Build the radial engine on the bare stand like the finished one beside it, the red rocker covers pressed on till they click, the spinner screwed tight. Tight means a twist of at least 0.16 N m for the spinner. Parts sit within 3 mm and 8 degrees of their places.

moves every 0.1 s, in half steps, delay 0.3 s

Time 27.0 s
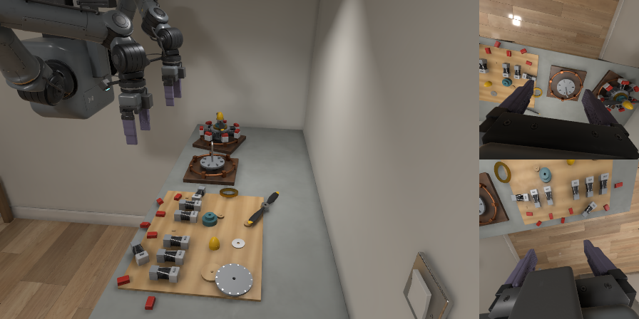C529 R428600458500600500491500400094e360516428 L440597533500600500509500600094e398499598

hold
R500496500 L500496500
R500486500e500488500 L500486500e500488500
R500474500e500474500 L500474500e502472499
R500464500e500462500 L502464499e502462499
R500456500e498458501 L500456500e498458501
R500448500e497456503 L500448500e494456502
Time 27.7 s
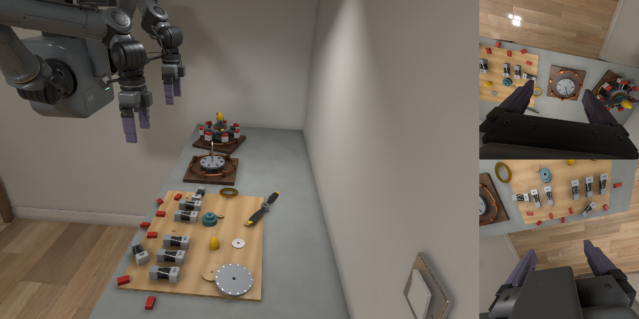C529 R428597458500600500491500400094e360513428 L440594533500600500509500600094e397496598

R500452500e499456503 L500452500e496458502
R500460500e500460500 L500460500e500460500
R500462500e502460499 L500462500e502460499
R500460500e502460499 L500460500e502460499
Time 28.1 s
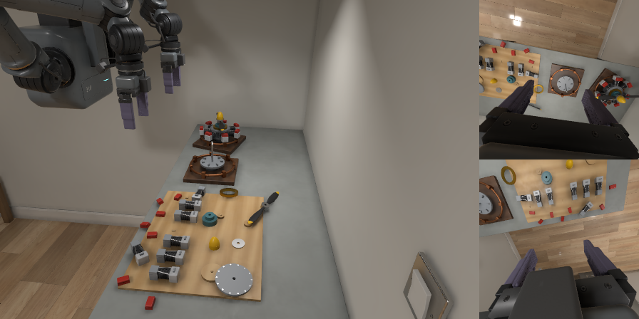C529 R428586458500600500491500400094e359503428 L441583533500600500509500600094e397486598

R500460500e500458500 L500460500e500460500
R500460500e500460500 L500460500e500460500
R500462500e500460500 L500460500e500460500
R500462500e502460499 L500462500e500460500
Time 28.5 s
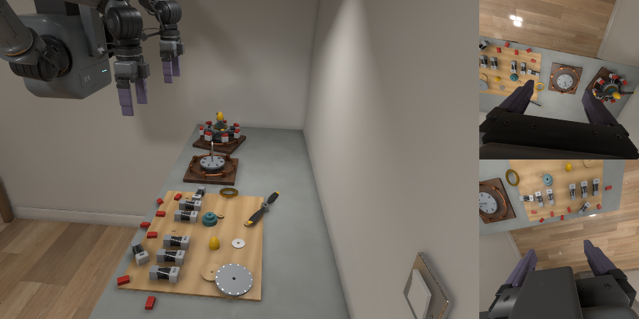C529 R428577458500600500491500400094e359494428 L441574533500600500509500600094e397477598

R500460500e500460500 L500460500e500460500
R500460500e500460500 L500460500e500460500
R500462500e500460500 L500460500e500460500
R500464500e502462499 L500464500e502460499
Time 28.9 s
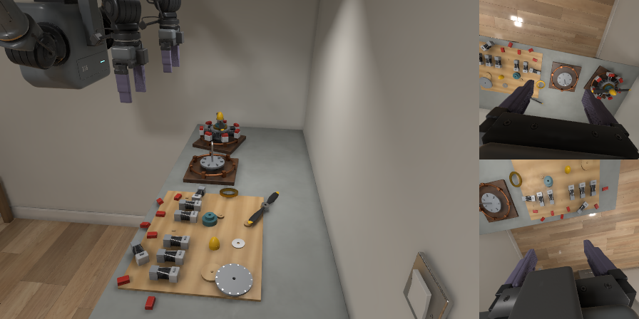C529 R428567458500600500491500400094e359485428 L441564533500600500509500600094e397468598

R500472500e505464496 L500474500e506464498
R500484500e503478497 L500486500e506476498
hold
hold
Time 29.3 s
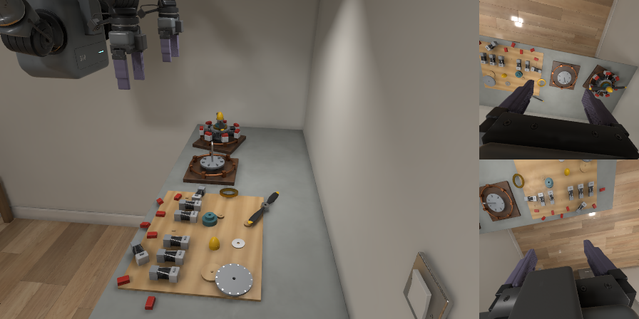C529 R428561458500600500491500400094e360477428 L440558533500600500509500600094e397460598

hold
hold
L500498500
B500499500
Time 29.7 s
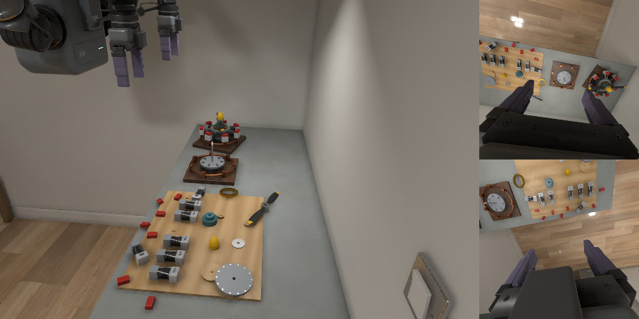C529 R428560458500600500491500400094e360476428 L441557533500600500509500600094e398459598

B501494501
B502487503
B504479506
B505472507
B507466508
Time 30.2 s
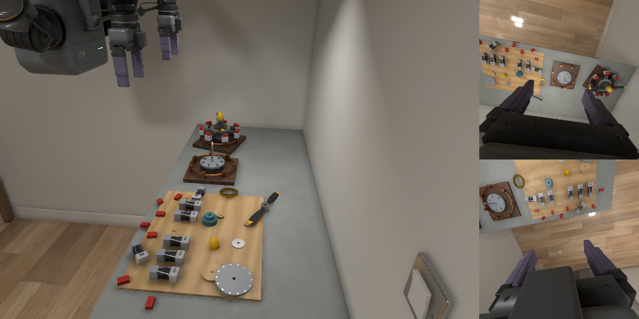C529 R429560455500600500491500400094e361476425 L441557531500600500509500600094e398459596

B508460510
B509454512
B509449513
B510445514
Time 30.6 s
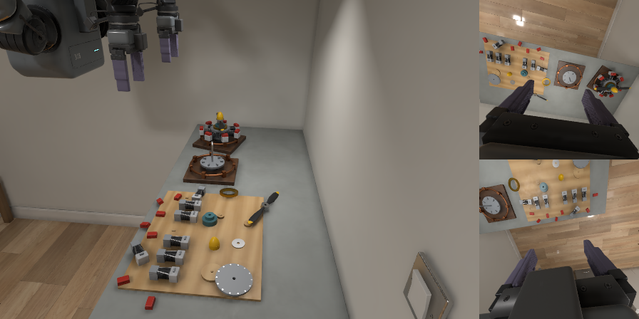C529 R433560443500600500494500400094e365476411 L443557519500600500506500600094e398459582

B512441515
B512437516
B513434517
B513433517
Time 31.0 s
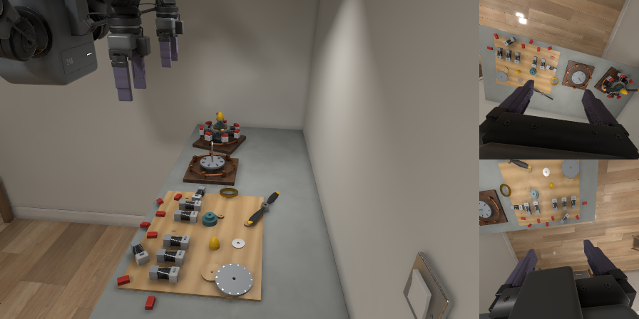C529 R440560422500600500498500400094e374476387 L447557499500600500502500600094e399459560

B513432517
B514431517
B514431517
B513432517
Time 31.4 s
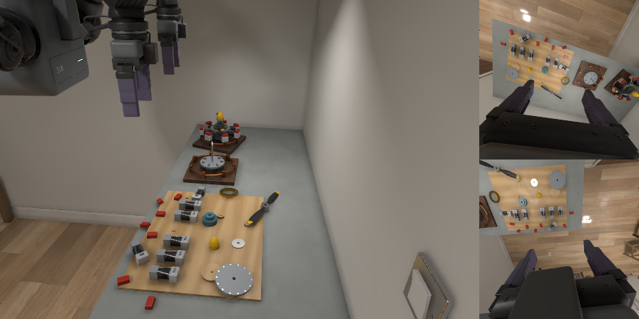C529 R451560394500600500504500400094e386476359 L453557471500600500496500600094e402459532

B513434517
B512436516
B512440515
B511444515
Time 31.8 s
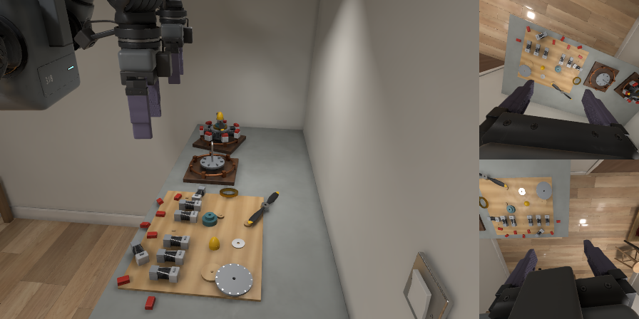C529 R461560372500600500509500400094e400476331 L460557449500600500491500600094e406459505

B510449513
B509453512
B508459510
B506465509
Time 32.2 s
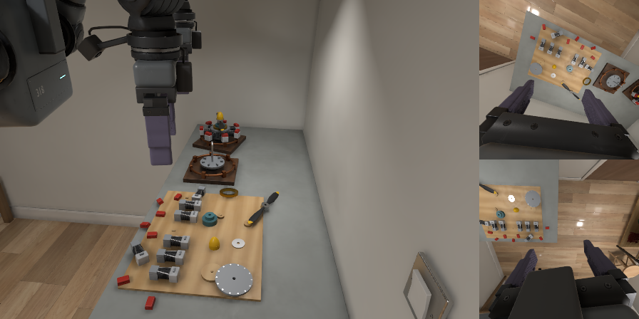C529 R472560352500600500513500401094e412476308 L467557428500600500487500599094e411459482

B505471507
B504478506
B503485504
B501493502
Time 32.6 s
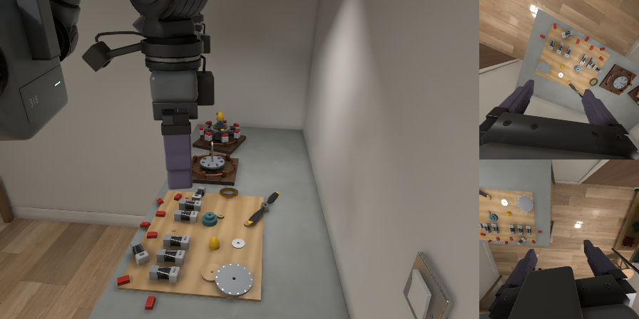C529 R479560339500600500516500401094e421476293 L472557416500600500484500599094e415459467

hold
hold
hold
hold
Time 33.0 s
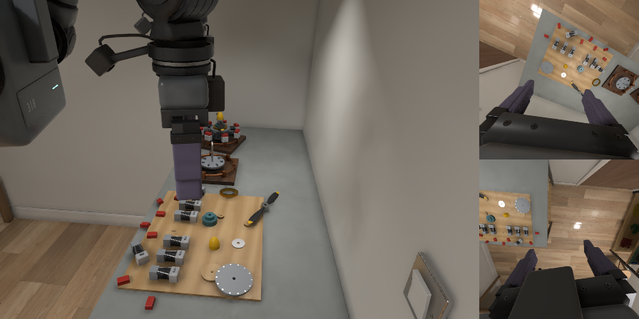C529 R481560336500600500517500401094e423476290 L474557412500600500483500599094e416459464

L500486500500500500460
L500474504500498500460
L498490520500492500460
L495520539500484500460
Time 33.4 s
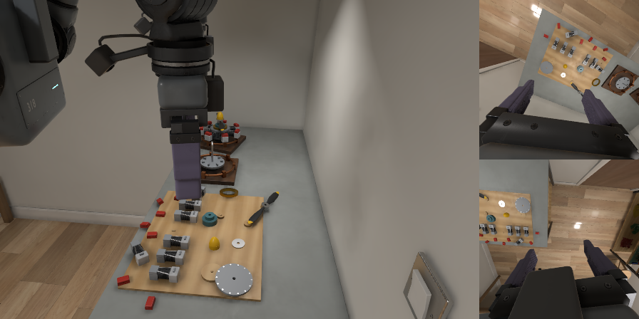C529 R481560336500600500517500401094e423476290 L474556413500600500483500599094e415459464

L493550555500476500467e526514550
L493572566500472500500e540526563
L494586572500470500500e549538570
L493590575500468500500e545540565
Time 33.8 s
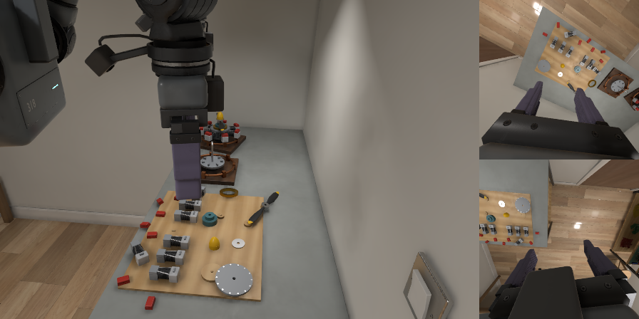C529 R481560336500600500517500401094e423476290 L473559420500600500472500596048e416459471

L492592577500468500500e540542563
L492592577500468500500e544556573
L492592577500468500500e549578590
L492590577500468500500e544598603
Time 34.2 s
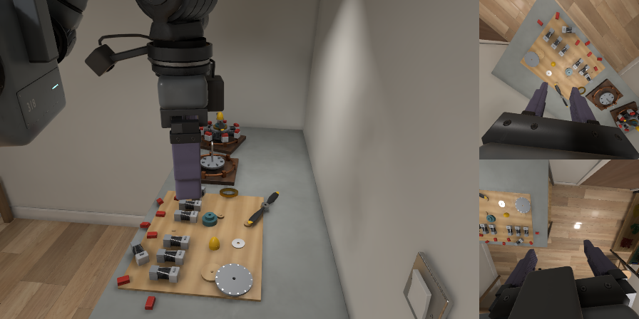C529 R481560336500600500517500401094e423476290 L471579437500600500450500587044e426468486

L492590577502468499500e533604597
L492592577502468499500e520610594
L491592576500468500500e507604582
L492592577500468500500e493600575
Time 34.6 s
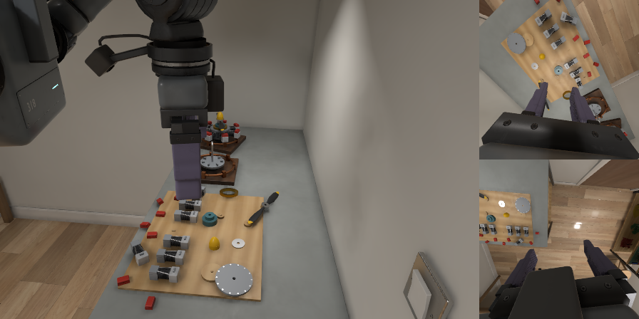C529 R481560336500600500517500401094e423476290 L469602456500600500428500569044e435488507

L494590577502468499500e483604572
L492590577502468499500e473604568
L492592577500468500500e467590555
L493592575500470500500e465578545
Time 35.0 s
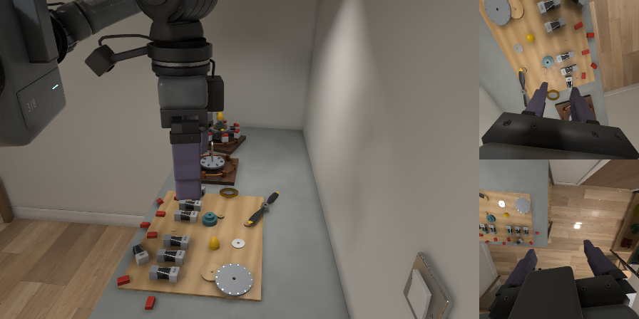C529 R481560336500600500517500401094e423476290 L468620471500600500415500552044e434512525

L494594563499474498500e468578533
L495596550499478498500
L495596535502484499500
L499588522502492499500
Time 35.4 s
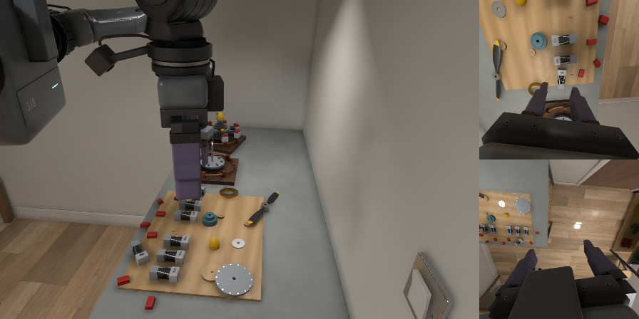C529 R481560336500600500517500401094e423476290 L466641487500600499405500531044e427531535

L499568509
L499544503
L502520499
hold
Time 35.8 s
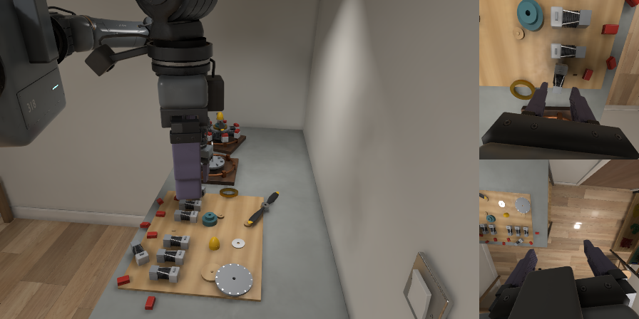C529 R481560336500600500517500401094e423476290 L465660493499600500403499524044e428542534

hold
L500500500
L500500500500498500500
hold
hold
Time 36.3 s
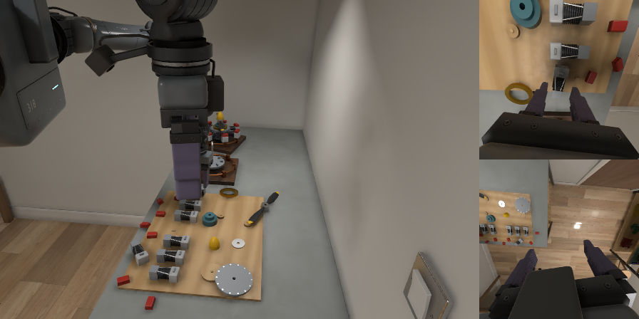C529 R481560336500600500517500401094e423476290 L465663493500600500403500524044e428543533

L501516502
L502534504
L499542503
L499542503
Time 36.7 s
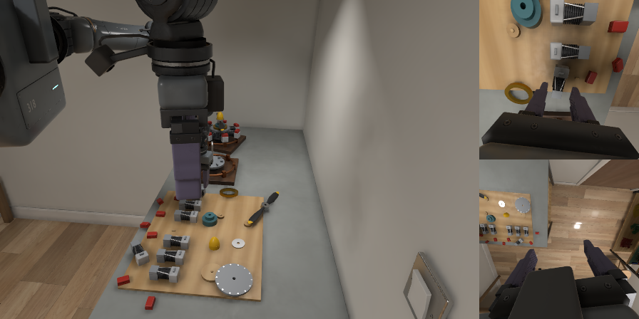C529 R481560336500600500517500401094e423476290 L466663493500600500403500523044e429544533

L501538502
L500530500
L499518498
hold
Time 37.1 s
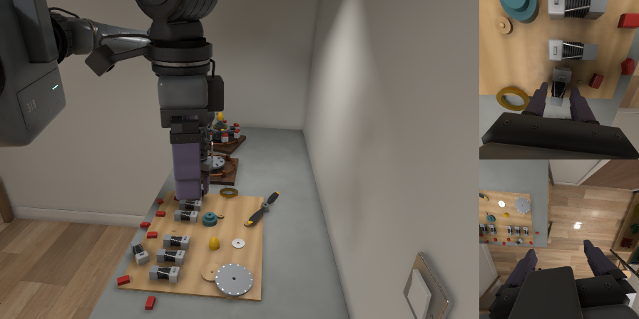C529 R481560336500600500517500401094e423476290 L466672494500600500403500523044e430549531

hold
hold
hold
hold
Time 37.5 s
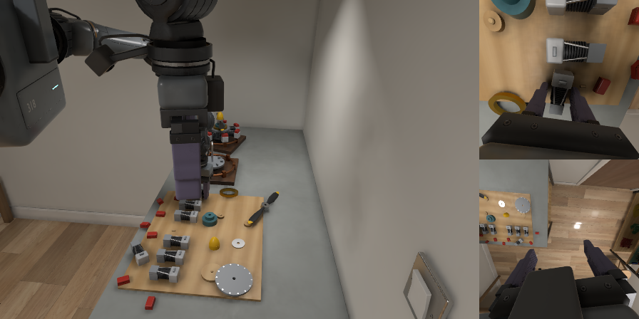C529 R481560336500600500517500401094e423476290 L466675494500600500403500523044e431551530

hold
L500500500500502500460
L500500500500502500460
L500500500500500500460
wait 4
L500500500500500500460
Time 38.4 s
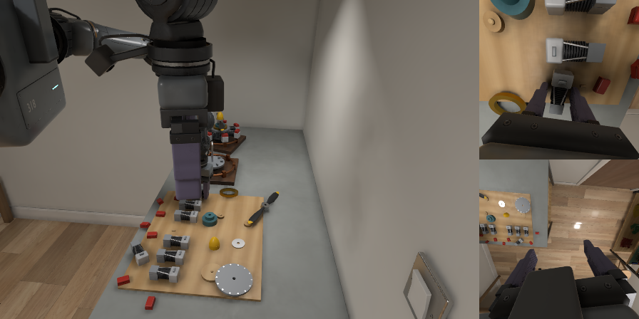C529 R481560336500600500517500401094e423476290 L466675494500600500403500524044e431551530

hold
hold
L500492500
L500476500
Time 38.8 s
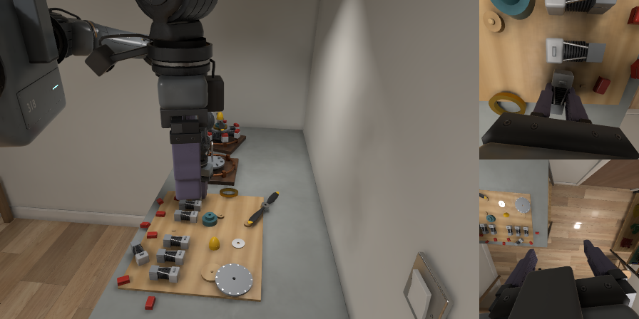C529 R481560336500600500517500401094e423476290 L466675494500600500403500524027e431551530

L503456507500496500500
L511436521500488500500
L518434542500476500500
L527448563500462500500e475466524
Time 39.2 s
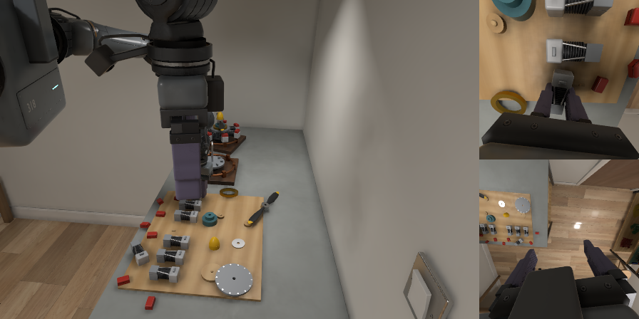C529 R481560336500600500517500401094e423476290 L466670494500600500403500523027e429548532

L534464581501450502500
L543472597500442500500
L545476600500442500500
L540478594500446500500
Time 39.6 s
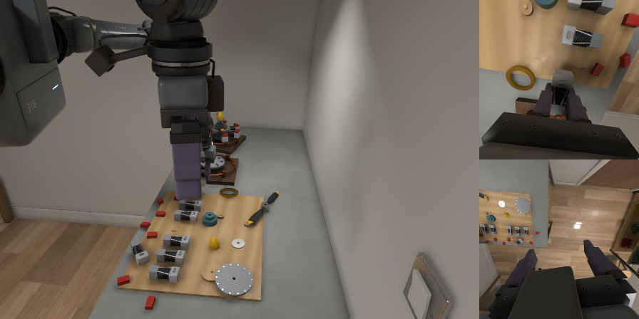C529 R481560336500600500517500401094e423476290 L470659505500600500400500501027e424541537

L536490578500452500500
L528510562502462499500
L517528540502476499500
L508534518500488500500
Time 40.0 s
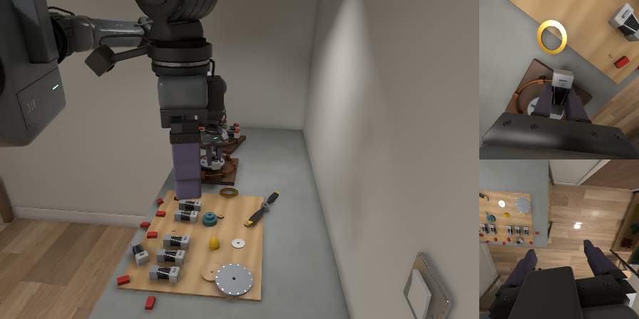C529 R481560336500600500517500401094e423476290 L480654525500600500409500459027e422541539

L502526506
hold
L500502500
hold
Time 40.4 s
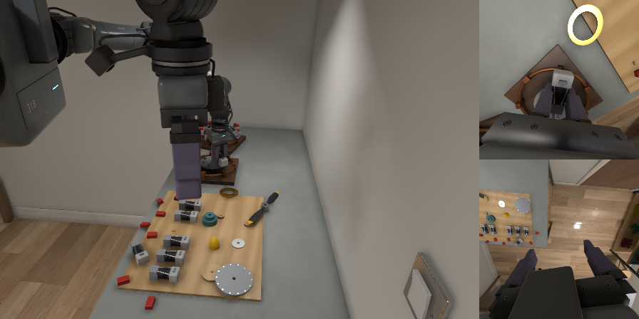C529 R481560336500600500517500401094e423476290 L483660533499600500417499445027e424545536

hold
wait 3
L502504499
L502510499
L502512499
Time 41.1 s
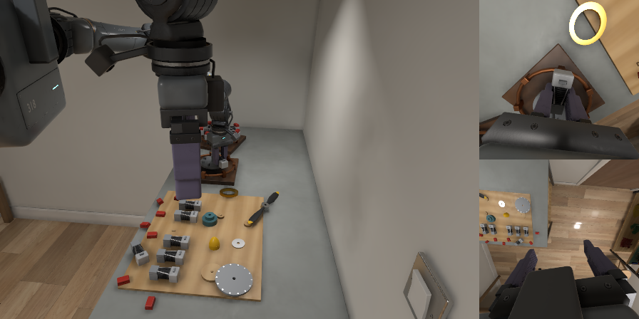C529 R481560336500600500517500401094e423476290 L483660533500600500417500445027e424545536

L500514500
L500514500
L499514498
L500508500
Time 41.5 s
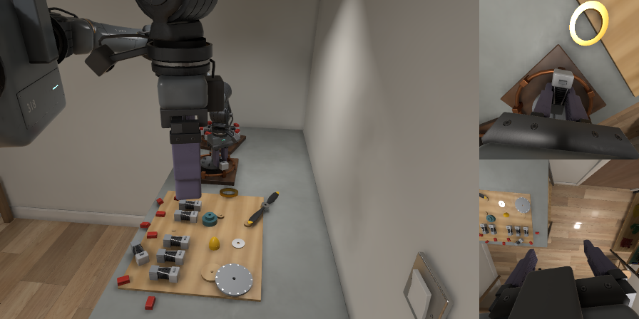C529 R481560336500600500517500401094e423476290 L483663533499600500417500445027e425547535

hold
hold
hold
hold
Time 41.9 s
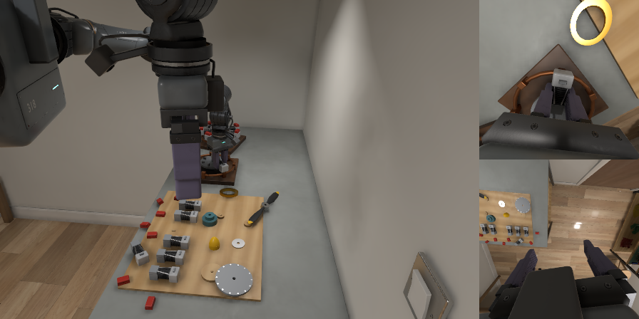C529 R481560336500600500517500401094e423476290 L483665533500600500417500445027e426548535

L500500500500500500517
hold
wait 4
L500492500
L500478500
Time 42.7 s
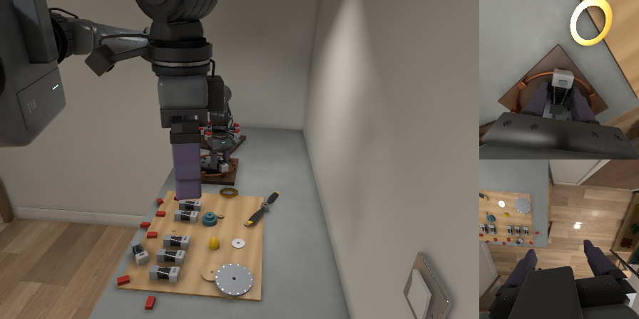C529 R481560336500600500517500401094e423476290 L483665533500600500417500445044e426548535

L499460498
L498440494500498500500
L493442479500490500500
L481460456501480502500
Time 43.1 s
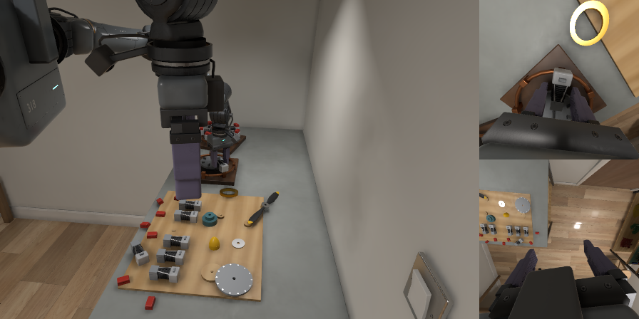C529 R481560336500600500517500401094e423476290 L483660533500600500417500445044e424545536

L471484432501470502500
L463500414500462500500e492500506
L457510403500456500500
L456512397500454500500
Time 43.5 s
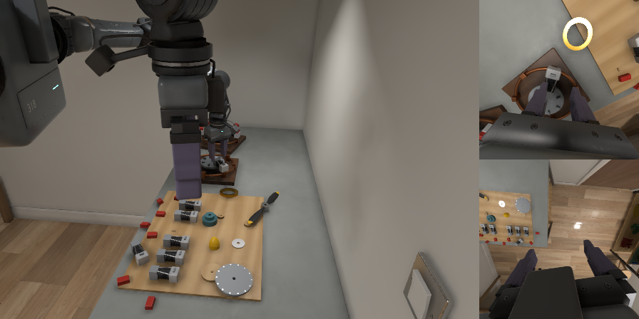C529 R481560336500600500517500401094e423476290 L479651524499600500425500433044e420541540

L456510392500452500500
L456510392500450500500
L457512399500454500500
L461514408498458501500
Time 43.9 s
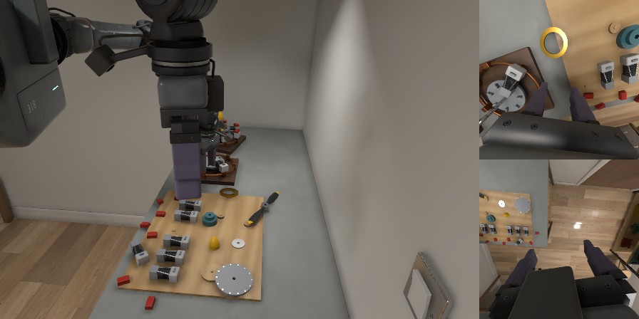C529 R481560336500600500517500401094e423476290 L468653498500600501457500410044e421544539

L467524423498464501500
L476544443500474500500e525532472
L485554465500484500500e518528477
L494546485500492500500
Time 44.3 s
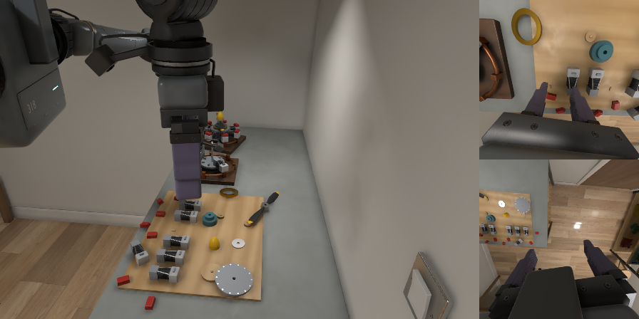C529 R481560336500600500517500401094e423476290 L460658479500600500485500401044e426550534

L498528496
L498512501
hold
hold
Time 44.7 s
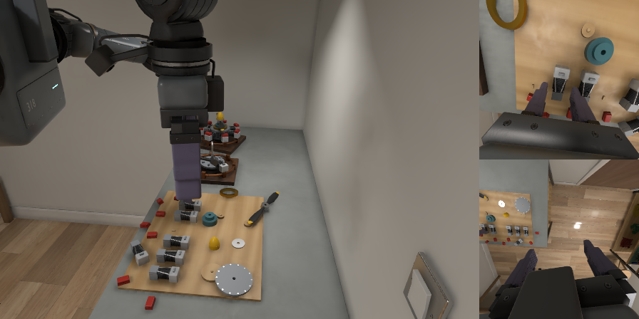C529 R481560336500600500517500401094e423476290 L459666476499600500490500400044e429556530

hold
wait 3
L500510500
L500522500
L499528498
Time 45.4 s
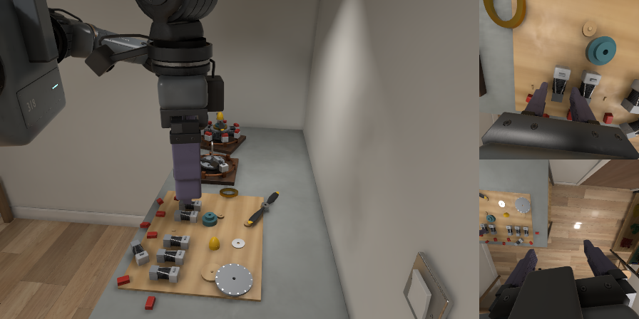C529 R481560336500600500517500401094e423476290 L459666476500600500490500400044e429556530

L500530500
L500528500499500498500
L500522500
L500512500
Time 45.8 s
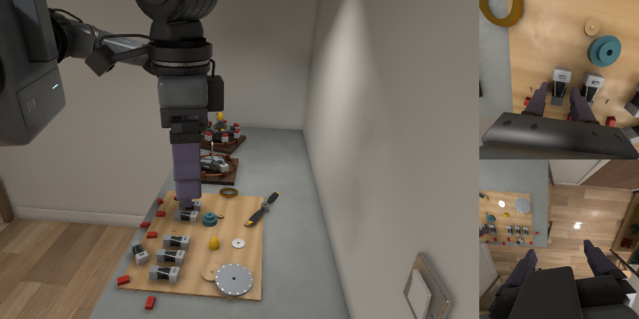C529 R481560336500600500517500401094e423476290 L459671476499600500490500400044e429559528

hold
hold
hold
hold
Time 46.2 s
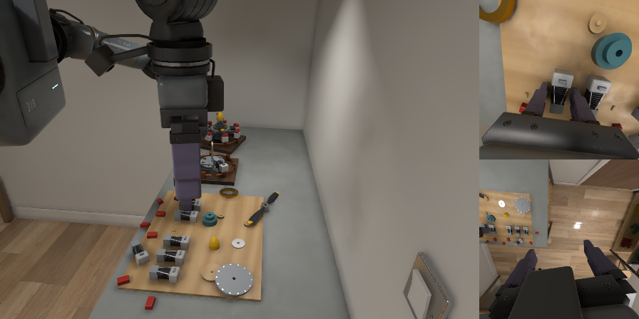C529 R481560336500600500517500401094e423476290 L459675476500600500490500400044e429561528

hold
hold
L500500500500500500460
L500500500500500500460
L500500500500500500460
hold
hold
L500500500500500500470
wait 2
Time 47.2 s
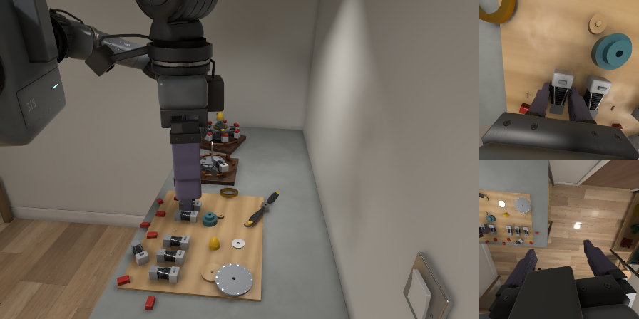C529 R481560336500600500517500401094e423476290 L459675476500600500490500400028e429561528

L500490500
L500472500
L505450511
L514430527
L525430554
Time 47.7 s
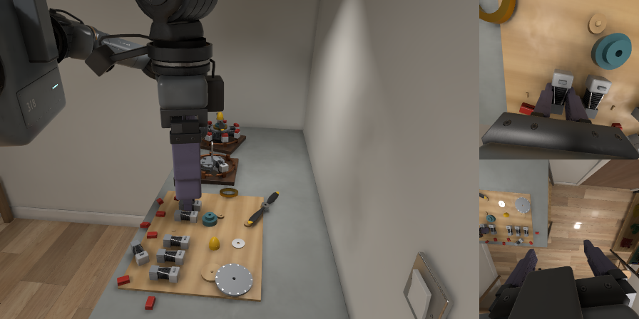C529 R481560336500600500517500401094e423476290 L459673476500600500490500400027e429559529

L536448580
L544462599
L548468608e475466524
L552470613e481468517
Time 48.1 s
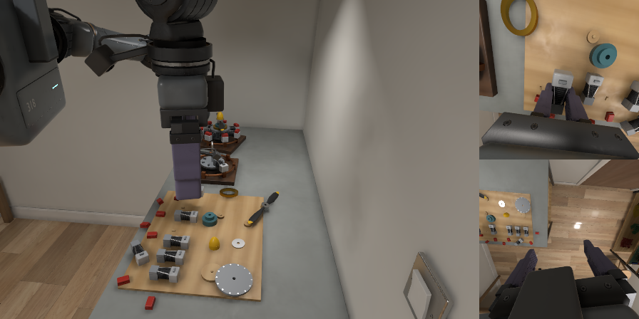C529 R481560336500600500517500401094e423476290 L463660485500600500490500400027e424550536

L553470614
L552468613
L550470613
L551474611
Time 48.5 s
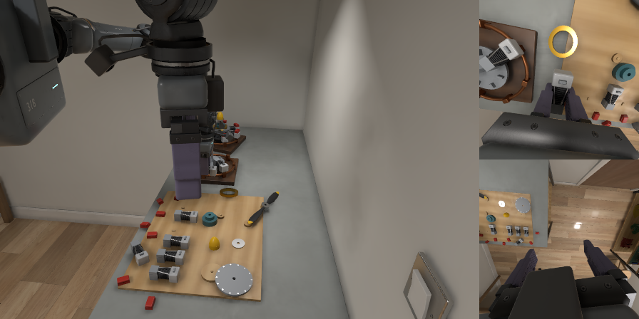C529 R481560336500600500517500401094e423476290 L476651512500600500490500400027e419543540

L548486601
L538516584
L528558560
L517574534
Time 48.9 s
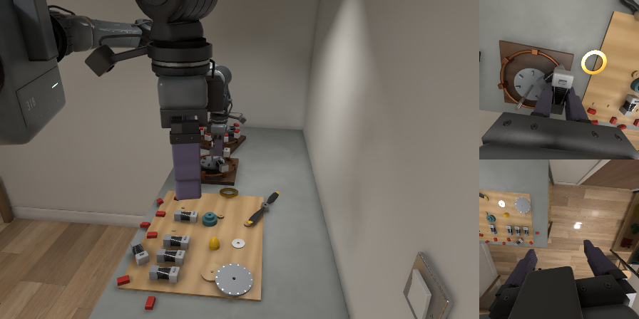C529 R481560336500600500517500401094e423476290 L485646534500600499490499400027e422541538

L505562513
L499538503
L500516500
hold
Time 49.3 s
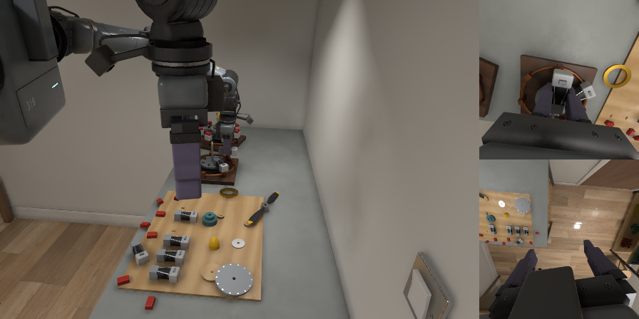C529 R481560336500600500517500401094e423476290 L491659545500600500490500400027e429550531

hold
L499500498
hold
hold
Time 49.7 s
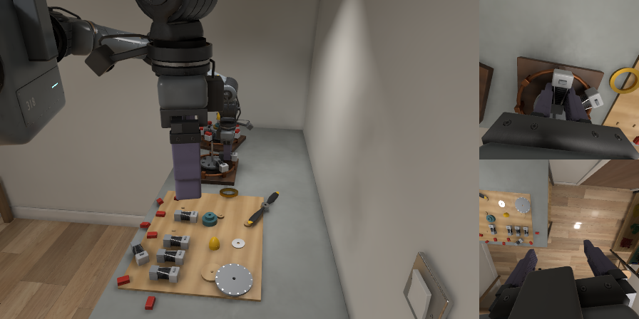C529 R481560336500600500517500401094e423476290 L491661545500600500490500400027e429551531

hold
L499502498500498500500
L497506499
L497510499
L500514500
L500514500
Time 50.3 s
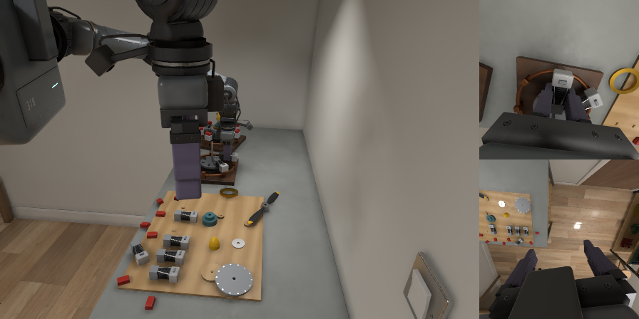C529 R481560336500600500517500401094e423476290 L490662545500600500491500400027e429551531

L499516498
L499510498
hold
hold
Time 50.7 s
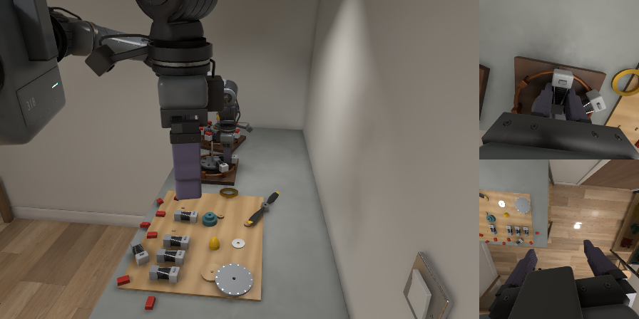C529 R481560336500600500517500401094e423476290 L490664545500600500491500400027e430553530

hold
hold
L499502498500500500517
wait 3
L500500500
hold
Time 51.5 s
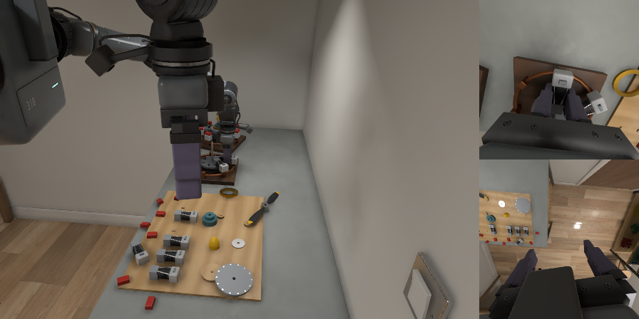C529 R481560336500600500517500401094e423476290 L490665545500600500491500400037e430554530

L501490502
L500476500
L499458498
L497440493
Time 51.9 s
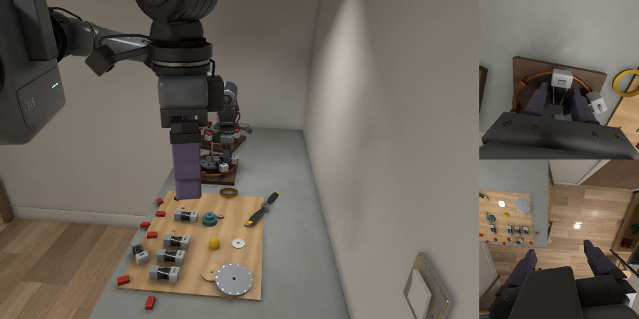C529 R481560336500600500517500401094e423476290 L490664545500600500491500400044e430553530

L491442478
L482462453e476468525
L472484429
L466498410
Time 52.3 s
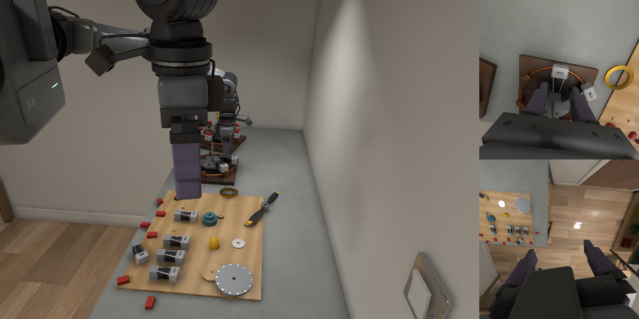C529 R481560336500600500517500401094e423476290 L489653542501600500491500400044e425546535

L461504399
L458508392
L457510390
L457510388
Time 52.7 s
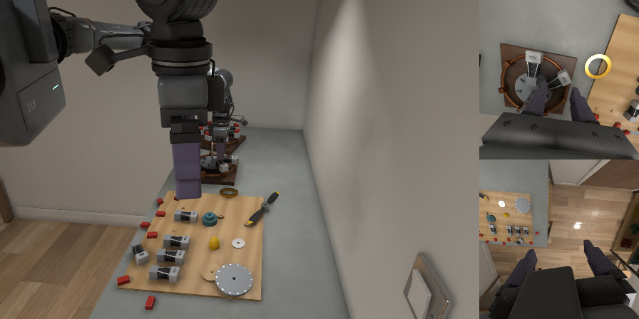C529 R481560336500600500517500401094e423476290 L482651524501600501491501400044e421544539

L457508388498500501500e520510485
L457506390e526510480
L458506392e532516473
L457508390e537518469
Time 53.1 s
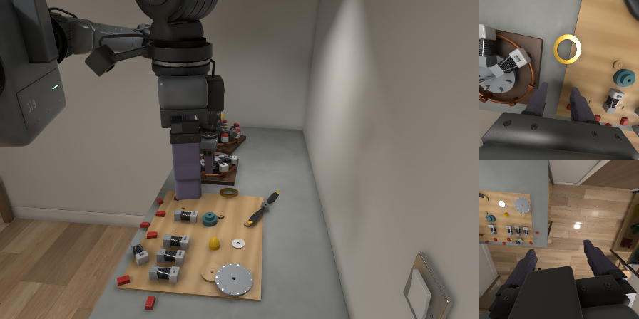C529 R481560336500600500517500401094e423476290 L471653496500600500491500400044e422546537

L459508394
L463510403
L470522419
L477544440
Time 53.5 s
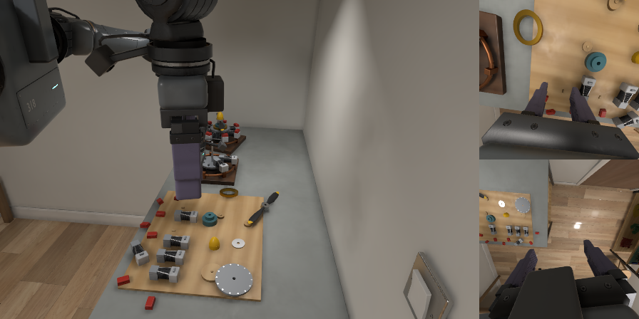C529 R481560336500600500517500401094e423476290 L463655475500600500491500400044e430550531

L484552463
L493544483
L498528496
hold
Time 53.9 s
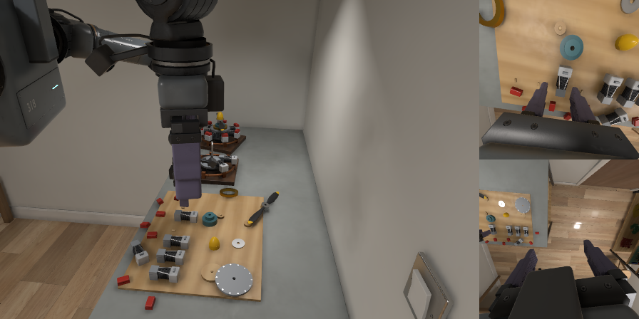C529 R481560336500600500517500401094e423476290 L458663461500600500491500400044e436558522

L501502502
hold
hold
L500500500
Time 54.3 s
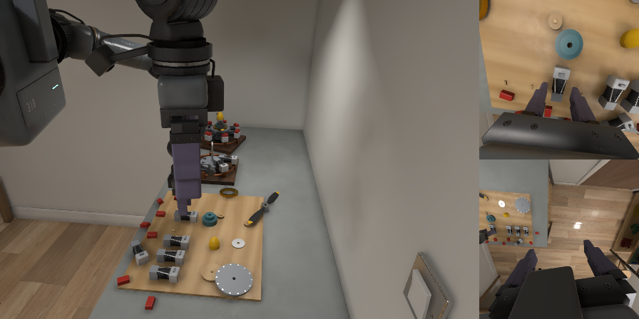C529 R481560336500600500517500401094e423476290 L457666461500600500491500400044e436560521

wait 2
L500510500
L498522501500502500500
L498528501
L499530498
L500528500
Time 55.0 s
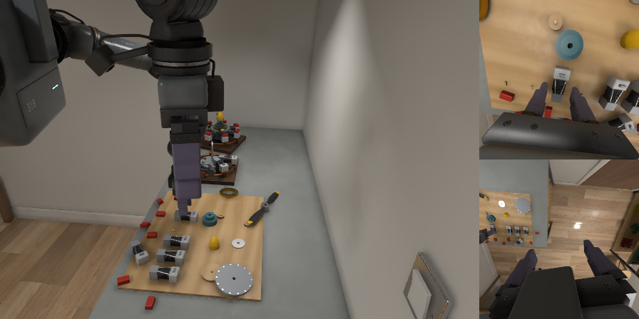C529 R481560336500600500517500401094e423476290 L458668461500600500491500400044e436561521

L500522500
L500514500
L500504500
hold
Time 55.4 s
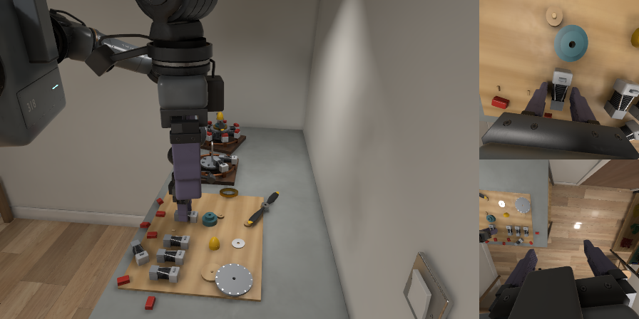C529 R481560336500600500517500401094e423476290 L457674461500600500490500400044e436564519

hold
hold
hold
hold
L500500500500500500460
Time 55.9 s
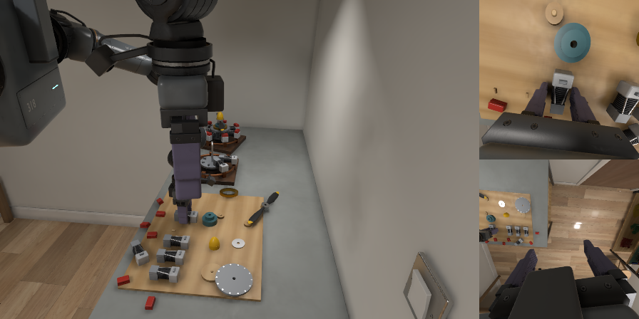C529 R481560336500600500517500401094e423476290 L457675461500600500490500400044e436565519

L500500500500500500460
L500500500500500500460
hold
L500500500500500500468
hold
L500492500
L500474500
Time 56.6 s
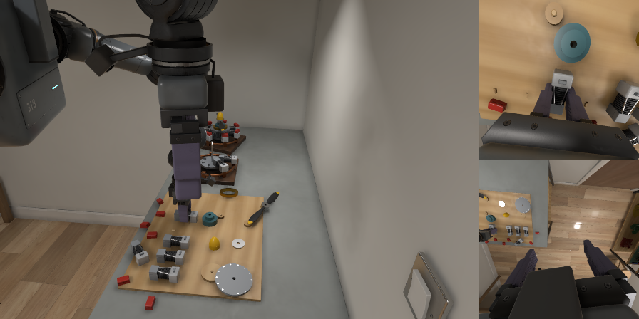C529 R481560336500600500517500401094e423476290 L457675461500600500490500400028e436565519

L504452509500498500500
L508432525500492500500
L515430550500486500500e481446543
L520446578501480502500e468452548
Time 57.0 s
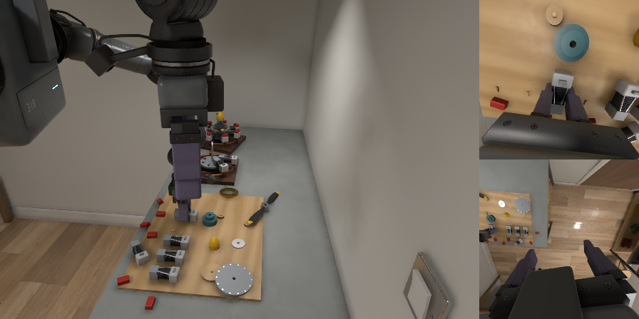C529 R481560336500600500517500401094e423476290 L457671461500600500490500400027e435562521

L526460597501474502500e455462552
L530466607500472500500
L533468612500470500500
L534470616500470500500
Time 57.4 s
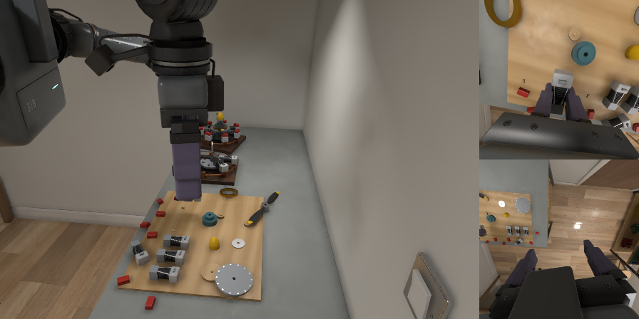C529 R481560336500600500517500401094e423476290 L461658474500600500503500400027e428552532

L534468616500470500500
L532468615500470500500
L532468615502468499500
L534468616502468499500e483478512
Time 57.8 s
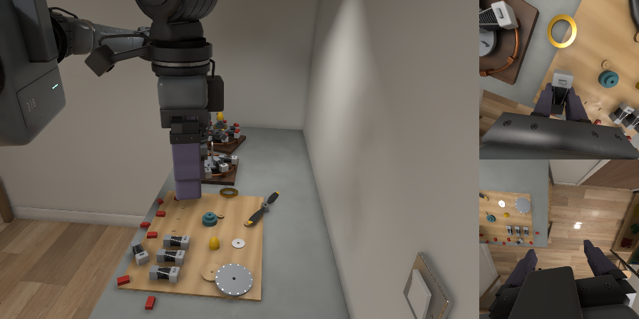C529 R481560336500600500517500401094e423476290 L470650503500600500529500404027e417546541

L533468614500470500500e490480507
L533468614500470500500e501486502
L531474613502470499500e510492498
L530478607502472499500e518496492
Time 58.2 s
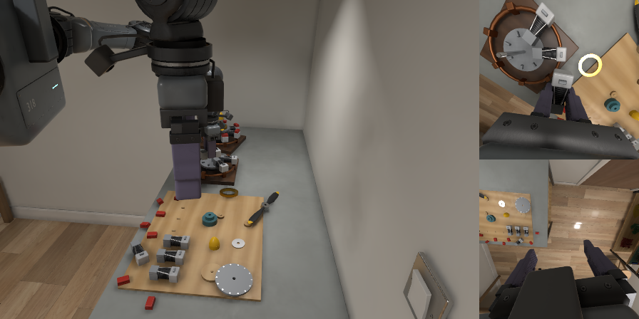C529 R481560336500600500517500401094e423476290 L477642528500600500551499414027e412541544

L526504591500476500500e530506483
L522542573500480500500
L515574546502488499500
L507590521502496499500
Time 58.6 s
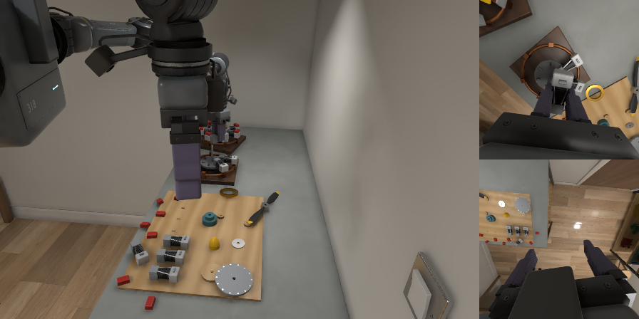C529 R481560336500600500517500401094e423476290 L483638549500600499566499425027e417541542

L501584506
L499562498502500499500
L501536497
L502514499
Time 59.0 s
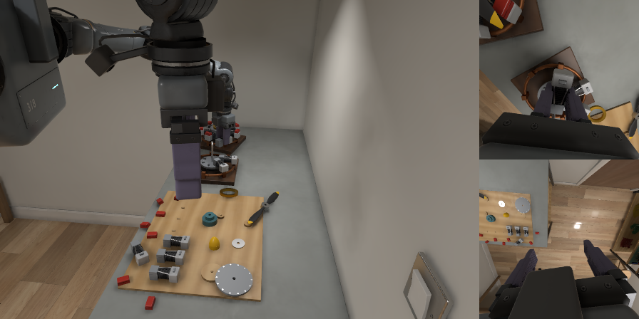C529 R481560336500600500517500401094e423476290 L485656558500600499572500430027e425551535

hold
hold
hold
hold
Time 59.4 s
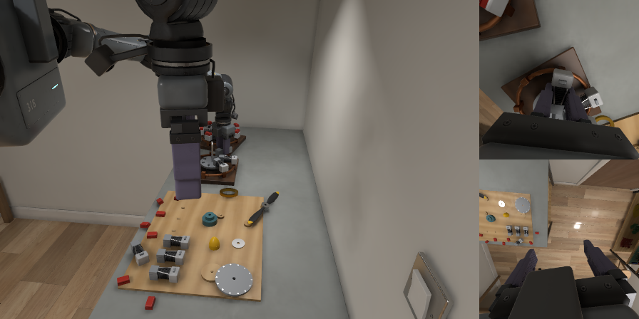C529 R481560336500600500517500401094e423476290 L485661558501600500572500431027e426554533

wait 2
L500502500
L498506501
L498510501
L500514500
L502514499
L500514500
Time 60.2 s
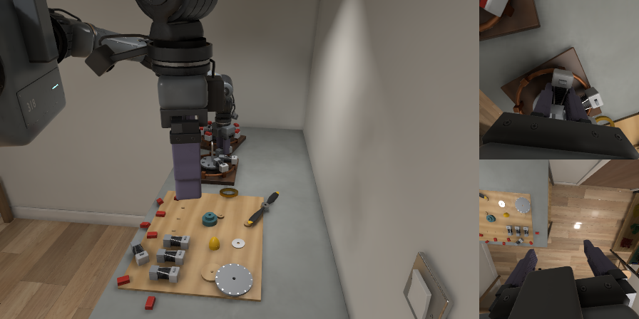C529 R481560336500600500517500401094e423476290 L485662558500600500572500431027e426555533

L500508500
hold
hold
hold
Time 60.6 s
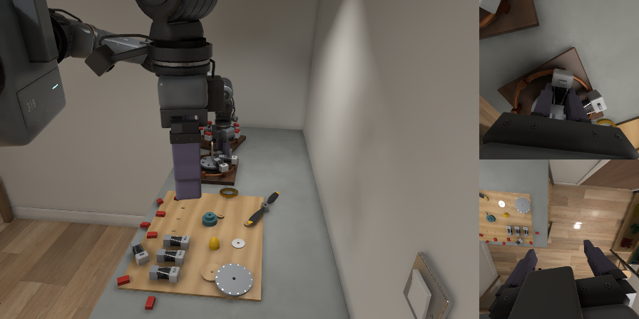C529 R481560336500600500517500401094e423476290 L485665558500600500572500431027e427556531

hold
L500502500500500500517
hold
hold
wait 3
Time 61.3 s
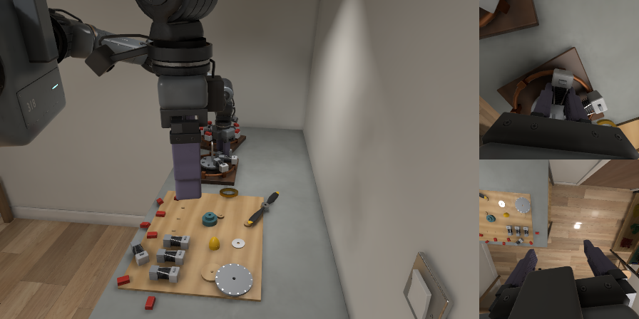C529 R481560336500600500517500401094e423476290 L485665558500600500572500430034e427557531

L500490500
L500474500
L501448502
L500422500
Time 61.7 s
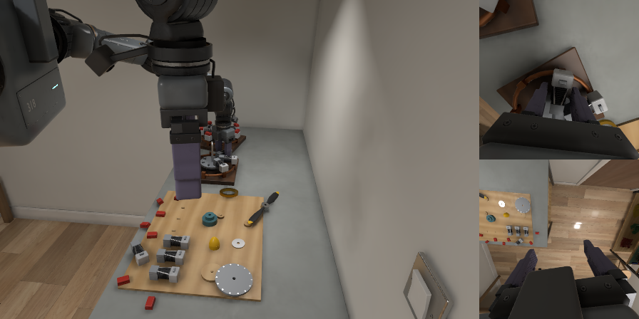C529 R481560336500600500517500401094e423476290 L485664558500600500572500430044e427556531

L496410486500502500500
L491412465499506503500
L486434436499512503500
L479466411500518500500
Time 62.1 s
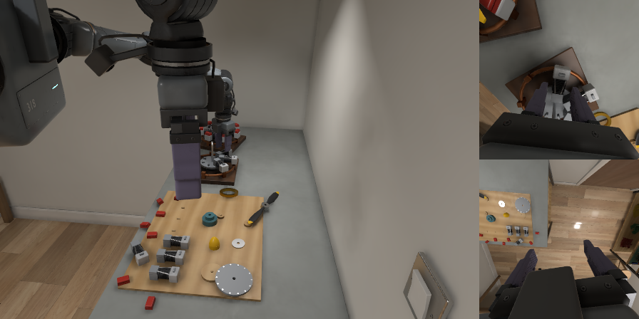C529 R481560336500600500517500401094e423476290 L485651558501600500572500430044e421547538

L472494393500522500500e474486515
L471508382498524501500
L472510379498524501500
L471512380498524501500
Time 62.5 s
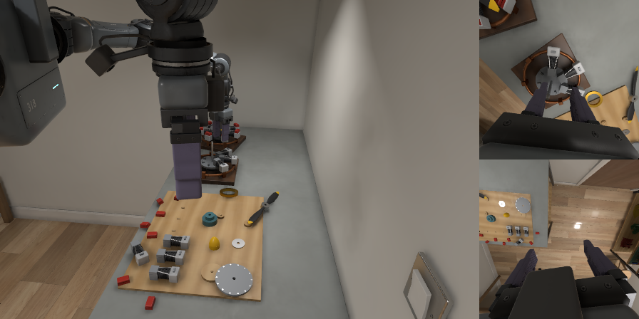C529 R481560336500600500517500401094e423476290 L480640539500600501562500422044e414541543

L470512378498524501500
L472510377500524500500
L472510379500524500500e540506476
L472512379498524501500
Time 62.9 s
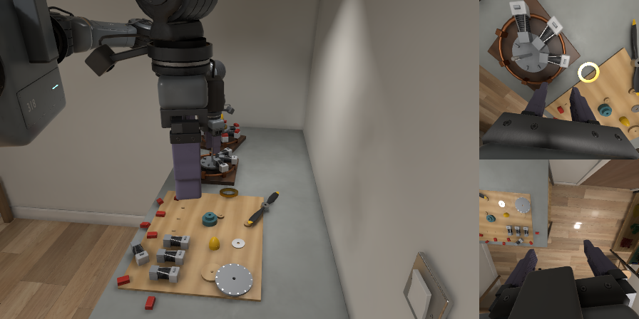C529 R481560336500600500517500401094e423476290 L475642515500600500548500413044e415542542

L472512379498524501500
L470512378500524500500
L472510377500526500500
L472510379500526500500
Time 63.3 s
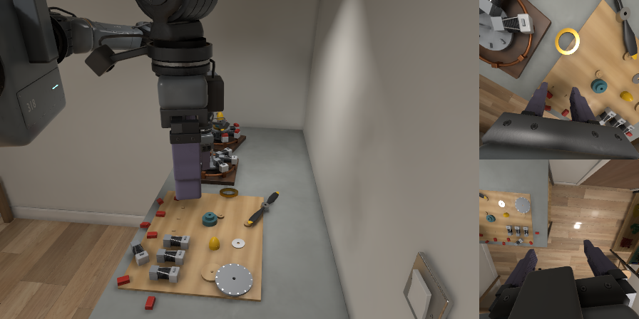C529 R481560336500600500517500401094e423476290 L469644488500600500531500405044e425545536

L472510379500524500500e568514425
L471512380498524501500e572500413
L473516385498524501500e565504407
L474526394501522502500
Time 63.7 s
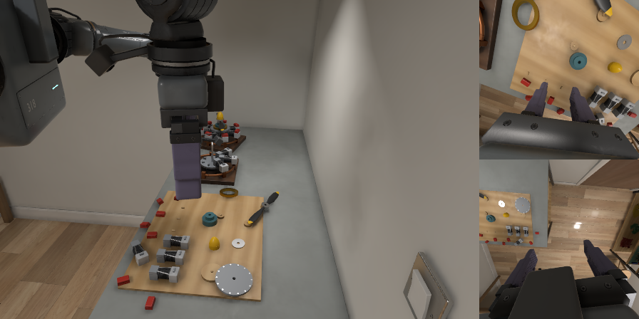C529 R481560336500600500517500401094e423476290 L462647461501600500512500401044e439550521

L479546409500518500500
L483570435500512500500
L490574467500506500500
L497558488
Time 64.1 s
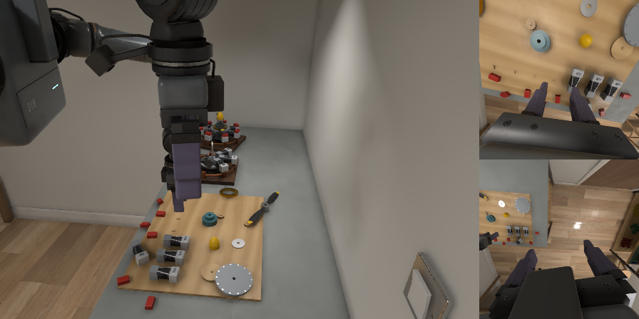C529 R481560336500600500517500401094e423476290 L456652436500600500495500400044e451554501

L499534498
L500514500
hold
hold
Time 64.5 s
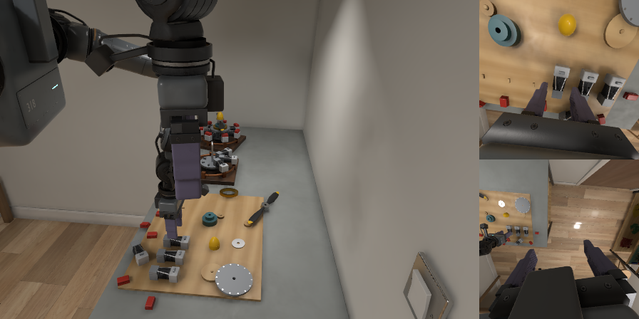C529 R481560336500600500517500401094e423476290 L454665430500600501491501400044e451563495

hold
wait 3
L501510502500502500500
L498522501
L497528499
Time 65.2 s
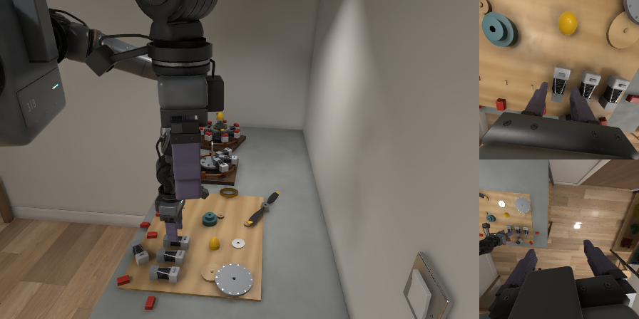C529 R481560336500600500517500401094e423476290 L455666430500600500491500400044e451563495

L500530500
L500528500
L500522500
L500512500
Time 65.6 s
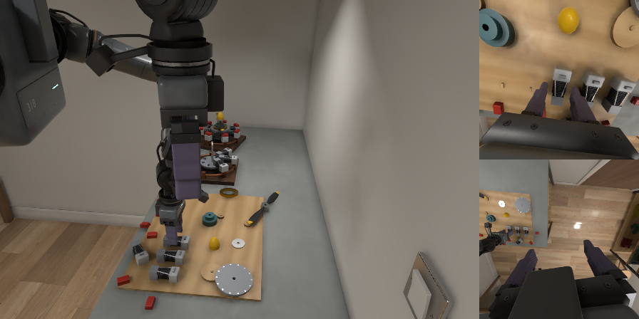C529 R481560336500600500517500401094e423476290 L454672430500600500490500400044e450566494

hold
hold
L500500500
hold
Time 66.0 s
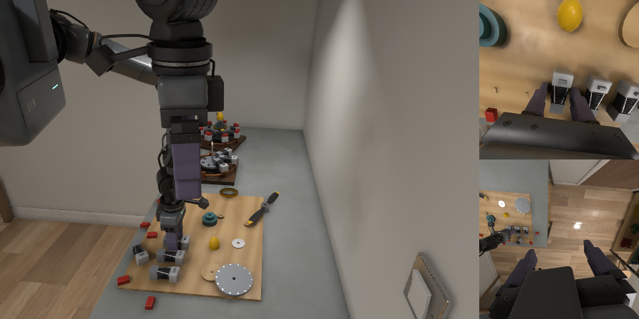C529 R481560336500600500517500401094e423476290 L454675430500600500490500400044e449568493

hold
hold
L500500500500500500460
L500500500500500500460
L500500500500500500460
hold
L500500500500500500460
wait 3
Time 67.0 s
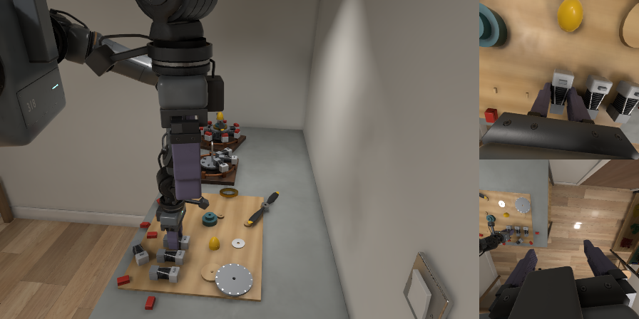C529 R481560336500600500517500401094e423476290 L454675430500600500490500400028e449568493

L500492500
L500476500
L502454510500498500500
L504434524500492500500e504456535
L507432547500482500500e497450554
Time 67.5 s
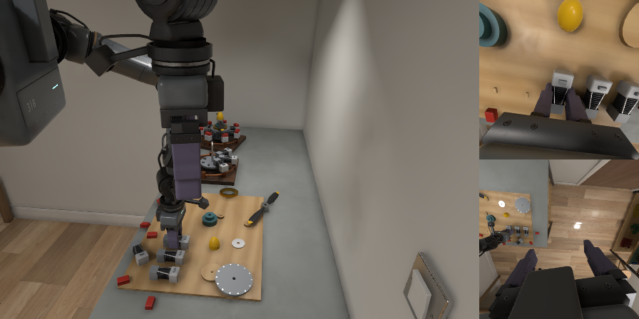C529 R481560336500600500517500401094e423476290 L454673430500600500490500400027e449567494

L509450572501472502500
L510466596501462502500
L514472609500458500500
L514474616500456500500
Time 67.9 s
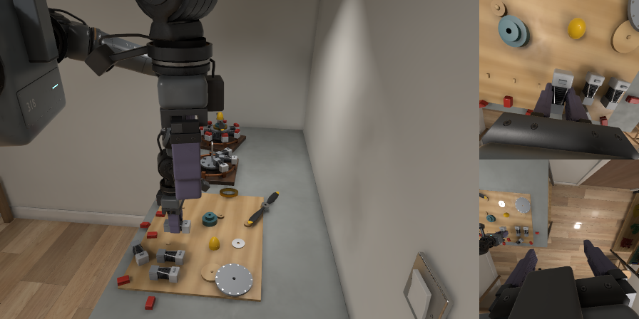C529 R481560336500600500517500401094e423476290 L456661437501600500500500400027e448557505

L514476616500454500500
L516476615500454500500
L514476616500456500500e431466568
L515476617500456500500
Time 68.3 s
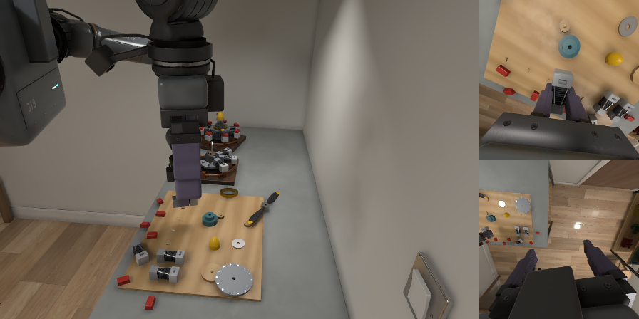C529 R481560336500600500517500401094e423476290 L459654462500600500533500405027e435551526

L517474617500454500500
L514474616501454502500
L514474616501454502500
L515476617502456499500
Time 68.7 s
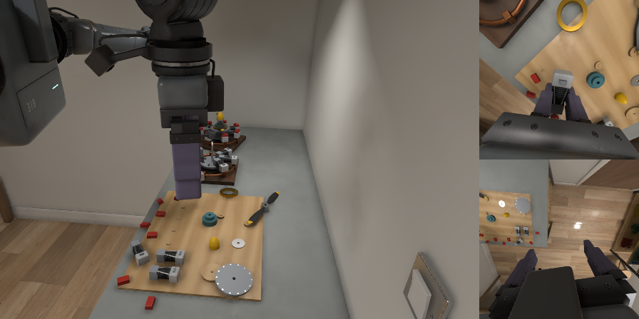C529 R481560336500600500517500401094e423476290 L462649488500600500563499422027e419545540

L515476617502456499500
L517474617500454500500e463482516
L517474617500454500500e474484511
L514474616502456499500e480486509
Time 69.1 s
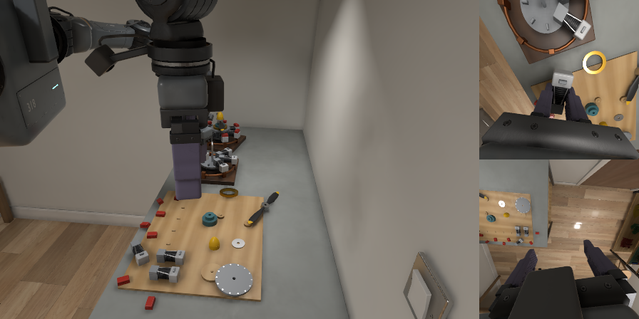C529 R481560336500600500517500401094e423476290 L466642517500600500588500453027e407541546

L514476614503456501500e493492503
L514484609500456500500e500496500
L515498602500460500500e513502495
L509526583503468501500e524512490
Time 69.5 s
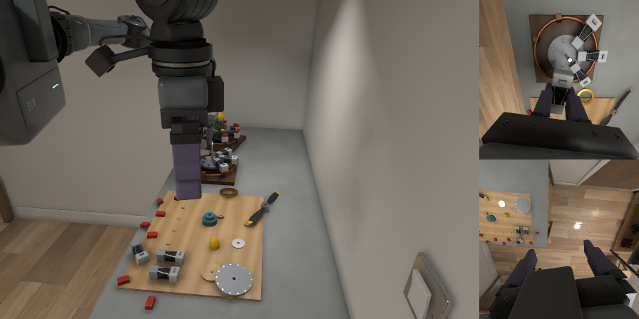C529 R481560336500600500517500401094e423476290 L469637540500600500598500482027e402539548

L508560555502478499500
L506586530502488499500
L502594510
L500580500
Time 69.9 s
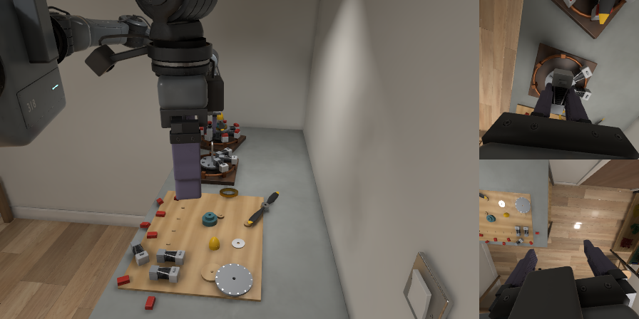C529 R481560336500600500517500401094e423476290 L472640560500600500600500510027e407541546

L499558498
L500532500
L502512499
hold
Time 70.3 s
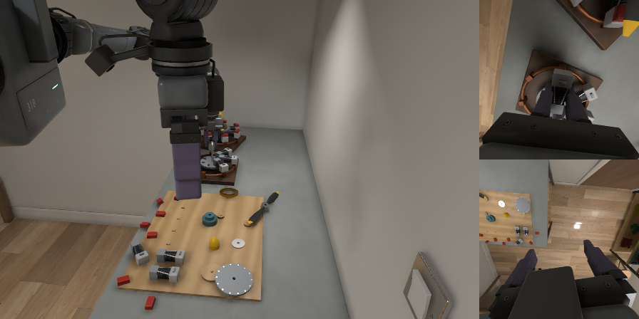C529 R481560336500600500517500401094e423476290 L472658563499600500599501513027e413550542

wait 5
L500502500
L500504500
L499508498
L500512500
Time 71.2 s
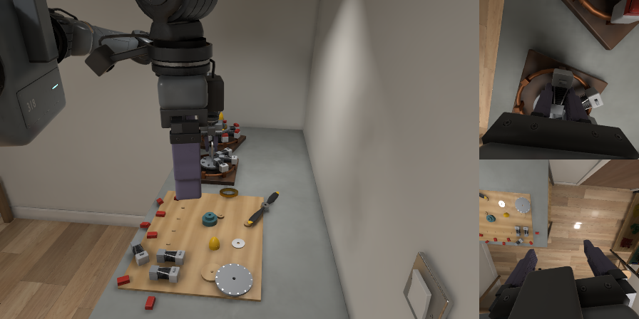C529 R481560336500600500517500401094e423476290 L472661562500600500599500513027e413551542

L500516500
L500516500
hold
L500502500
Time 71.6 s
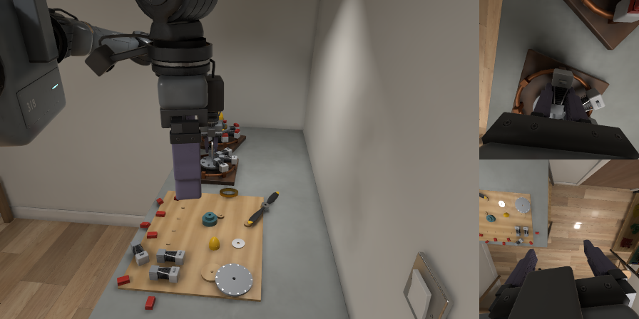C529 R481560336500600500517500401094e423476290 L472663562500600500599500513027e414553541

hold
hold
hold
L500500500500500500517
hold
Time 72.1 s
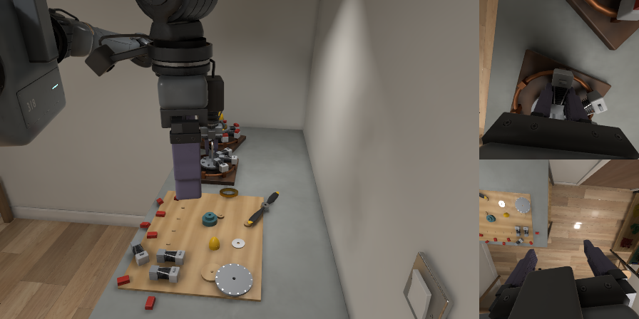C529 R481560336500600500517500401094e423476290 L472665562500600500599500513027e415553540

hold
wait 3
L500490500
L500474500
L500448500
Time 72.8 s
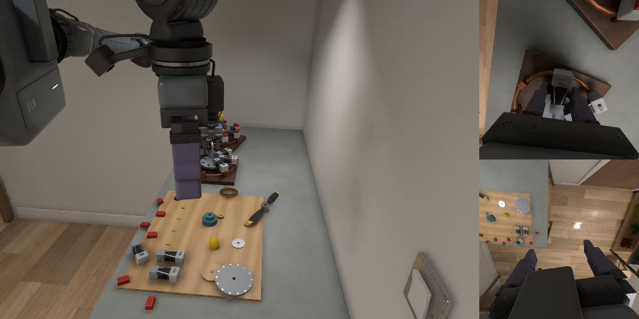C529 R481560336500600500517500401094e423476290 L472665562500600500599500513044e415553540

L499422498
L498410486500504500500
L495414463500512500500e466452521
L491436432500524500500
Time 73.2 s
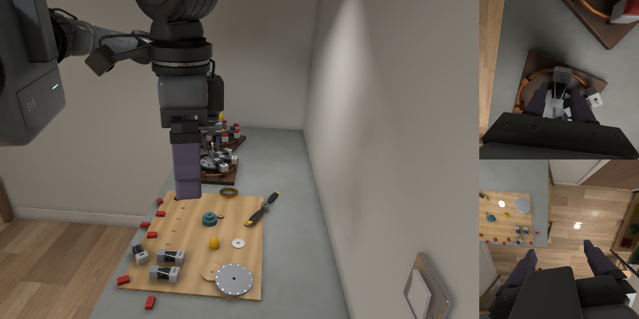C529 R481560336500600500517500401094e423476290 L472656562500600500599500513044e411547544

L489470407498532501500
L485498389499538503500
L486510380501542502500
L484512376500542500500
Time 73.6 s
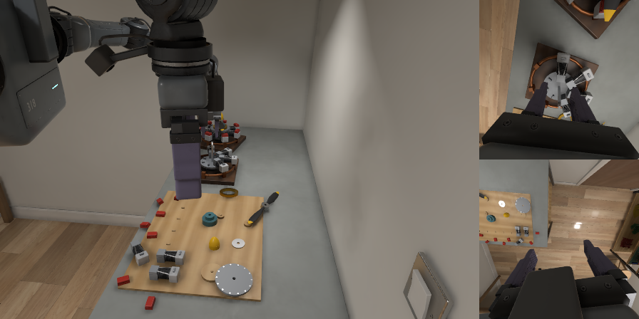C529 R481560336500600500517500401094e423476290 L471640552501600501600499500044e403540548

L483514374498542501500e520504491
L483514374498544501500e537506484
L486514375498544501500e546508480
L483514374498544501500e551512476
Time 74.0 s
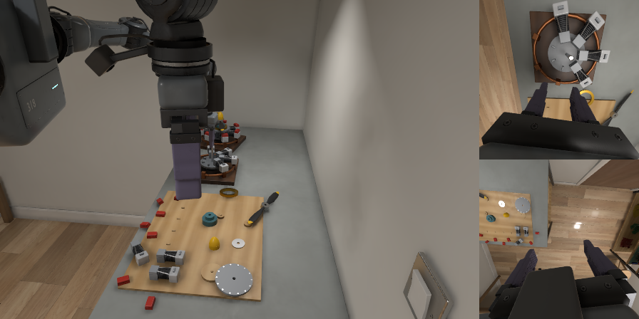C529 R481560336500600500517500401094e423476290 L467642525500600501595500469044e406541547

L484512376500542500500e558514469
L484512376500542500500e567516458
L485514374498544501500e572518450
L483514374498544501500
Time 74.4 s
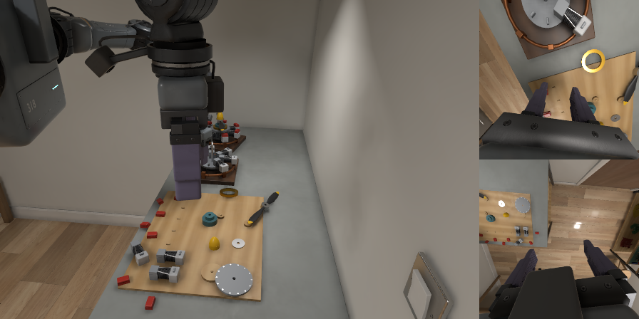C529 R481560336500600500517500401094e423476290 L463645494500600501577500436044e418543541

L484512376500542500500
L483512374500542500500
L486512375500542500500
L484514376498544501500e568518399
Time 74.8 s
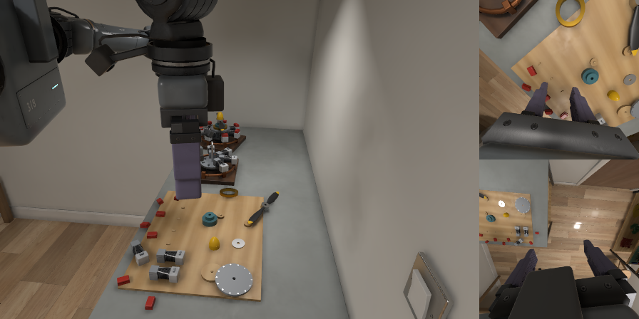C529 R481560336500600500517500401094e423476290 L460648469500600500554500416044e434548527

L484514376498544501500
L486514380500542500500
L486514386500538500500
L487530403500532500500e529512401
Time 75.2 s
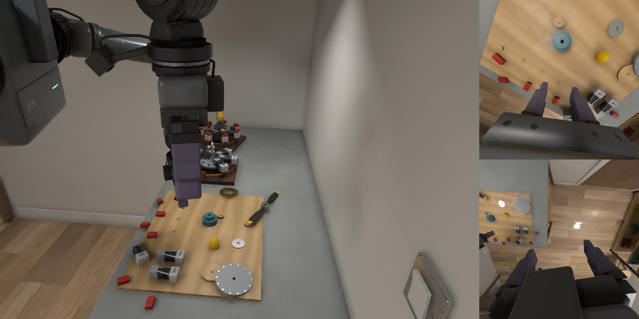C529 R481560336500600500517500401094e423476290 L456651438500600500520500402044e449553505

L491554428500526500500e515522418
L495562457499516498500e500534448
L497554482497506499500e494530476
L501534497e495518493
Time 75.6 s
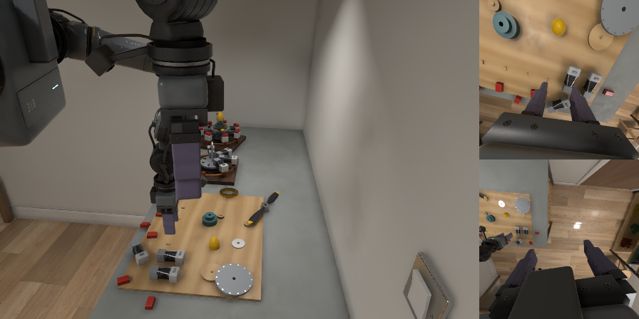C529 R481560336500600500517500401094e423476290 L454656418500600501496501400044e456558483

L500512500500500500500e497508499
L500502500
hold
hold
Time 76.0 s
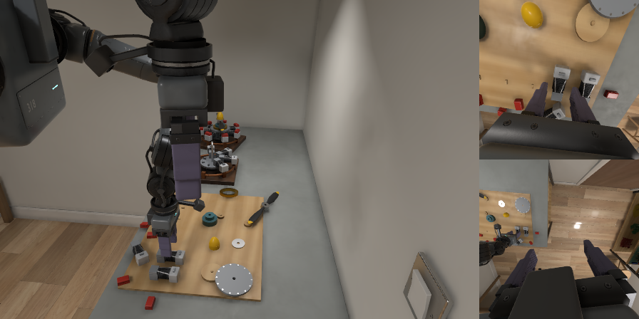C529 R481560336500600500517500401094e423476290 L453666414500600500491500400044e455562479

hold
hold
hold
L500510500500502500500
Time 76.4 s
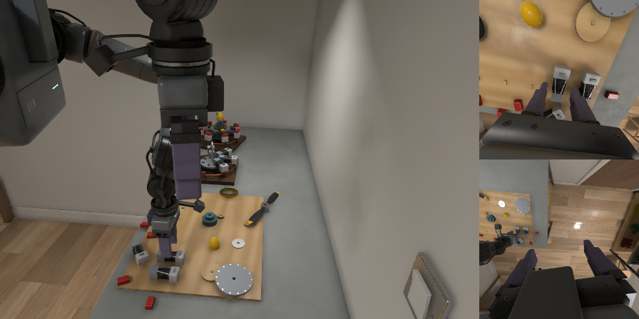C529 R481560336500600500517500401094e423476290 L453666414500600500491500400044e455562479

L499522503
L498528501500502500500
L500528500
L502528499
L500524500
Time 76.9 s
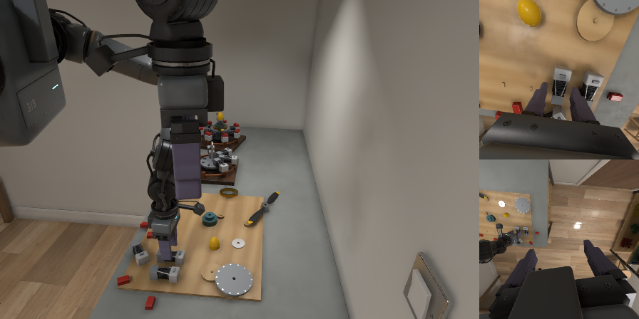C529 R481560336500600500517500401094e423476290 L453670415500600500490500400044e454565479

L500512500
hold
L500500500
hold
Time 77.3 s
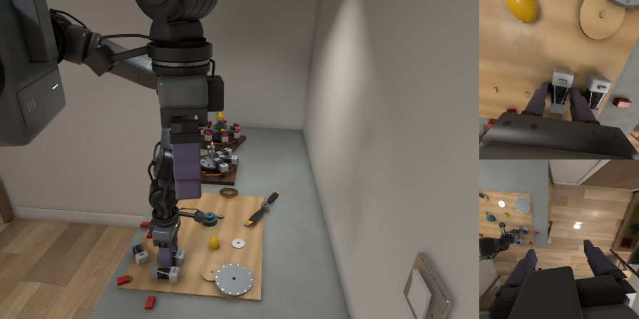C529 R481560336500600500517500401094e423476290 L453675415500600500490500401044e453567478

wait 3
L501500502500500500460
L501500502500500500460
L500500500500500500460
hold
L500500500500500500460
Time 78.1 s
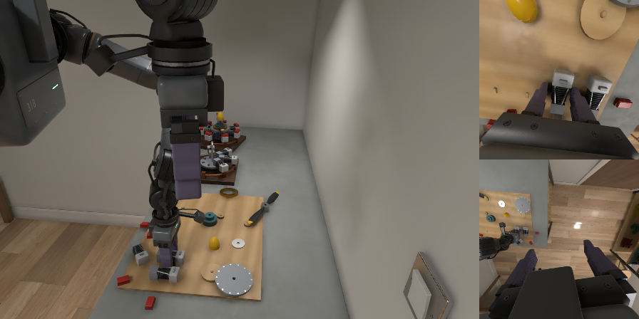C529 R481560336500600500517500401094e423476290 L453675415500600500490500401044e453567478

L500500500500500500471
hold
hold
L500490500
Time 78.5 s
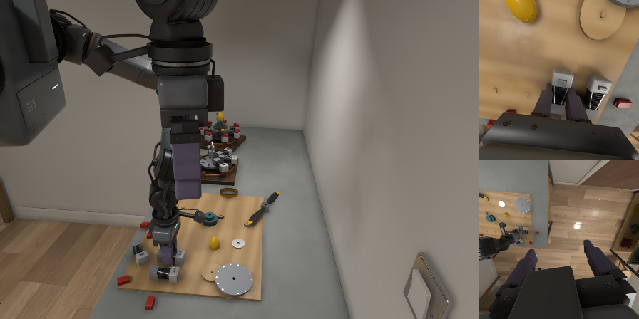C529 R481560336500600500517500401094e423476290 L453675415500600500490500400027e453567478

L500474500
L501456513500494500500
L502442530500484500500
L502444556500470500500
L504462581501456502500
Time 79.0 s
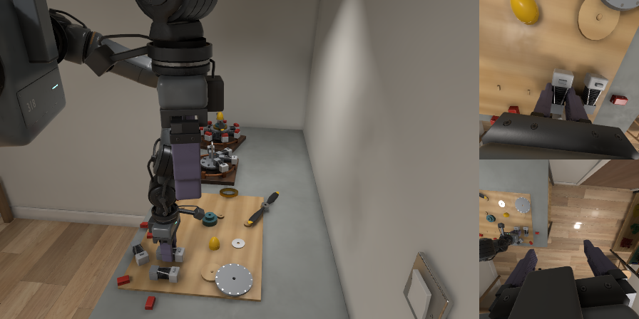C529 R481560336500600500517500401094e423476290 L453670415500600500492500400027e454564480

L506478602501444502500
L506484615500438500500e459480609
L505482620500434500500e449476611
L506482621500432500500e440476608
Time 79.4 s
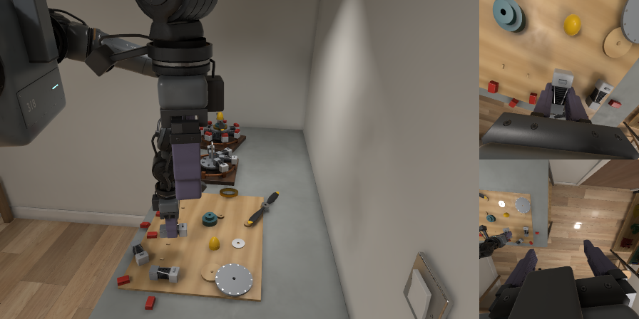C529 R481560336500600500517500401094e423476290 L454660432500600500524500403027e450559498

L506482621500432500500
L505482624501432502500
L505484624501434502500
L506482621500434500500
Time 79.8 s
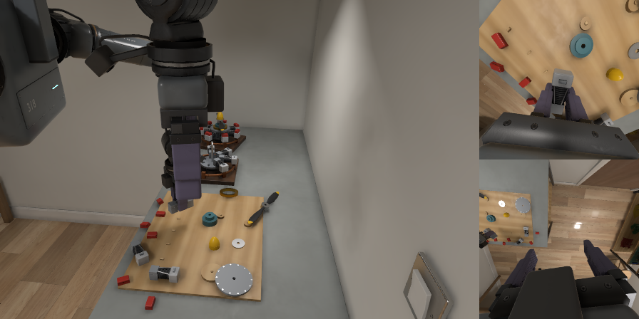C529 R481560336500600500517500401094e423476290 L455656459500600500569499428027e437554523

L506482621500432500500e421472560
L509482622502432499500e425474549
L509482622502432499500e427476542
L504482622500434500500e432480533
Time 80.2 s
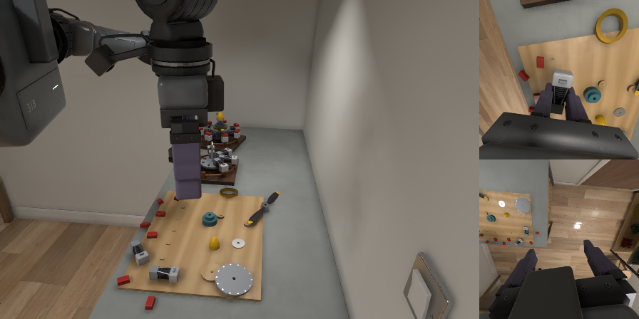C529 R481560336500600500517500401094e423476290 L456652486500600500596500472027e419549539

L505482624500434500500e439482526
L507482623500432500500
L508482621500432500500
L505482620503434501500
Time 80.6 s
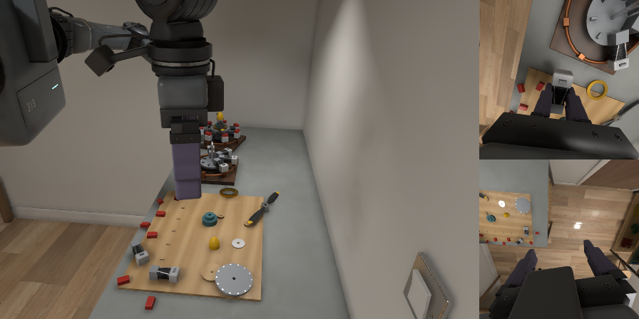C529 R481560336500600500517500401094e423476290 L458648514500600500597500523027e403544547

L506490615503438501500
L507504608500442500500
L505532587500452500500
L503564558502468499500
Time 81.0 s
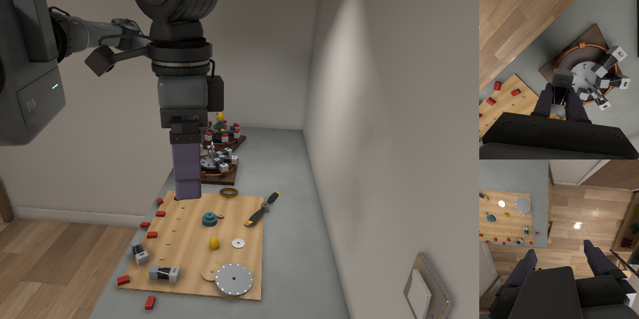C529 R481560336500600500517500401094e423476290 L459645540500600500573500568027e395542550

L502574530502482499500e526524489
L500558511e522518491
L503534501
hold
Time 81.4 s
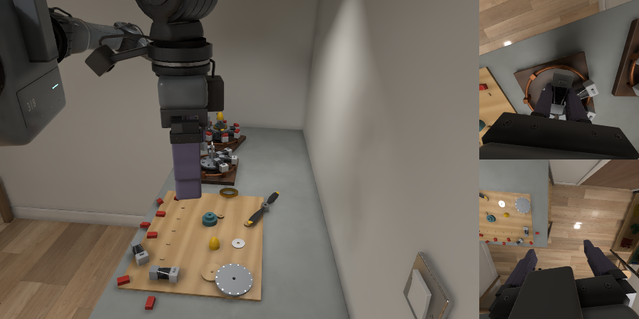C529 R481560336500600500517500401094e423476290 L460656555499600500552501586027e399546548

hold
L500500500
hold
hold
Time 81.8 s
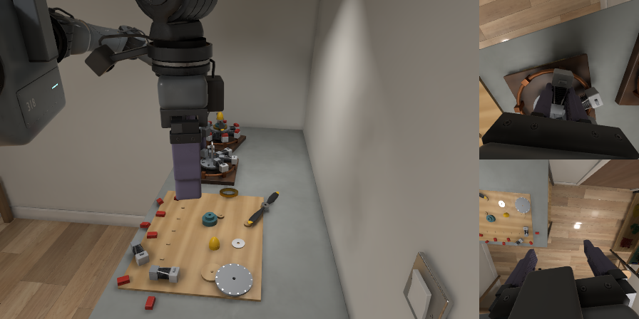C529 R481560336500600500517500401094e423476290 L460661555500600500552500586027e401548547

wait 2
L502502499
L502506499
L502510499500498500500
L500512500
L500514500
L499514498
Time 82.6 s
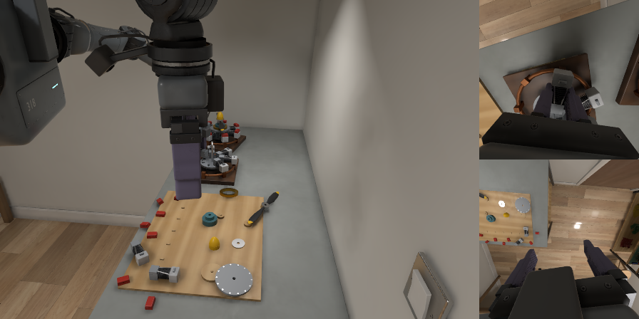C529 R481560336500600500517500401094e423476290 L460662555500600500552500586027e401549547

L500508500
hold
hold
hold
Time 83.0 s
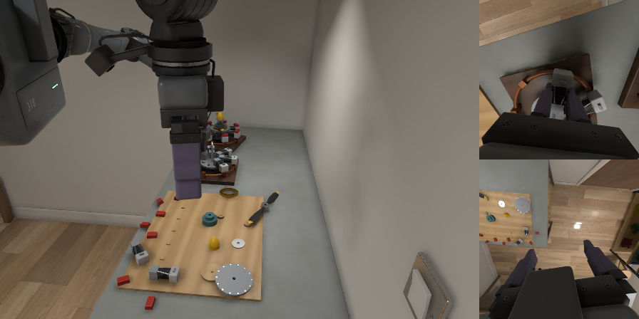C529 R481560336500600500517500401094e423476290 L460665555500600500551500586027e402550547

hold
L500502500500500500517
hold
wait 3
L500498500
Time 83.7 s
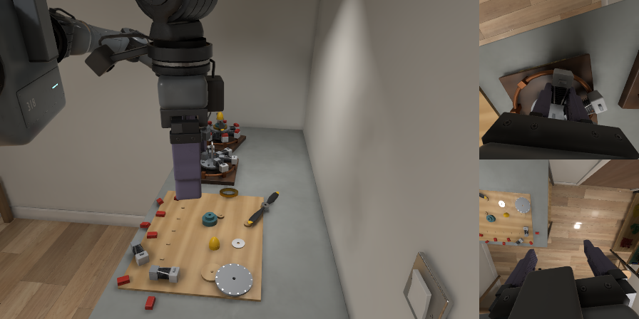C529 R481560336500600500517500401094e423476290 L460665555500600500551500586044e402550547

L500490500
L500474500
L498454496
L497436488500502500500
L494440470500504500500
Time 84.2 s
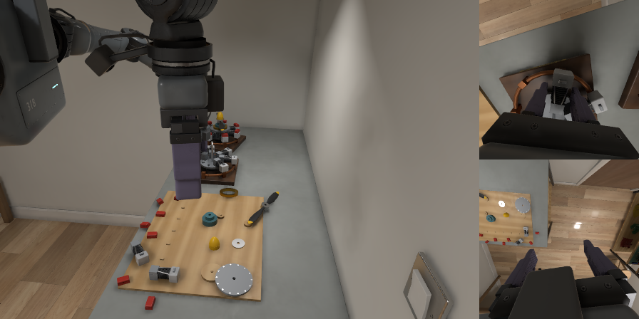C529 R481560336500600500517500401094e423476290 L461662555500600500551500586044e401549547

L487464445500506500500
L479488415498508501500
L477500395498510501500
L475504385500510500500e508498499
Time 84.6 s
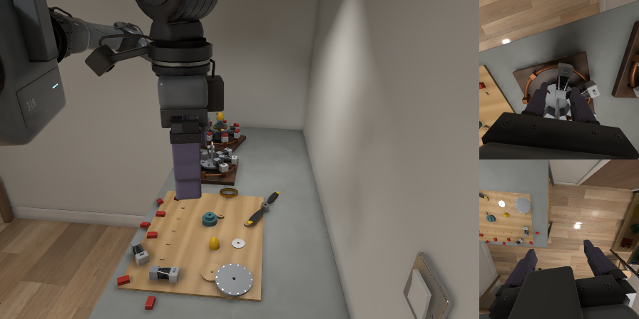C529 R481560336500600500517500401094e423476290 L459651550500600500553499585044e395544550

L473506381500510500500e514504496
L472504379498512501500e523512492
L472506379498512501500e534516488
L474504378500512500500e545520483
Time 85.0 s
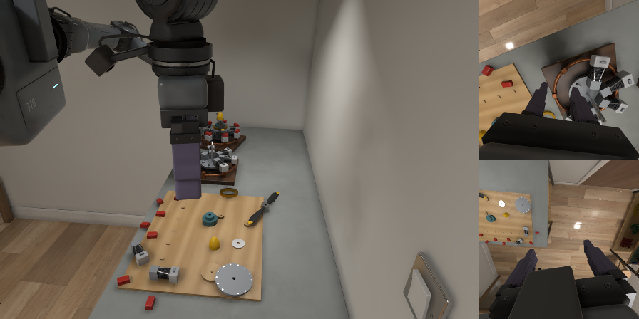C529 R481560336500600500517500401094e423476290 L454651526500600500559499581044e396544550

L472504379500512500500e557522476
L472506377498512501500
L474506378498512501500
L474506378500512500500
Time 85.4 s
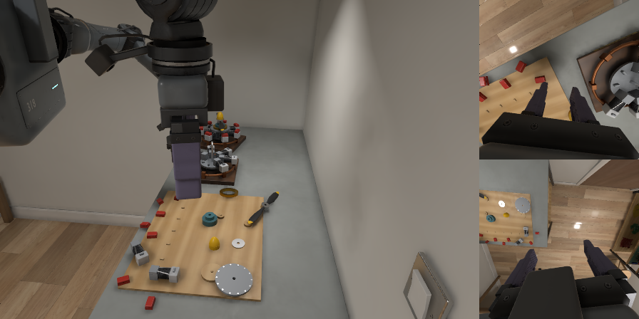C529 R481560336500600500517500401094e423476290 L448652499500600500566499575044e405549546

L472504379500512500500
L472504379500510500500e594530421
L473504377500510500500e608512402
L474504378498512501500e607496385
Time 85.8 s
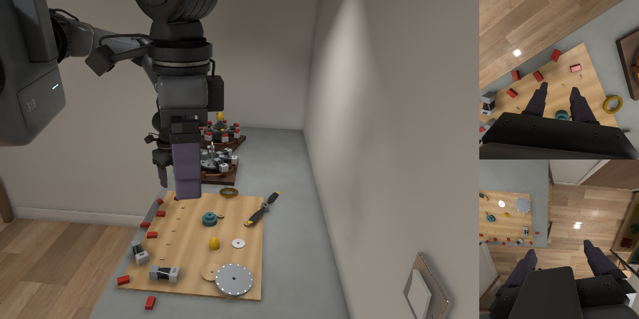C529 R481560336500600500517500401094e423476290 L442653472501600500573499568044e422557535

L472504379499512503500e597496372
L472504384501512502500e581500363
L475506391500510500500e556508372
L481518408500508500500e534514392
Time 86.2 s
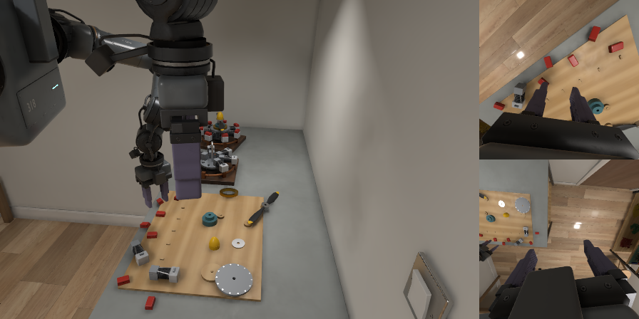C529 R481560336500600500517500401094e423476290 L436654445500600500578500562044e445558510

L483540429500508500500e514528416
L489550453
L495546478
L498532496
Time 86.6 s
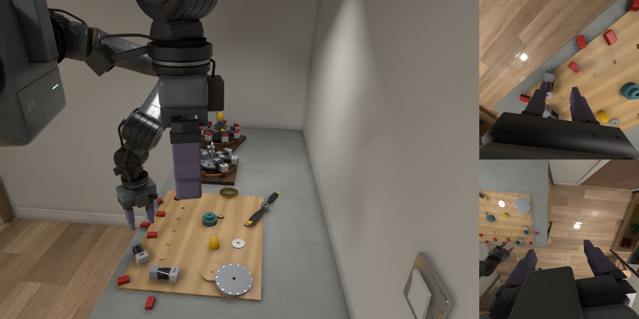C529 R481560336500600500517500401094e423476290 L431657423500600500583500556044e454562485

hold
L502502499
hold
hold
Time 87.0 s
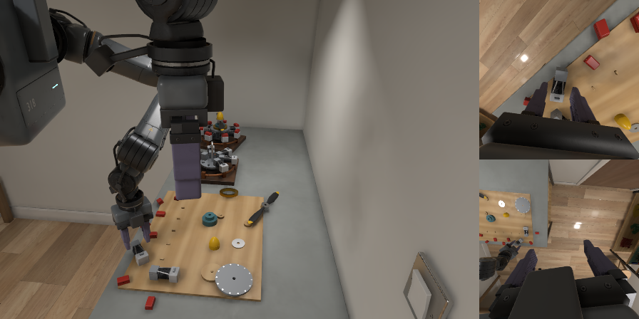C529 R481560336500600500517500401094e423476290 L429666419500600500584500555044e452567482

hold
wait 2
L500510500
L500522500500498500500
L499530498
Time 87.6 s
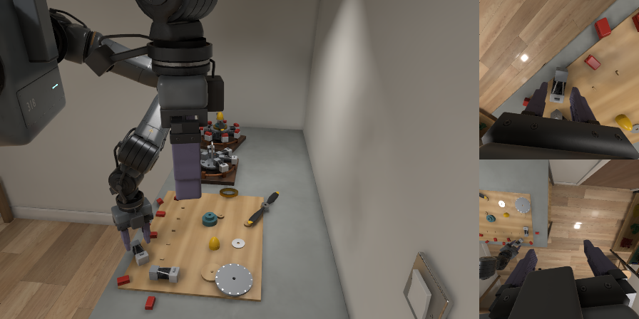C529 R481560336500600500517500401094e423476290 L430666419500600500583500555044e453567482

L499530498
L500528500
L500524500
hold
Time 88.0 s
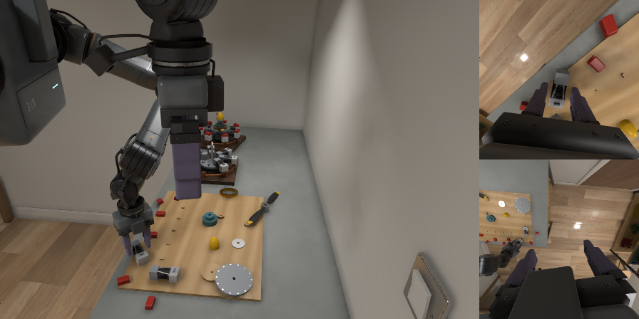C529 R481560336500600500517500401094e423476290 L430672418500600500583500556044e451570481

L500504500
hold
hold
hold
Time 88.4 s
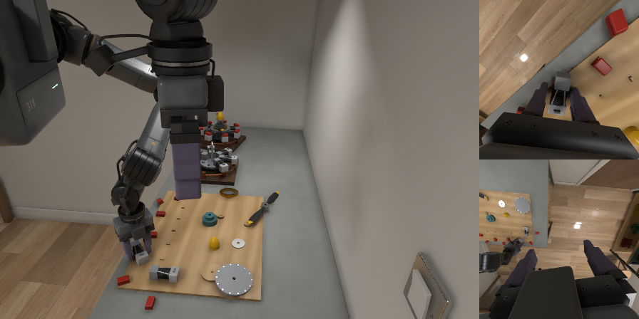C529 R481560336500600500517500401094e423476290 L430675418500600500583500556044e450572481

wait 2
L500498500500500500460
L500498500500500500460
L500500500500498500460
hold
L500500500500500500471
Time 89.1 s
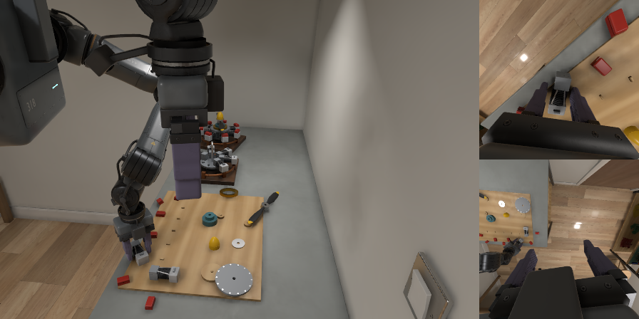C529 R481560336500600500517500401094e423476290 L430675418500600500583500556044e450572481

hold
L500492500
L500476500e509484501
L504454509500504500500e515466511
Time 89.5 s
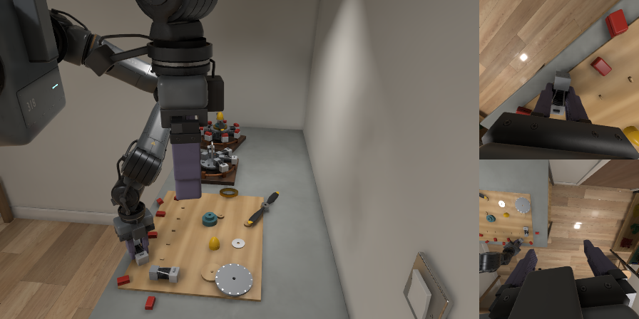C529 R481560336500600500517500401094e423476290 L430675418500600500583500556027e450572481

L507434525500512500500e516452528
L512436554500522500500e510444554
L518456579500532500500e499442579
L523472599501542502500
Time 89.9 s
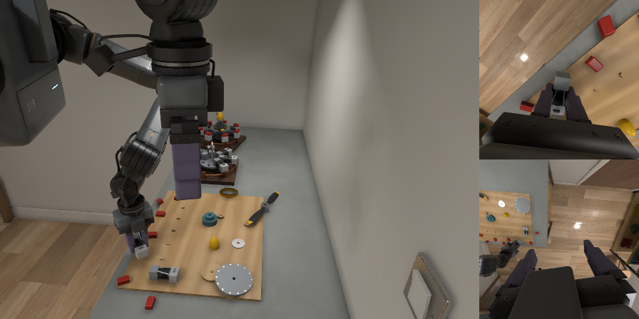C529 R481560336500600500517500401094e423476290 L430665421500600500585500553027e453565484

L525480611501548502500
L528482616500550500500
L527482619500550500500
L527482619500550500500e420464612
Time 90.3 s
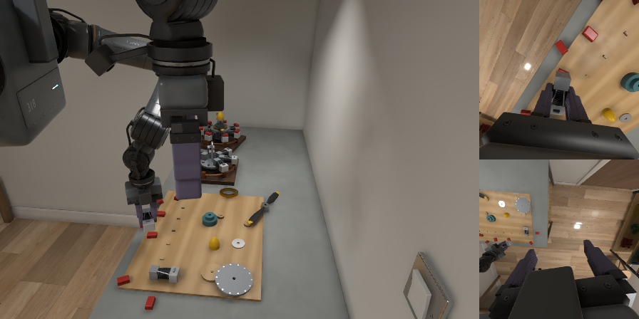C529 R481560336500600500517500401094e423476290 L435658441500600500597500525027e449553505

L529482618500550500500e405476608
L528482621500552500500e398480593
L529482620500552500500
L529484618502552499500e408482561
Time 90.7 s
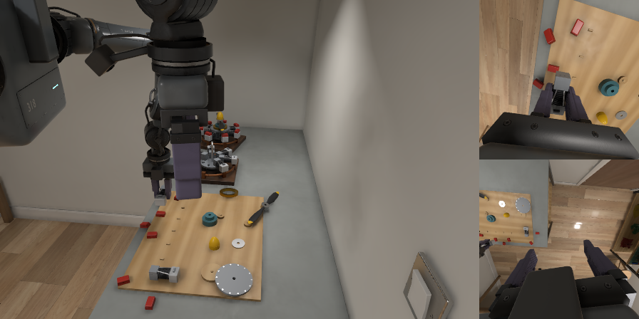C529 R481560336500600500517500401094e423476290 L442654468500600500599500487027e432544530

L529482618502552499500
L527482619500552500500
L529482620500552500500
L529482618500552500500
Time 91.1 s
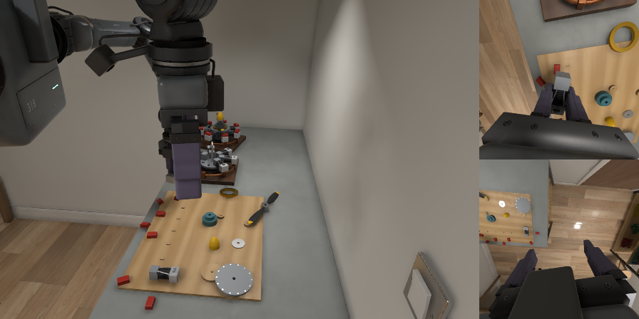C529 R481560336500600500517500401094e423476290 L448650494500600500587500450027e412540544

L528482616502552499500
L526490613501548497500
L525504605499544498500
L520532583500538500500
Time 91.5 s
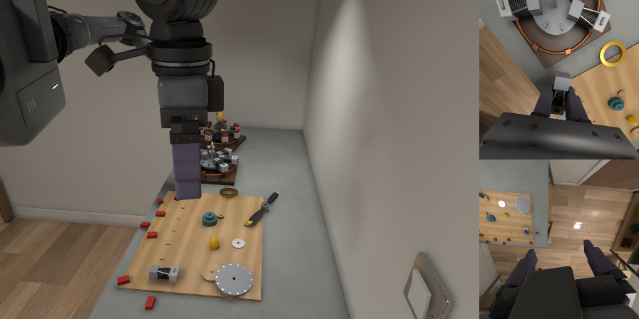C529 R481560336500600500517500401094e423476290 L454646521500600500561500421027e399536549

L515564555502526499500
L508574529502514499500e522538491
L500558511e512538493
L498534501
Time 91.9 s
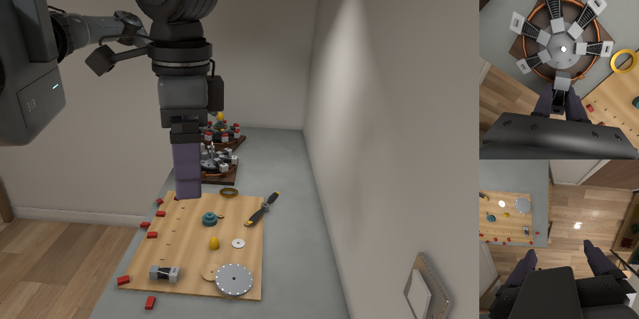C529 R481560336500600500517500401094e423476290 L459652539500600499537499407027e401538549

L502514499
hold
hold
hold
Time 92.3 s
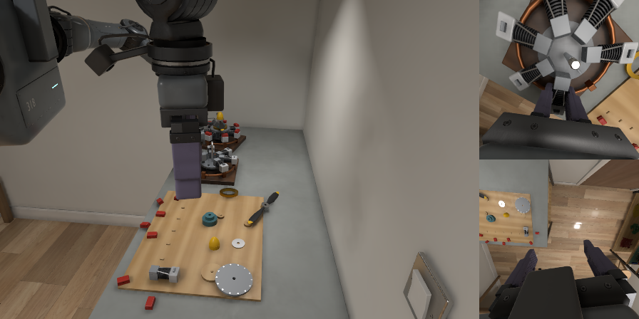C529 R481560336500600500517500401094e423476290 L459661541500600500535500406027e403543548

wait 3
L500500500500502500500
L500504500
L499508498
L499512498
L500514500
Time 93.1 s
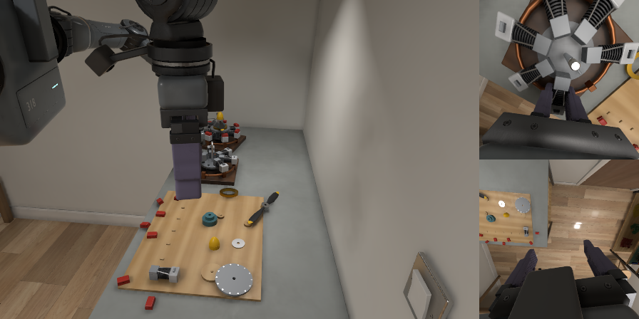C529 R481560336500600500517500401094e423476290 L459661541500600500534500406027e403543547

L499516498
hold
hold
hold
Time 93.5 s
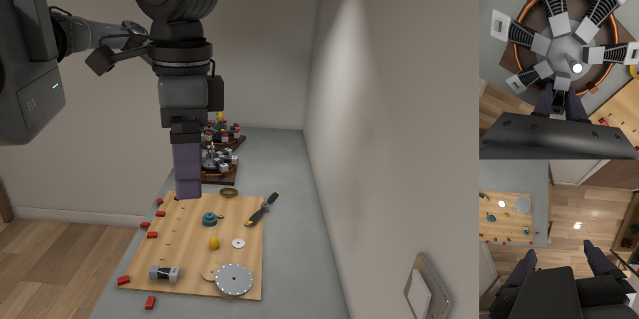C529 R481560336500600500517500401094e423476290 L459664541500600500534500406027e404545547

hold
hold
L500502500500500500517
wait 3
L500500500
hold
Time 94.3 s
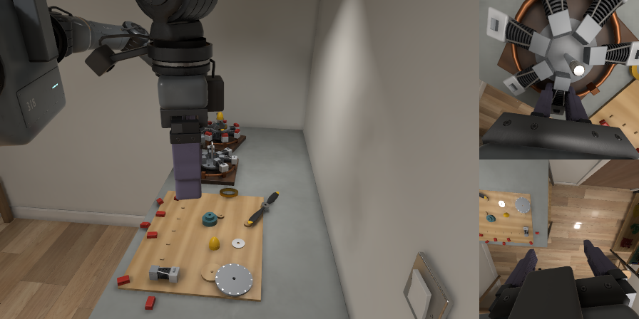C529 R481560336500600500517500401094e423476290 L459665541500600500534500406037e404545547

L500490500
L500472500
L500452496500498500500
L501436487500494500500
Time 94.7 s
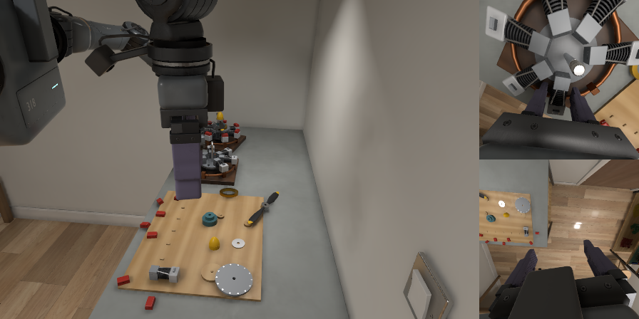C529 R481560336500600500517500401094e423476290 L459664541500600500534500406044e404545547

L497442468498482501500
L496464441498466501500
L495488413501452502500
L495500391501442502500e537504489
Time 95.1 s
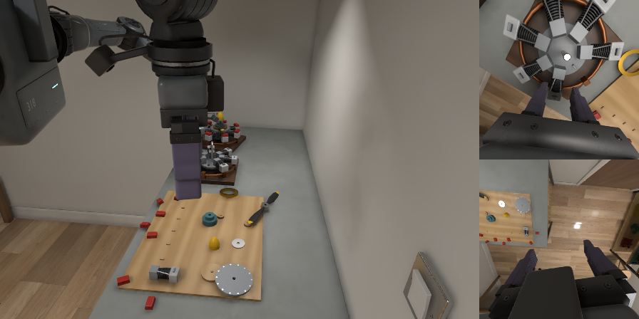C529 R481560336500600500517500401094e423476290 L459652537501600500541499409044e399540549

L496504378500436500500
L495504376500432500500
L494506374498430501500
L494506374500430500500
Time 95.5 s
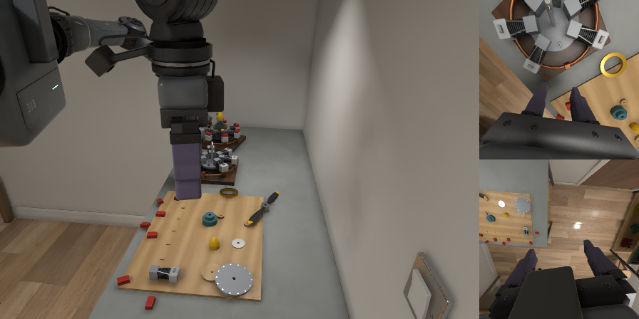C529 R481560336500600500517500401094e423476290 L458651515500600500574500433044e405541547

L493506372500430500500
L492506373498430501500e577528446
L492504375498430501500
L494504374500428500500
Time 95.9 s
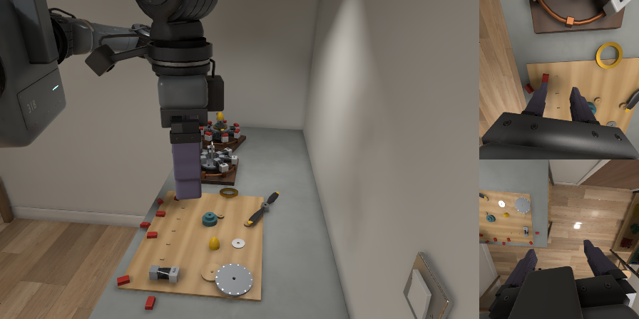C529 R481560336500600500517500401094e423476290 L456652483500600500599500486044e419548539

L494506374500430500500
L494506374500430500500e578522404
L494506374500430500500e584498390
L494504374500430500500e572500384
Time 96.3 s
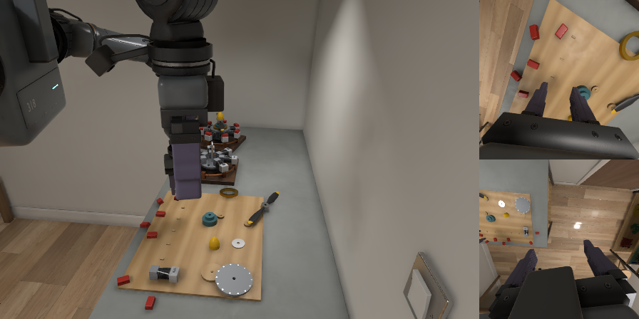C529 R481560336500600500517500401094e423476290 L455653458500600500595500533044e436556523

L493504377498430501500e559500379
L492504375498430501500e543510382
L494504379500432500500e527524384
L492506384500436500500e519514387
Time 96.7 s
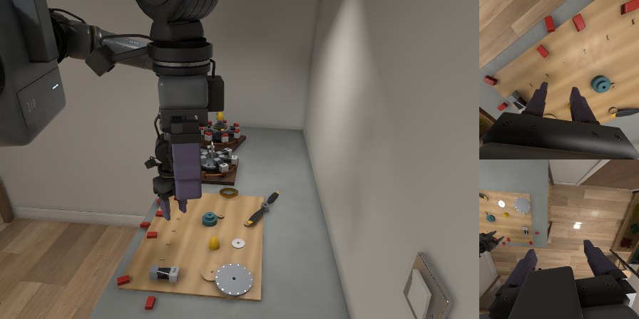C529 R481560336500600500517500401094e423476290 L453654430500600500565500576044e452556498

L495518402500446500500e510512400
L498538425500458500500e496530424
L497550453500472500500e485544454
L498548479e483542481
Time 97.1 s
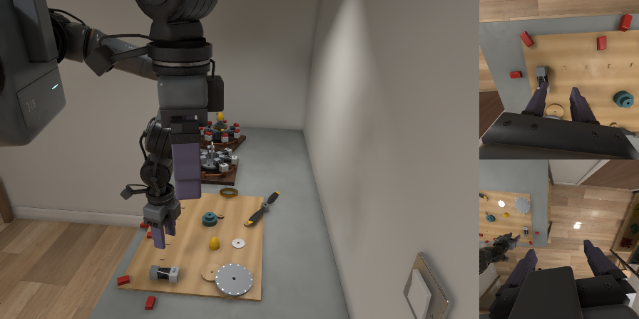C529 R481560336500600500517500401094e423476290 L452656405500600500523500597044e456560473

L500532496497496499500
L500514500
L501502502500500500500
hold
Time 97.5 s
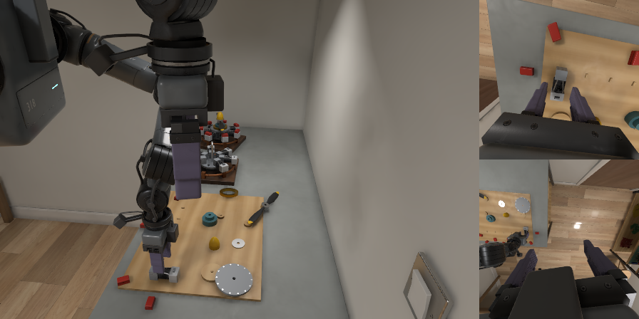C529 R481560336500600500517500401094e423476290 L451666399500600500510500600044e453568466

L500500500
hold
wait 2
L500510500
L502522499
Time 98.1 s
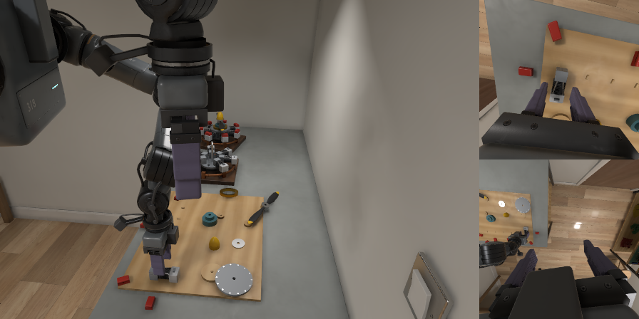C529 R481560336500600500517500401094e423476290 L452666399500600500510500600044e453568466

L502528499
L500530500
L500528500
L500522500
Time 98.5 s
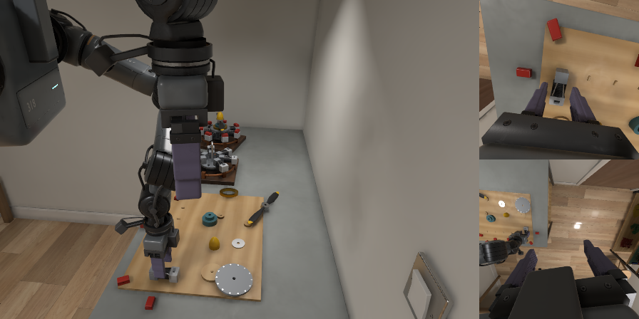C529 R481560336500600500517500401094e423476290 L452670399500600500510500600044e452571466

L500512500
hold
hold
L500500500
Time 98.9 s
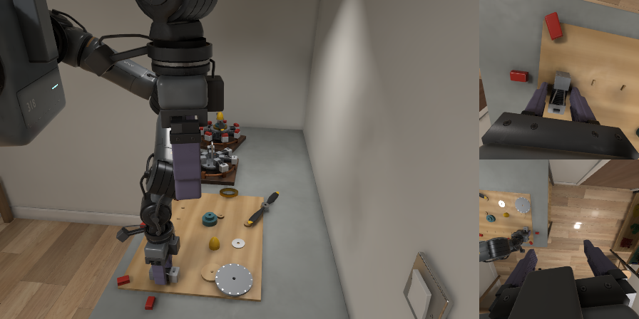C529 R481560336500600500517500401094e423476290 L452675399500600500510500600044e451573465

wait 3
L500500500500500500460
L500500500500500500460
L500500500500500500460
hold
L500500500500500500461
hold
L500492500
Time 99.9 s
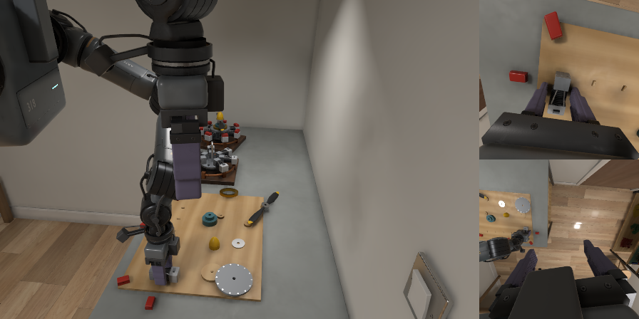C529 R481560336500600500517500401094e423476290 L452675399500600500510500600032e451573465

L500476500
L502458510500502500500
L505442526500510500500e520460531
L506444550500518500500
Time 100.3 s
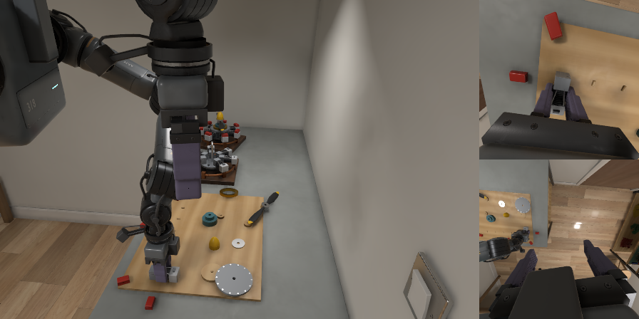C529 R481560336500600500517500401094e423476290 L452674399500600500510500600027e451572465

L509462572500528500500
L511478593501536502500
L513482607501542502500
L516482615500544500500e487454601
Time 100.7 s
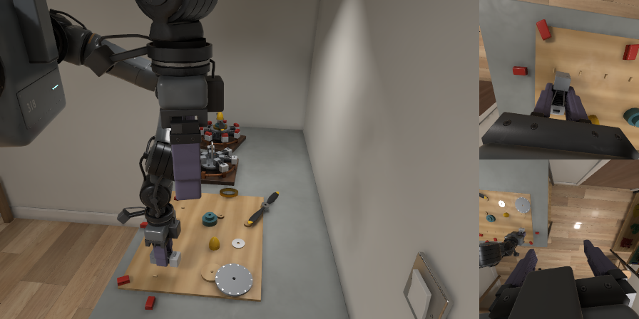C529 R481560336500600500517500401094e423476290 L453662407501600500520500598027e455564477

L516482619500546500500e479450603
L515482617500546500500e471450599
L514482616500546500500e464450594
L515482617500546500500
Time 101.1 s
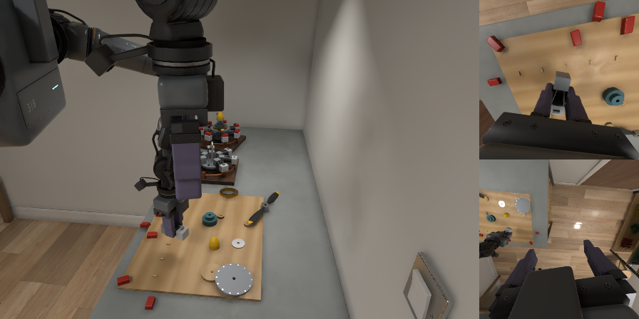C529 R481560336500600500517500401094e423476290 L456658431500600500550500586027e452554499

L515482617500546500500
L515482617503546501500
L514480616502546499500
L516482615500546500500
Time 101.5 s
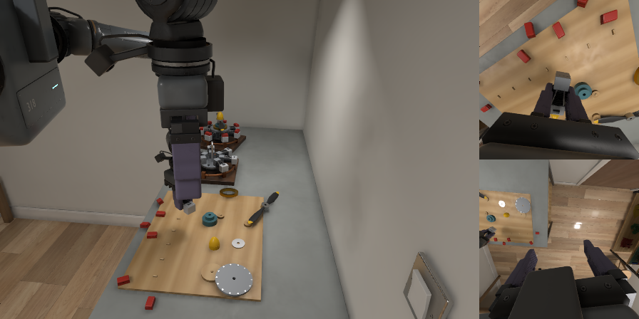C529 R481560336500600500517500401094e423476290 L460654460500600499580500560027e442544520

L515482617500546500500e432480559
L515482617500546500500
Re499498503 L515482617502548499500e431492547
L516480615502546499500e438494537
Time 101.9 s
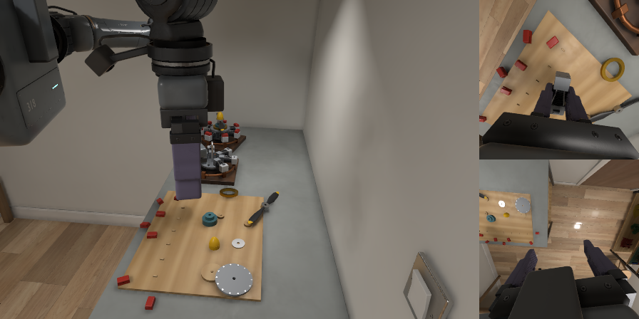C529 R481560336500600500517500401094e423476290 L463650483500600500594500533027e427537535

L514482614500546500500e449490528
L514492609500544500500
L514508600502540499500e474506511
L510536580502532499500e491524504
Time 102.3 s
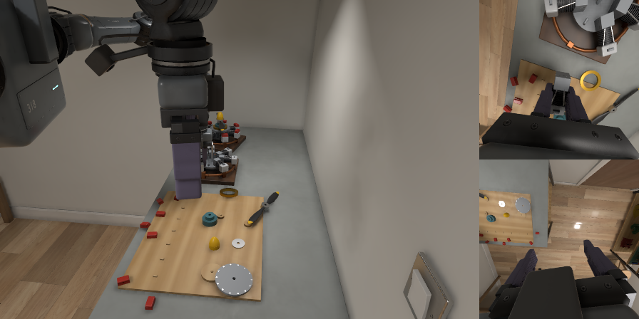C529 R481560336500600500517500401094e422476290 L466646509500600500600500499027e413535544

L508564553500522500500e510530493
L505570526500512500500
L501556508
L500534500
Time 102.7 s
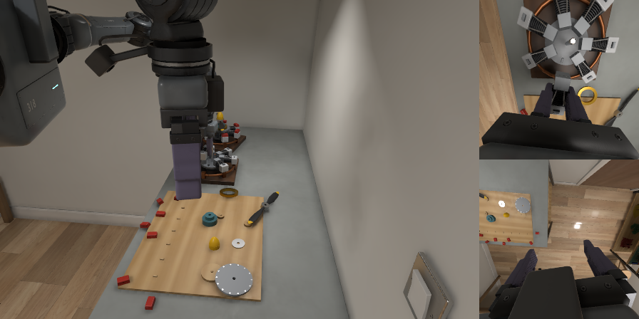C529 R481560336500600500517500401094e423476290 L469650529500600500596500472027e412539544

hold
hold
hold
hold
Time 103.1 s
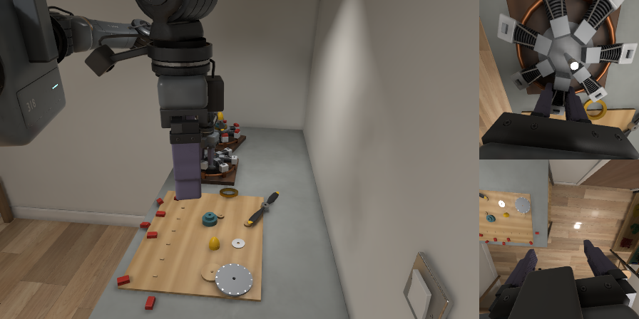C529 R481560336500600500517500401094e423476290 L469661531500600500595500469027e414543543

L500500500
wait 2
L500502500
L500506500
L500510500
L500512500
L500514500
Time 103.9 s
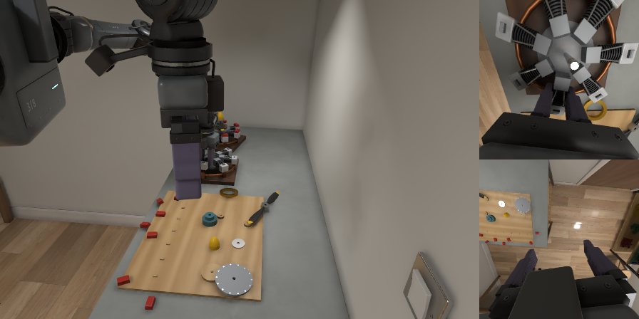C529 R481560336500600500517500401094e423476290 L469661531500600500595500469027e414543543

L500514500
L500508500
hold
hold
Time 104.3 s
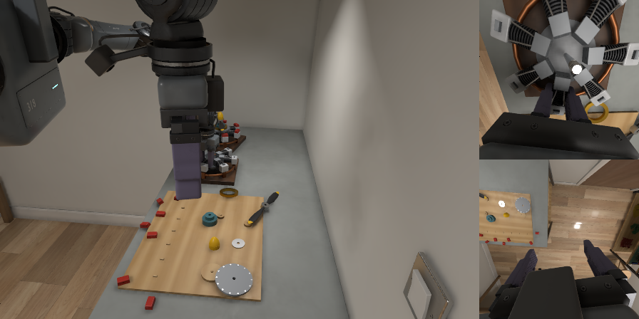C529 R481560336500600500517500401094e423476290 L469664531500600500595500469027e415545542

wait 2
L500500500500502500517
hold
L500502500500500500500
hold
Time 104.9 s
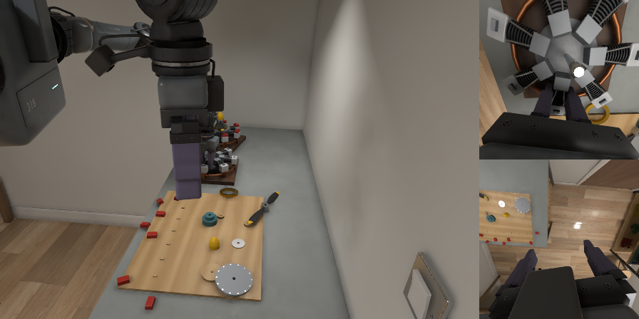C529 R481560336500600500517500401094e423476290 L469665531500600500595500468027e415545542

hold
hold
L500488500
L500472500
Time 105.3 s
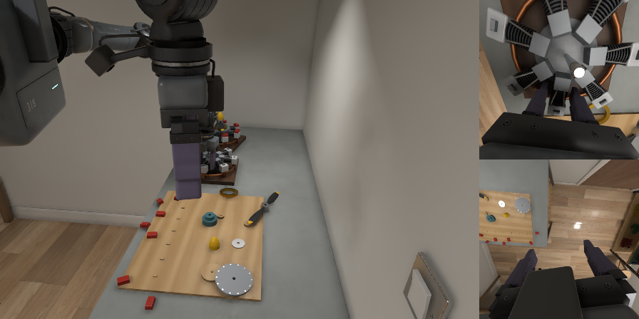C529 R481560336500600500517500401094e423476290 L469665531500600500595500468044e415545542

L498452496500504500500
L493434488500514500500
L485442474500530500500
L473476457500550500500
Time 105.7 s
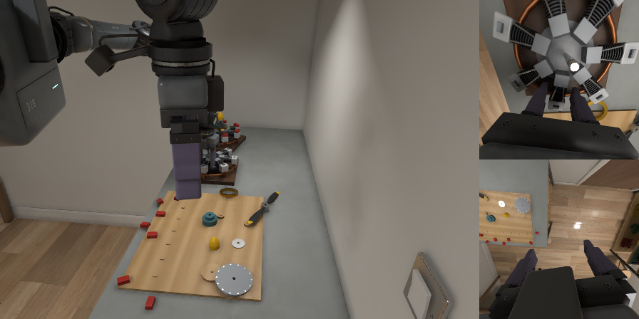C529 R481560336500600500517500401094e423476290 L469659531500600500594500467044e413542543

L462504440500568500500
L457514429500582500500
L455516426500588500500e500510500
L456518423500588500500e501524497
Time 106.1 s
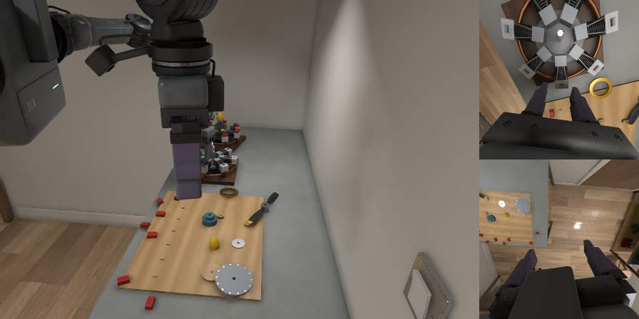C529 R481560336500600500517500401094e423476290 L462652520500600500571500430044e409538546

L454518424501588502500e510522493
L455516426500586500500e519510490
L461528434498578501500
L466548445498564501500e523534484
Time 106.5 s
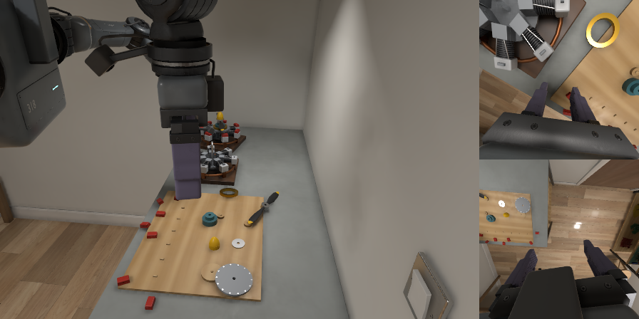C529 R481560336500600500517500401094e423476290 L453656505500600500519500402044e410542545

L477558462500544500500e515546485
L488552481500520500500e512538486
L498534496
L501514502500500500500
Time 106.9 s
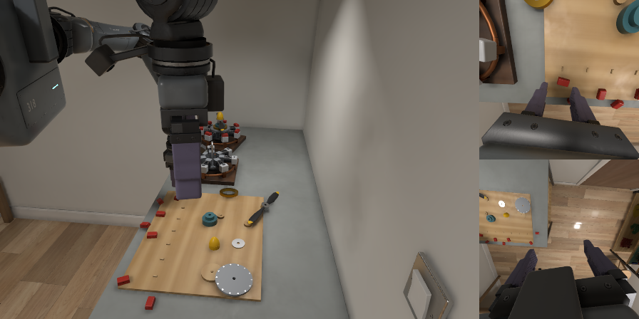C529 R481560336500600500517500401094e423476290 L446665493500600500471500404044e415548541

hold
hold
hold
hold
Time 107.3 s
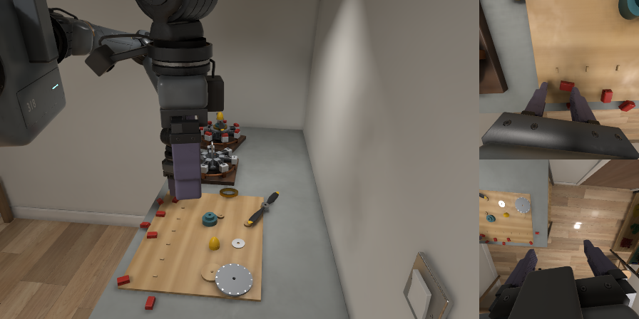C529 R481560336500600500517500401094e423476290 L446670492500600500469500405044e416551540

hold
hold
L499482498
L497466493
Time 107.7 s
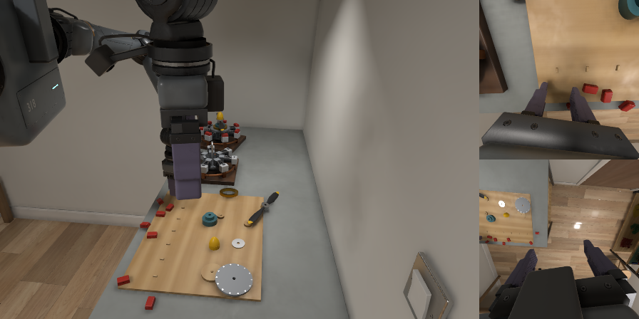C529 R481560336500600500517500401094e423476290 L446669492500600500469500405044e416551540

L493468473
L487480449
L484498437
L484516442
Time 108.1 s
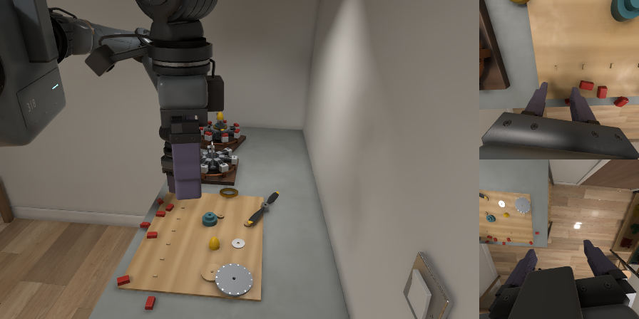C529 R481560336500600500517500401094e423476290 L445664490500600500469500405044e416549541

L489530463
L496536484
L499524498
hold
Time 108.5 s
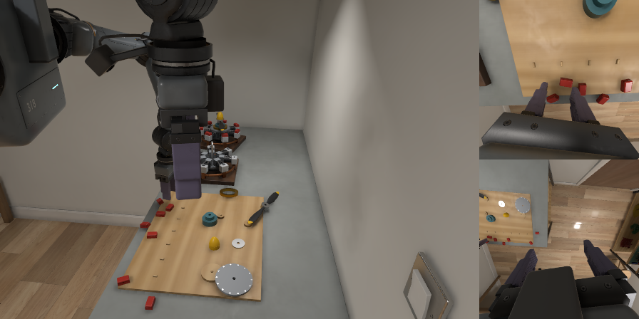C529 R481560336500600500517500401094e423476290 L442667478500600500469500405044e422554536

hold
hold
hold
hold
hold
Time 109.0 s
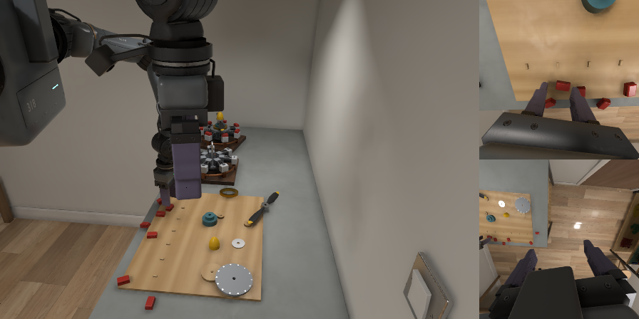C529 R481560336500600500517500401094e423476290 L442670477500600500469500405044e423556535

L500484500500498500487e503486503
L500470500500494500500
L502460499500478500500
L499460498500460500500
L498474496500442500500
L498492496500428500500
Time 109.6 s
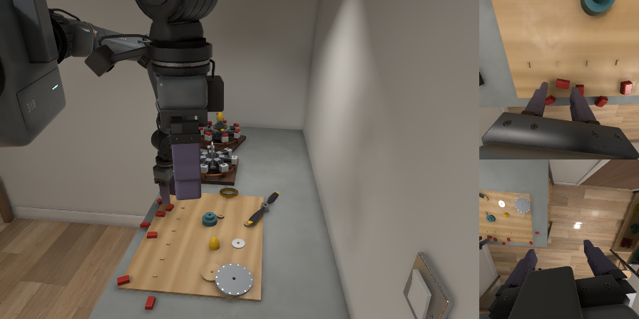C529 R481560336500600500517500401094e423476290 L442665478500600500473500404044e422553536

L498500496500422500500
L500500496500422500500e497508499
L501500497500422500500
L499500498500420500500
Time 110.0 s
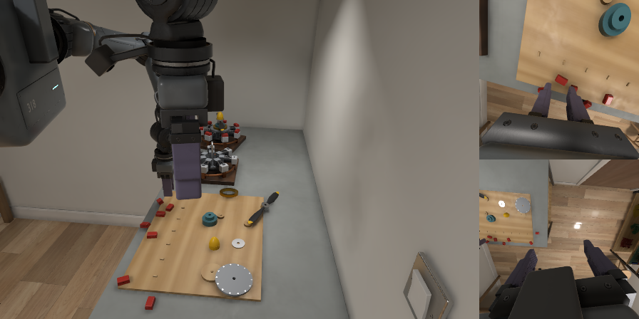C529 R481560336500600500517500401094e423476290 L441661477500600500527500404031e420553537

L497500497500420500500
L498504496500424500500e499508498
L501520497500436500500
L499538498500450500500
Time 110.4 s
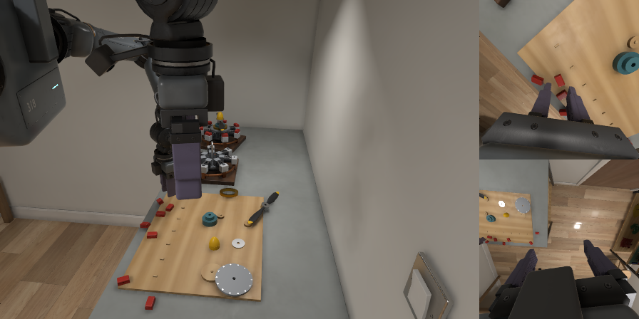C529 R481560336500600500517500401094e423476290 L441661476500600500577500437031e419556537

L498540496500472500500
L499534498500490500500
L501520502
hold
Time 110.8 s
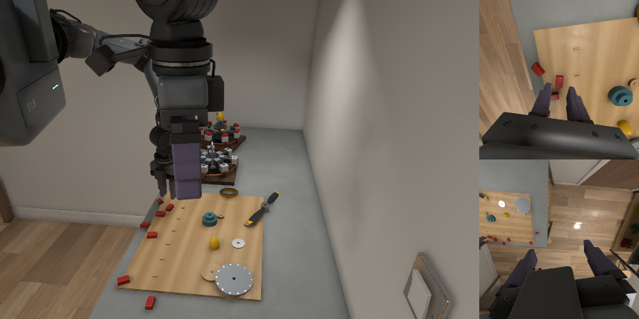C529 R481560336500600500517500401094e423476290 L441666476500600500595500469031e419560536

hold
hold
hold
hold
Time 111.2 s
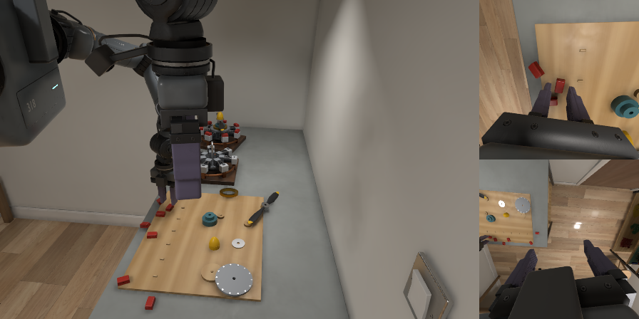C529 R481560336500600500517500401094e423476290 L441670476500600500596500470031e419561535

hold
L501512497
L501526497
L499530498
L500526500
L502514499
L500504500
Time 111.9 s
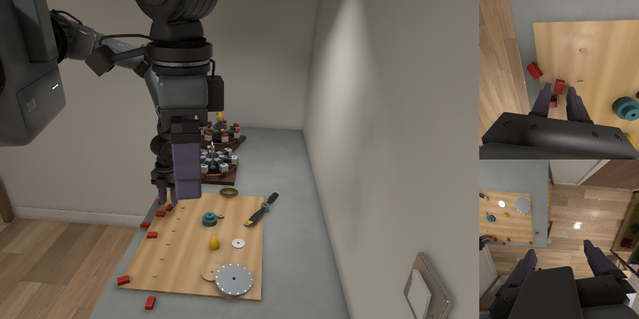C529 R481560336500600500517500401094e423476290 L441674475500600500595500470031e419564534

hold
hold
hold
hold
hold
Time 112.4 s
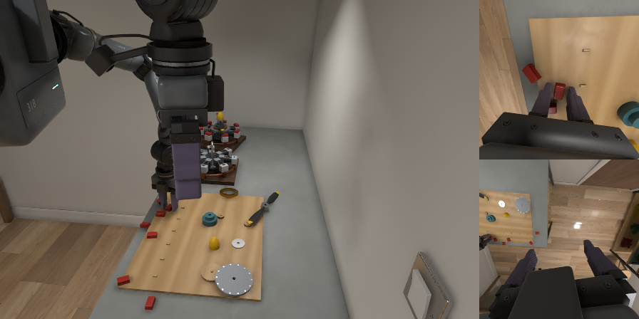C529 R481560336500600500517500401094e423476290 L441676475500600500595500470031e419565534

L500500500500500500469
hold
hold
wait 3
L500490500
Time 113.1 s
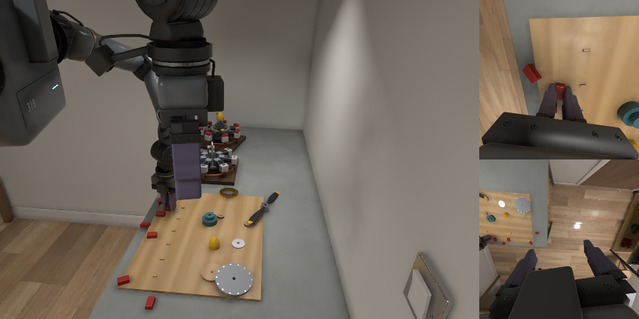C529 R481560336500600500517500401094e423476290 L441676475500600500595500470017e419565534

L501474502
L503456516500496500500
L507438536500490500500e480454530
L511436563500482500500
L515452585501474502500
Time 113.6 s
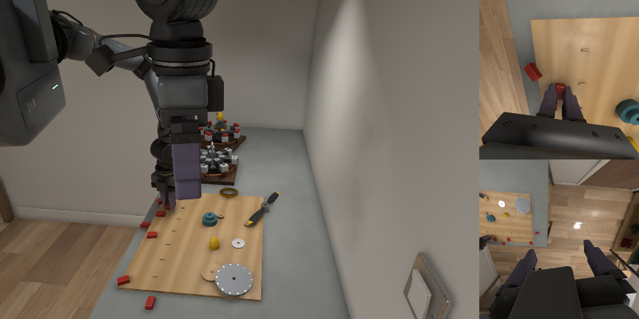C529 R481560336500600500517500401094e423476290 L441672476500600500596500471017e418562536

L515466602501468502500
L518468614500466500500
L520468620500464500500
L520468620500464500500
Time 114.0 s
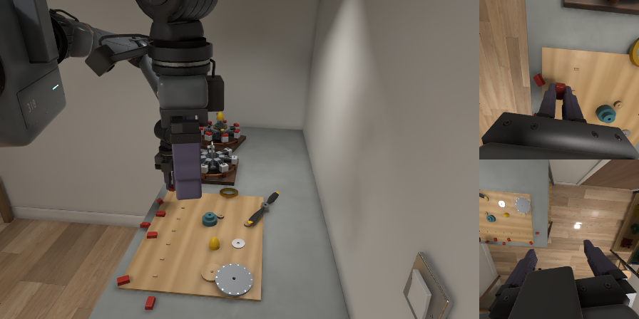C529 R481560336500600500517500401094e423476290 L444660491500600500599500486017e407551545

L520470613500466500500
L518472608502468499500e465476510
L516484593502472499500e481482506
L513502577500478500500
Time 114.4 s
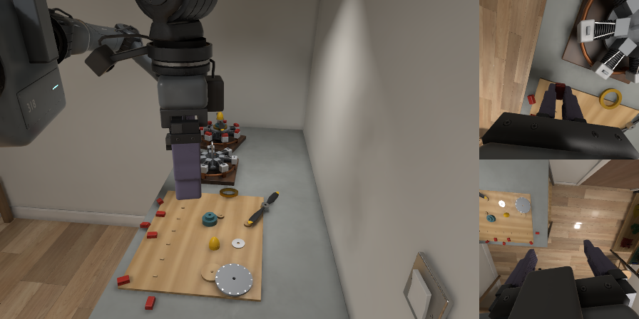C529 R481560336500600500517500401094e423476290 L448653517500600500599500514017e393545550

L509522551500484500500
L504534524
L502528506
L500514500
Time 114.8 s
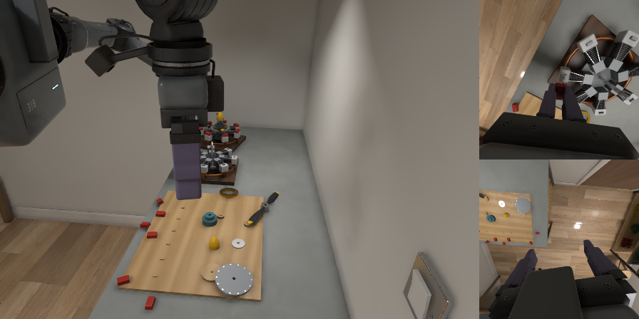C529 R481560336500600500517500401094e423476290 L452651536500600500594500533017e391543551

hold
hold
hold
hold
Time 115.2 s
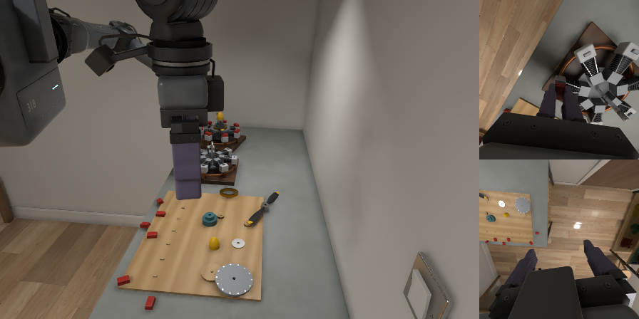C529 R481560336500600500517500401094e423476290 L452656538500600500594500534017e392545550

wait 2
L502502499
L502504499
L500506500
L500510500
L500512500
L500510500
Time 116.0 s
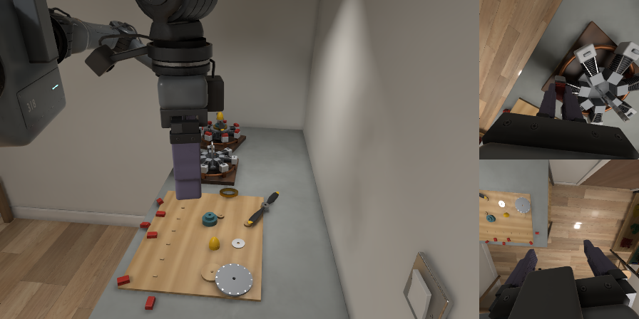C529 R481560336500600500517500401094e423476290 L452656538500600500594500534017e393545550

hold
hold
hold
hold
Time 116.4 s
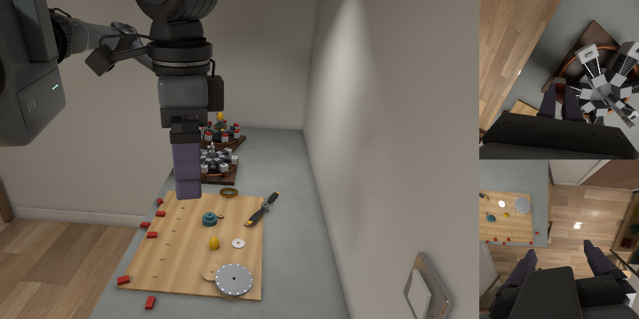C529 R481560336500600500517500401094e423476290 L452658538500600500594500534017e393546550

hold
L500504500500500500510
L500504500500500500508
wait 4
L500492500
L500482500
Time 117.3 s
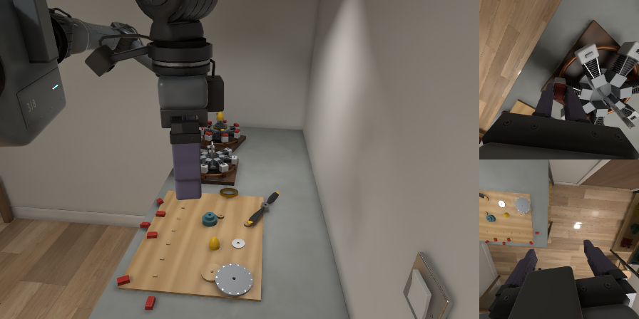C529 R481560336500600500517500401094e423476290 L452659538500600500594500534025e394546550

L497478499
L490482496
L482490494
L480502493
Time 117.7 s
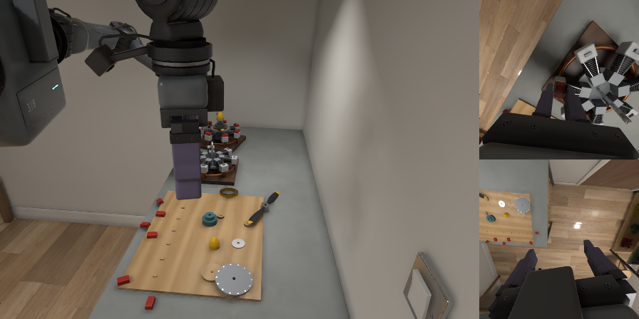C529 R481560336500600500517500401094e423476290 L452656538500600500594500534025e392545550

L482512493
L489522494
L496526495
L495532493
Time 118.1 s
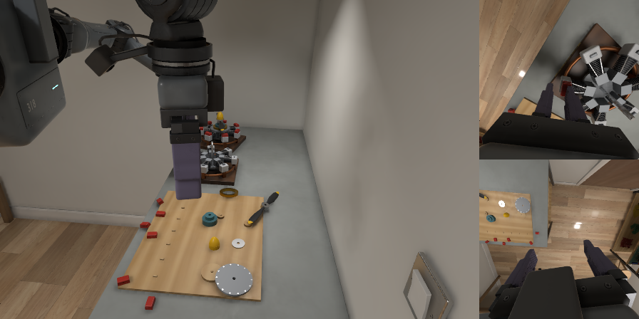C529 R481560336500600500517500401094e423476290 L448656537500600500594500534025e389544551

L493536494
hold
hold
hold
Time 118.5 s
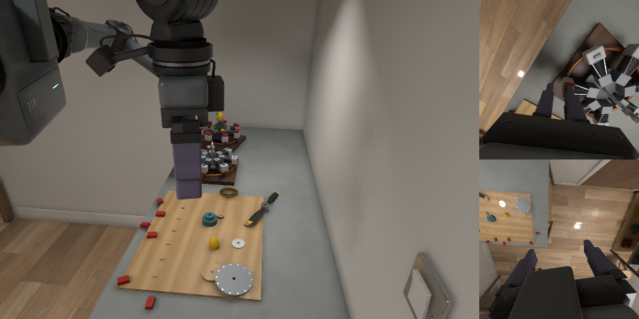C529 R481560337500600500517500401094e423476290 L448656536502600501594498535024e388544551

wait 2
L497518497498500505520
L497502499498502505500
L498476494499506503500
L496454484500514500500
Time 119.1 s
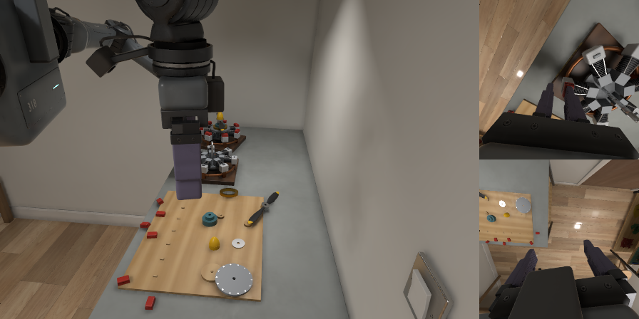C529 R481560336500600500517500401094e423476290 L448656536502600501594498535025e388544551

L488464462502530495500
L475492437504548490500
L464512411508564483500
L458518396513576479500
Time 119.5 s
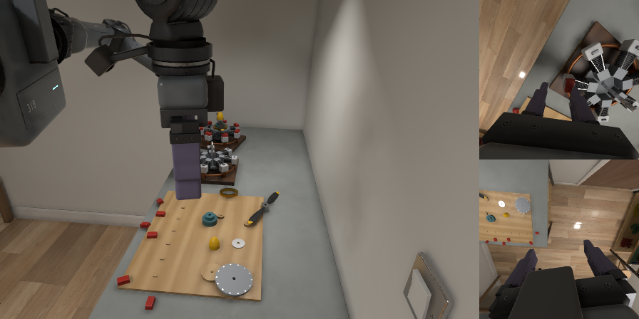C529 R481560336500600500517500401094e423476290 L447650532503600501597497522044e384542552

L457520390517582480500e491508499
L457522388520582481500e509514496
L461520393523578482500e517526495
L462524401523572484500
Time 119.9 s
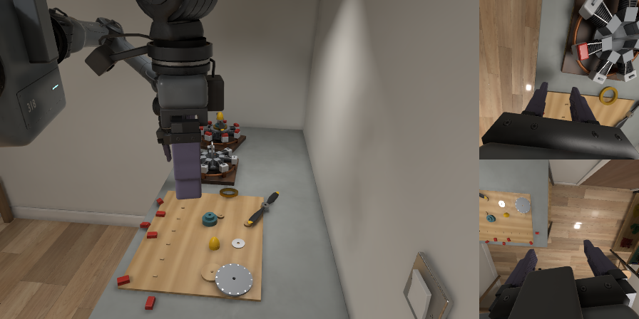C529 R481560336500600500517500401094e423476290 L439652514517599504596485475044e380543552

L469540417521558487500
L478554442518542490500
L487554471511524495500e517552484
L496546491504510498500
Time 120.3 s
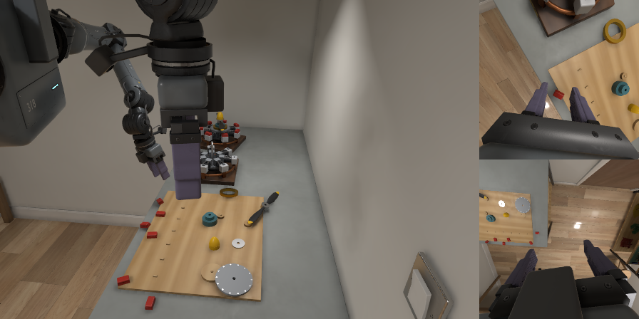C529 R481560336500600500517500401094e423476290 L430658491532594507564483425044e385552550

L500526500
L503508501499500498500
hold
hold
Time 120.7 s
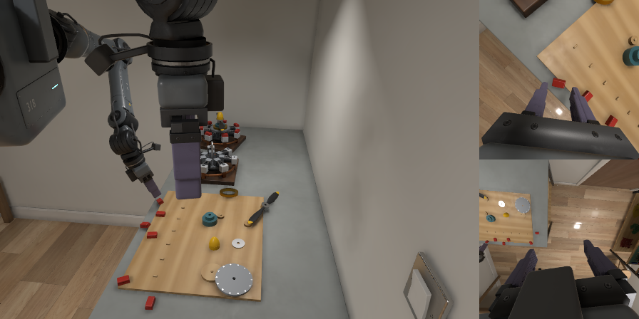C529 R481560336500600500517500401094e423476290 L428668485536593508551488415044e388560548

hold
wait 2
L507516501500502504500
L512532503499502507500
L516536502499500507500
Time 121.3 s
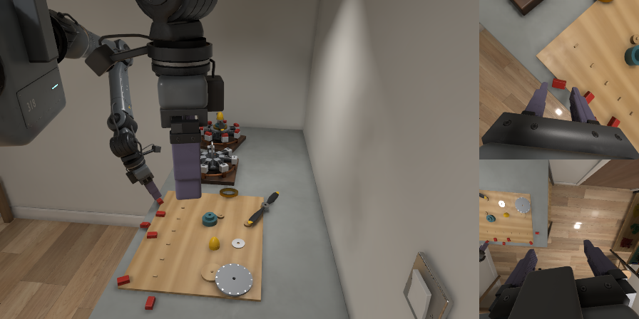C529 R481560336500600500517500401094e423476290 L428669485537593508551487415044e388560548

L510532502500500504500
L507520501
hold
hold
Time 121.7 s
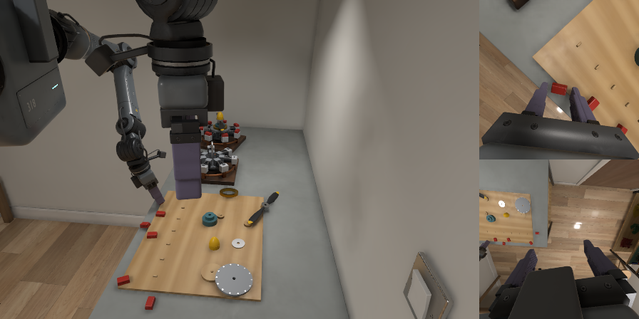C529 R481560336500600500517500401094e423476290 L431676485533594507551489415044e393563545

hold
hold
hold
hold
L500500500500500500460
L500500500500500500460
L500500500500500500460
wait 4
L500500500500500500467
hold
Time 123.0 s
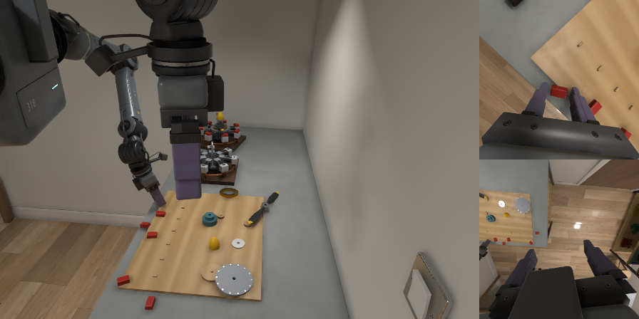C529 R481560336500600500517500401094e423476290 L431676485533594507551489415040e393563545

hold
L500492500
L500478500
L506458508499496503500
L516438517496492506500
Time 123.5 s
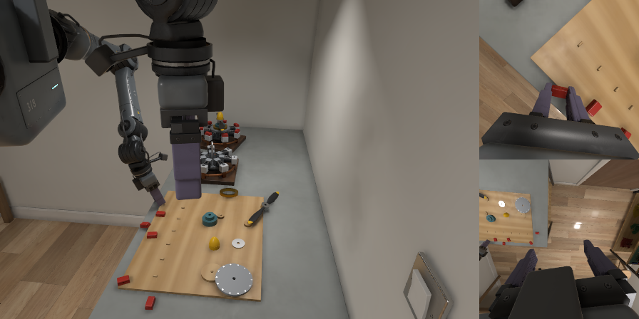C529 R481560336500600500517500401094e423476290 L431676485533594507551489415030e393563545

L534434533493484509500
L548446551491474515500
L559460568491466519500e527466502
L567468576492462523500
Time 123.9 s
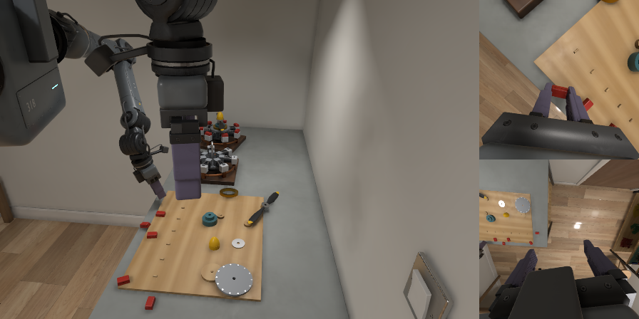C529 R481560336500600500517500401094e423476290 L435664489529596506556488418030e390556548

L573470580493458525500
L573472580495458524500
L572474576497460523500
L567474569499462522500
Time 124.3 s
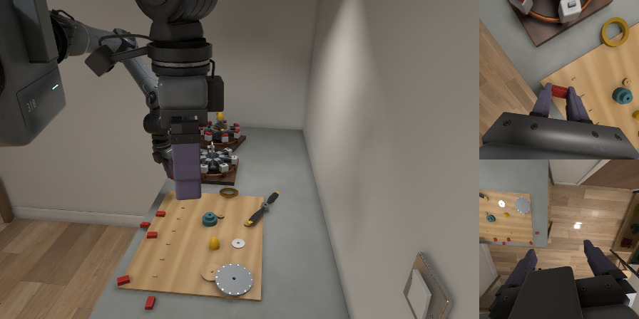C529 R481560336500600500517500401094e423476290 L447657503514599505575492435030e396550548

L555484557499468518500
L543500545501476513500
L526516530502484510500
L514526513
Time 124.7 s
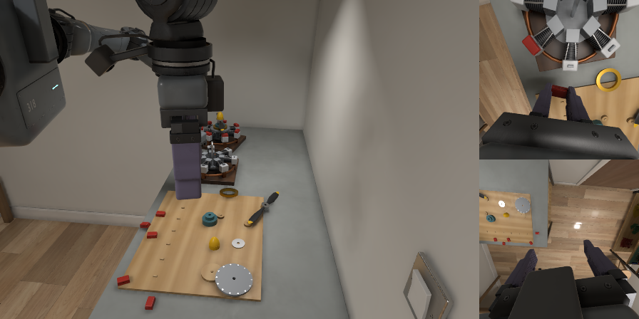C529 R481560336500600500517500401094e423476290 L462651519496600504592505460030e408549545

L502526506
hold
hold
hold
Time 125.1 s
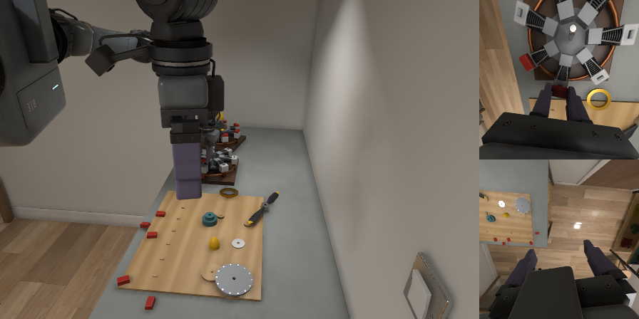C529 R481560336500600500517500401094e423476290 L467655524489599503595511470030e414551542

hold
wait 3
L500504500
L501506502502502499500
L500508500
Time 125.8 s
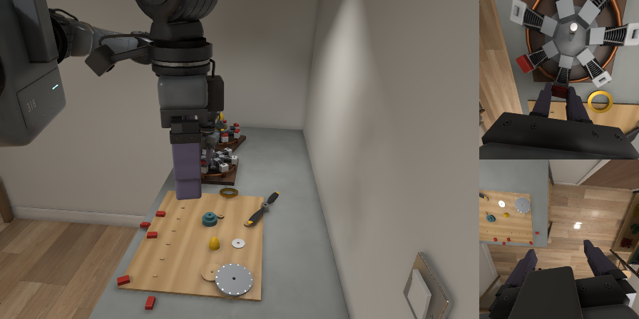C529 R481560336500600500517500401094e423476290 L467656524490599504595511469030e413551542

L500510500
L500512500
L500510500
hold
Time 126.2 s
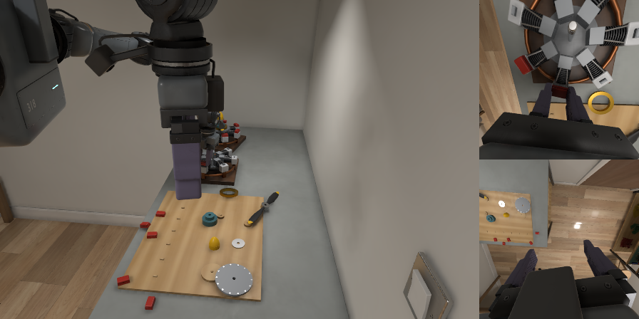C529 R481560336500600500517500401094e423476290 L467658524490599505594511469030e414552541

hold
L500506500
hold
hold
L500506500500500500510
L500506500500500500508
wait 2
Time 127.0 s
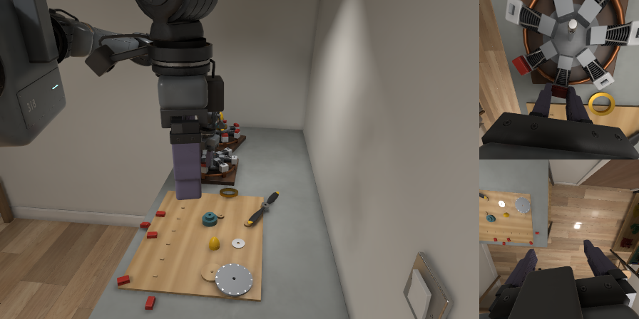C529 R481560336500600500517500401094e423476290 L467658524490599504594511469030e414553541

hold
hold
L500492500
L500480500e500482504
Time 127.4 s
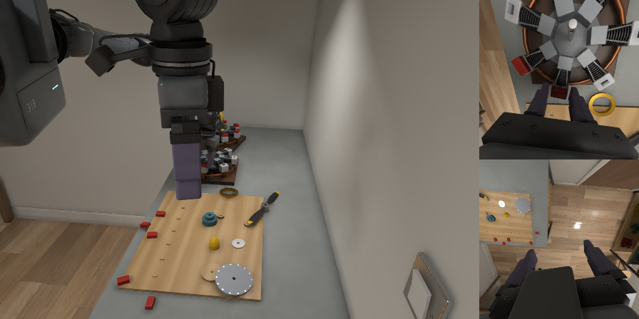C529 R481560336500600500517500401094e423476290 L467659524489599504594511469039e414553541

L506476498498500496500e496482506
L516480496497500493500
L520492491495500489500
L526502489494500485500
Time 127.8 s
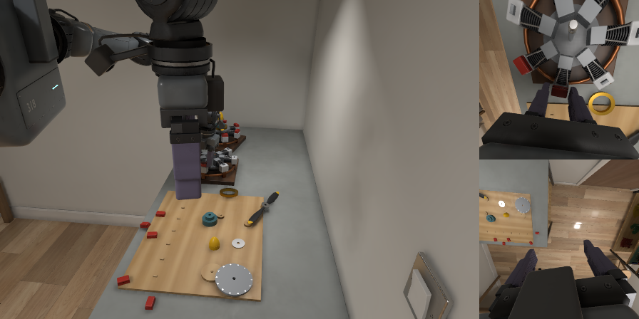C529 R481560336500600500517500401094e423476290 L467656524490599504594511468038e414550542

L522512491495500489500
L510520493
L502526495
L498534496
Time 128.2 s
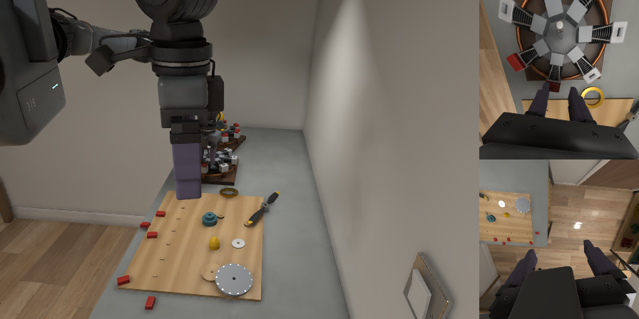C529 R481560336500600500517500401094e423476290 L472655522499600500595501468038e412551542

L498536494
hold
hold
hold
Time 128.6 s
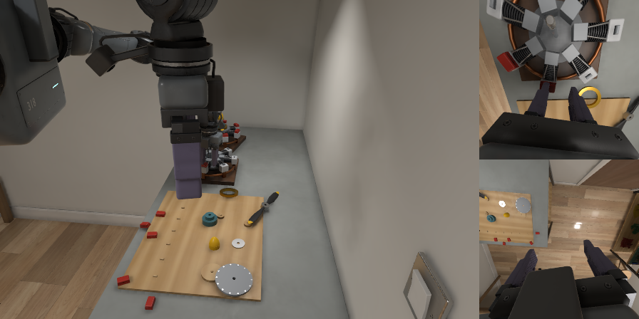C529 R481560337500600500517500401094e423476290 L473656522498600501595502469039e414551541

hold
hold
L498520496497502493505
L497504499
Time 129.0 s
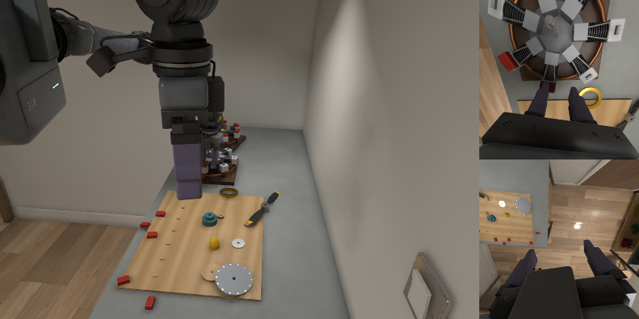C529 R481560337500600500517500401094e423476290 L473656522497600501595503469039e414552541

L496478495
L492456486499500494500
L480462469500496496500
L465486448499494498500
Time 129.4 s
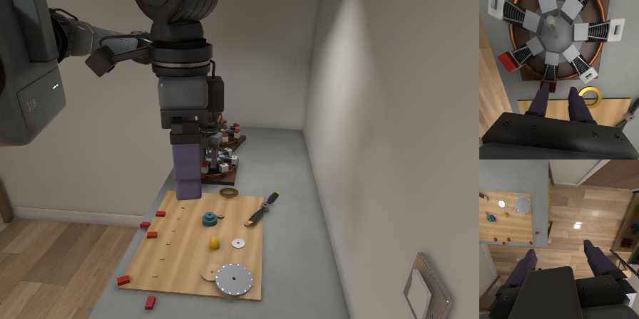C529 R481560336500600500517500401094e423476290 L472655521498600500595502468038e412551542

L450506423498492501500
L439516408498490501500
L436520401500490500500e507514495
L435520399500490500500
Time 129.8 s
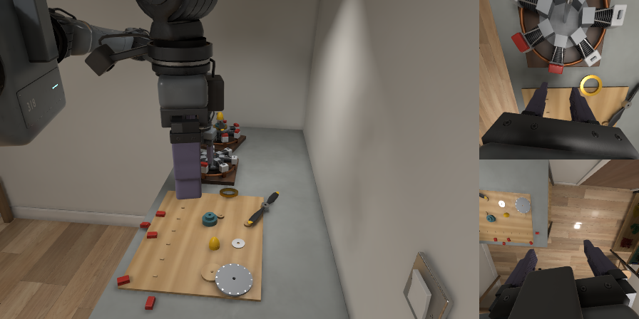C529 R481560336500600500517500401094e423476290 L465650511500600500596500472044e408550544

L435518399500490500500
L433520398500490500500
L438522405498490501500
L444524415499490503500
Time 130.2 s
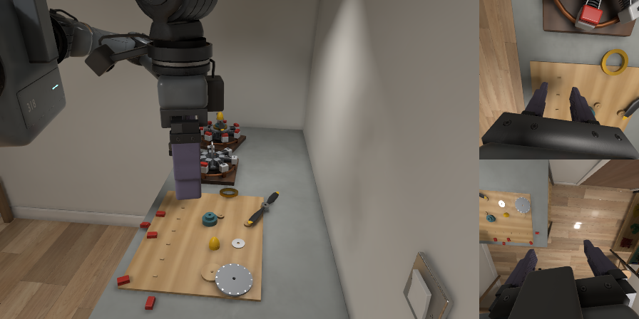C529 R481560336500600500517500401094e423476290 L448655486500600500598500481044e411554542

L455540435501492502500
L468556451500496500500
L482554473
L494542492e502516490
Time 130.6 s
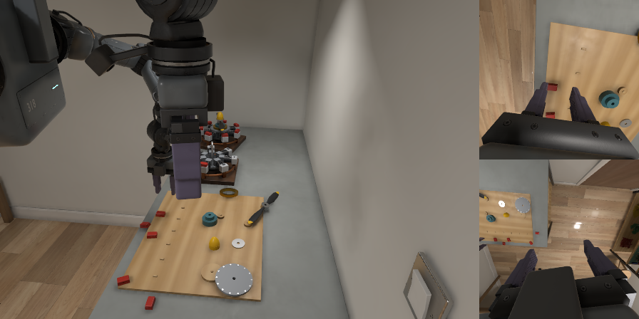C529 R481560336500600500517500401094e423476290 L437662468500600500599500488044e418564535

L501522502
hold
hold
hold
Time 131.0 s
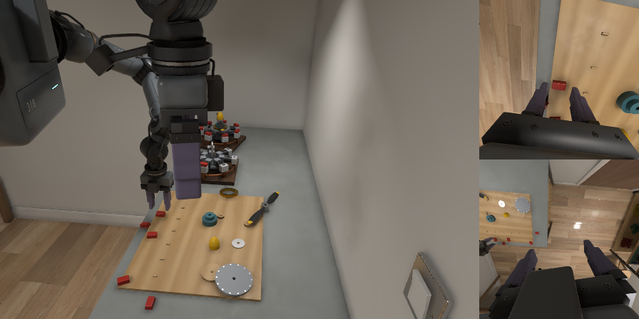C529 R481560336500600500517500401094e423476290 L436670466500600500599500488044e419569532

L500500500
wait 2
L499514498500496500500
L497526497500494500500
L497528497500496500500
L500524500
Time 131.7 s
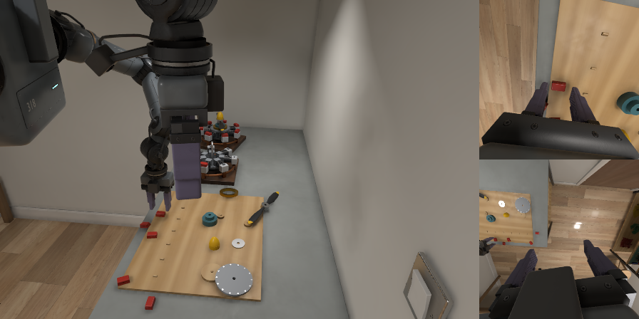C529 R481560336500600500517500401094e423476290 L436670466500600500599500488044e419570531

L501516502
hold
hold
hold
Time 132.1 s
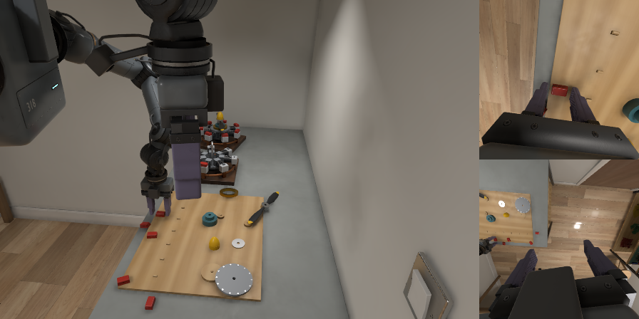C529 R481560336500600500517500401094e423476290 L435676466500600500600500491044e418572530

hold
L502500499500498500500
hold
hold
hold
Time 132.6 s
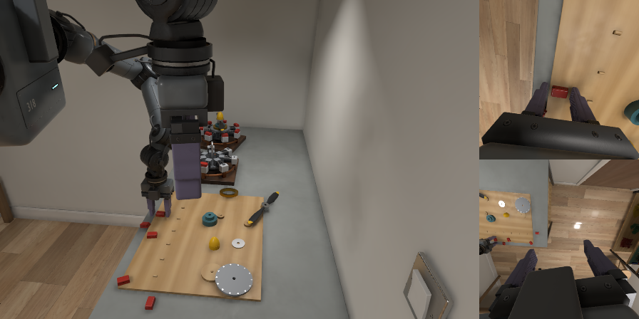C529 R481560336500600500517500401094e423476290 L435676466500600500600500491044e418572530

L500500500500500500460
L500500500500500500460
L500500500500500500460
hold
L500500500500500500466
hold
L500490500
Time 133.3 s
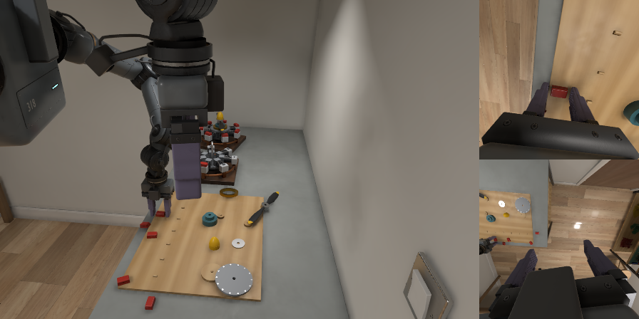C529 R481560336500600500517500401094e423476290 L435676466500600500600500492030e418572530

L501474502
L510454513500496500500
L523438529500492500500
L543440549500484500500
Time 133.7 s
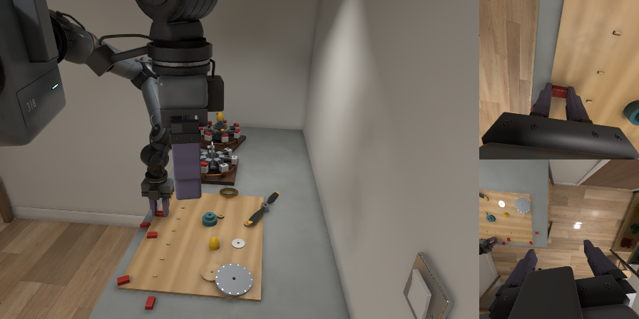C529 R481560336500600500517500401094e423476290 L435674466500600500600500492029e418571531

L558458571500478500500
L570470583500474500500
L578474591500472500500
L581474594500470500500e494464516
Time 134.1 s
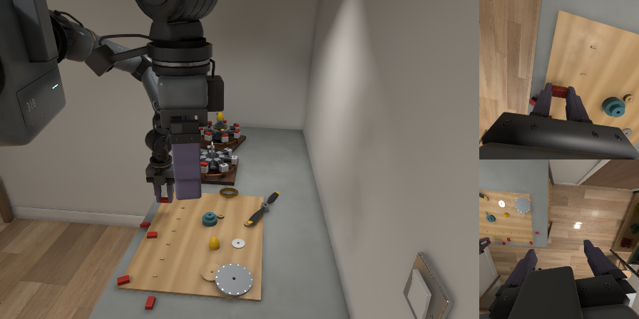C529 R481560336500600500517500401094e423476290 L442662474500600500600500501029e415562537

L579474594500470500500
L579474594502470499500
L579474593502470499500
L578474591500472500500
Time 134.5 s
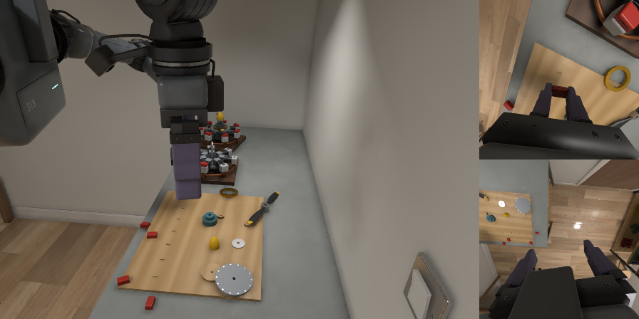C529 R481560336500600500517500401094e423476290 L462656497500600500597500525029e412555541

L574476588500472500500
L564488575502476499500
L551506559502482499500
L534524540502488499500
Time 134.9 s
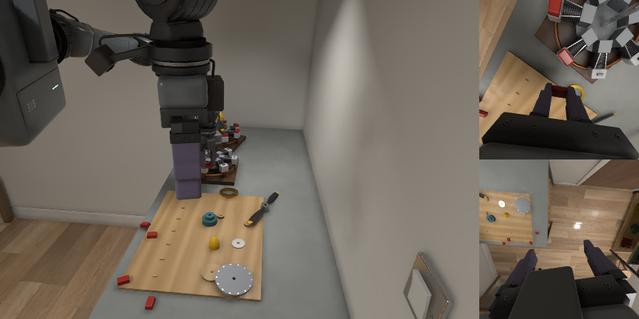C529 R481560336500600500517500401094e423476290 L477651515500600500590500544029e416552540

L518534521500494500500
L505530507500498500500
L500516500
hold
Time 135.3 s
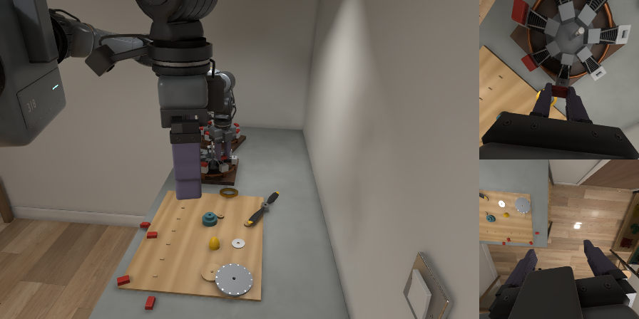C529 R481560336500600500517500401094e423476290 L487653527500600500584500555029e421554536

hold
hold
hold
hold
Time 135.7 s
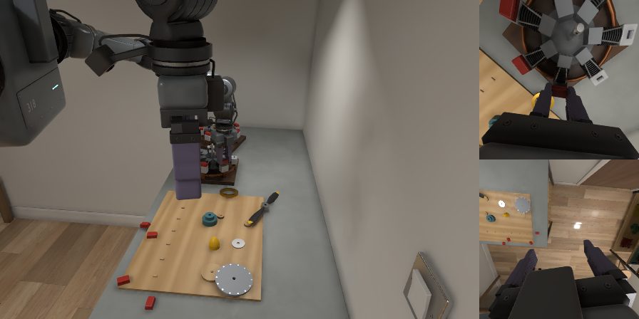C529 R481560336500600500517500401094e423476290 L487656527500600500583500555029e422555536

hold
L500502500
L500504500
L499508498
L502510499
L502510499
L500510500
hold
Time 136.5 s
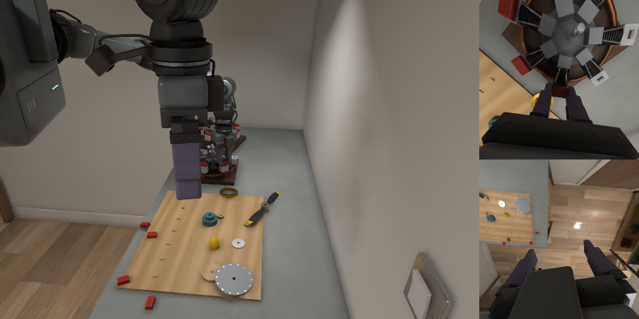C529 R481560336500600500517500401094e423476290 L487657527500600500583500555029e422556535

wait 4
L499504498500500500510
L499504498500500500508
hold
hold
hold
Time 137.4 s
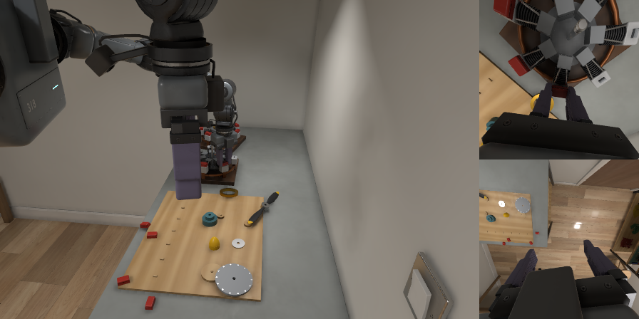C529 R481560336500600500517500401094e423476290 L487658527500600500583500555029e422556535

hold
L500494500
L500482500
L495476498e493482509
L489480494
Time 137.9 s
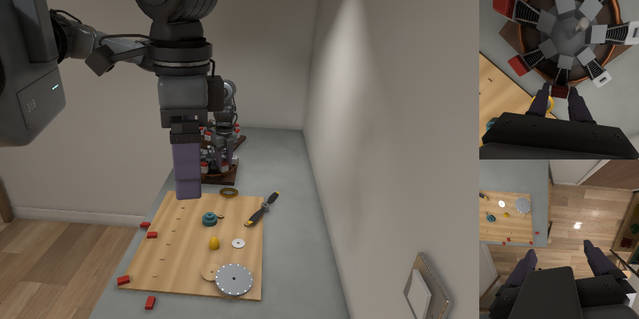C529 R481560336500600500517500401094e423476290 L487659527500600500583500555037e422556535

L482490488
L475502482
L478512485
L487522490
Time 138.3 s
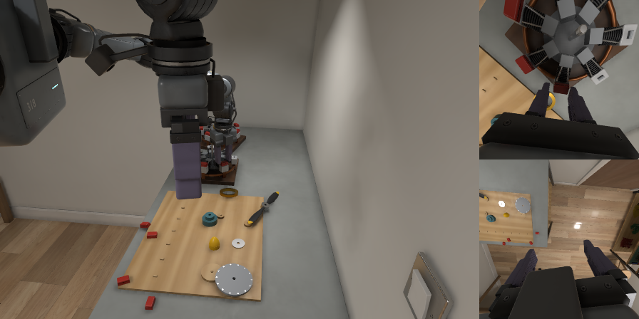C529 R481560336500600500517500401094e423476290 L485654526500600500583500555037e420554537

L495526493
L493534494
L491538493
hold
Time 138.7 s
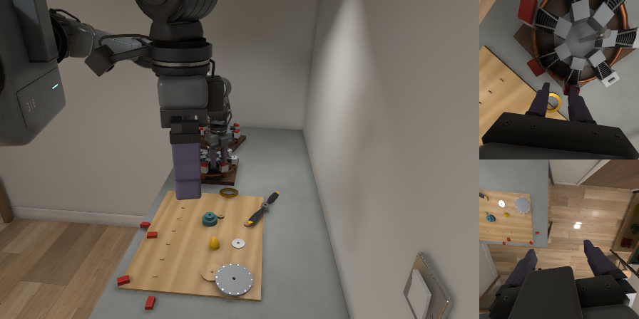C529 R481560336500600500517500401094e423476290 L482656523501600501583499555037e418554538

hold
hold
hold
hold
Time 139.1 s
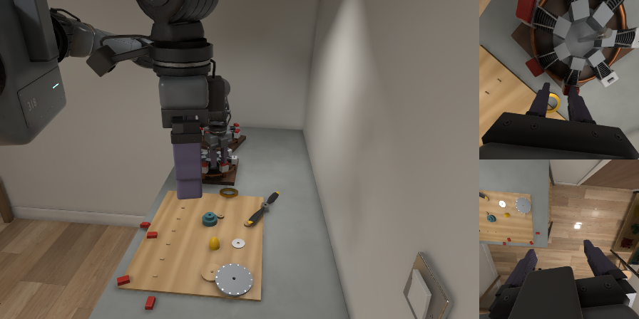C529 R481560337500600500517500401094e423476290 L482656523502600502583497556036e417555538

L493520494496502506507
L495504498
L496480495
L493458490496504502500
L481458476499512498500
L461478456499520498500
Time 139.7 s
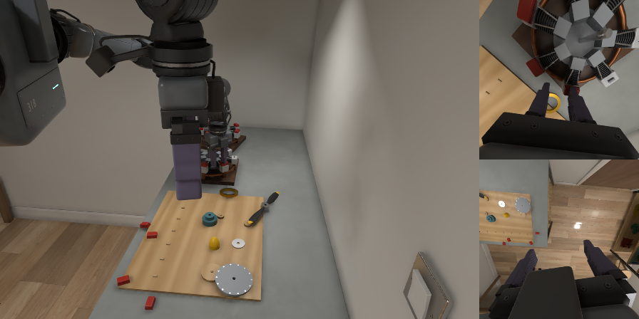C529 R481560336500600500517500401094e423476290 L482656523500600501583499555041e418554539

L443500433499528498500
L434510417500532496500e475498513
L427512410502536495500
L426512408502538495500
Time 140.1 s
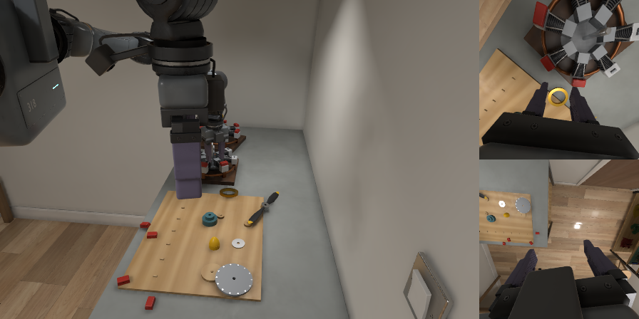C529 R481560336500600500517500401094e423476290 L476649516502600500589498546043e412552542

L426514408502538495500
L423514407502536495500
L425514406503538497500
L425514406503538497500
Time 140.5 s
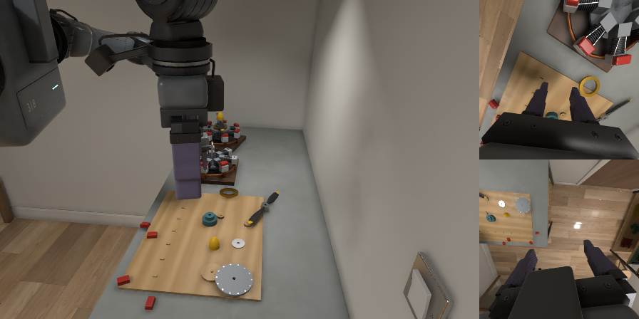C529 R481560336500600500517500401094e423476290 L460652496506600501598494519043e409554543

L426514408504536494500e535534470
L425514410504536494500
L430514412505534496500
L436518421506532498500e562548437
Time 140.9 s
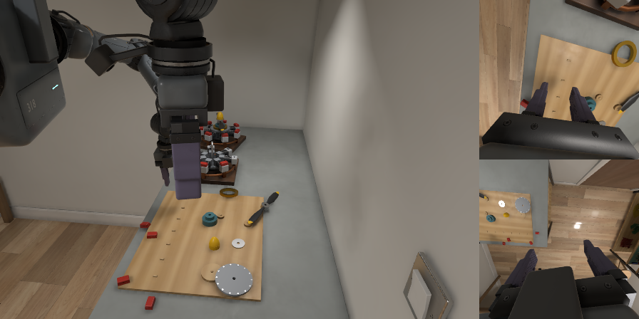C529 R481560336500600500517500401094e423476290 L443654475510599501599490490043e414561539

L450536439504526498500e545544442
L465552458504518498500e518546460
L480552478e497536482
L494540492500502500500e491516499
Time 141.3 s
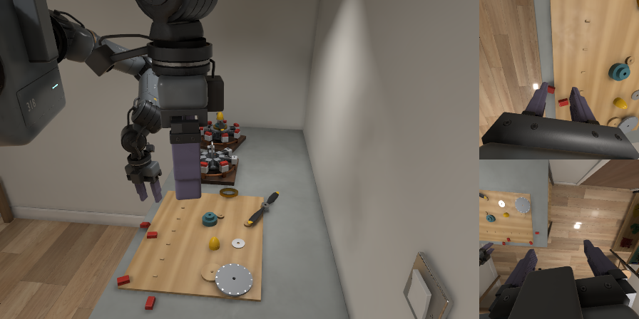C529 R481560336500600500517500401094e423476290 L428658456514599501593487465043e425571526

L500522500
hold
hold
hold
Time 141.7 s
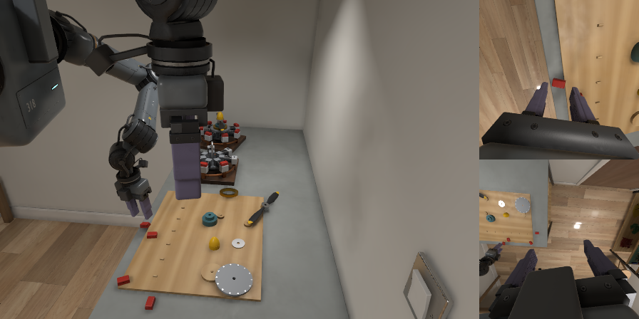C529 R481560336500600500517500401094e423476290 L424668453515599502591487460043e424576523

hold
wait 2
L504518500
L506534499498498501500
L506538498
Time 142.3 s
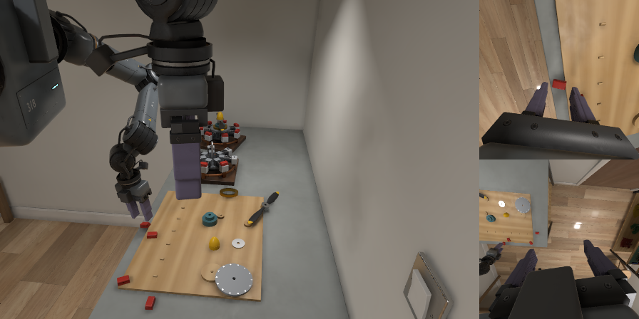C529 R481560336500600500517500401094e423476290 L424669452515599502591487460043e424576523

L504532500
L502520499
hold
hold
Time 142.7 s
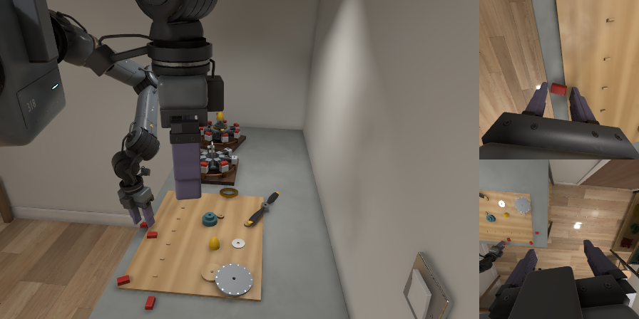C529 R481560336500600500517500401094e423476290 L426677452514599501591487461043e422578523

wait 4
L500500500500500500460
L500500500500500500460
L500500500500500500460
L500500500500500500460
hold
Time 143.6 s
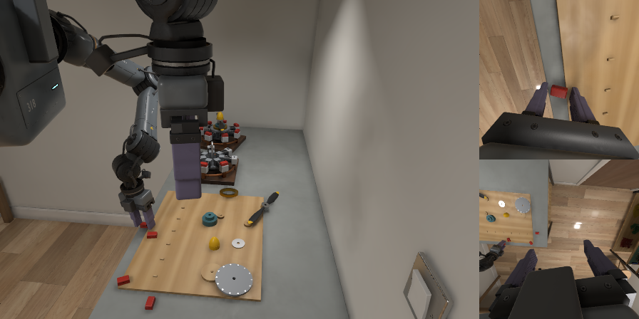C529 R481560336500600500517500401094e423476290 L426677452514599501591487461041e422578523

hold
L500496500
L500482500
L503458512498494501500
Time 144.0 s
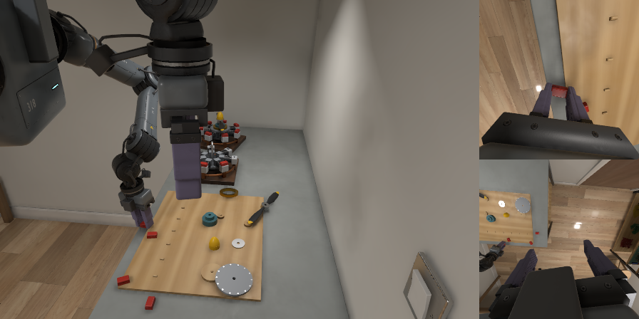C529 R481560336500600500517500401094e423476290 L426677452515599501591487461030e422578523

L508436529496488502500
L514436553497480503500
L521454576495472504500
L525470594492464506500e428430572
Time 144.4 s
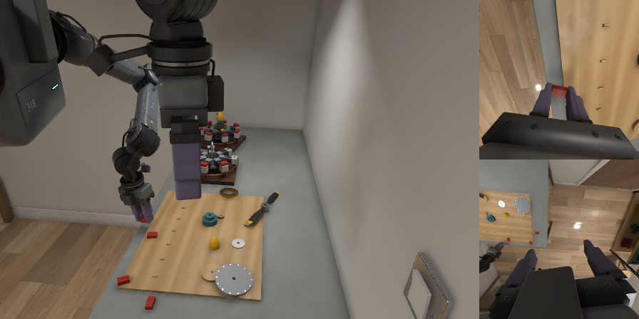C529 R481560336500600500517500401094e423476290 L426668455514599500593487465030e421574527

L525478605492460508500
L529482609492458508500
L532484610492456508500
L531484613494456507500
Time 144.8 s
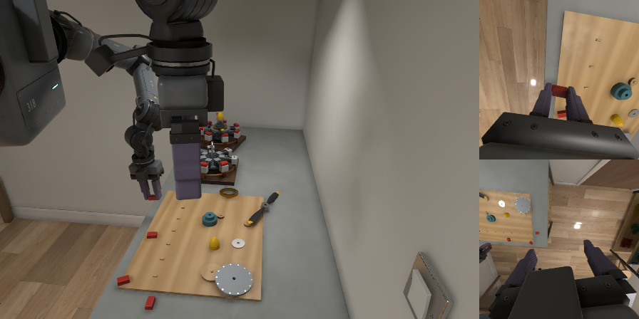C529 R481560336500600500517500401094e423476290 L431660475510600499599490491030e407560542

L530484611494458507500
L530484611494458507500
L530482611495456509500
L530482611496456510500
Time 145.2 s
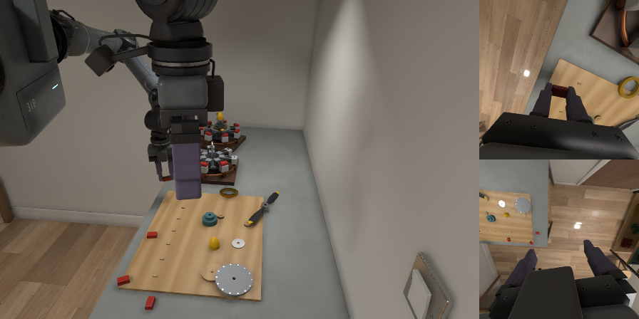C529 R481560336500600500517500401094e423476290 L438656500505600496597496524030e391550550

L530482611498458510500
L530482611498458510500
L530484611498456510500e517490499
L528484606499458509500
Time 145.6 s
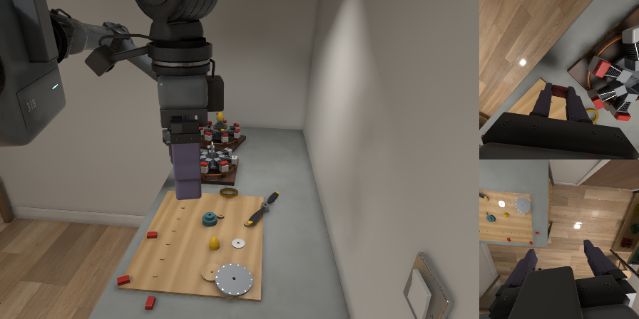C529 R481560336500600500517500401094e423476290 L445652524500600493584504555030e386545551

L526484597499462509500
L522498582499468509500
L517520566501474506500
L512534543502484504500
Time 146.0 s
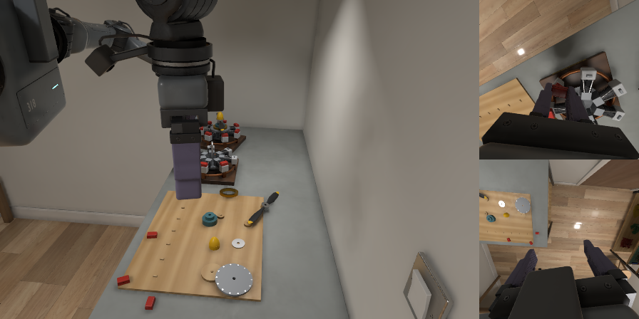C529 R481560336500600500517500401094e423476290 L451648548495599490562511578030e390544551

L504536520501494502500
L501528506
L501514502
hold
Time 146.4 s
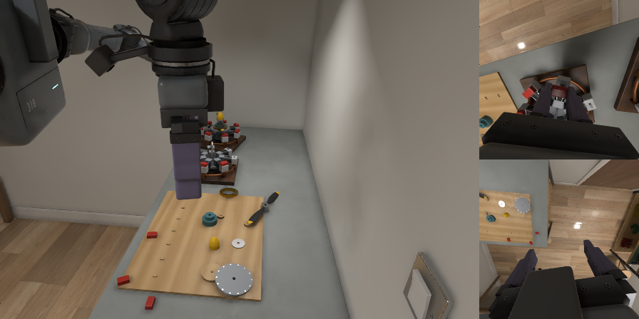C529 R481560336500600500517500401094e423476290 L454654558493599489550513585030e398548548

hold
hold
L498500501500498500500
hold
hold
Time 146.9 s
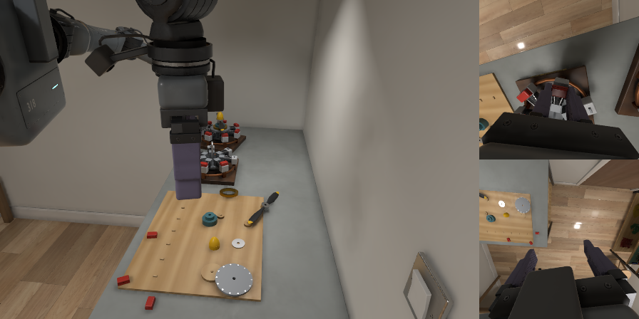C529 R481560336500600500517500401094e423476290 L454656558493599489551513585030e399549548

hold
L502500499502500495500
L502500499502500490500
L499500498501500493500
L500500500
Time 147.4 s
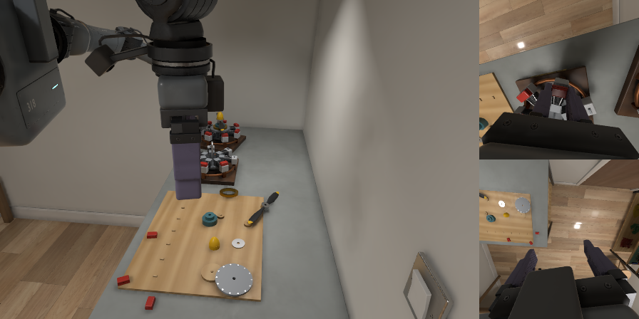C529 R481560336500600500517500401094e423476290 L454656558494599489550513586030e397549548

hold
hold
hold
hold
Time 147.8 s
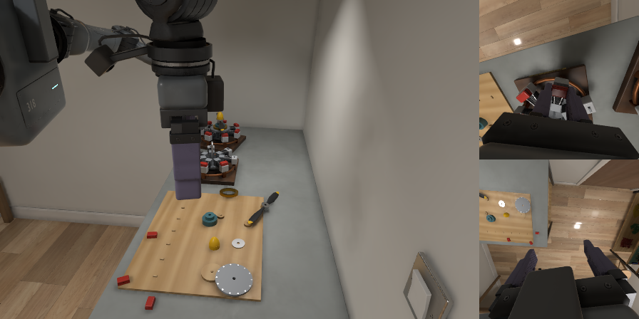C529 R481560336500600500517500401094e423476290 L454656558498599490550509586030e395548549

hold
L502502499500500496500
L502506499501502493500
L500510500
L500510500
L500514500
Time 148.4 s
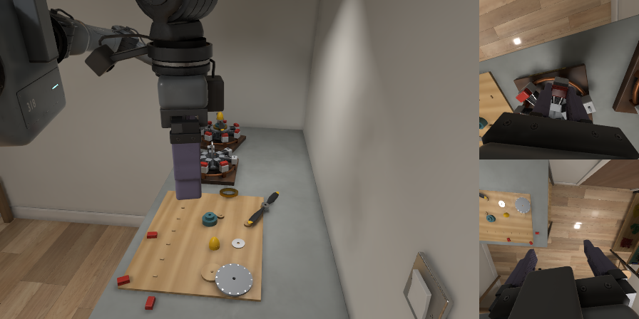C529 R481560336500600500517500401094e423476290 L454656558500600490551508586030e393548549

L500518500
L500520500
hold
hold
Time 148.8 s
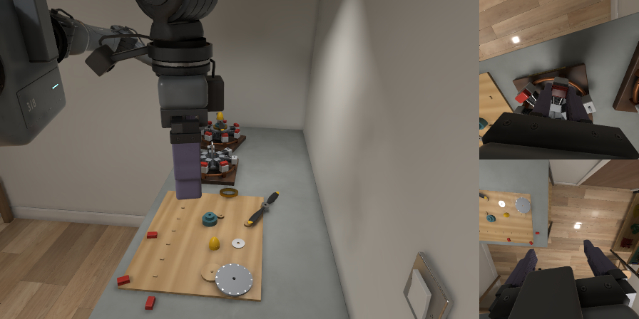C529 R481560336500600500517500401094e423476290 L454657558501599490551508585030e394548549

hold
hold
L499512498
L499506498
L499500498
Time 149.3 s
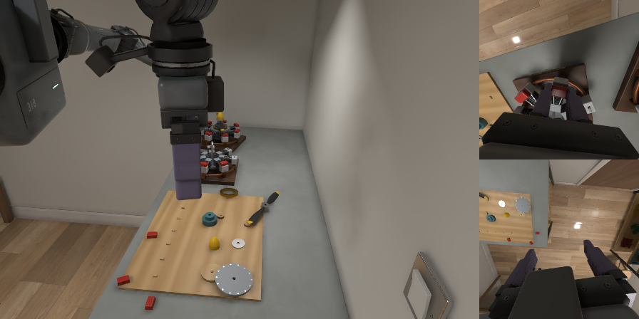C529 R481560336500600500517500401094e423476290 L454657558500599490551508585029e394548549

L499494498
L500494500
hold
hold
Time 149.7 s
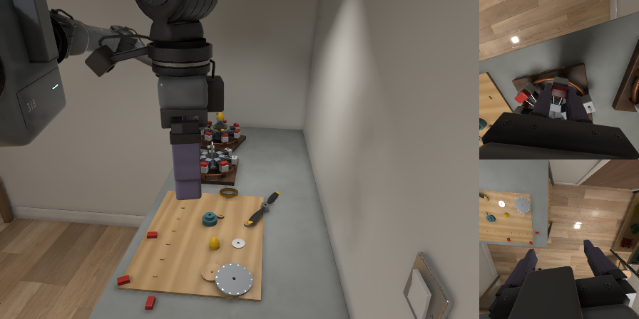C529 R481560336500600500517500401094e423476290 L454656558501600491551507585029e393548550

hold
L500500500
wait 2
L500500500497500493500
L502500499496500484500
hold
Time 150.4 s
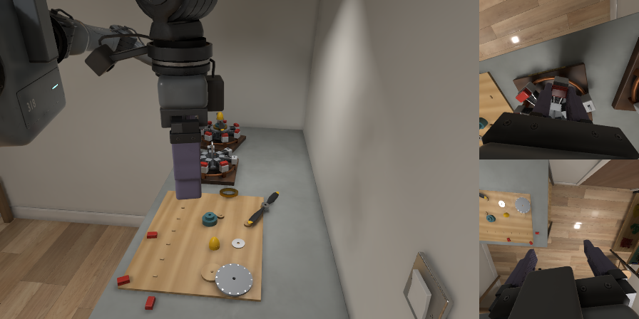C529 R481560336500600500517500401094e423476290 L454656558501600491551507586029e393548550

hold
hold
hold
hold
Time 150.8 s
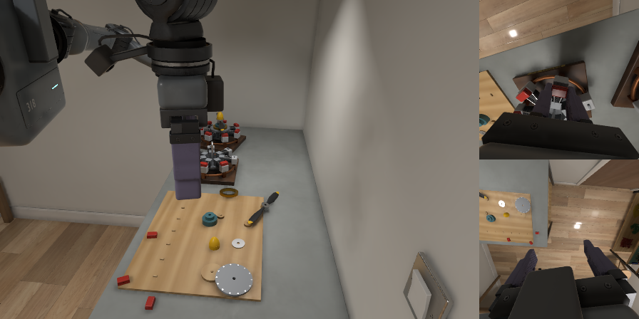C529 R481560336500600500517500401094e423476290 L455656558508599489552506585029e389547551

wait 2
L499504503
L499508503
L498512501
L500512500
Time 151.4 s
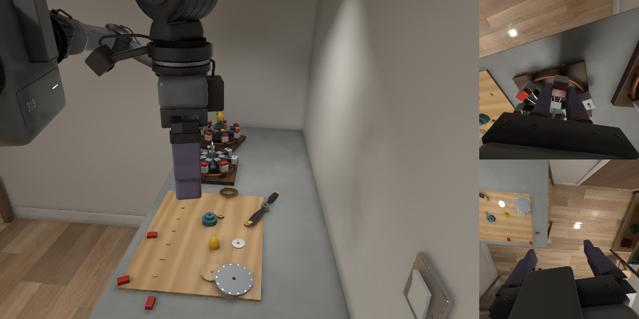C529 R481560336500600500517500401094e423476290 L455656558508599489552506585029e389547550

L499516498
L499520498
hold
hold
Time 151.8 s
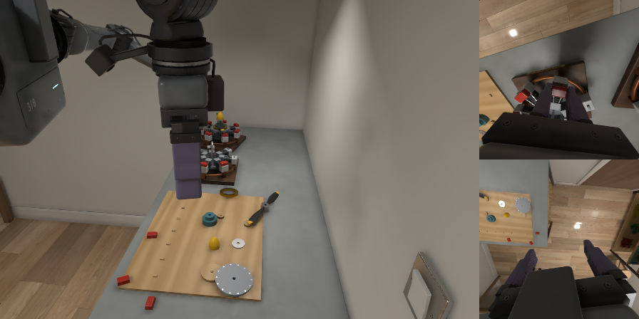C529 R481560336500600500517500401094e423476290 L454657559507599488552506585029e389547550

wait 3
L499514498
L499508498
L499502498
L499496498
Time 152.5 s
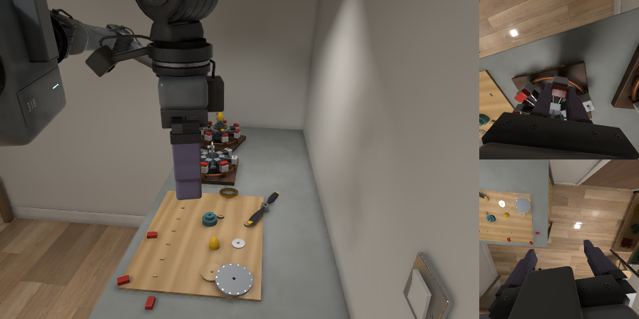C529 R481560336500600500517500401094e423476290 L454657559507599488552507585029e389547550

hold
hold
hold
hold
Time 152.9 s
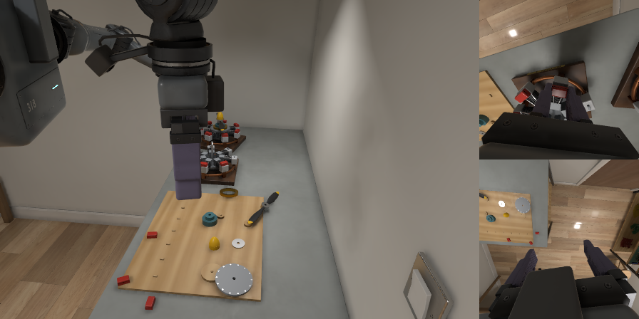C529 R481560336500600500517500401094e423476290 L454656558508599489552506585029e389547551

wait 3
L500500500502502506500
L500498500505502513500
L502498499506502515500
L500500500506502515500
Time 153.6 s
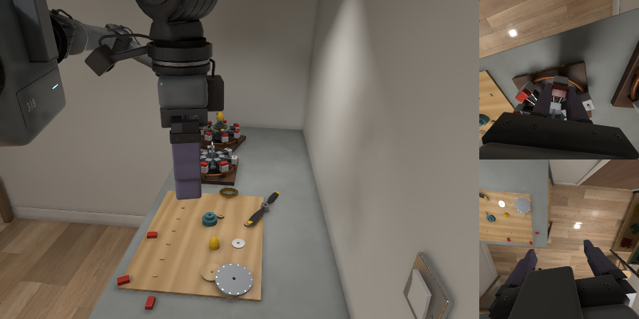C529 R481560336500600500517500401094e423476290 L454656559505599490552506585029e390547550

hold
L500500500
hold
hold
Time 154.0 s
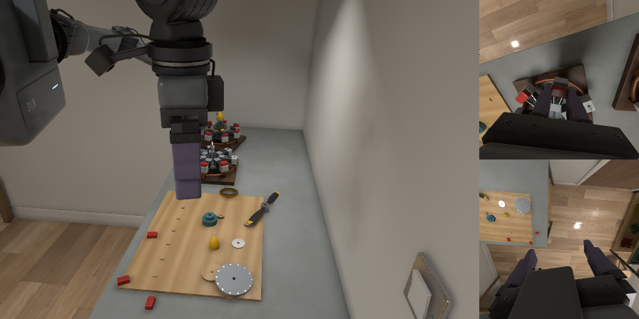C529 R481560336500600500517500401094e423476290 L454656558497600493553507585029e395548549

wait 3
L500502500502500499500
L500506500
L500508500
L500510500
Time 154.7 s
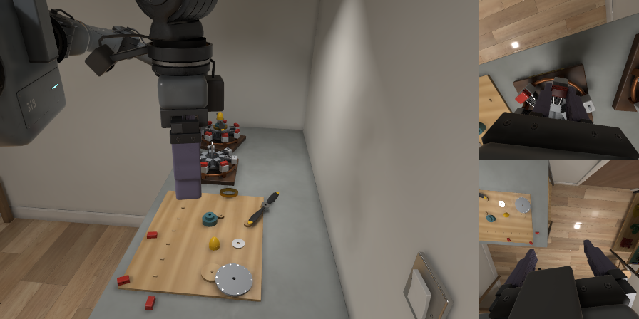C529 R481560336500600500517500401094e423476290 L454656558497600494553507585029e395548549

L500512500
L501512497
L502506499
hold
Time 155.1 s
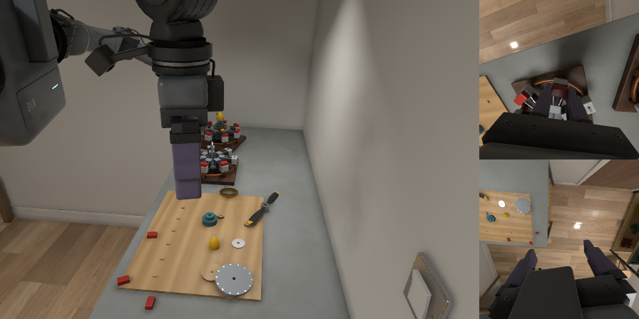C529 R481560336500600500517500401094e423476290 L454658559497600494553507585029e396549549

hold
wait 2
L501506497502500499510
L501506497502500499508
L501506497499500498500
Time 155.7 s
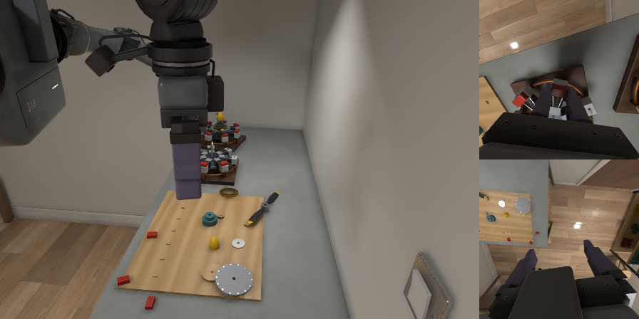C529 R481560336500600500517500401094e423476290 L454658559496600494552507585029e396550549

hold
hold
L501500502
L501492502
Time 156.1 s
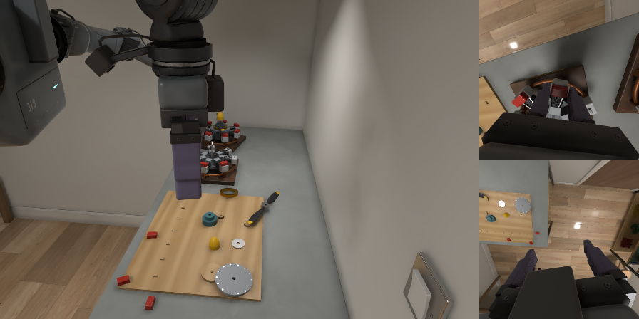C529 R481560336500600500517500401094e423476290 L454659558497600494553506585039e396550548

L500480500
L497476497502500499500
L491482489504500498500
L487490479506500498500
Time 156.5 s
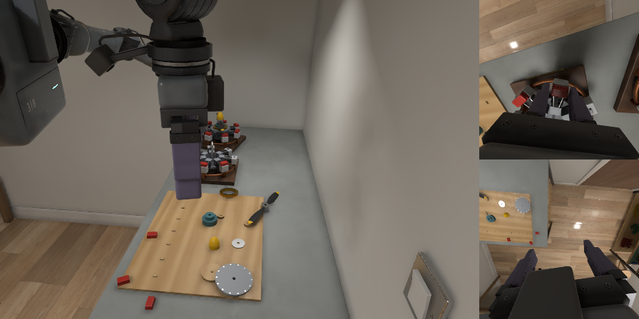C529 R481560336500600500517500401094e423476290 L454656558497600495553506585037e395549549

L485500476507500495500
L488510477505500496500
L492522486
L497526493e510502498
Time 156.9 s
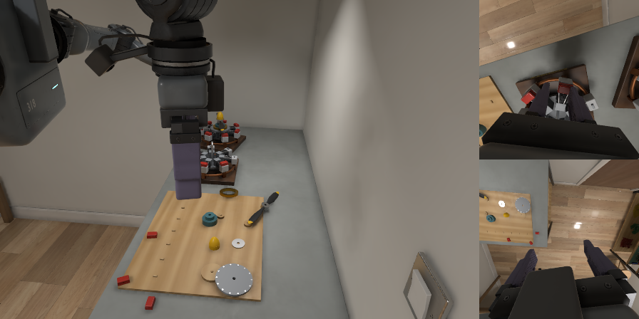C529 R481560336500600500517500401094e423476290 L452655555499600499553501585037e390547550

L497532493500500500500
L494536492
L493536490
hold
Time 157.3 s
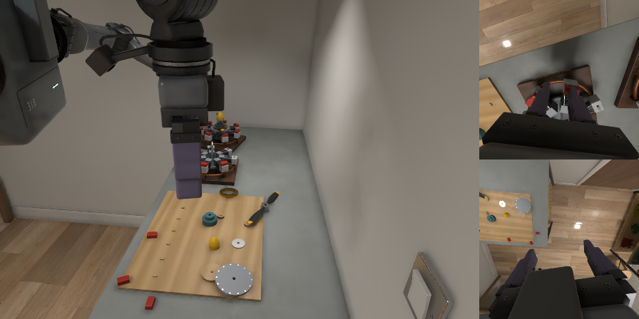C529 R481560337500600500517500401094e423476290 L451656553501600501552498585036e389546551

hold
hold
hold
L498520494493500505507
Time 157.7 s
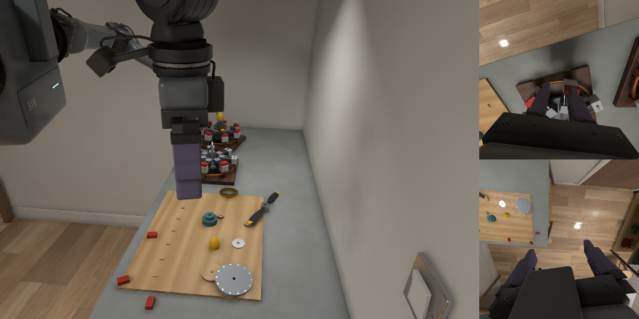C529 R481560337500600500517500401094e423476290 L451656553502600503552497585037e389546551

L498506496
L498482496
L501460493496502502500
L499460472498508501500
L492476445498514501500
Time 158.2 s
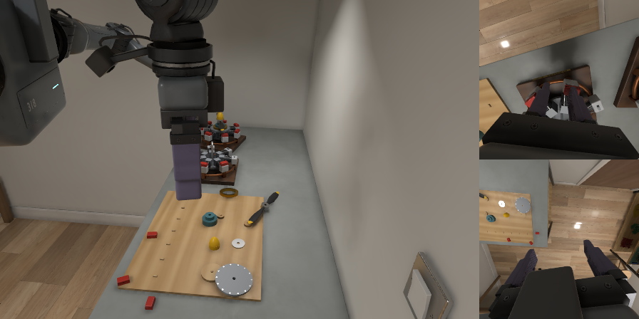C529 R481560336500600500517500401094e423476290 L451655553500600501553499585044e389546551

L487494419498518501500
L486504401500522500500
L483512390500526500500
L483514383500528500500
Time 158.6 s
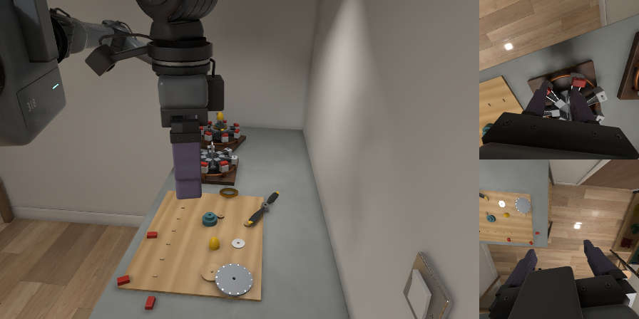C529 R481560336500600500517500401094e423476290 L449649542500600500560500580044e386544551

L483512383500528500500e535516491
L482512382498528501500e544516490
L485512383498528501500
L483512383500528500500
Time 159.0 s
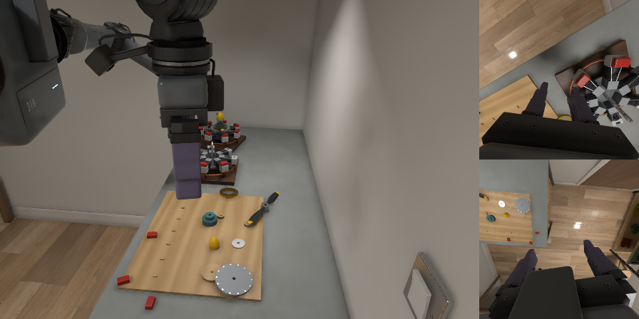C529 R481560336500600500517500401094e423476290 L446651519500600501574499568044e391547550

L483512383500528500500
L483512383500528500500
L485512383500528500500e585540449
L482512382498528501500e588540436
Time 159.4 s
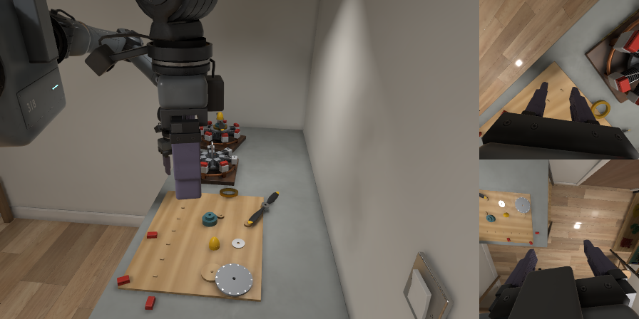C529 R481560336500600500517500401094e423476290 L442654494500600500587499550044e404554545

L482512382498526501500e592536426
L481512384500526500500e601522411
L487512393500526500500e600506403
L488516405500524500500e579510405
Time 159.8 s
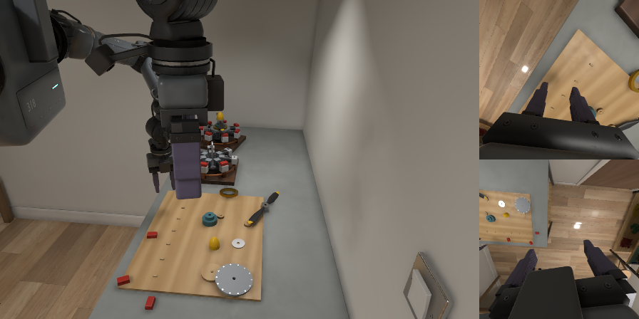C529 R481560336500600500517500401094e423476290 L438656467500600500595500530044e424562532

L488534427500518500500
L490552446500512500500
L495550472
L498538490498502501500
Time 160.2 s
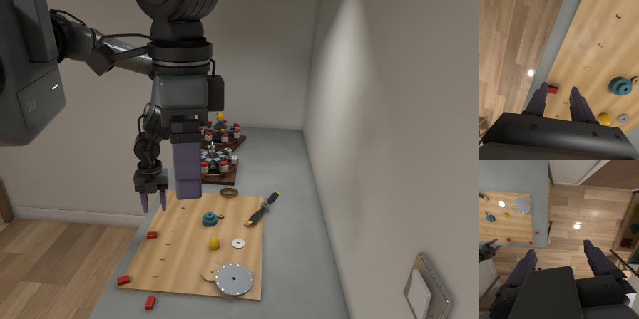C529 R481560336500600500517500401094e423476290 L435660445501600500599499512044e440566512

L501520502
L501506502500500500500
hold
L500500500
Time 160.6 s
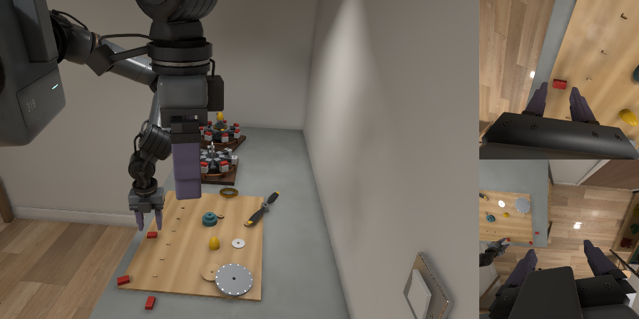C529 R481560336500600500517500401094e423476290 L434670439500600500600500508044e440572508

hold
hold
hold
L500512500
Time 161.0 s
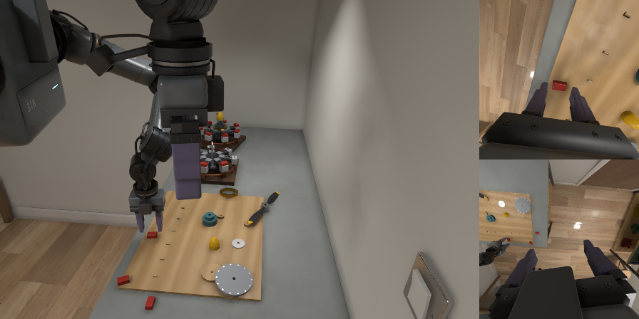C529 R481560336500600500517500401094e423476290 L434670439500600500600500508044e440572507

L500526500500498500500
L500530500
L500524500
L500514500
hold
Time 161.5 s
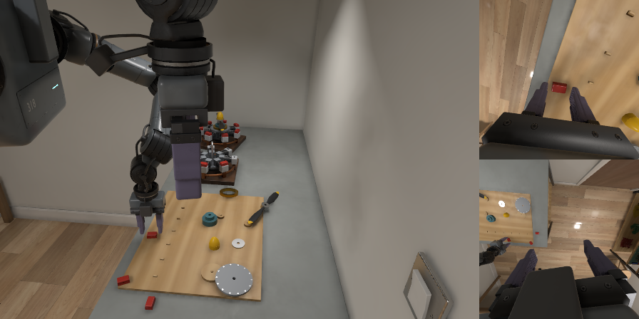C529 R481560336500600500517500401094e423476290 L434674439500600500600500509044e439574507

hold
hold
hold
hold
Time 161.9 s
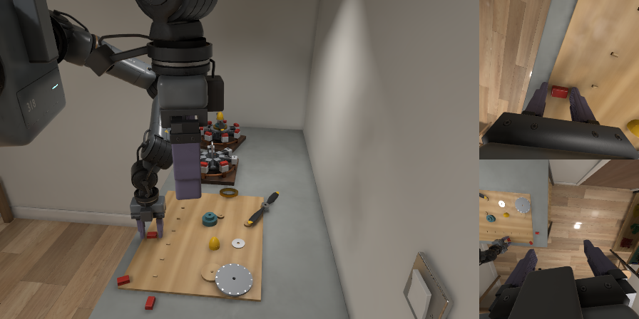C529 R481560336500600500517500401094e423476290 L434676439500600500600500509044e438575507

hold
L500500500500500500460
L500500500500500500460
L500500500500500500460
hold
L500500500500500500460
hold
L500492500
L500474500
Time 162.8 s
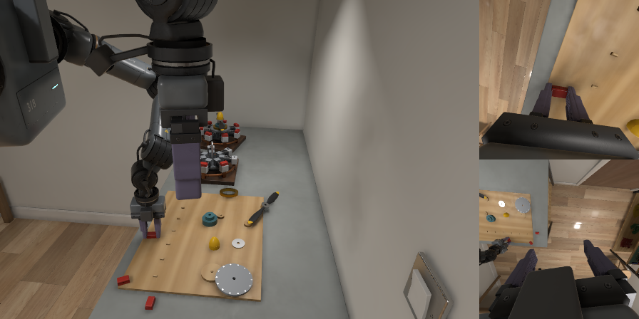C529 R481560336500600500517500401094e423476290 L434676439500600500600500509029e438575507

L503450507e512470512
L507426521e511452526
L513422547e498442551
L521436574
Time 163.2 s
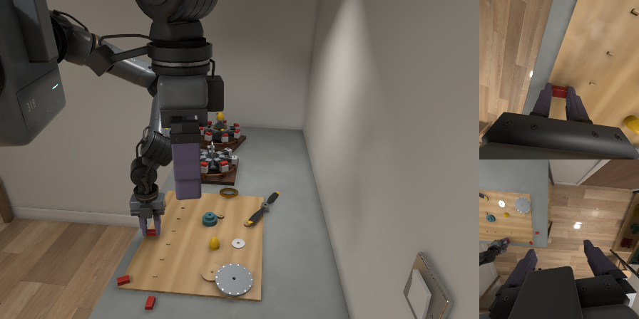C529 R481560336500600500517500401094e423476290 L434670440500600500600500509029e440572508

L526454597501498502500
L532470610
L532478617
L532480617
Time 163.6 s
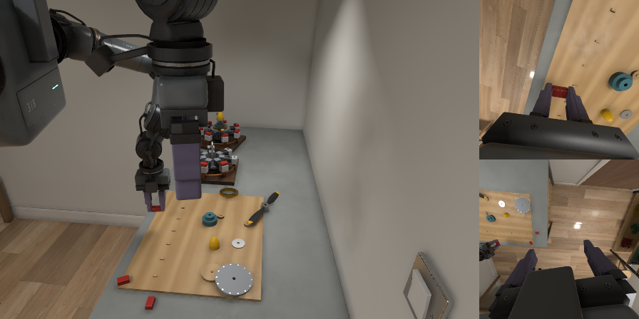C529 R481560336500600500517500401094e423476290 L440655458500600500600500510029e435559523

L532480617e423454563
L534480616e426460551
L535480618502498499500e431462542
L532480617
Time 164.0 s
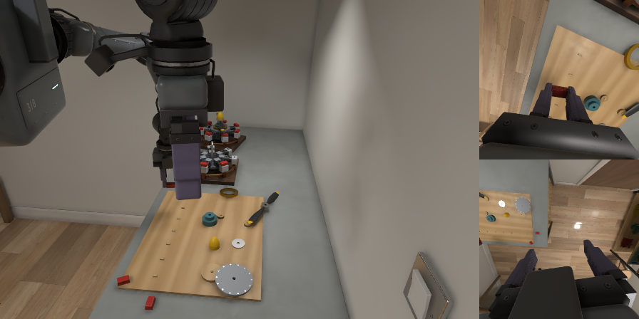C529 R481560336500600500517500401094e423476290 L447650484500600500600500509029e417549540

L532480617
L532480617
L535480618
L535480618
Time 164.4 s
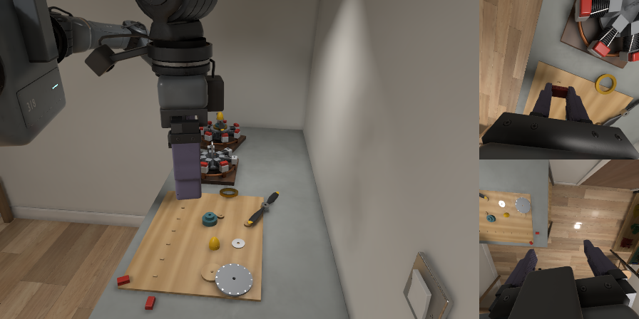C529 R481560336500600500517500401094e423476290 L453646507500600500599500510029e403543547

L532480617
L532480617499498498500
L533480614e508486499
L533480614
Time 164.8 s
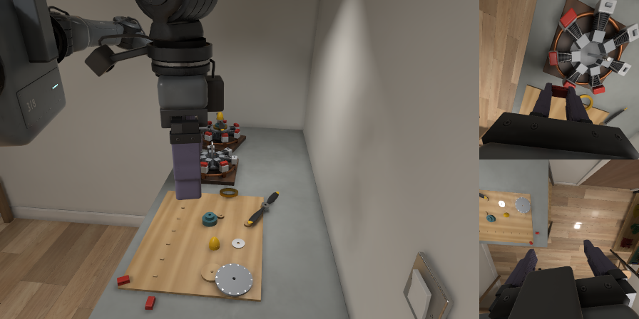C529 R481560336500600500517500401094e423476290 L462641536500600500599500511029e398540549

L533490608
L526514597
L521544576
L513574547
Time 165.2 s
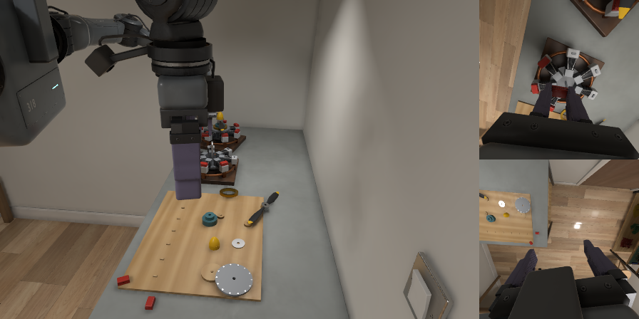C529 R481560336500600500517500401094e423476290 L468638558501600499599500511029e402538548

L506580519
L500562504
L500536500
L500514500
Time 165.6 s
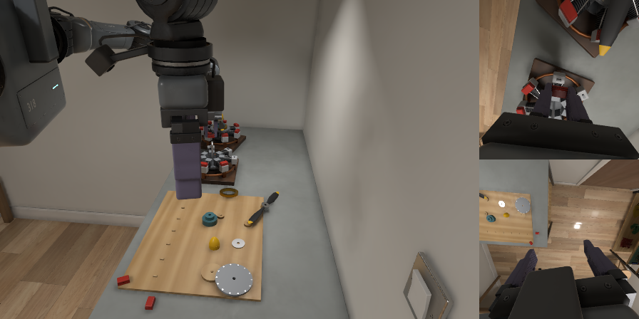C529 R481560336500600500517500401094e423476290 L472651570500600499599500511029e412546543

hold
hold
hold
hold
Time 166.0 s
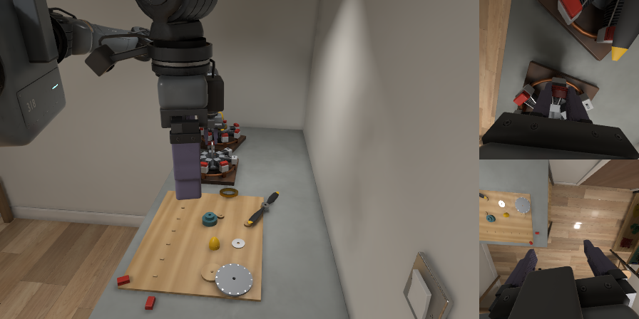C529 R481560336500600500517500401094e423476290 L471656570501600500599499511029e413548542

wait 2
L497504499500498500500
L497506499500496500500
L497508499
L500510500
L500512500
L500510500
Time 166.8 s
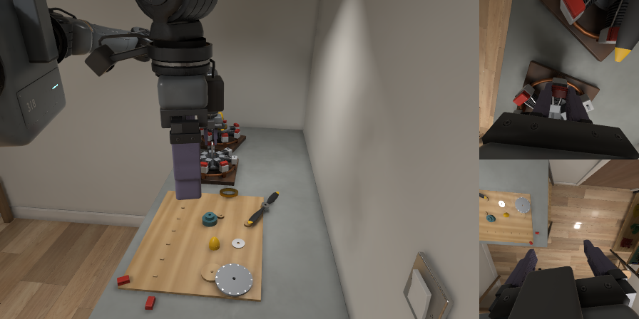C529 R481560336500600500517500401094e423476290 L471657570501600500599499513029e413549542

L500506500
hold
hold
hold
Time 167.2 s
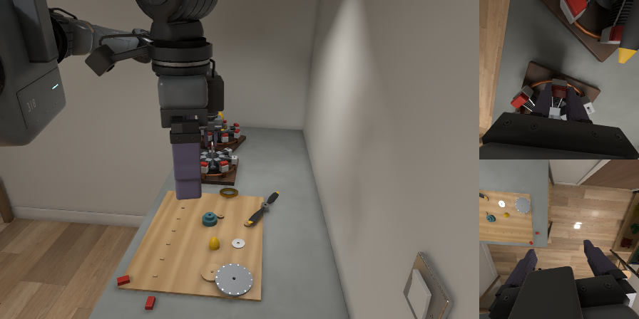C529 R481560336500600500517500401094e423476290 L471658570501600500599499513029e414550542

hold
L497506499500500500510
L497506499500500500508
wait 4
L502492499
L502480499
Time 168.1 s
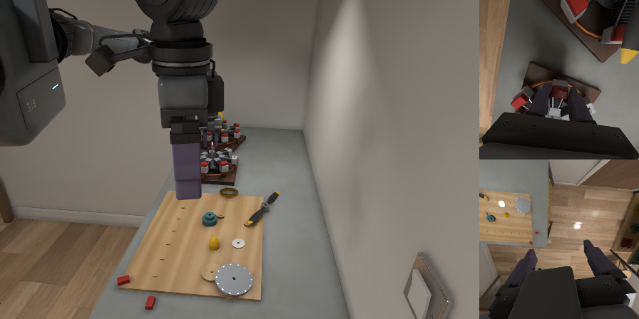C529 R481560336500600500517500401094e423476290 L471659570500600500599500513037e414550542

L496476500
L485482500
L474492496
L472500495
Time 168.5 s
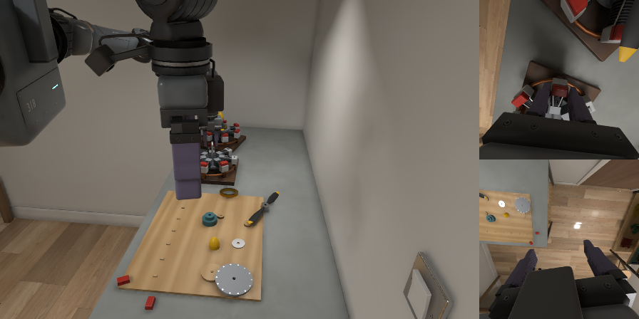C529 R481560336500600500517500401094e423476290 L471656570501600500599499513037e412548543

L476510495
L486522493
L495526493
L494534492
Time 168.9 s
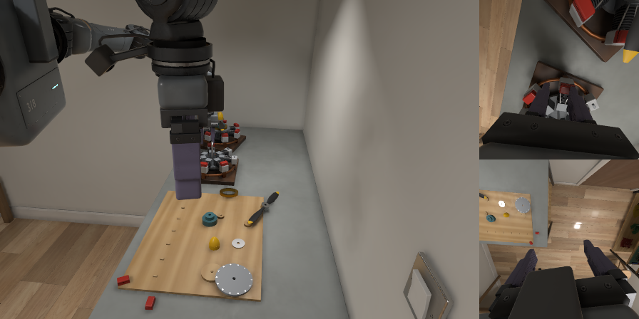C529 R481560336500600500517500401094e423476290 L465656569501600500599499513037e406547546

L492536491500500504500
hold
hold
L491536489
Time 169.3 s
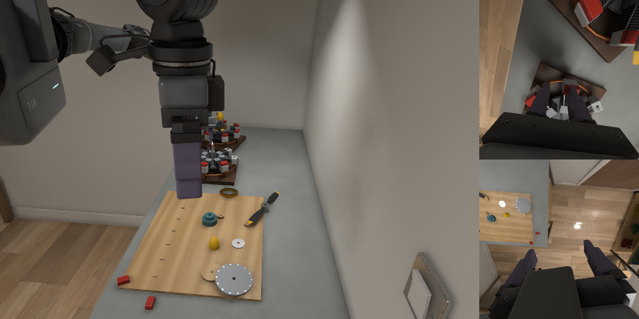C529 R481560337500600500517500401094e423476290 L465656569502600500599498513036e405547546

hold
hold
L493522494499500507508e521502489
L497504497
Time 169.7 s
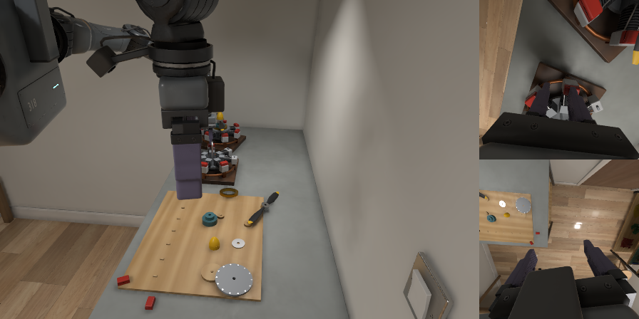C529 R481560337500600500517500401094e423476290 L465656569503600500599497513036e404547546

L498478496
L500452489500498504500
L493442468
L485454439500496500500
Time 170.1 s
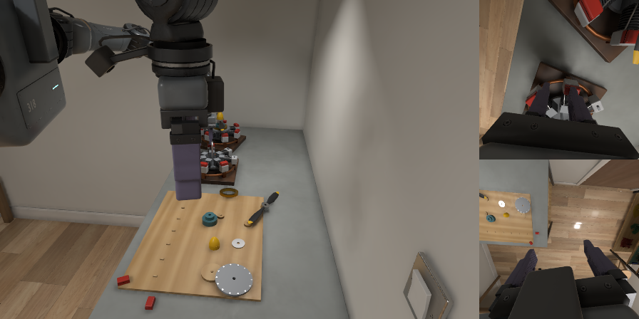C529 R481560336500600500517500401094e423476290 L465653568500600500599500513044e406546546

L479480411500496500500
L478500396498494501500
L476510386498494501500
L473510381500494500500
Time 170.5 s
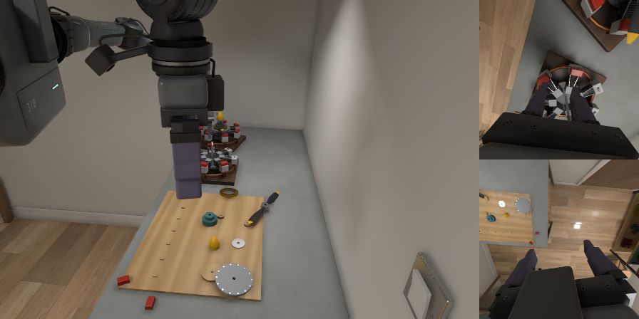C529 R481560336500600500517500401094e423476290 L462645556501600500599499515044e397541549

L472512379500494500500e504504498
L472512377498494501500e517506495
L472512379498494501500e527508493
L472512379
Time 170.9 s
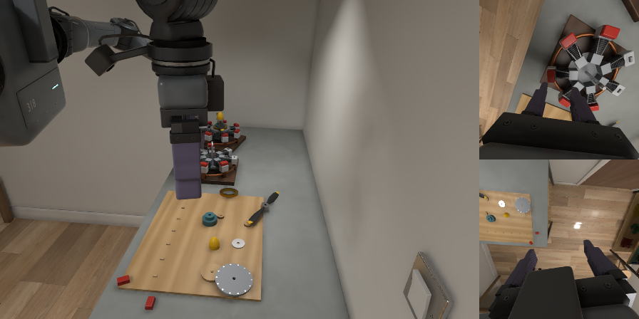C529 R481560336500600500517500401094e423476290 L456647530501600501598499520044e395542550

L474510378500494500500
L474510378
L473510377498494501500
L472512379498494501500
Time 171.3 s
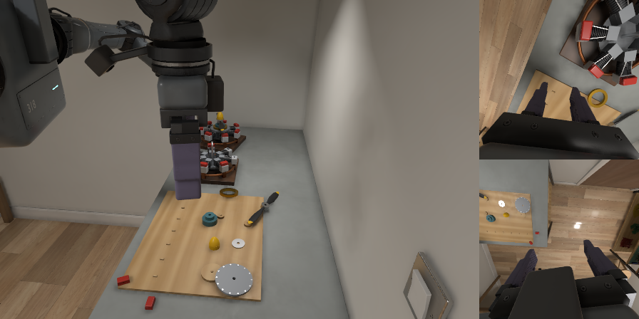C529 R481560336500600500517500401094e423476290 L450650503501600500597499524044e403545547

L472512379500494500500e583534445
L472510377500494500500e590534431
L474510378498494501500e587538419
L472510379499494503500e592530404
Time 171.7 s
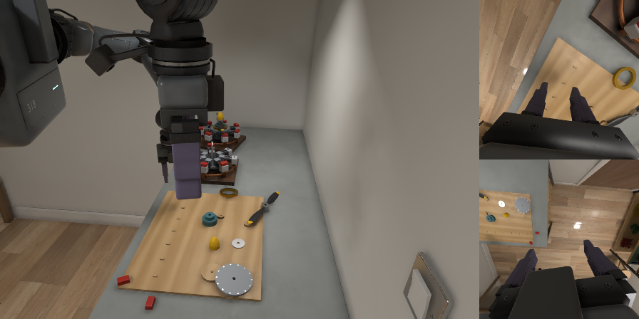C529 R481560336500600500517500401094e423476290 L444652476501600500596499528044e420552538

L472510377500494500500e594520388
L474510378500494500500e590508370
L474512378500494500500e579504364
L474510378500494500500e564502355
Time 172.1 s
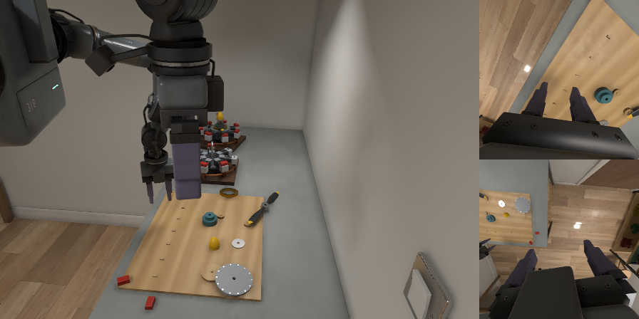C529 R481560336500600500517500401094e423476290 L438654448500600500595500532044e440559517

L472510377498494501500e545504357
L472510379498494501500e530500357
L474510387500494500500e512510371
L476512397500494500500e497522390
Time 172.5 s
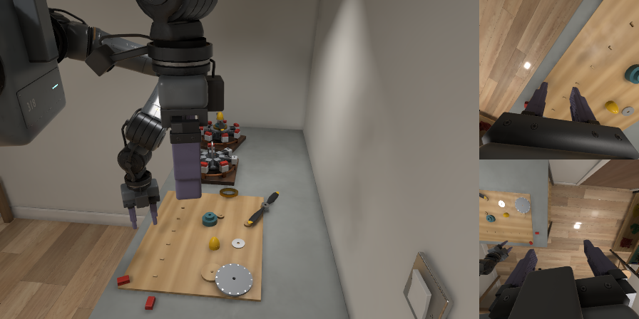C529 R481560336500600500517500401094e423476290 L431657418500600500593500537044e454560485

L480532417
L488550440500498500500
L493550468e478544474
L497540488
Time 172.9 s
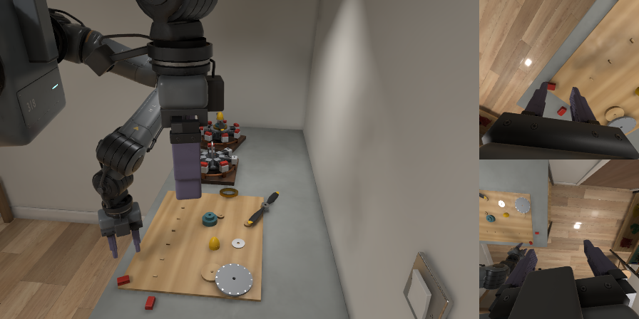C529 R481560336500600500517500401094e423476290 L427661399500600500591500541044e455564461

L501524502
hold
hold
hold
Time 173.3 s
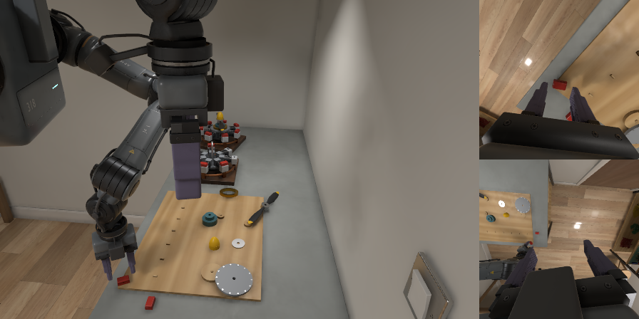C529 R481560336500600500517500401094e423476290 L426670395500600501591500541044e451571457

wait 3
L499514498500502500500
L499526498500506500500
L497530499
L500526500
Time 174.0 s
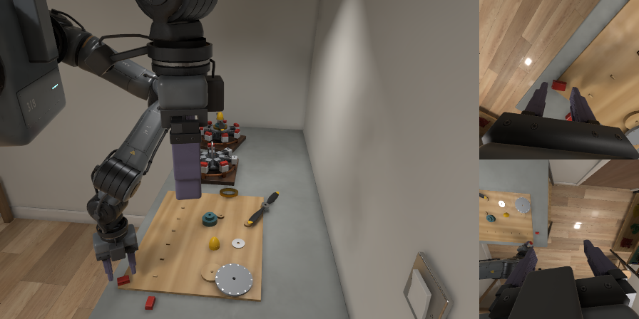C529 R481560336500600500517500401094e423476290 L426670395500600500591500541044e451571457

L500514500
L500504500
hold
hold
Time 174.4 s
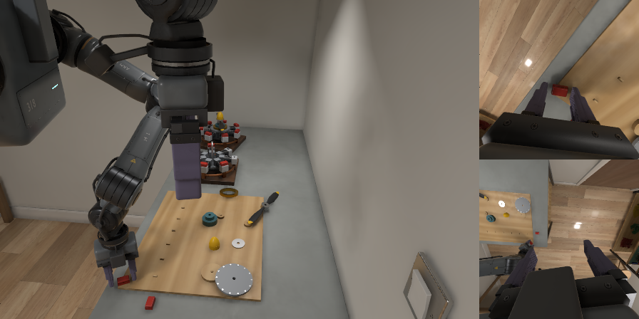C529 R481560336500600500517500401094e423476290 L426676395500600500592500539044e449574456

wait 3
L500500500500500500460
L500500500500500500460
L500500500500500500460
hold
L500500500500500500461
hold
L501490502
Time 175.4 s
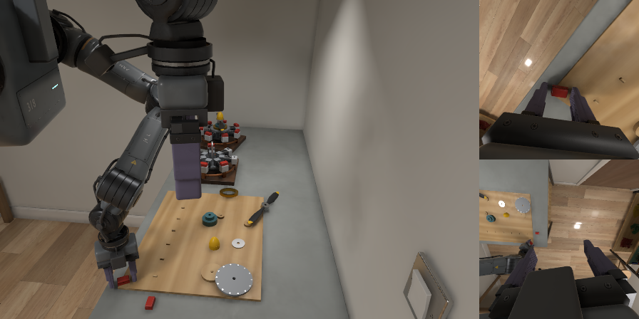C529 R481560336500600500517500401094e423476290 L426676395500600500592500539032e449574456

L501474502
L508460514500498500500
L518450538500492500500
L532456565500486500500
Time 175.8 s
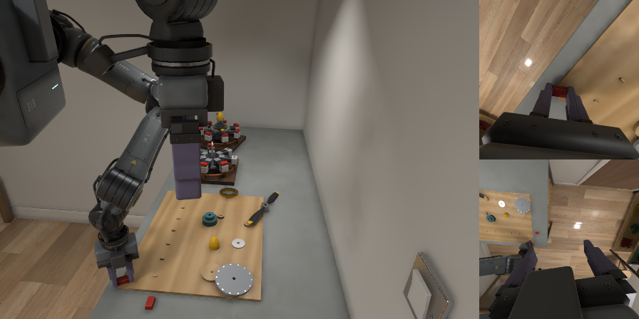C529 R481560336500600500517500401094e423476290 L426673395500600500592500539029e450573457

L541474587500482500500e515466591
L547484600500480500500
L551486609501478502500
L554486612501476502500
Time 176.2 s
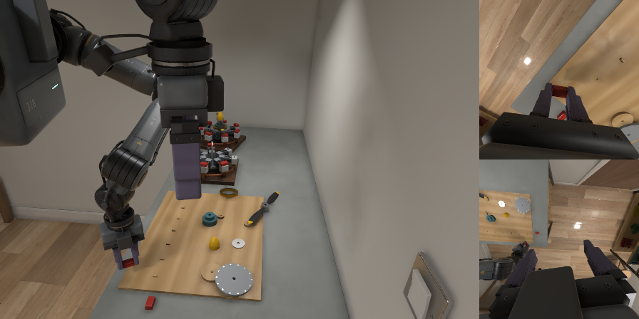C529 R481560336500600500517500401094e423476290 L431665405500600500589500545029e454566472

L555486614500476500500e476462617
L555486614500476500500e469458611
L553488614500478500500e461462602
L553488614500478500500e455464593
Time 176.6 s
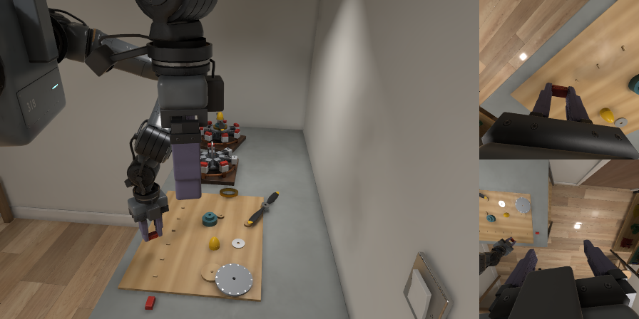C529 R481560336500600500517500401094e423476290 L443662429500600500580500560029e451558498

L555486614502476499500e453464583
L555484614502476499500e451468573
L554486612500476500500e449472565
L554486612500476500500e455474552
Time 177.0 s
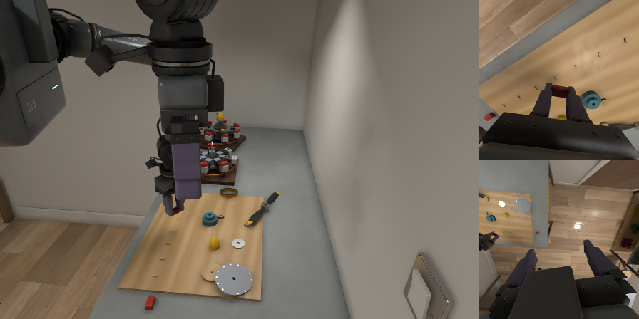C529 R481560336500600500517500401094e423476290 L455659455500600500568500574029e441550519

L555486614500476500500e458476544
L555486614502476499500e463482535
L555486614502478499500e472484525
L555486614500478500500e479484518
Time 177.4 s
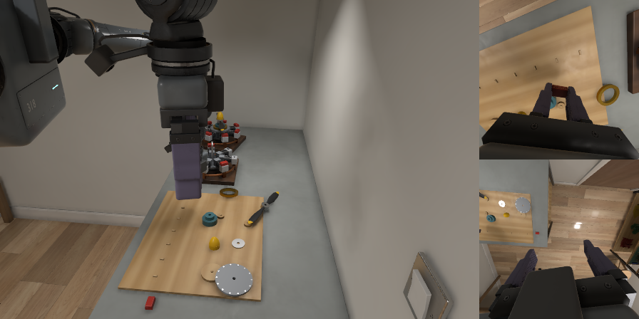C529 R481560336500600500517500401094e423476290 L467655480500600500553500585029e431544531

L553486614500476500500
L554486612501476497500
L554486612502476499500
L553486610502478499500
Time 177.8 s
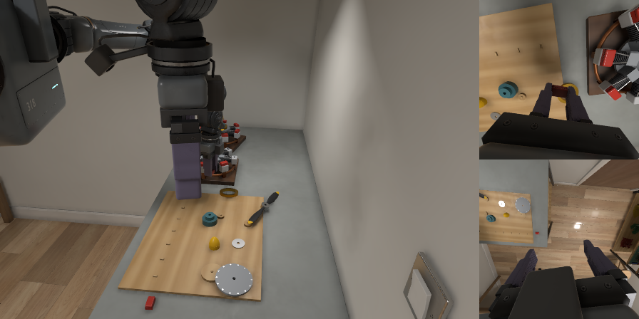C529 R481560336500600500517500401094e423475290 L480652508499600500535500594029e426541536

L551486604500478500500
L544496592500480500500
L535514572502484499500
L523530549502490499500
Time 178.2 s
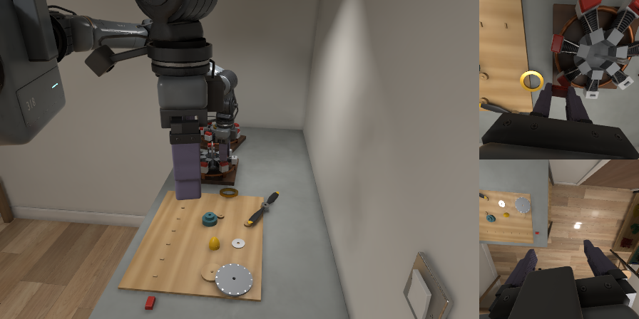C529 R481560336500600500517500401094e423475290 L491649530500600500520500598029e428542533

L512536523
L505530507
L500516500
hold
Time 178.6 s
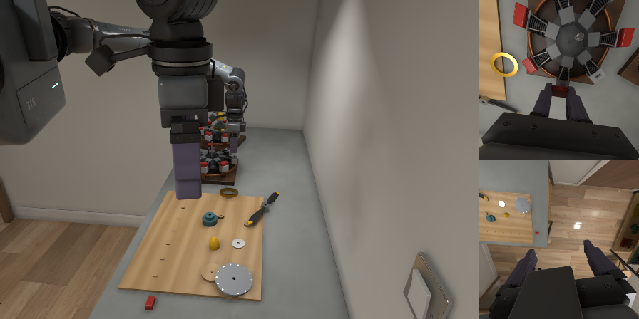C529 R481560336500600500517500401094e423475290 L498653544500600500510500600029e435548527

hold
hold
hold
hold
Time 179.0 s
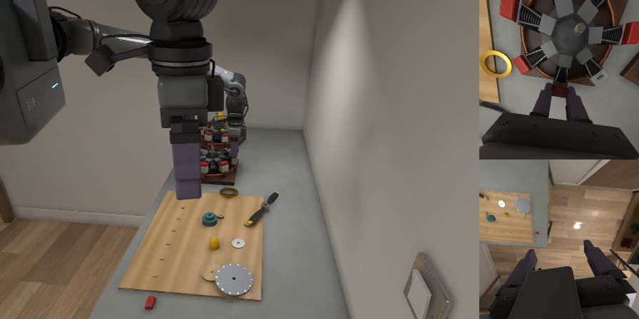C529 R481560336500600500517500401094e423475290 L498656544500600500510500600029e435549526

hold
L501502502
L501506502
L500510500
L499510498
L500510500e504500498
L500508500
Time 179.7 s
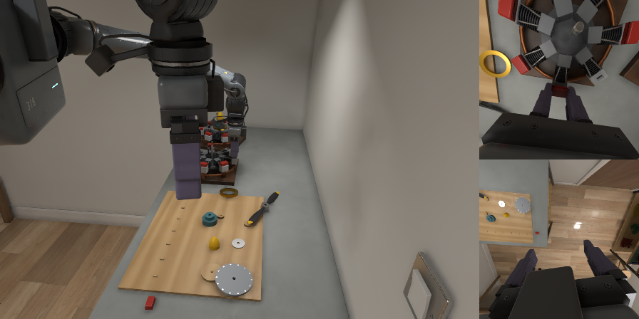C529 R481560336500600500517500401094e423475290 L498657544500600500510500600029e436550525

L500504500
hold
hold
hold
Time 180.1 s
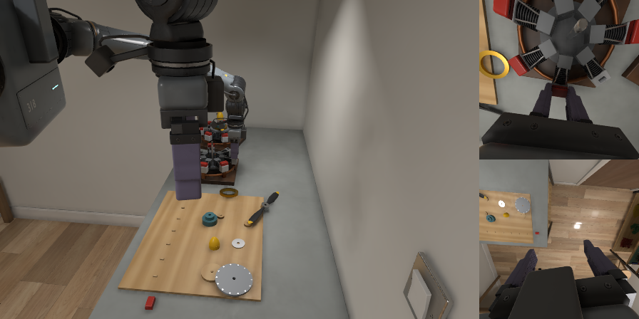C529 R481560336500600500517500401094e423476290 L498658544500600500510500600029e436550525

hold
L499504498500500500510
L499504498500500500508
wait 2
L498494501
L499482503
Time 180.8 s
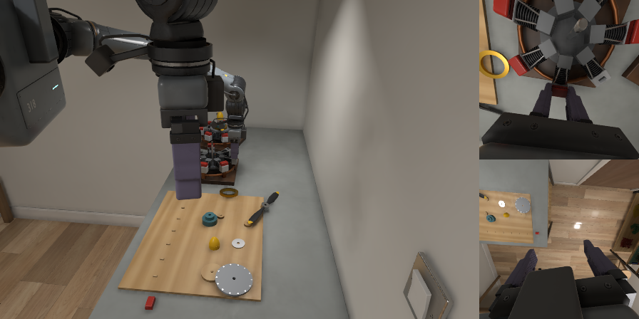C529 R481560336500600500517500401094e423476290 L498658544500600500510500600038e436551525

L500476496
L500482485
L497492477
L496500471
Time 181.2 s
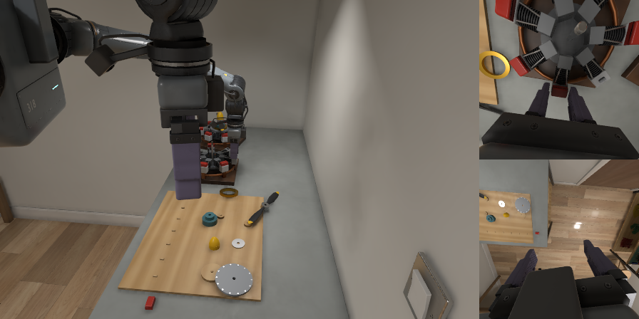C529 R481560336500600500517500401094e423476290 L498656544500600500510500600037e435548526

L498510475
L496522484
L494526492
L492534492
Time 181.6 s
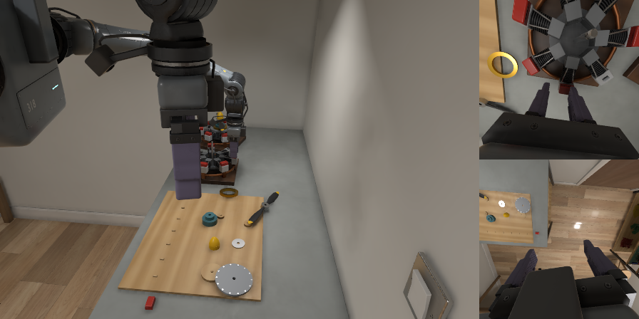C529 R481560336500600500517500401094e423476290 L497656538500600500510500600037e434547528

L492538491
hold
hold
hold
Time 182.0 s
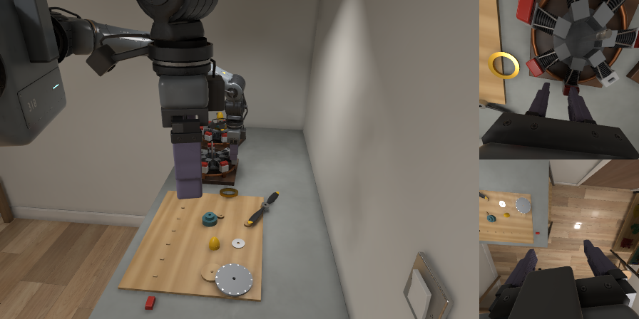C529 R481560337500600500517500401094e423476290 L497656538500600502509498600037e434548527

hold
hold
L495520493494502501507
L497504497
L498480494493504499500
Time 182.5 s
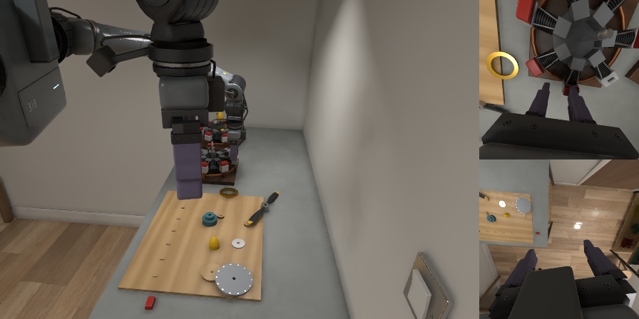C529 R481560337500600500517500401094e423476290 L497656538500600503509497600037e434548527

L497458488496508500500
L490458467497520499500e485460522
L481476436498536501500
L471496410498550501500
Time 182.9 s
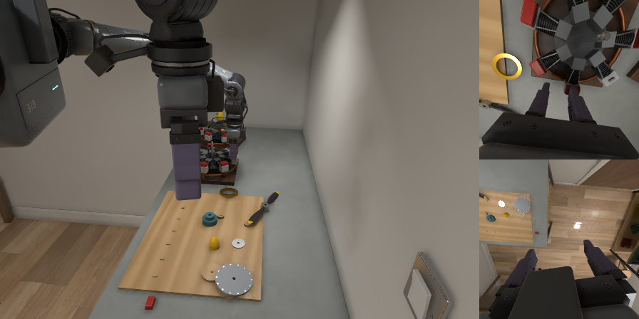C529 R481560336500600500517500401094e423476290 L497652537500600501512499599044e433545529

L466506395500558500500
L463510388500564500500
L463510383498566501500e515494489
L464510380498566501500e526490478
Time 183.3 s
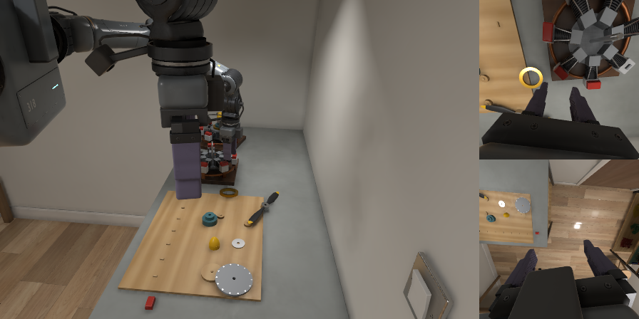C529 R481560336500600500517500401094e423476290 L491649519500600500546499589044e430540532

L462510379500566500500
L463510379500568500500
L462512379500568500500
L462510381498566501500e546506445
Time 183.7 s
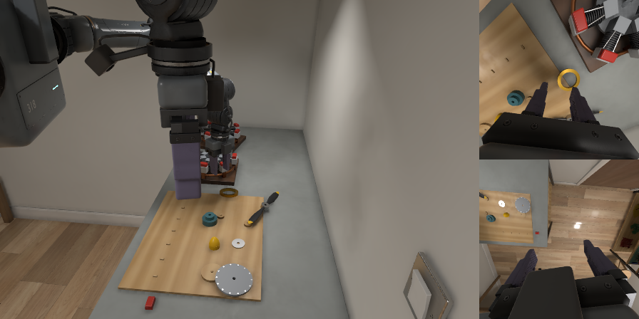C529 R481560336500600500517500401094e423476290 L483651492500600500584499555044e435538528

L462512381498566501500e551502435
L462510381500568500500
L462510379500566500500
L462510379500566500500
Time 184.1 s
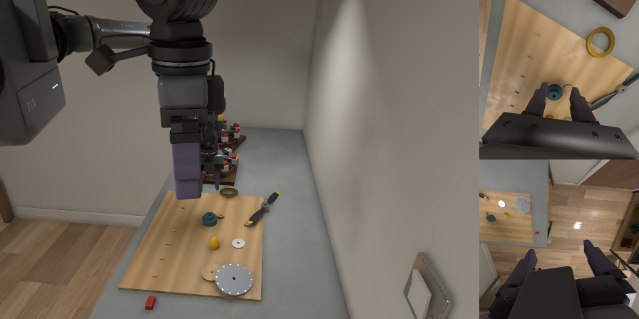C529 R481560336500600500517500401094e423476290 L474654466500600500600500506044e445539517

L462510381500566500500
L462510381500566500500e537510393
L462510381500568500500e531506385
L462510379500568500500e522506384
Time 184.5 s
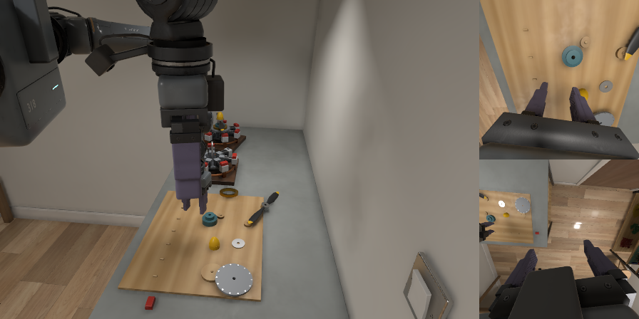C529 R481560336500600500517500401094e423476290 L466656439500600500589500455044e455542497

L462510381500566500500e513508382
L464510380500566500500e501528389
L464510380500566500500e488556411
L463510388498562501500e481564419
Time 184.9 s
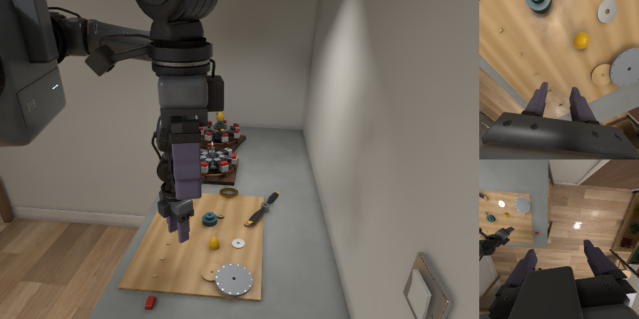C529 R481560336500600500517500401094e423476290 L456659409501600500550500413044e460544471

L468514399500556500500e475556421
L476532419500546500500e468564435
L481550441500534500500e463574455
L489552470500518500500e468564477
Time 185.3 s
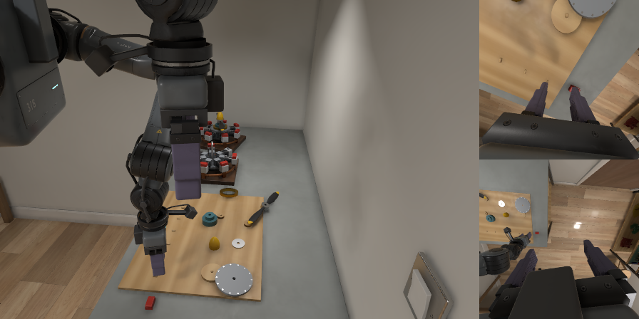C529 R481560336500600500517500401094e423476290 L449661388500600500511500401044e456556451

L496542491499506498500e481540495
L502522499
hold
hold
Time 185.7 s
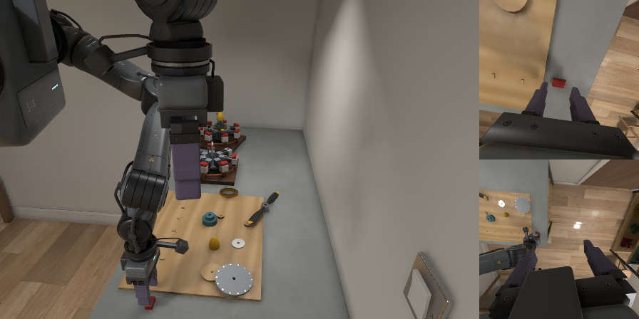C529 R481560336500600500517500401094e423476290 L447671379500600500494500400044e449569445

hold
hold
hold
hold
L501510502
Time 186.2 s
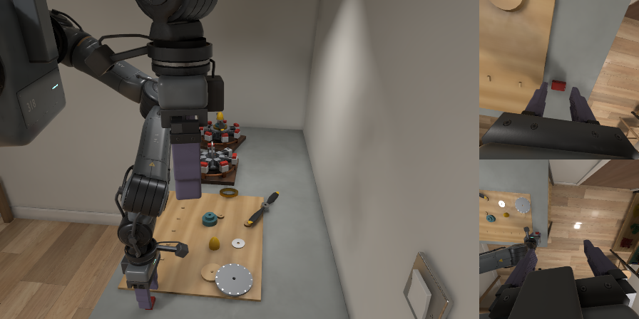C529 R481560336500600500517500401094e423476290 L447672379501600500494500400044e449570445

L499520503500498500500e491520504
L499522503e488526503
L501518502500498500500e489522505
L502510499
L500504500
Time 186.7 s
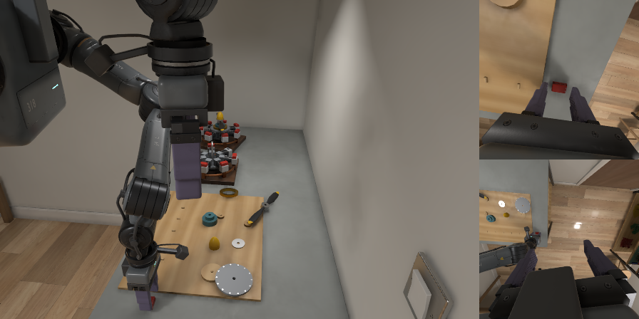C529 R481560336500600500517500401094e423476290 L447675380500600500495500400044e448573445

hold
hold
hold
hold
hold
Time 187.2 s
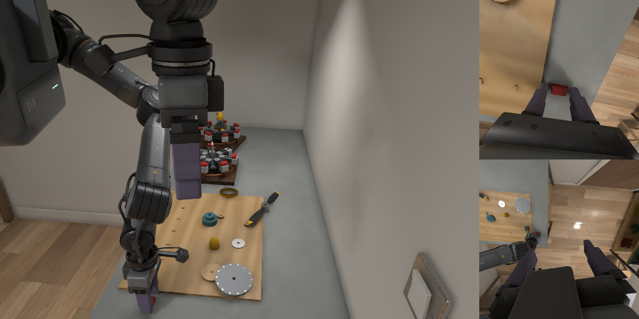C529 R481560336500600500517500401094e423476290 L447677380500600500496500400044e447574445

L500500500500500500460
L500500500500500500460
L500500500500500500460
L500500500500500500460
L500500500500500500470
hold
L501492502
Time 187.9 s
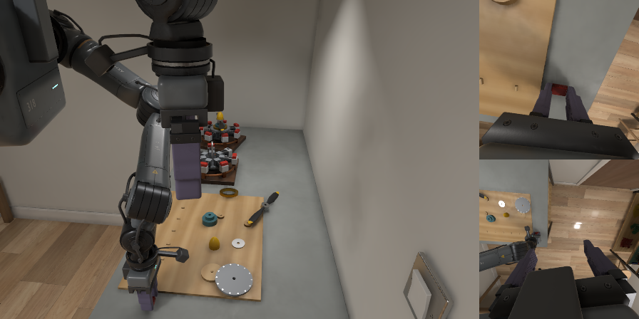C529 R481560336500600500517500401094e423476290 L447677380500600500496500400029e447574445

L501474502
L504454514500498500500
L508434534501496502500
L516436563501492502500
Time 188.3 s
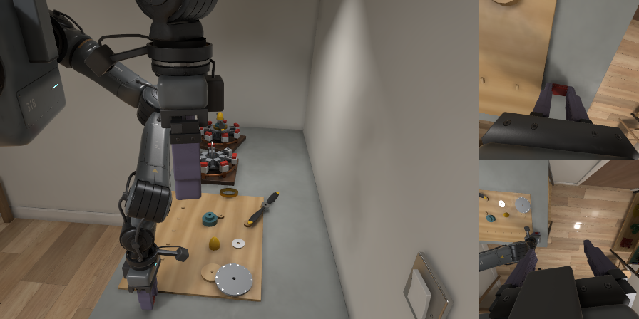C529 R481560336500600500517500401094e423476290 L447674380501600500496500400029e448573446

L522458588500488500500e530462585
L523478605500486500500e526458596
L525484615501486502500e513466607
L527486619501484502500e499476616
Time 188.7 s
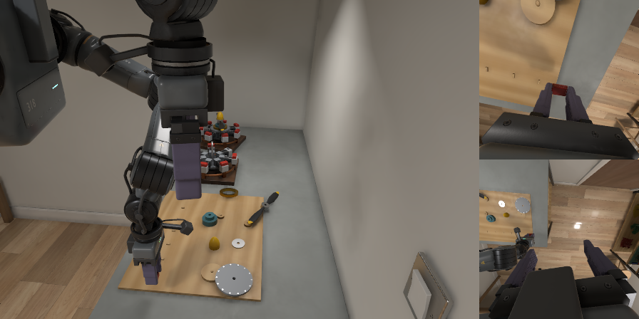C529 R481560336500600500517500401094e423476290 L451661395501600500503500400029e454566460

L529488620500484500500e490476615
L529488620500484500500
L528486621500484500500
L528486621500484500500
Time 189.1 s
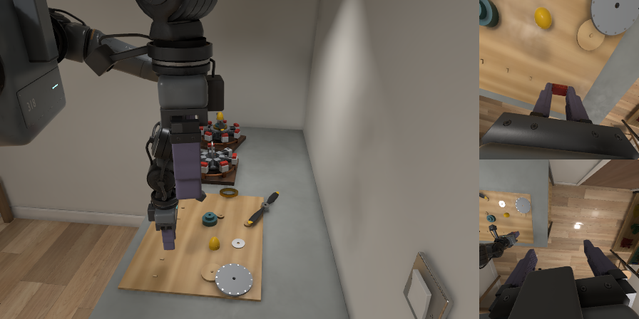C529 R481560336500600500517500401094e423476290 L456658419500600500514500401029e455559486

L528488621500484500500
L529488620500484500500
L530486622503484501500
L529486620503484501500
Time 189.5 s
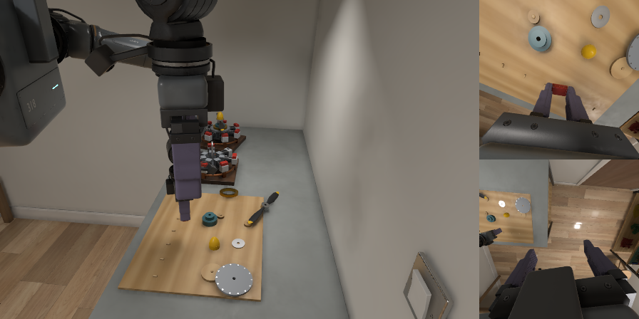C529 R481560336500600500517500401094e423476290 L462655445500600500526499403029e447554510

L529486620500484500500
L528486621500484500500
L528486621500484500500
L529486620500484500500
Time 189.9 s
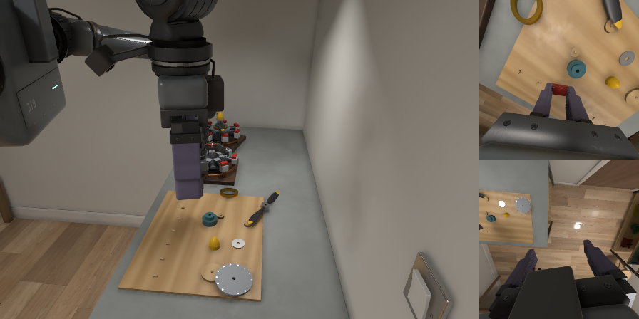C529 R481560336500600500517500401094e423476290 L469652472500600500538500407029e435548527

L528488623502484499500
L528488623502484499500
L529486620502484499500
L529486618500484500500e478484514
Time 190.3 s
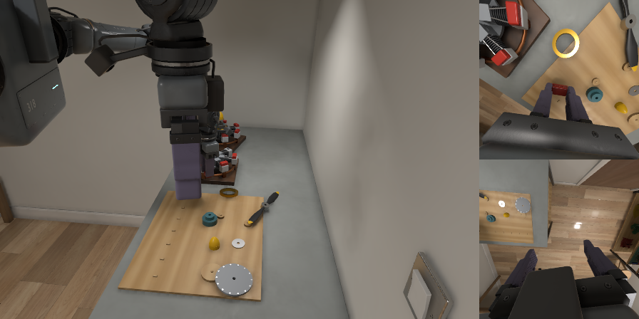C529 R481560336500600500517500401094e423476290 L475649499500600500549500413029e423544537

L529486620500484500500e488486507
L530486622502484499500e496490502
L529486620502484499500e507494495
L527488615500484500500
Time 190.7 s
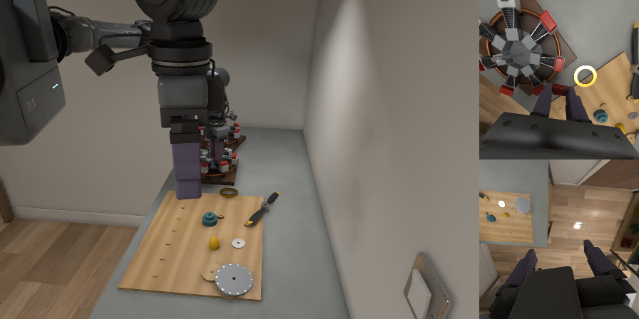C529 R481560336500600500517500401094e423476290 L482646526500600500559500419029e419541540

L526490606500486500500
L521508591502488499500
L517538575502490499500
L510554550502494499500
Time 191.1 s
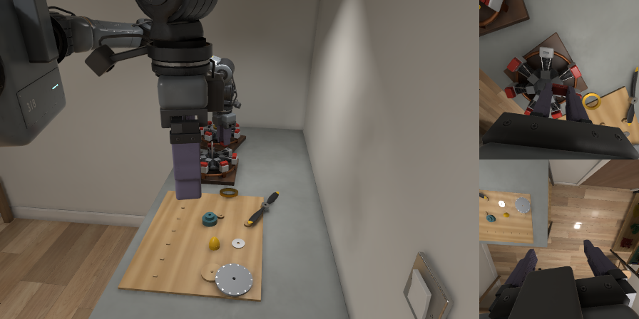C529 R481560336500600500517500401094e423476290 L488643552500600500568500427029e423542538

L507550521
L502534506
hold
L501502502500498500500
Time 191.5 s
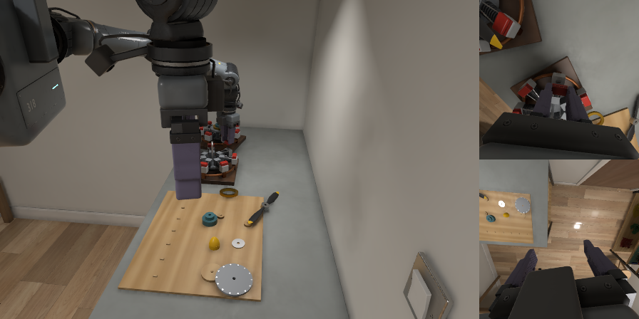C529 R481560336500600500517500401094e423476290 L490652563500600500572500430029e432550529

hold
hold
hold
hold
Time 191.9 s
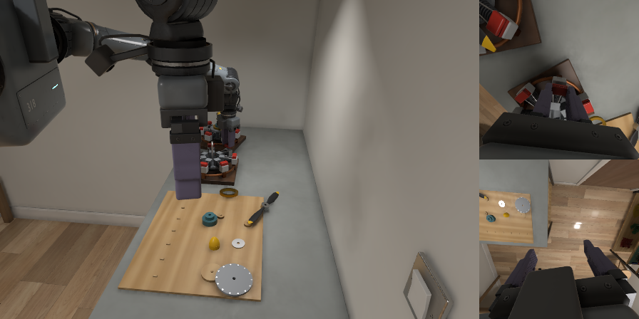C529 R481560336500600500517500401094e423476290 L491654563501600500572500431029e433552528

hold
L497504499
L497506499
L498510501
L500510500
L500510500
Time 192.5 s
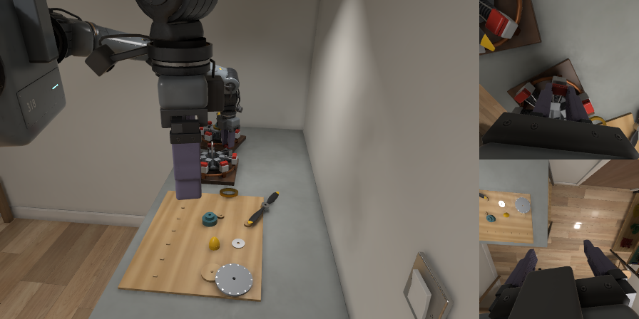C529 R481560336500600500517500401094e423476290 L490655563500600500572500431029e432552528

L499510498
hold
L499506498
hold
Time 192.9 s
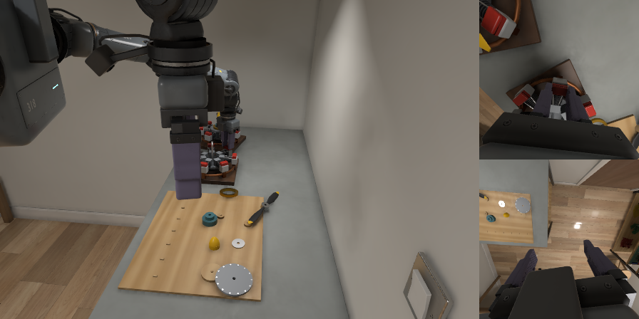C529 R481560336500600500517500401094e423476290 L490657563500600500572500431029e433554527

hold
hold
L499506498500500500510
L499506498500500500508
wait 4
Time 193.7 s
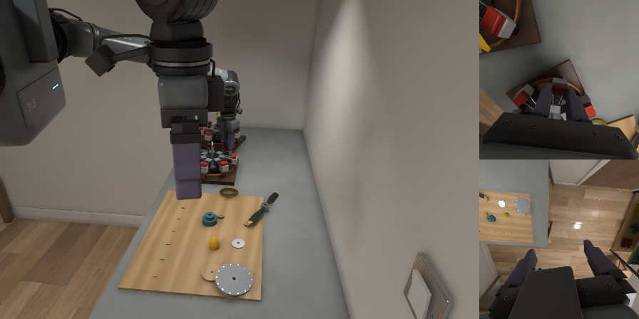C529 R481560336500600500517500401094e423476290 L490657563500600500572500431034e433554526

L501494502
L500484500
L507482495
L516488487
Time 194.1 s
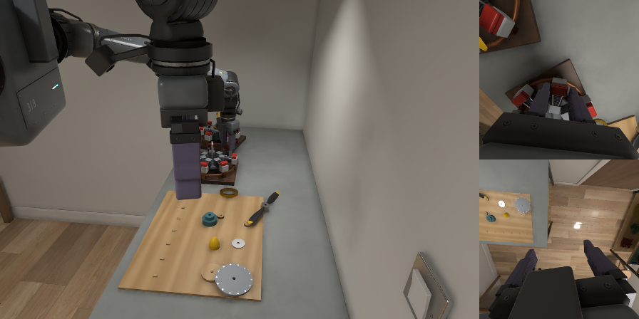C529 R481560336500600500517500401094e423476290 L490657563500600500572500431037e433554527

L519498479
L517506480
L512514486
L504520490
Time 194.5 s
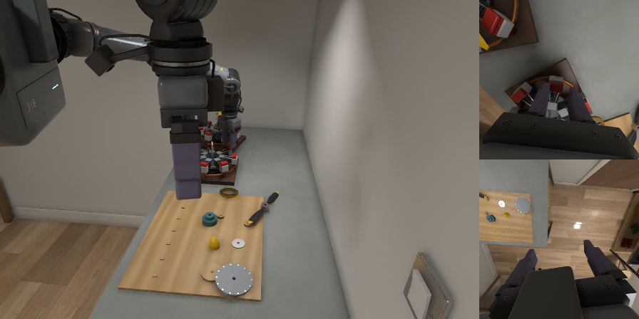C529 R481560336500600500517500401094e423476290 L493655561500600500572500431037e434553526

L497526493
L494534492
L495538489
L495536489497502499500
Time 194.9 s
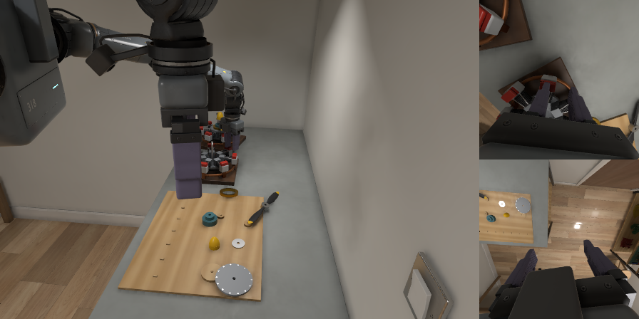C529 R481560337500600500517500401094e423476290 L494656559500600501573501431037e436554523

hold
hold
hold
hold
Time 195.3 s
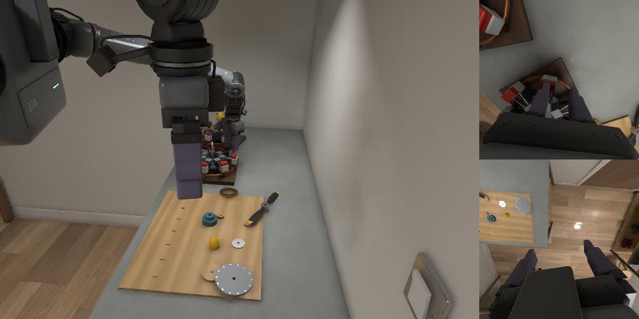C529 R481560337500600500517500401094e423476290 L495656559498600502573503432037e438555521

L498520494
L499502498
L500484500
L501470502
L502476504
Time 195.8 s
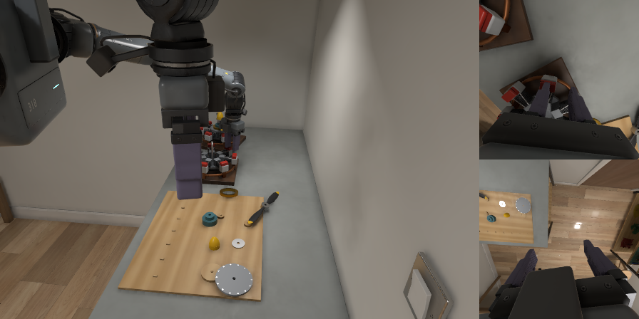C529 R481560336500600500517500401094e423476290 L494656559498600502573502431037e438555522

L500492500
hold
hold
L501500502
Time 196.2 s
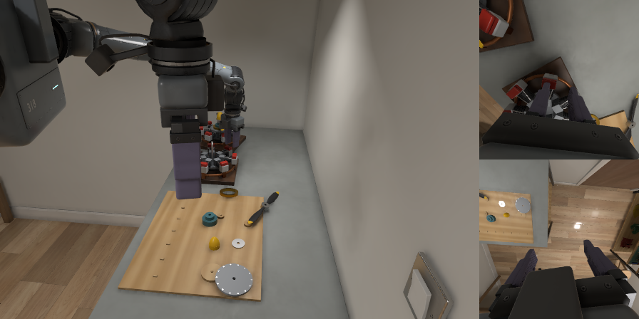C529 R481560336500600500517500401094e423476290 L494652559500600500572500431037e435551525

hold
B501500501
B508496505
B520489513
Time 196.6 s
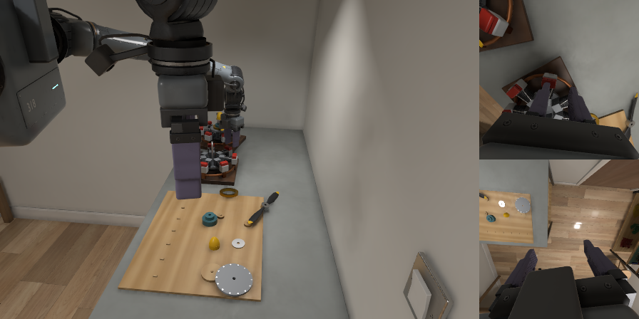C529 R481560336500600500517500401094e423476290 L495652559500600500572500431037e435551525

B534481521
B543476527
B547475530
B544476528
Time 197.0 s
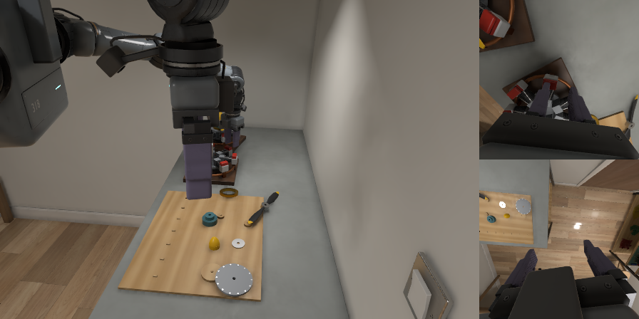C529 R489560337500600500519500402094e436476289 L496652560500600500574500433037e440551525

B536480523
B523487515
B509495507
hold
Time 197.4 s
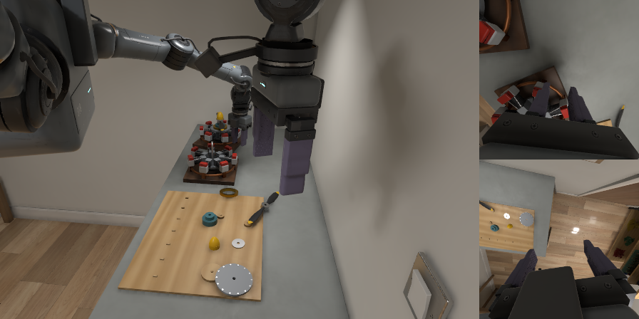C529 R516560340500600500528500404094e466476288 L505652563500600500580500440037e450551523

hold
hold
hold
hold
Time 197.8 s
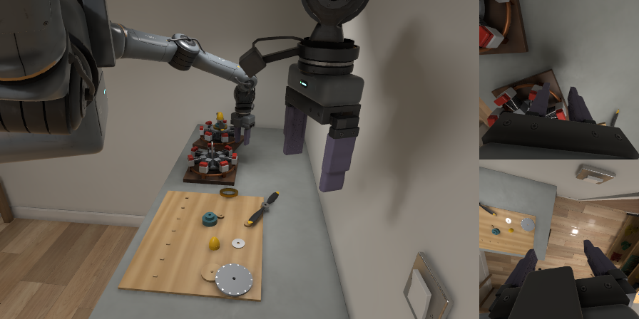C529 R522560341500600500530500404094e470476288 L505652564500600500581500441037e451551523

L499482498500500500540
L499466494500498500540
L500462474500496500540
L498468444500492500540
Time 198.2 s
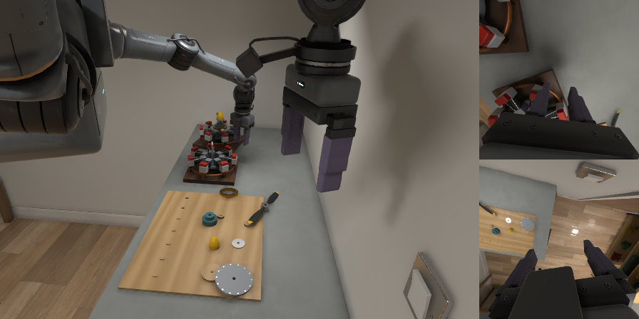C529 R521560341500600500530500404094e470476288 L505652564500600500581500441037e450550524

L498484418500488500539
L498500399501486502500
L497512382501484502500
L498512377502482499500
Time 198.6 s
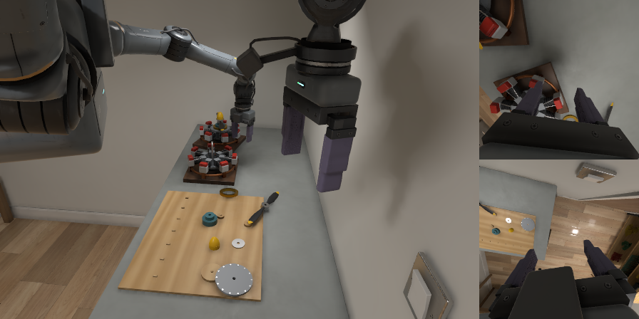C529 R522560341500600500530500404094e470476288 L505644555500600501584500445076e441544531

L497512375500480500500e499508498
L496512373500480500500e518506490
L499512374500482500500e524512485
L497512375501482502500
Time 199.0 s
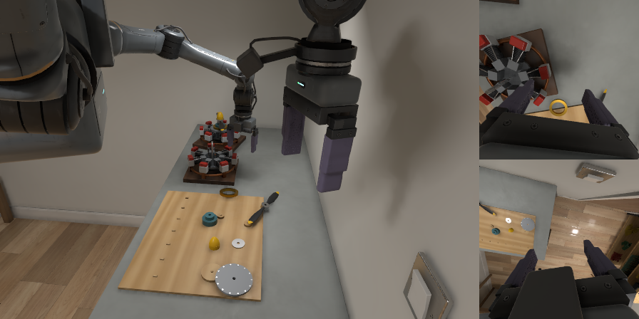C529 R522560341500600500530500404094e470476288 L504646530500600502590501456094e439546532

L495512376501480502500
L498510373500480500500
L497510375502482499500
L497512375502482499500e561508448
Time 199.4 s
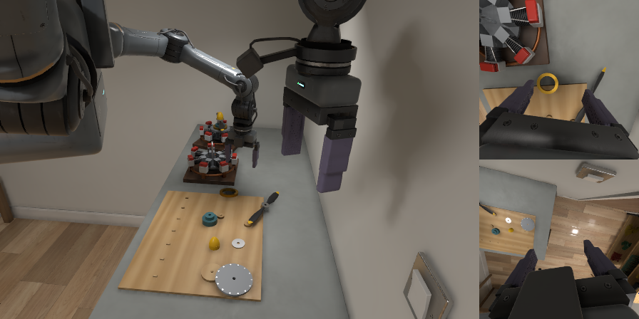C529 R522560341500600500530500404094e470476288 L504648502499600503595502470094e446549527

L499512374500480500500e569496438
L499510374500480500500e570496429
L497512375502482499500e568502419
L497512375502482499500e566502409
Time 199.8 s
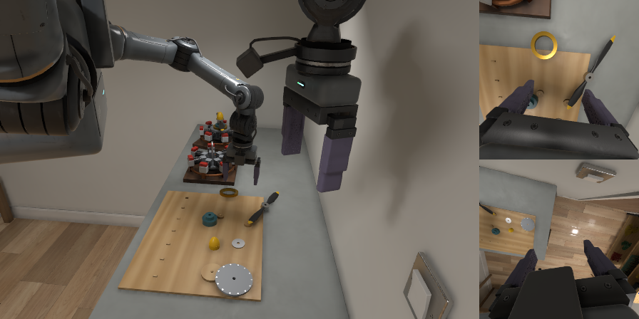C529 R522560341500600500530500404094e470476288 L503651474499600504599501484094e459552516

L499510374502480499500e556510407
L498510377502480499500e552504397
L497510375500482500500e545506392
L497510375500482500500e534514390
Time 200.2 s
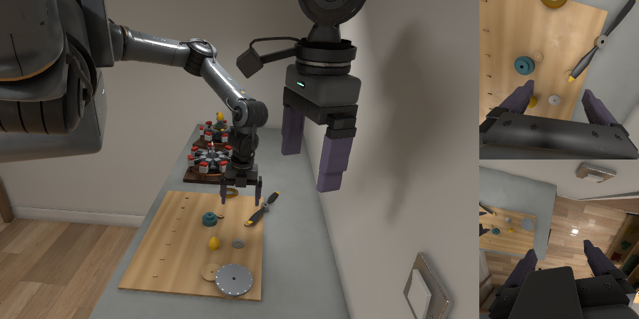C529 R522560341500600500530500404094e470476288 L502654446499600506600501499094e473553496

L497510375502482499500e526510382
L497510375502482499500e519504377
L498512383502482499500
L497516395502484499500
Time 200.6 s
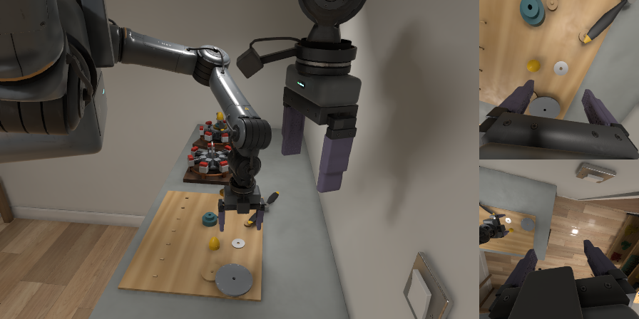C529 R522560341500600500530500404094e470476288 L502656418498600506599501513094e481555471

L499532416500488500500
L498550440500492500500
L499552468499494498500
L499542487499498498500
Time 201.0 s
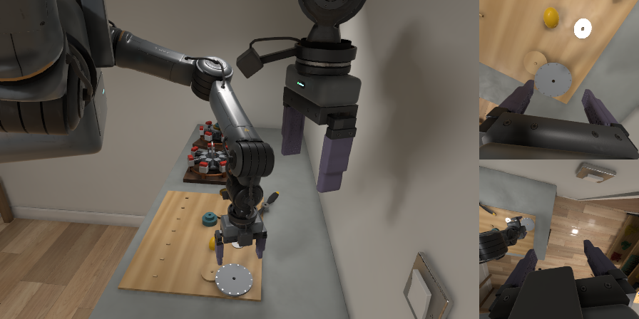C529 R522560341500600500530500404094e470476288 L501659393497600508597500526094e480559447

L501522502
L501506502
hold
hold
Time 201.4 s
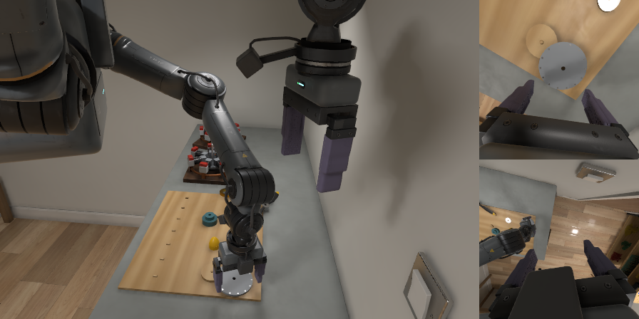C529 R522560341500600500530500404094e470476288 L501669387497600508596500529094e477565440

L500500500
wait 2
L500514500
L501526502
L499530503e487524499
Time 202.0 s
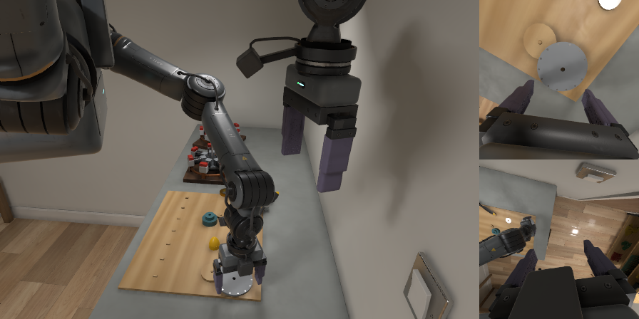C529 R522560341500600500530500404094e470476288 L501670387498600507596500529094e477565440

L498528505e484532504
L496518510
L497506514
L497500514
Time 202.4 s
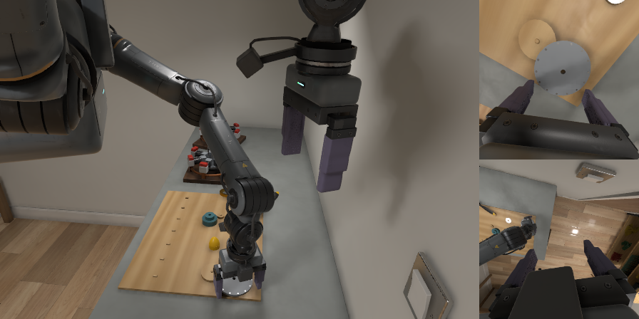C529 R522560341500600500530500404094e470476288 L501676388498600507596500529094e474570439

L497498512
hold
L499500503
hold
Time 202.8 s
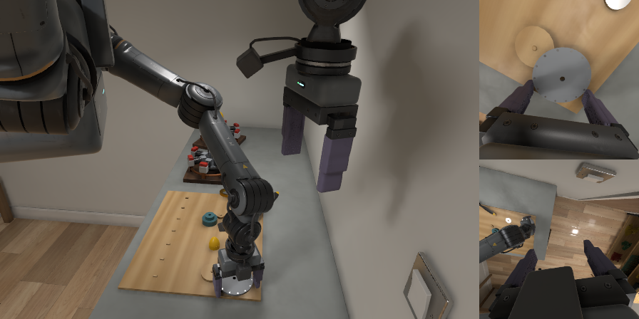C529 R522560341500600500530500404094e470476288 L500676391498600507596500529094e475571443

hold
hold
hold
hold
L500500500500500500488
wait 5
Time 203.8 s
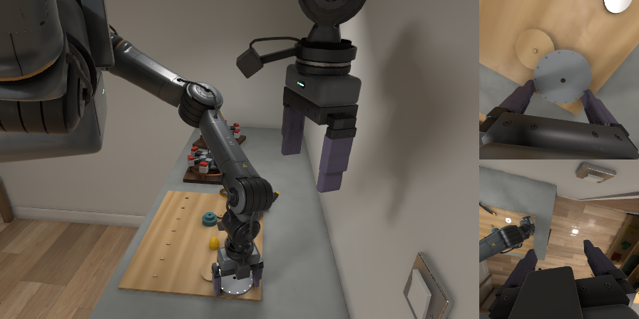C529 R522560341500600500530500404094e470476288 L500676391498600507596500529094e475571443

hold
hold
L500500500500500500490
hold
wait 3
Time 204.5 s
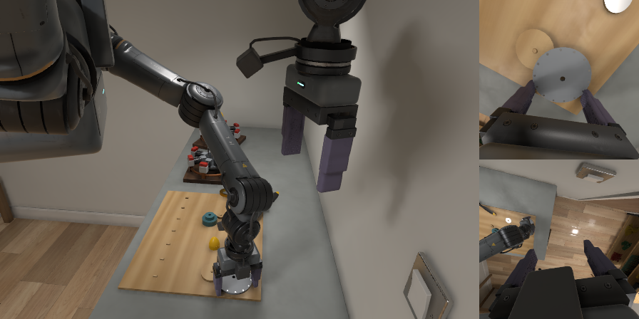C529 R522560341500600500530500404094e470476288 L500676391498600507596500529088e475571443

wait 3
L500490500
L501474502
L499456513
L497438534500498500500
L493440560500496500500e519466581
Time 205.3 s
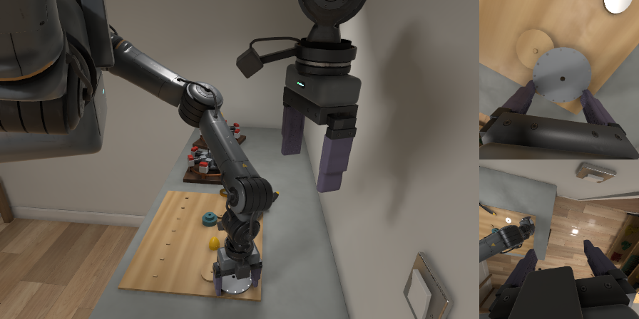C529 R522560341500600500530500404094e470476288 L500675391498600507596500529088e475570445

L489458581498496501500e517456595
L484474596498494501500e508460601
L483478603500494500500e495472606
L483478603500494500500e485478607
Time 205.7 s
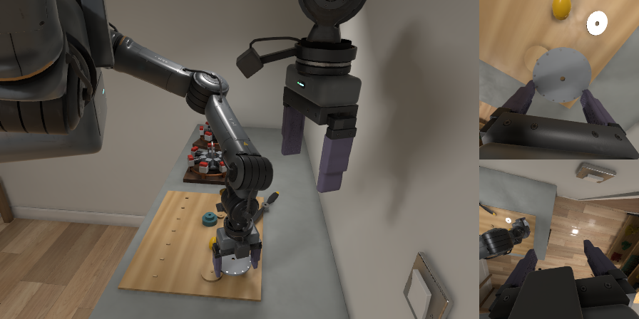C529 R522560341500600500530500404094e470476288 L499663400498600507595499531088e480562461

L485478602498494501500e477478603
L487478603498494501500e470476602
L485478602500494500500e464474598
L483478603499496498500e458470594
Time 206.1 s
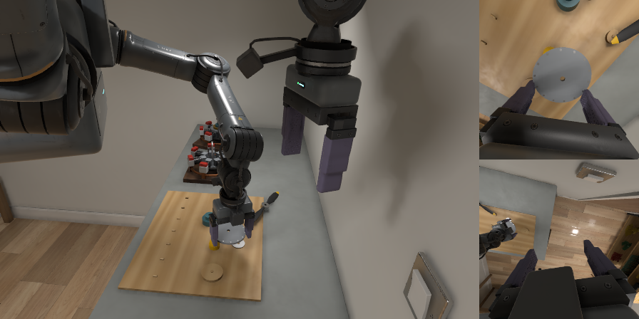C529 R522560341500600500530500404094e470476288 L495657423499600506594499535088e477556485

L485478602500496500500
L486478604500494500500
L485478602498494501500
L484478605498494501500
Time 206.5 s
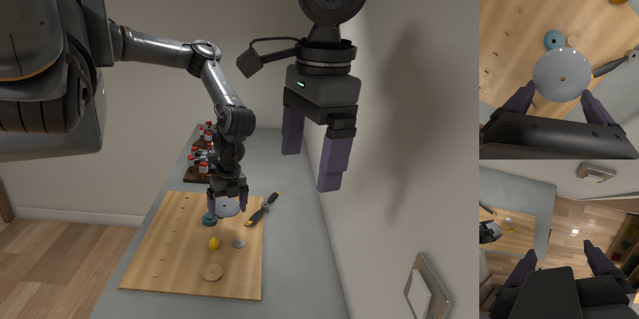C529 R522560341500600500530500404094e470476288 L491652449499600505592499539088e467550506

L486478604500494500500
L485476602499494498500e428468561
L483478603499494498500
L486478604500494500500
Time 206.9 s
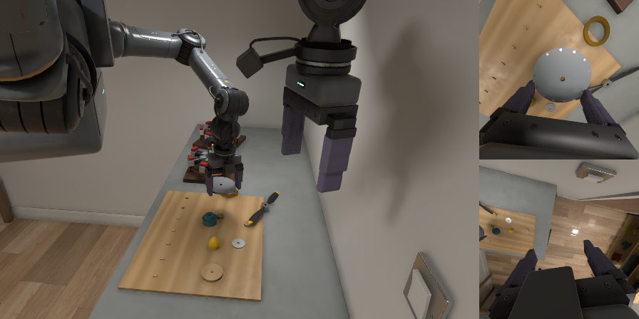C529 R522560341500600500530500404094e470476288 L489647469499600503590500543088e452545523

L485478602498494501500
L486476604498494501500
L486476604500494500500
L485478602499494498500e438482522
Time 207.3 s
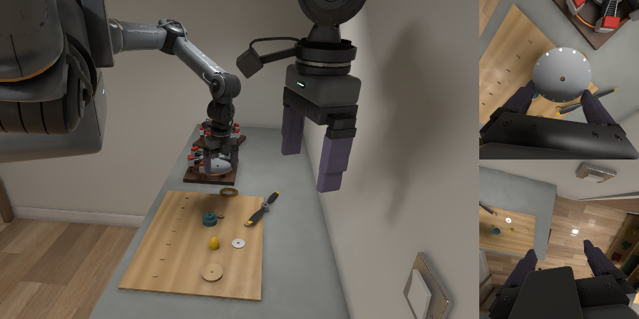C529 R522560341500600500530500404094e470476288 L485642492499600502588499547088e435539535

L485478602499494498500
L485478602500496500500
L485478598500496500500
L487488588500494500500
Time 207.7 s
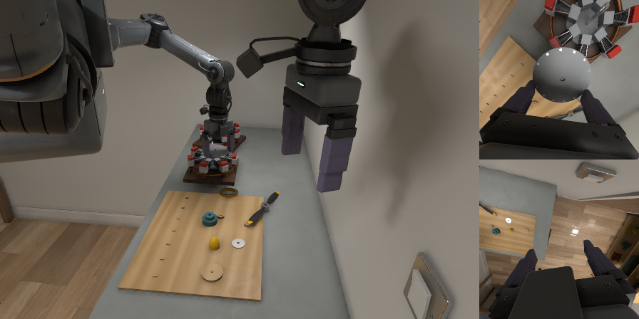C529 R522560341500600500530500404094e470476288 L482637515500600501586500551088e420535540

L490506574
L493524551500498500500
L495534524
L499530507
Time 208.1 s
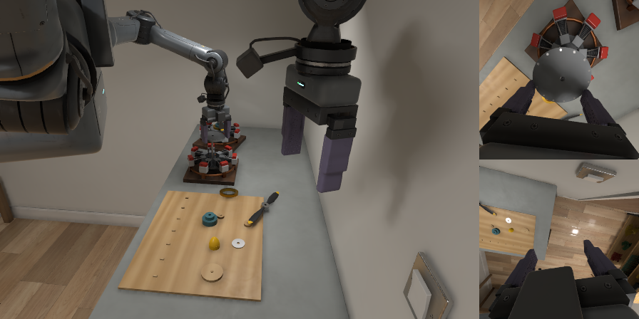C529 R522560341500600500530500404094e470476288 L479634536500600500584500554088e412535541

hold
hold
hold
L500500500
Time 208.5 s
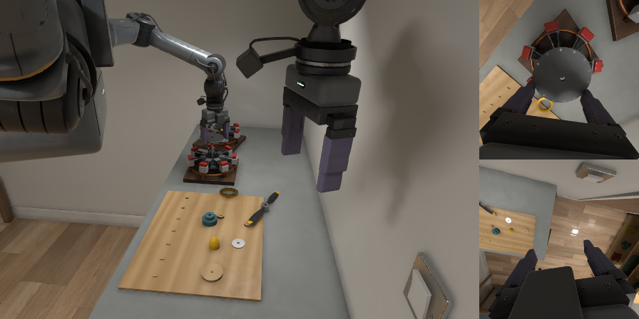C529 R522560341500600500530500404094e470476288 L478640540500600500584500554088e413537541

hold
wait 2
L500504500505500496500
L502508499507500491500
L500510500
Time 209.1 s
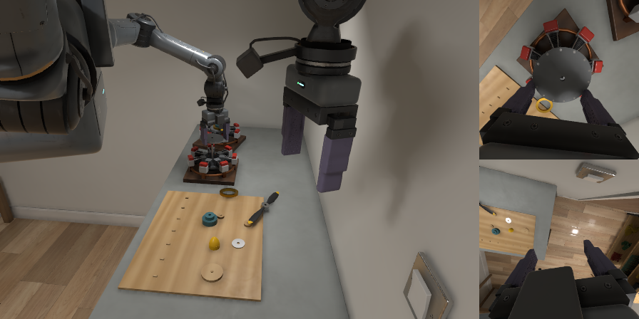C529 R522560341500600500530500404094e470476288 L478640541500600500584500554088e413537541

L500510500
L500512500
L500512500
hold
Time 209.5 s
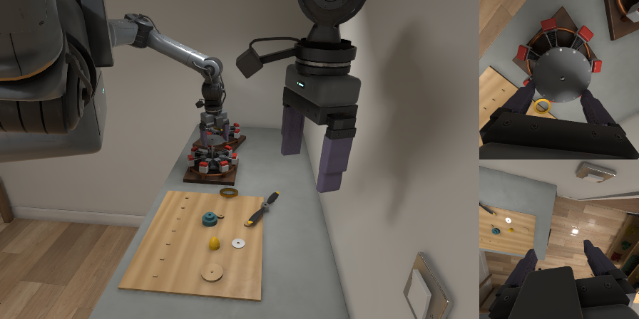C529 R522560341500600500530500404094e470476288 L478642540504600503584495554088e411538542

hold
hold
hold
hold
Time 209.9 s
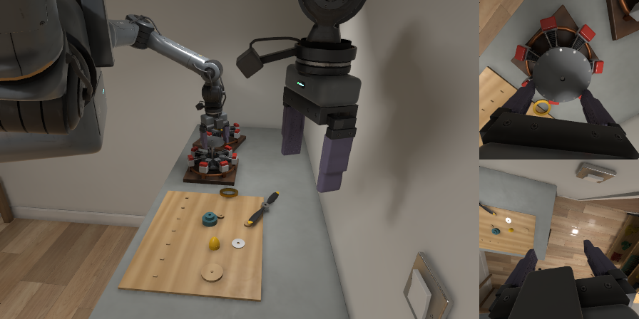C529 R522560341500600500530500404094e470476288 L478644540504600503584495554088e411538541

L500506500
L500512500
L500516500
L500514500
L500508500
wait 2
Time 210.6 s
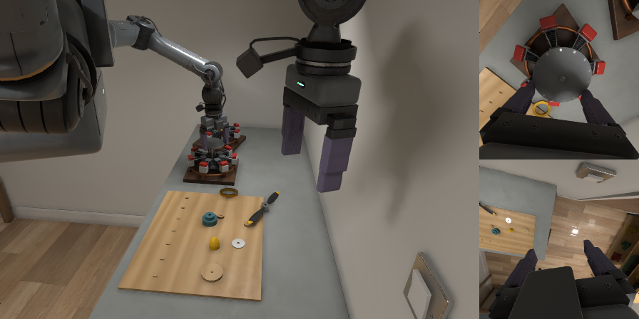C529 R522560341500600500530500404094e470476288 L478647540504600503584495554088e412539541

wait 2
L500510500
L500522500
L500528500
L500530500
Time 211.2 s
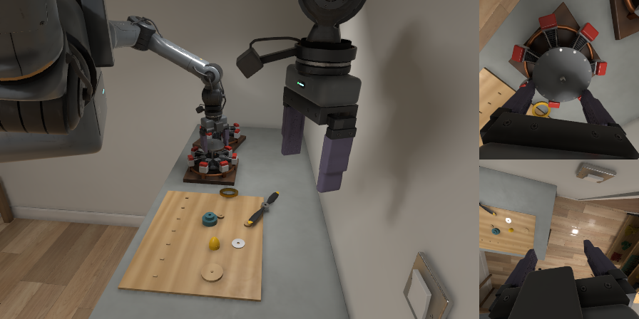C529 R522560341500600500530500404094e470476288 L478648541504600503584495554088e413540541

L500530500
L500530500
L500526500
L500520500
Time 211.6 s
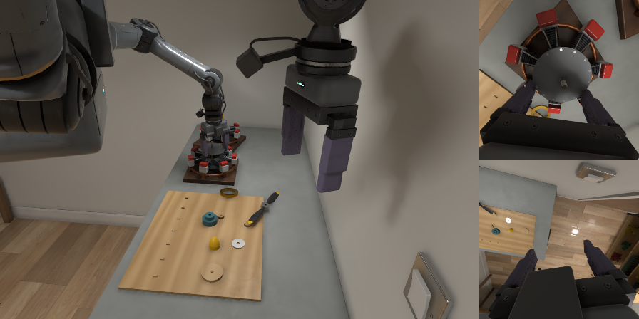C529 R522560341500600500530500404094e470476288 L478654541504600503584495554088e415542541

L500510500
hold
L500504500502500499490
hold
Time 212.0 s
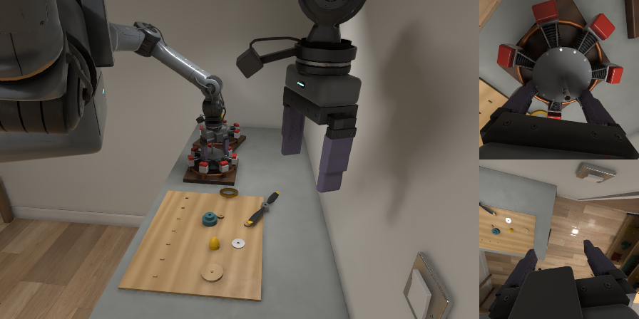C529 R522560341500600500530500404094e470476288 L478658540504600503584495554086e417544540

hold
hold
hold
hold
hold
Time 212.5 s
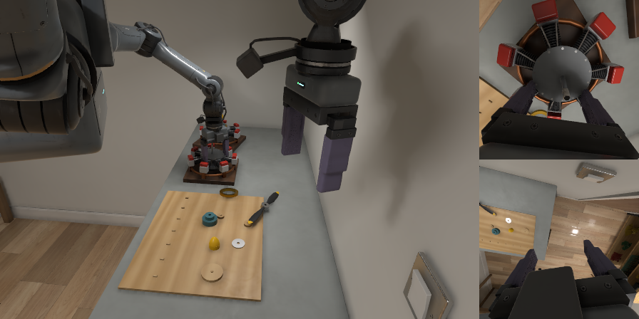C529 R522560341500600500530500404094e470476288 L478658540503600503584496554086e417544540

L499504503501498497510
hold
hold
hold
hold
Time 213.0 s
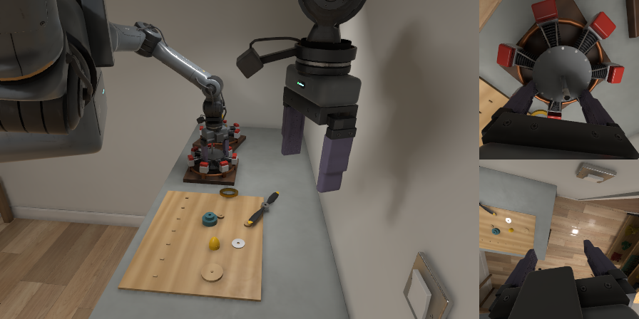C529 R522560341500600500530500404094e470476288 L478658540504600502584496554086e417544540

L497504499502500499500
L497496499
L497482499
L500462489
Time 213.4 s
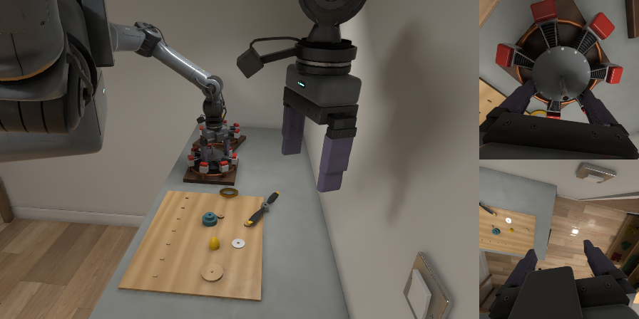C529 R522560341500600500530500404094e470476288 L478658541504600503584495555094e417544540

L502446473500498500500e489476505
L500454450e493478503
L501478426500498500500e506492499
L499498405499496503500
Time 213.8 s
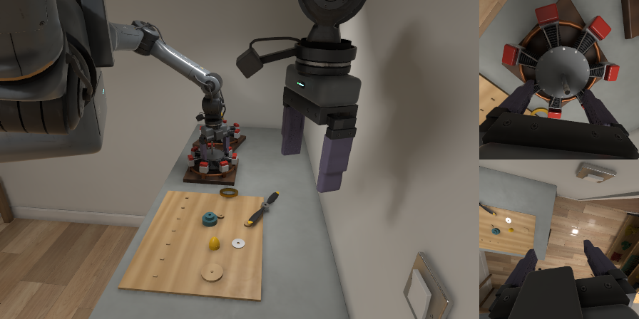C529 R522560341500600500530500404094e470476288 L478653539504600503584495555094e414541541

L499506392499494503500
L501508384498496501500
L500510383496496502500
L500510383497496503500e563516480
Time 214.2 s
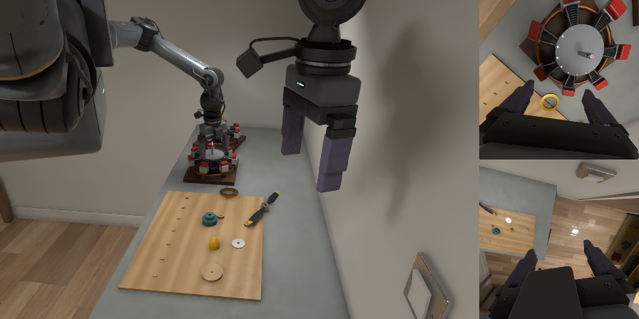C529 R522560341500600500530500404094e470476288 L478648521503600503582495557094e418541540

L500508383499496503500e571514474
L500508383498494501500e575518466
L498510383498494501500e576524459
L499512390497496503500e575528453
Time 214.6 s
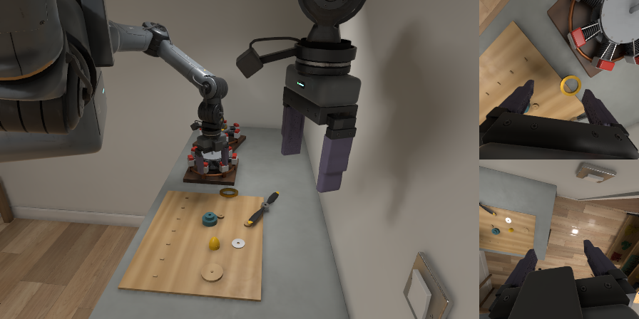C529 R522560341500600500530500404094e470476288 L478650495502600502580497560094e431545535

L500514398497496503500e570528451
L501530417
L500552439500498500500
L500560463
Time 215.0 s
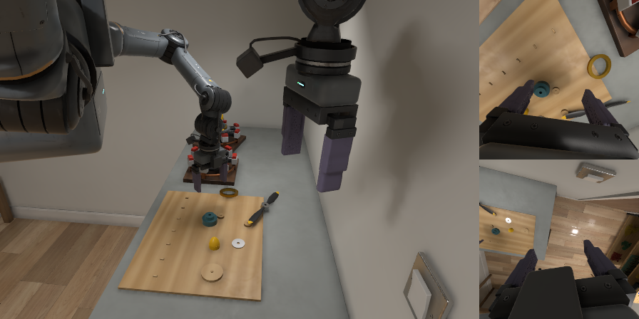C529 R522560341500600500530500404094e470476288 L478653470500600501578499563094e448551525

L500548485
L499530498
hold
hold
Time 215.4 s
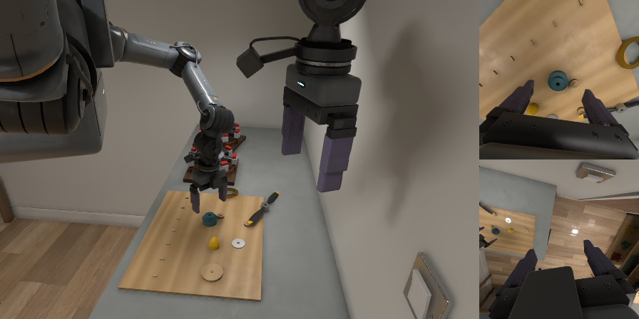C529 R522560341500600500530500404094e470476288 L478663458500600501577500564094e454559518

hold
hold
hold
hold
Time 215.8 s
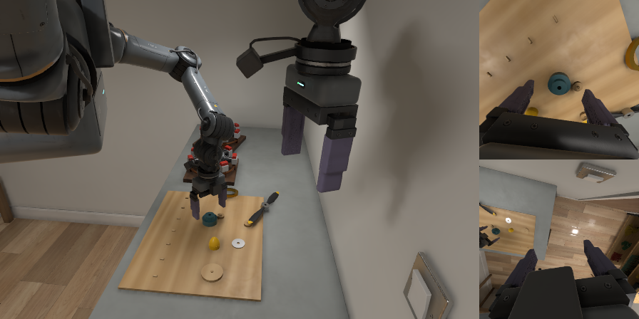C529 R522560341500600500530500404094e470476288 L478666458500600501577500564094e453560517

hold
L502514499498500501460
L502526499498500501460
L500528500500500500460
L500524500
L500514500500500500460
L498504501500500500472
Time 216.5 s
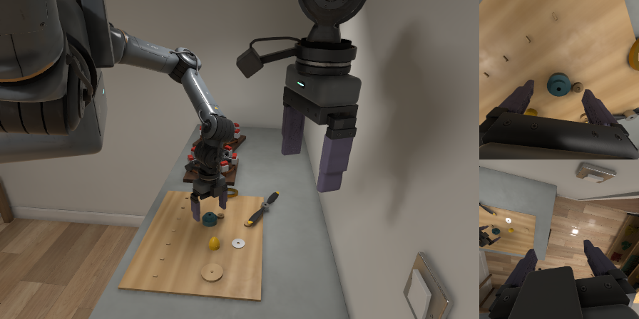C529 R522560341500600500530500404094e470476288 L478669458500600500577500564094e453563517

hold
hold
hold
hold
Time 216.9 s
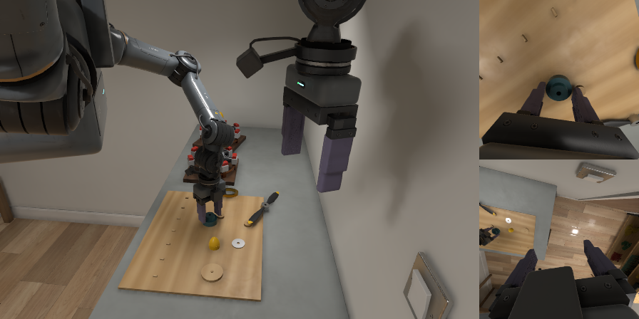C529 R522560341500600500530500404094e470476288 L478672458500600500577500564046e453564516

hold
L500500500500500500460
L500500500500500500460
L500500500500500500460
hold
L500500500500500500462
hold
L500492500
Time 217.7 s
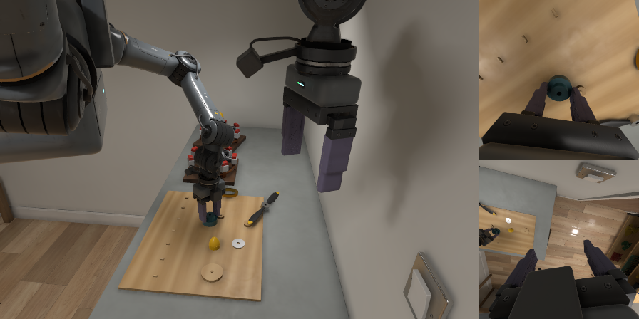C529 R522560341500600500530500404094e470476288 L478672458500600500577500564032e453564516

L501476502e504482505
L501452513e498466516
L501428532e484452533
L498424557e464444548
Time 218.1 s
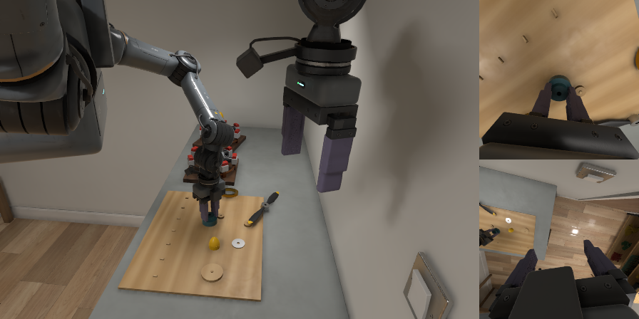C529 R522560341500600500530500404094e470476288 L478671458500600500577500564031e453562517

L497438584
L496452602
L494460613
L496462617
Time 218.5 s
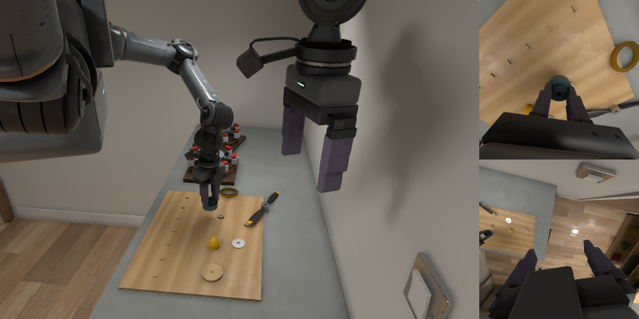C529 R522560341500600500530500404094e470476288 L478656467500600500577500564031e445551527

L496462617
L496460617e426462530
L496460617
L496462617
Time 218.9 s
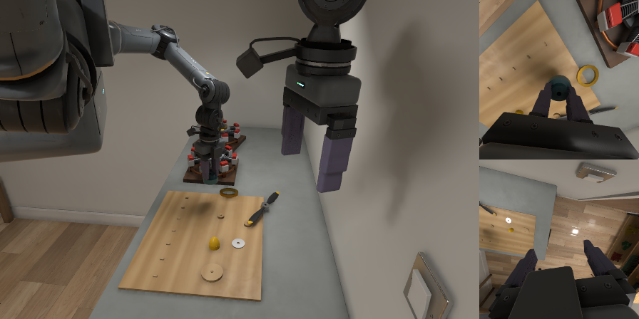C529 R522560341500600500530500404094e470476288 L477647493500600500577500564031e426543538

L495462615
L496462613
L495464611
L496474597
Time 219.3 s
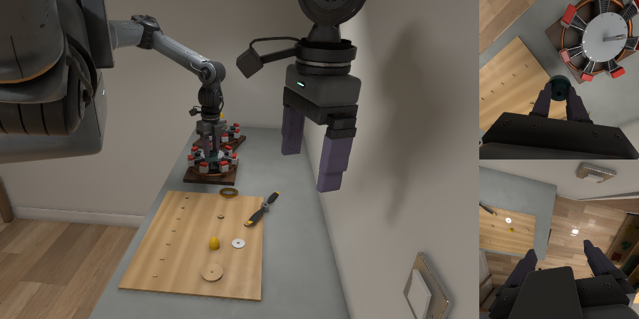C529 R522560341500600500530500404094e469476288 L475637522500600499577500564031e412537541

L498488577e494490502
L499506548
L499524524
L499528507
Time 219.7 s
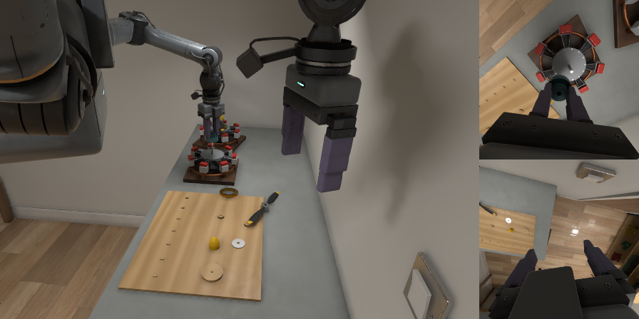C529 R522560341500600500530500404094e470476288 L474631541500600499577500564031e407535542

hold
hold
hold
L500500500
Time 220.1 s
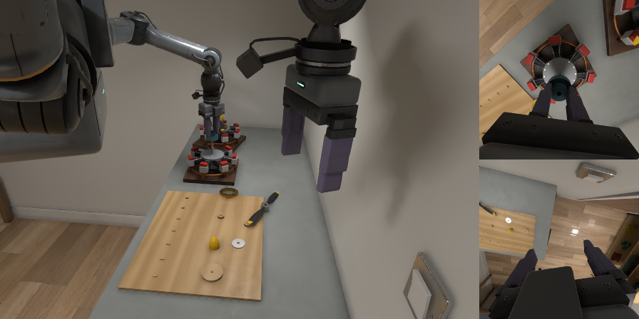C529 R522560341500600500530500404094e470476288 L474635546500600500577500564031e408536542

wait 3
L500504500
L501508502
L501510502
L500510500
L500510500
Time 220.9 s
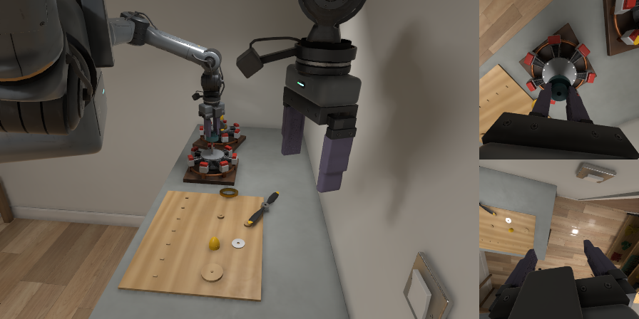C529 R522560341500600500530500404094e470476288 L474636546500600500577500564031e408536542

L500510500
L500506500
L500502500
hold
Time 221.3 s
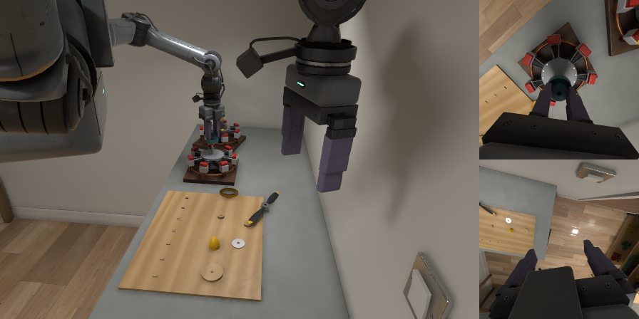C529 R522560341500600500530500404094e470476288 L474639546500600500577500564031e409537542

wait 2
L500506500
L498512501
L500514500
L500514500
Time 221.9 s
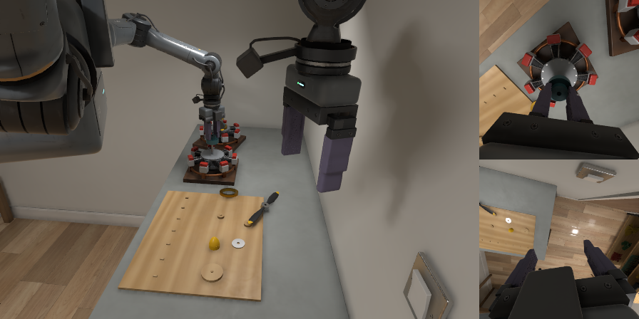C529 R522560341500600500530500404094e470476288 L474639546500600500577500564031e409537542

hold
hold
hold
hold
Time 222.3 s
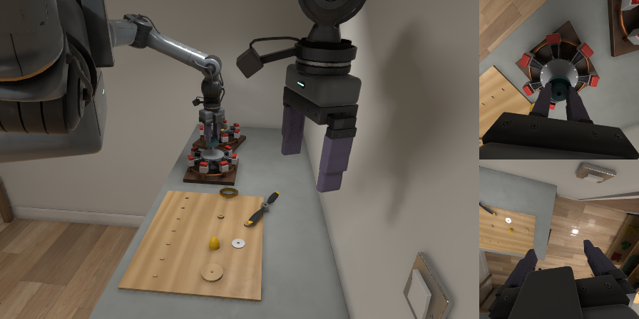C529 R522560341500600500530500404094e470476288 L474641546500600500577500564031e410538542

hold
hold
L497502499
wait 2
L500502500
L503502501
L503502501
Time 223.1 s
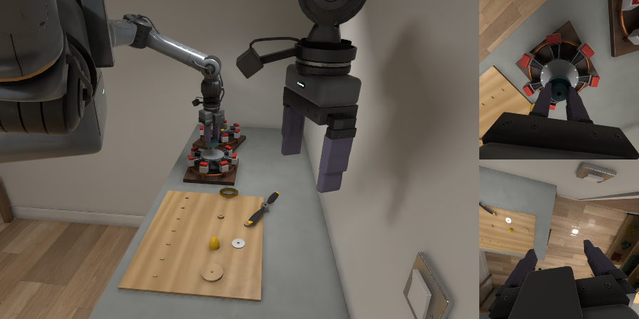C529 R522560341500600500530500404094e470476288 L474642546500600500577500564031e409538542

hold
hold
hold
hold
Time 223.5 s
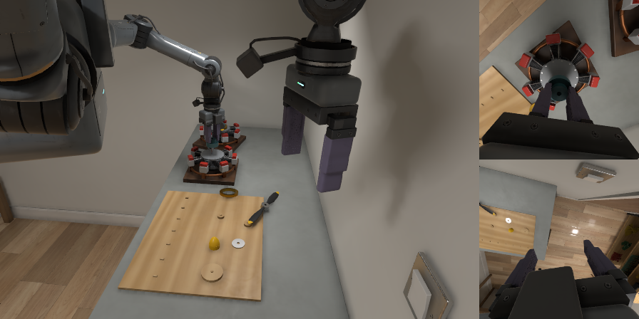C529 R522560341500600500530500404094e470476288 L474642547500600500577500564031e410538542

L500508500
L500518500
L500524500
L500526500
L500528500
L500526500
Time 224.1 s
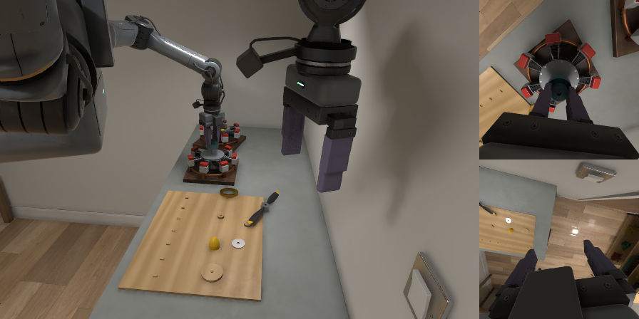C529 R522560341500600500530500404094e470476288 L474646547500600500577500564031e411539541

L500522500
L500518500
L500510500
hold
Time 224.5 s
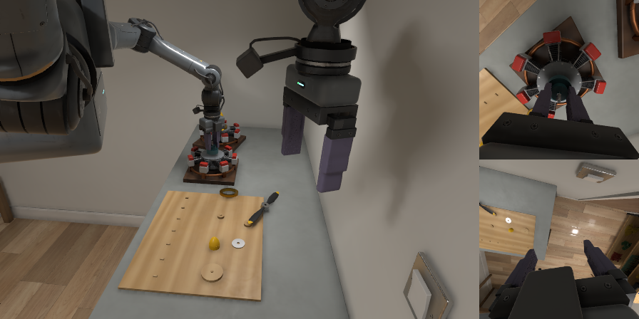C529 R522560341500600500530500404094e470476288 L474651547500600500577500564031e413541541

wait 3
L500500500500500500540
L500500500500500500540
L500500500500500500540
L500500500500500500540
L500500500500500500540
L500500500500500500540
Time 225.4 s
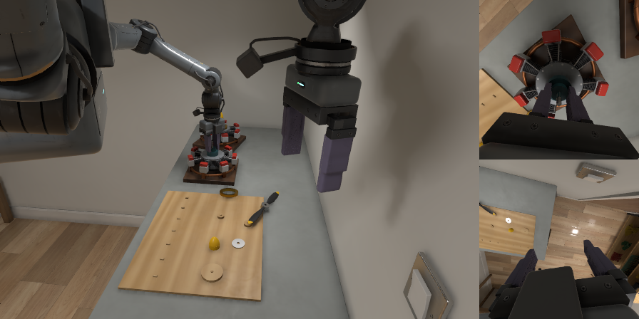C529 R522560341500600500530500404094e470476288 L474653546500600500577500564031e413542541

L500500500500500500533
hold
hold
hold
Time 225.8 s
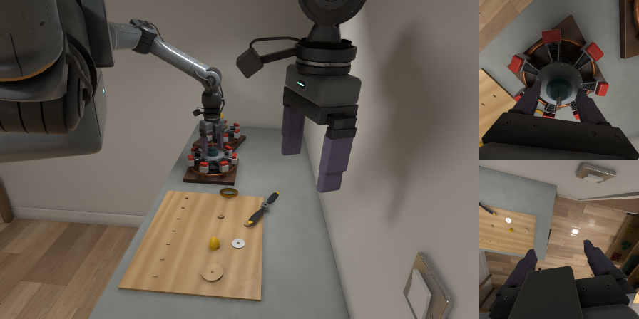C529 R522560341500600500530500404094e470476288 L474653546500600500577500564071e413542541

hold
hold
L500492500
L500474500
L504462490
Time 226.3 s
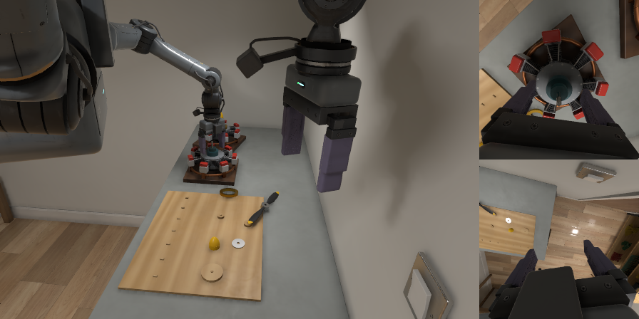C529 R522560341500600500530500404094e470476288 L474653546500600500577500564086e413542541

L513460470497500499500
L523476447495500498500e515488500
L530506428493500499500
L540526409490500498500
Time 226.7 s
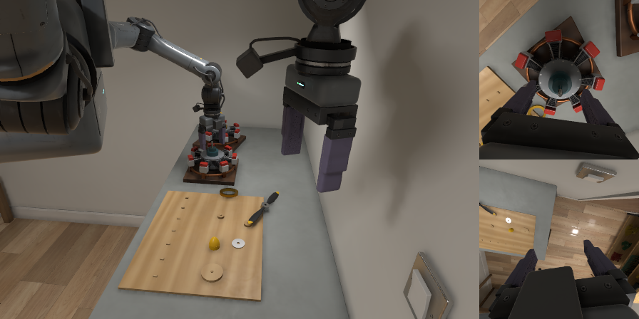C529 R522560341500600500530500404094e470476288 L476645543501600499577500564086e411540541

L542534395488500498500
L545536392490500498500
L545540396490500498500
L537550413490498498500e553532477
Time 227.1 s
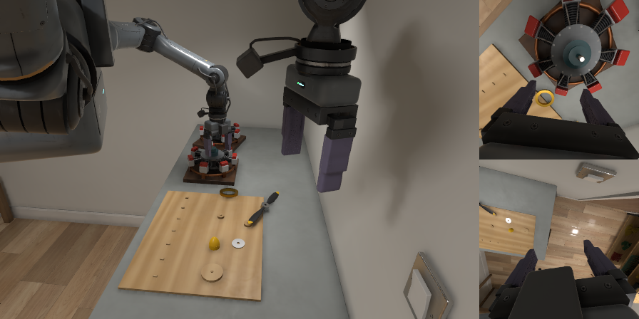C529 R522560341500600500530500404094e470476288 L484649524502600493577503564086e420542539

L527568436e550536474
L516570461497500499500e540534476
L506556482
L502534499
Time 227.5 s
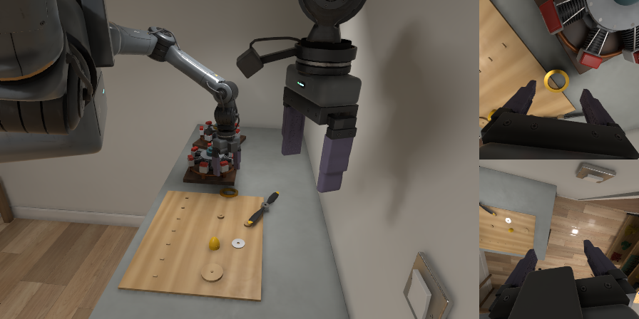C529 R522560341500600500530500404094e470476288 L492661505503599487576506564086e433549534

L501512502499500498500
hold
hold
L500500500
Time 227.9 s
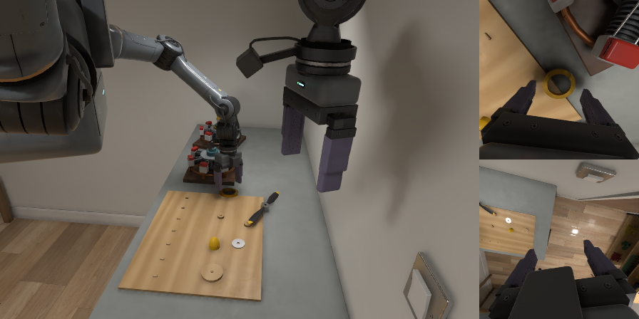C529 R522560341500600500530500404094e470476288 L493669503504599486577506564086e436554532

hold
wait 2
L499514498498502505500
L500530496496502510500
L502534495495500509500
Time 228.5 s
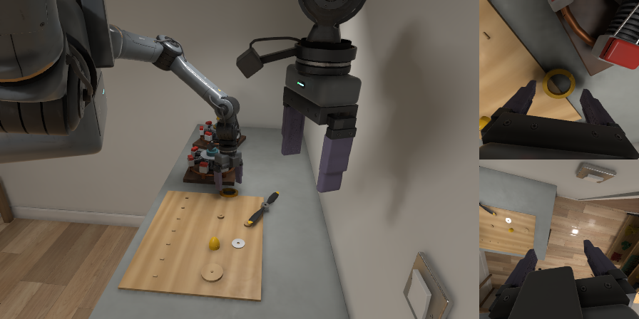C529 R522560341500600500530500404094e470476288 L493669503504599486577506564086e435554532

L500530496
L499518498
hold
hold
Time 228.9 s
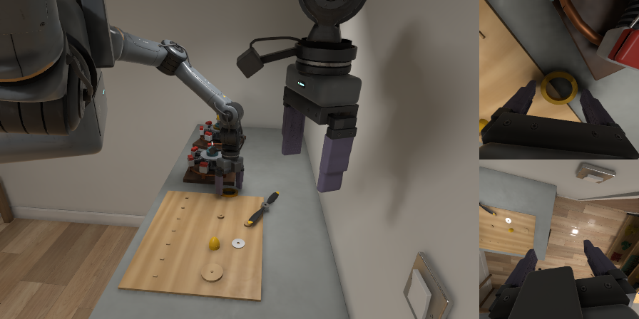C529 R522560341500600500530500404094e470476288 L493676502498599483576512563086e440558528

hold
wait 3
L500500500501502502460
L500500500501502502460
L500500500500500500460
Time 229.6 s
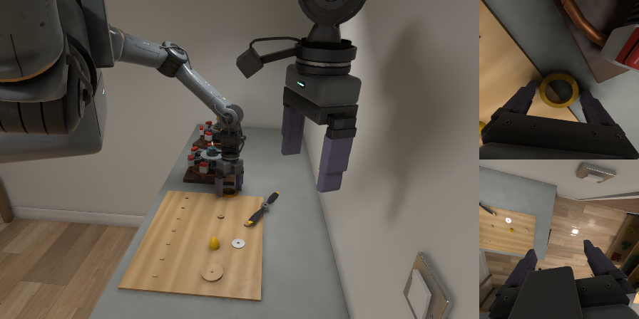C529 R522560341500600500530500404094e470476288 L493677502498599483576512563086e440558528

hold
L500500500500500500460
L502500499500500500460
L502500499500500500490
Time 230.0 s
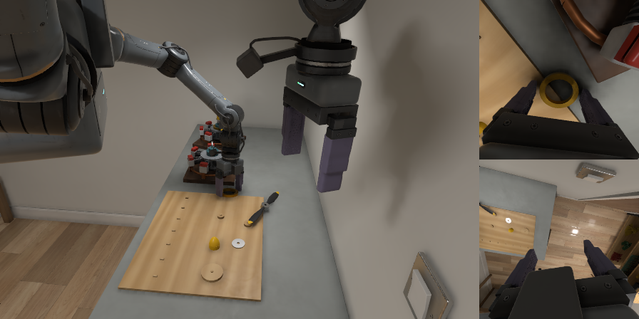C529 R522560341500600500530500404094e470476288 L493677502498599483577512563070e441558528

L500500500500500500490
L500490500500500500490
L500476500
L499452503
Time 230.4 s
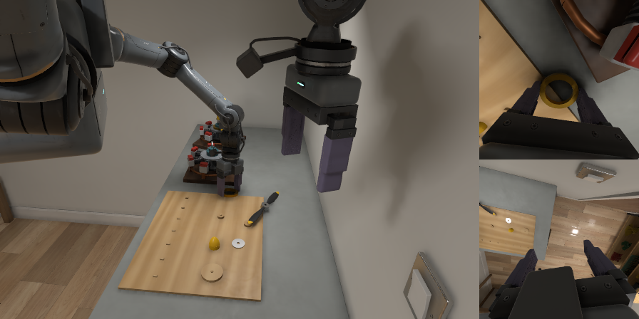C529 R522560341500600500530500404094e470476288 L493677502498599483577512563070e441558528

L496426510
L489412526502500499500
L479412548504500500500e459446531
L471422569507500501500e447448529
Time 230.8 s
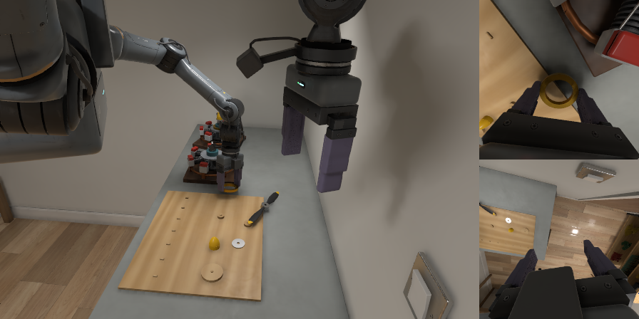C529 R522560341500600500530500404094e470476288 L493666503498599484577512563070e437553531

L463434587509500501500e442458527
L458444596511500500500e434466524
L457448599511500500500e439470520
L460456595511500500500
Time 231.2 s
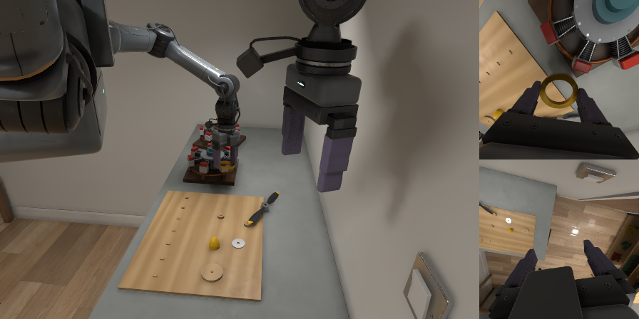C529 R522560341500600500530500404094e470476288 L487649517499599489577508564070e426542538

L462468590511500500500
L469502574510500498500
L478544555508500499500
L487564530
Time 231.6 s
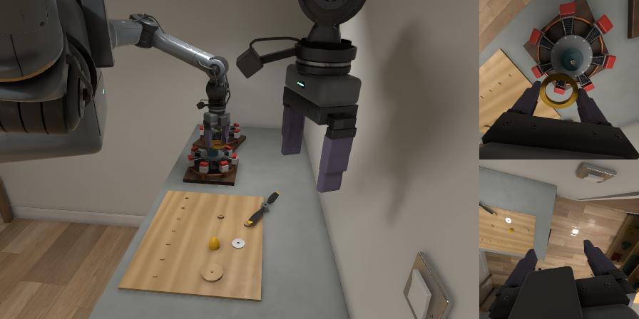C529 R522560341500600500530500404094e470476288 L478639538499600497577503564070e413537541

L496554510
L499532503
hold
hold
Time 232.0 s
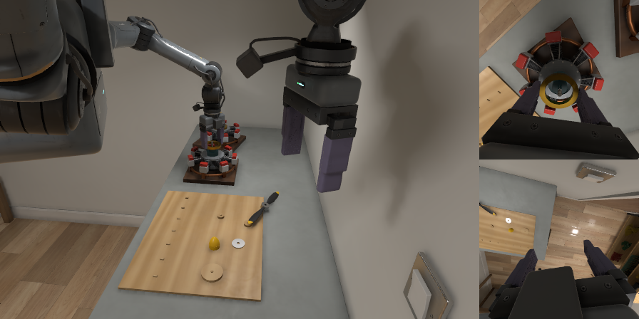C529 R522560341500600500530500404094e470476288 L474650546500600500577500564070e413541541

hold
L500500500
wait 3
L500502500502500499500
L499504503
L499508503
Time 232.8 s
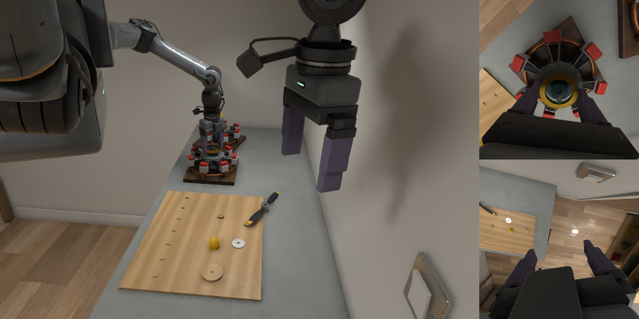C529 R522560341500600500530500404094e470476288 L474651546500600500577500564070e413541541

L500510500
hold
L500502500502500499500
hold
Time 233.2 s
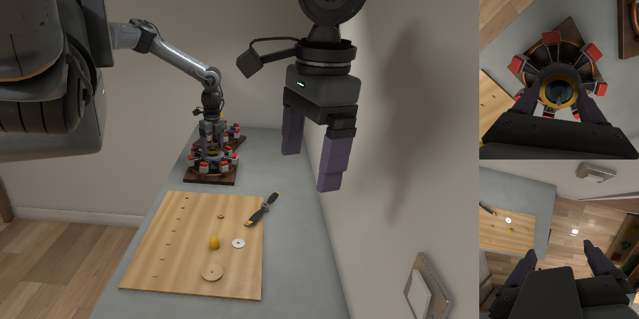C529 R522560341500600500530500404094e470476288 L474653546500600501577499564070e413542541

hold
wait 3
L500506500
L500514500
L500518500
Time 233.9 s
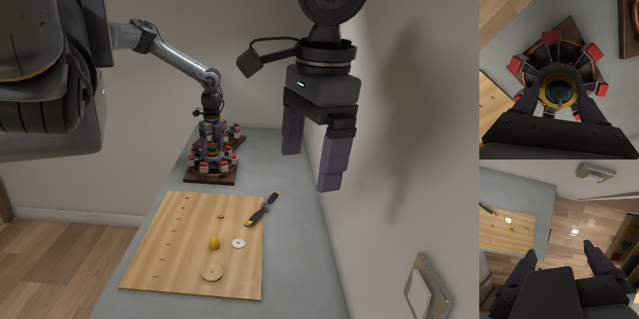C529 R522560341500600500530500404094e470476288 L474653547500600502577499564070e413542541

L500516500
L500510500
hold
hold
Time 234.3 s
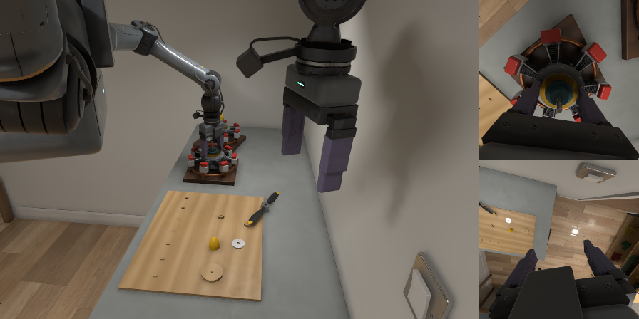C529 R522560341500600500530500404094e470476288 L474657547500600502577499564070e414543541

hold
hold
L500502500500500500511
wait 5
L500490500
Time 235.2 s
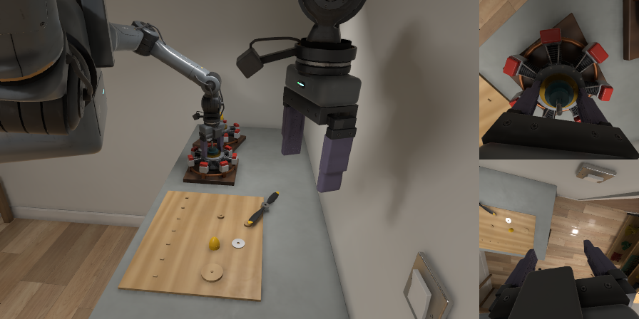C529 R522560341500600500530500404094e470476288 L474657547500600502577499564080e415544540

L502476499e499484503
L509464492501506502500
L520456476499514503500
L535468455500524504500
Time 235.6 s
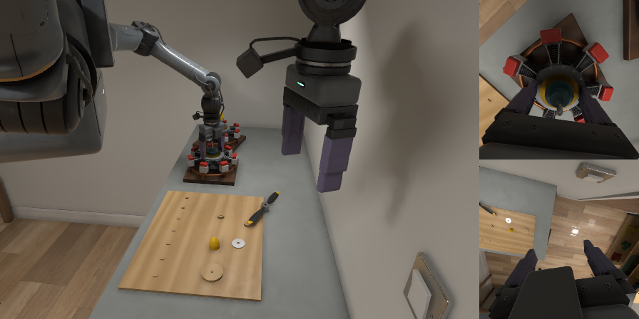C529 R522560341500600500530500404094e470476288 L474655546500600502577499564081e414542541

L550492438501532506500
L560508422499538509500
L567514413498544510500
L572516409498548510500e602508454
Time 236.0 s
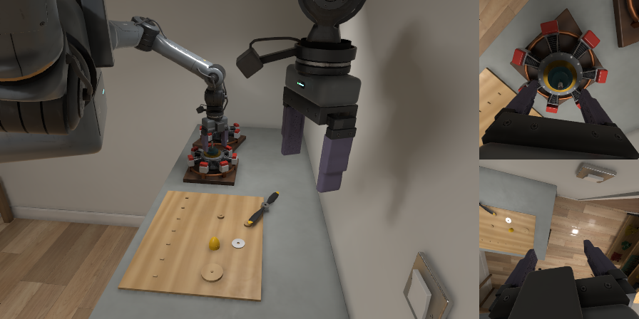C529 R522560341500600500530500404094e470476288 L480648540498600502585501553081e421540539

L574516408495548509500e605506445
L574514408495546509500
L574514408495546509500
L573516406495548509500
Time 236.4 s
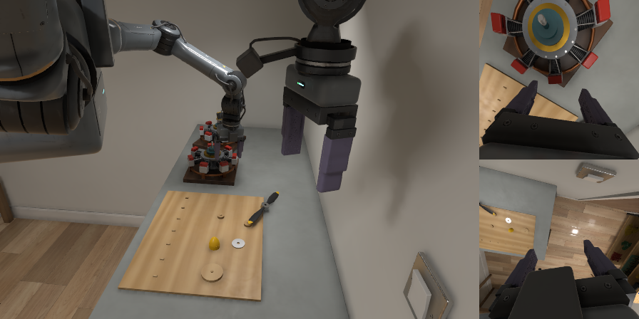C529 R522560341500600500530500404094e470476288 L495651520491600502597508521081e444542529

L573516406493548509500
L569516412493546509500
L565516418492542508500
L555528429494534507500
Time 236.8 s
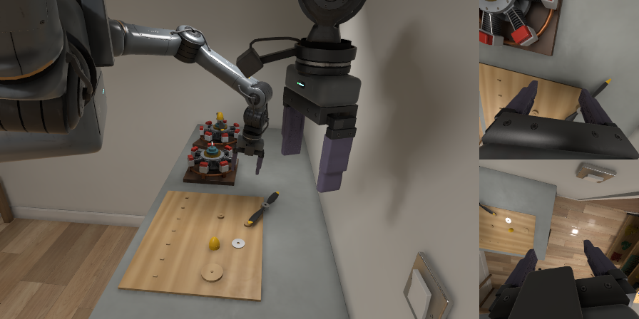C529 R522560341500600500530500404094e470476288 L511655499485599502598515484081e465546510

L543548447496526506500
L525554467497516503500
L512546486499508498500e507542445
L504530500e500524478
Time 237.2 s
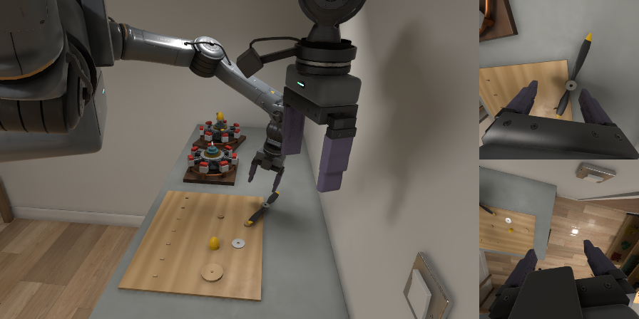C529 R522560341500600500530500404094e470476288 L525660482479598502588520456081e477555484

L502512504e501510493
Le502502499
hold
hold
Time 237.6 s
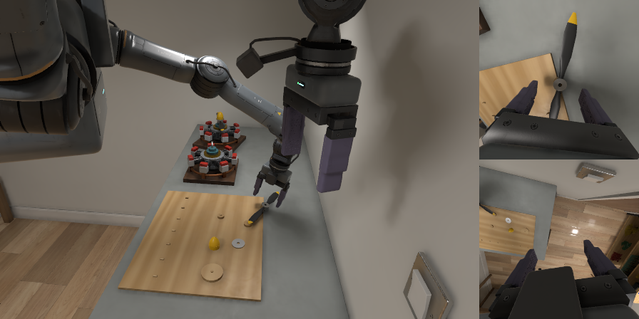C529 R522560341500600500530500404094e470476288 L527669479479598502585519451081e478561475

hold
hold
hold
L496518502499500503463e500516478
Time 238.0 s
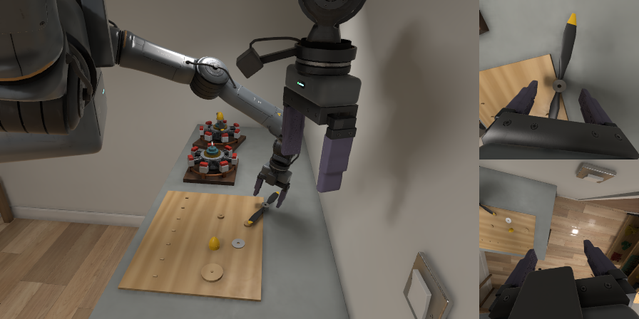C529 R522560341500600500530500404094e470476288 L527669479479598502585519451081e478561476

L492534501e496538460
L490536498501500502500e491540463
L494530501e491530473
L498518501e494516485
hold
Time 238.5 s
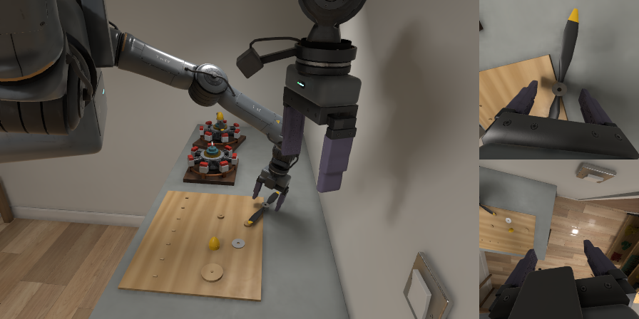C529 R522560341500600500530500404094e470476288 L525675480478597502585521451064e477567469

L501500502
hold
hold
hold
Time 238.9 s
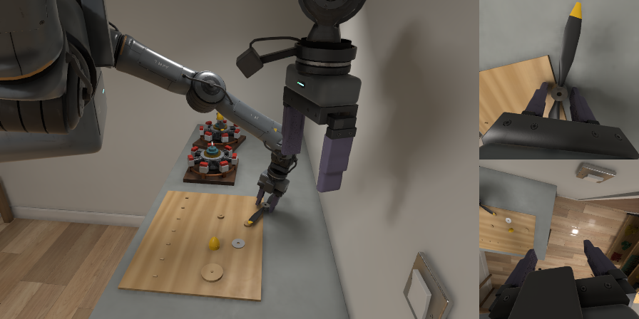C529 R522560341500600500530500404094e470476288 L525677480478597503585521451044e476569468

hold
L500500500500500500460
L500500500500500500460
L500500500500502500460
hold
L500500500500500500460
hold
L500492500
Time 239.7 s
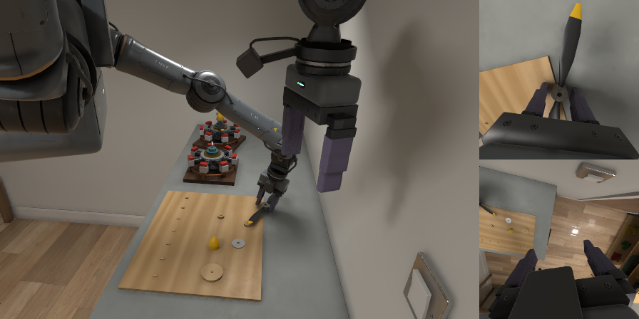C529 R522560341500600500530500404094e470476288 L525677480478597503584521450033e476569468

L500476500
L495456509500498500500
L486436519500496500500
L478424531501494497500
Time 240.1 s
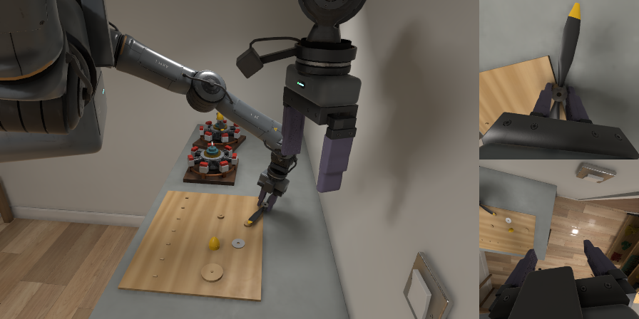C529 R522560341500600500530500404094e470476288 L525675479478597503584521450029e477567470

L461430551500490496500
L445442569499488494500
L433454583501486493500
L431460588501484493500
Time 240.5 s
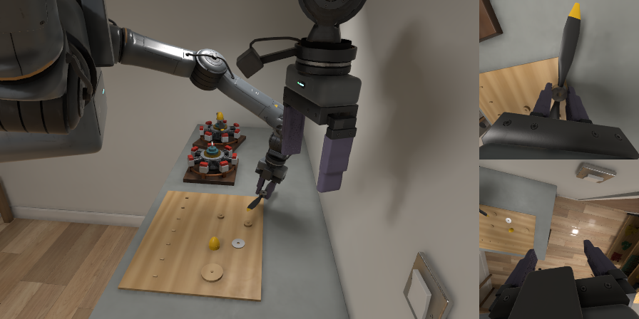C529 R522560341500600500530500404094e470476288 L522661485480598503586519454029e473552496

L429464589501482491500
L427464590501482491500
L430464591501484491500
L430464591501484493500
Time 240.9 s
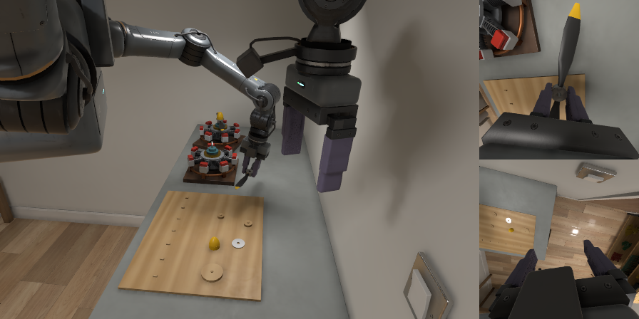C529 R522560341500600500530500404094e470476288 L508651504486599502592514464029e454543522

L430462591499484494500
L431464588499484492500
L434464585501484491500
L440470578499486494500
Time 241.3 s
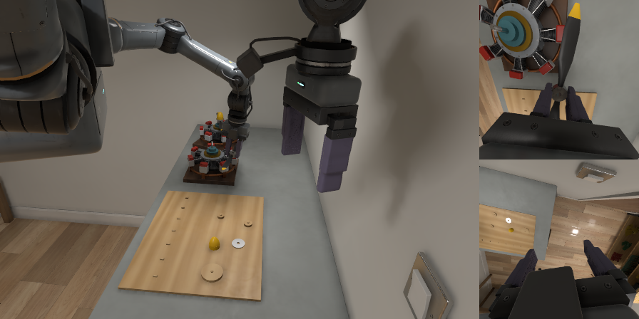C529 R522560341500600500530500404094e470476288 L490641526493600501597507478029e431538536

L453486563499488494500
L465502545500492496500
L482520523
L493528509500498500500
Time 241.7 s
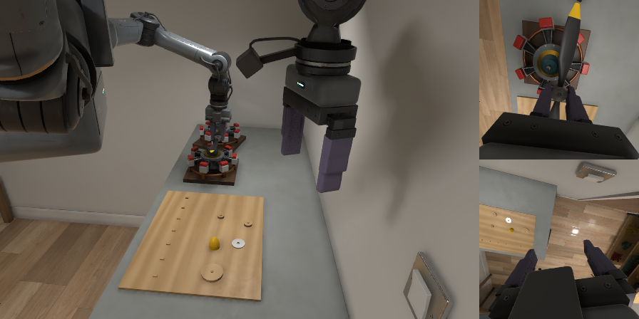C529 R522560341500600500530500404094e470476288 L478636542498600500599502488029e411536542

hold
L500504500
hold
hold
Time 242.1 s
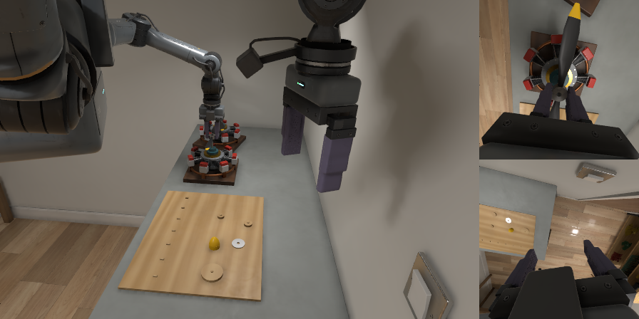C529 R522560341500600500530500404094e470476288 L474640546500600500600500491029e409537542

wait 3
L500504500501500497500
L500508500
L498510501499502498500
L501510502
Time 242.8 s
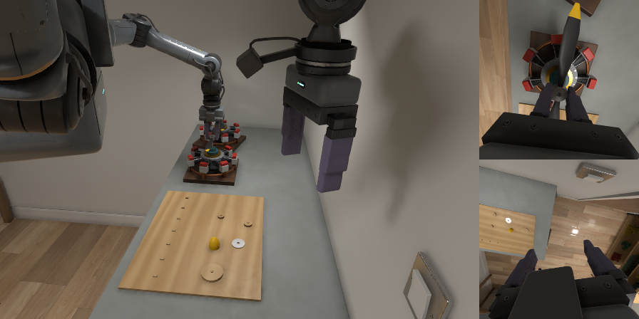C529 R522560341500600500530500404094e470476288 L474640546500600500600500491029e409537542

L501512502
L500510500
L500506500
L500502500
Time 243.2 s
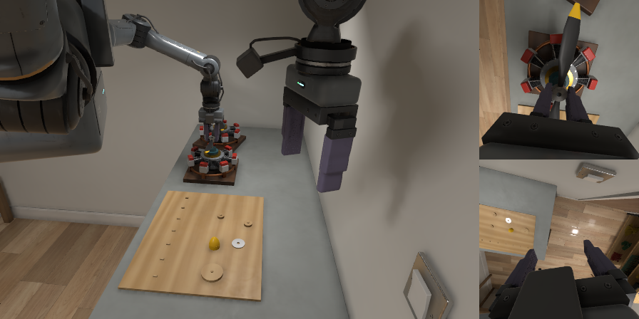C529 R522560341500600500530500404094e470476288 L474642547501600500599499490029e409538542

hold
hold
hold
L500506500
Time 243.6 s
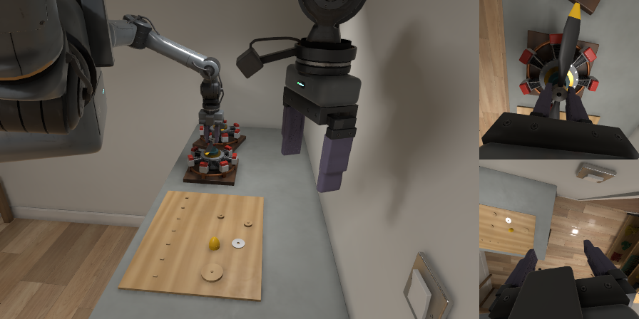C529 R522560341500600500530500404094e470476288 L474643547501600500599499490029e409538542

L500512500
L500514500
L500514500
hold
hold
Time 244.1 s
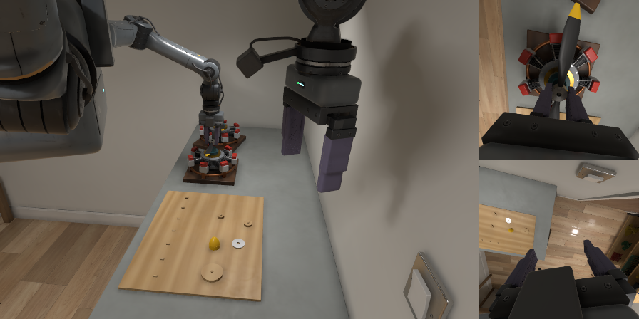C529 R522560341500600500530500404094e470476288 L474645547501600500599499490029e410539542

hold
hold
L500500500
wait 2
L500506500
L500514500
L500514500
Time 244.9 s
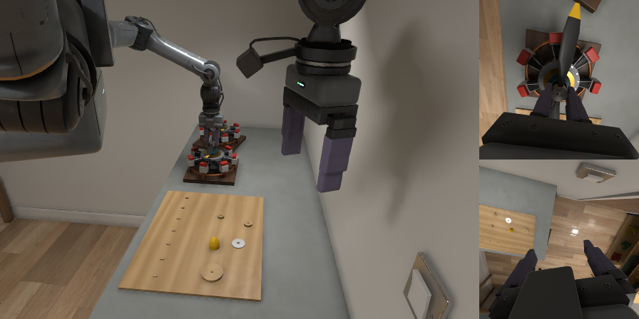C529 R522560341500600500530500404094e470476288 L474646547501600500599499490029e410540542

L500512500
hold
hold
hold
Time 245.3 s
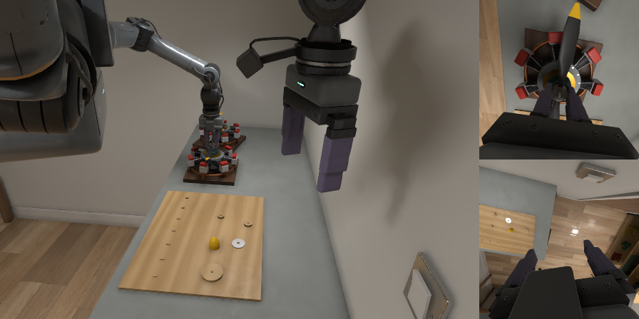C529 R522560341500600500530500404094e470476288 L474649546501600500599499490029e411541541

hold
hold
L500500500500500500525
hold
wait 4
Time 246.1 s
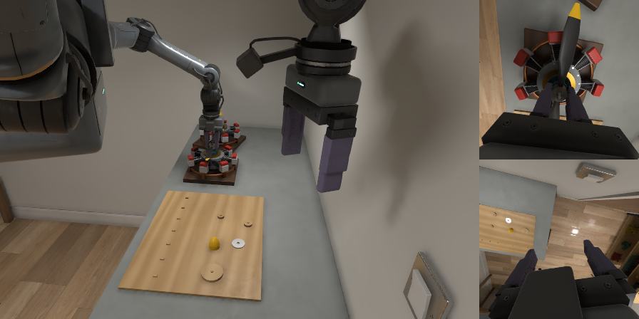C529 R522560341500600500530500404094e470476288 L474649547501600500599499490038e411541541

L500492500
L500474500
L502456490
L507446471
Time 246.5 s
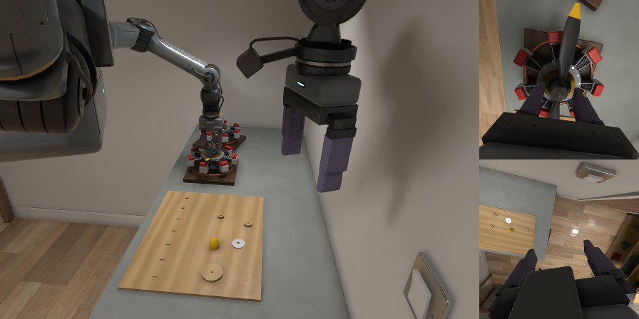C529 R522560341500600500530500404094e470476288 L474648546501600500599499490054e411540541

L513458444
L520486420
L525508400e543502495
L528518386e559504490
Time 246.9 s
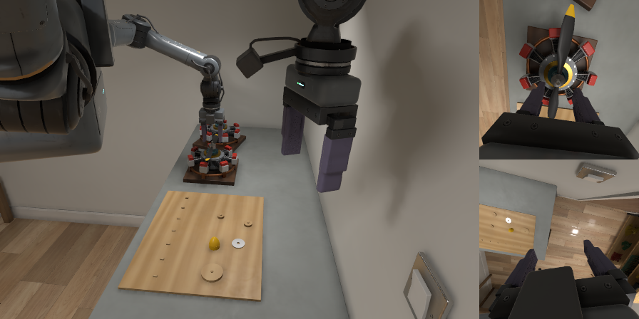C529 R522560341500600500530500404094e470476288 L476639540502600500599498490054e409538542

L528518382
L528520377500498500500
L528520377
L528520377
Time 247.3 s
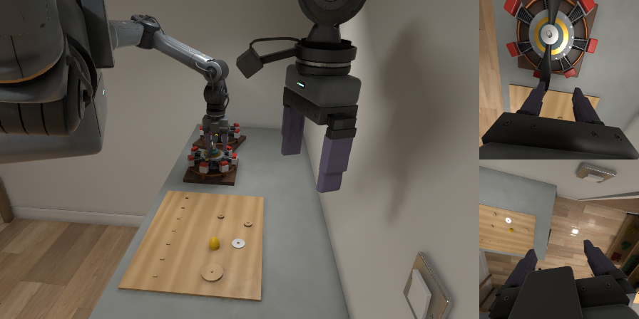C529 R522560341500600500530500404094e470476288 L482642516501600500599499490054e420539540

L529520379
L529520379499500503500e593520447
L531520378e593518438
L531520378
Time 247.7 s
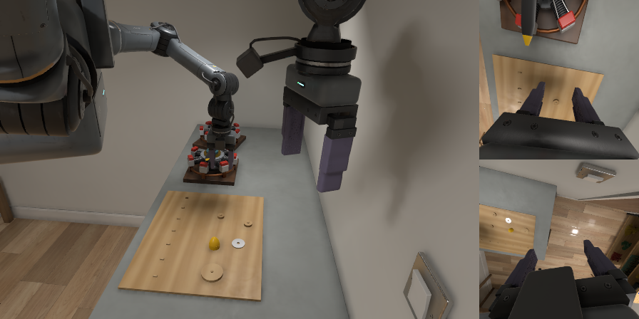C529 R522560341500600500530500404094e470476288 L489647485501600500600499491054e438545532

L527520380
L528518377
L529522383
L528528388
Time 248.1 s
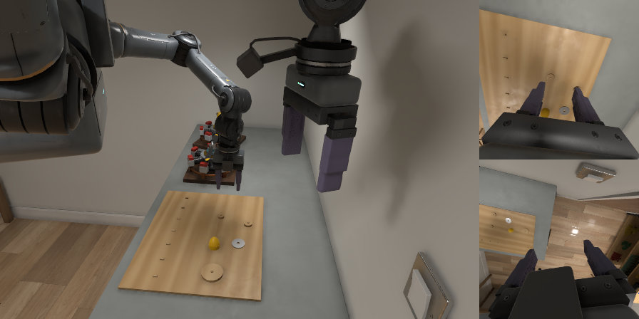C529 R522560341500600500530500404094e470476288 L494651462500600500600500491054e458550517

L522544408e544534414
L515566433e528538427
L509572459
L504558483
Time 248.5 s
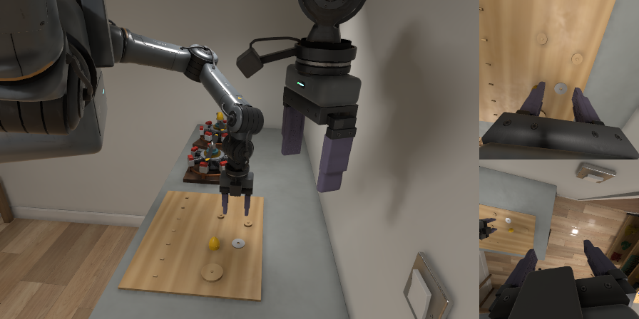C529 R522560341500600500530500404094e470476288 L500658437500600500600500491054e471558497

L501534497
hold
L501502502
L501500502
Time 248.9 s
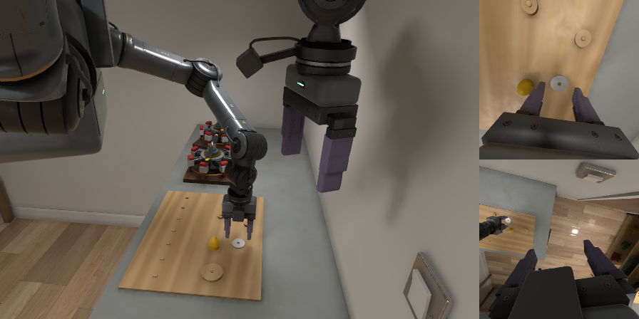C529 R522560341500600500530500404094e470476288 L501670432500600500600500491054e472565489

hold
hold
hold
hold
L500512500
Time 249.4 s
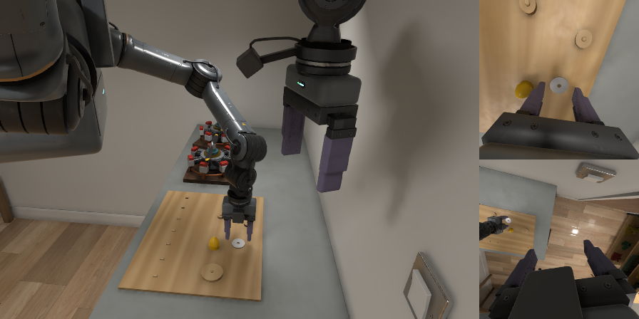C529 R522560341500600500530500404094e470476288 L501670432500600500600500491054e472565489

L500524500
L500530500
L500526500
L500514500
hold
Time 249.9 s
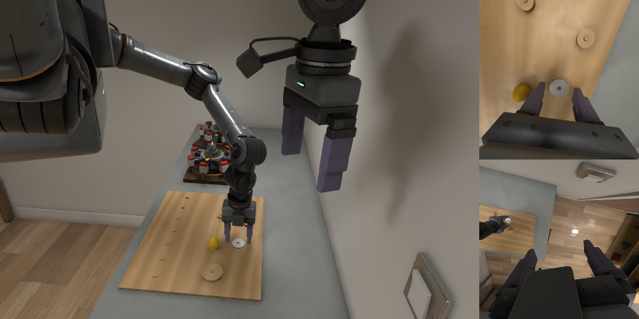C529 R522560341500600500530500404094e470476288 L501675432500600500600500491054e471567488

L501500502
hold
hold
hold
hold
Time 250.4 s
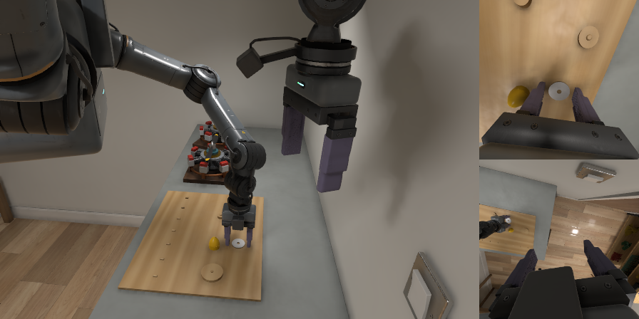C529 R522560341500600500530500404094e470476288 L501677432500600500600500491054e471569487

L500500500500500500460
L500500500500500500460
L500500500500500500460
hold
hold
L500500500500500500462
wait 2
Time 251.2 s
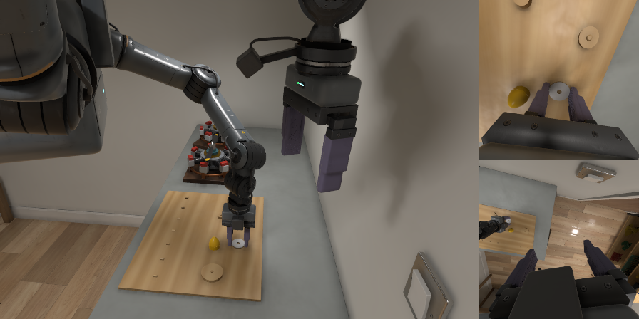C529 R522560341500600500530500404094e470476288 L501677432500600500600500491036e471569487

L500490500
L500474500
L498452512
L494430531
L486430558e486450565
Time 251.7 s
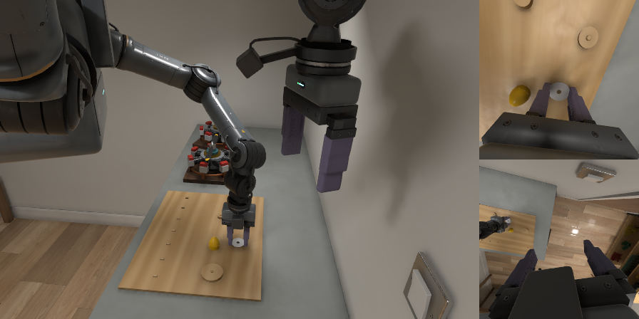C529 R522560341500600500530500404094e470476288 L501674432500600500600500491036e471567488

L481446582
L475462600
L472468612
L471470617
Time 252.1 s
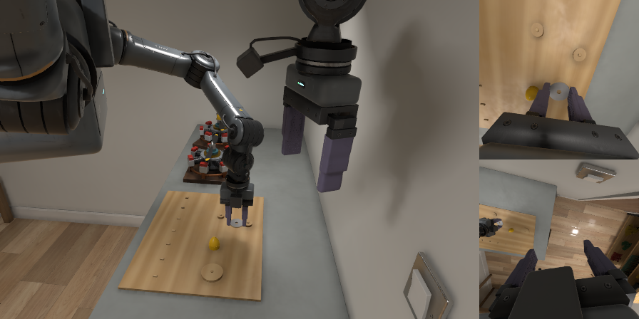C529 R522560341500600500530500404094e470476288 L499660444501600500600499491036e468558502

L472472618e428460581
L471472617
L473470616
L471470617
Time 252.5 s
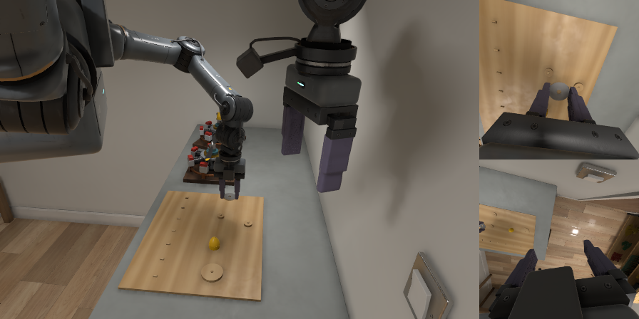C529 R522560341500600500530500404094e470476288 L492652473501600500600499491036e453550521

L472470618
L472470618e422470537
L472470618e424472530
L474470618e424476526
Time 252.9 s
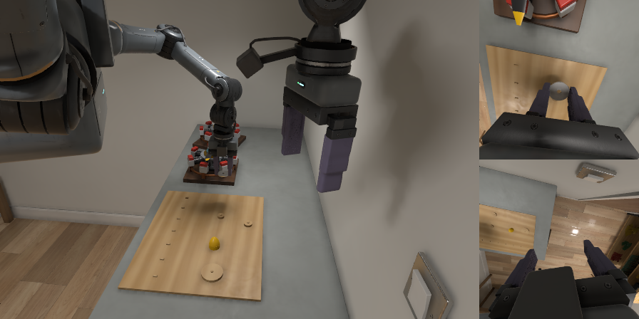C529 R522560341500600500530500404094e470476288 L486645499500600500600500491036e434543535

L471472617e434482519
L472470614
L475470609
L478480596
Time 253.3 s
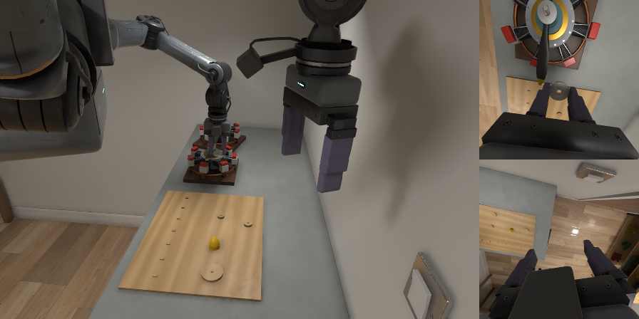C529 R521560341500600500530500404094e470476288 L480640522500600500600500491036e417538540

L481494578
L487510551
L494526527
L499528507
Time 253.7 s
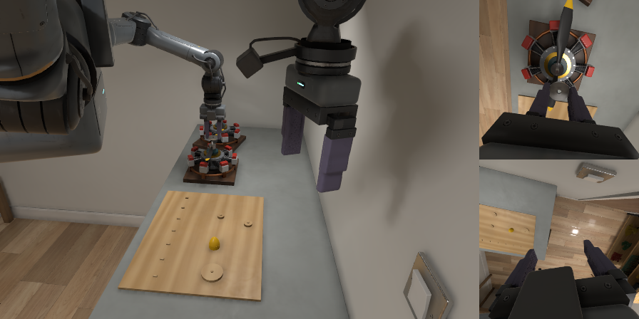C529 R522560341500600500530500404094e470476288 L475636544500600500600500491036e408536542

hold
L500502500
hold
hold
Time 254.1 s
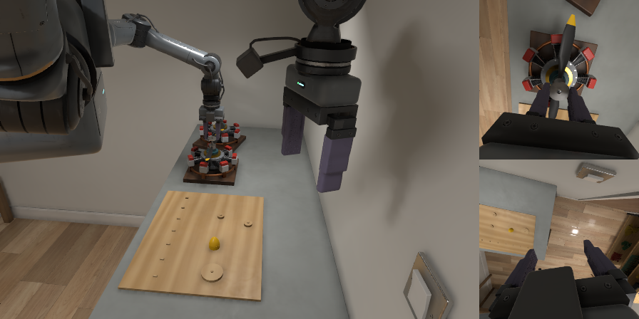C529 R522560341500600500530500404094e470476288 L474640546500600500600500491036e409538542

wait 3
L500506500
L501510502
L501510502
L500510500
L500512500
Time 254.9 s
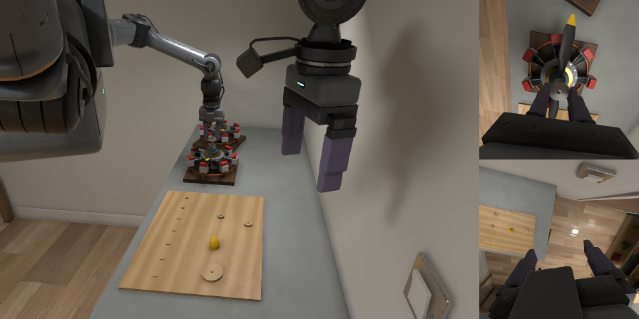C529 R522560341500600500530500404094e470476288 L474641546500600500600500491036e409538542

L500510500
L500506500
hold
hold
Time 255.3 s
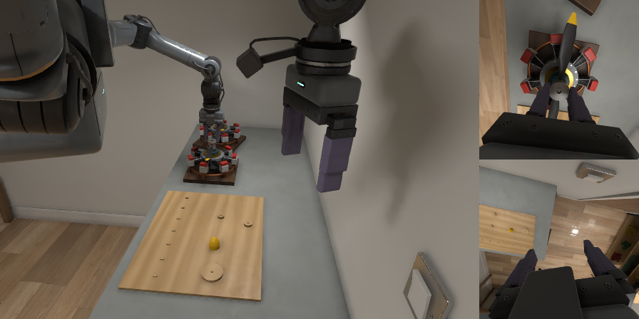C529 R522560341500600500530500404094e470476288 L474643547500600500600500491036e410539542

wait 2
L500506500
L500512500
L500514500
L502510499
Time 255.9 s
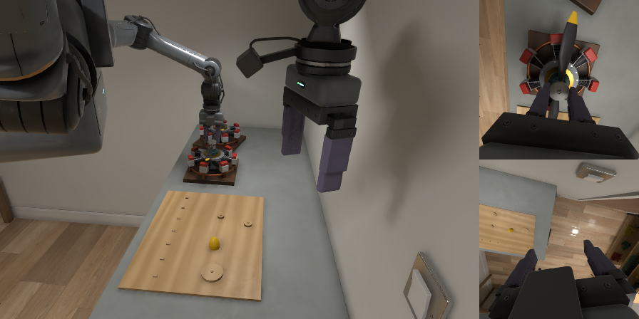C529 R522560341500600500530500404094e470476288 L474644547500600500600500491036e410539542

hold
L500502500
hold
hold
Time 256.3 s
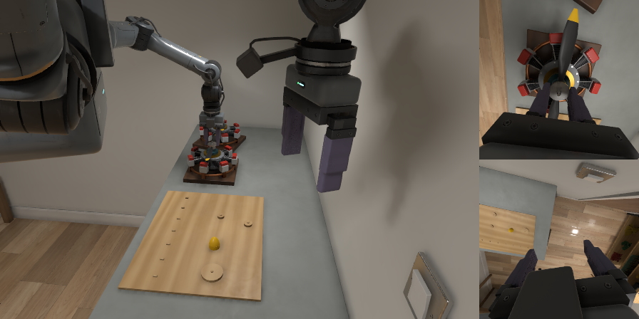C529 R522560341500600500530500404094e470476288 L474646547500600500600500491036e411540541

hold
L500502500500500500512
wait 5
L500490500
L499474498
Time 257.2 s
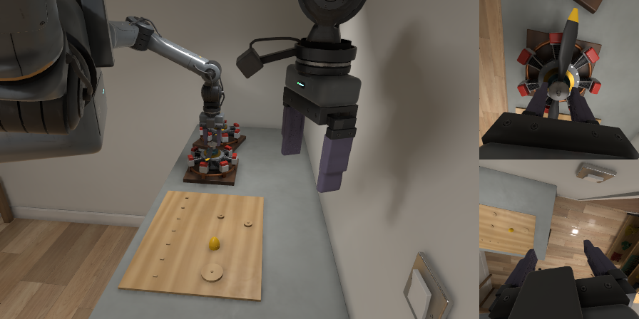C529 R522560341500600500530500404094e470476288 L474646546500600500600500491048e411540541

L501464487500498500500e490480502
L504464464500494500500
L506476437500488500500
L505498415500484500500
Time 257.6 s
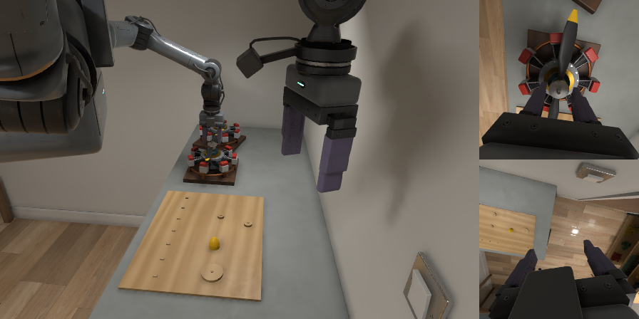C529 R522560341500600500530500404094e470476288 L474642545500600500600500491048e409538542

L506512397498480501500
L510516385497478499500
L509518379499476498500
L510518376499476498500e561514485
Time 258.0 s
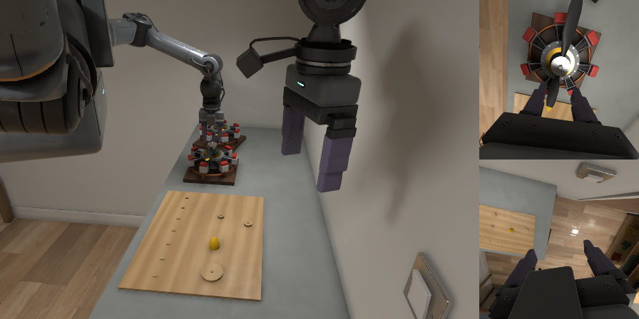C529 R522560341500600500530500404094e470476288 L475639531500600500600500501048e412538541

L510518376498476501500e570516481
L508518377498476501500e578520473
L508518377499476498500e578524469
L511516378499476498500e583528460
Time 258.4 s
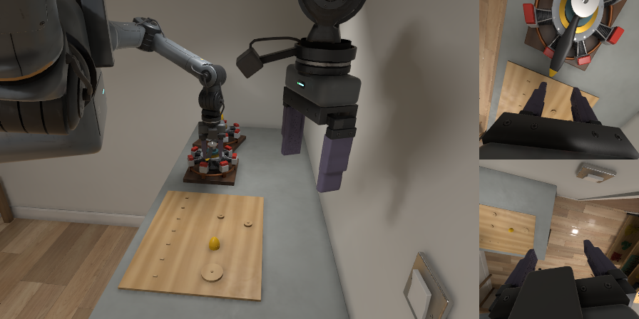C529 R522560341500600500530500404094e470476288 L478644500501600500598499521048e424541538

L509518379497476499500e585530451
L509518379497476499500
L508516377497476499500
L508518377498476501500
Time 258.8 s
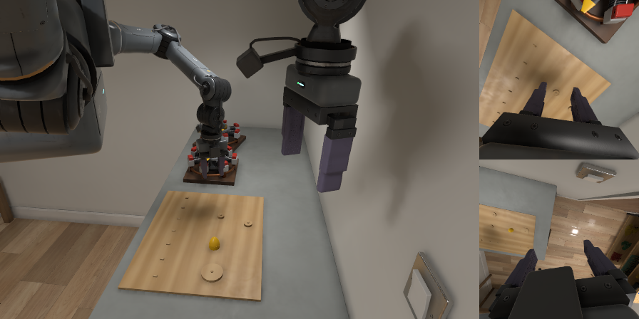C529 R522560341500600500530500404094e470476288 L480647476502600500593498537048e443547529

L509518383500476500500
L509516388499478498500e573520410
L508528405499482498500e562510415
L507548430500486500500e538524432
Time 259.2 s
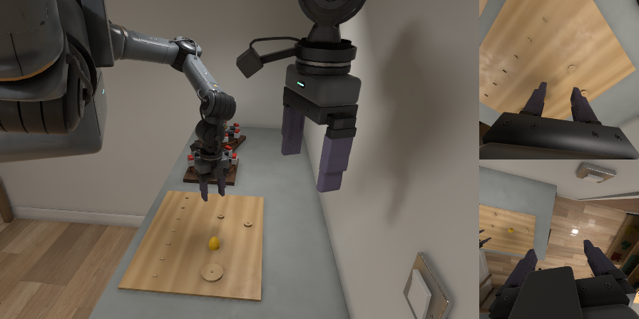C529 R522560341500600500530500404094e470476288 L482652446502600499584498555048e460556512

L503554455498490501500e513536455
L500548480e500532478
L501532497e497518493
hold
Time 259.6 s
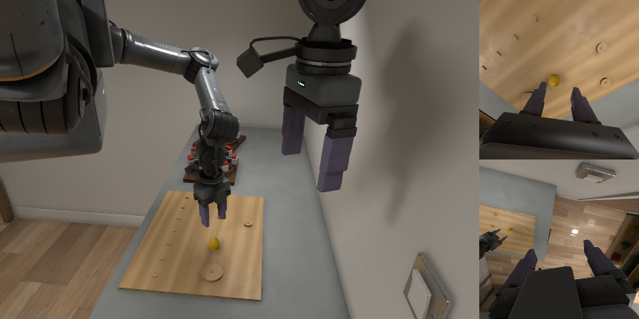C529 R522560341500600500530500404094e470476288 L483659430503600499577498563048e470562496

L500502500
hold
hold
hold
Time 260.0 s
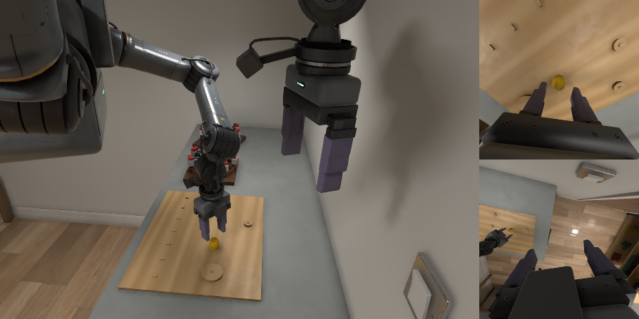C529 R522560341500600500530500404094e470476288 L483665429503600499577499564048e469564495

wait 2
L500514500502500504500
L502528499502500506500
L502536499502500504500
L500536500501500502500
L500534500
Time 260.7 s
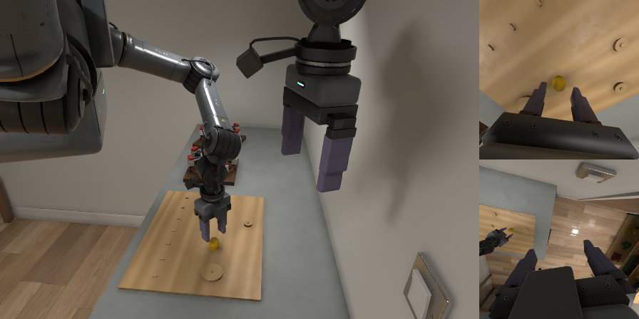C529 R522560341500600500530500404094e470476288 L483669429500600500577500564048e469566494

L500530500
L501518502
hold
hold
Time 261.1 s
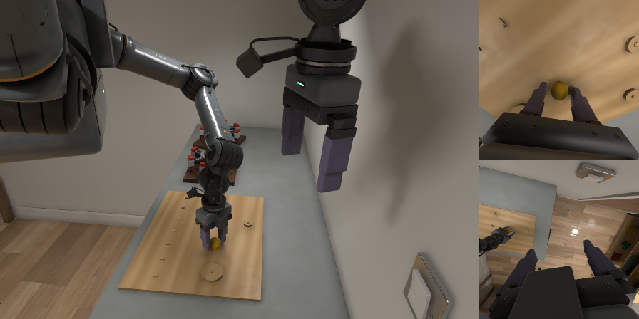C529 R522560341500600500530500404094e470476288 L483676429500600500577500564048e468570492

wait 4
L500500500500500500460
L500500500500500500460
L500500500500500500460
L500500500500500500460
L500500500500500500467
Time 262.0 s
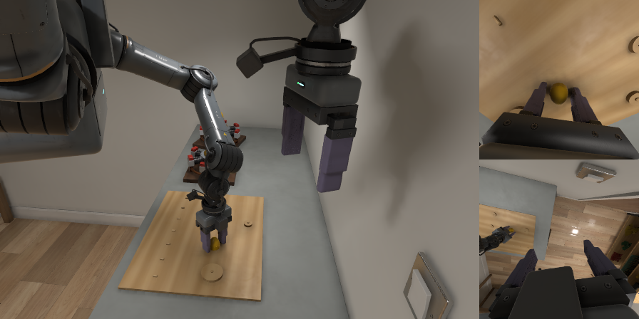C529 R522560341500600500530500404094e470476288 L483676429500600500577500564048e468570492

hold
L500492500
L500474500
L500454515500494500500
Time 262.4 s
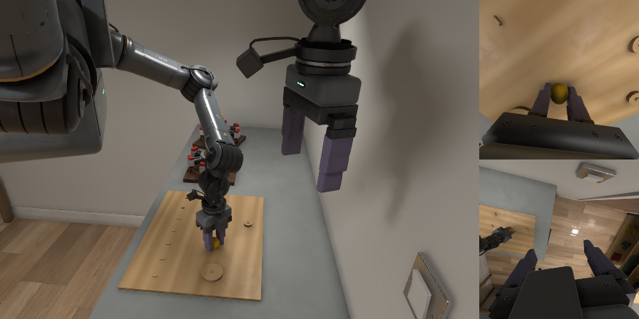C529 R522560341500600500530500404094e470476288 L483676429500600500577500564033e468570492

L496436536500486500500e495458544
L494434563500476500500
L495450589501466502500
L491464606501460502500
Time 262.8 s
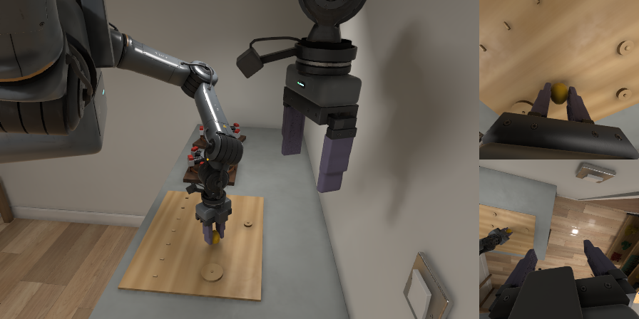C529 R522560341500600500530500404094e470476288 L483665434501600500572500570033e468565497

L490466615500456500500
L490466619500454500500e422462588
L491466621500454500500e420456578
L490468619500454500500
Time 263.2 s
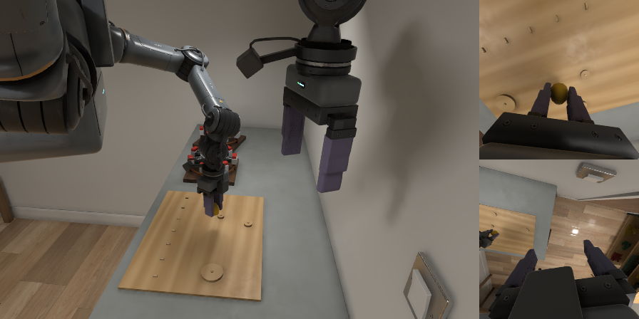C529 R522560341500600500530500404094e470476288 L481657455500600500550500586033e456557517

L490468619500454500500
L490466619500456500500
L490466619501454502500
L490468619501454502500
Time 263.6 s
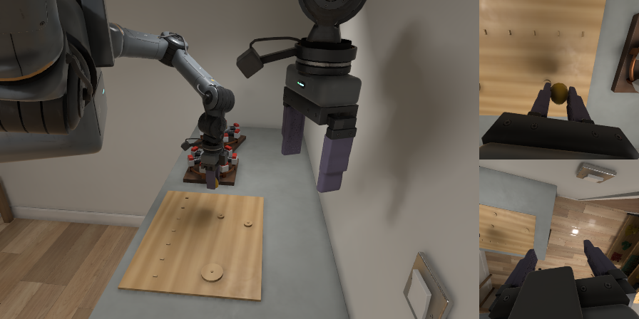C529 R522560341500600500530500404094e470476288 L479648485500600500513500599033e436549533

L492466619502454499500e430470523
L490466619502454499500e438470518
L491466621500454500500
L491468617500456500500
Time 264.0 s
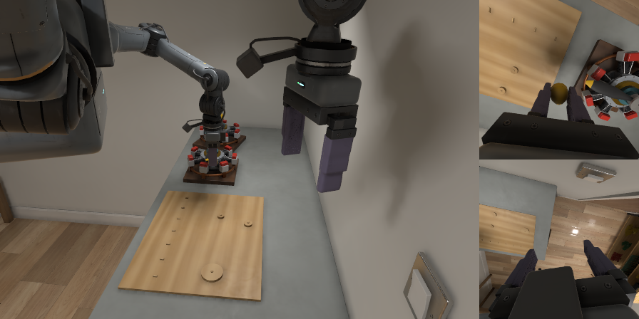C529 R522560341500600500530500404094e470476288 L477642508500600500482500598033e419542540

L492470610500458500500
L492482595500464500500
L494500577503472501500
L496520552503480501500
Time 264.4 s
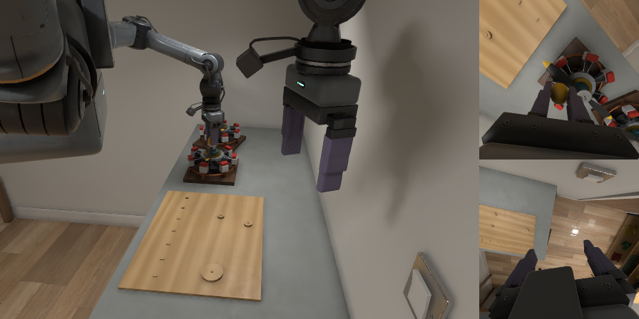C529 R522560341500600500530500404094e469476288 L475635534500600499449501586033e408539542

L499534524500490500500
L499530507
hold
L500502500502500499500
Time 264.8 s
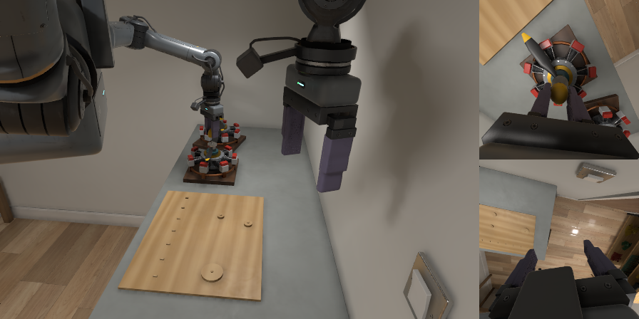C529 R522560341500600500530500404094e470476288 L474638546500600500437500577033e407540542

hold
hold
hold
hold
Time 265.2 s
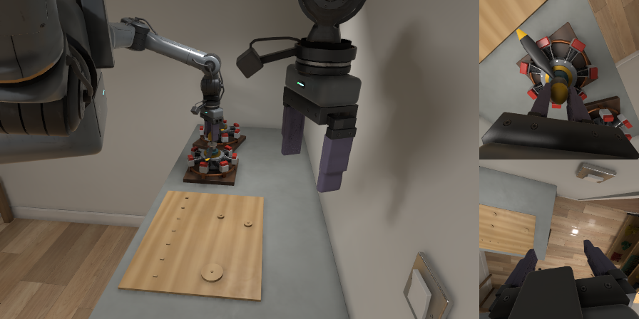C529 R522560341500600500530500404094e470476288 L474640546500600500436500577033e407540542

hold
L503504501
L503508501
L502512499
L500512500
L500510500
L500508500
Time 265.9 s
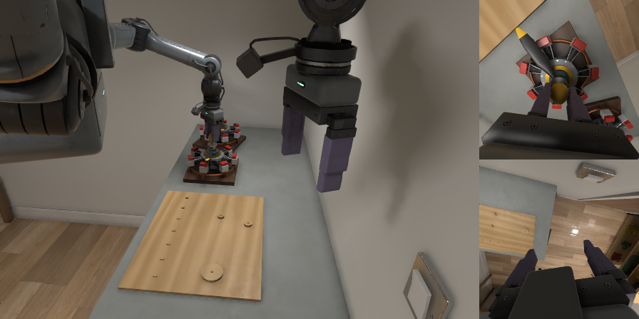C529 R522560341500600500530500404094e470476288 L475641546500600500436500577033e408541542

L500510500
L500510500
hold
hold
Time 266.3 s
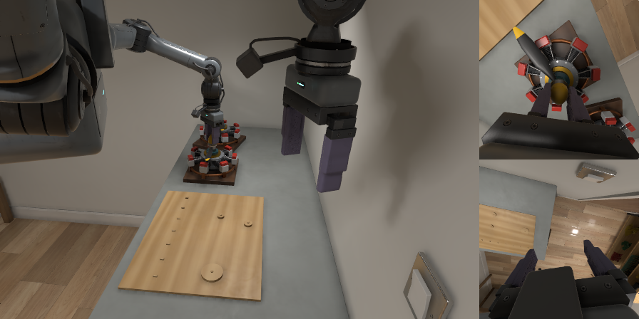C529 R522560341500600500530500404094e470476288 L474643546500600500436500577033e409542542

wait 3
L502506499500548500500e506492499
L503506501500594500500
L503506501500610500500
L503506501500612500500
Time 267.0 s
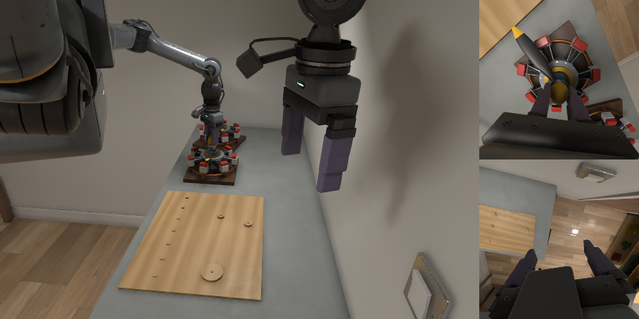C529 R522560341500600500530500404094e470476288 L474643546500600500440500580033e409541542

L502506499500612500500
L502506499500614500500e506488499
L502506499500614500500
L502506499500614500500
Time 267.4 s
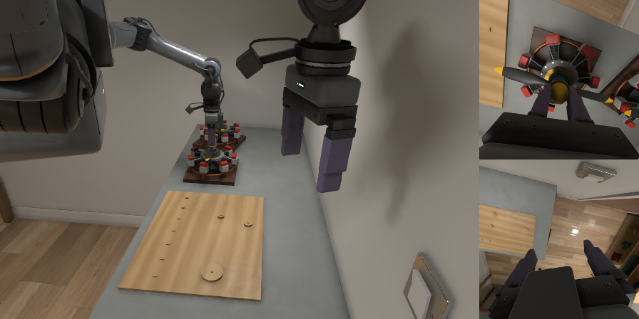C529 R521560341500600500530500404094e470476288 L474644547500600500519500598033e409540542

L502506499500614500500
L502506499500612500500
L502506499500612500500
L502506499500612500500e513488501
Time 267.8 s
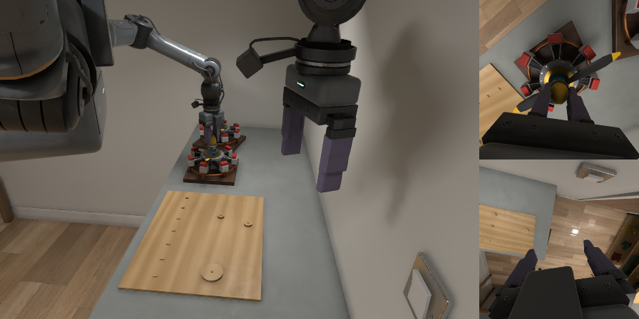C529 R522560341500600500530500404094e470476288 L474644547500600500586500550033e410538542

L502506499500614500500
L502506499500614500500
L502506499500614500500
L502506499500612500500
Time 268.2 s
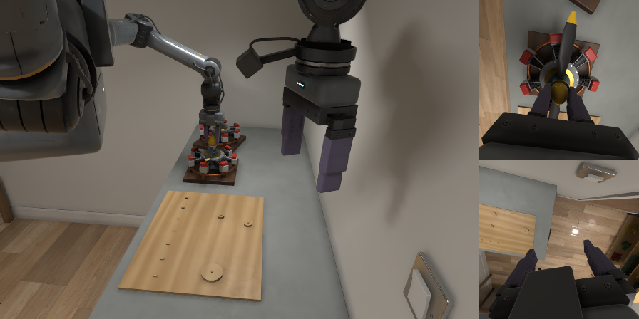C529 R522560341500600500530500404094e470476288 L474644547500600500595500468033e411536542

L502506499500612500500
L502506499500614500500
L502506499500614500500e506502499
L502506499500614500500
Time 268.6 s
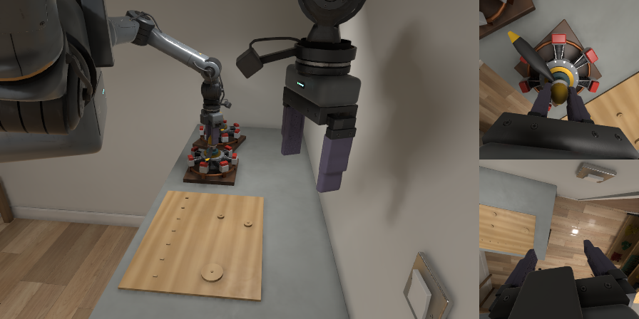C529 R522560341500600500530500404094e470476288 L474644547500600500539500408033e412535541

L502506499500612500500
L502506499500612500500
L502506499500614500500
L502506499500606500500
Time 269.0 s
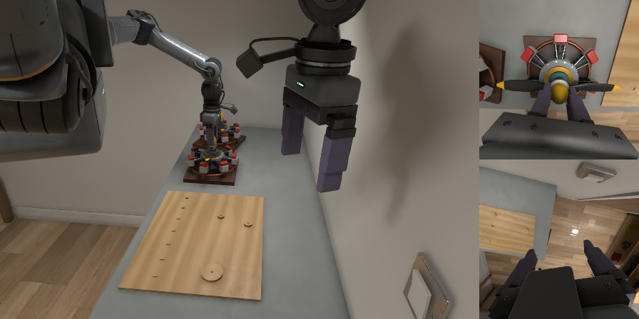C529 R522560341500600500530500404094e470476288 L474644546500600500456500410033e413534541

L502506499500566500500
hold
hold
L503506501500502500500
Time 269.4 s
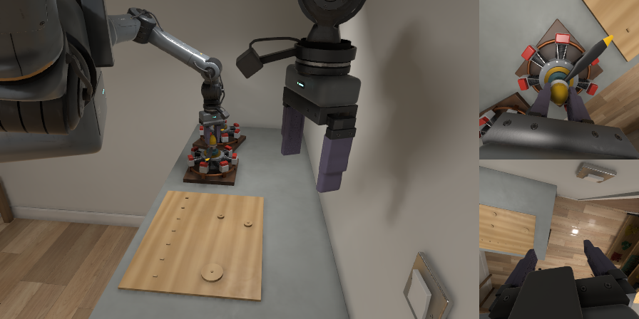C529 R522560341500600500530500404094e470476288 L474644546500600500405500467033e413533541

hold
hold
L502506499500500500510
L502506499500500500508
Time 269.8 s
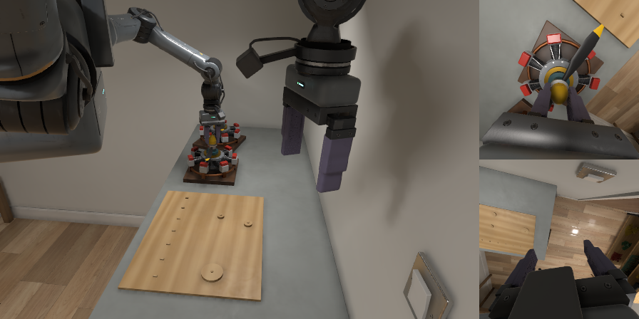C529 R522560341500600500530500404094e470476288 L474644546500600500404500472033e413533541

hold
L500504500
L498500501500492500500
L500500500500452500500
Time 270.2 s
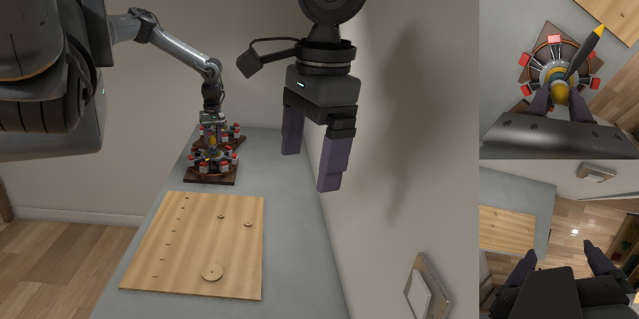C529 R522560341500600500530500404094e470476288 L475645546500600500404500472043e414533541

L500500500500412500500
L500498500502394499500
L498498501502390499500
L500500500500390500500
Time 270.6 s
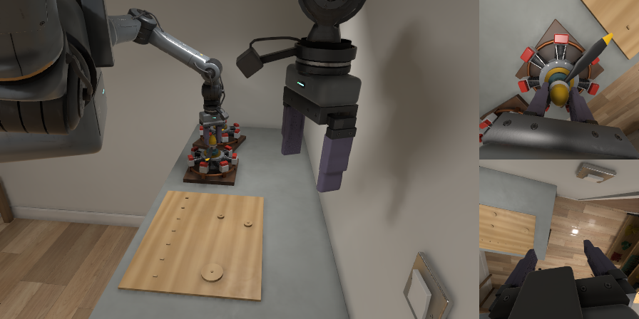C529 R522560341500600500530500404094e470476288 L475644546500600500419500441041e413535541

L500500500500390500500e498506501
L500500500500388500500
L500498500500390500500
L500500500500390500500
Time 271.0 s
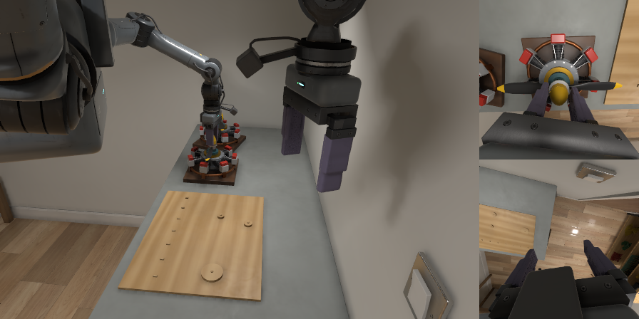C529 R522560341500600500530500404094e470476288 L474644546500600500491500400041e412537541

L500500500500388500500e496504500
L500500500500390500500
L502498499500390500500
L500500500500390500500
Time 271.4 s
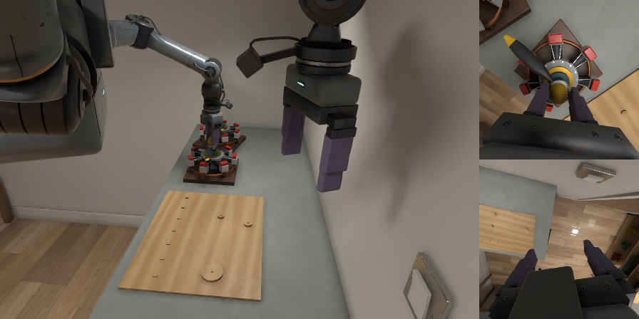C529 R522560341500600500530500404094e470476288 L474644546500600500569500427041e411538542

L500500500500390500500
L500498500500390500500e500498500
L500498500500390500500
L500500500500390500500
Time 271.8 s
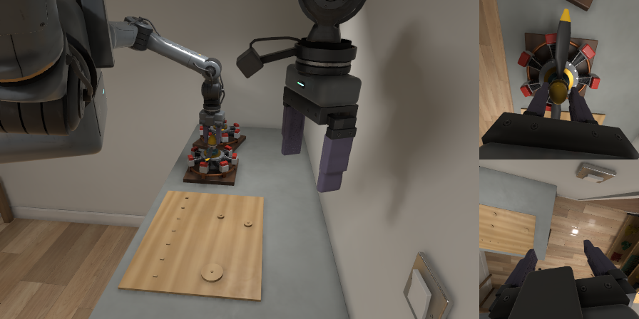C529 R522560341500600500530500404094e470476288 L475644546500600500600500503041e410540542

L498502501500388500500
L500498500500390500500
L500498500500390500500
L500500500500390500500
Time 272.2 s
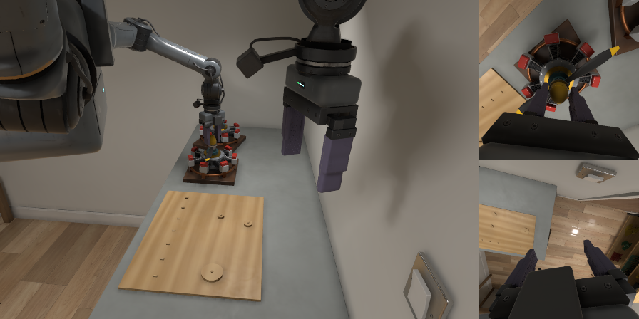C529 R522560341500600500530500404094e470476288 L474644546500600500564500577041e409541542

L500500500500390500500e500504500
L500498500500390500500
L502498499500390500500
L500500500498388501500
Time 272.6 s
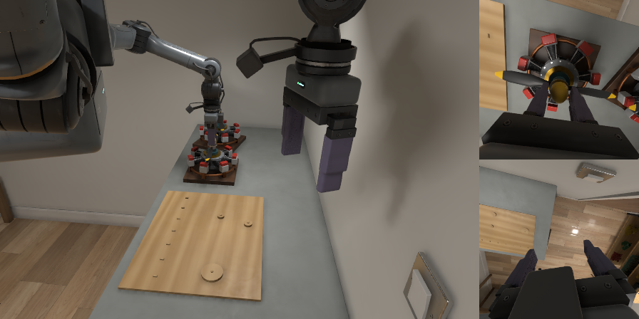C529 R522560341500600500530500404094e470476288 L474644547500600500485500599041e408543541

L500500500500398500500e500500500
L500500500500436500500
hold
hold
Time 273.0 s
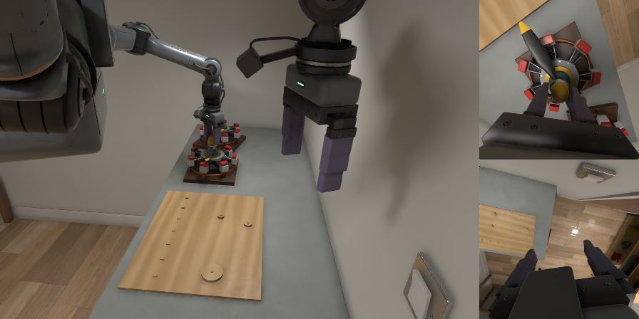C529 R522560341500600500530500404094e470476288 L475643546500600500417500556041e408544541

hold
hold
L500500500500500500460
hold
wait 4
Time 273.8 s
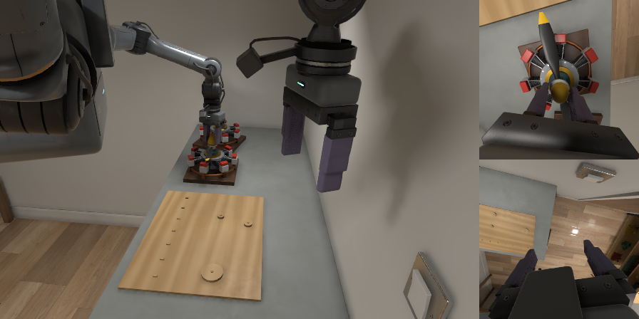C529 R522560341500600500530500404094e470476288 L475643546500600500412500548041e408544541

hold
hold
L502500499500526500500
L502500499499570498500
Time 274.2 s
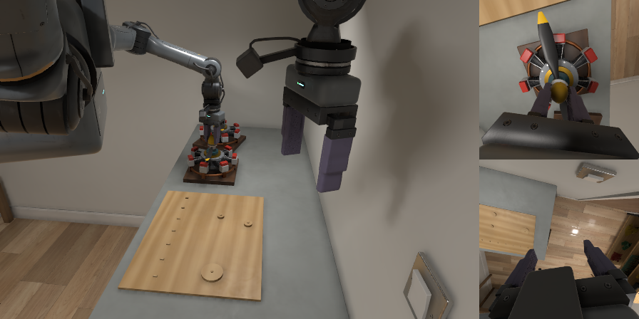C529 R522560341500600500530500404094e470476288 L474643547500600500412500548033e408544541

L502500499499600498500
L501500497500610500500
L501500497500610500500e500490500
L501500497500610500500
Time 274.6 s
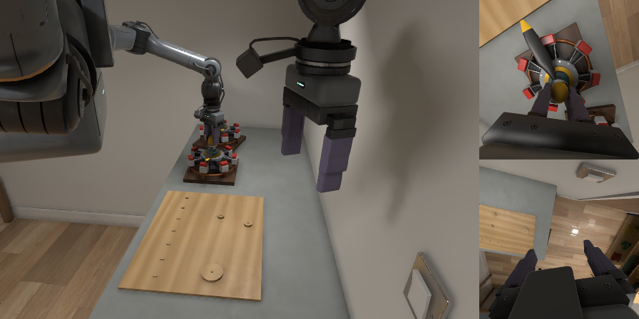C529 R522560341500600500530500404094e470476288 L474643547500600500451500587033e408543541

L501500497500610500500
L499500498498610501500
L499500498498610501500
L499500498500610500500e503488501
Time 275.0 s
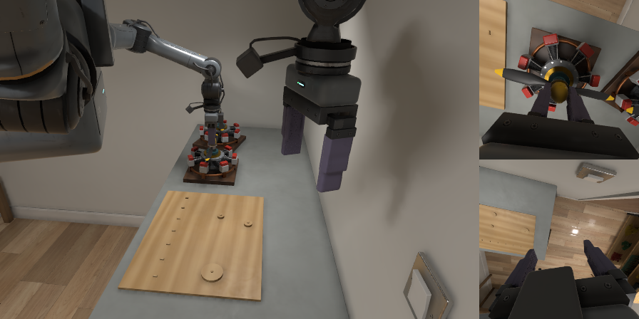C529 R522560341500600500530500404094e470476288 L474643547500600500523500597033e409542542

L499500498500610500500
L500500500498612501500
L500500500498610501500
L500500500500610500500
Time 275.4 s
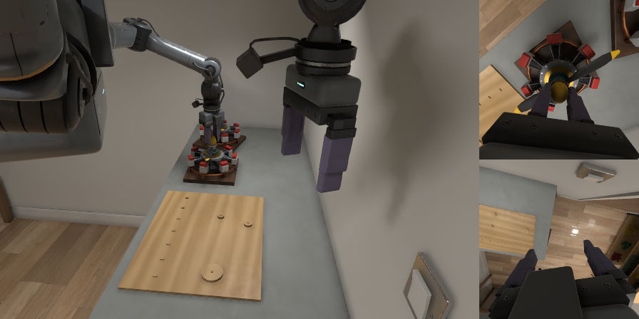C529 R522560341500600500530500404094e470476288 L474643546500600500588500548033e409540542

L500500500500610500500
L500500500500610500500e504488500
L500500500500610500500
L500500500500610500500
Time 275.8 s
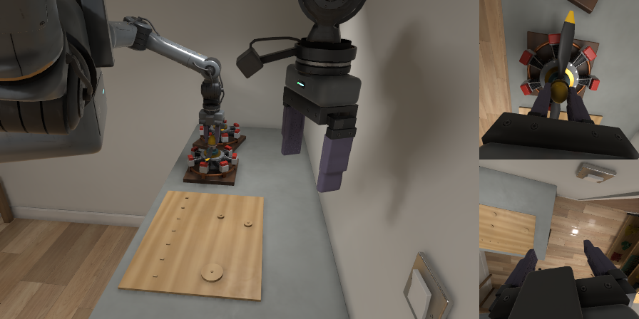C529 R522560341500600500530500404094e470476288 L474643546500600500590500457033e409540542

L501500502500610500500
L501500502500610500500
L501500502500610500500e509488501
L501500502500610500500
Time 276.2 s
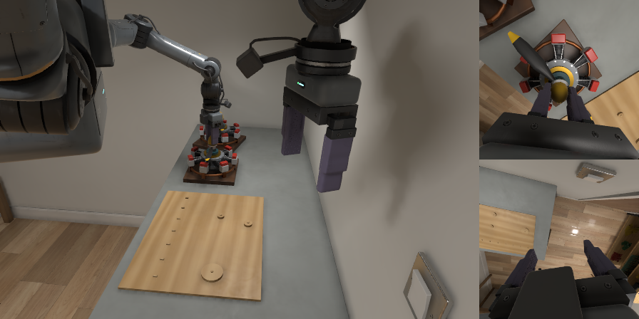C529 R522560341500600500530500404094e470476288 L474643546500600500538500407033e410538542

L503500501500610500500
L503500501500610500500
L503500501500610500500
L503500501500610500500e508488499
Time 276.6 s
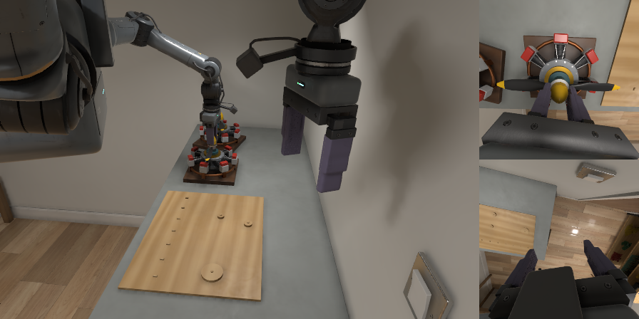C529 R522560341500600500530500404094e470476288 L474643547500600500456500410033e412536542

L502500499500586500500
L502500499500542500500
hold
hold
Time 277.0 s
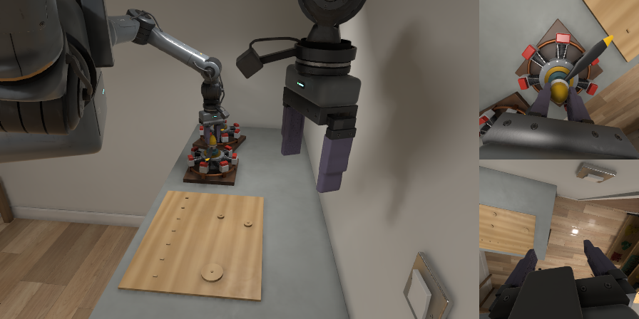C529 R522560341500600500530500404094e470476288 L474643547500600500406500466033e413534541

hold
hold
L502500499500500500510
L502500499500500500508
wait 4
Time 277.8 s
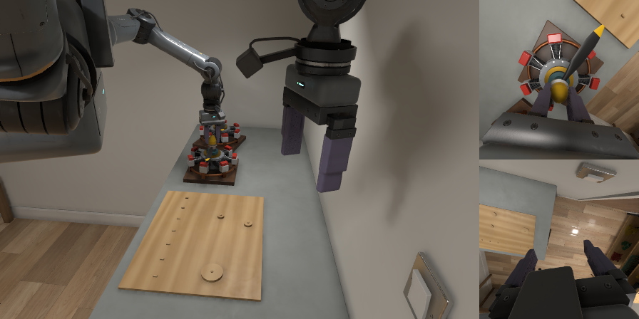C529 R522560341500600500530500404094e470476288 L475643546500600500404500470043e413534541

L498500501500474500500
L500500500500430500500
L500500500500400500500
L500500500500392500500
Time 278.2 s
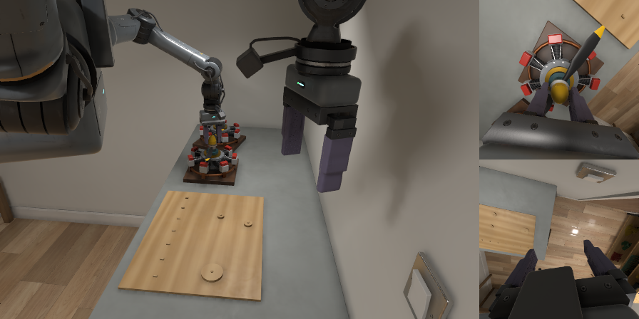C529 R522560341500600500530500404094e470476288 L475643546500600500405500468041e413534541

L500500500500390500500e498502501
L500500500500390500500
L500500500500388500500
L498500501500388500500
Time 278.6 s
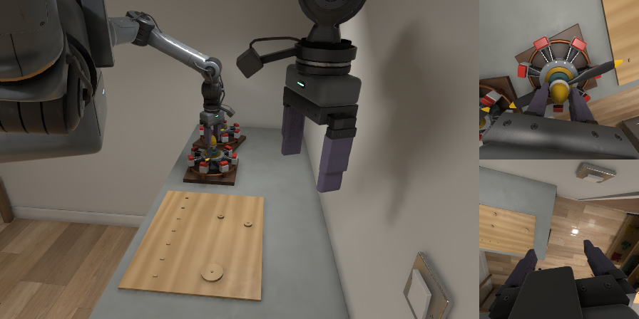C529 R522560341500600500530500404094e470476288 L474644546500600500452500412041e412536542

L501500502500390500500
L500500500500390500500
L500500500501390502500
L500500500501390502500e502502499
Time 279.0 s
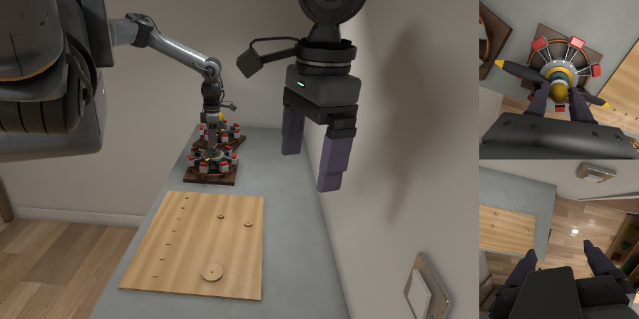C529 R522560341500600500530500404094e470476288 L474643547500600500534500406041e410538542

L500500500500390500500
L500500500500388500500
L500502500500390500500
L502500499500390500500
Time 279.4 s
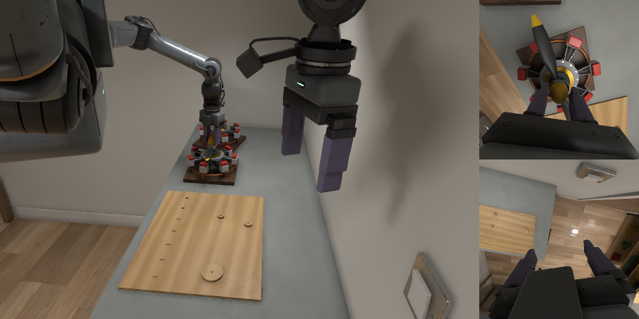C529 R522560341500600500530500404094e470476288 L475643547500600500593500463041e410539542

L499500498500388500500e496502500
L500500500500390500500
L500500500500390500500
L498500501500390500500
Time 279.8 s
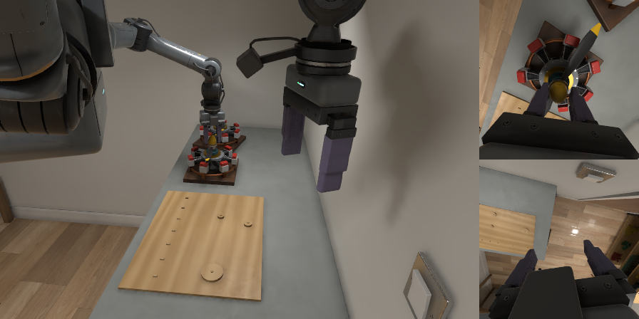C529 R522560341500600500530500404094e470476288 L474644546500600500584500555041e409541542

L498500501500390500500
L500500500500390500500e500502500
L502500499500390500500
L502500499500390500500
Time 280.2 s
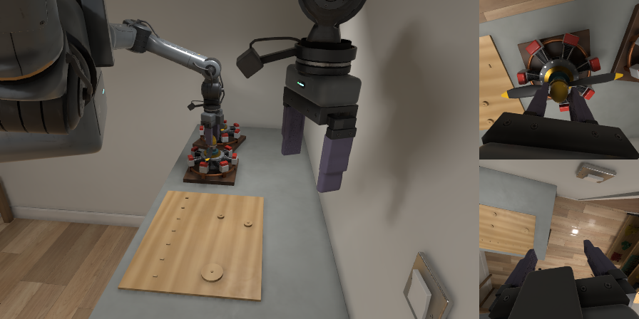C529 R522560341500600500530500404094e470476288 L474643547500600500525500597041e408543541

L497500499498388501500
L498500501500388500500e500504500
L501500502500416500500
L502500499500460500500
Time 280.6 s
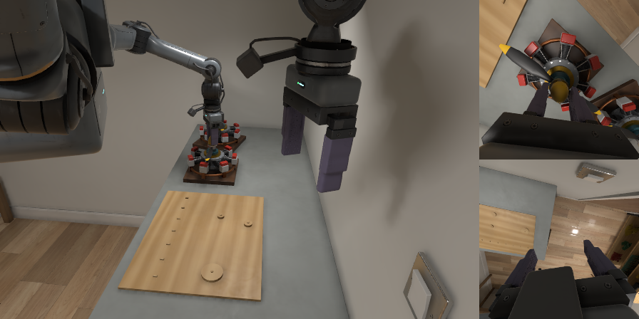C529 R522560341500600500530500404094e470476288 L474644546500600500444500583041e408544541

hold
hold
hold
hold
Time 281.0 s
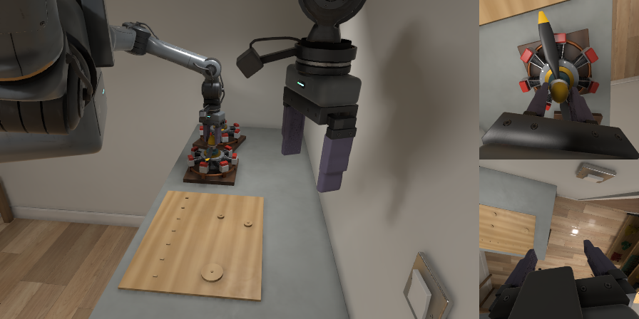C529 R522560341500600500530500404094e470476288 L474644546500600500411500546041e408544541

L500500500500500500460
hold
hold
hold
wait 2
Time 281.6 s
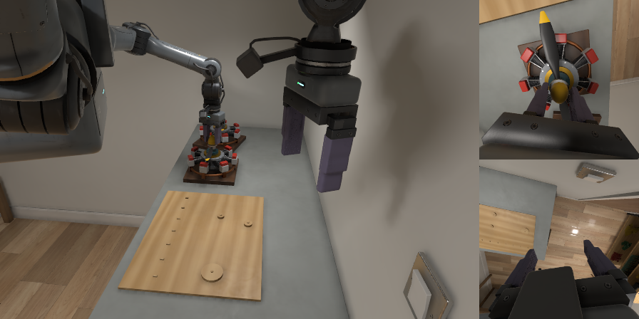C529 R522560341500600500530500404094e470476288 L474644547500600500411500546033e408544541

L500500500500526500500
L500500500500570500500
L500500500499600498500
L500500500500610500500e503490501
L500500500500612500500
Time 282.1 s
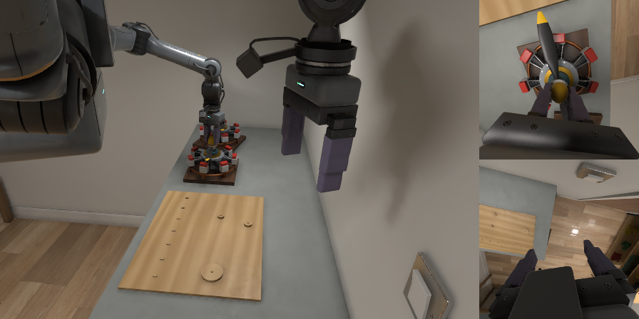C529 R522560341500600500530500404094e470476288 L474644547500600500420500559033e408544541

L500500500500610500500
L500500500500610500500
L500500500498610501500
L500500500500610500500e507490501
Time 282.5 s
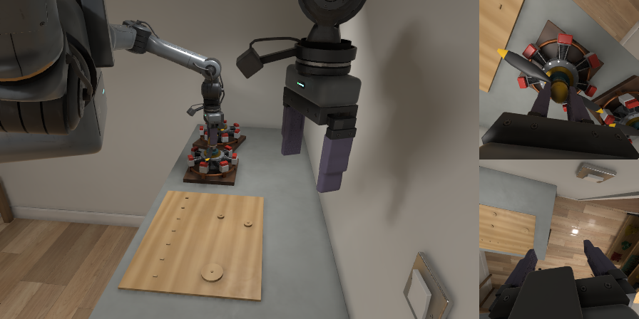C529 R522560341500600500530500404094e470476288 L474644547500600500490500599033e409542542

L500500500500610500500
L500500500500612500500
L500500500500612500500
L500500500500610500500
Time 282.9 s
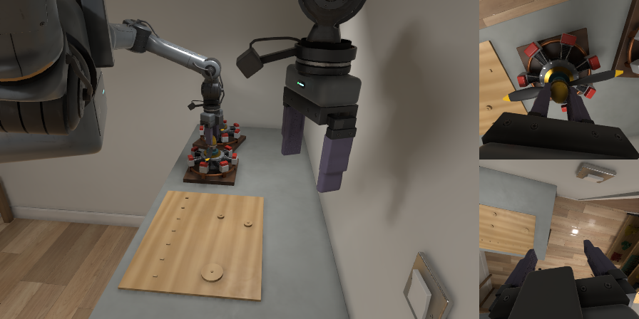C529 R522560341500600500530500404094e470476288 L474644547500600500567500574033e409541542

L500500500500610500500e504492500
L500500500500610500500
L500500500500610500500
L500500500500610500500
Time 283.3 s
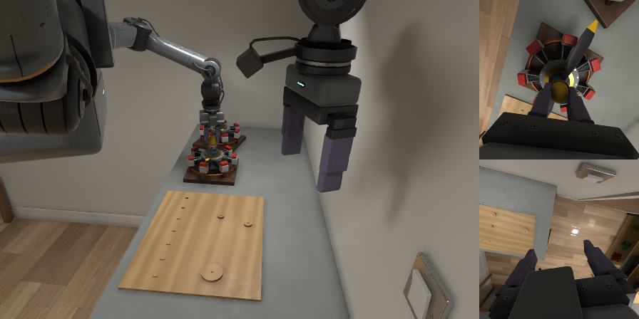C529 R522560341500600500530500404094e470476288 L474644546500600500600500498033e409540542

L500500500500610500500e509486501
L500500500500612500500
L500500500500612500500
L500500500500610500500
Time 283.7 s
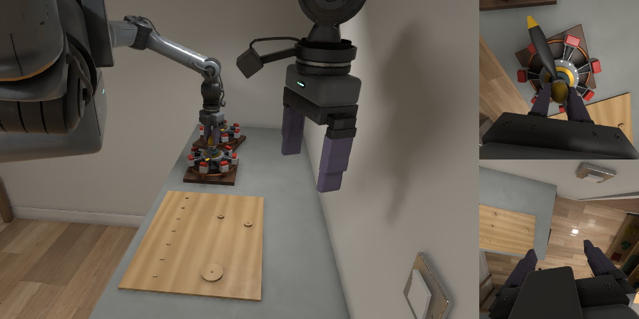C529 R522560341500600500530500404094e470476288 L474644546500600500565500424033e410538542

L500500500500610500500
L502500499500610500500
L502500499500610500500e506486498
L500500500500612500500
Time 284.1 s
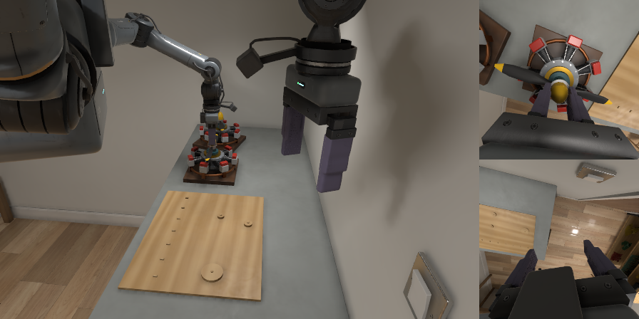C529 R522560341500600500530500404094e470476288 L474644547500600500486500401033e411537542

L500500500500610500500
L502500499500586500500
L502500499500542500500
hold
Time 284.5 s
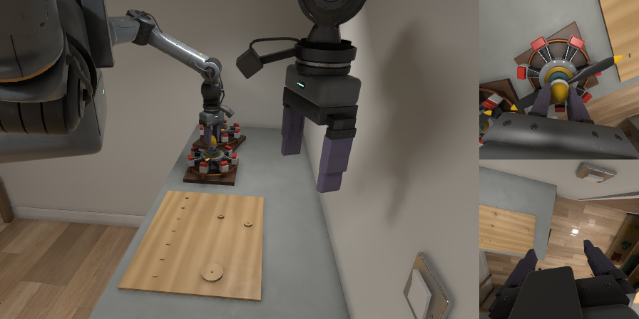C529 R522560341500600500530500404094e470476288 L474644547500600500412500453033e412534541

hold
hold
hold
L500500500500500500510
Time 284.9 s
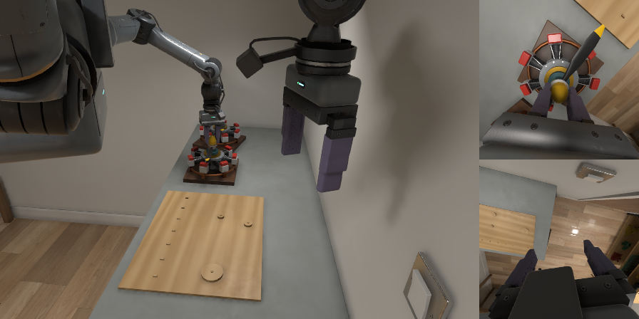C529 R522560341500600500530500404094e470476288 L474644547500600500405500470033e413534541

L500500500500500500508
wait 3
L500500500
L500500500500474500500
L500500500500430500500
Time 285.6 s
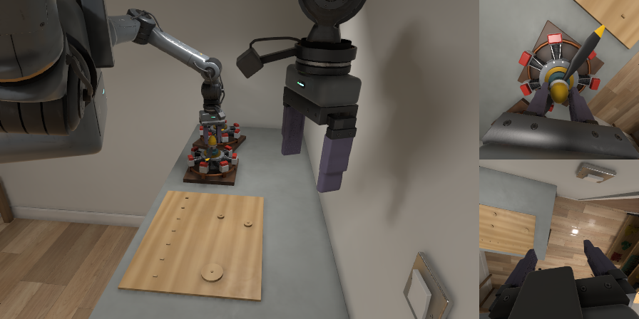C529 R522560341500600500530500404094e470476288 L474644546500600500405500470041e413534541

L498500501500400500500
L500500500500390500500e498502501
L500500500500390500500
L502500499500390500500
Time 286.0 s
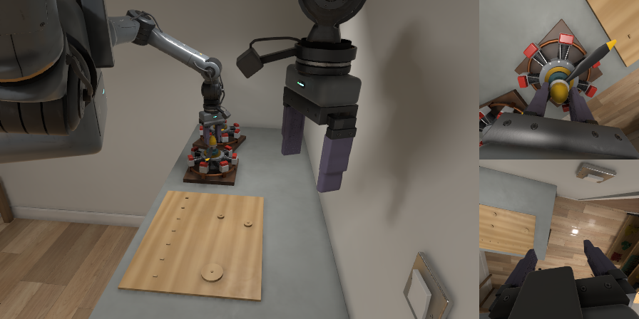C529 R522560341500600500530500404094e470476288 L474644547500600500435500424041e412536542

L498502501500390500500
L498500501500388500500
L500500500500388500500
L500500500500390500500
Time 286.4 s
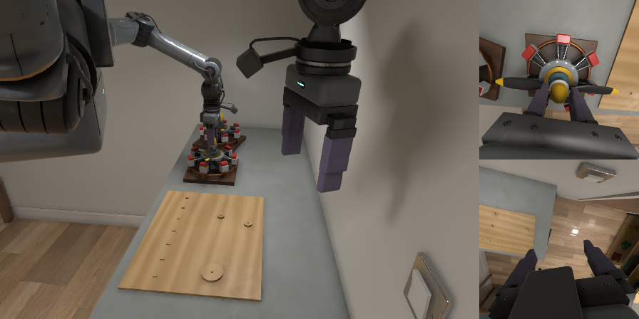C529 R522560341500600500530500404094e470476288 L474644546500600500503500400041e411537542

L500500500501390502500e502500499
L500500500501390502500
L502500499500390500500
L500502500500388500500
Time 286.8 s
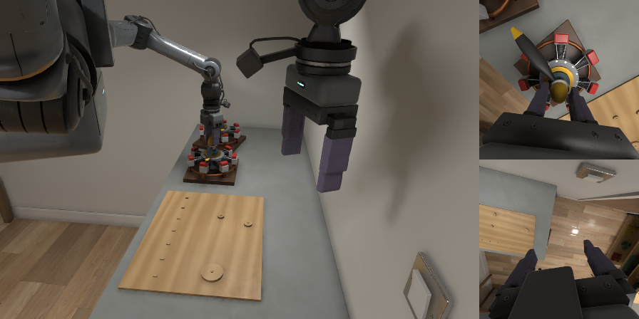C529 R522560341500600500530500404094e470476288 L474644547500600500577500436041e410539542

L500500500500390500500
L500500500500390500500
L500500500500390500500e496502500
L500500500500390500500
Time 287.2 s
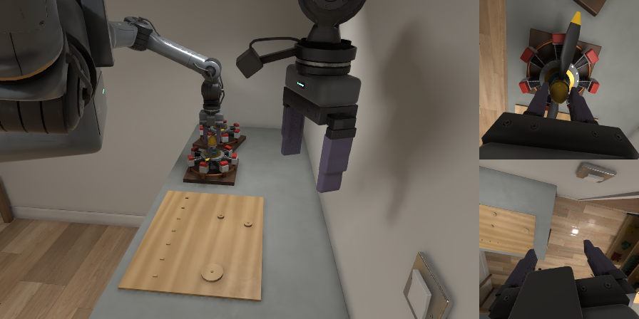C529 R522560341500600500530500404094e470476288 L474644547500600500599500516041e410540542

L502498499500390500500
L500500500500390500500
L500500500500388500500
L500500500500390500500e500502500
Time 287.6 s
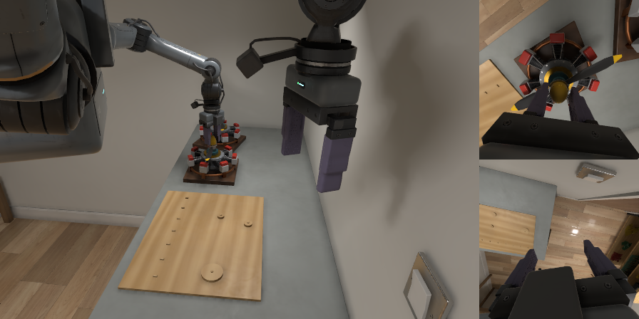C529 R522560341500600500530500404094e470476288 L474644546500600500554500584041e409542542

L500500500500390500500
L500500500500390500500
L498500501498390501500
L500500500500390500500
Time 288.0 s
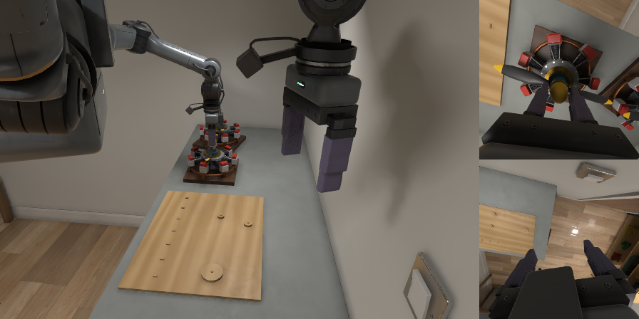C529 R522560341500600500530500404094e470476288 L474644547500600500463500593041e408543541

L500500500500414500500e500500500
L500500500500460500500
L503498501500490500500
hold
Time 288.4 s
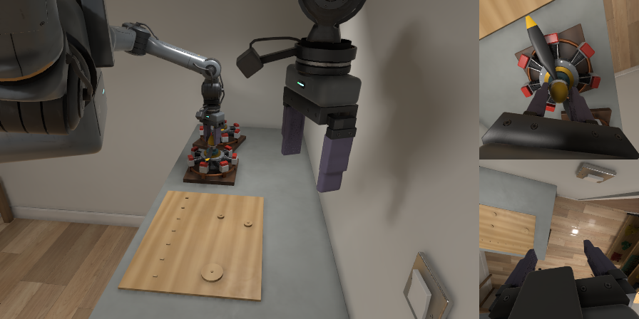C529 R522560341500600500530500404094e470476288 L474644546500600500414500550041e408544541

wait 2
L498502501500500500460
hold
L500500500
hold
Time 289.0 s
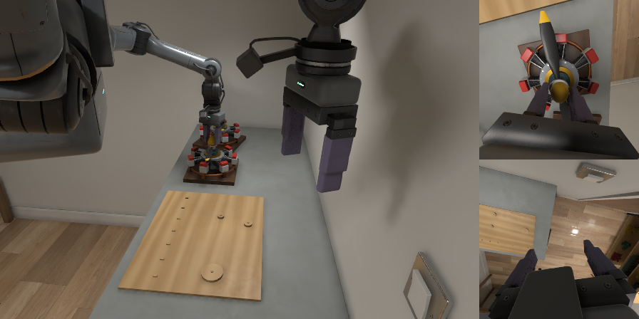C529 R522560341500600500530500404094e470476288 L474644547500600500411500546041e408544541

hold
hold
L500500500500526500500
L500500500500570500500
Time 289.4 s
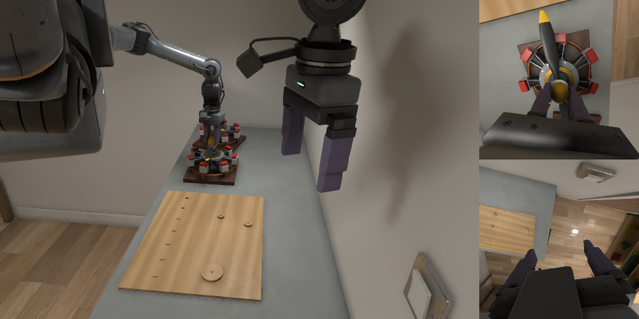C529 R522560341500600500530500404094e470476288 L474644547500600500411500546033e408544541

L499500498500600500500
L499500498500610500500
L499500498500612500500e503490501
L499500498500610500500
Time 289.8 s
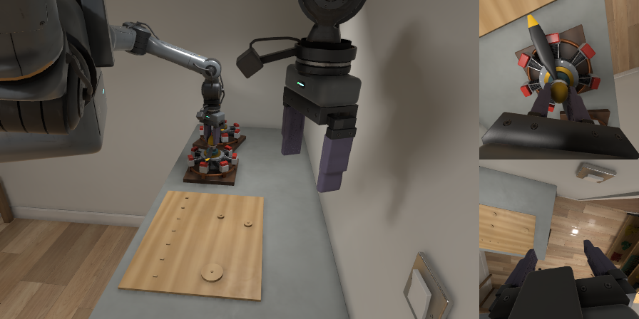C529 R522560341500600500530500404094e470476288 L474644547500600500432500574033e408544541

L499500498500610500500
L499500498500610500500
L499500498500610500500
L499500498500610500500e503490501
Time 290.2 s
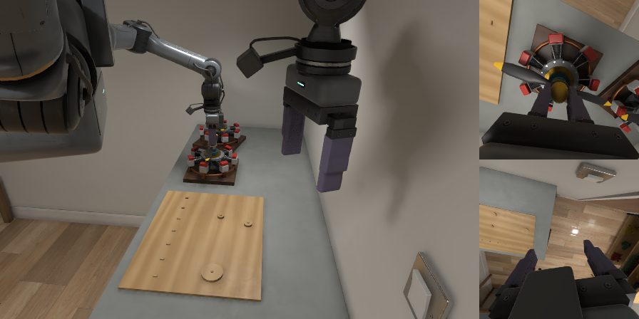C529 R522560341500600500530500404094e470476288 L474644547500600500510500599033e409542541

L499500498500610500500
L499500498500612500500
L498500501500612500500
L498500501500612500500
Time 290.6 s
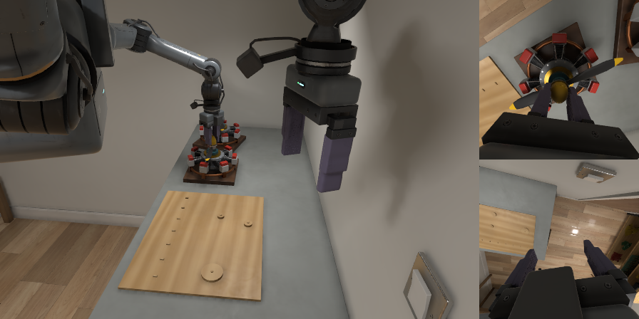C529 R522560341500600500530500404094e470476288 L474644546500600500581500558033e409541542

L498500501500610500500e504486500
L500500500500610500500
L500500500500610500500
L500500500500612500500
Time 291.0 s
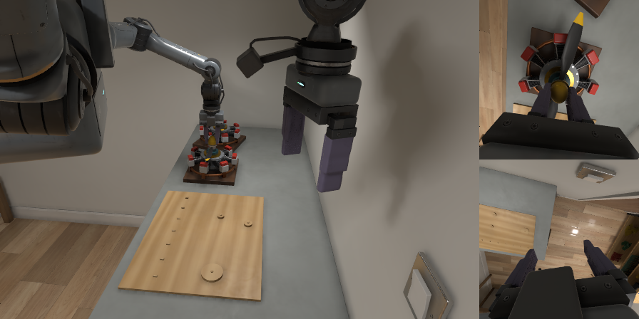C529 R522560341500600500530500404094e470476288 L474644546500600500595500468033e410539542

L500500500500610500500
L500500500500610500500
L500500500500610500500e504490500
L500500500500610500500
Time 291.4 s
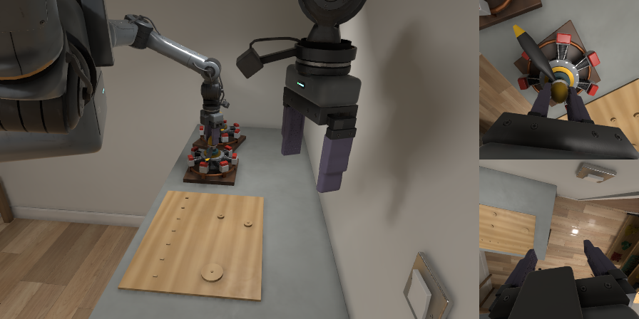C529 R522560341500600500530500404094e470476288 L474644546500600500548500412033e410538542

L500500500500612500500
L500500500500612500500
L500500500500610500500e506488499
L500500500500610500500
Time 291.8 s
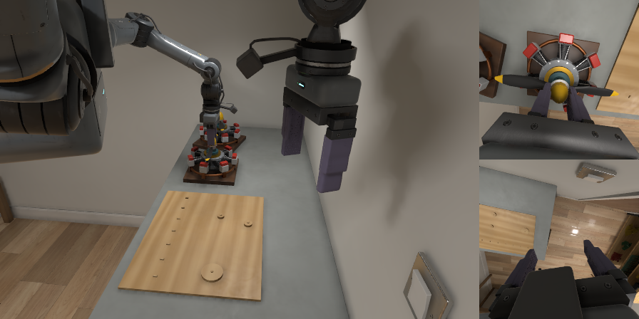C529 R522560341500600500530500404094e470476288 L474644547500600500456500410033e411536542

L500500500500586500500
L500500500500540500500
L500500500500510500500
hold
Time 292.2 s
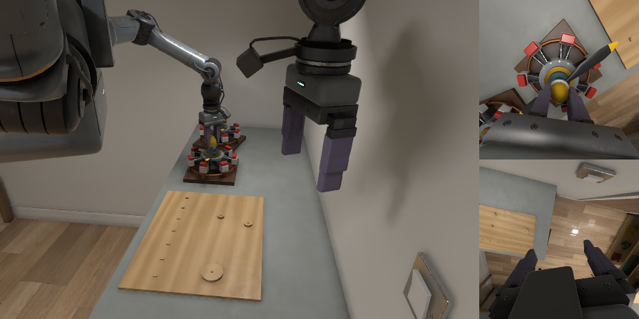C529 R522560341500600500530500404094e470476288 L474644547500600500406500466033e412534541

hold
hold
L500500500500500500510
L500500500500500500508
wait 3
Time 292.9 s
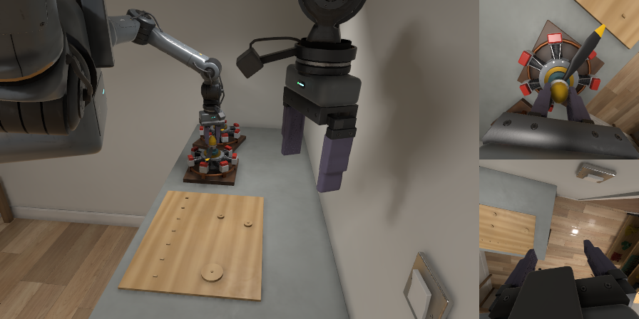C529 R522560341500600500530500404094e470476288 L474644547500600500405500470033e413534541

hold
L500500500500474500500
L500500500500428500500
L500500500500398500500
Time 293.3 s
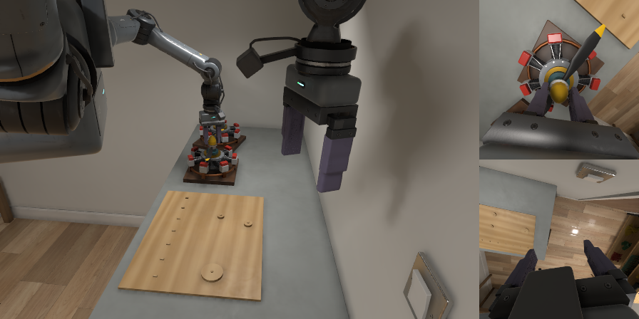C529 R522560341500600500530500404094e470476288 L474644547500600500405500470041e413534541

L500500500500390500500e498502501
L500500500500388500500
L502500499500388500500
L500502500500388500500
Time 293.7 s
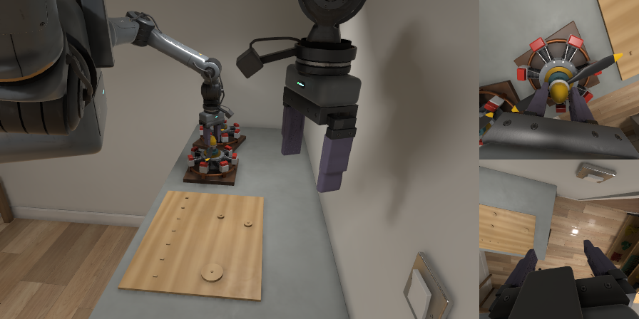C529 R522560341500600500530500404094e470476288 L474644547500600500444500417041e412536542

L498500501500388500500
L500498500500388500500
L500500500500388500500
L500500500500388500500e503502501
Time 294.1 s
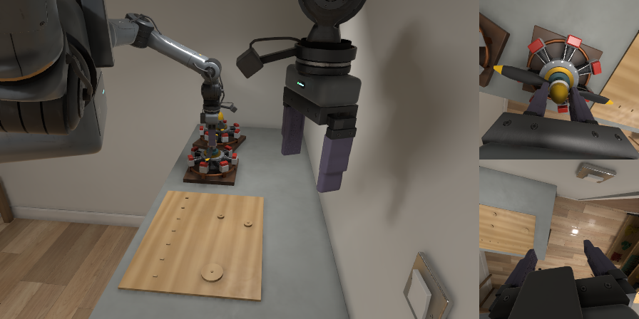C529 R522560341500600500530500404094e470476288 L474644547500600500527500404041e411538542

L500500500500388500500
L502500499500388500500
L500502500501388502500
L500500500500388500500
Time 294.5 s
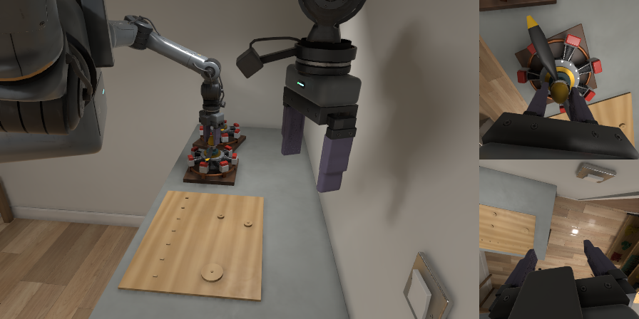C529 R522560341500600500530500404094e470476288 L474644547501600500590500457041e410539542

L500498500500390500500
L498500501500388500500e500502500
L502500499500388500500
L502500499500388500500
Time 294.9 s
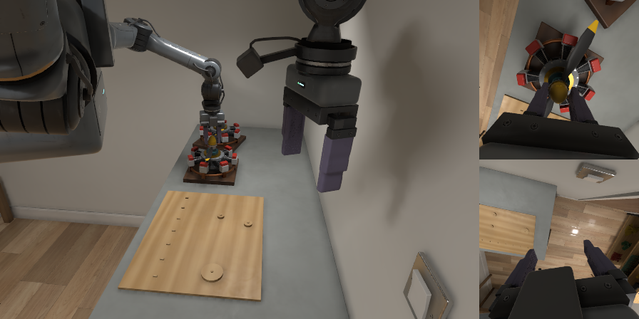C529 R522560341500600500530500404094e470476288 L474644547500600500587500549041e409541542

L500500500500388500500
L498500501500388500500
L500500500500388500500e496502500
L500500500500414500500
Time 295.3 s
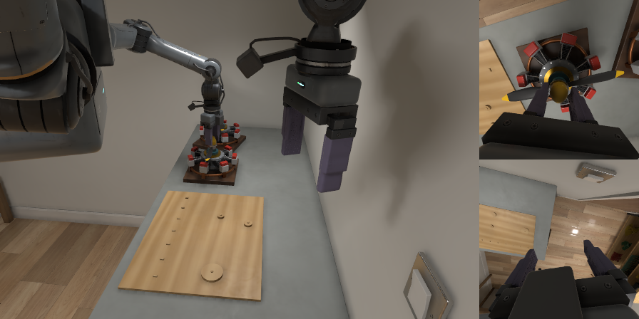C529 R522560341500600500530500404094e470476288 L474644547500600500530500595041e409542541

L500500500500460500500
L500500500500490500500
hold
hold
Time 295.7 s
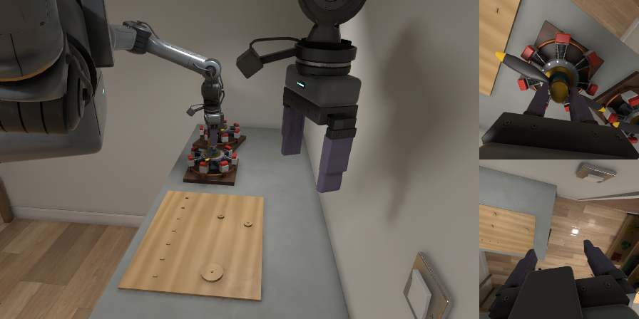C529 R522560341500600500530500404094e470476288 L474644547500600500470500595041e409543541

hold
L500500500500500500460
hold
hold
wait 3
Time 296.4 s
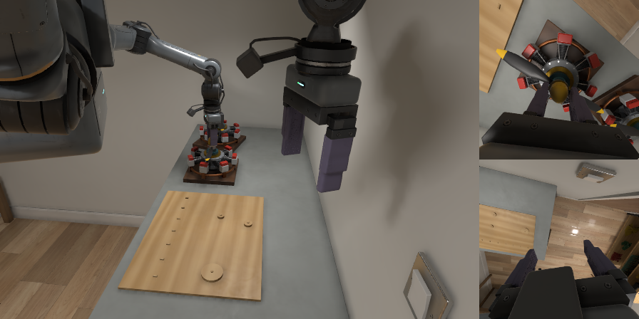C529 R522560341500600500530500404094e470476288 L474644547500600500470500595033e409543541

L500500500500524500500
L500500500500568500500
L500500500500600500500
L500500500500608500500e507490501
L500500500500608500500
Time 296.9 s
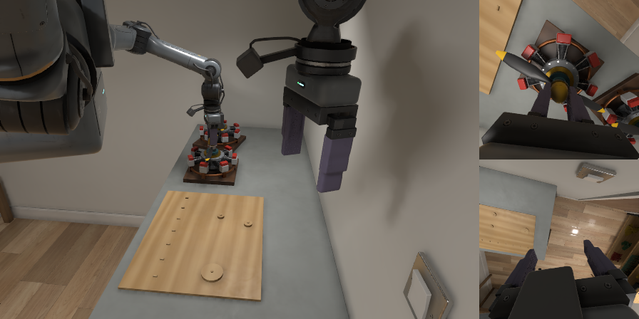C529 R522560341500600500530500404094e470476288 L474644547500600500484500599033e409543541

L500500500500608500500
L500500500500608500500
L500500500500610500500
L501500502500610500500
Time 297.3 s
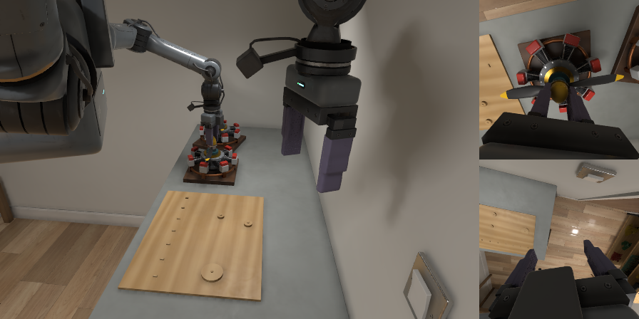C529 R522560341500600500530500404094e470476288 L474644546500600500569500573033e409541542

L501500502500608500500e504492500
L501500502500608500500
L501500502500608500500
L501500502500610500500e509488501
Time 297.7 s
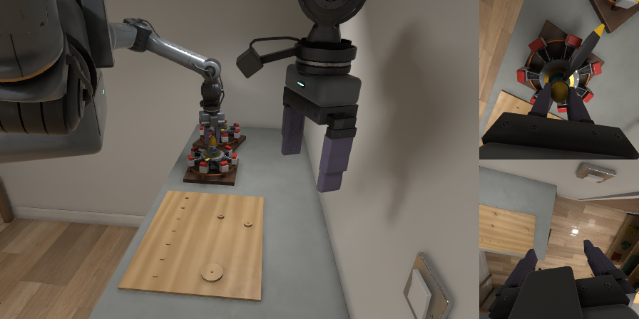C529 R522560341500600500530500404094e470476288 L474644546500600500600500508033e409540542

L501500502500610500500
L502500499500608500500
L502500499500608500500
L502500499500610500500
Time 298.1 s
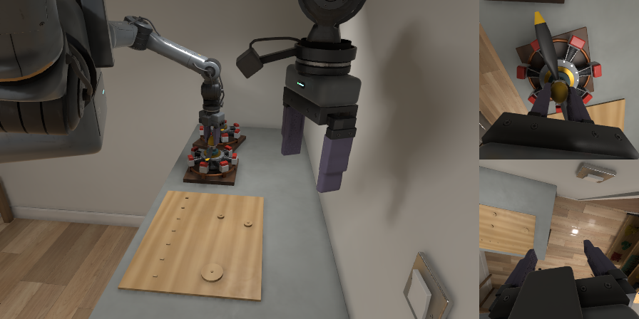C529 R522560341500600500530500404094e470476288 L474644546500600500573500432033e411538542

L502500499500610500500
L502500499500608500500e506490499
L502500499500610500500
L500500500500586500500
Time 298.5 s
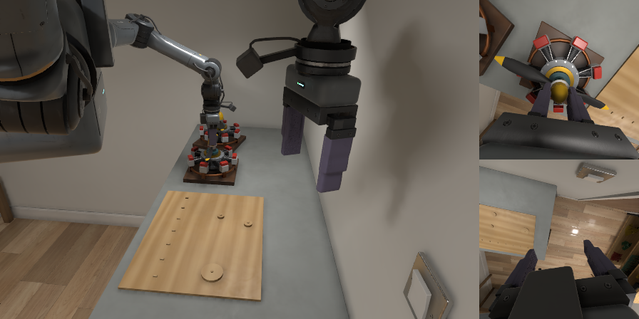C529 R522560341500600500530500404094e470476288 L474644547500600500499500400033e411537542

L498500501500542500500
hold
L500500500500506500500
hold
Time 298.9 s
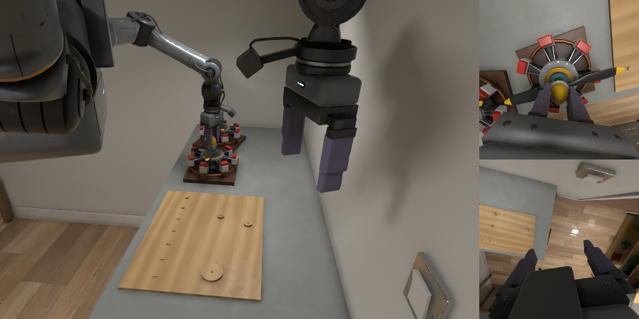C529 R522560341500600500530500404094e470476288 L474644546500600500438500422033e412536541

hold
L500500500500506500528
hold
L500500500500504500500
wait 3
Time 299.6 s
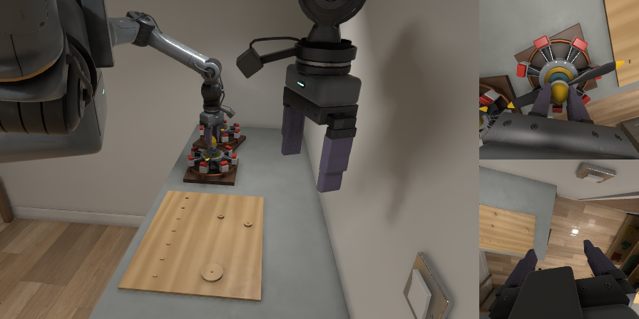C529 R522560341500600500530500404094e470476288 L474644546500600500436500423035e412536541

hold
hold
L500492500
L500476500
L498456501
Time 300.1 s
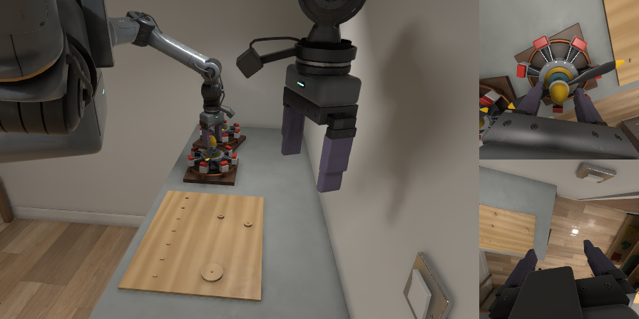C529 R522560341500600500530500404094e470476288 L474644546500600500435500424060e412536541

L498440501
L497436488
L492442466
L484456442e475484502
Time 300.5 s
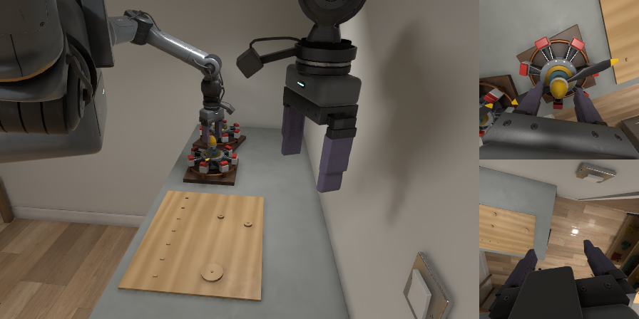C529 R522560341500600500530500404094e470476288 L474637546500600500435500424060e408533542

L478474422
L476486408
L474490403
L477490414
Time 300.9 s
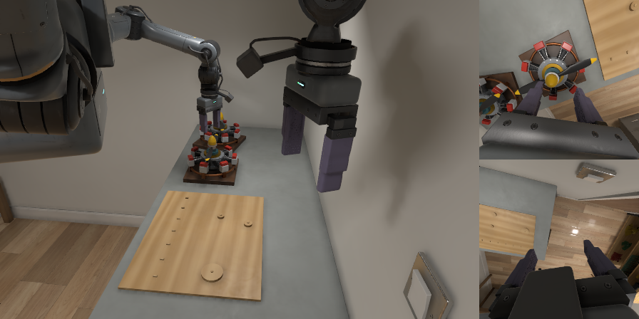C529 R522560341500600500530500404094e470475288 L472626537500600500435501424060e403531542

L483494440
L490496467
L497498488
hold
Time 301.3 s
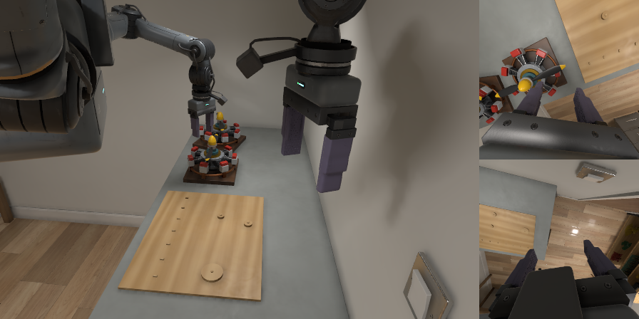C529 R522560341500600500530500404094e470476288 L466623518500600500435500424060e402531542

hold
hold
hold
hold
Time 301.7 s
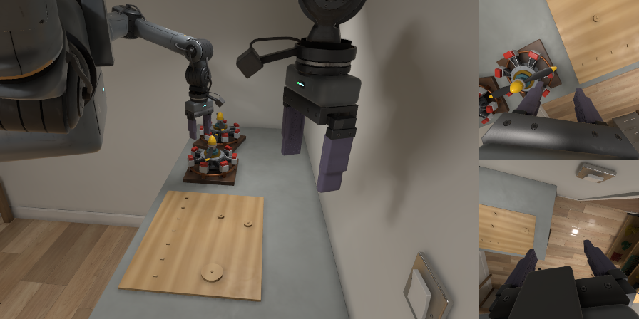C529 R522560341500600500530500404094e470476288 L466623515500600500435500424060e403531542

hold
hold
hold
hold
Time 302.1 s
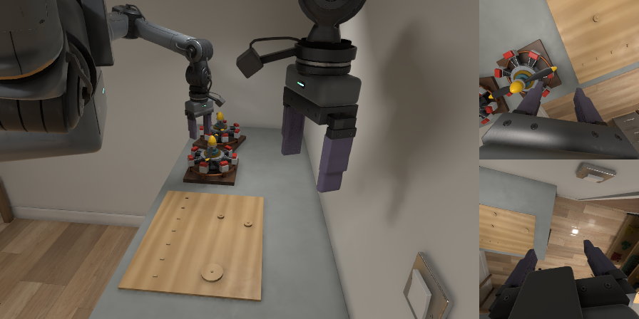C529 R522560341500600500530500404094e470476288 L466623515500600500435500424060e403531542

hold
hold
hold
hold
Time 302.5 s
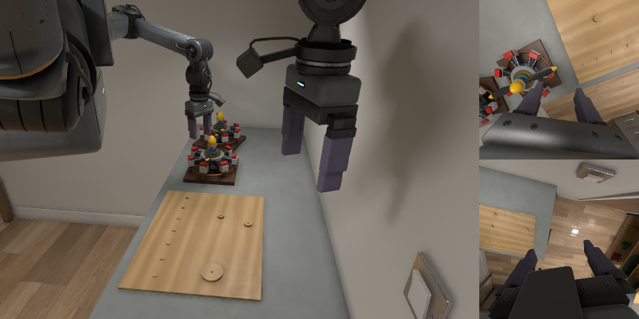C529 R522560341500600500530500404094e470476288 L466623515500600500435500424060e403531542

done
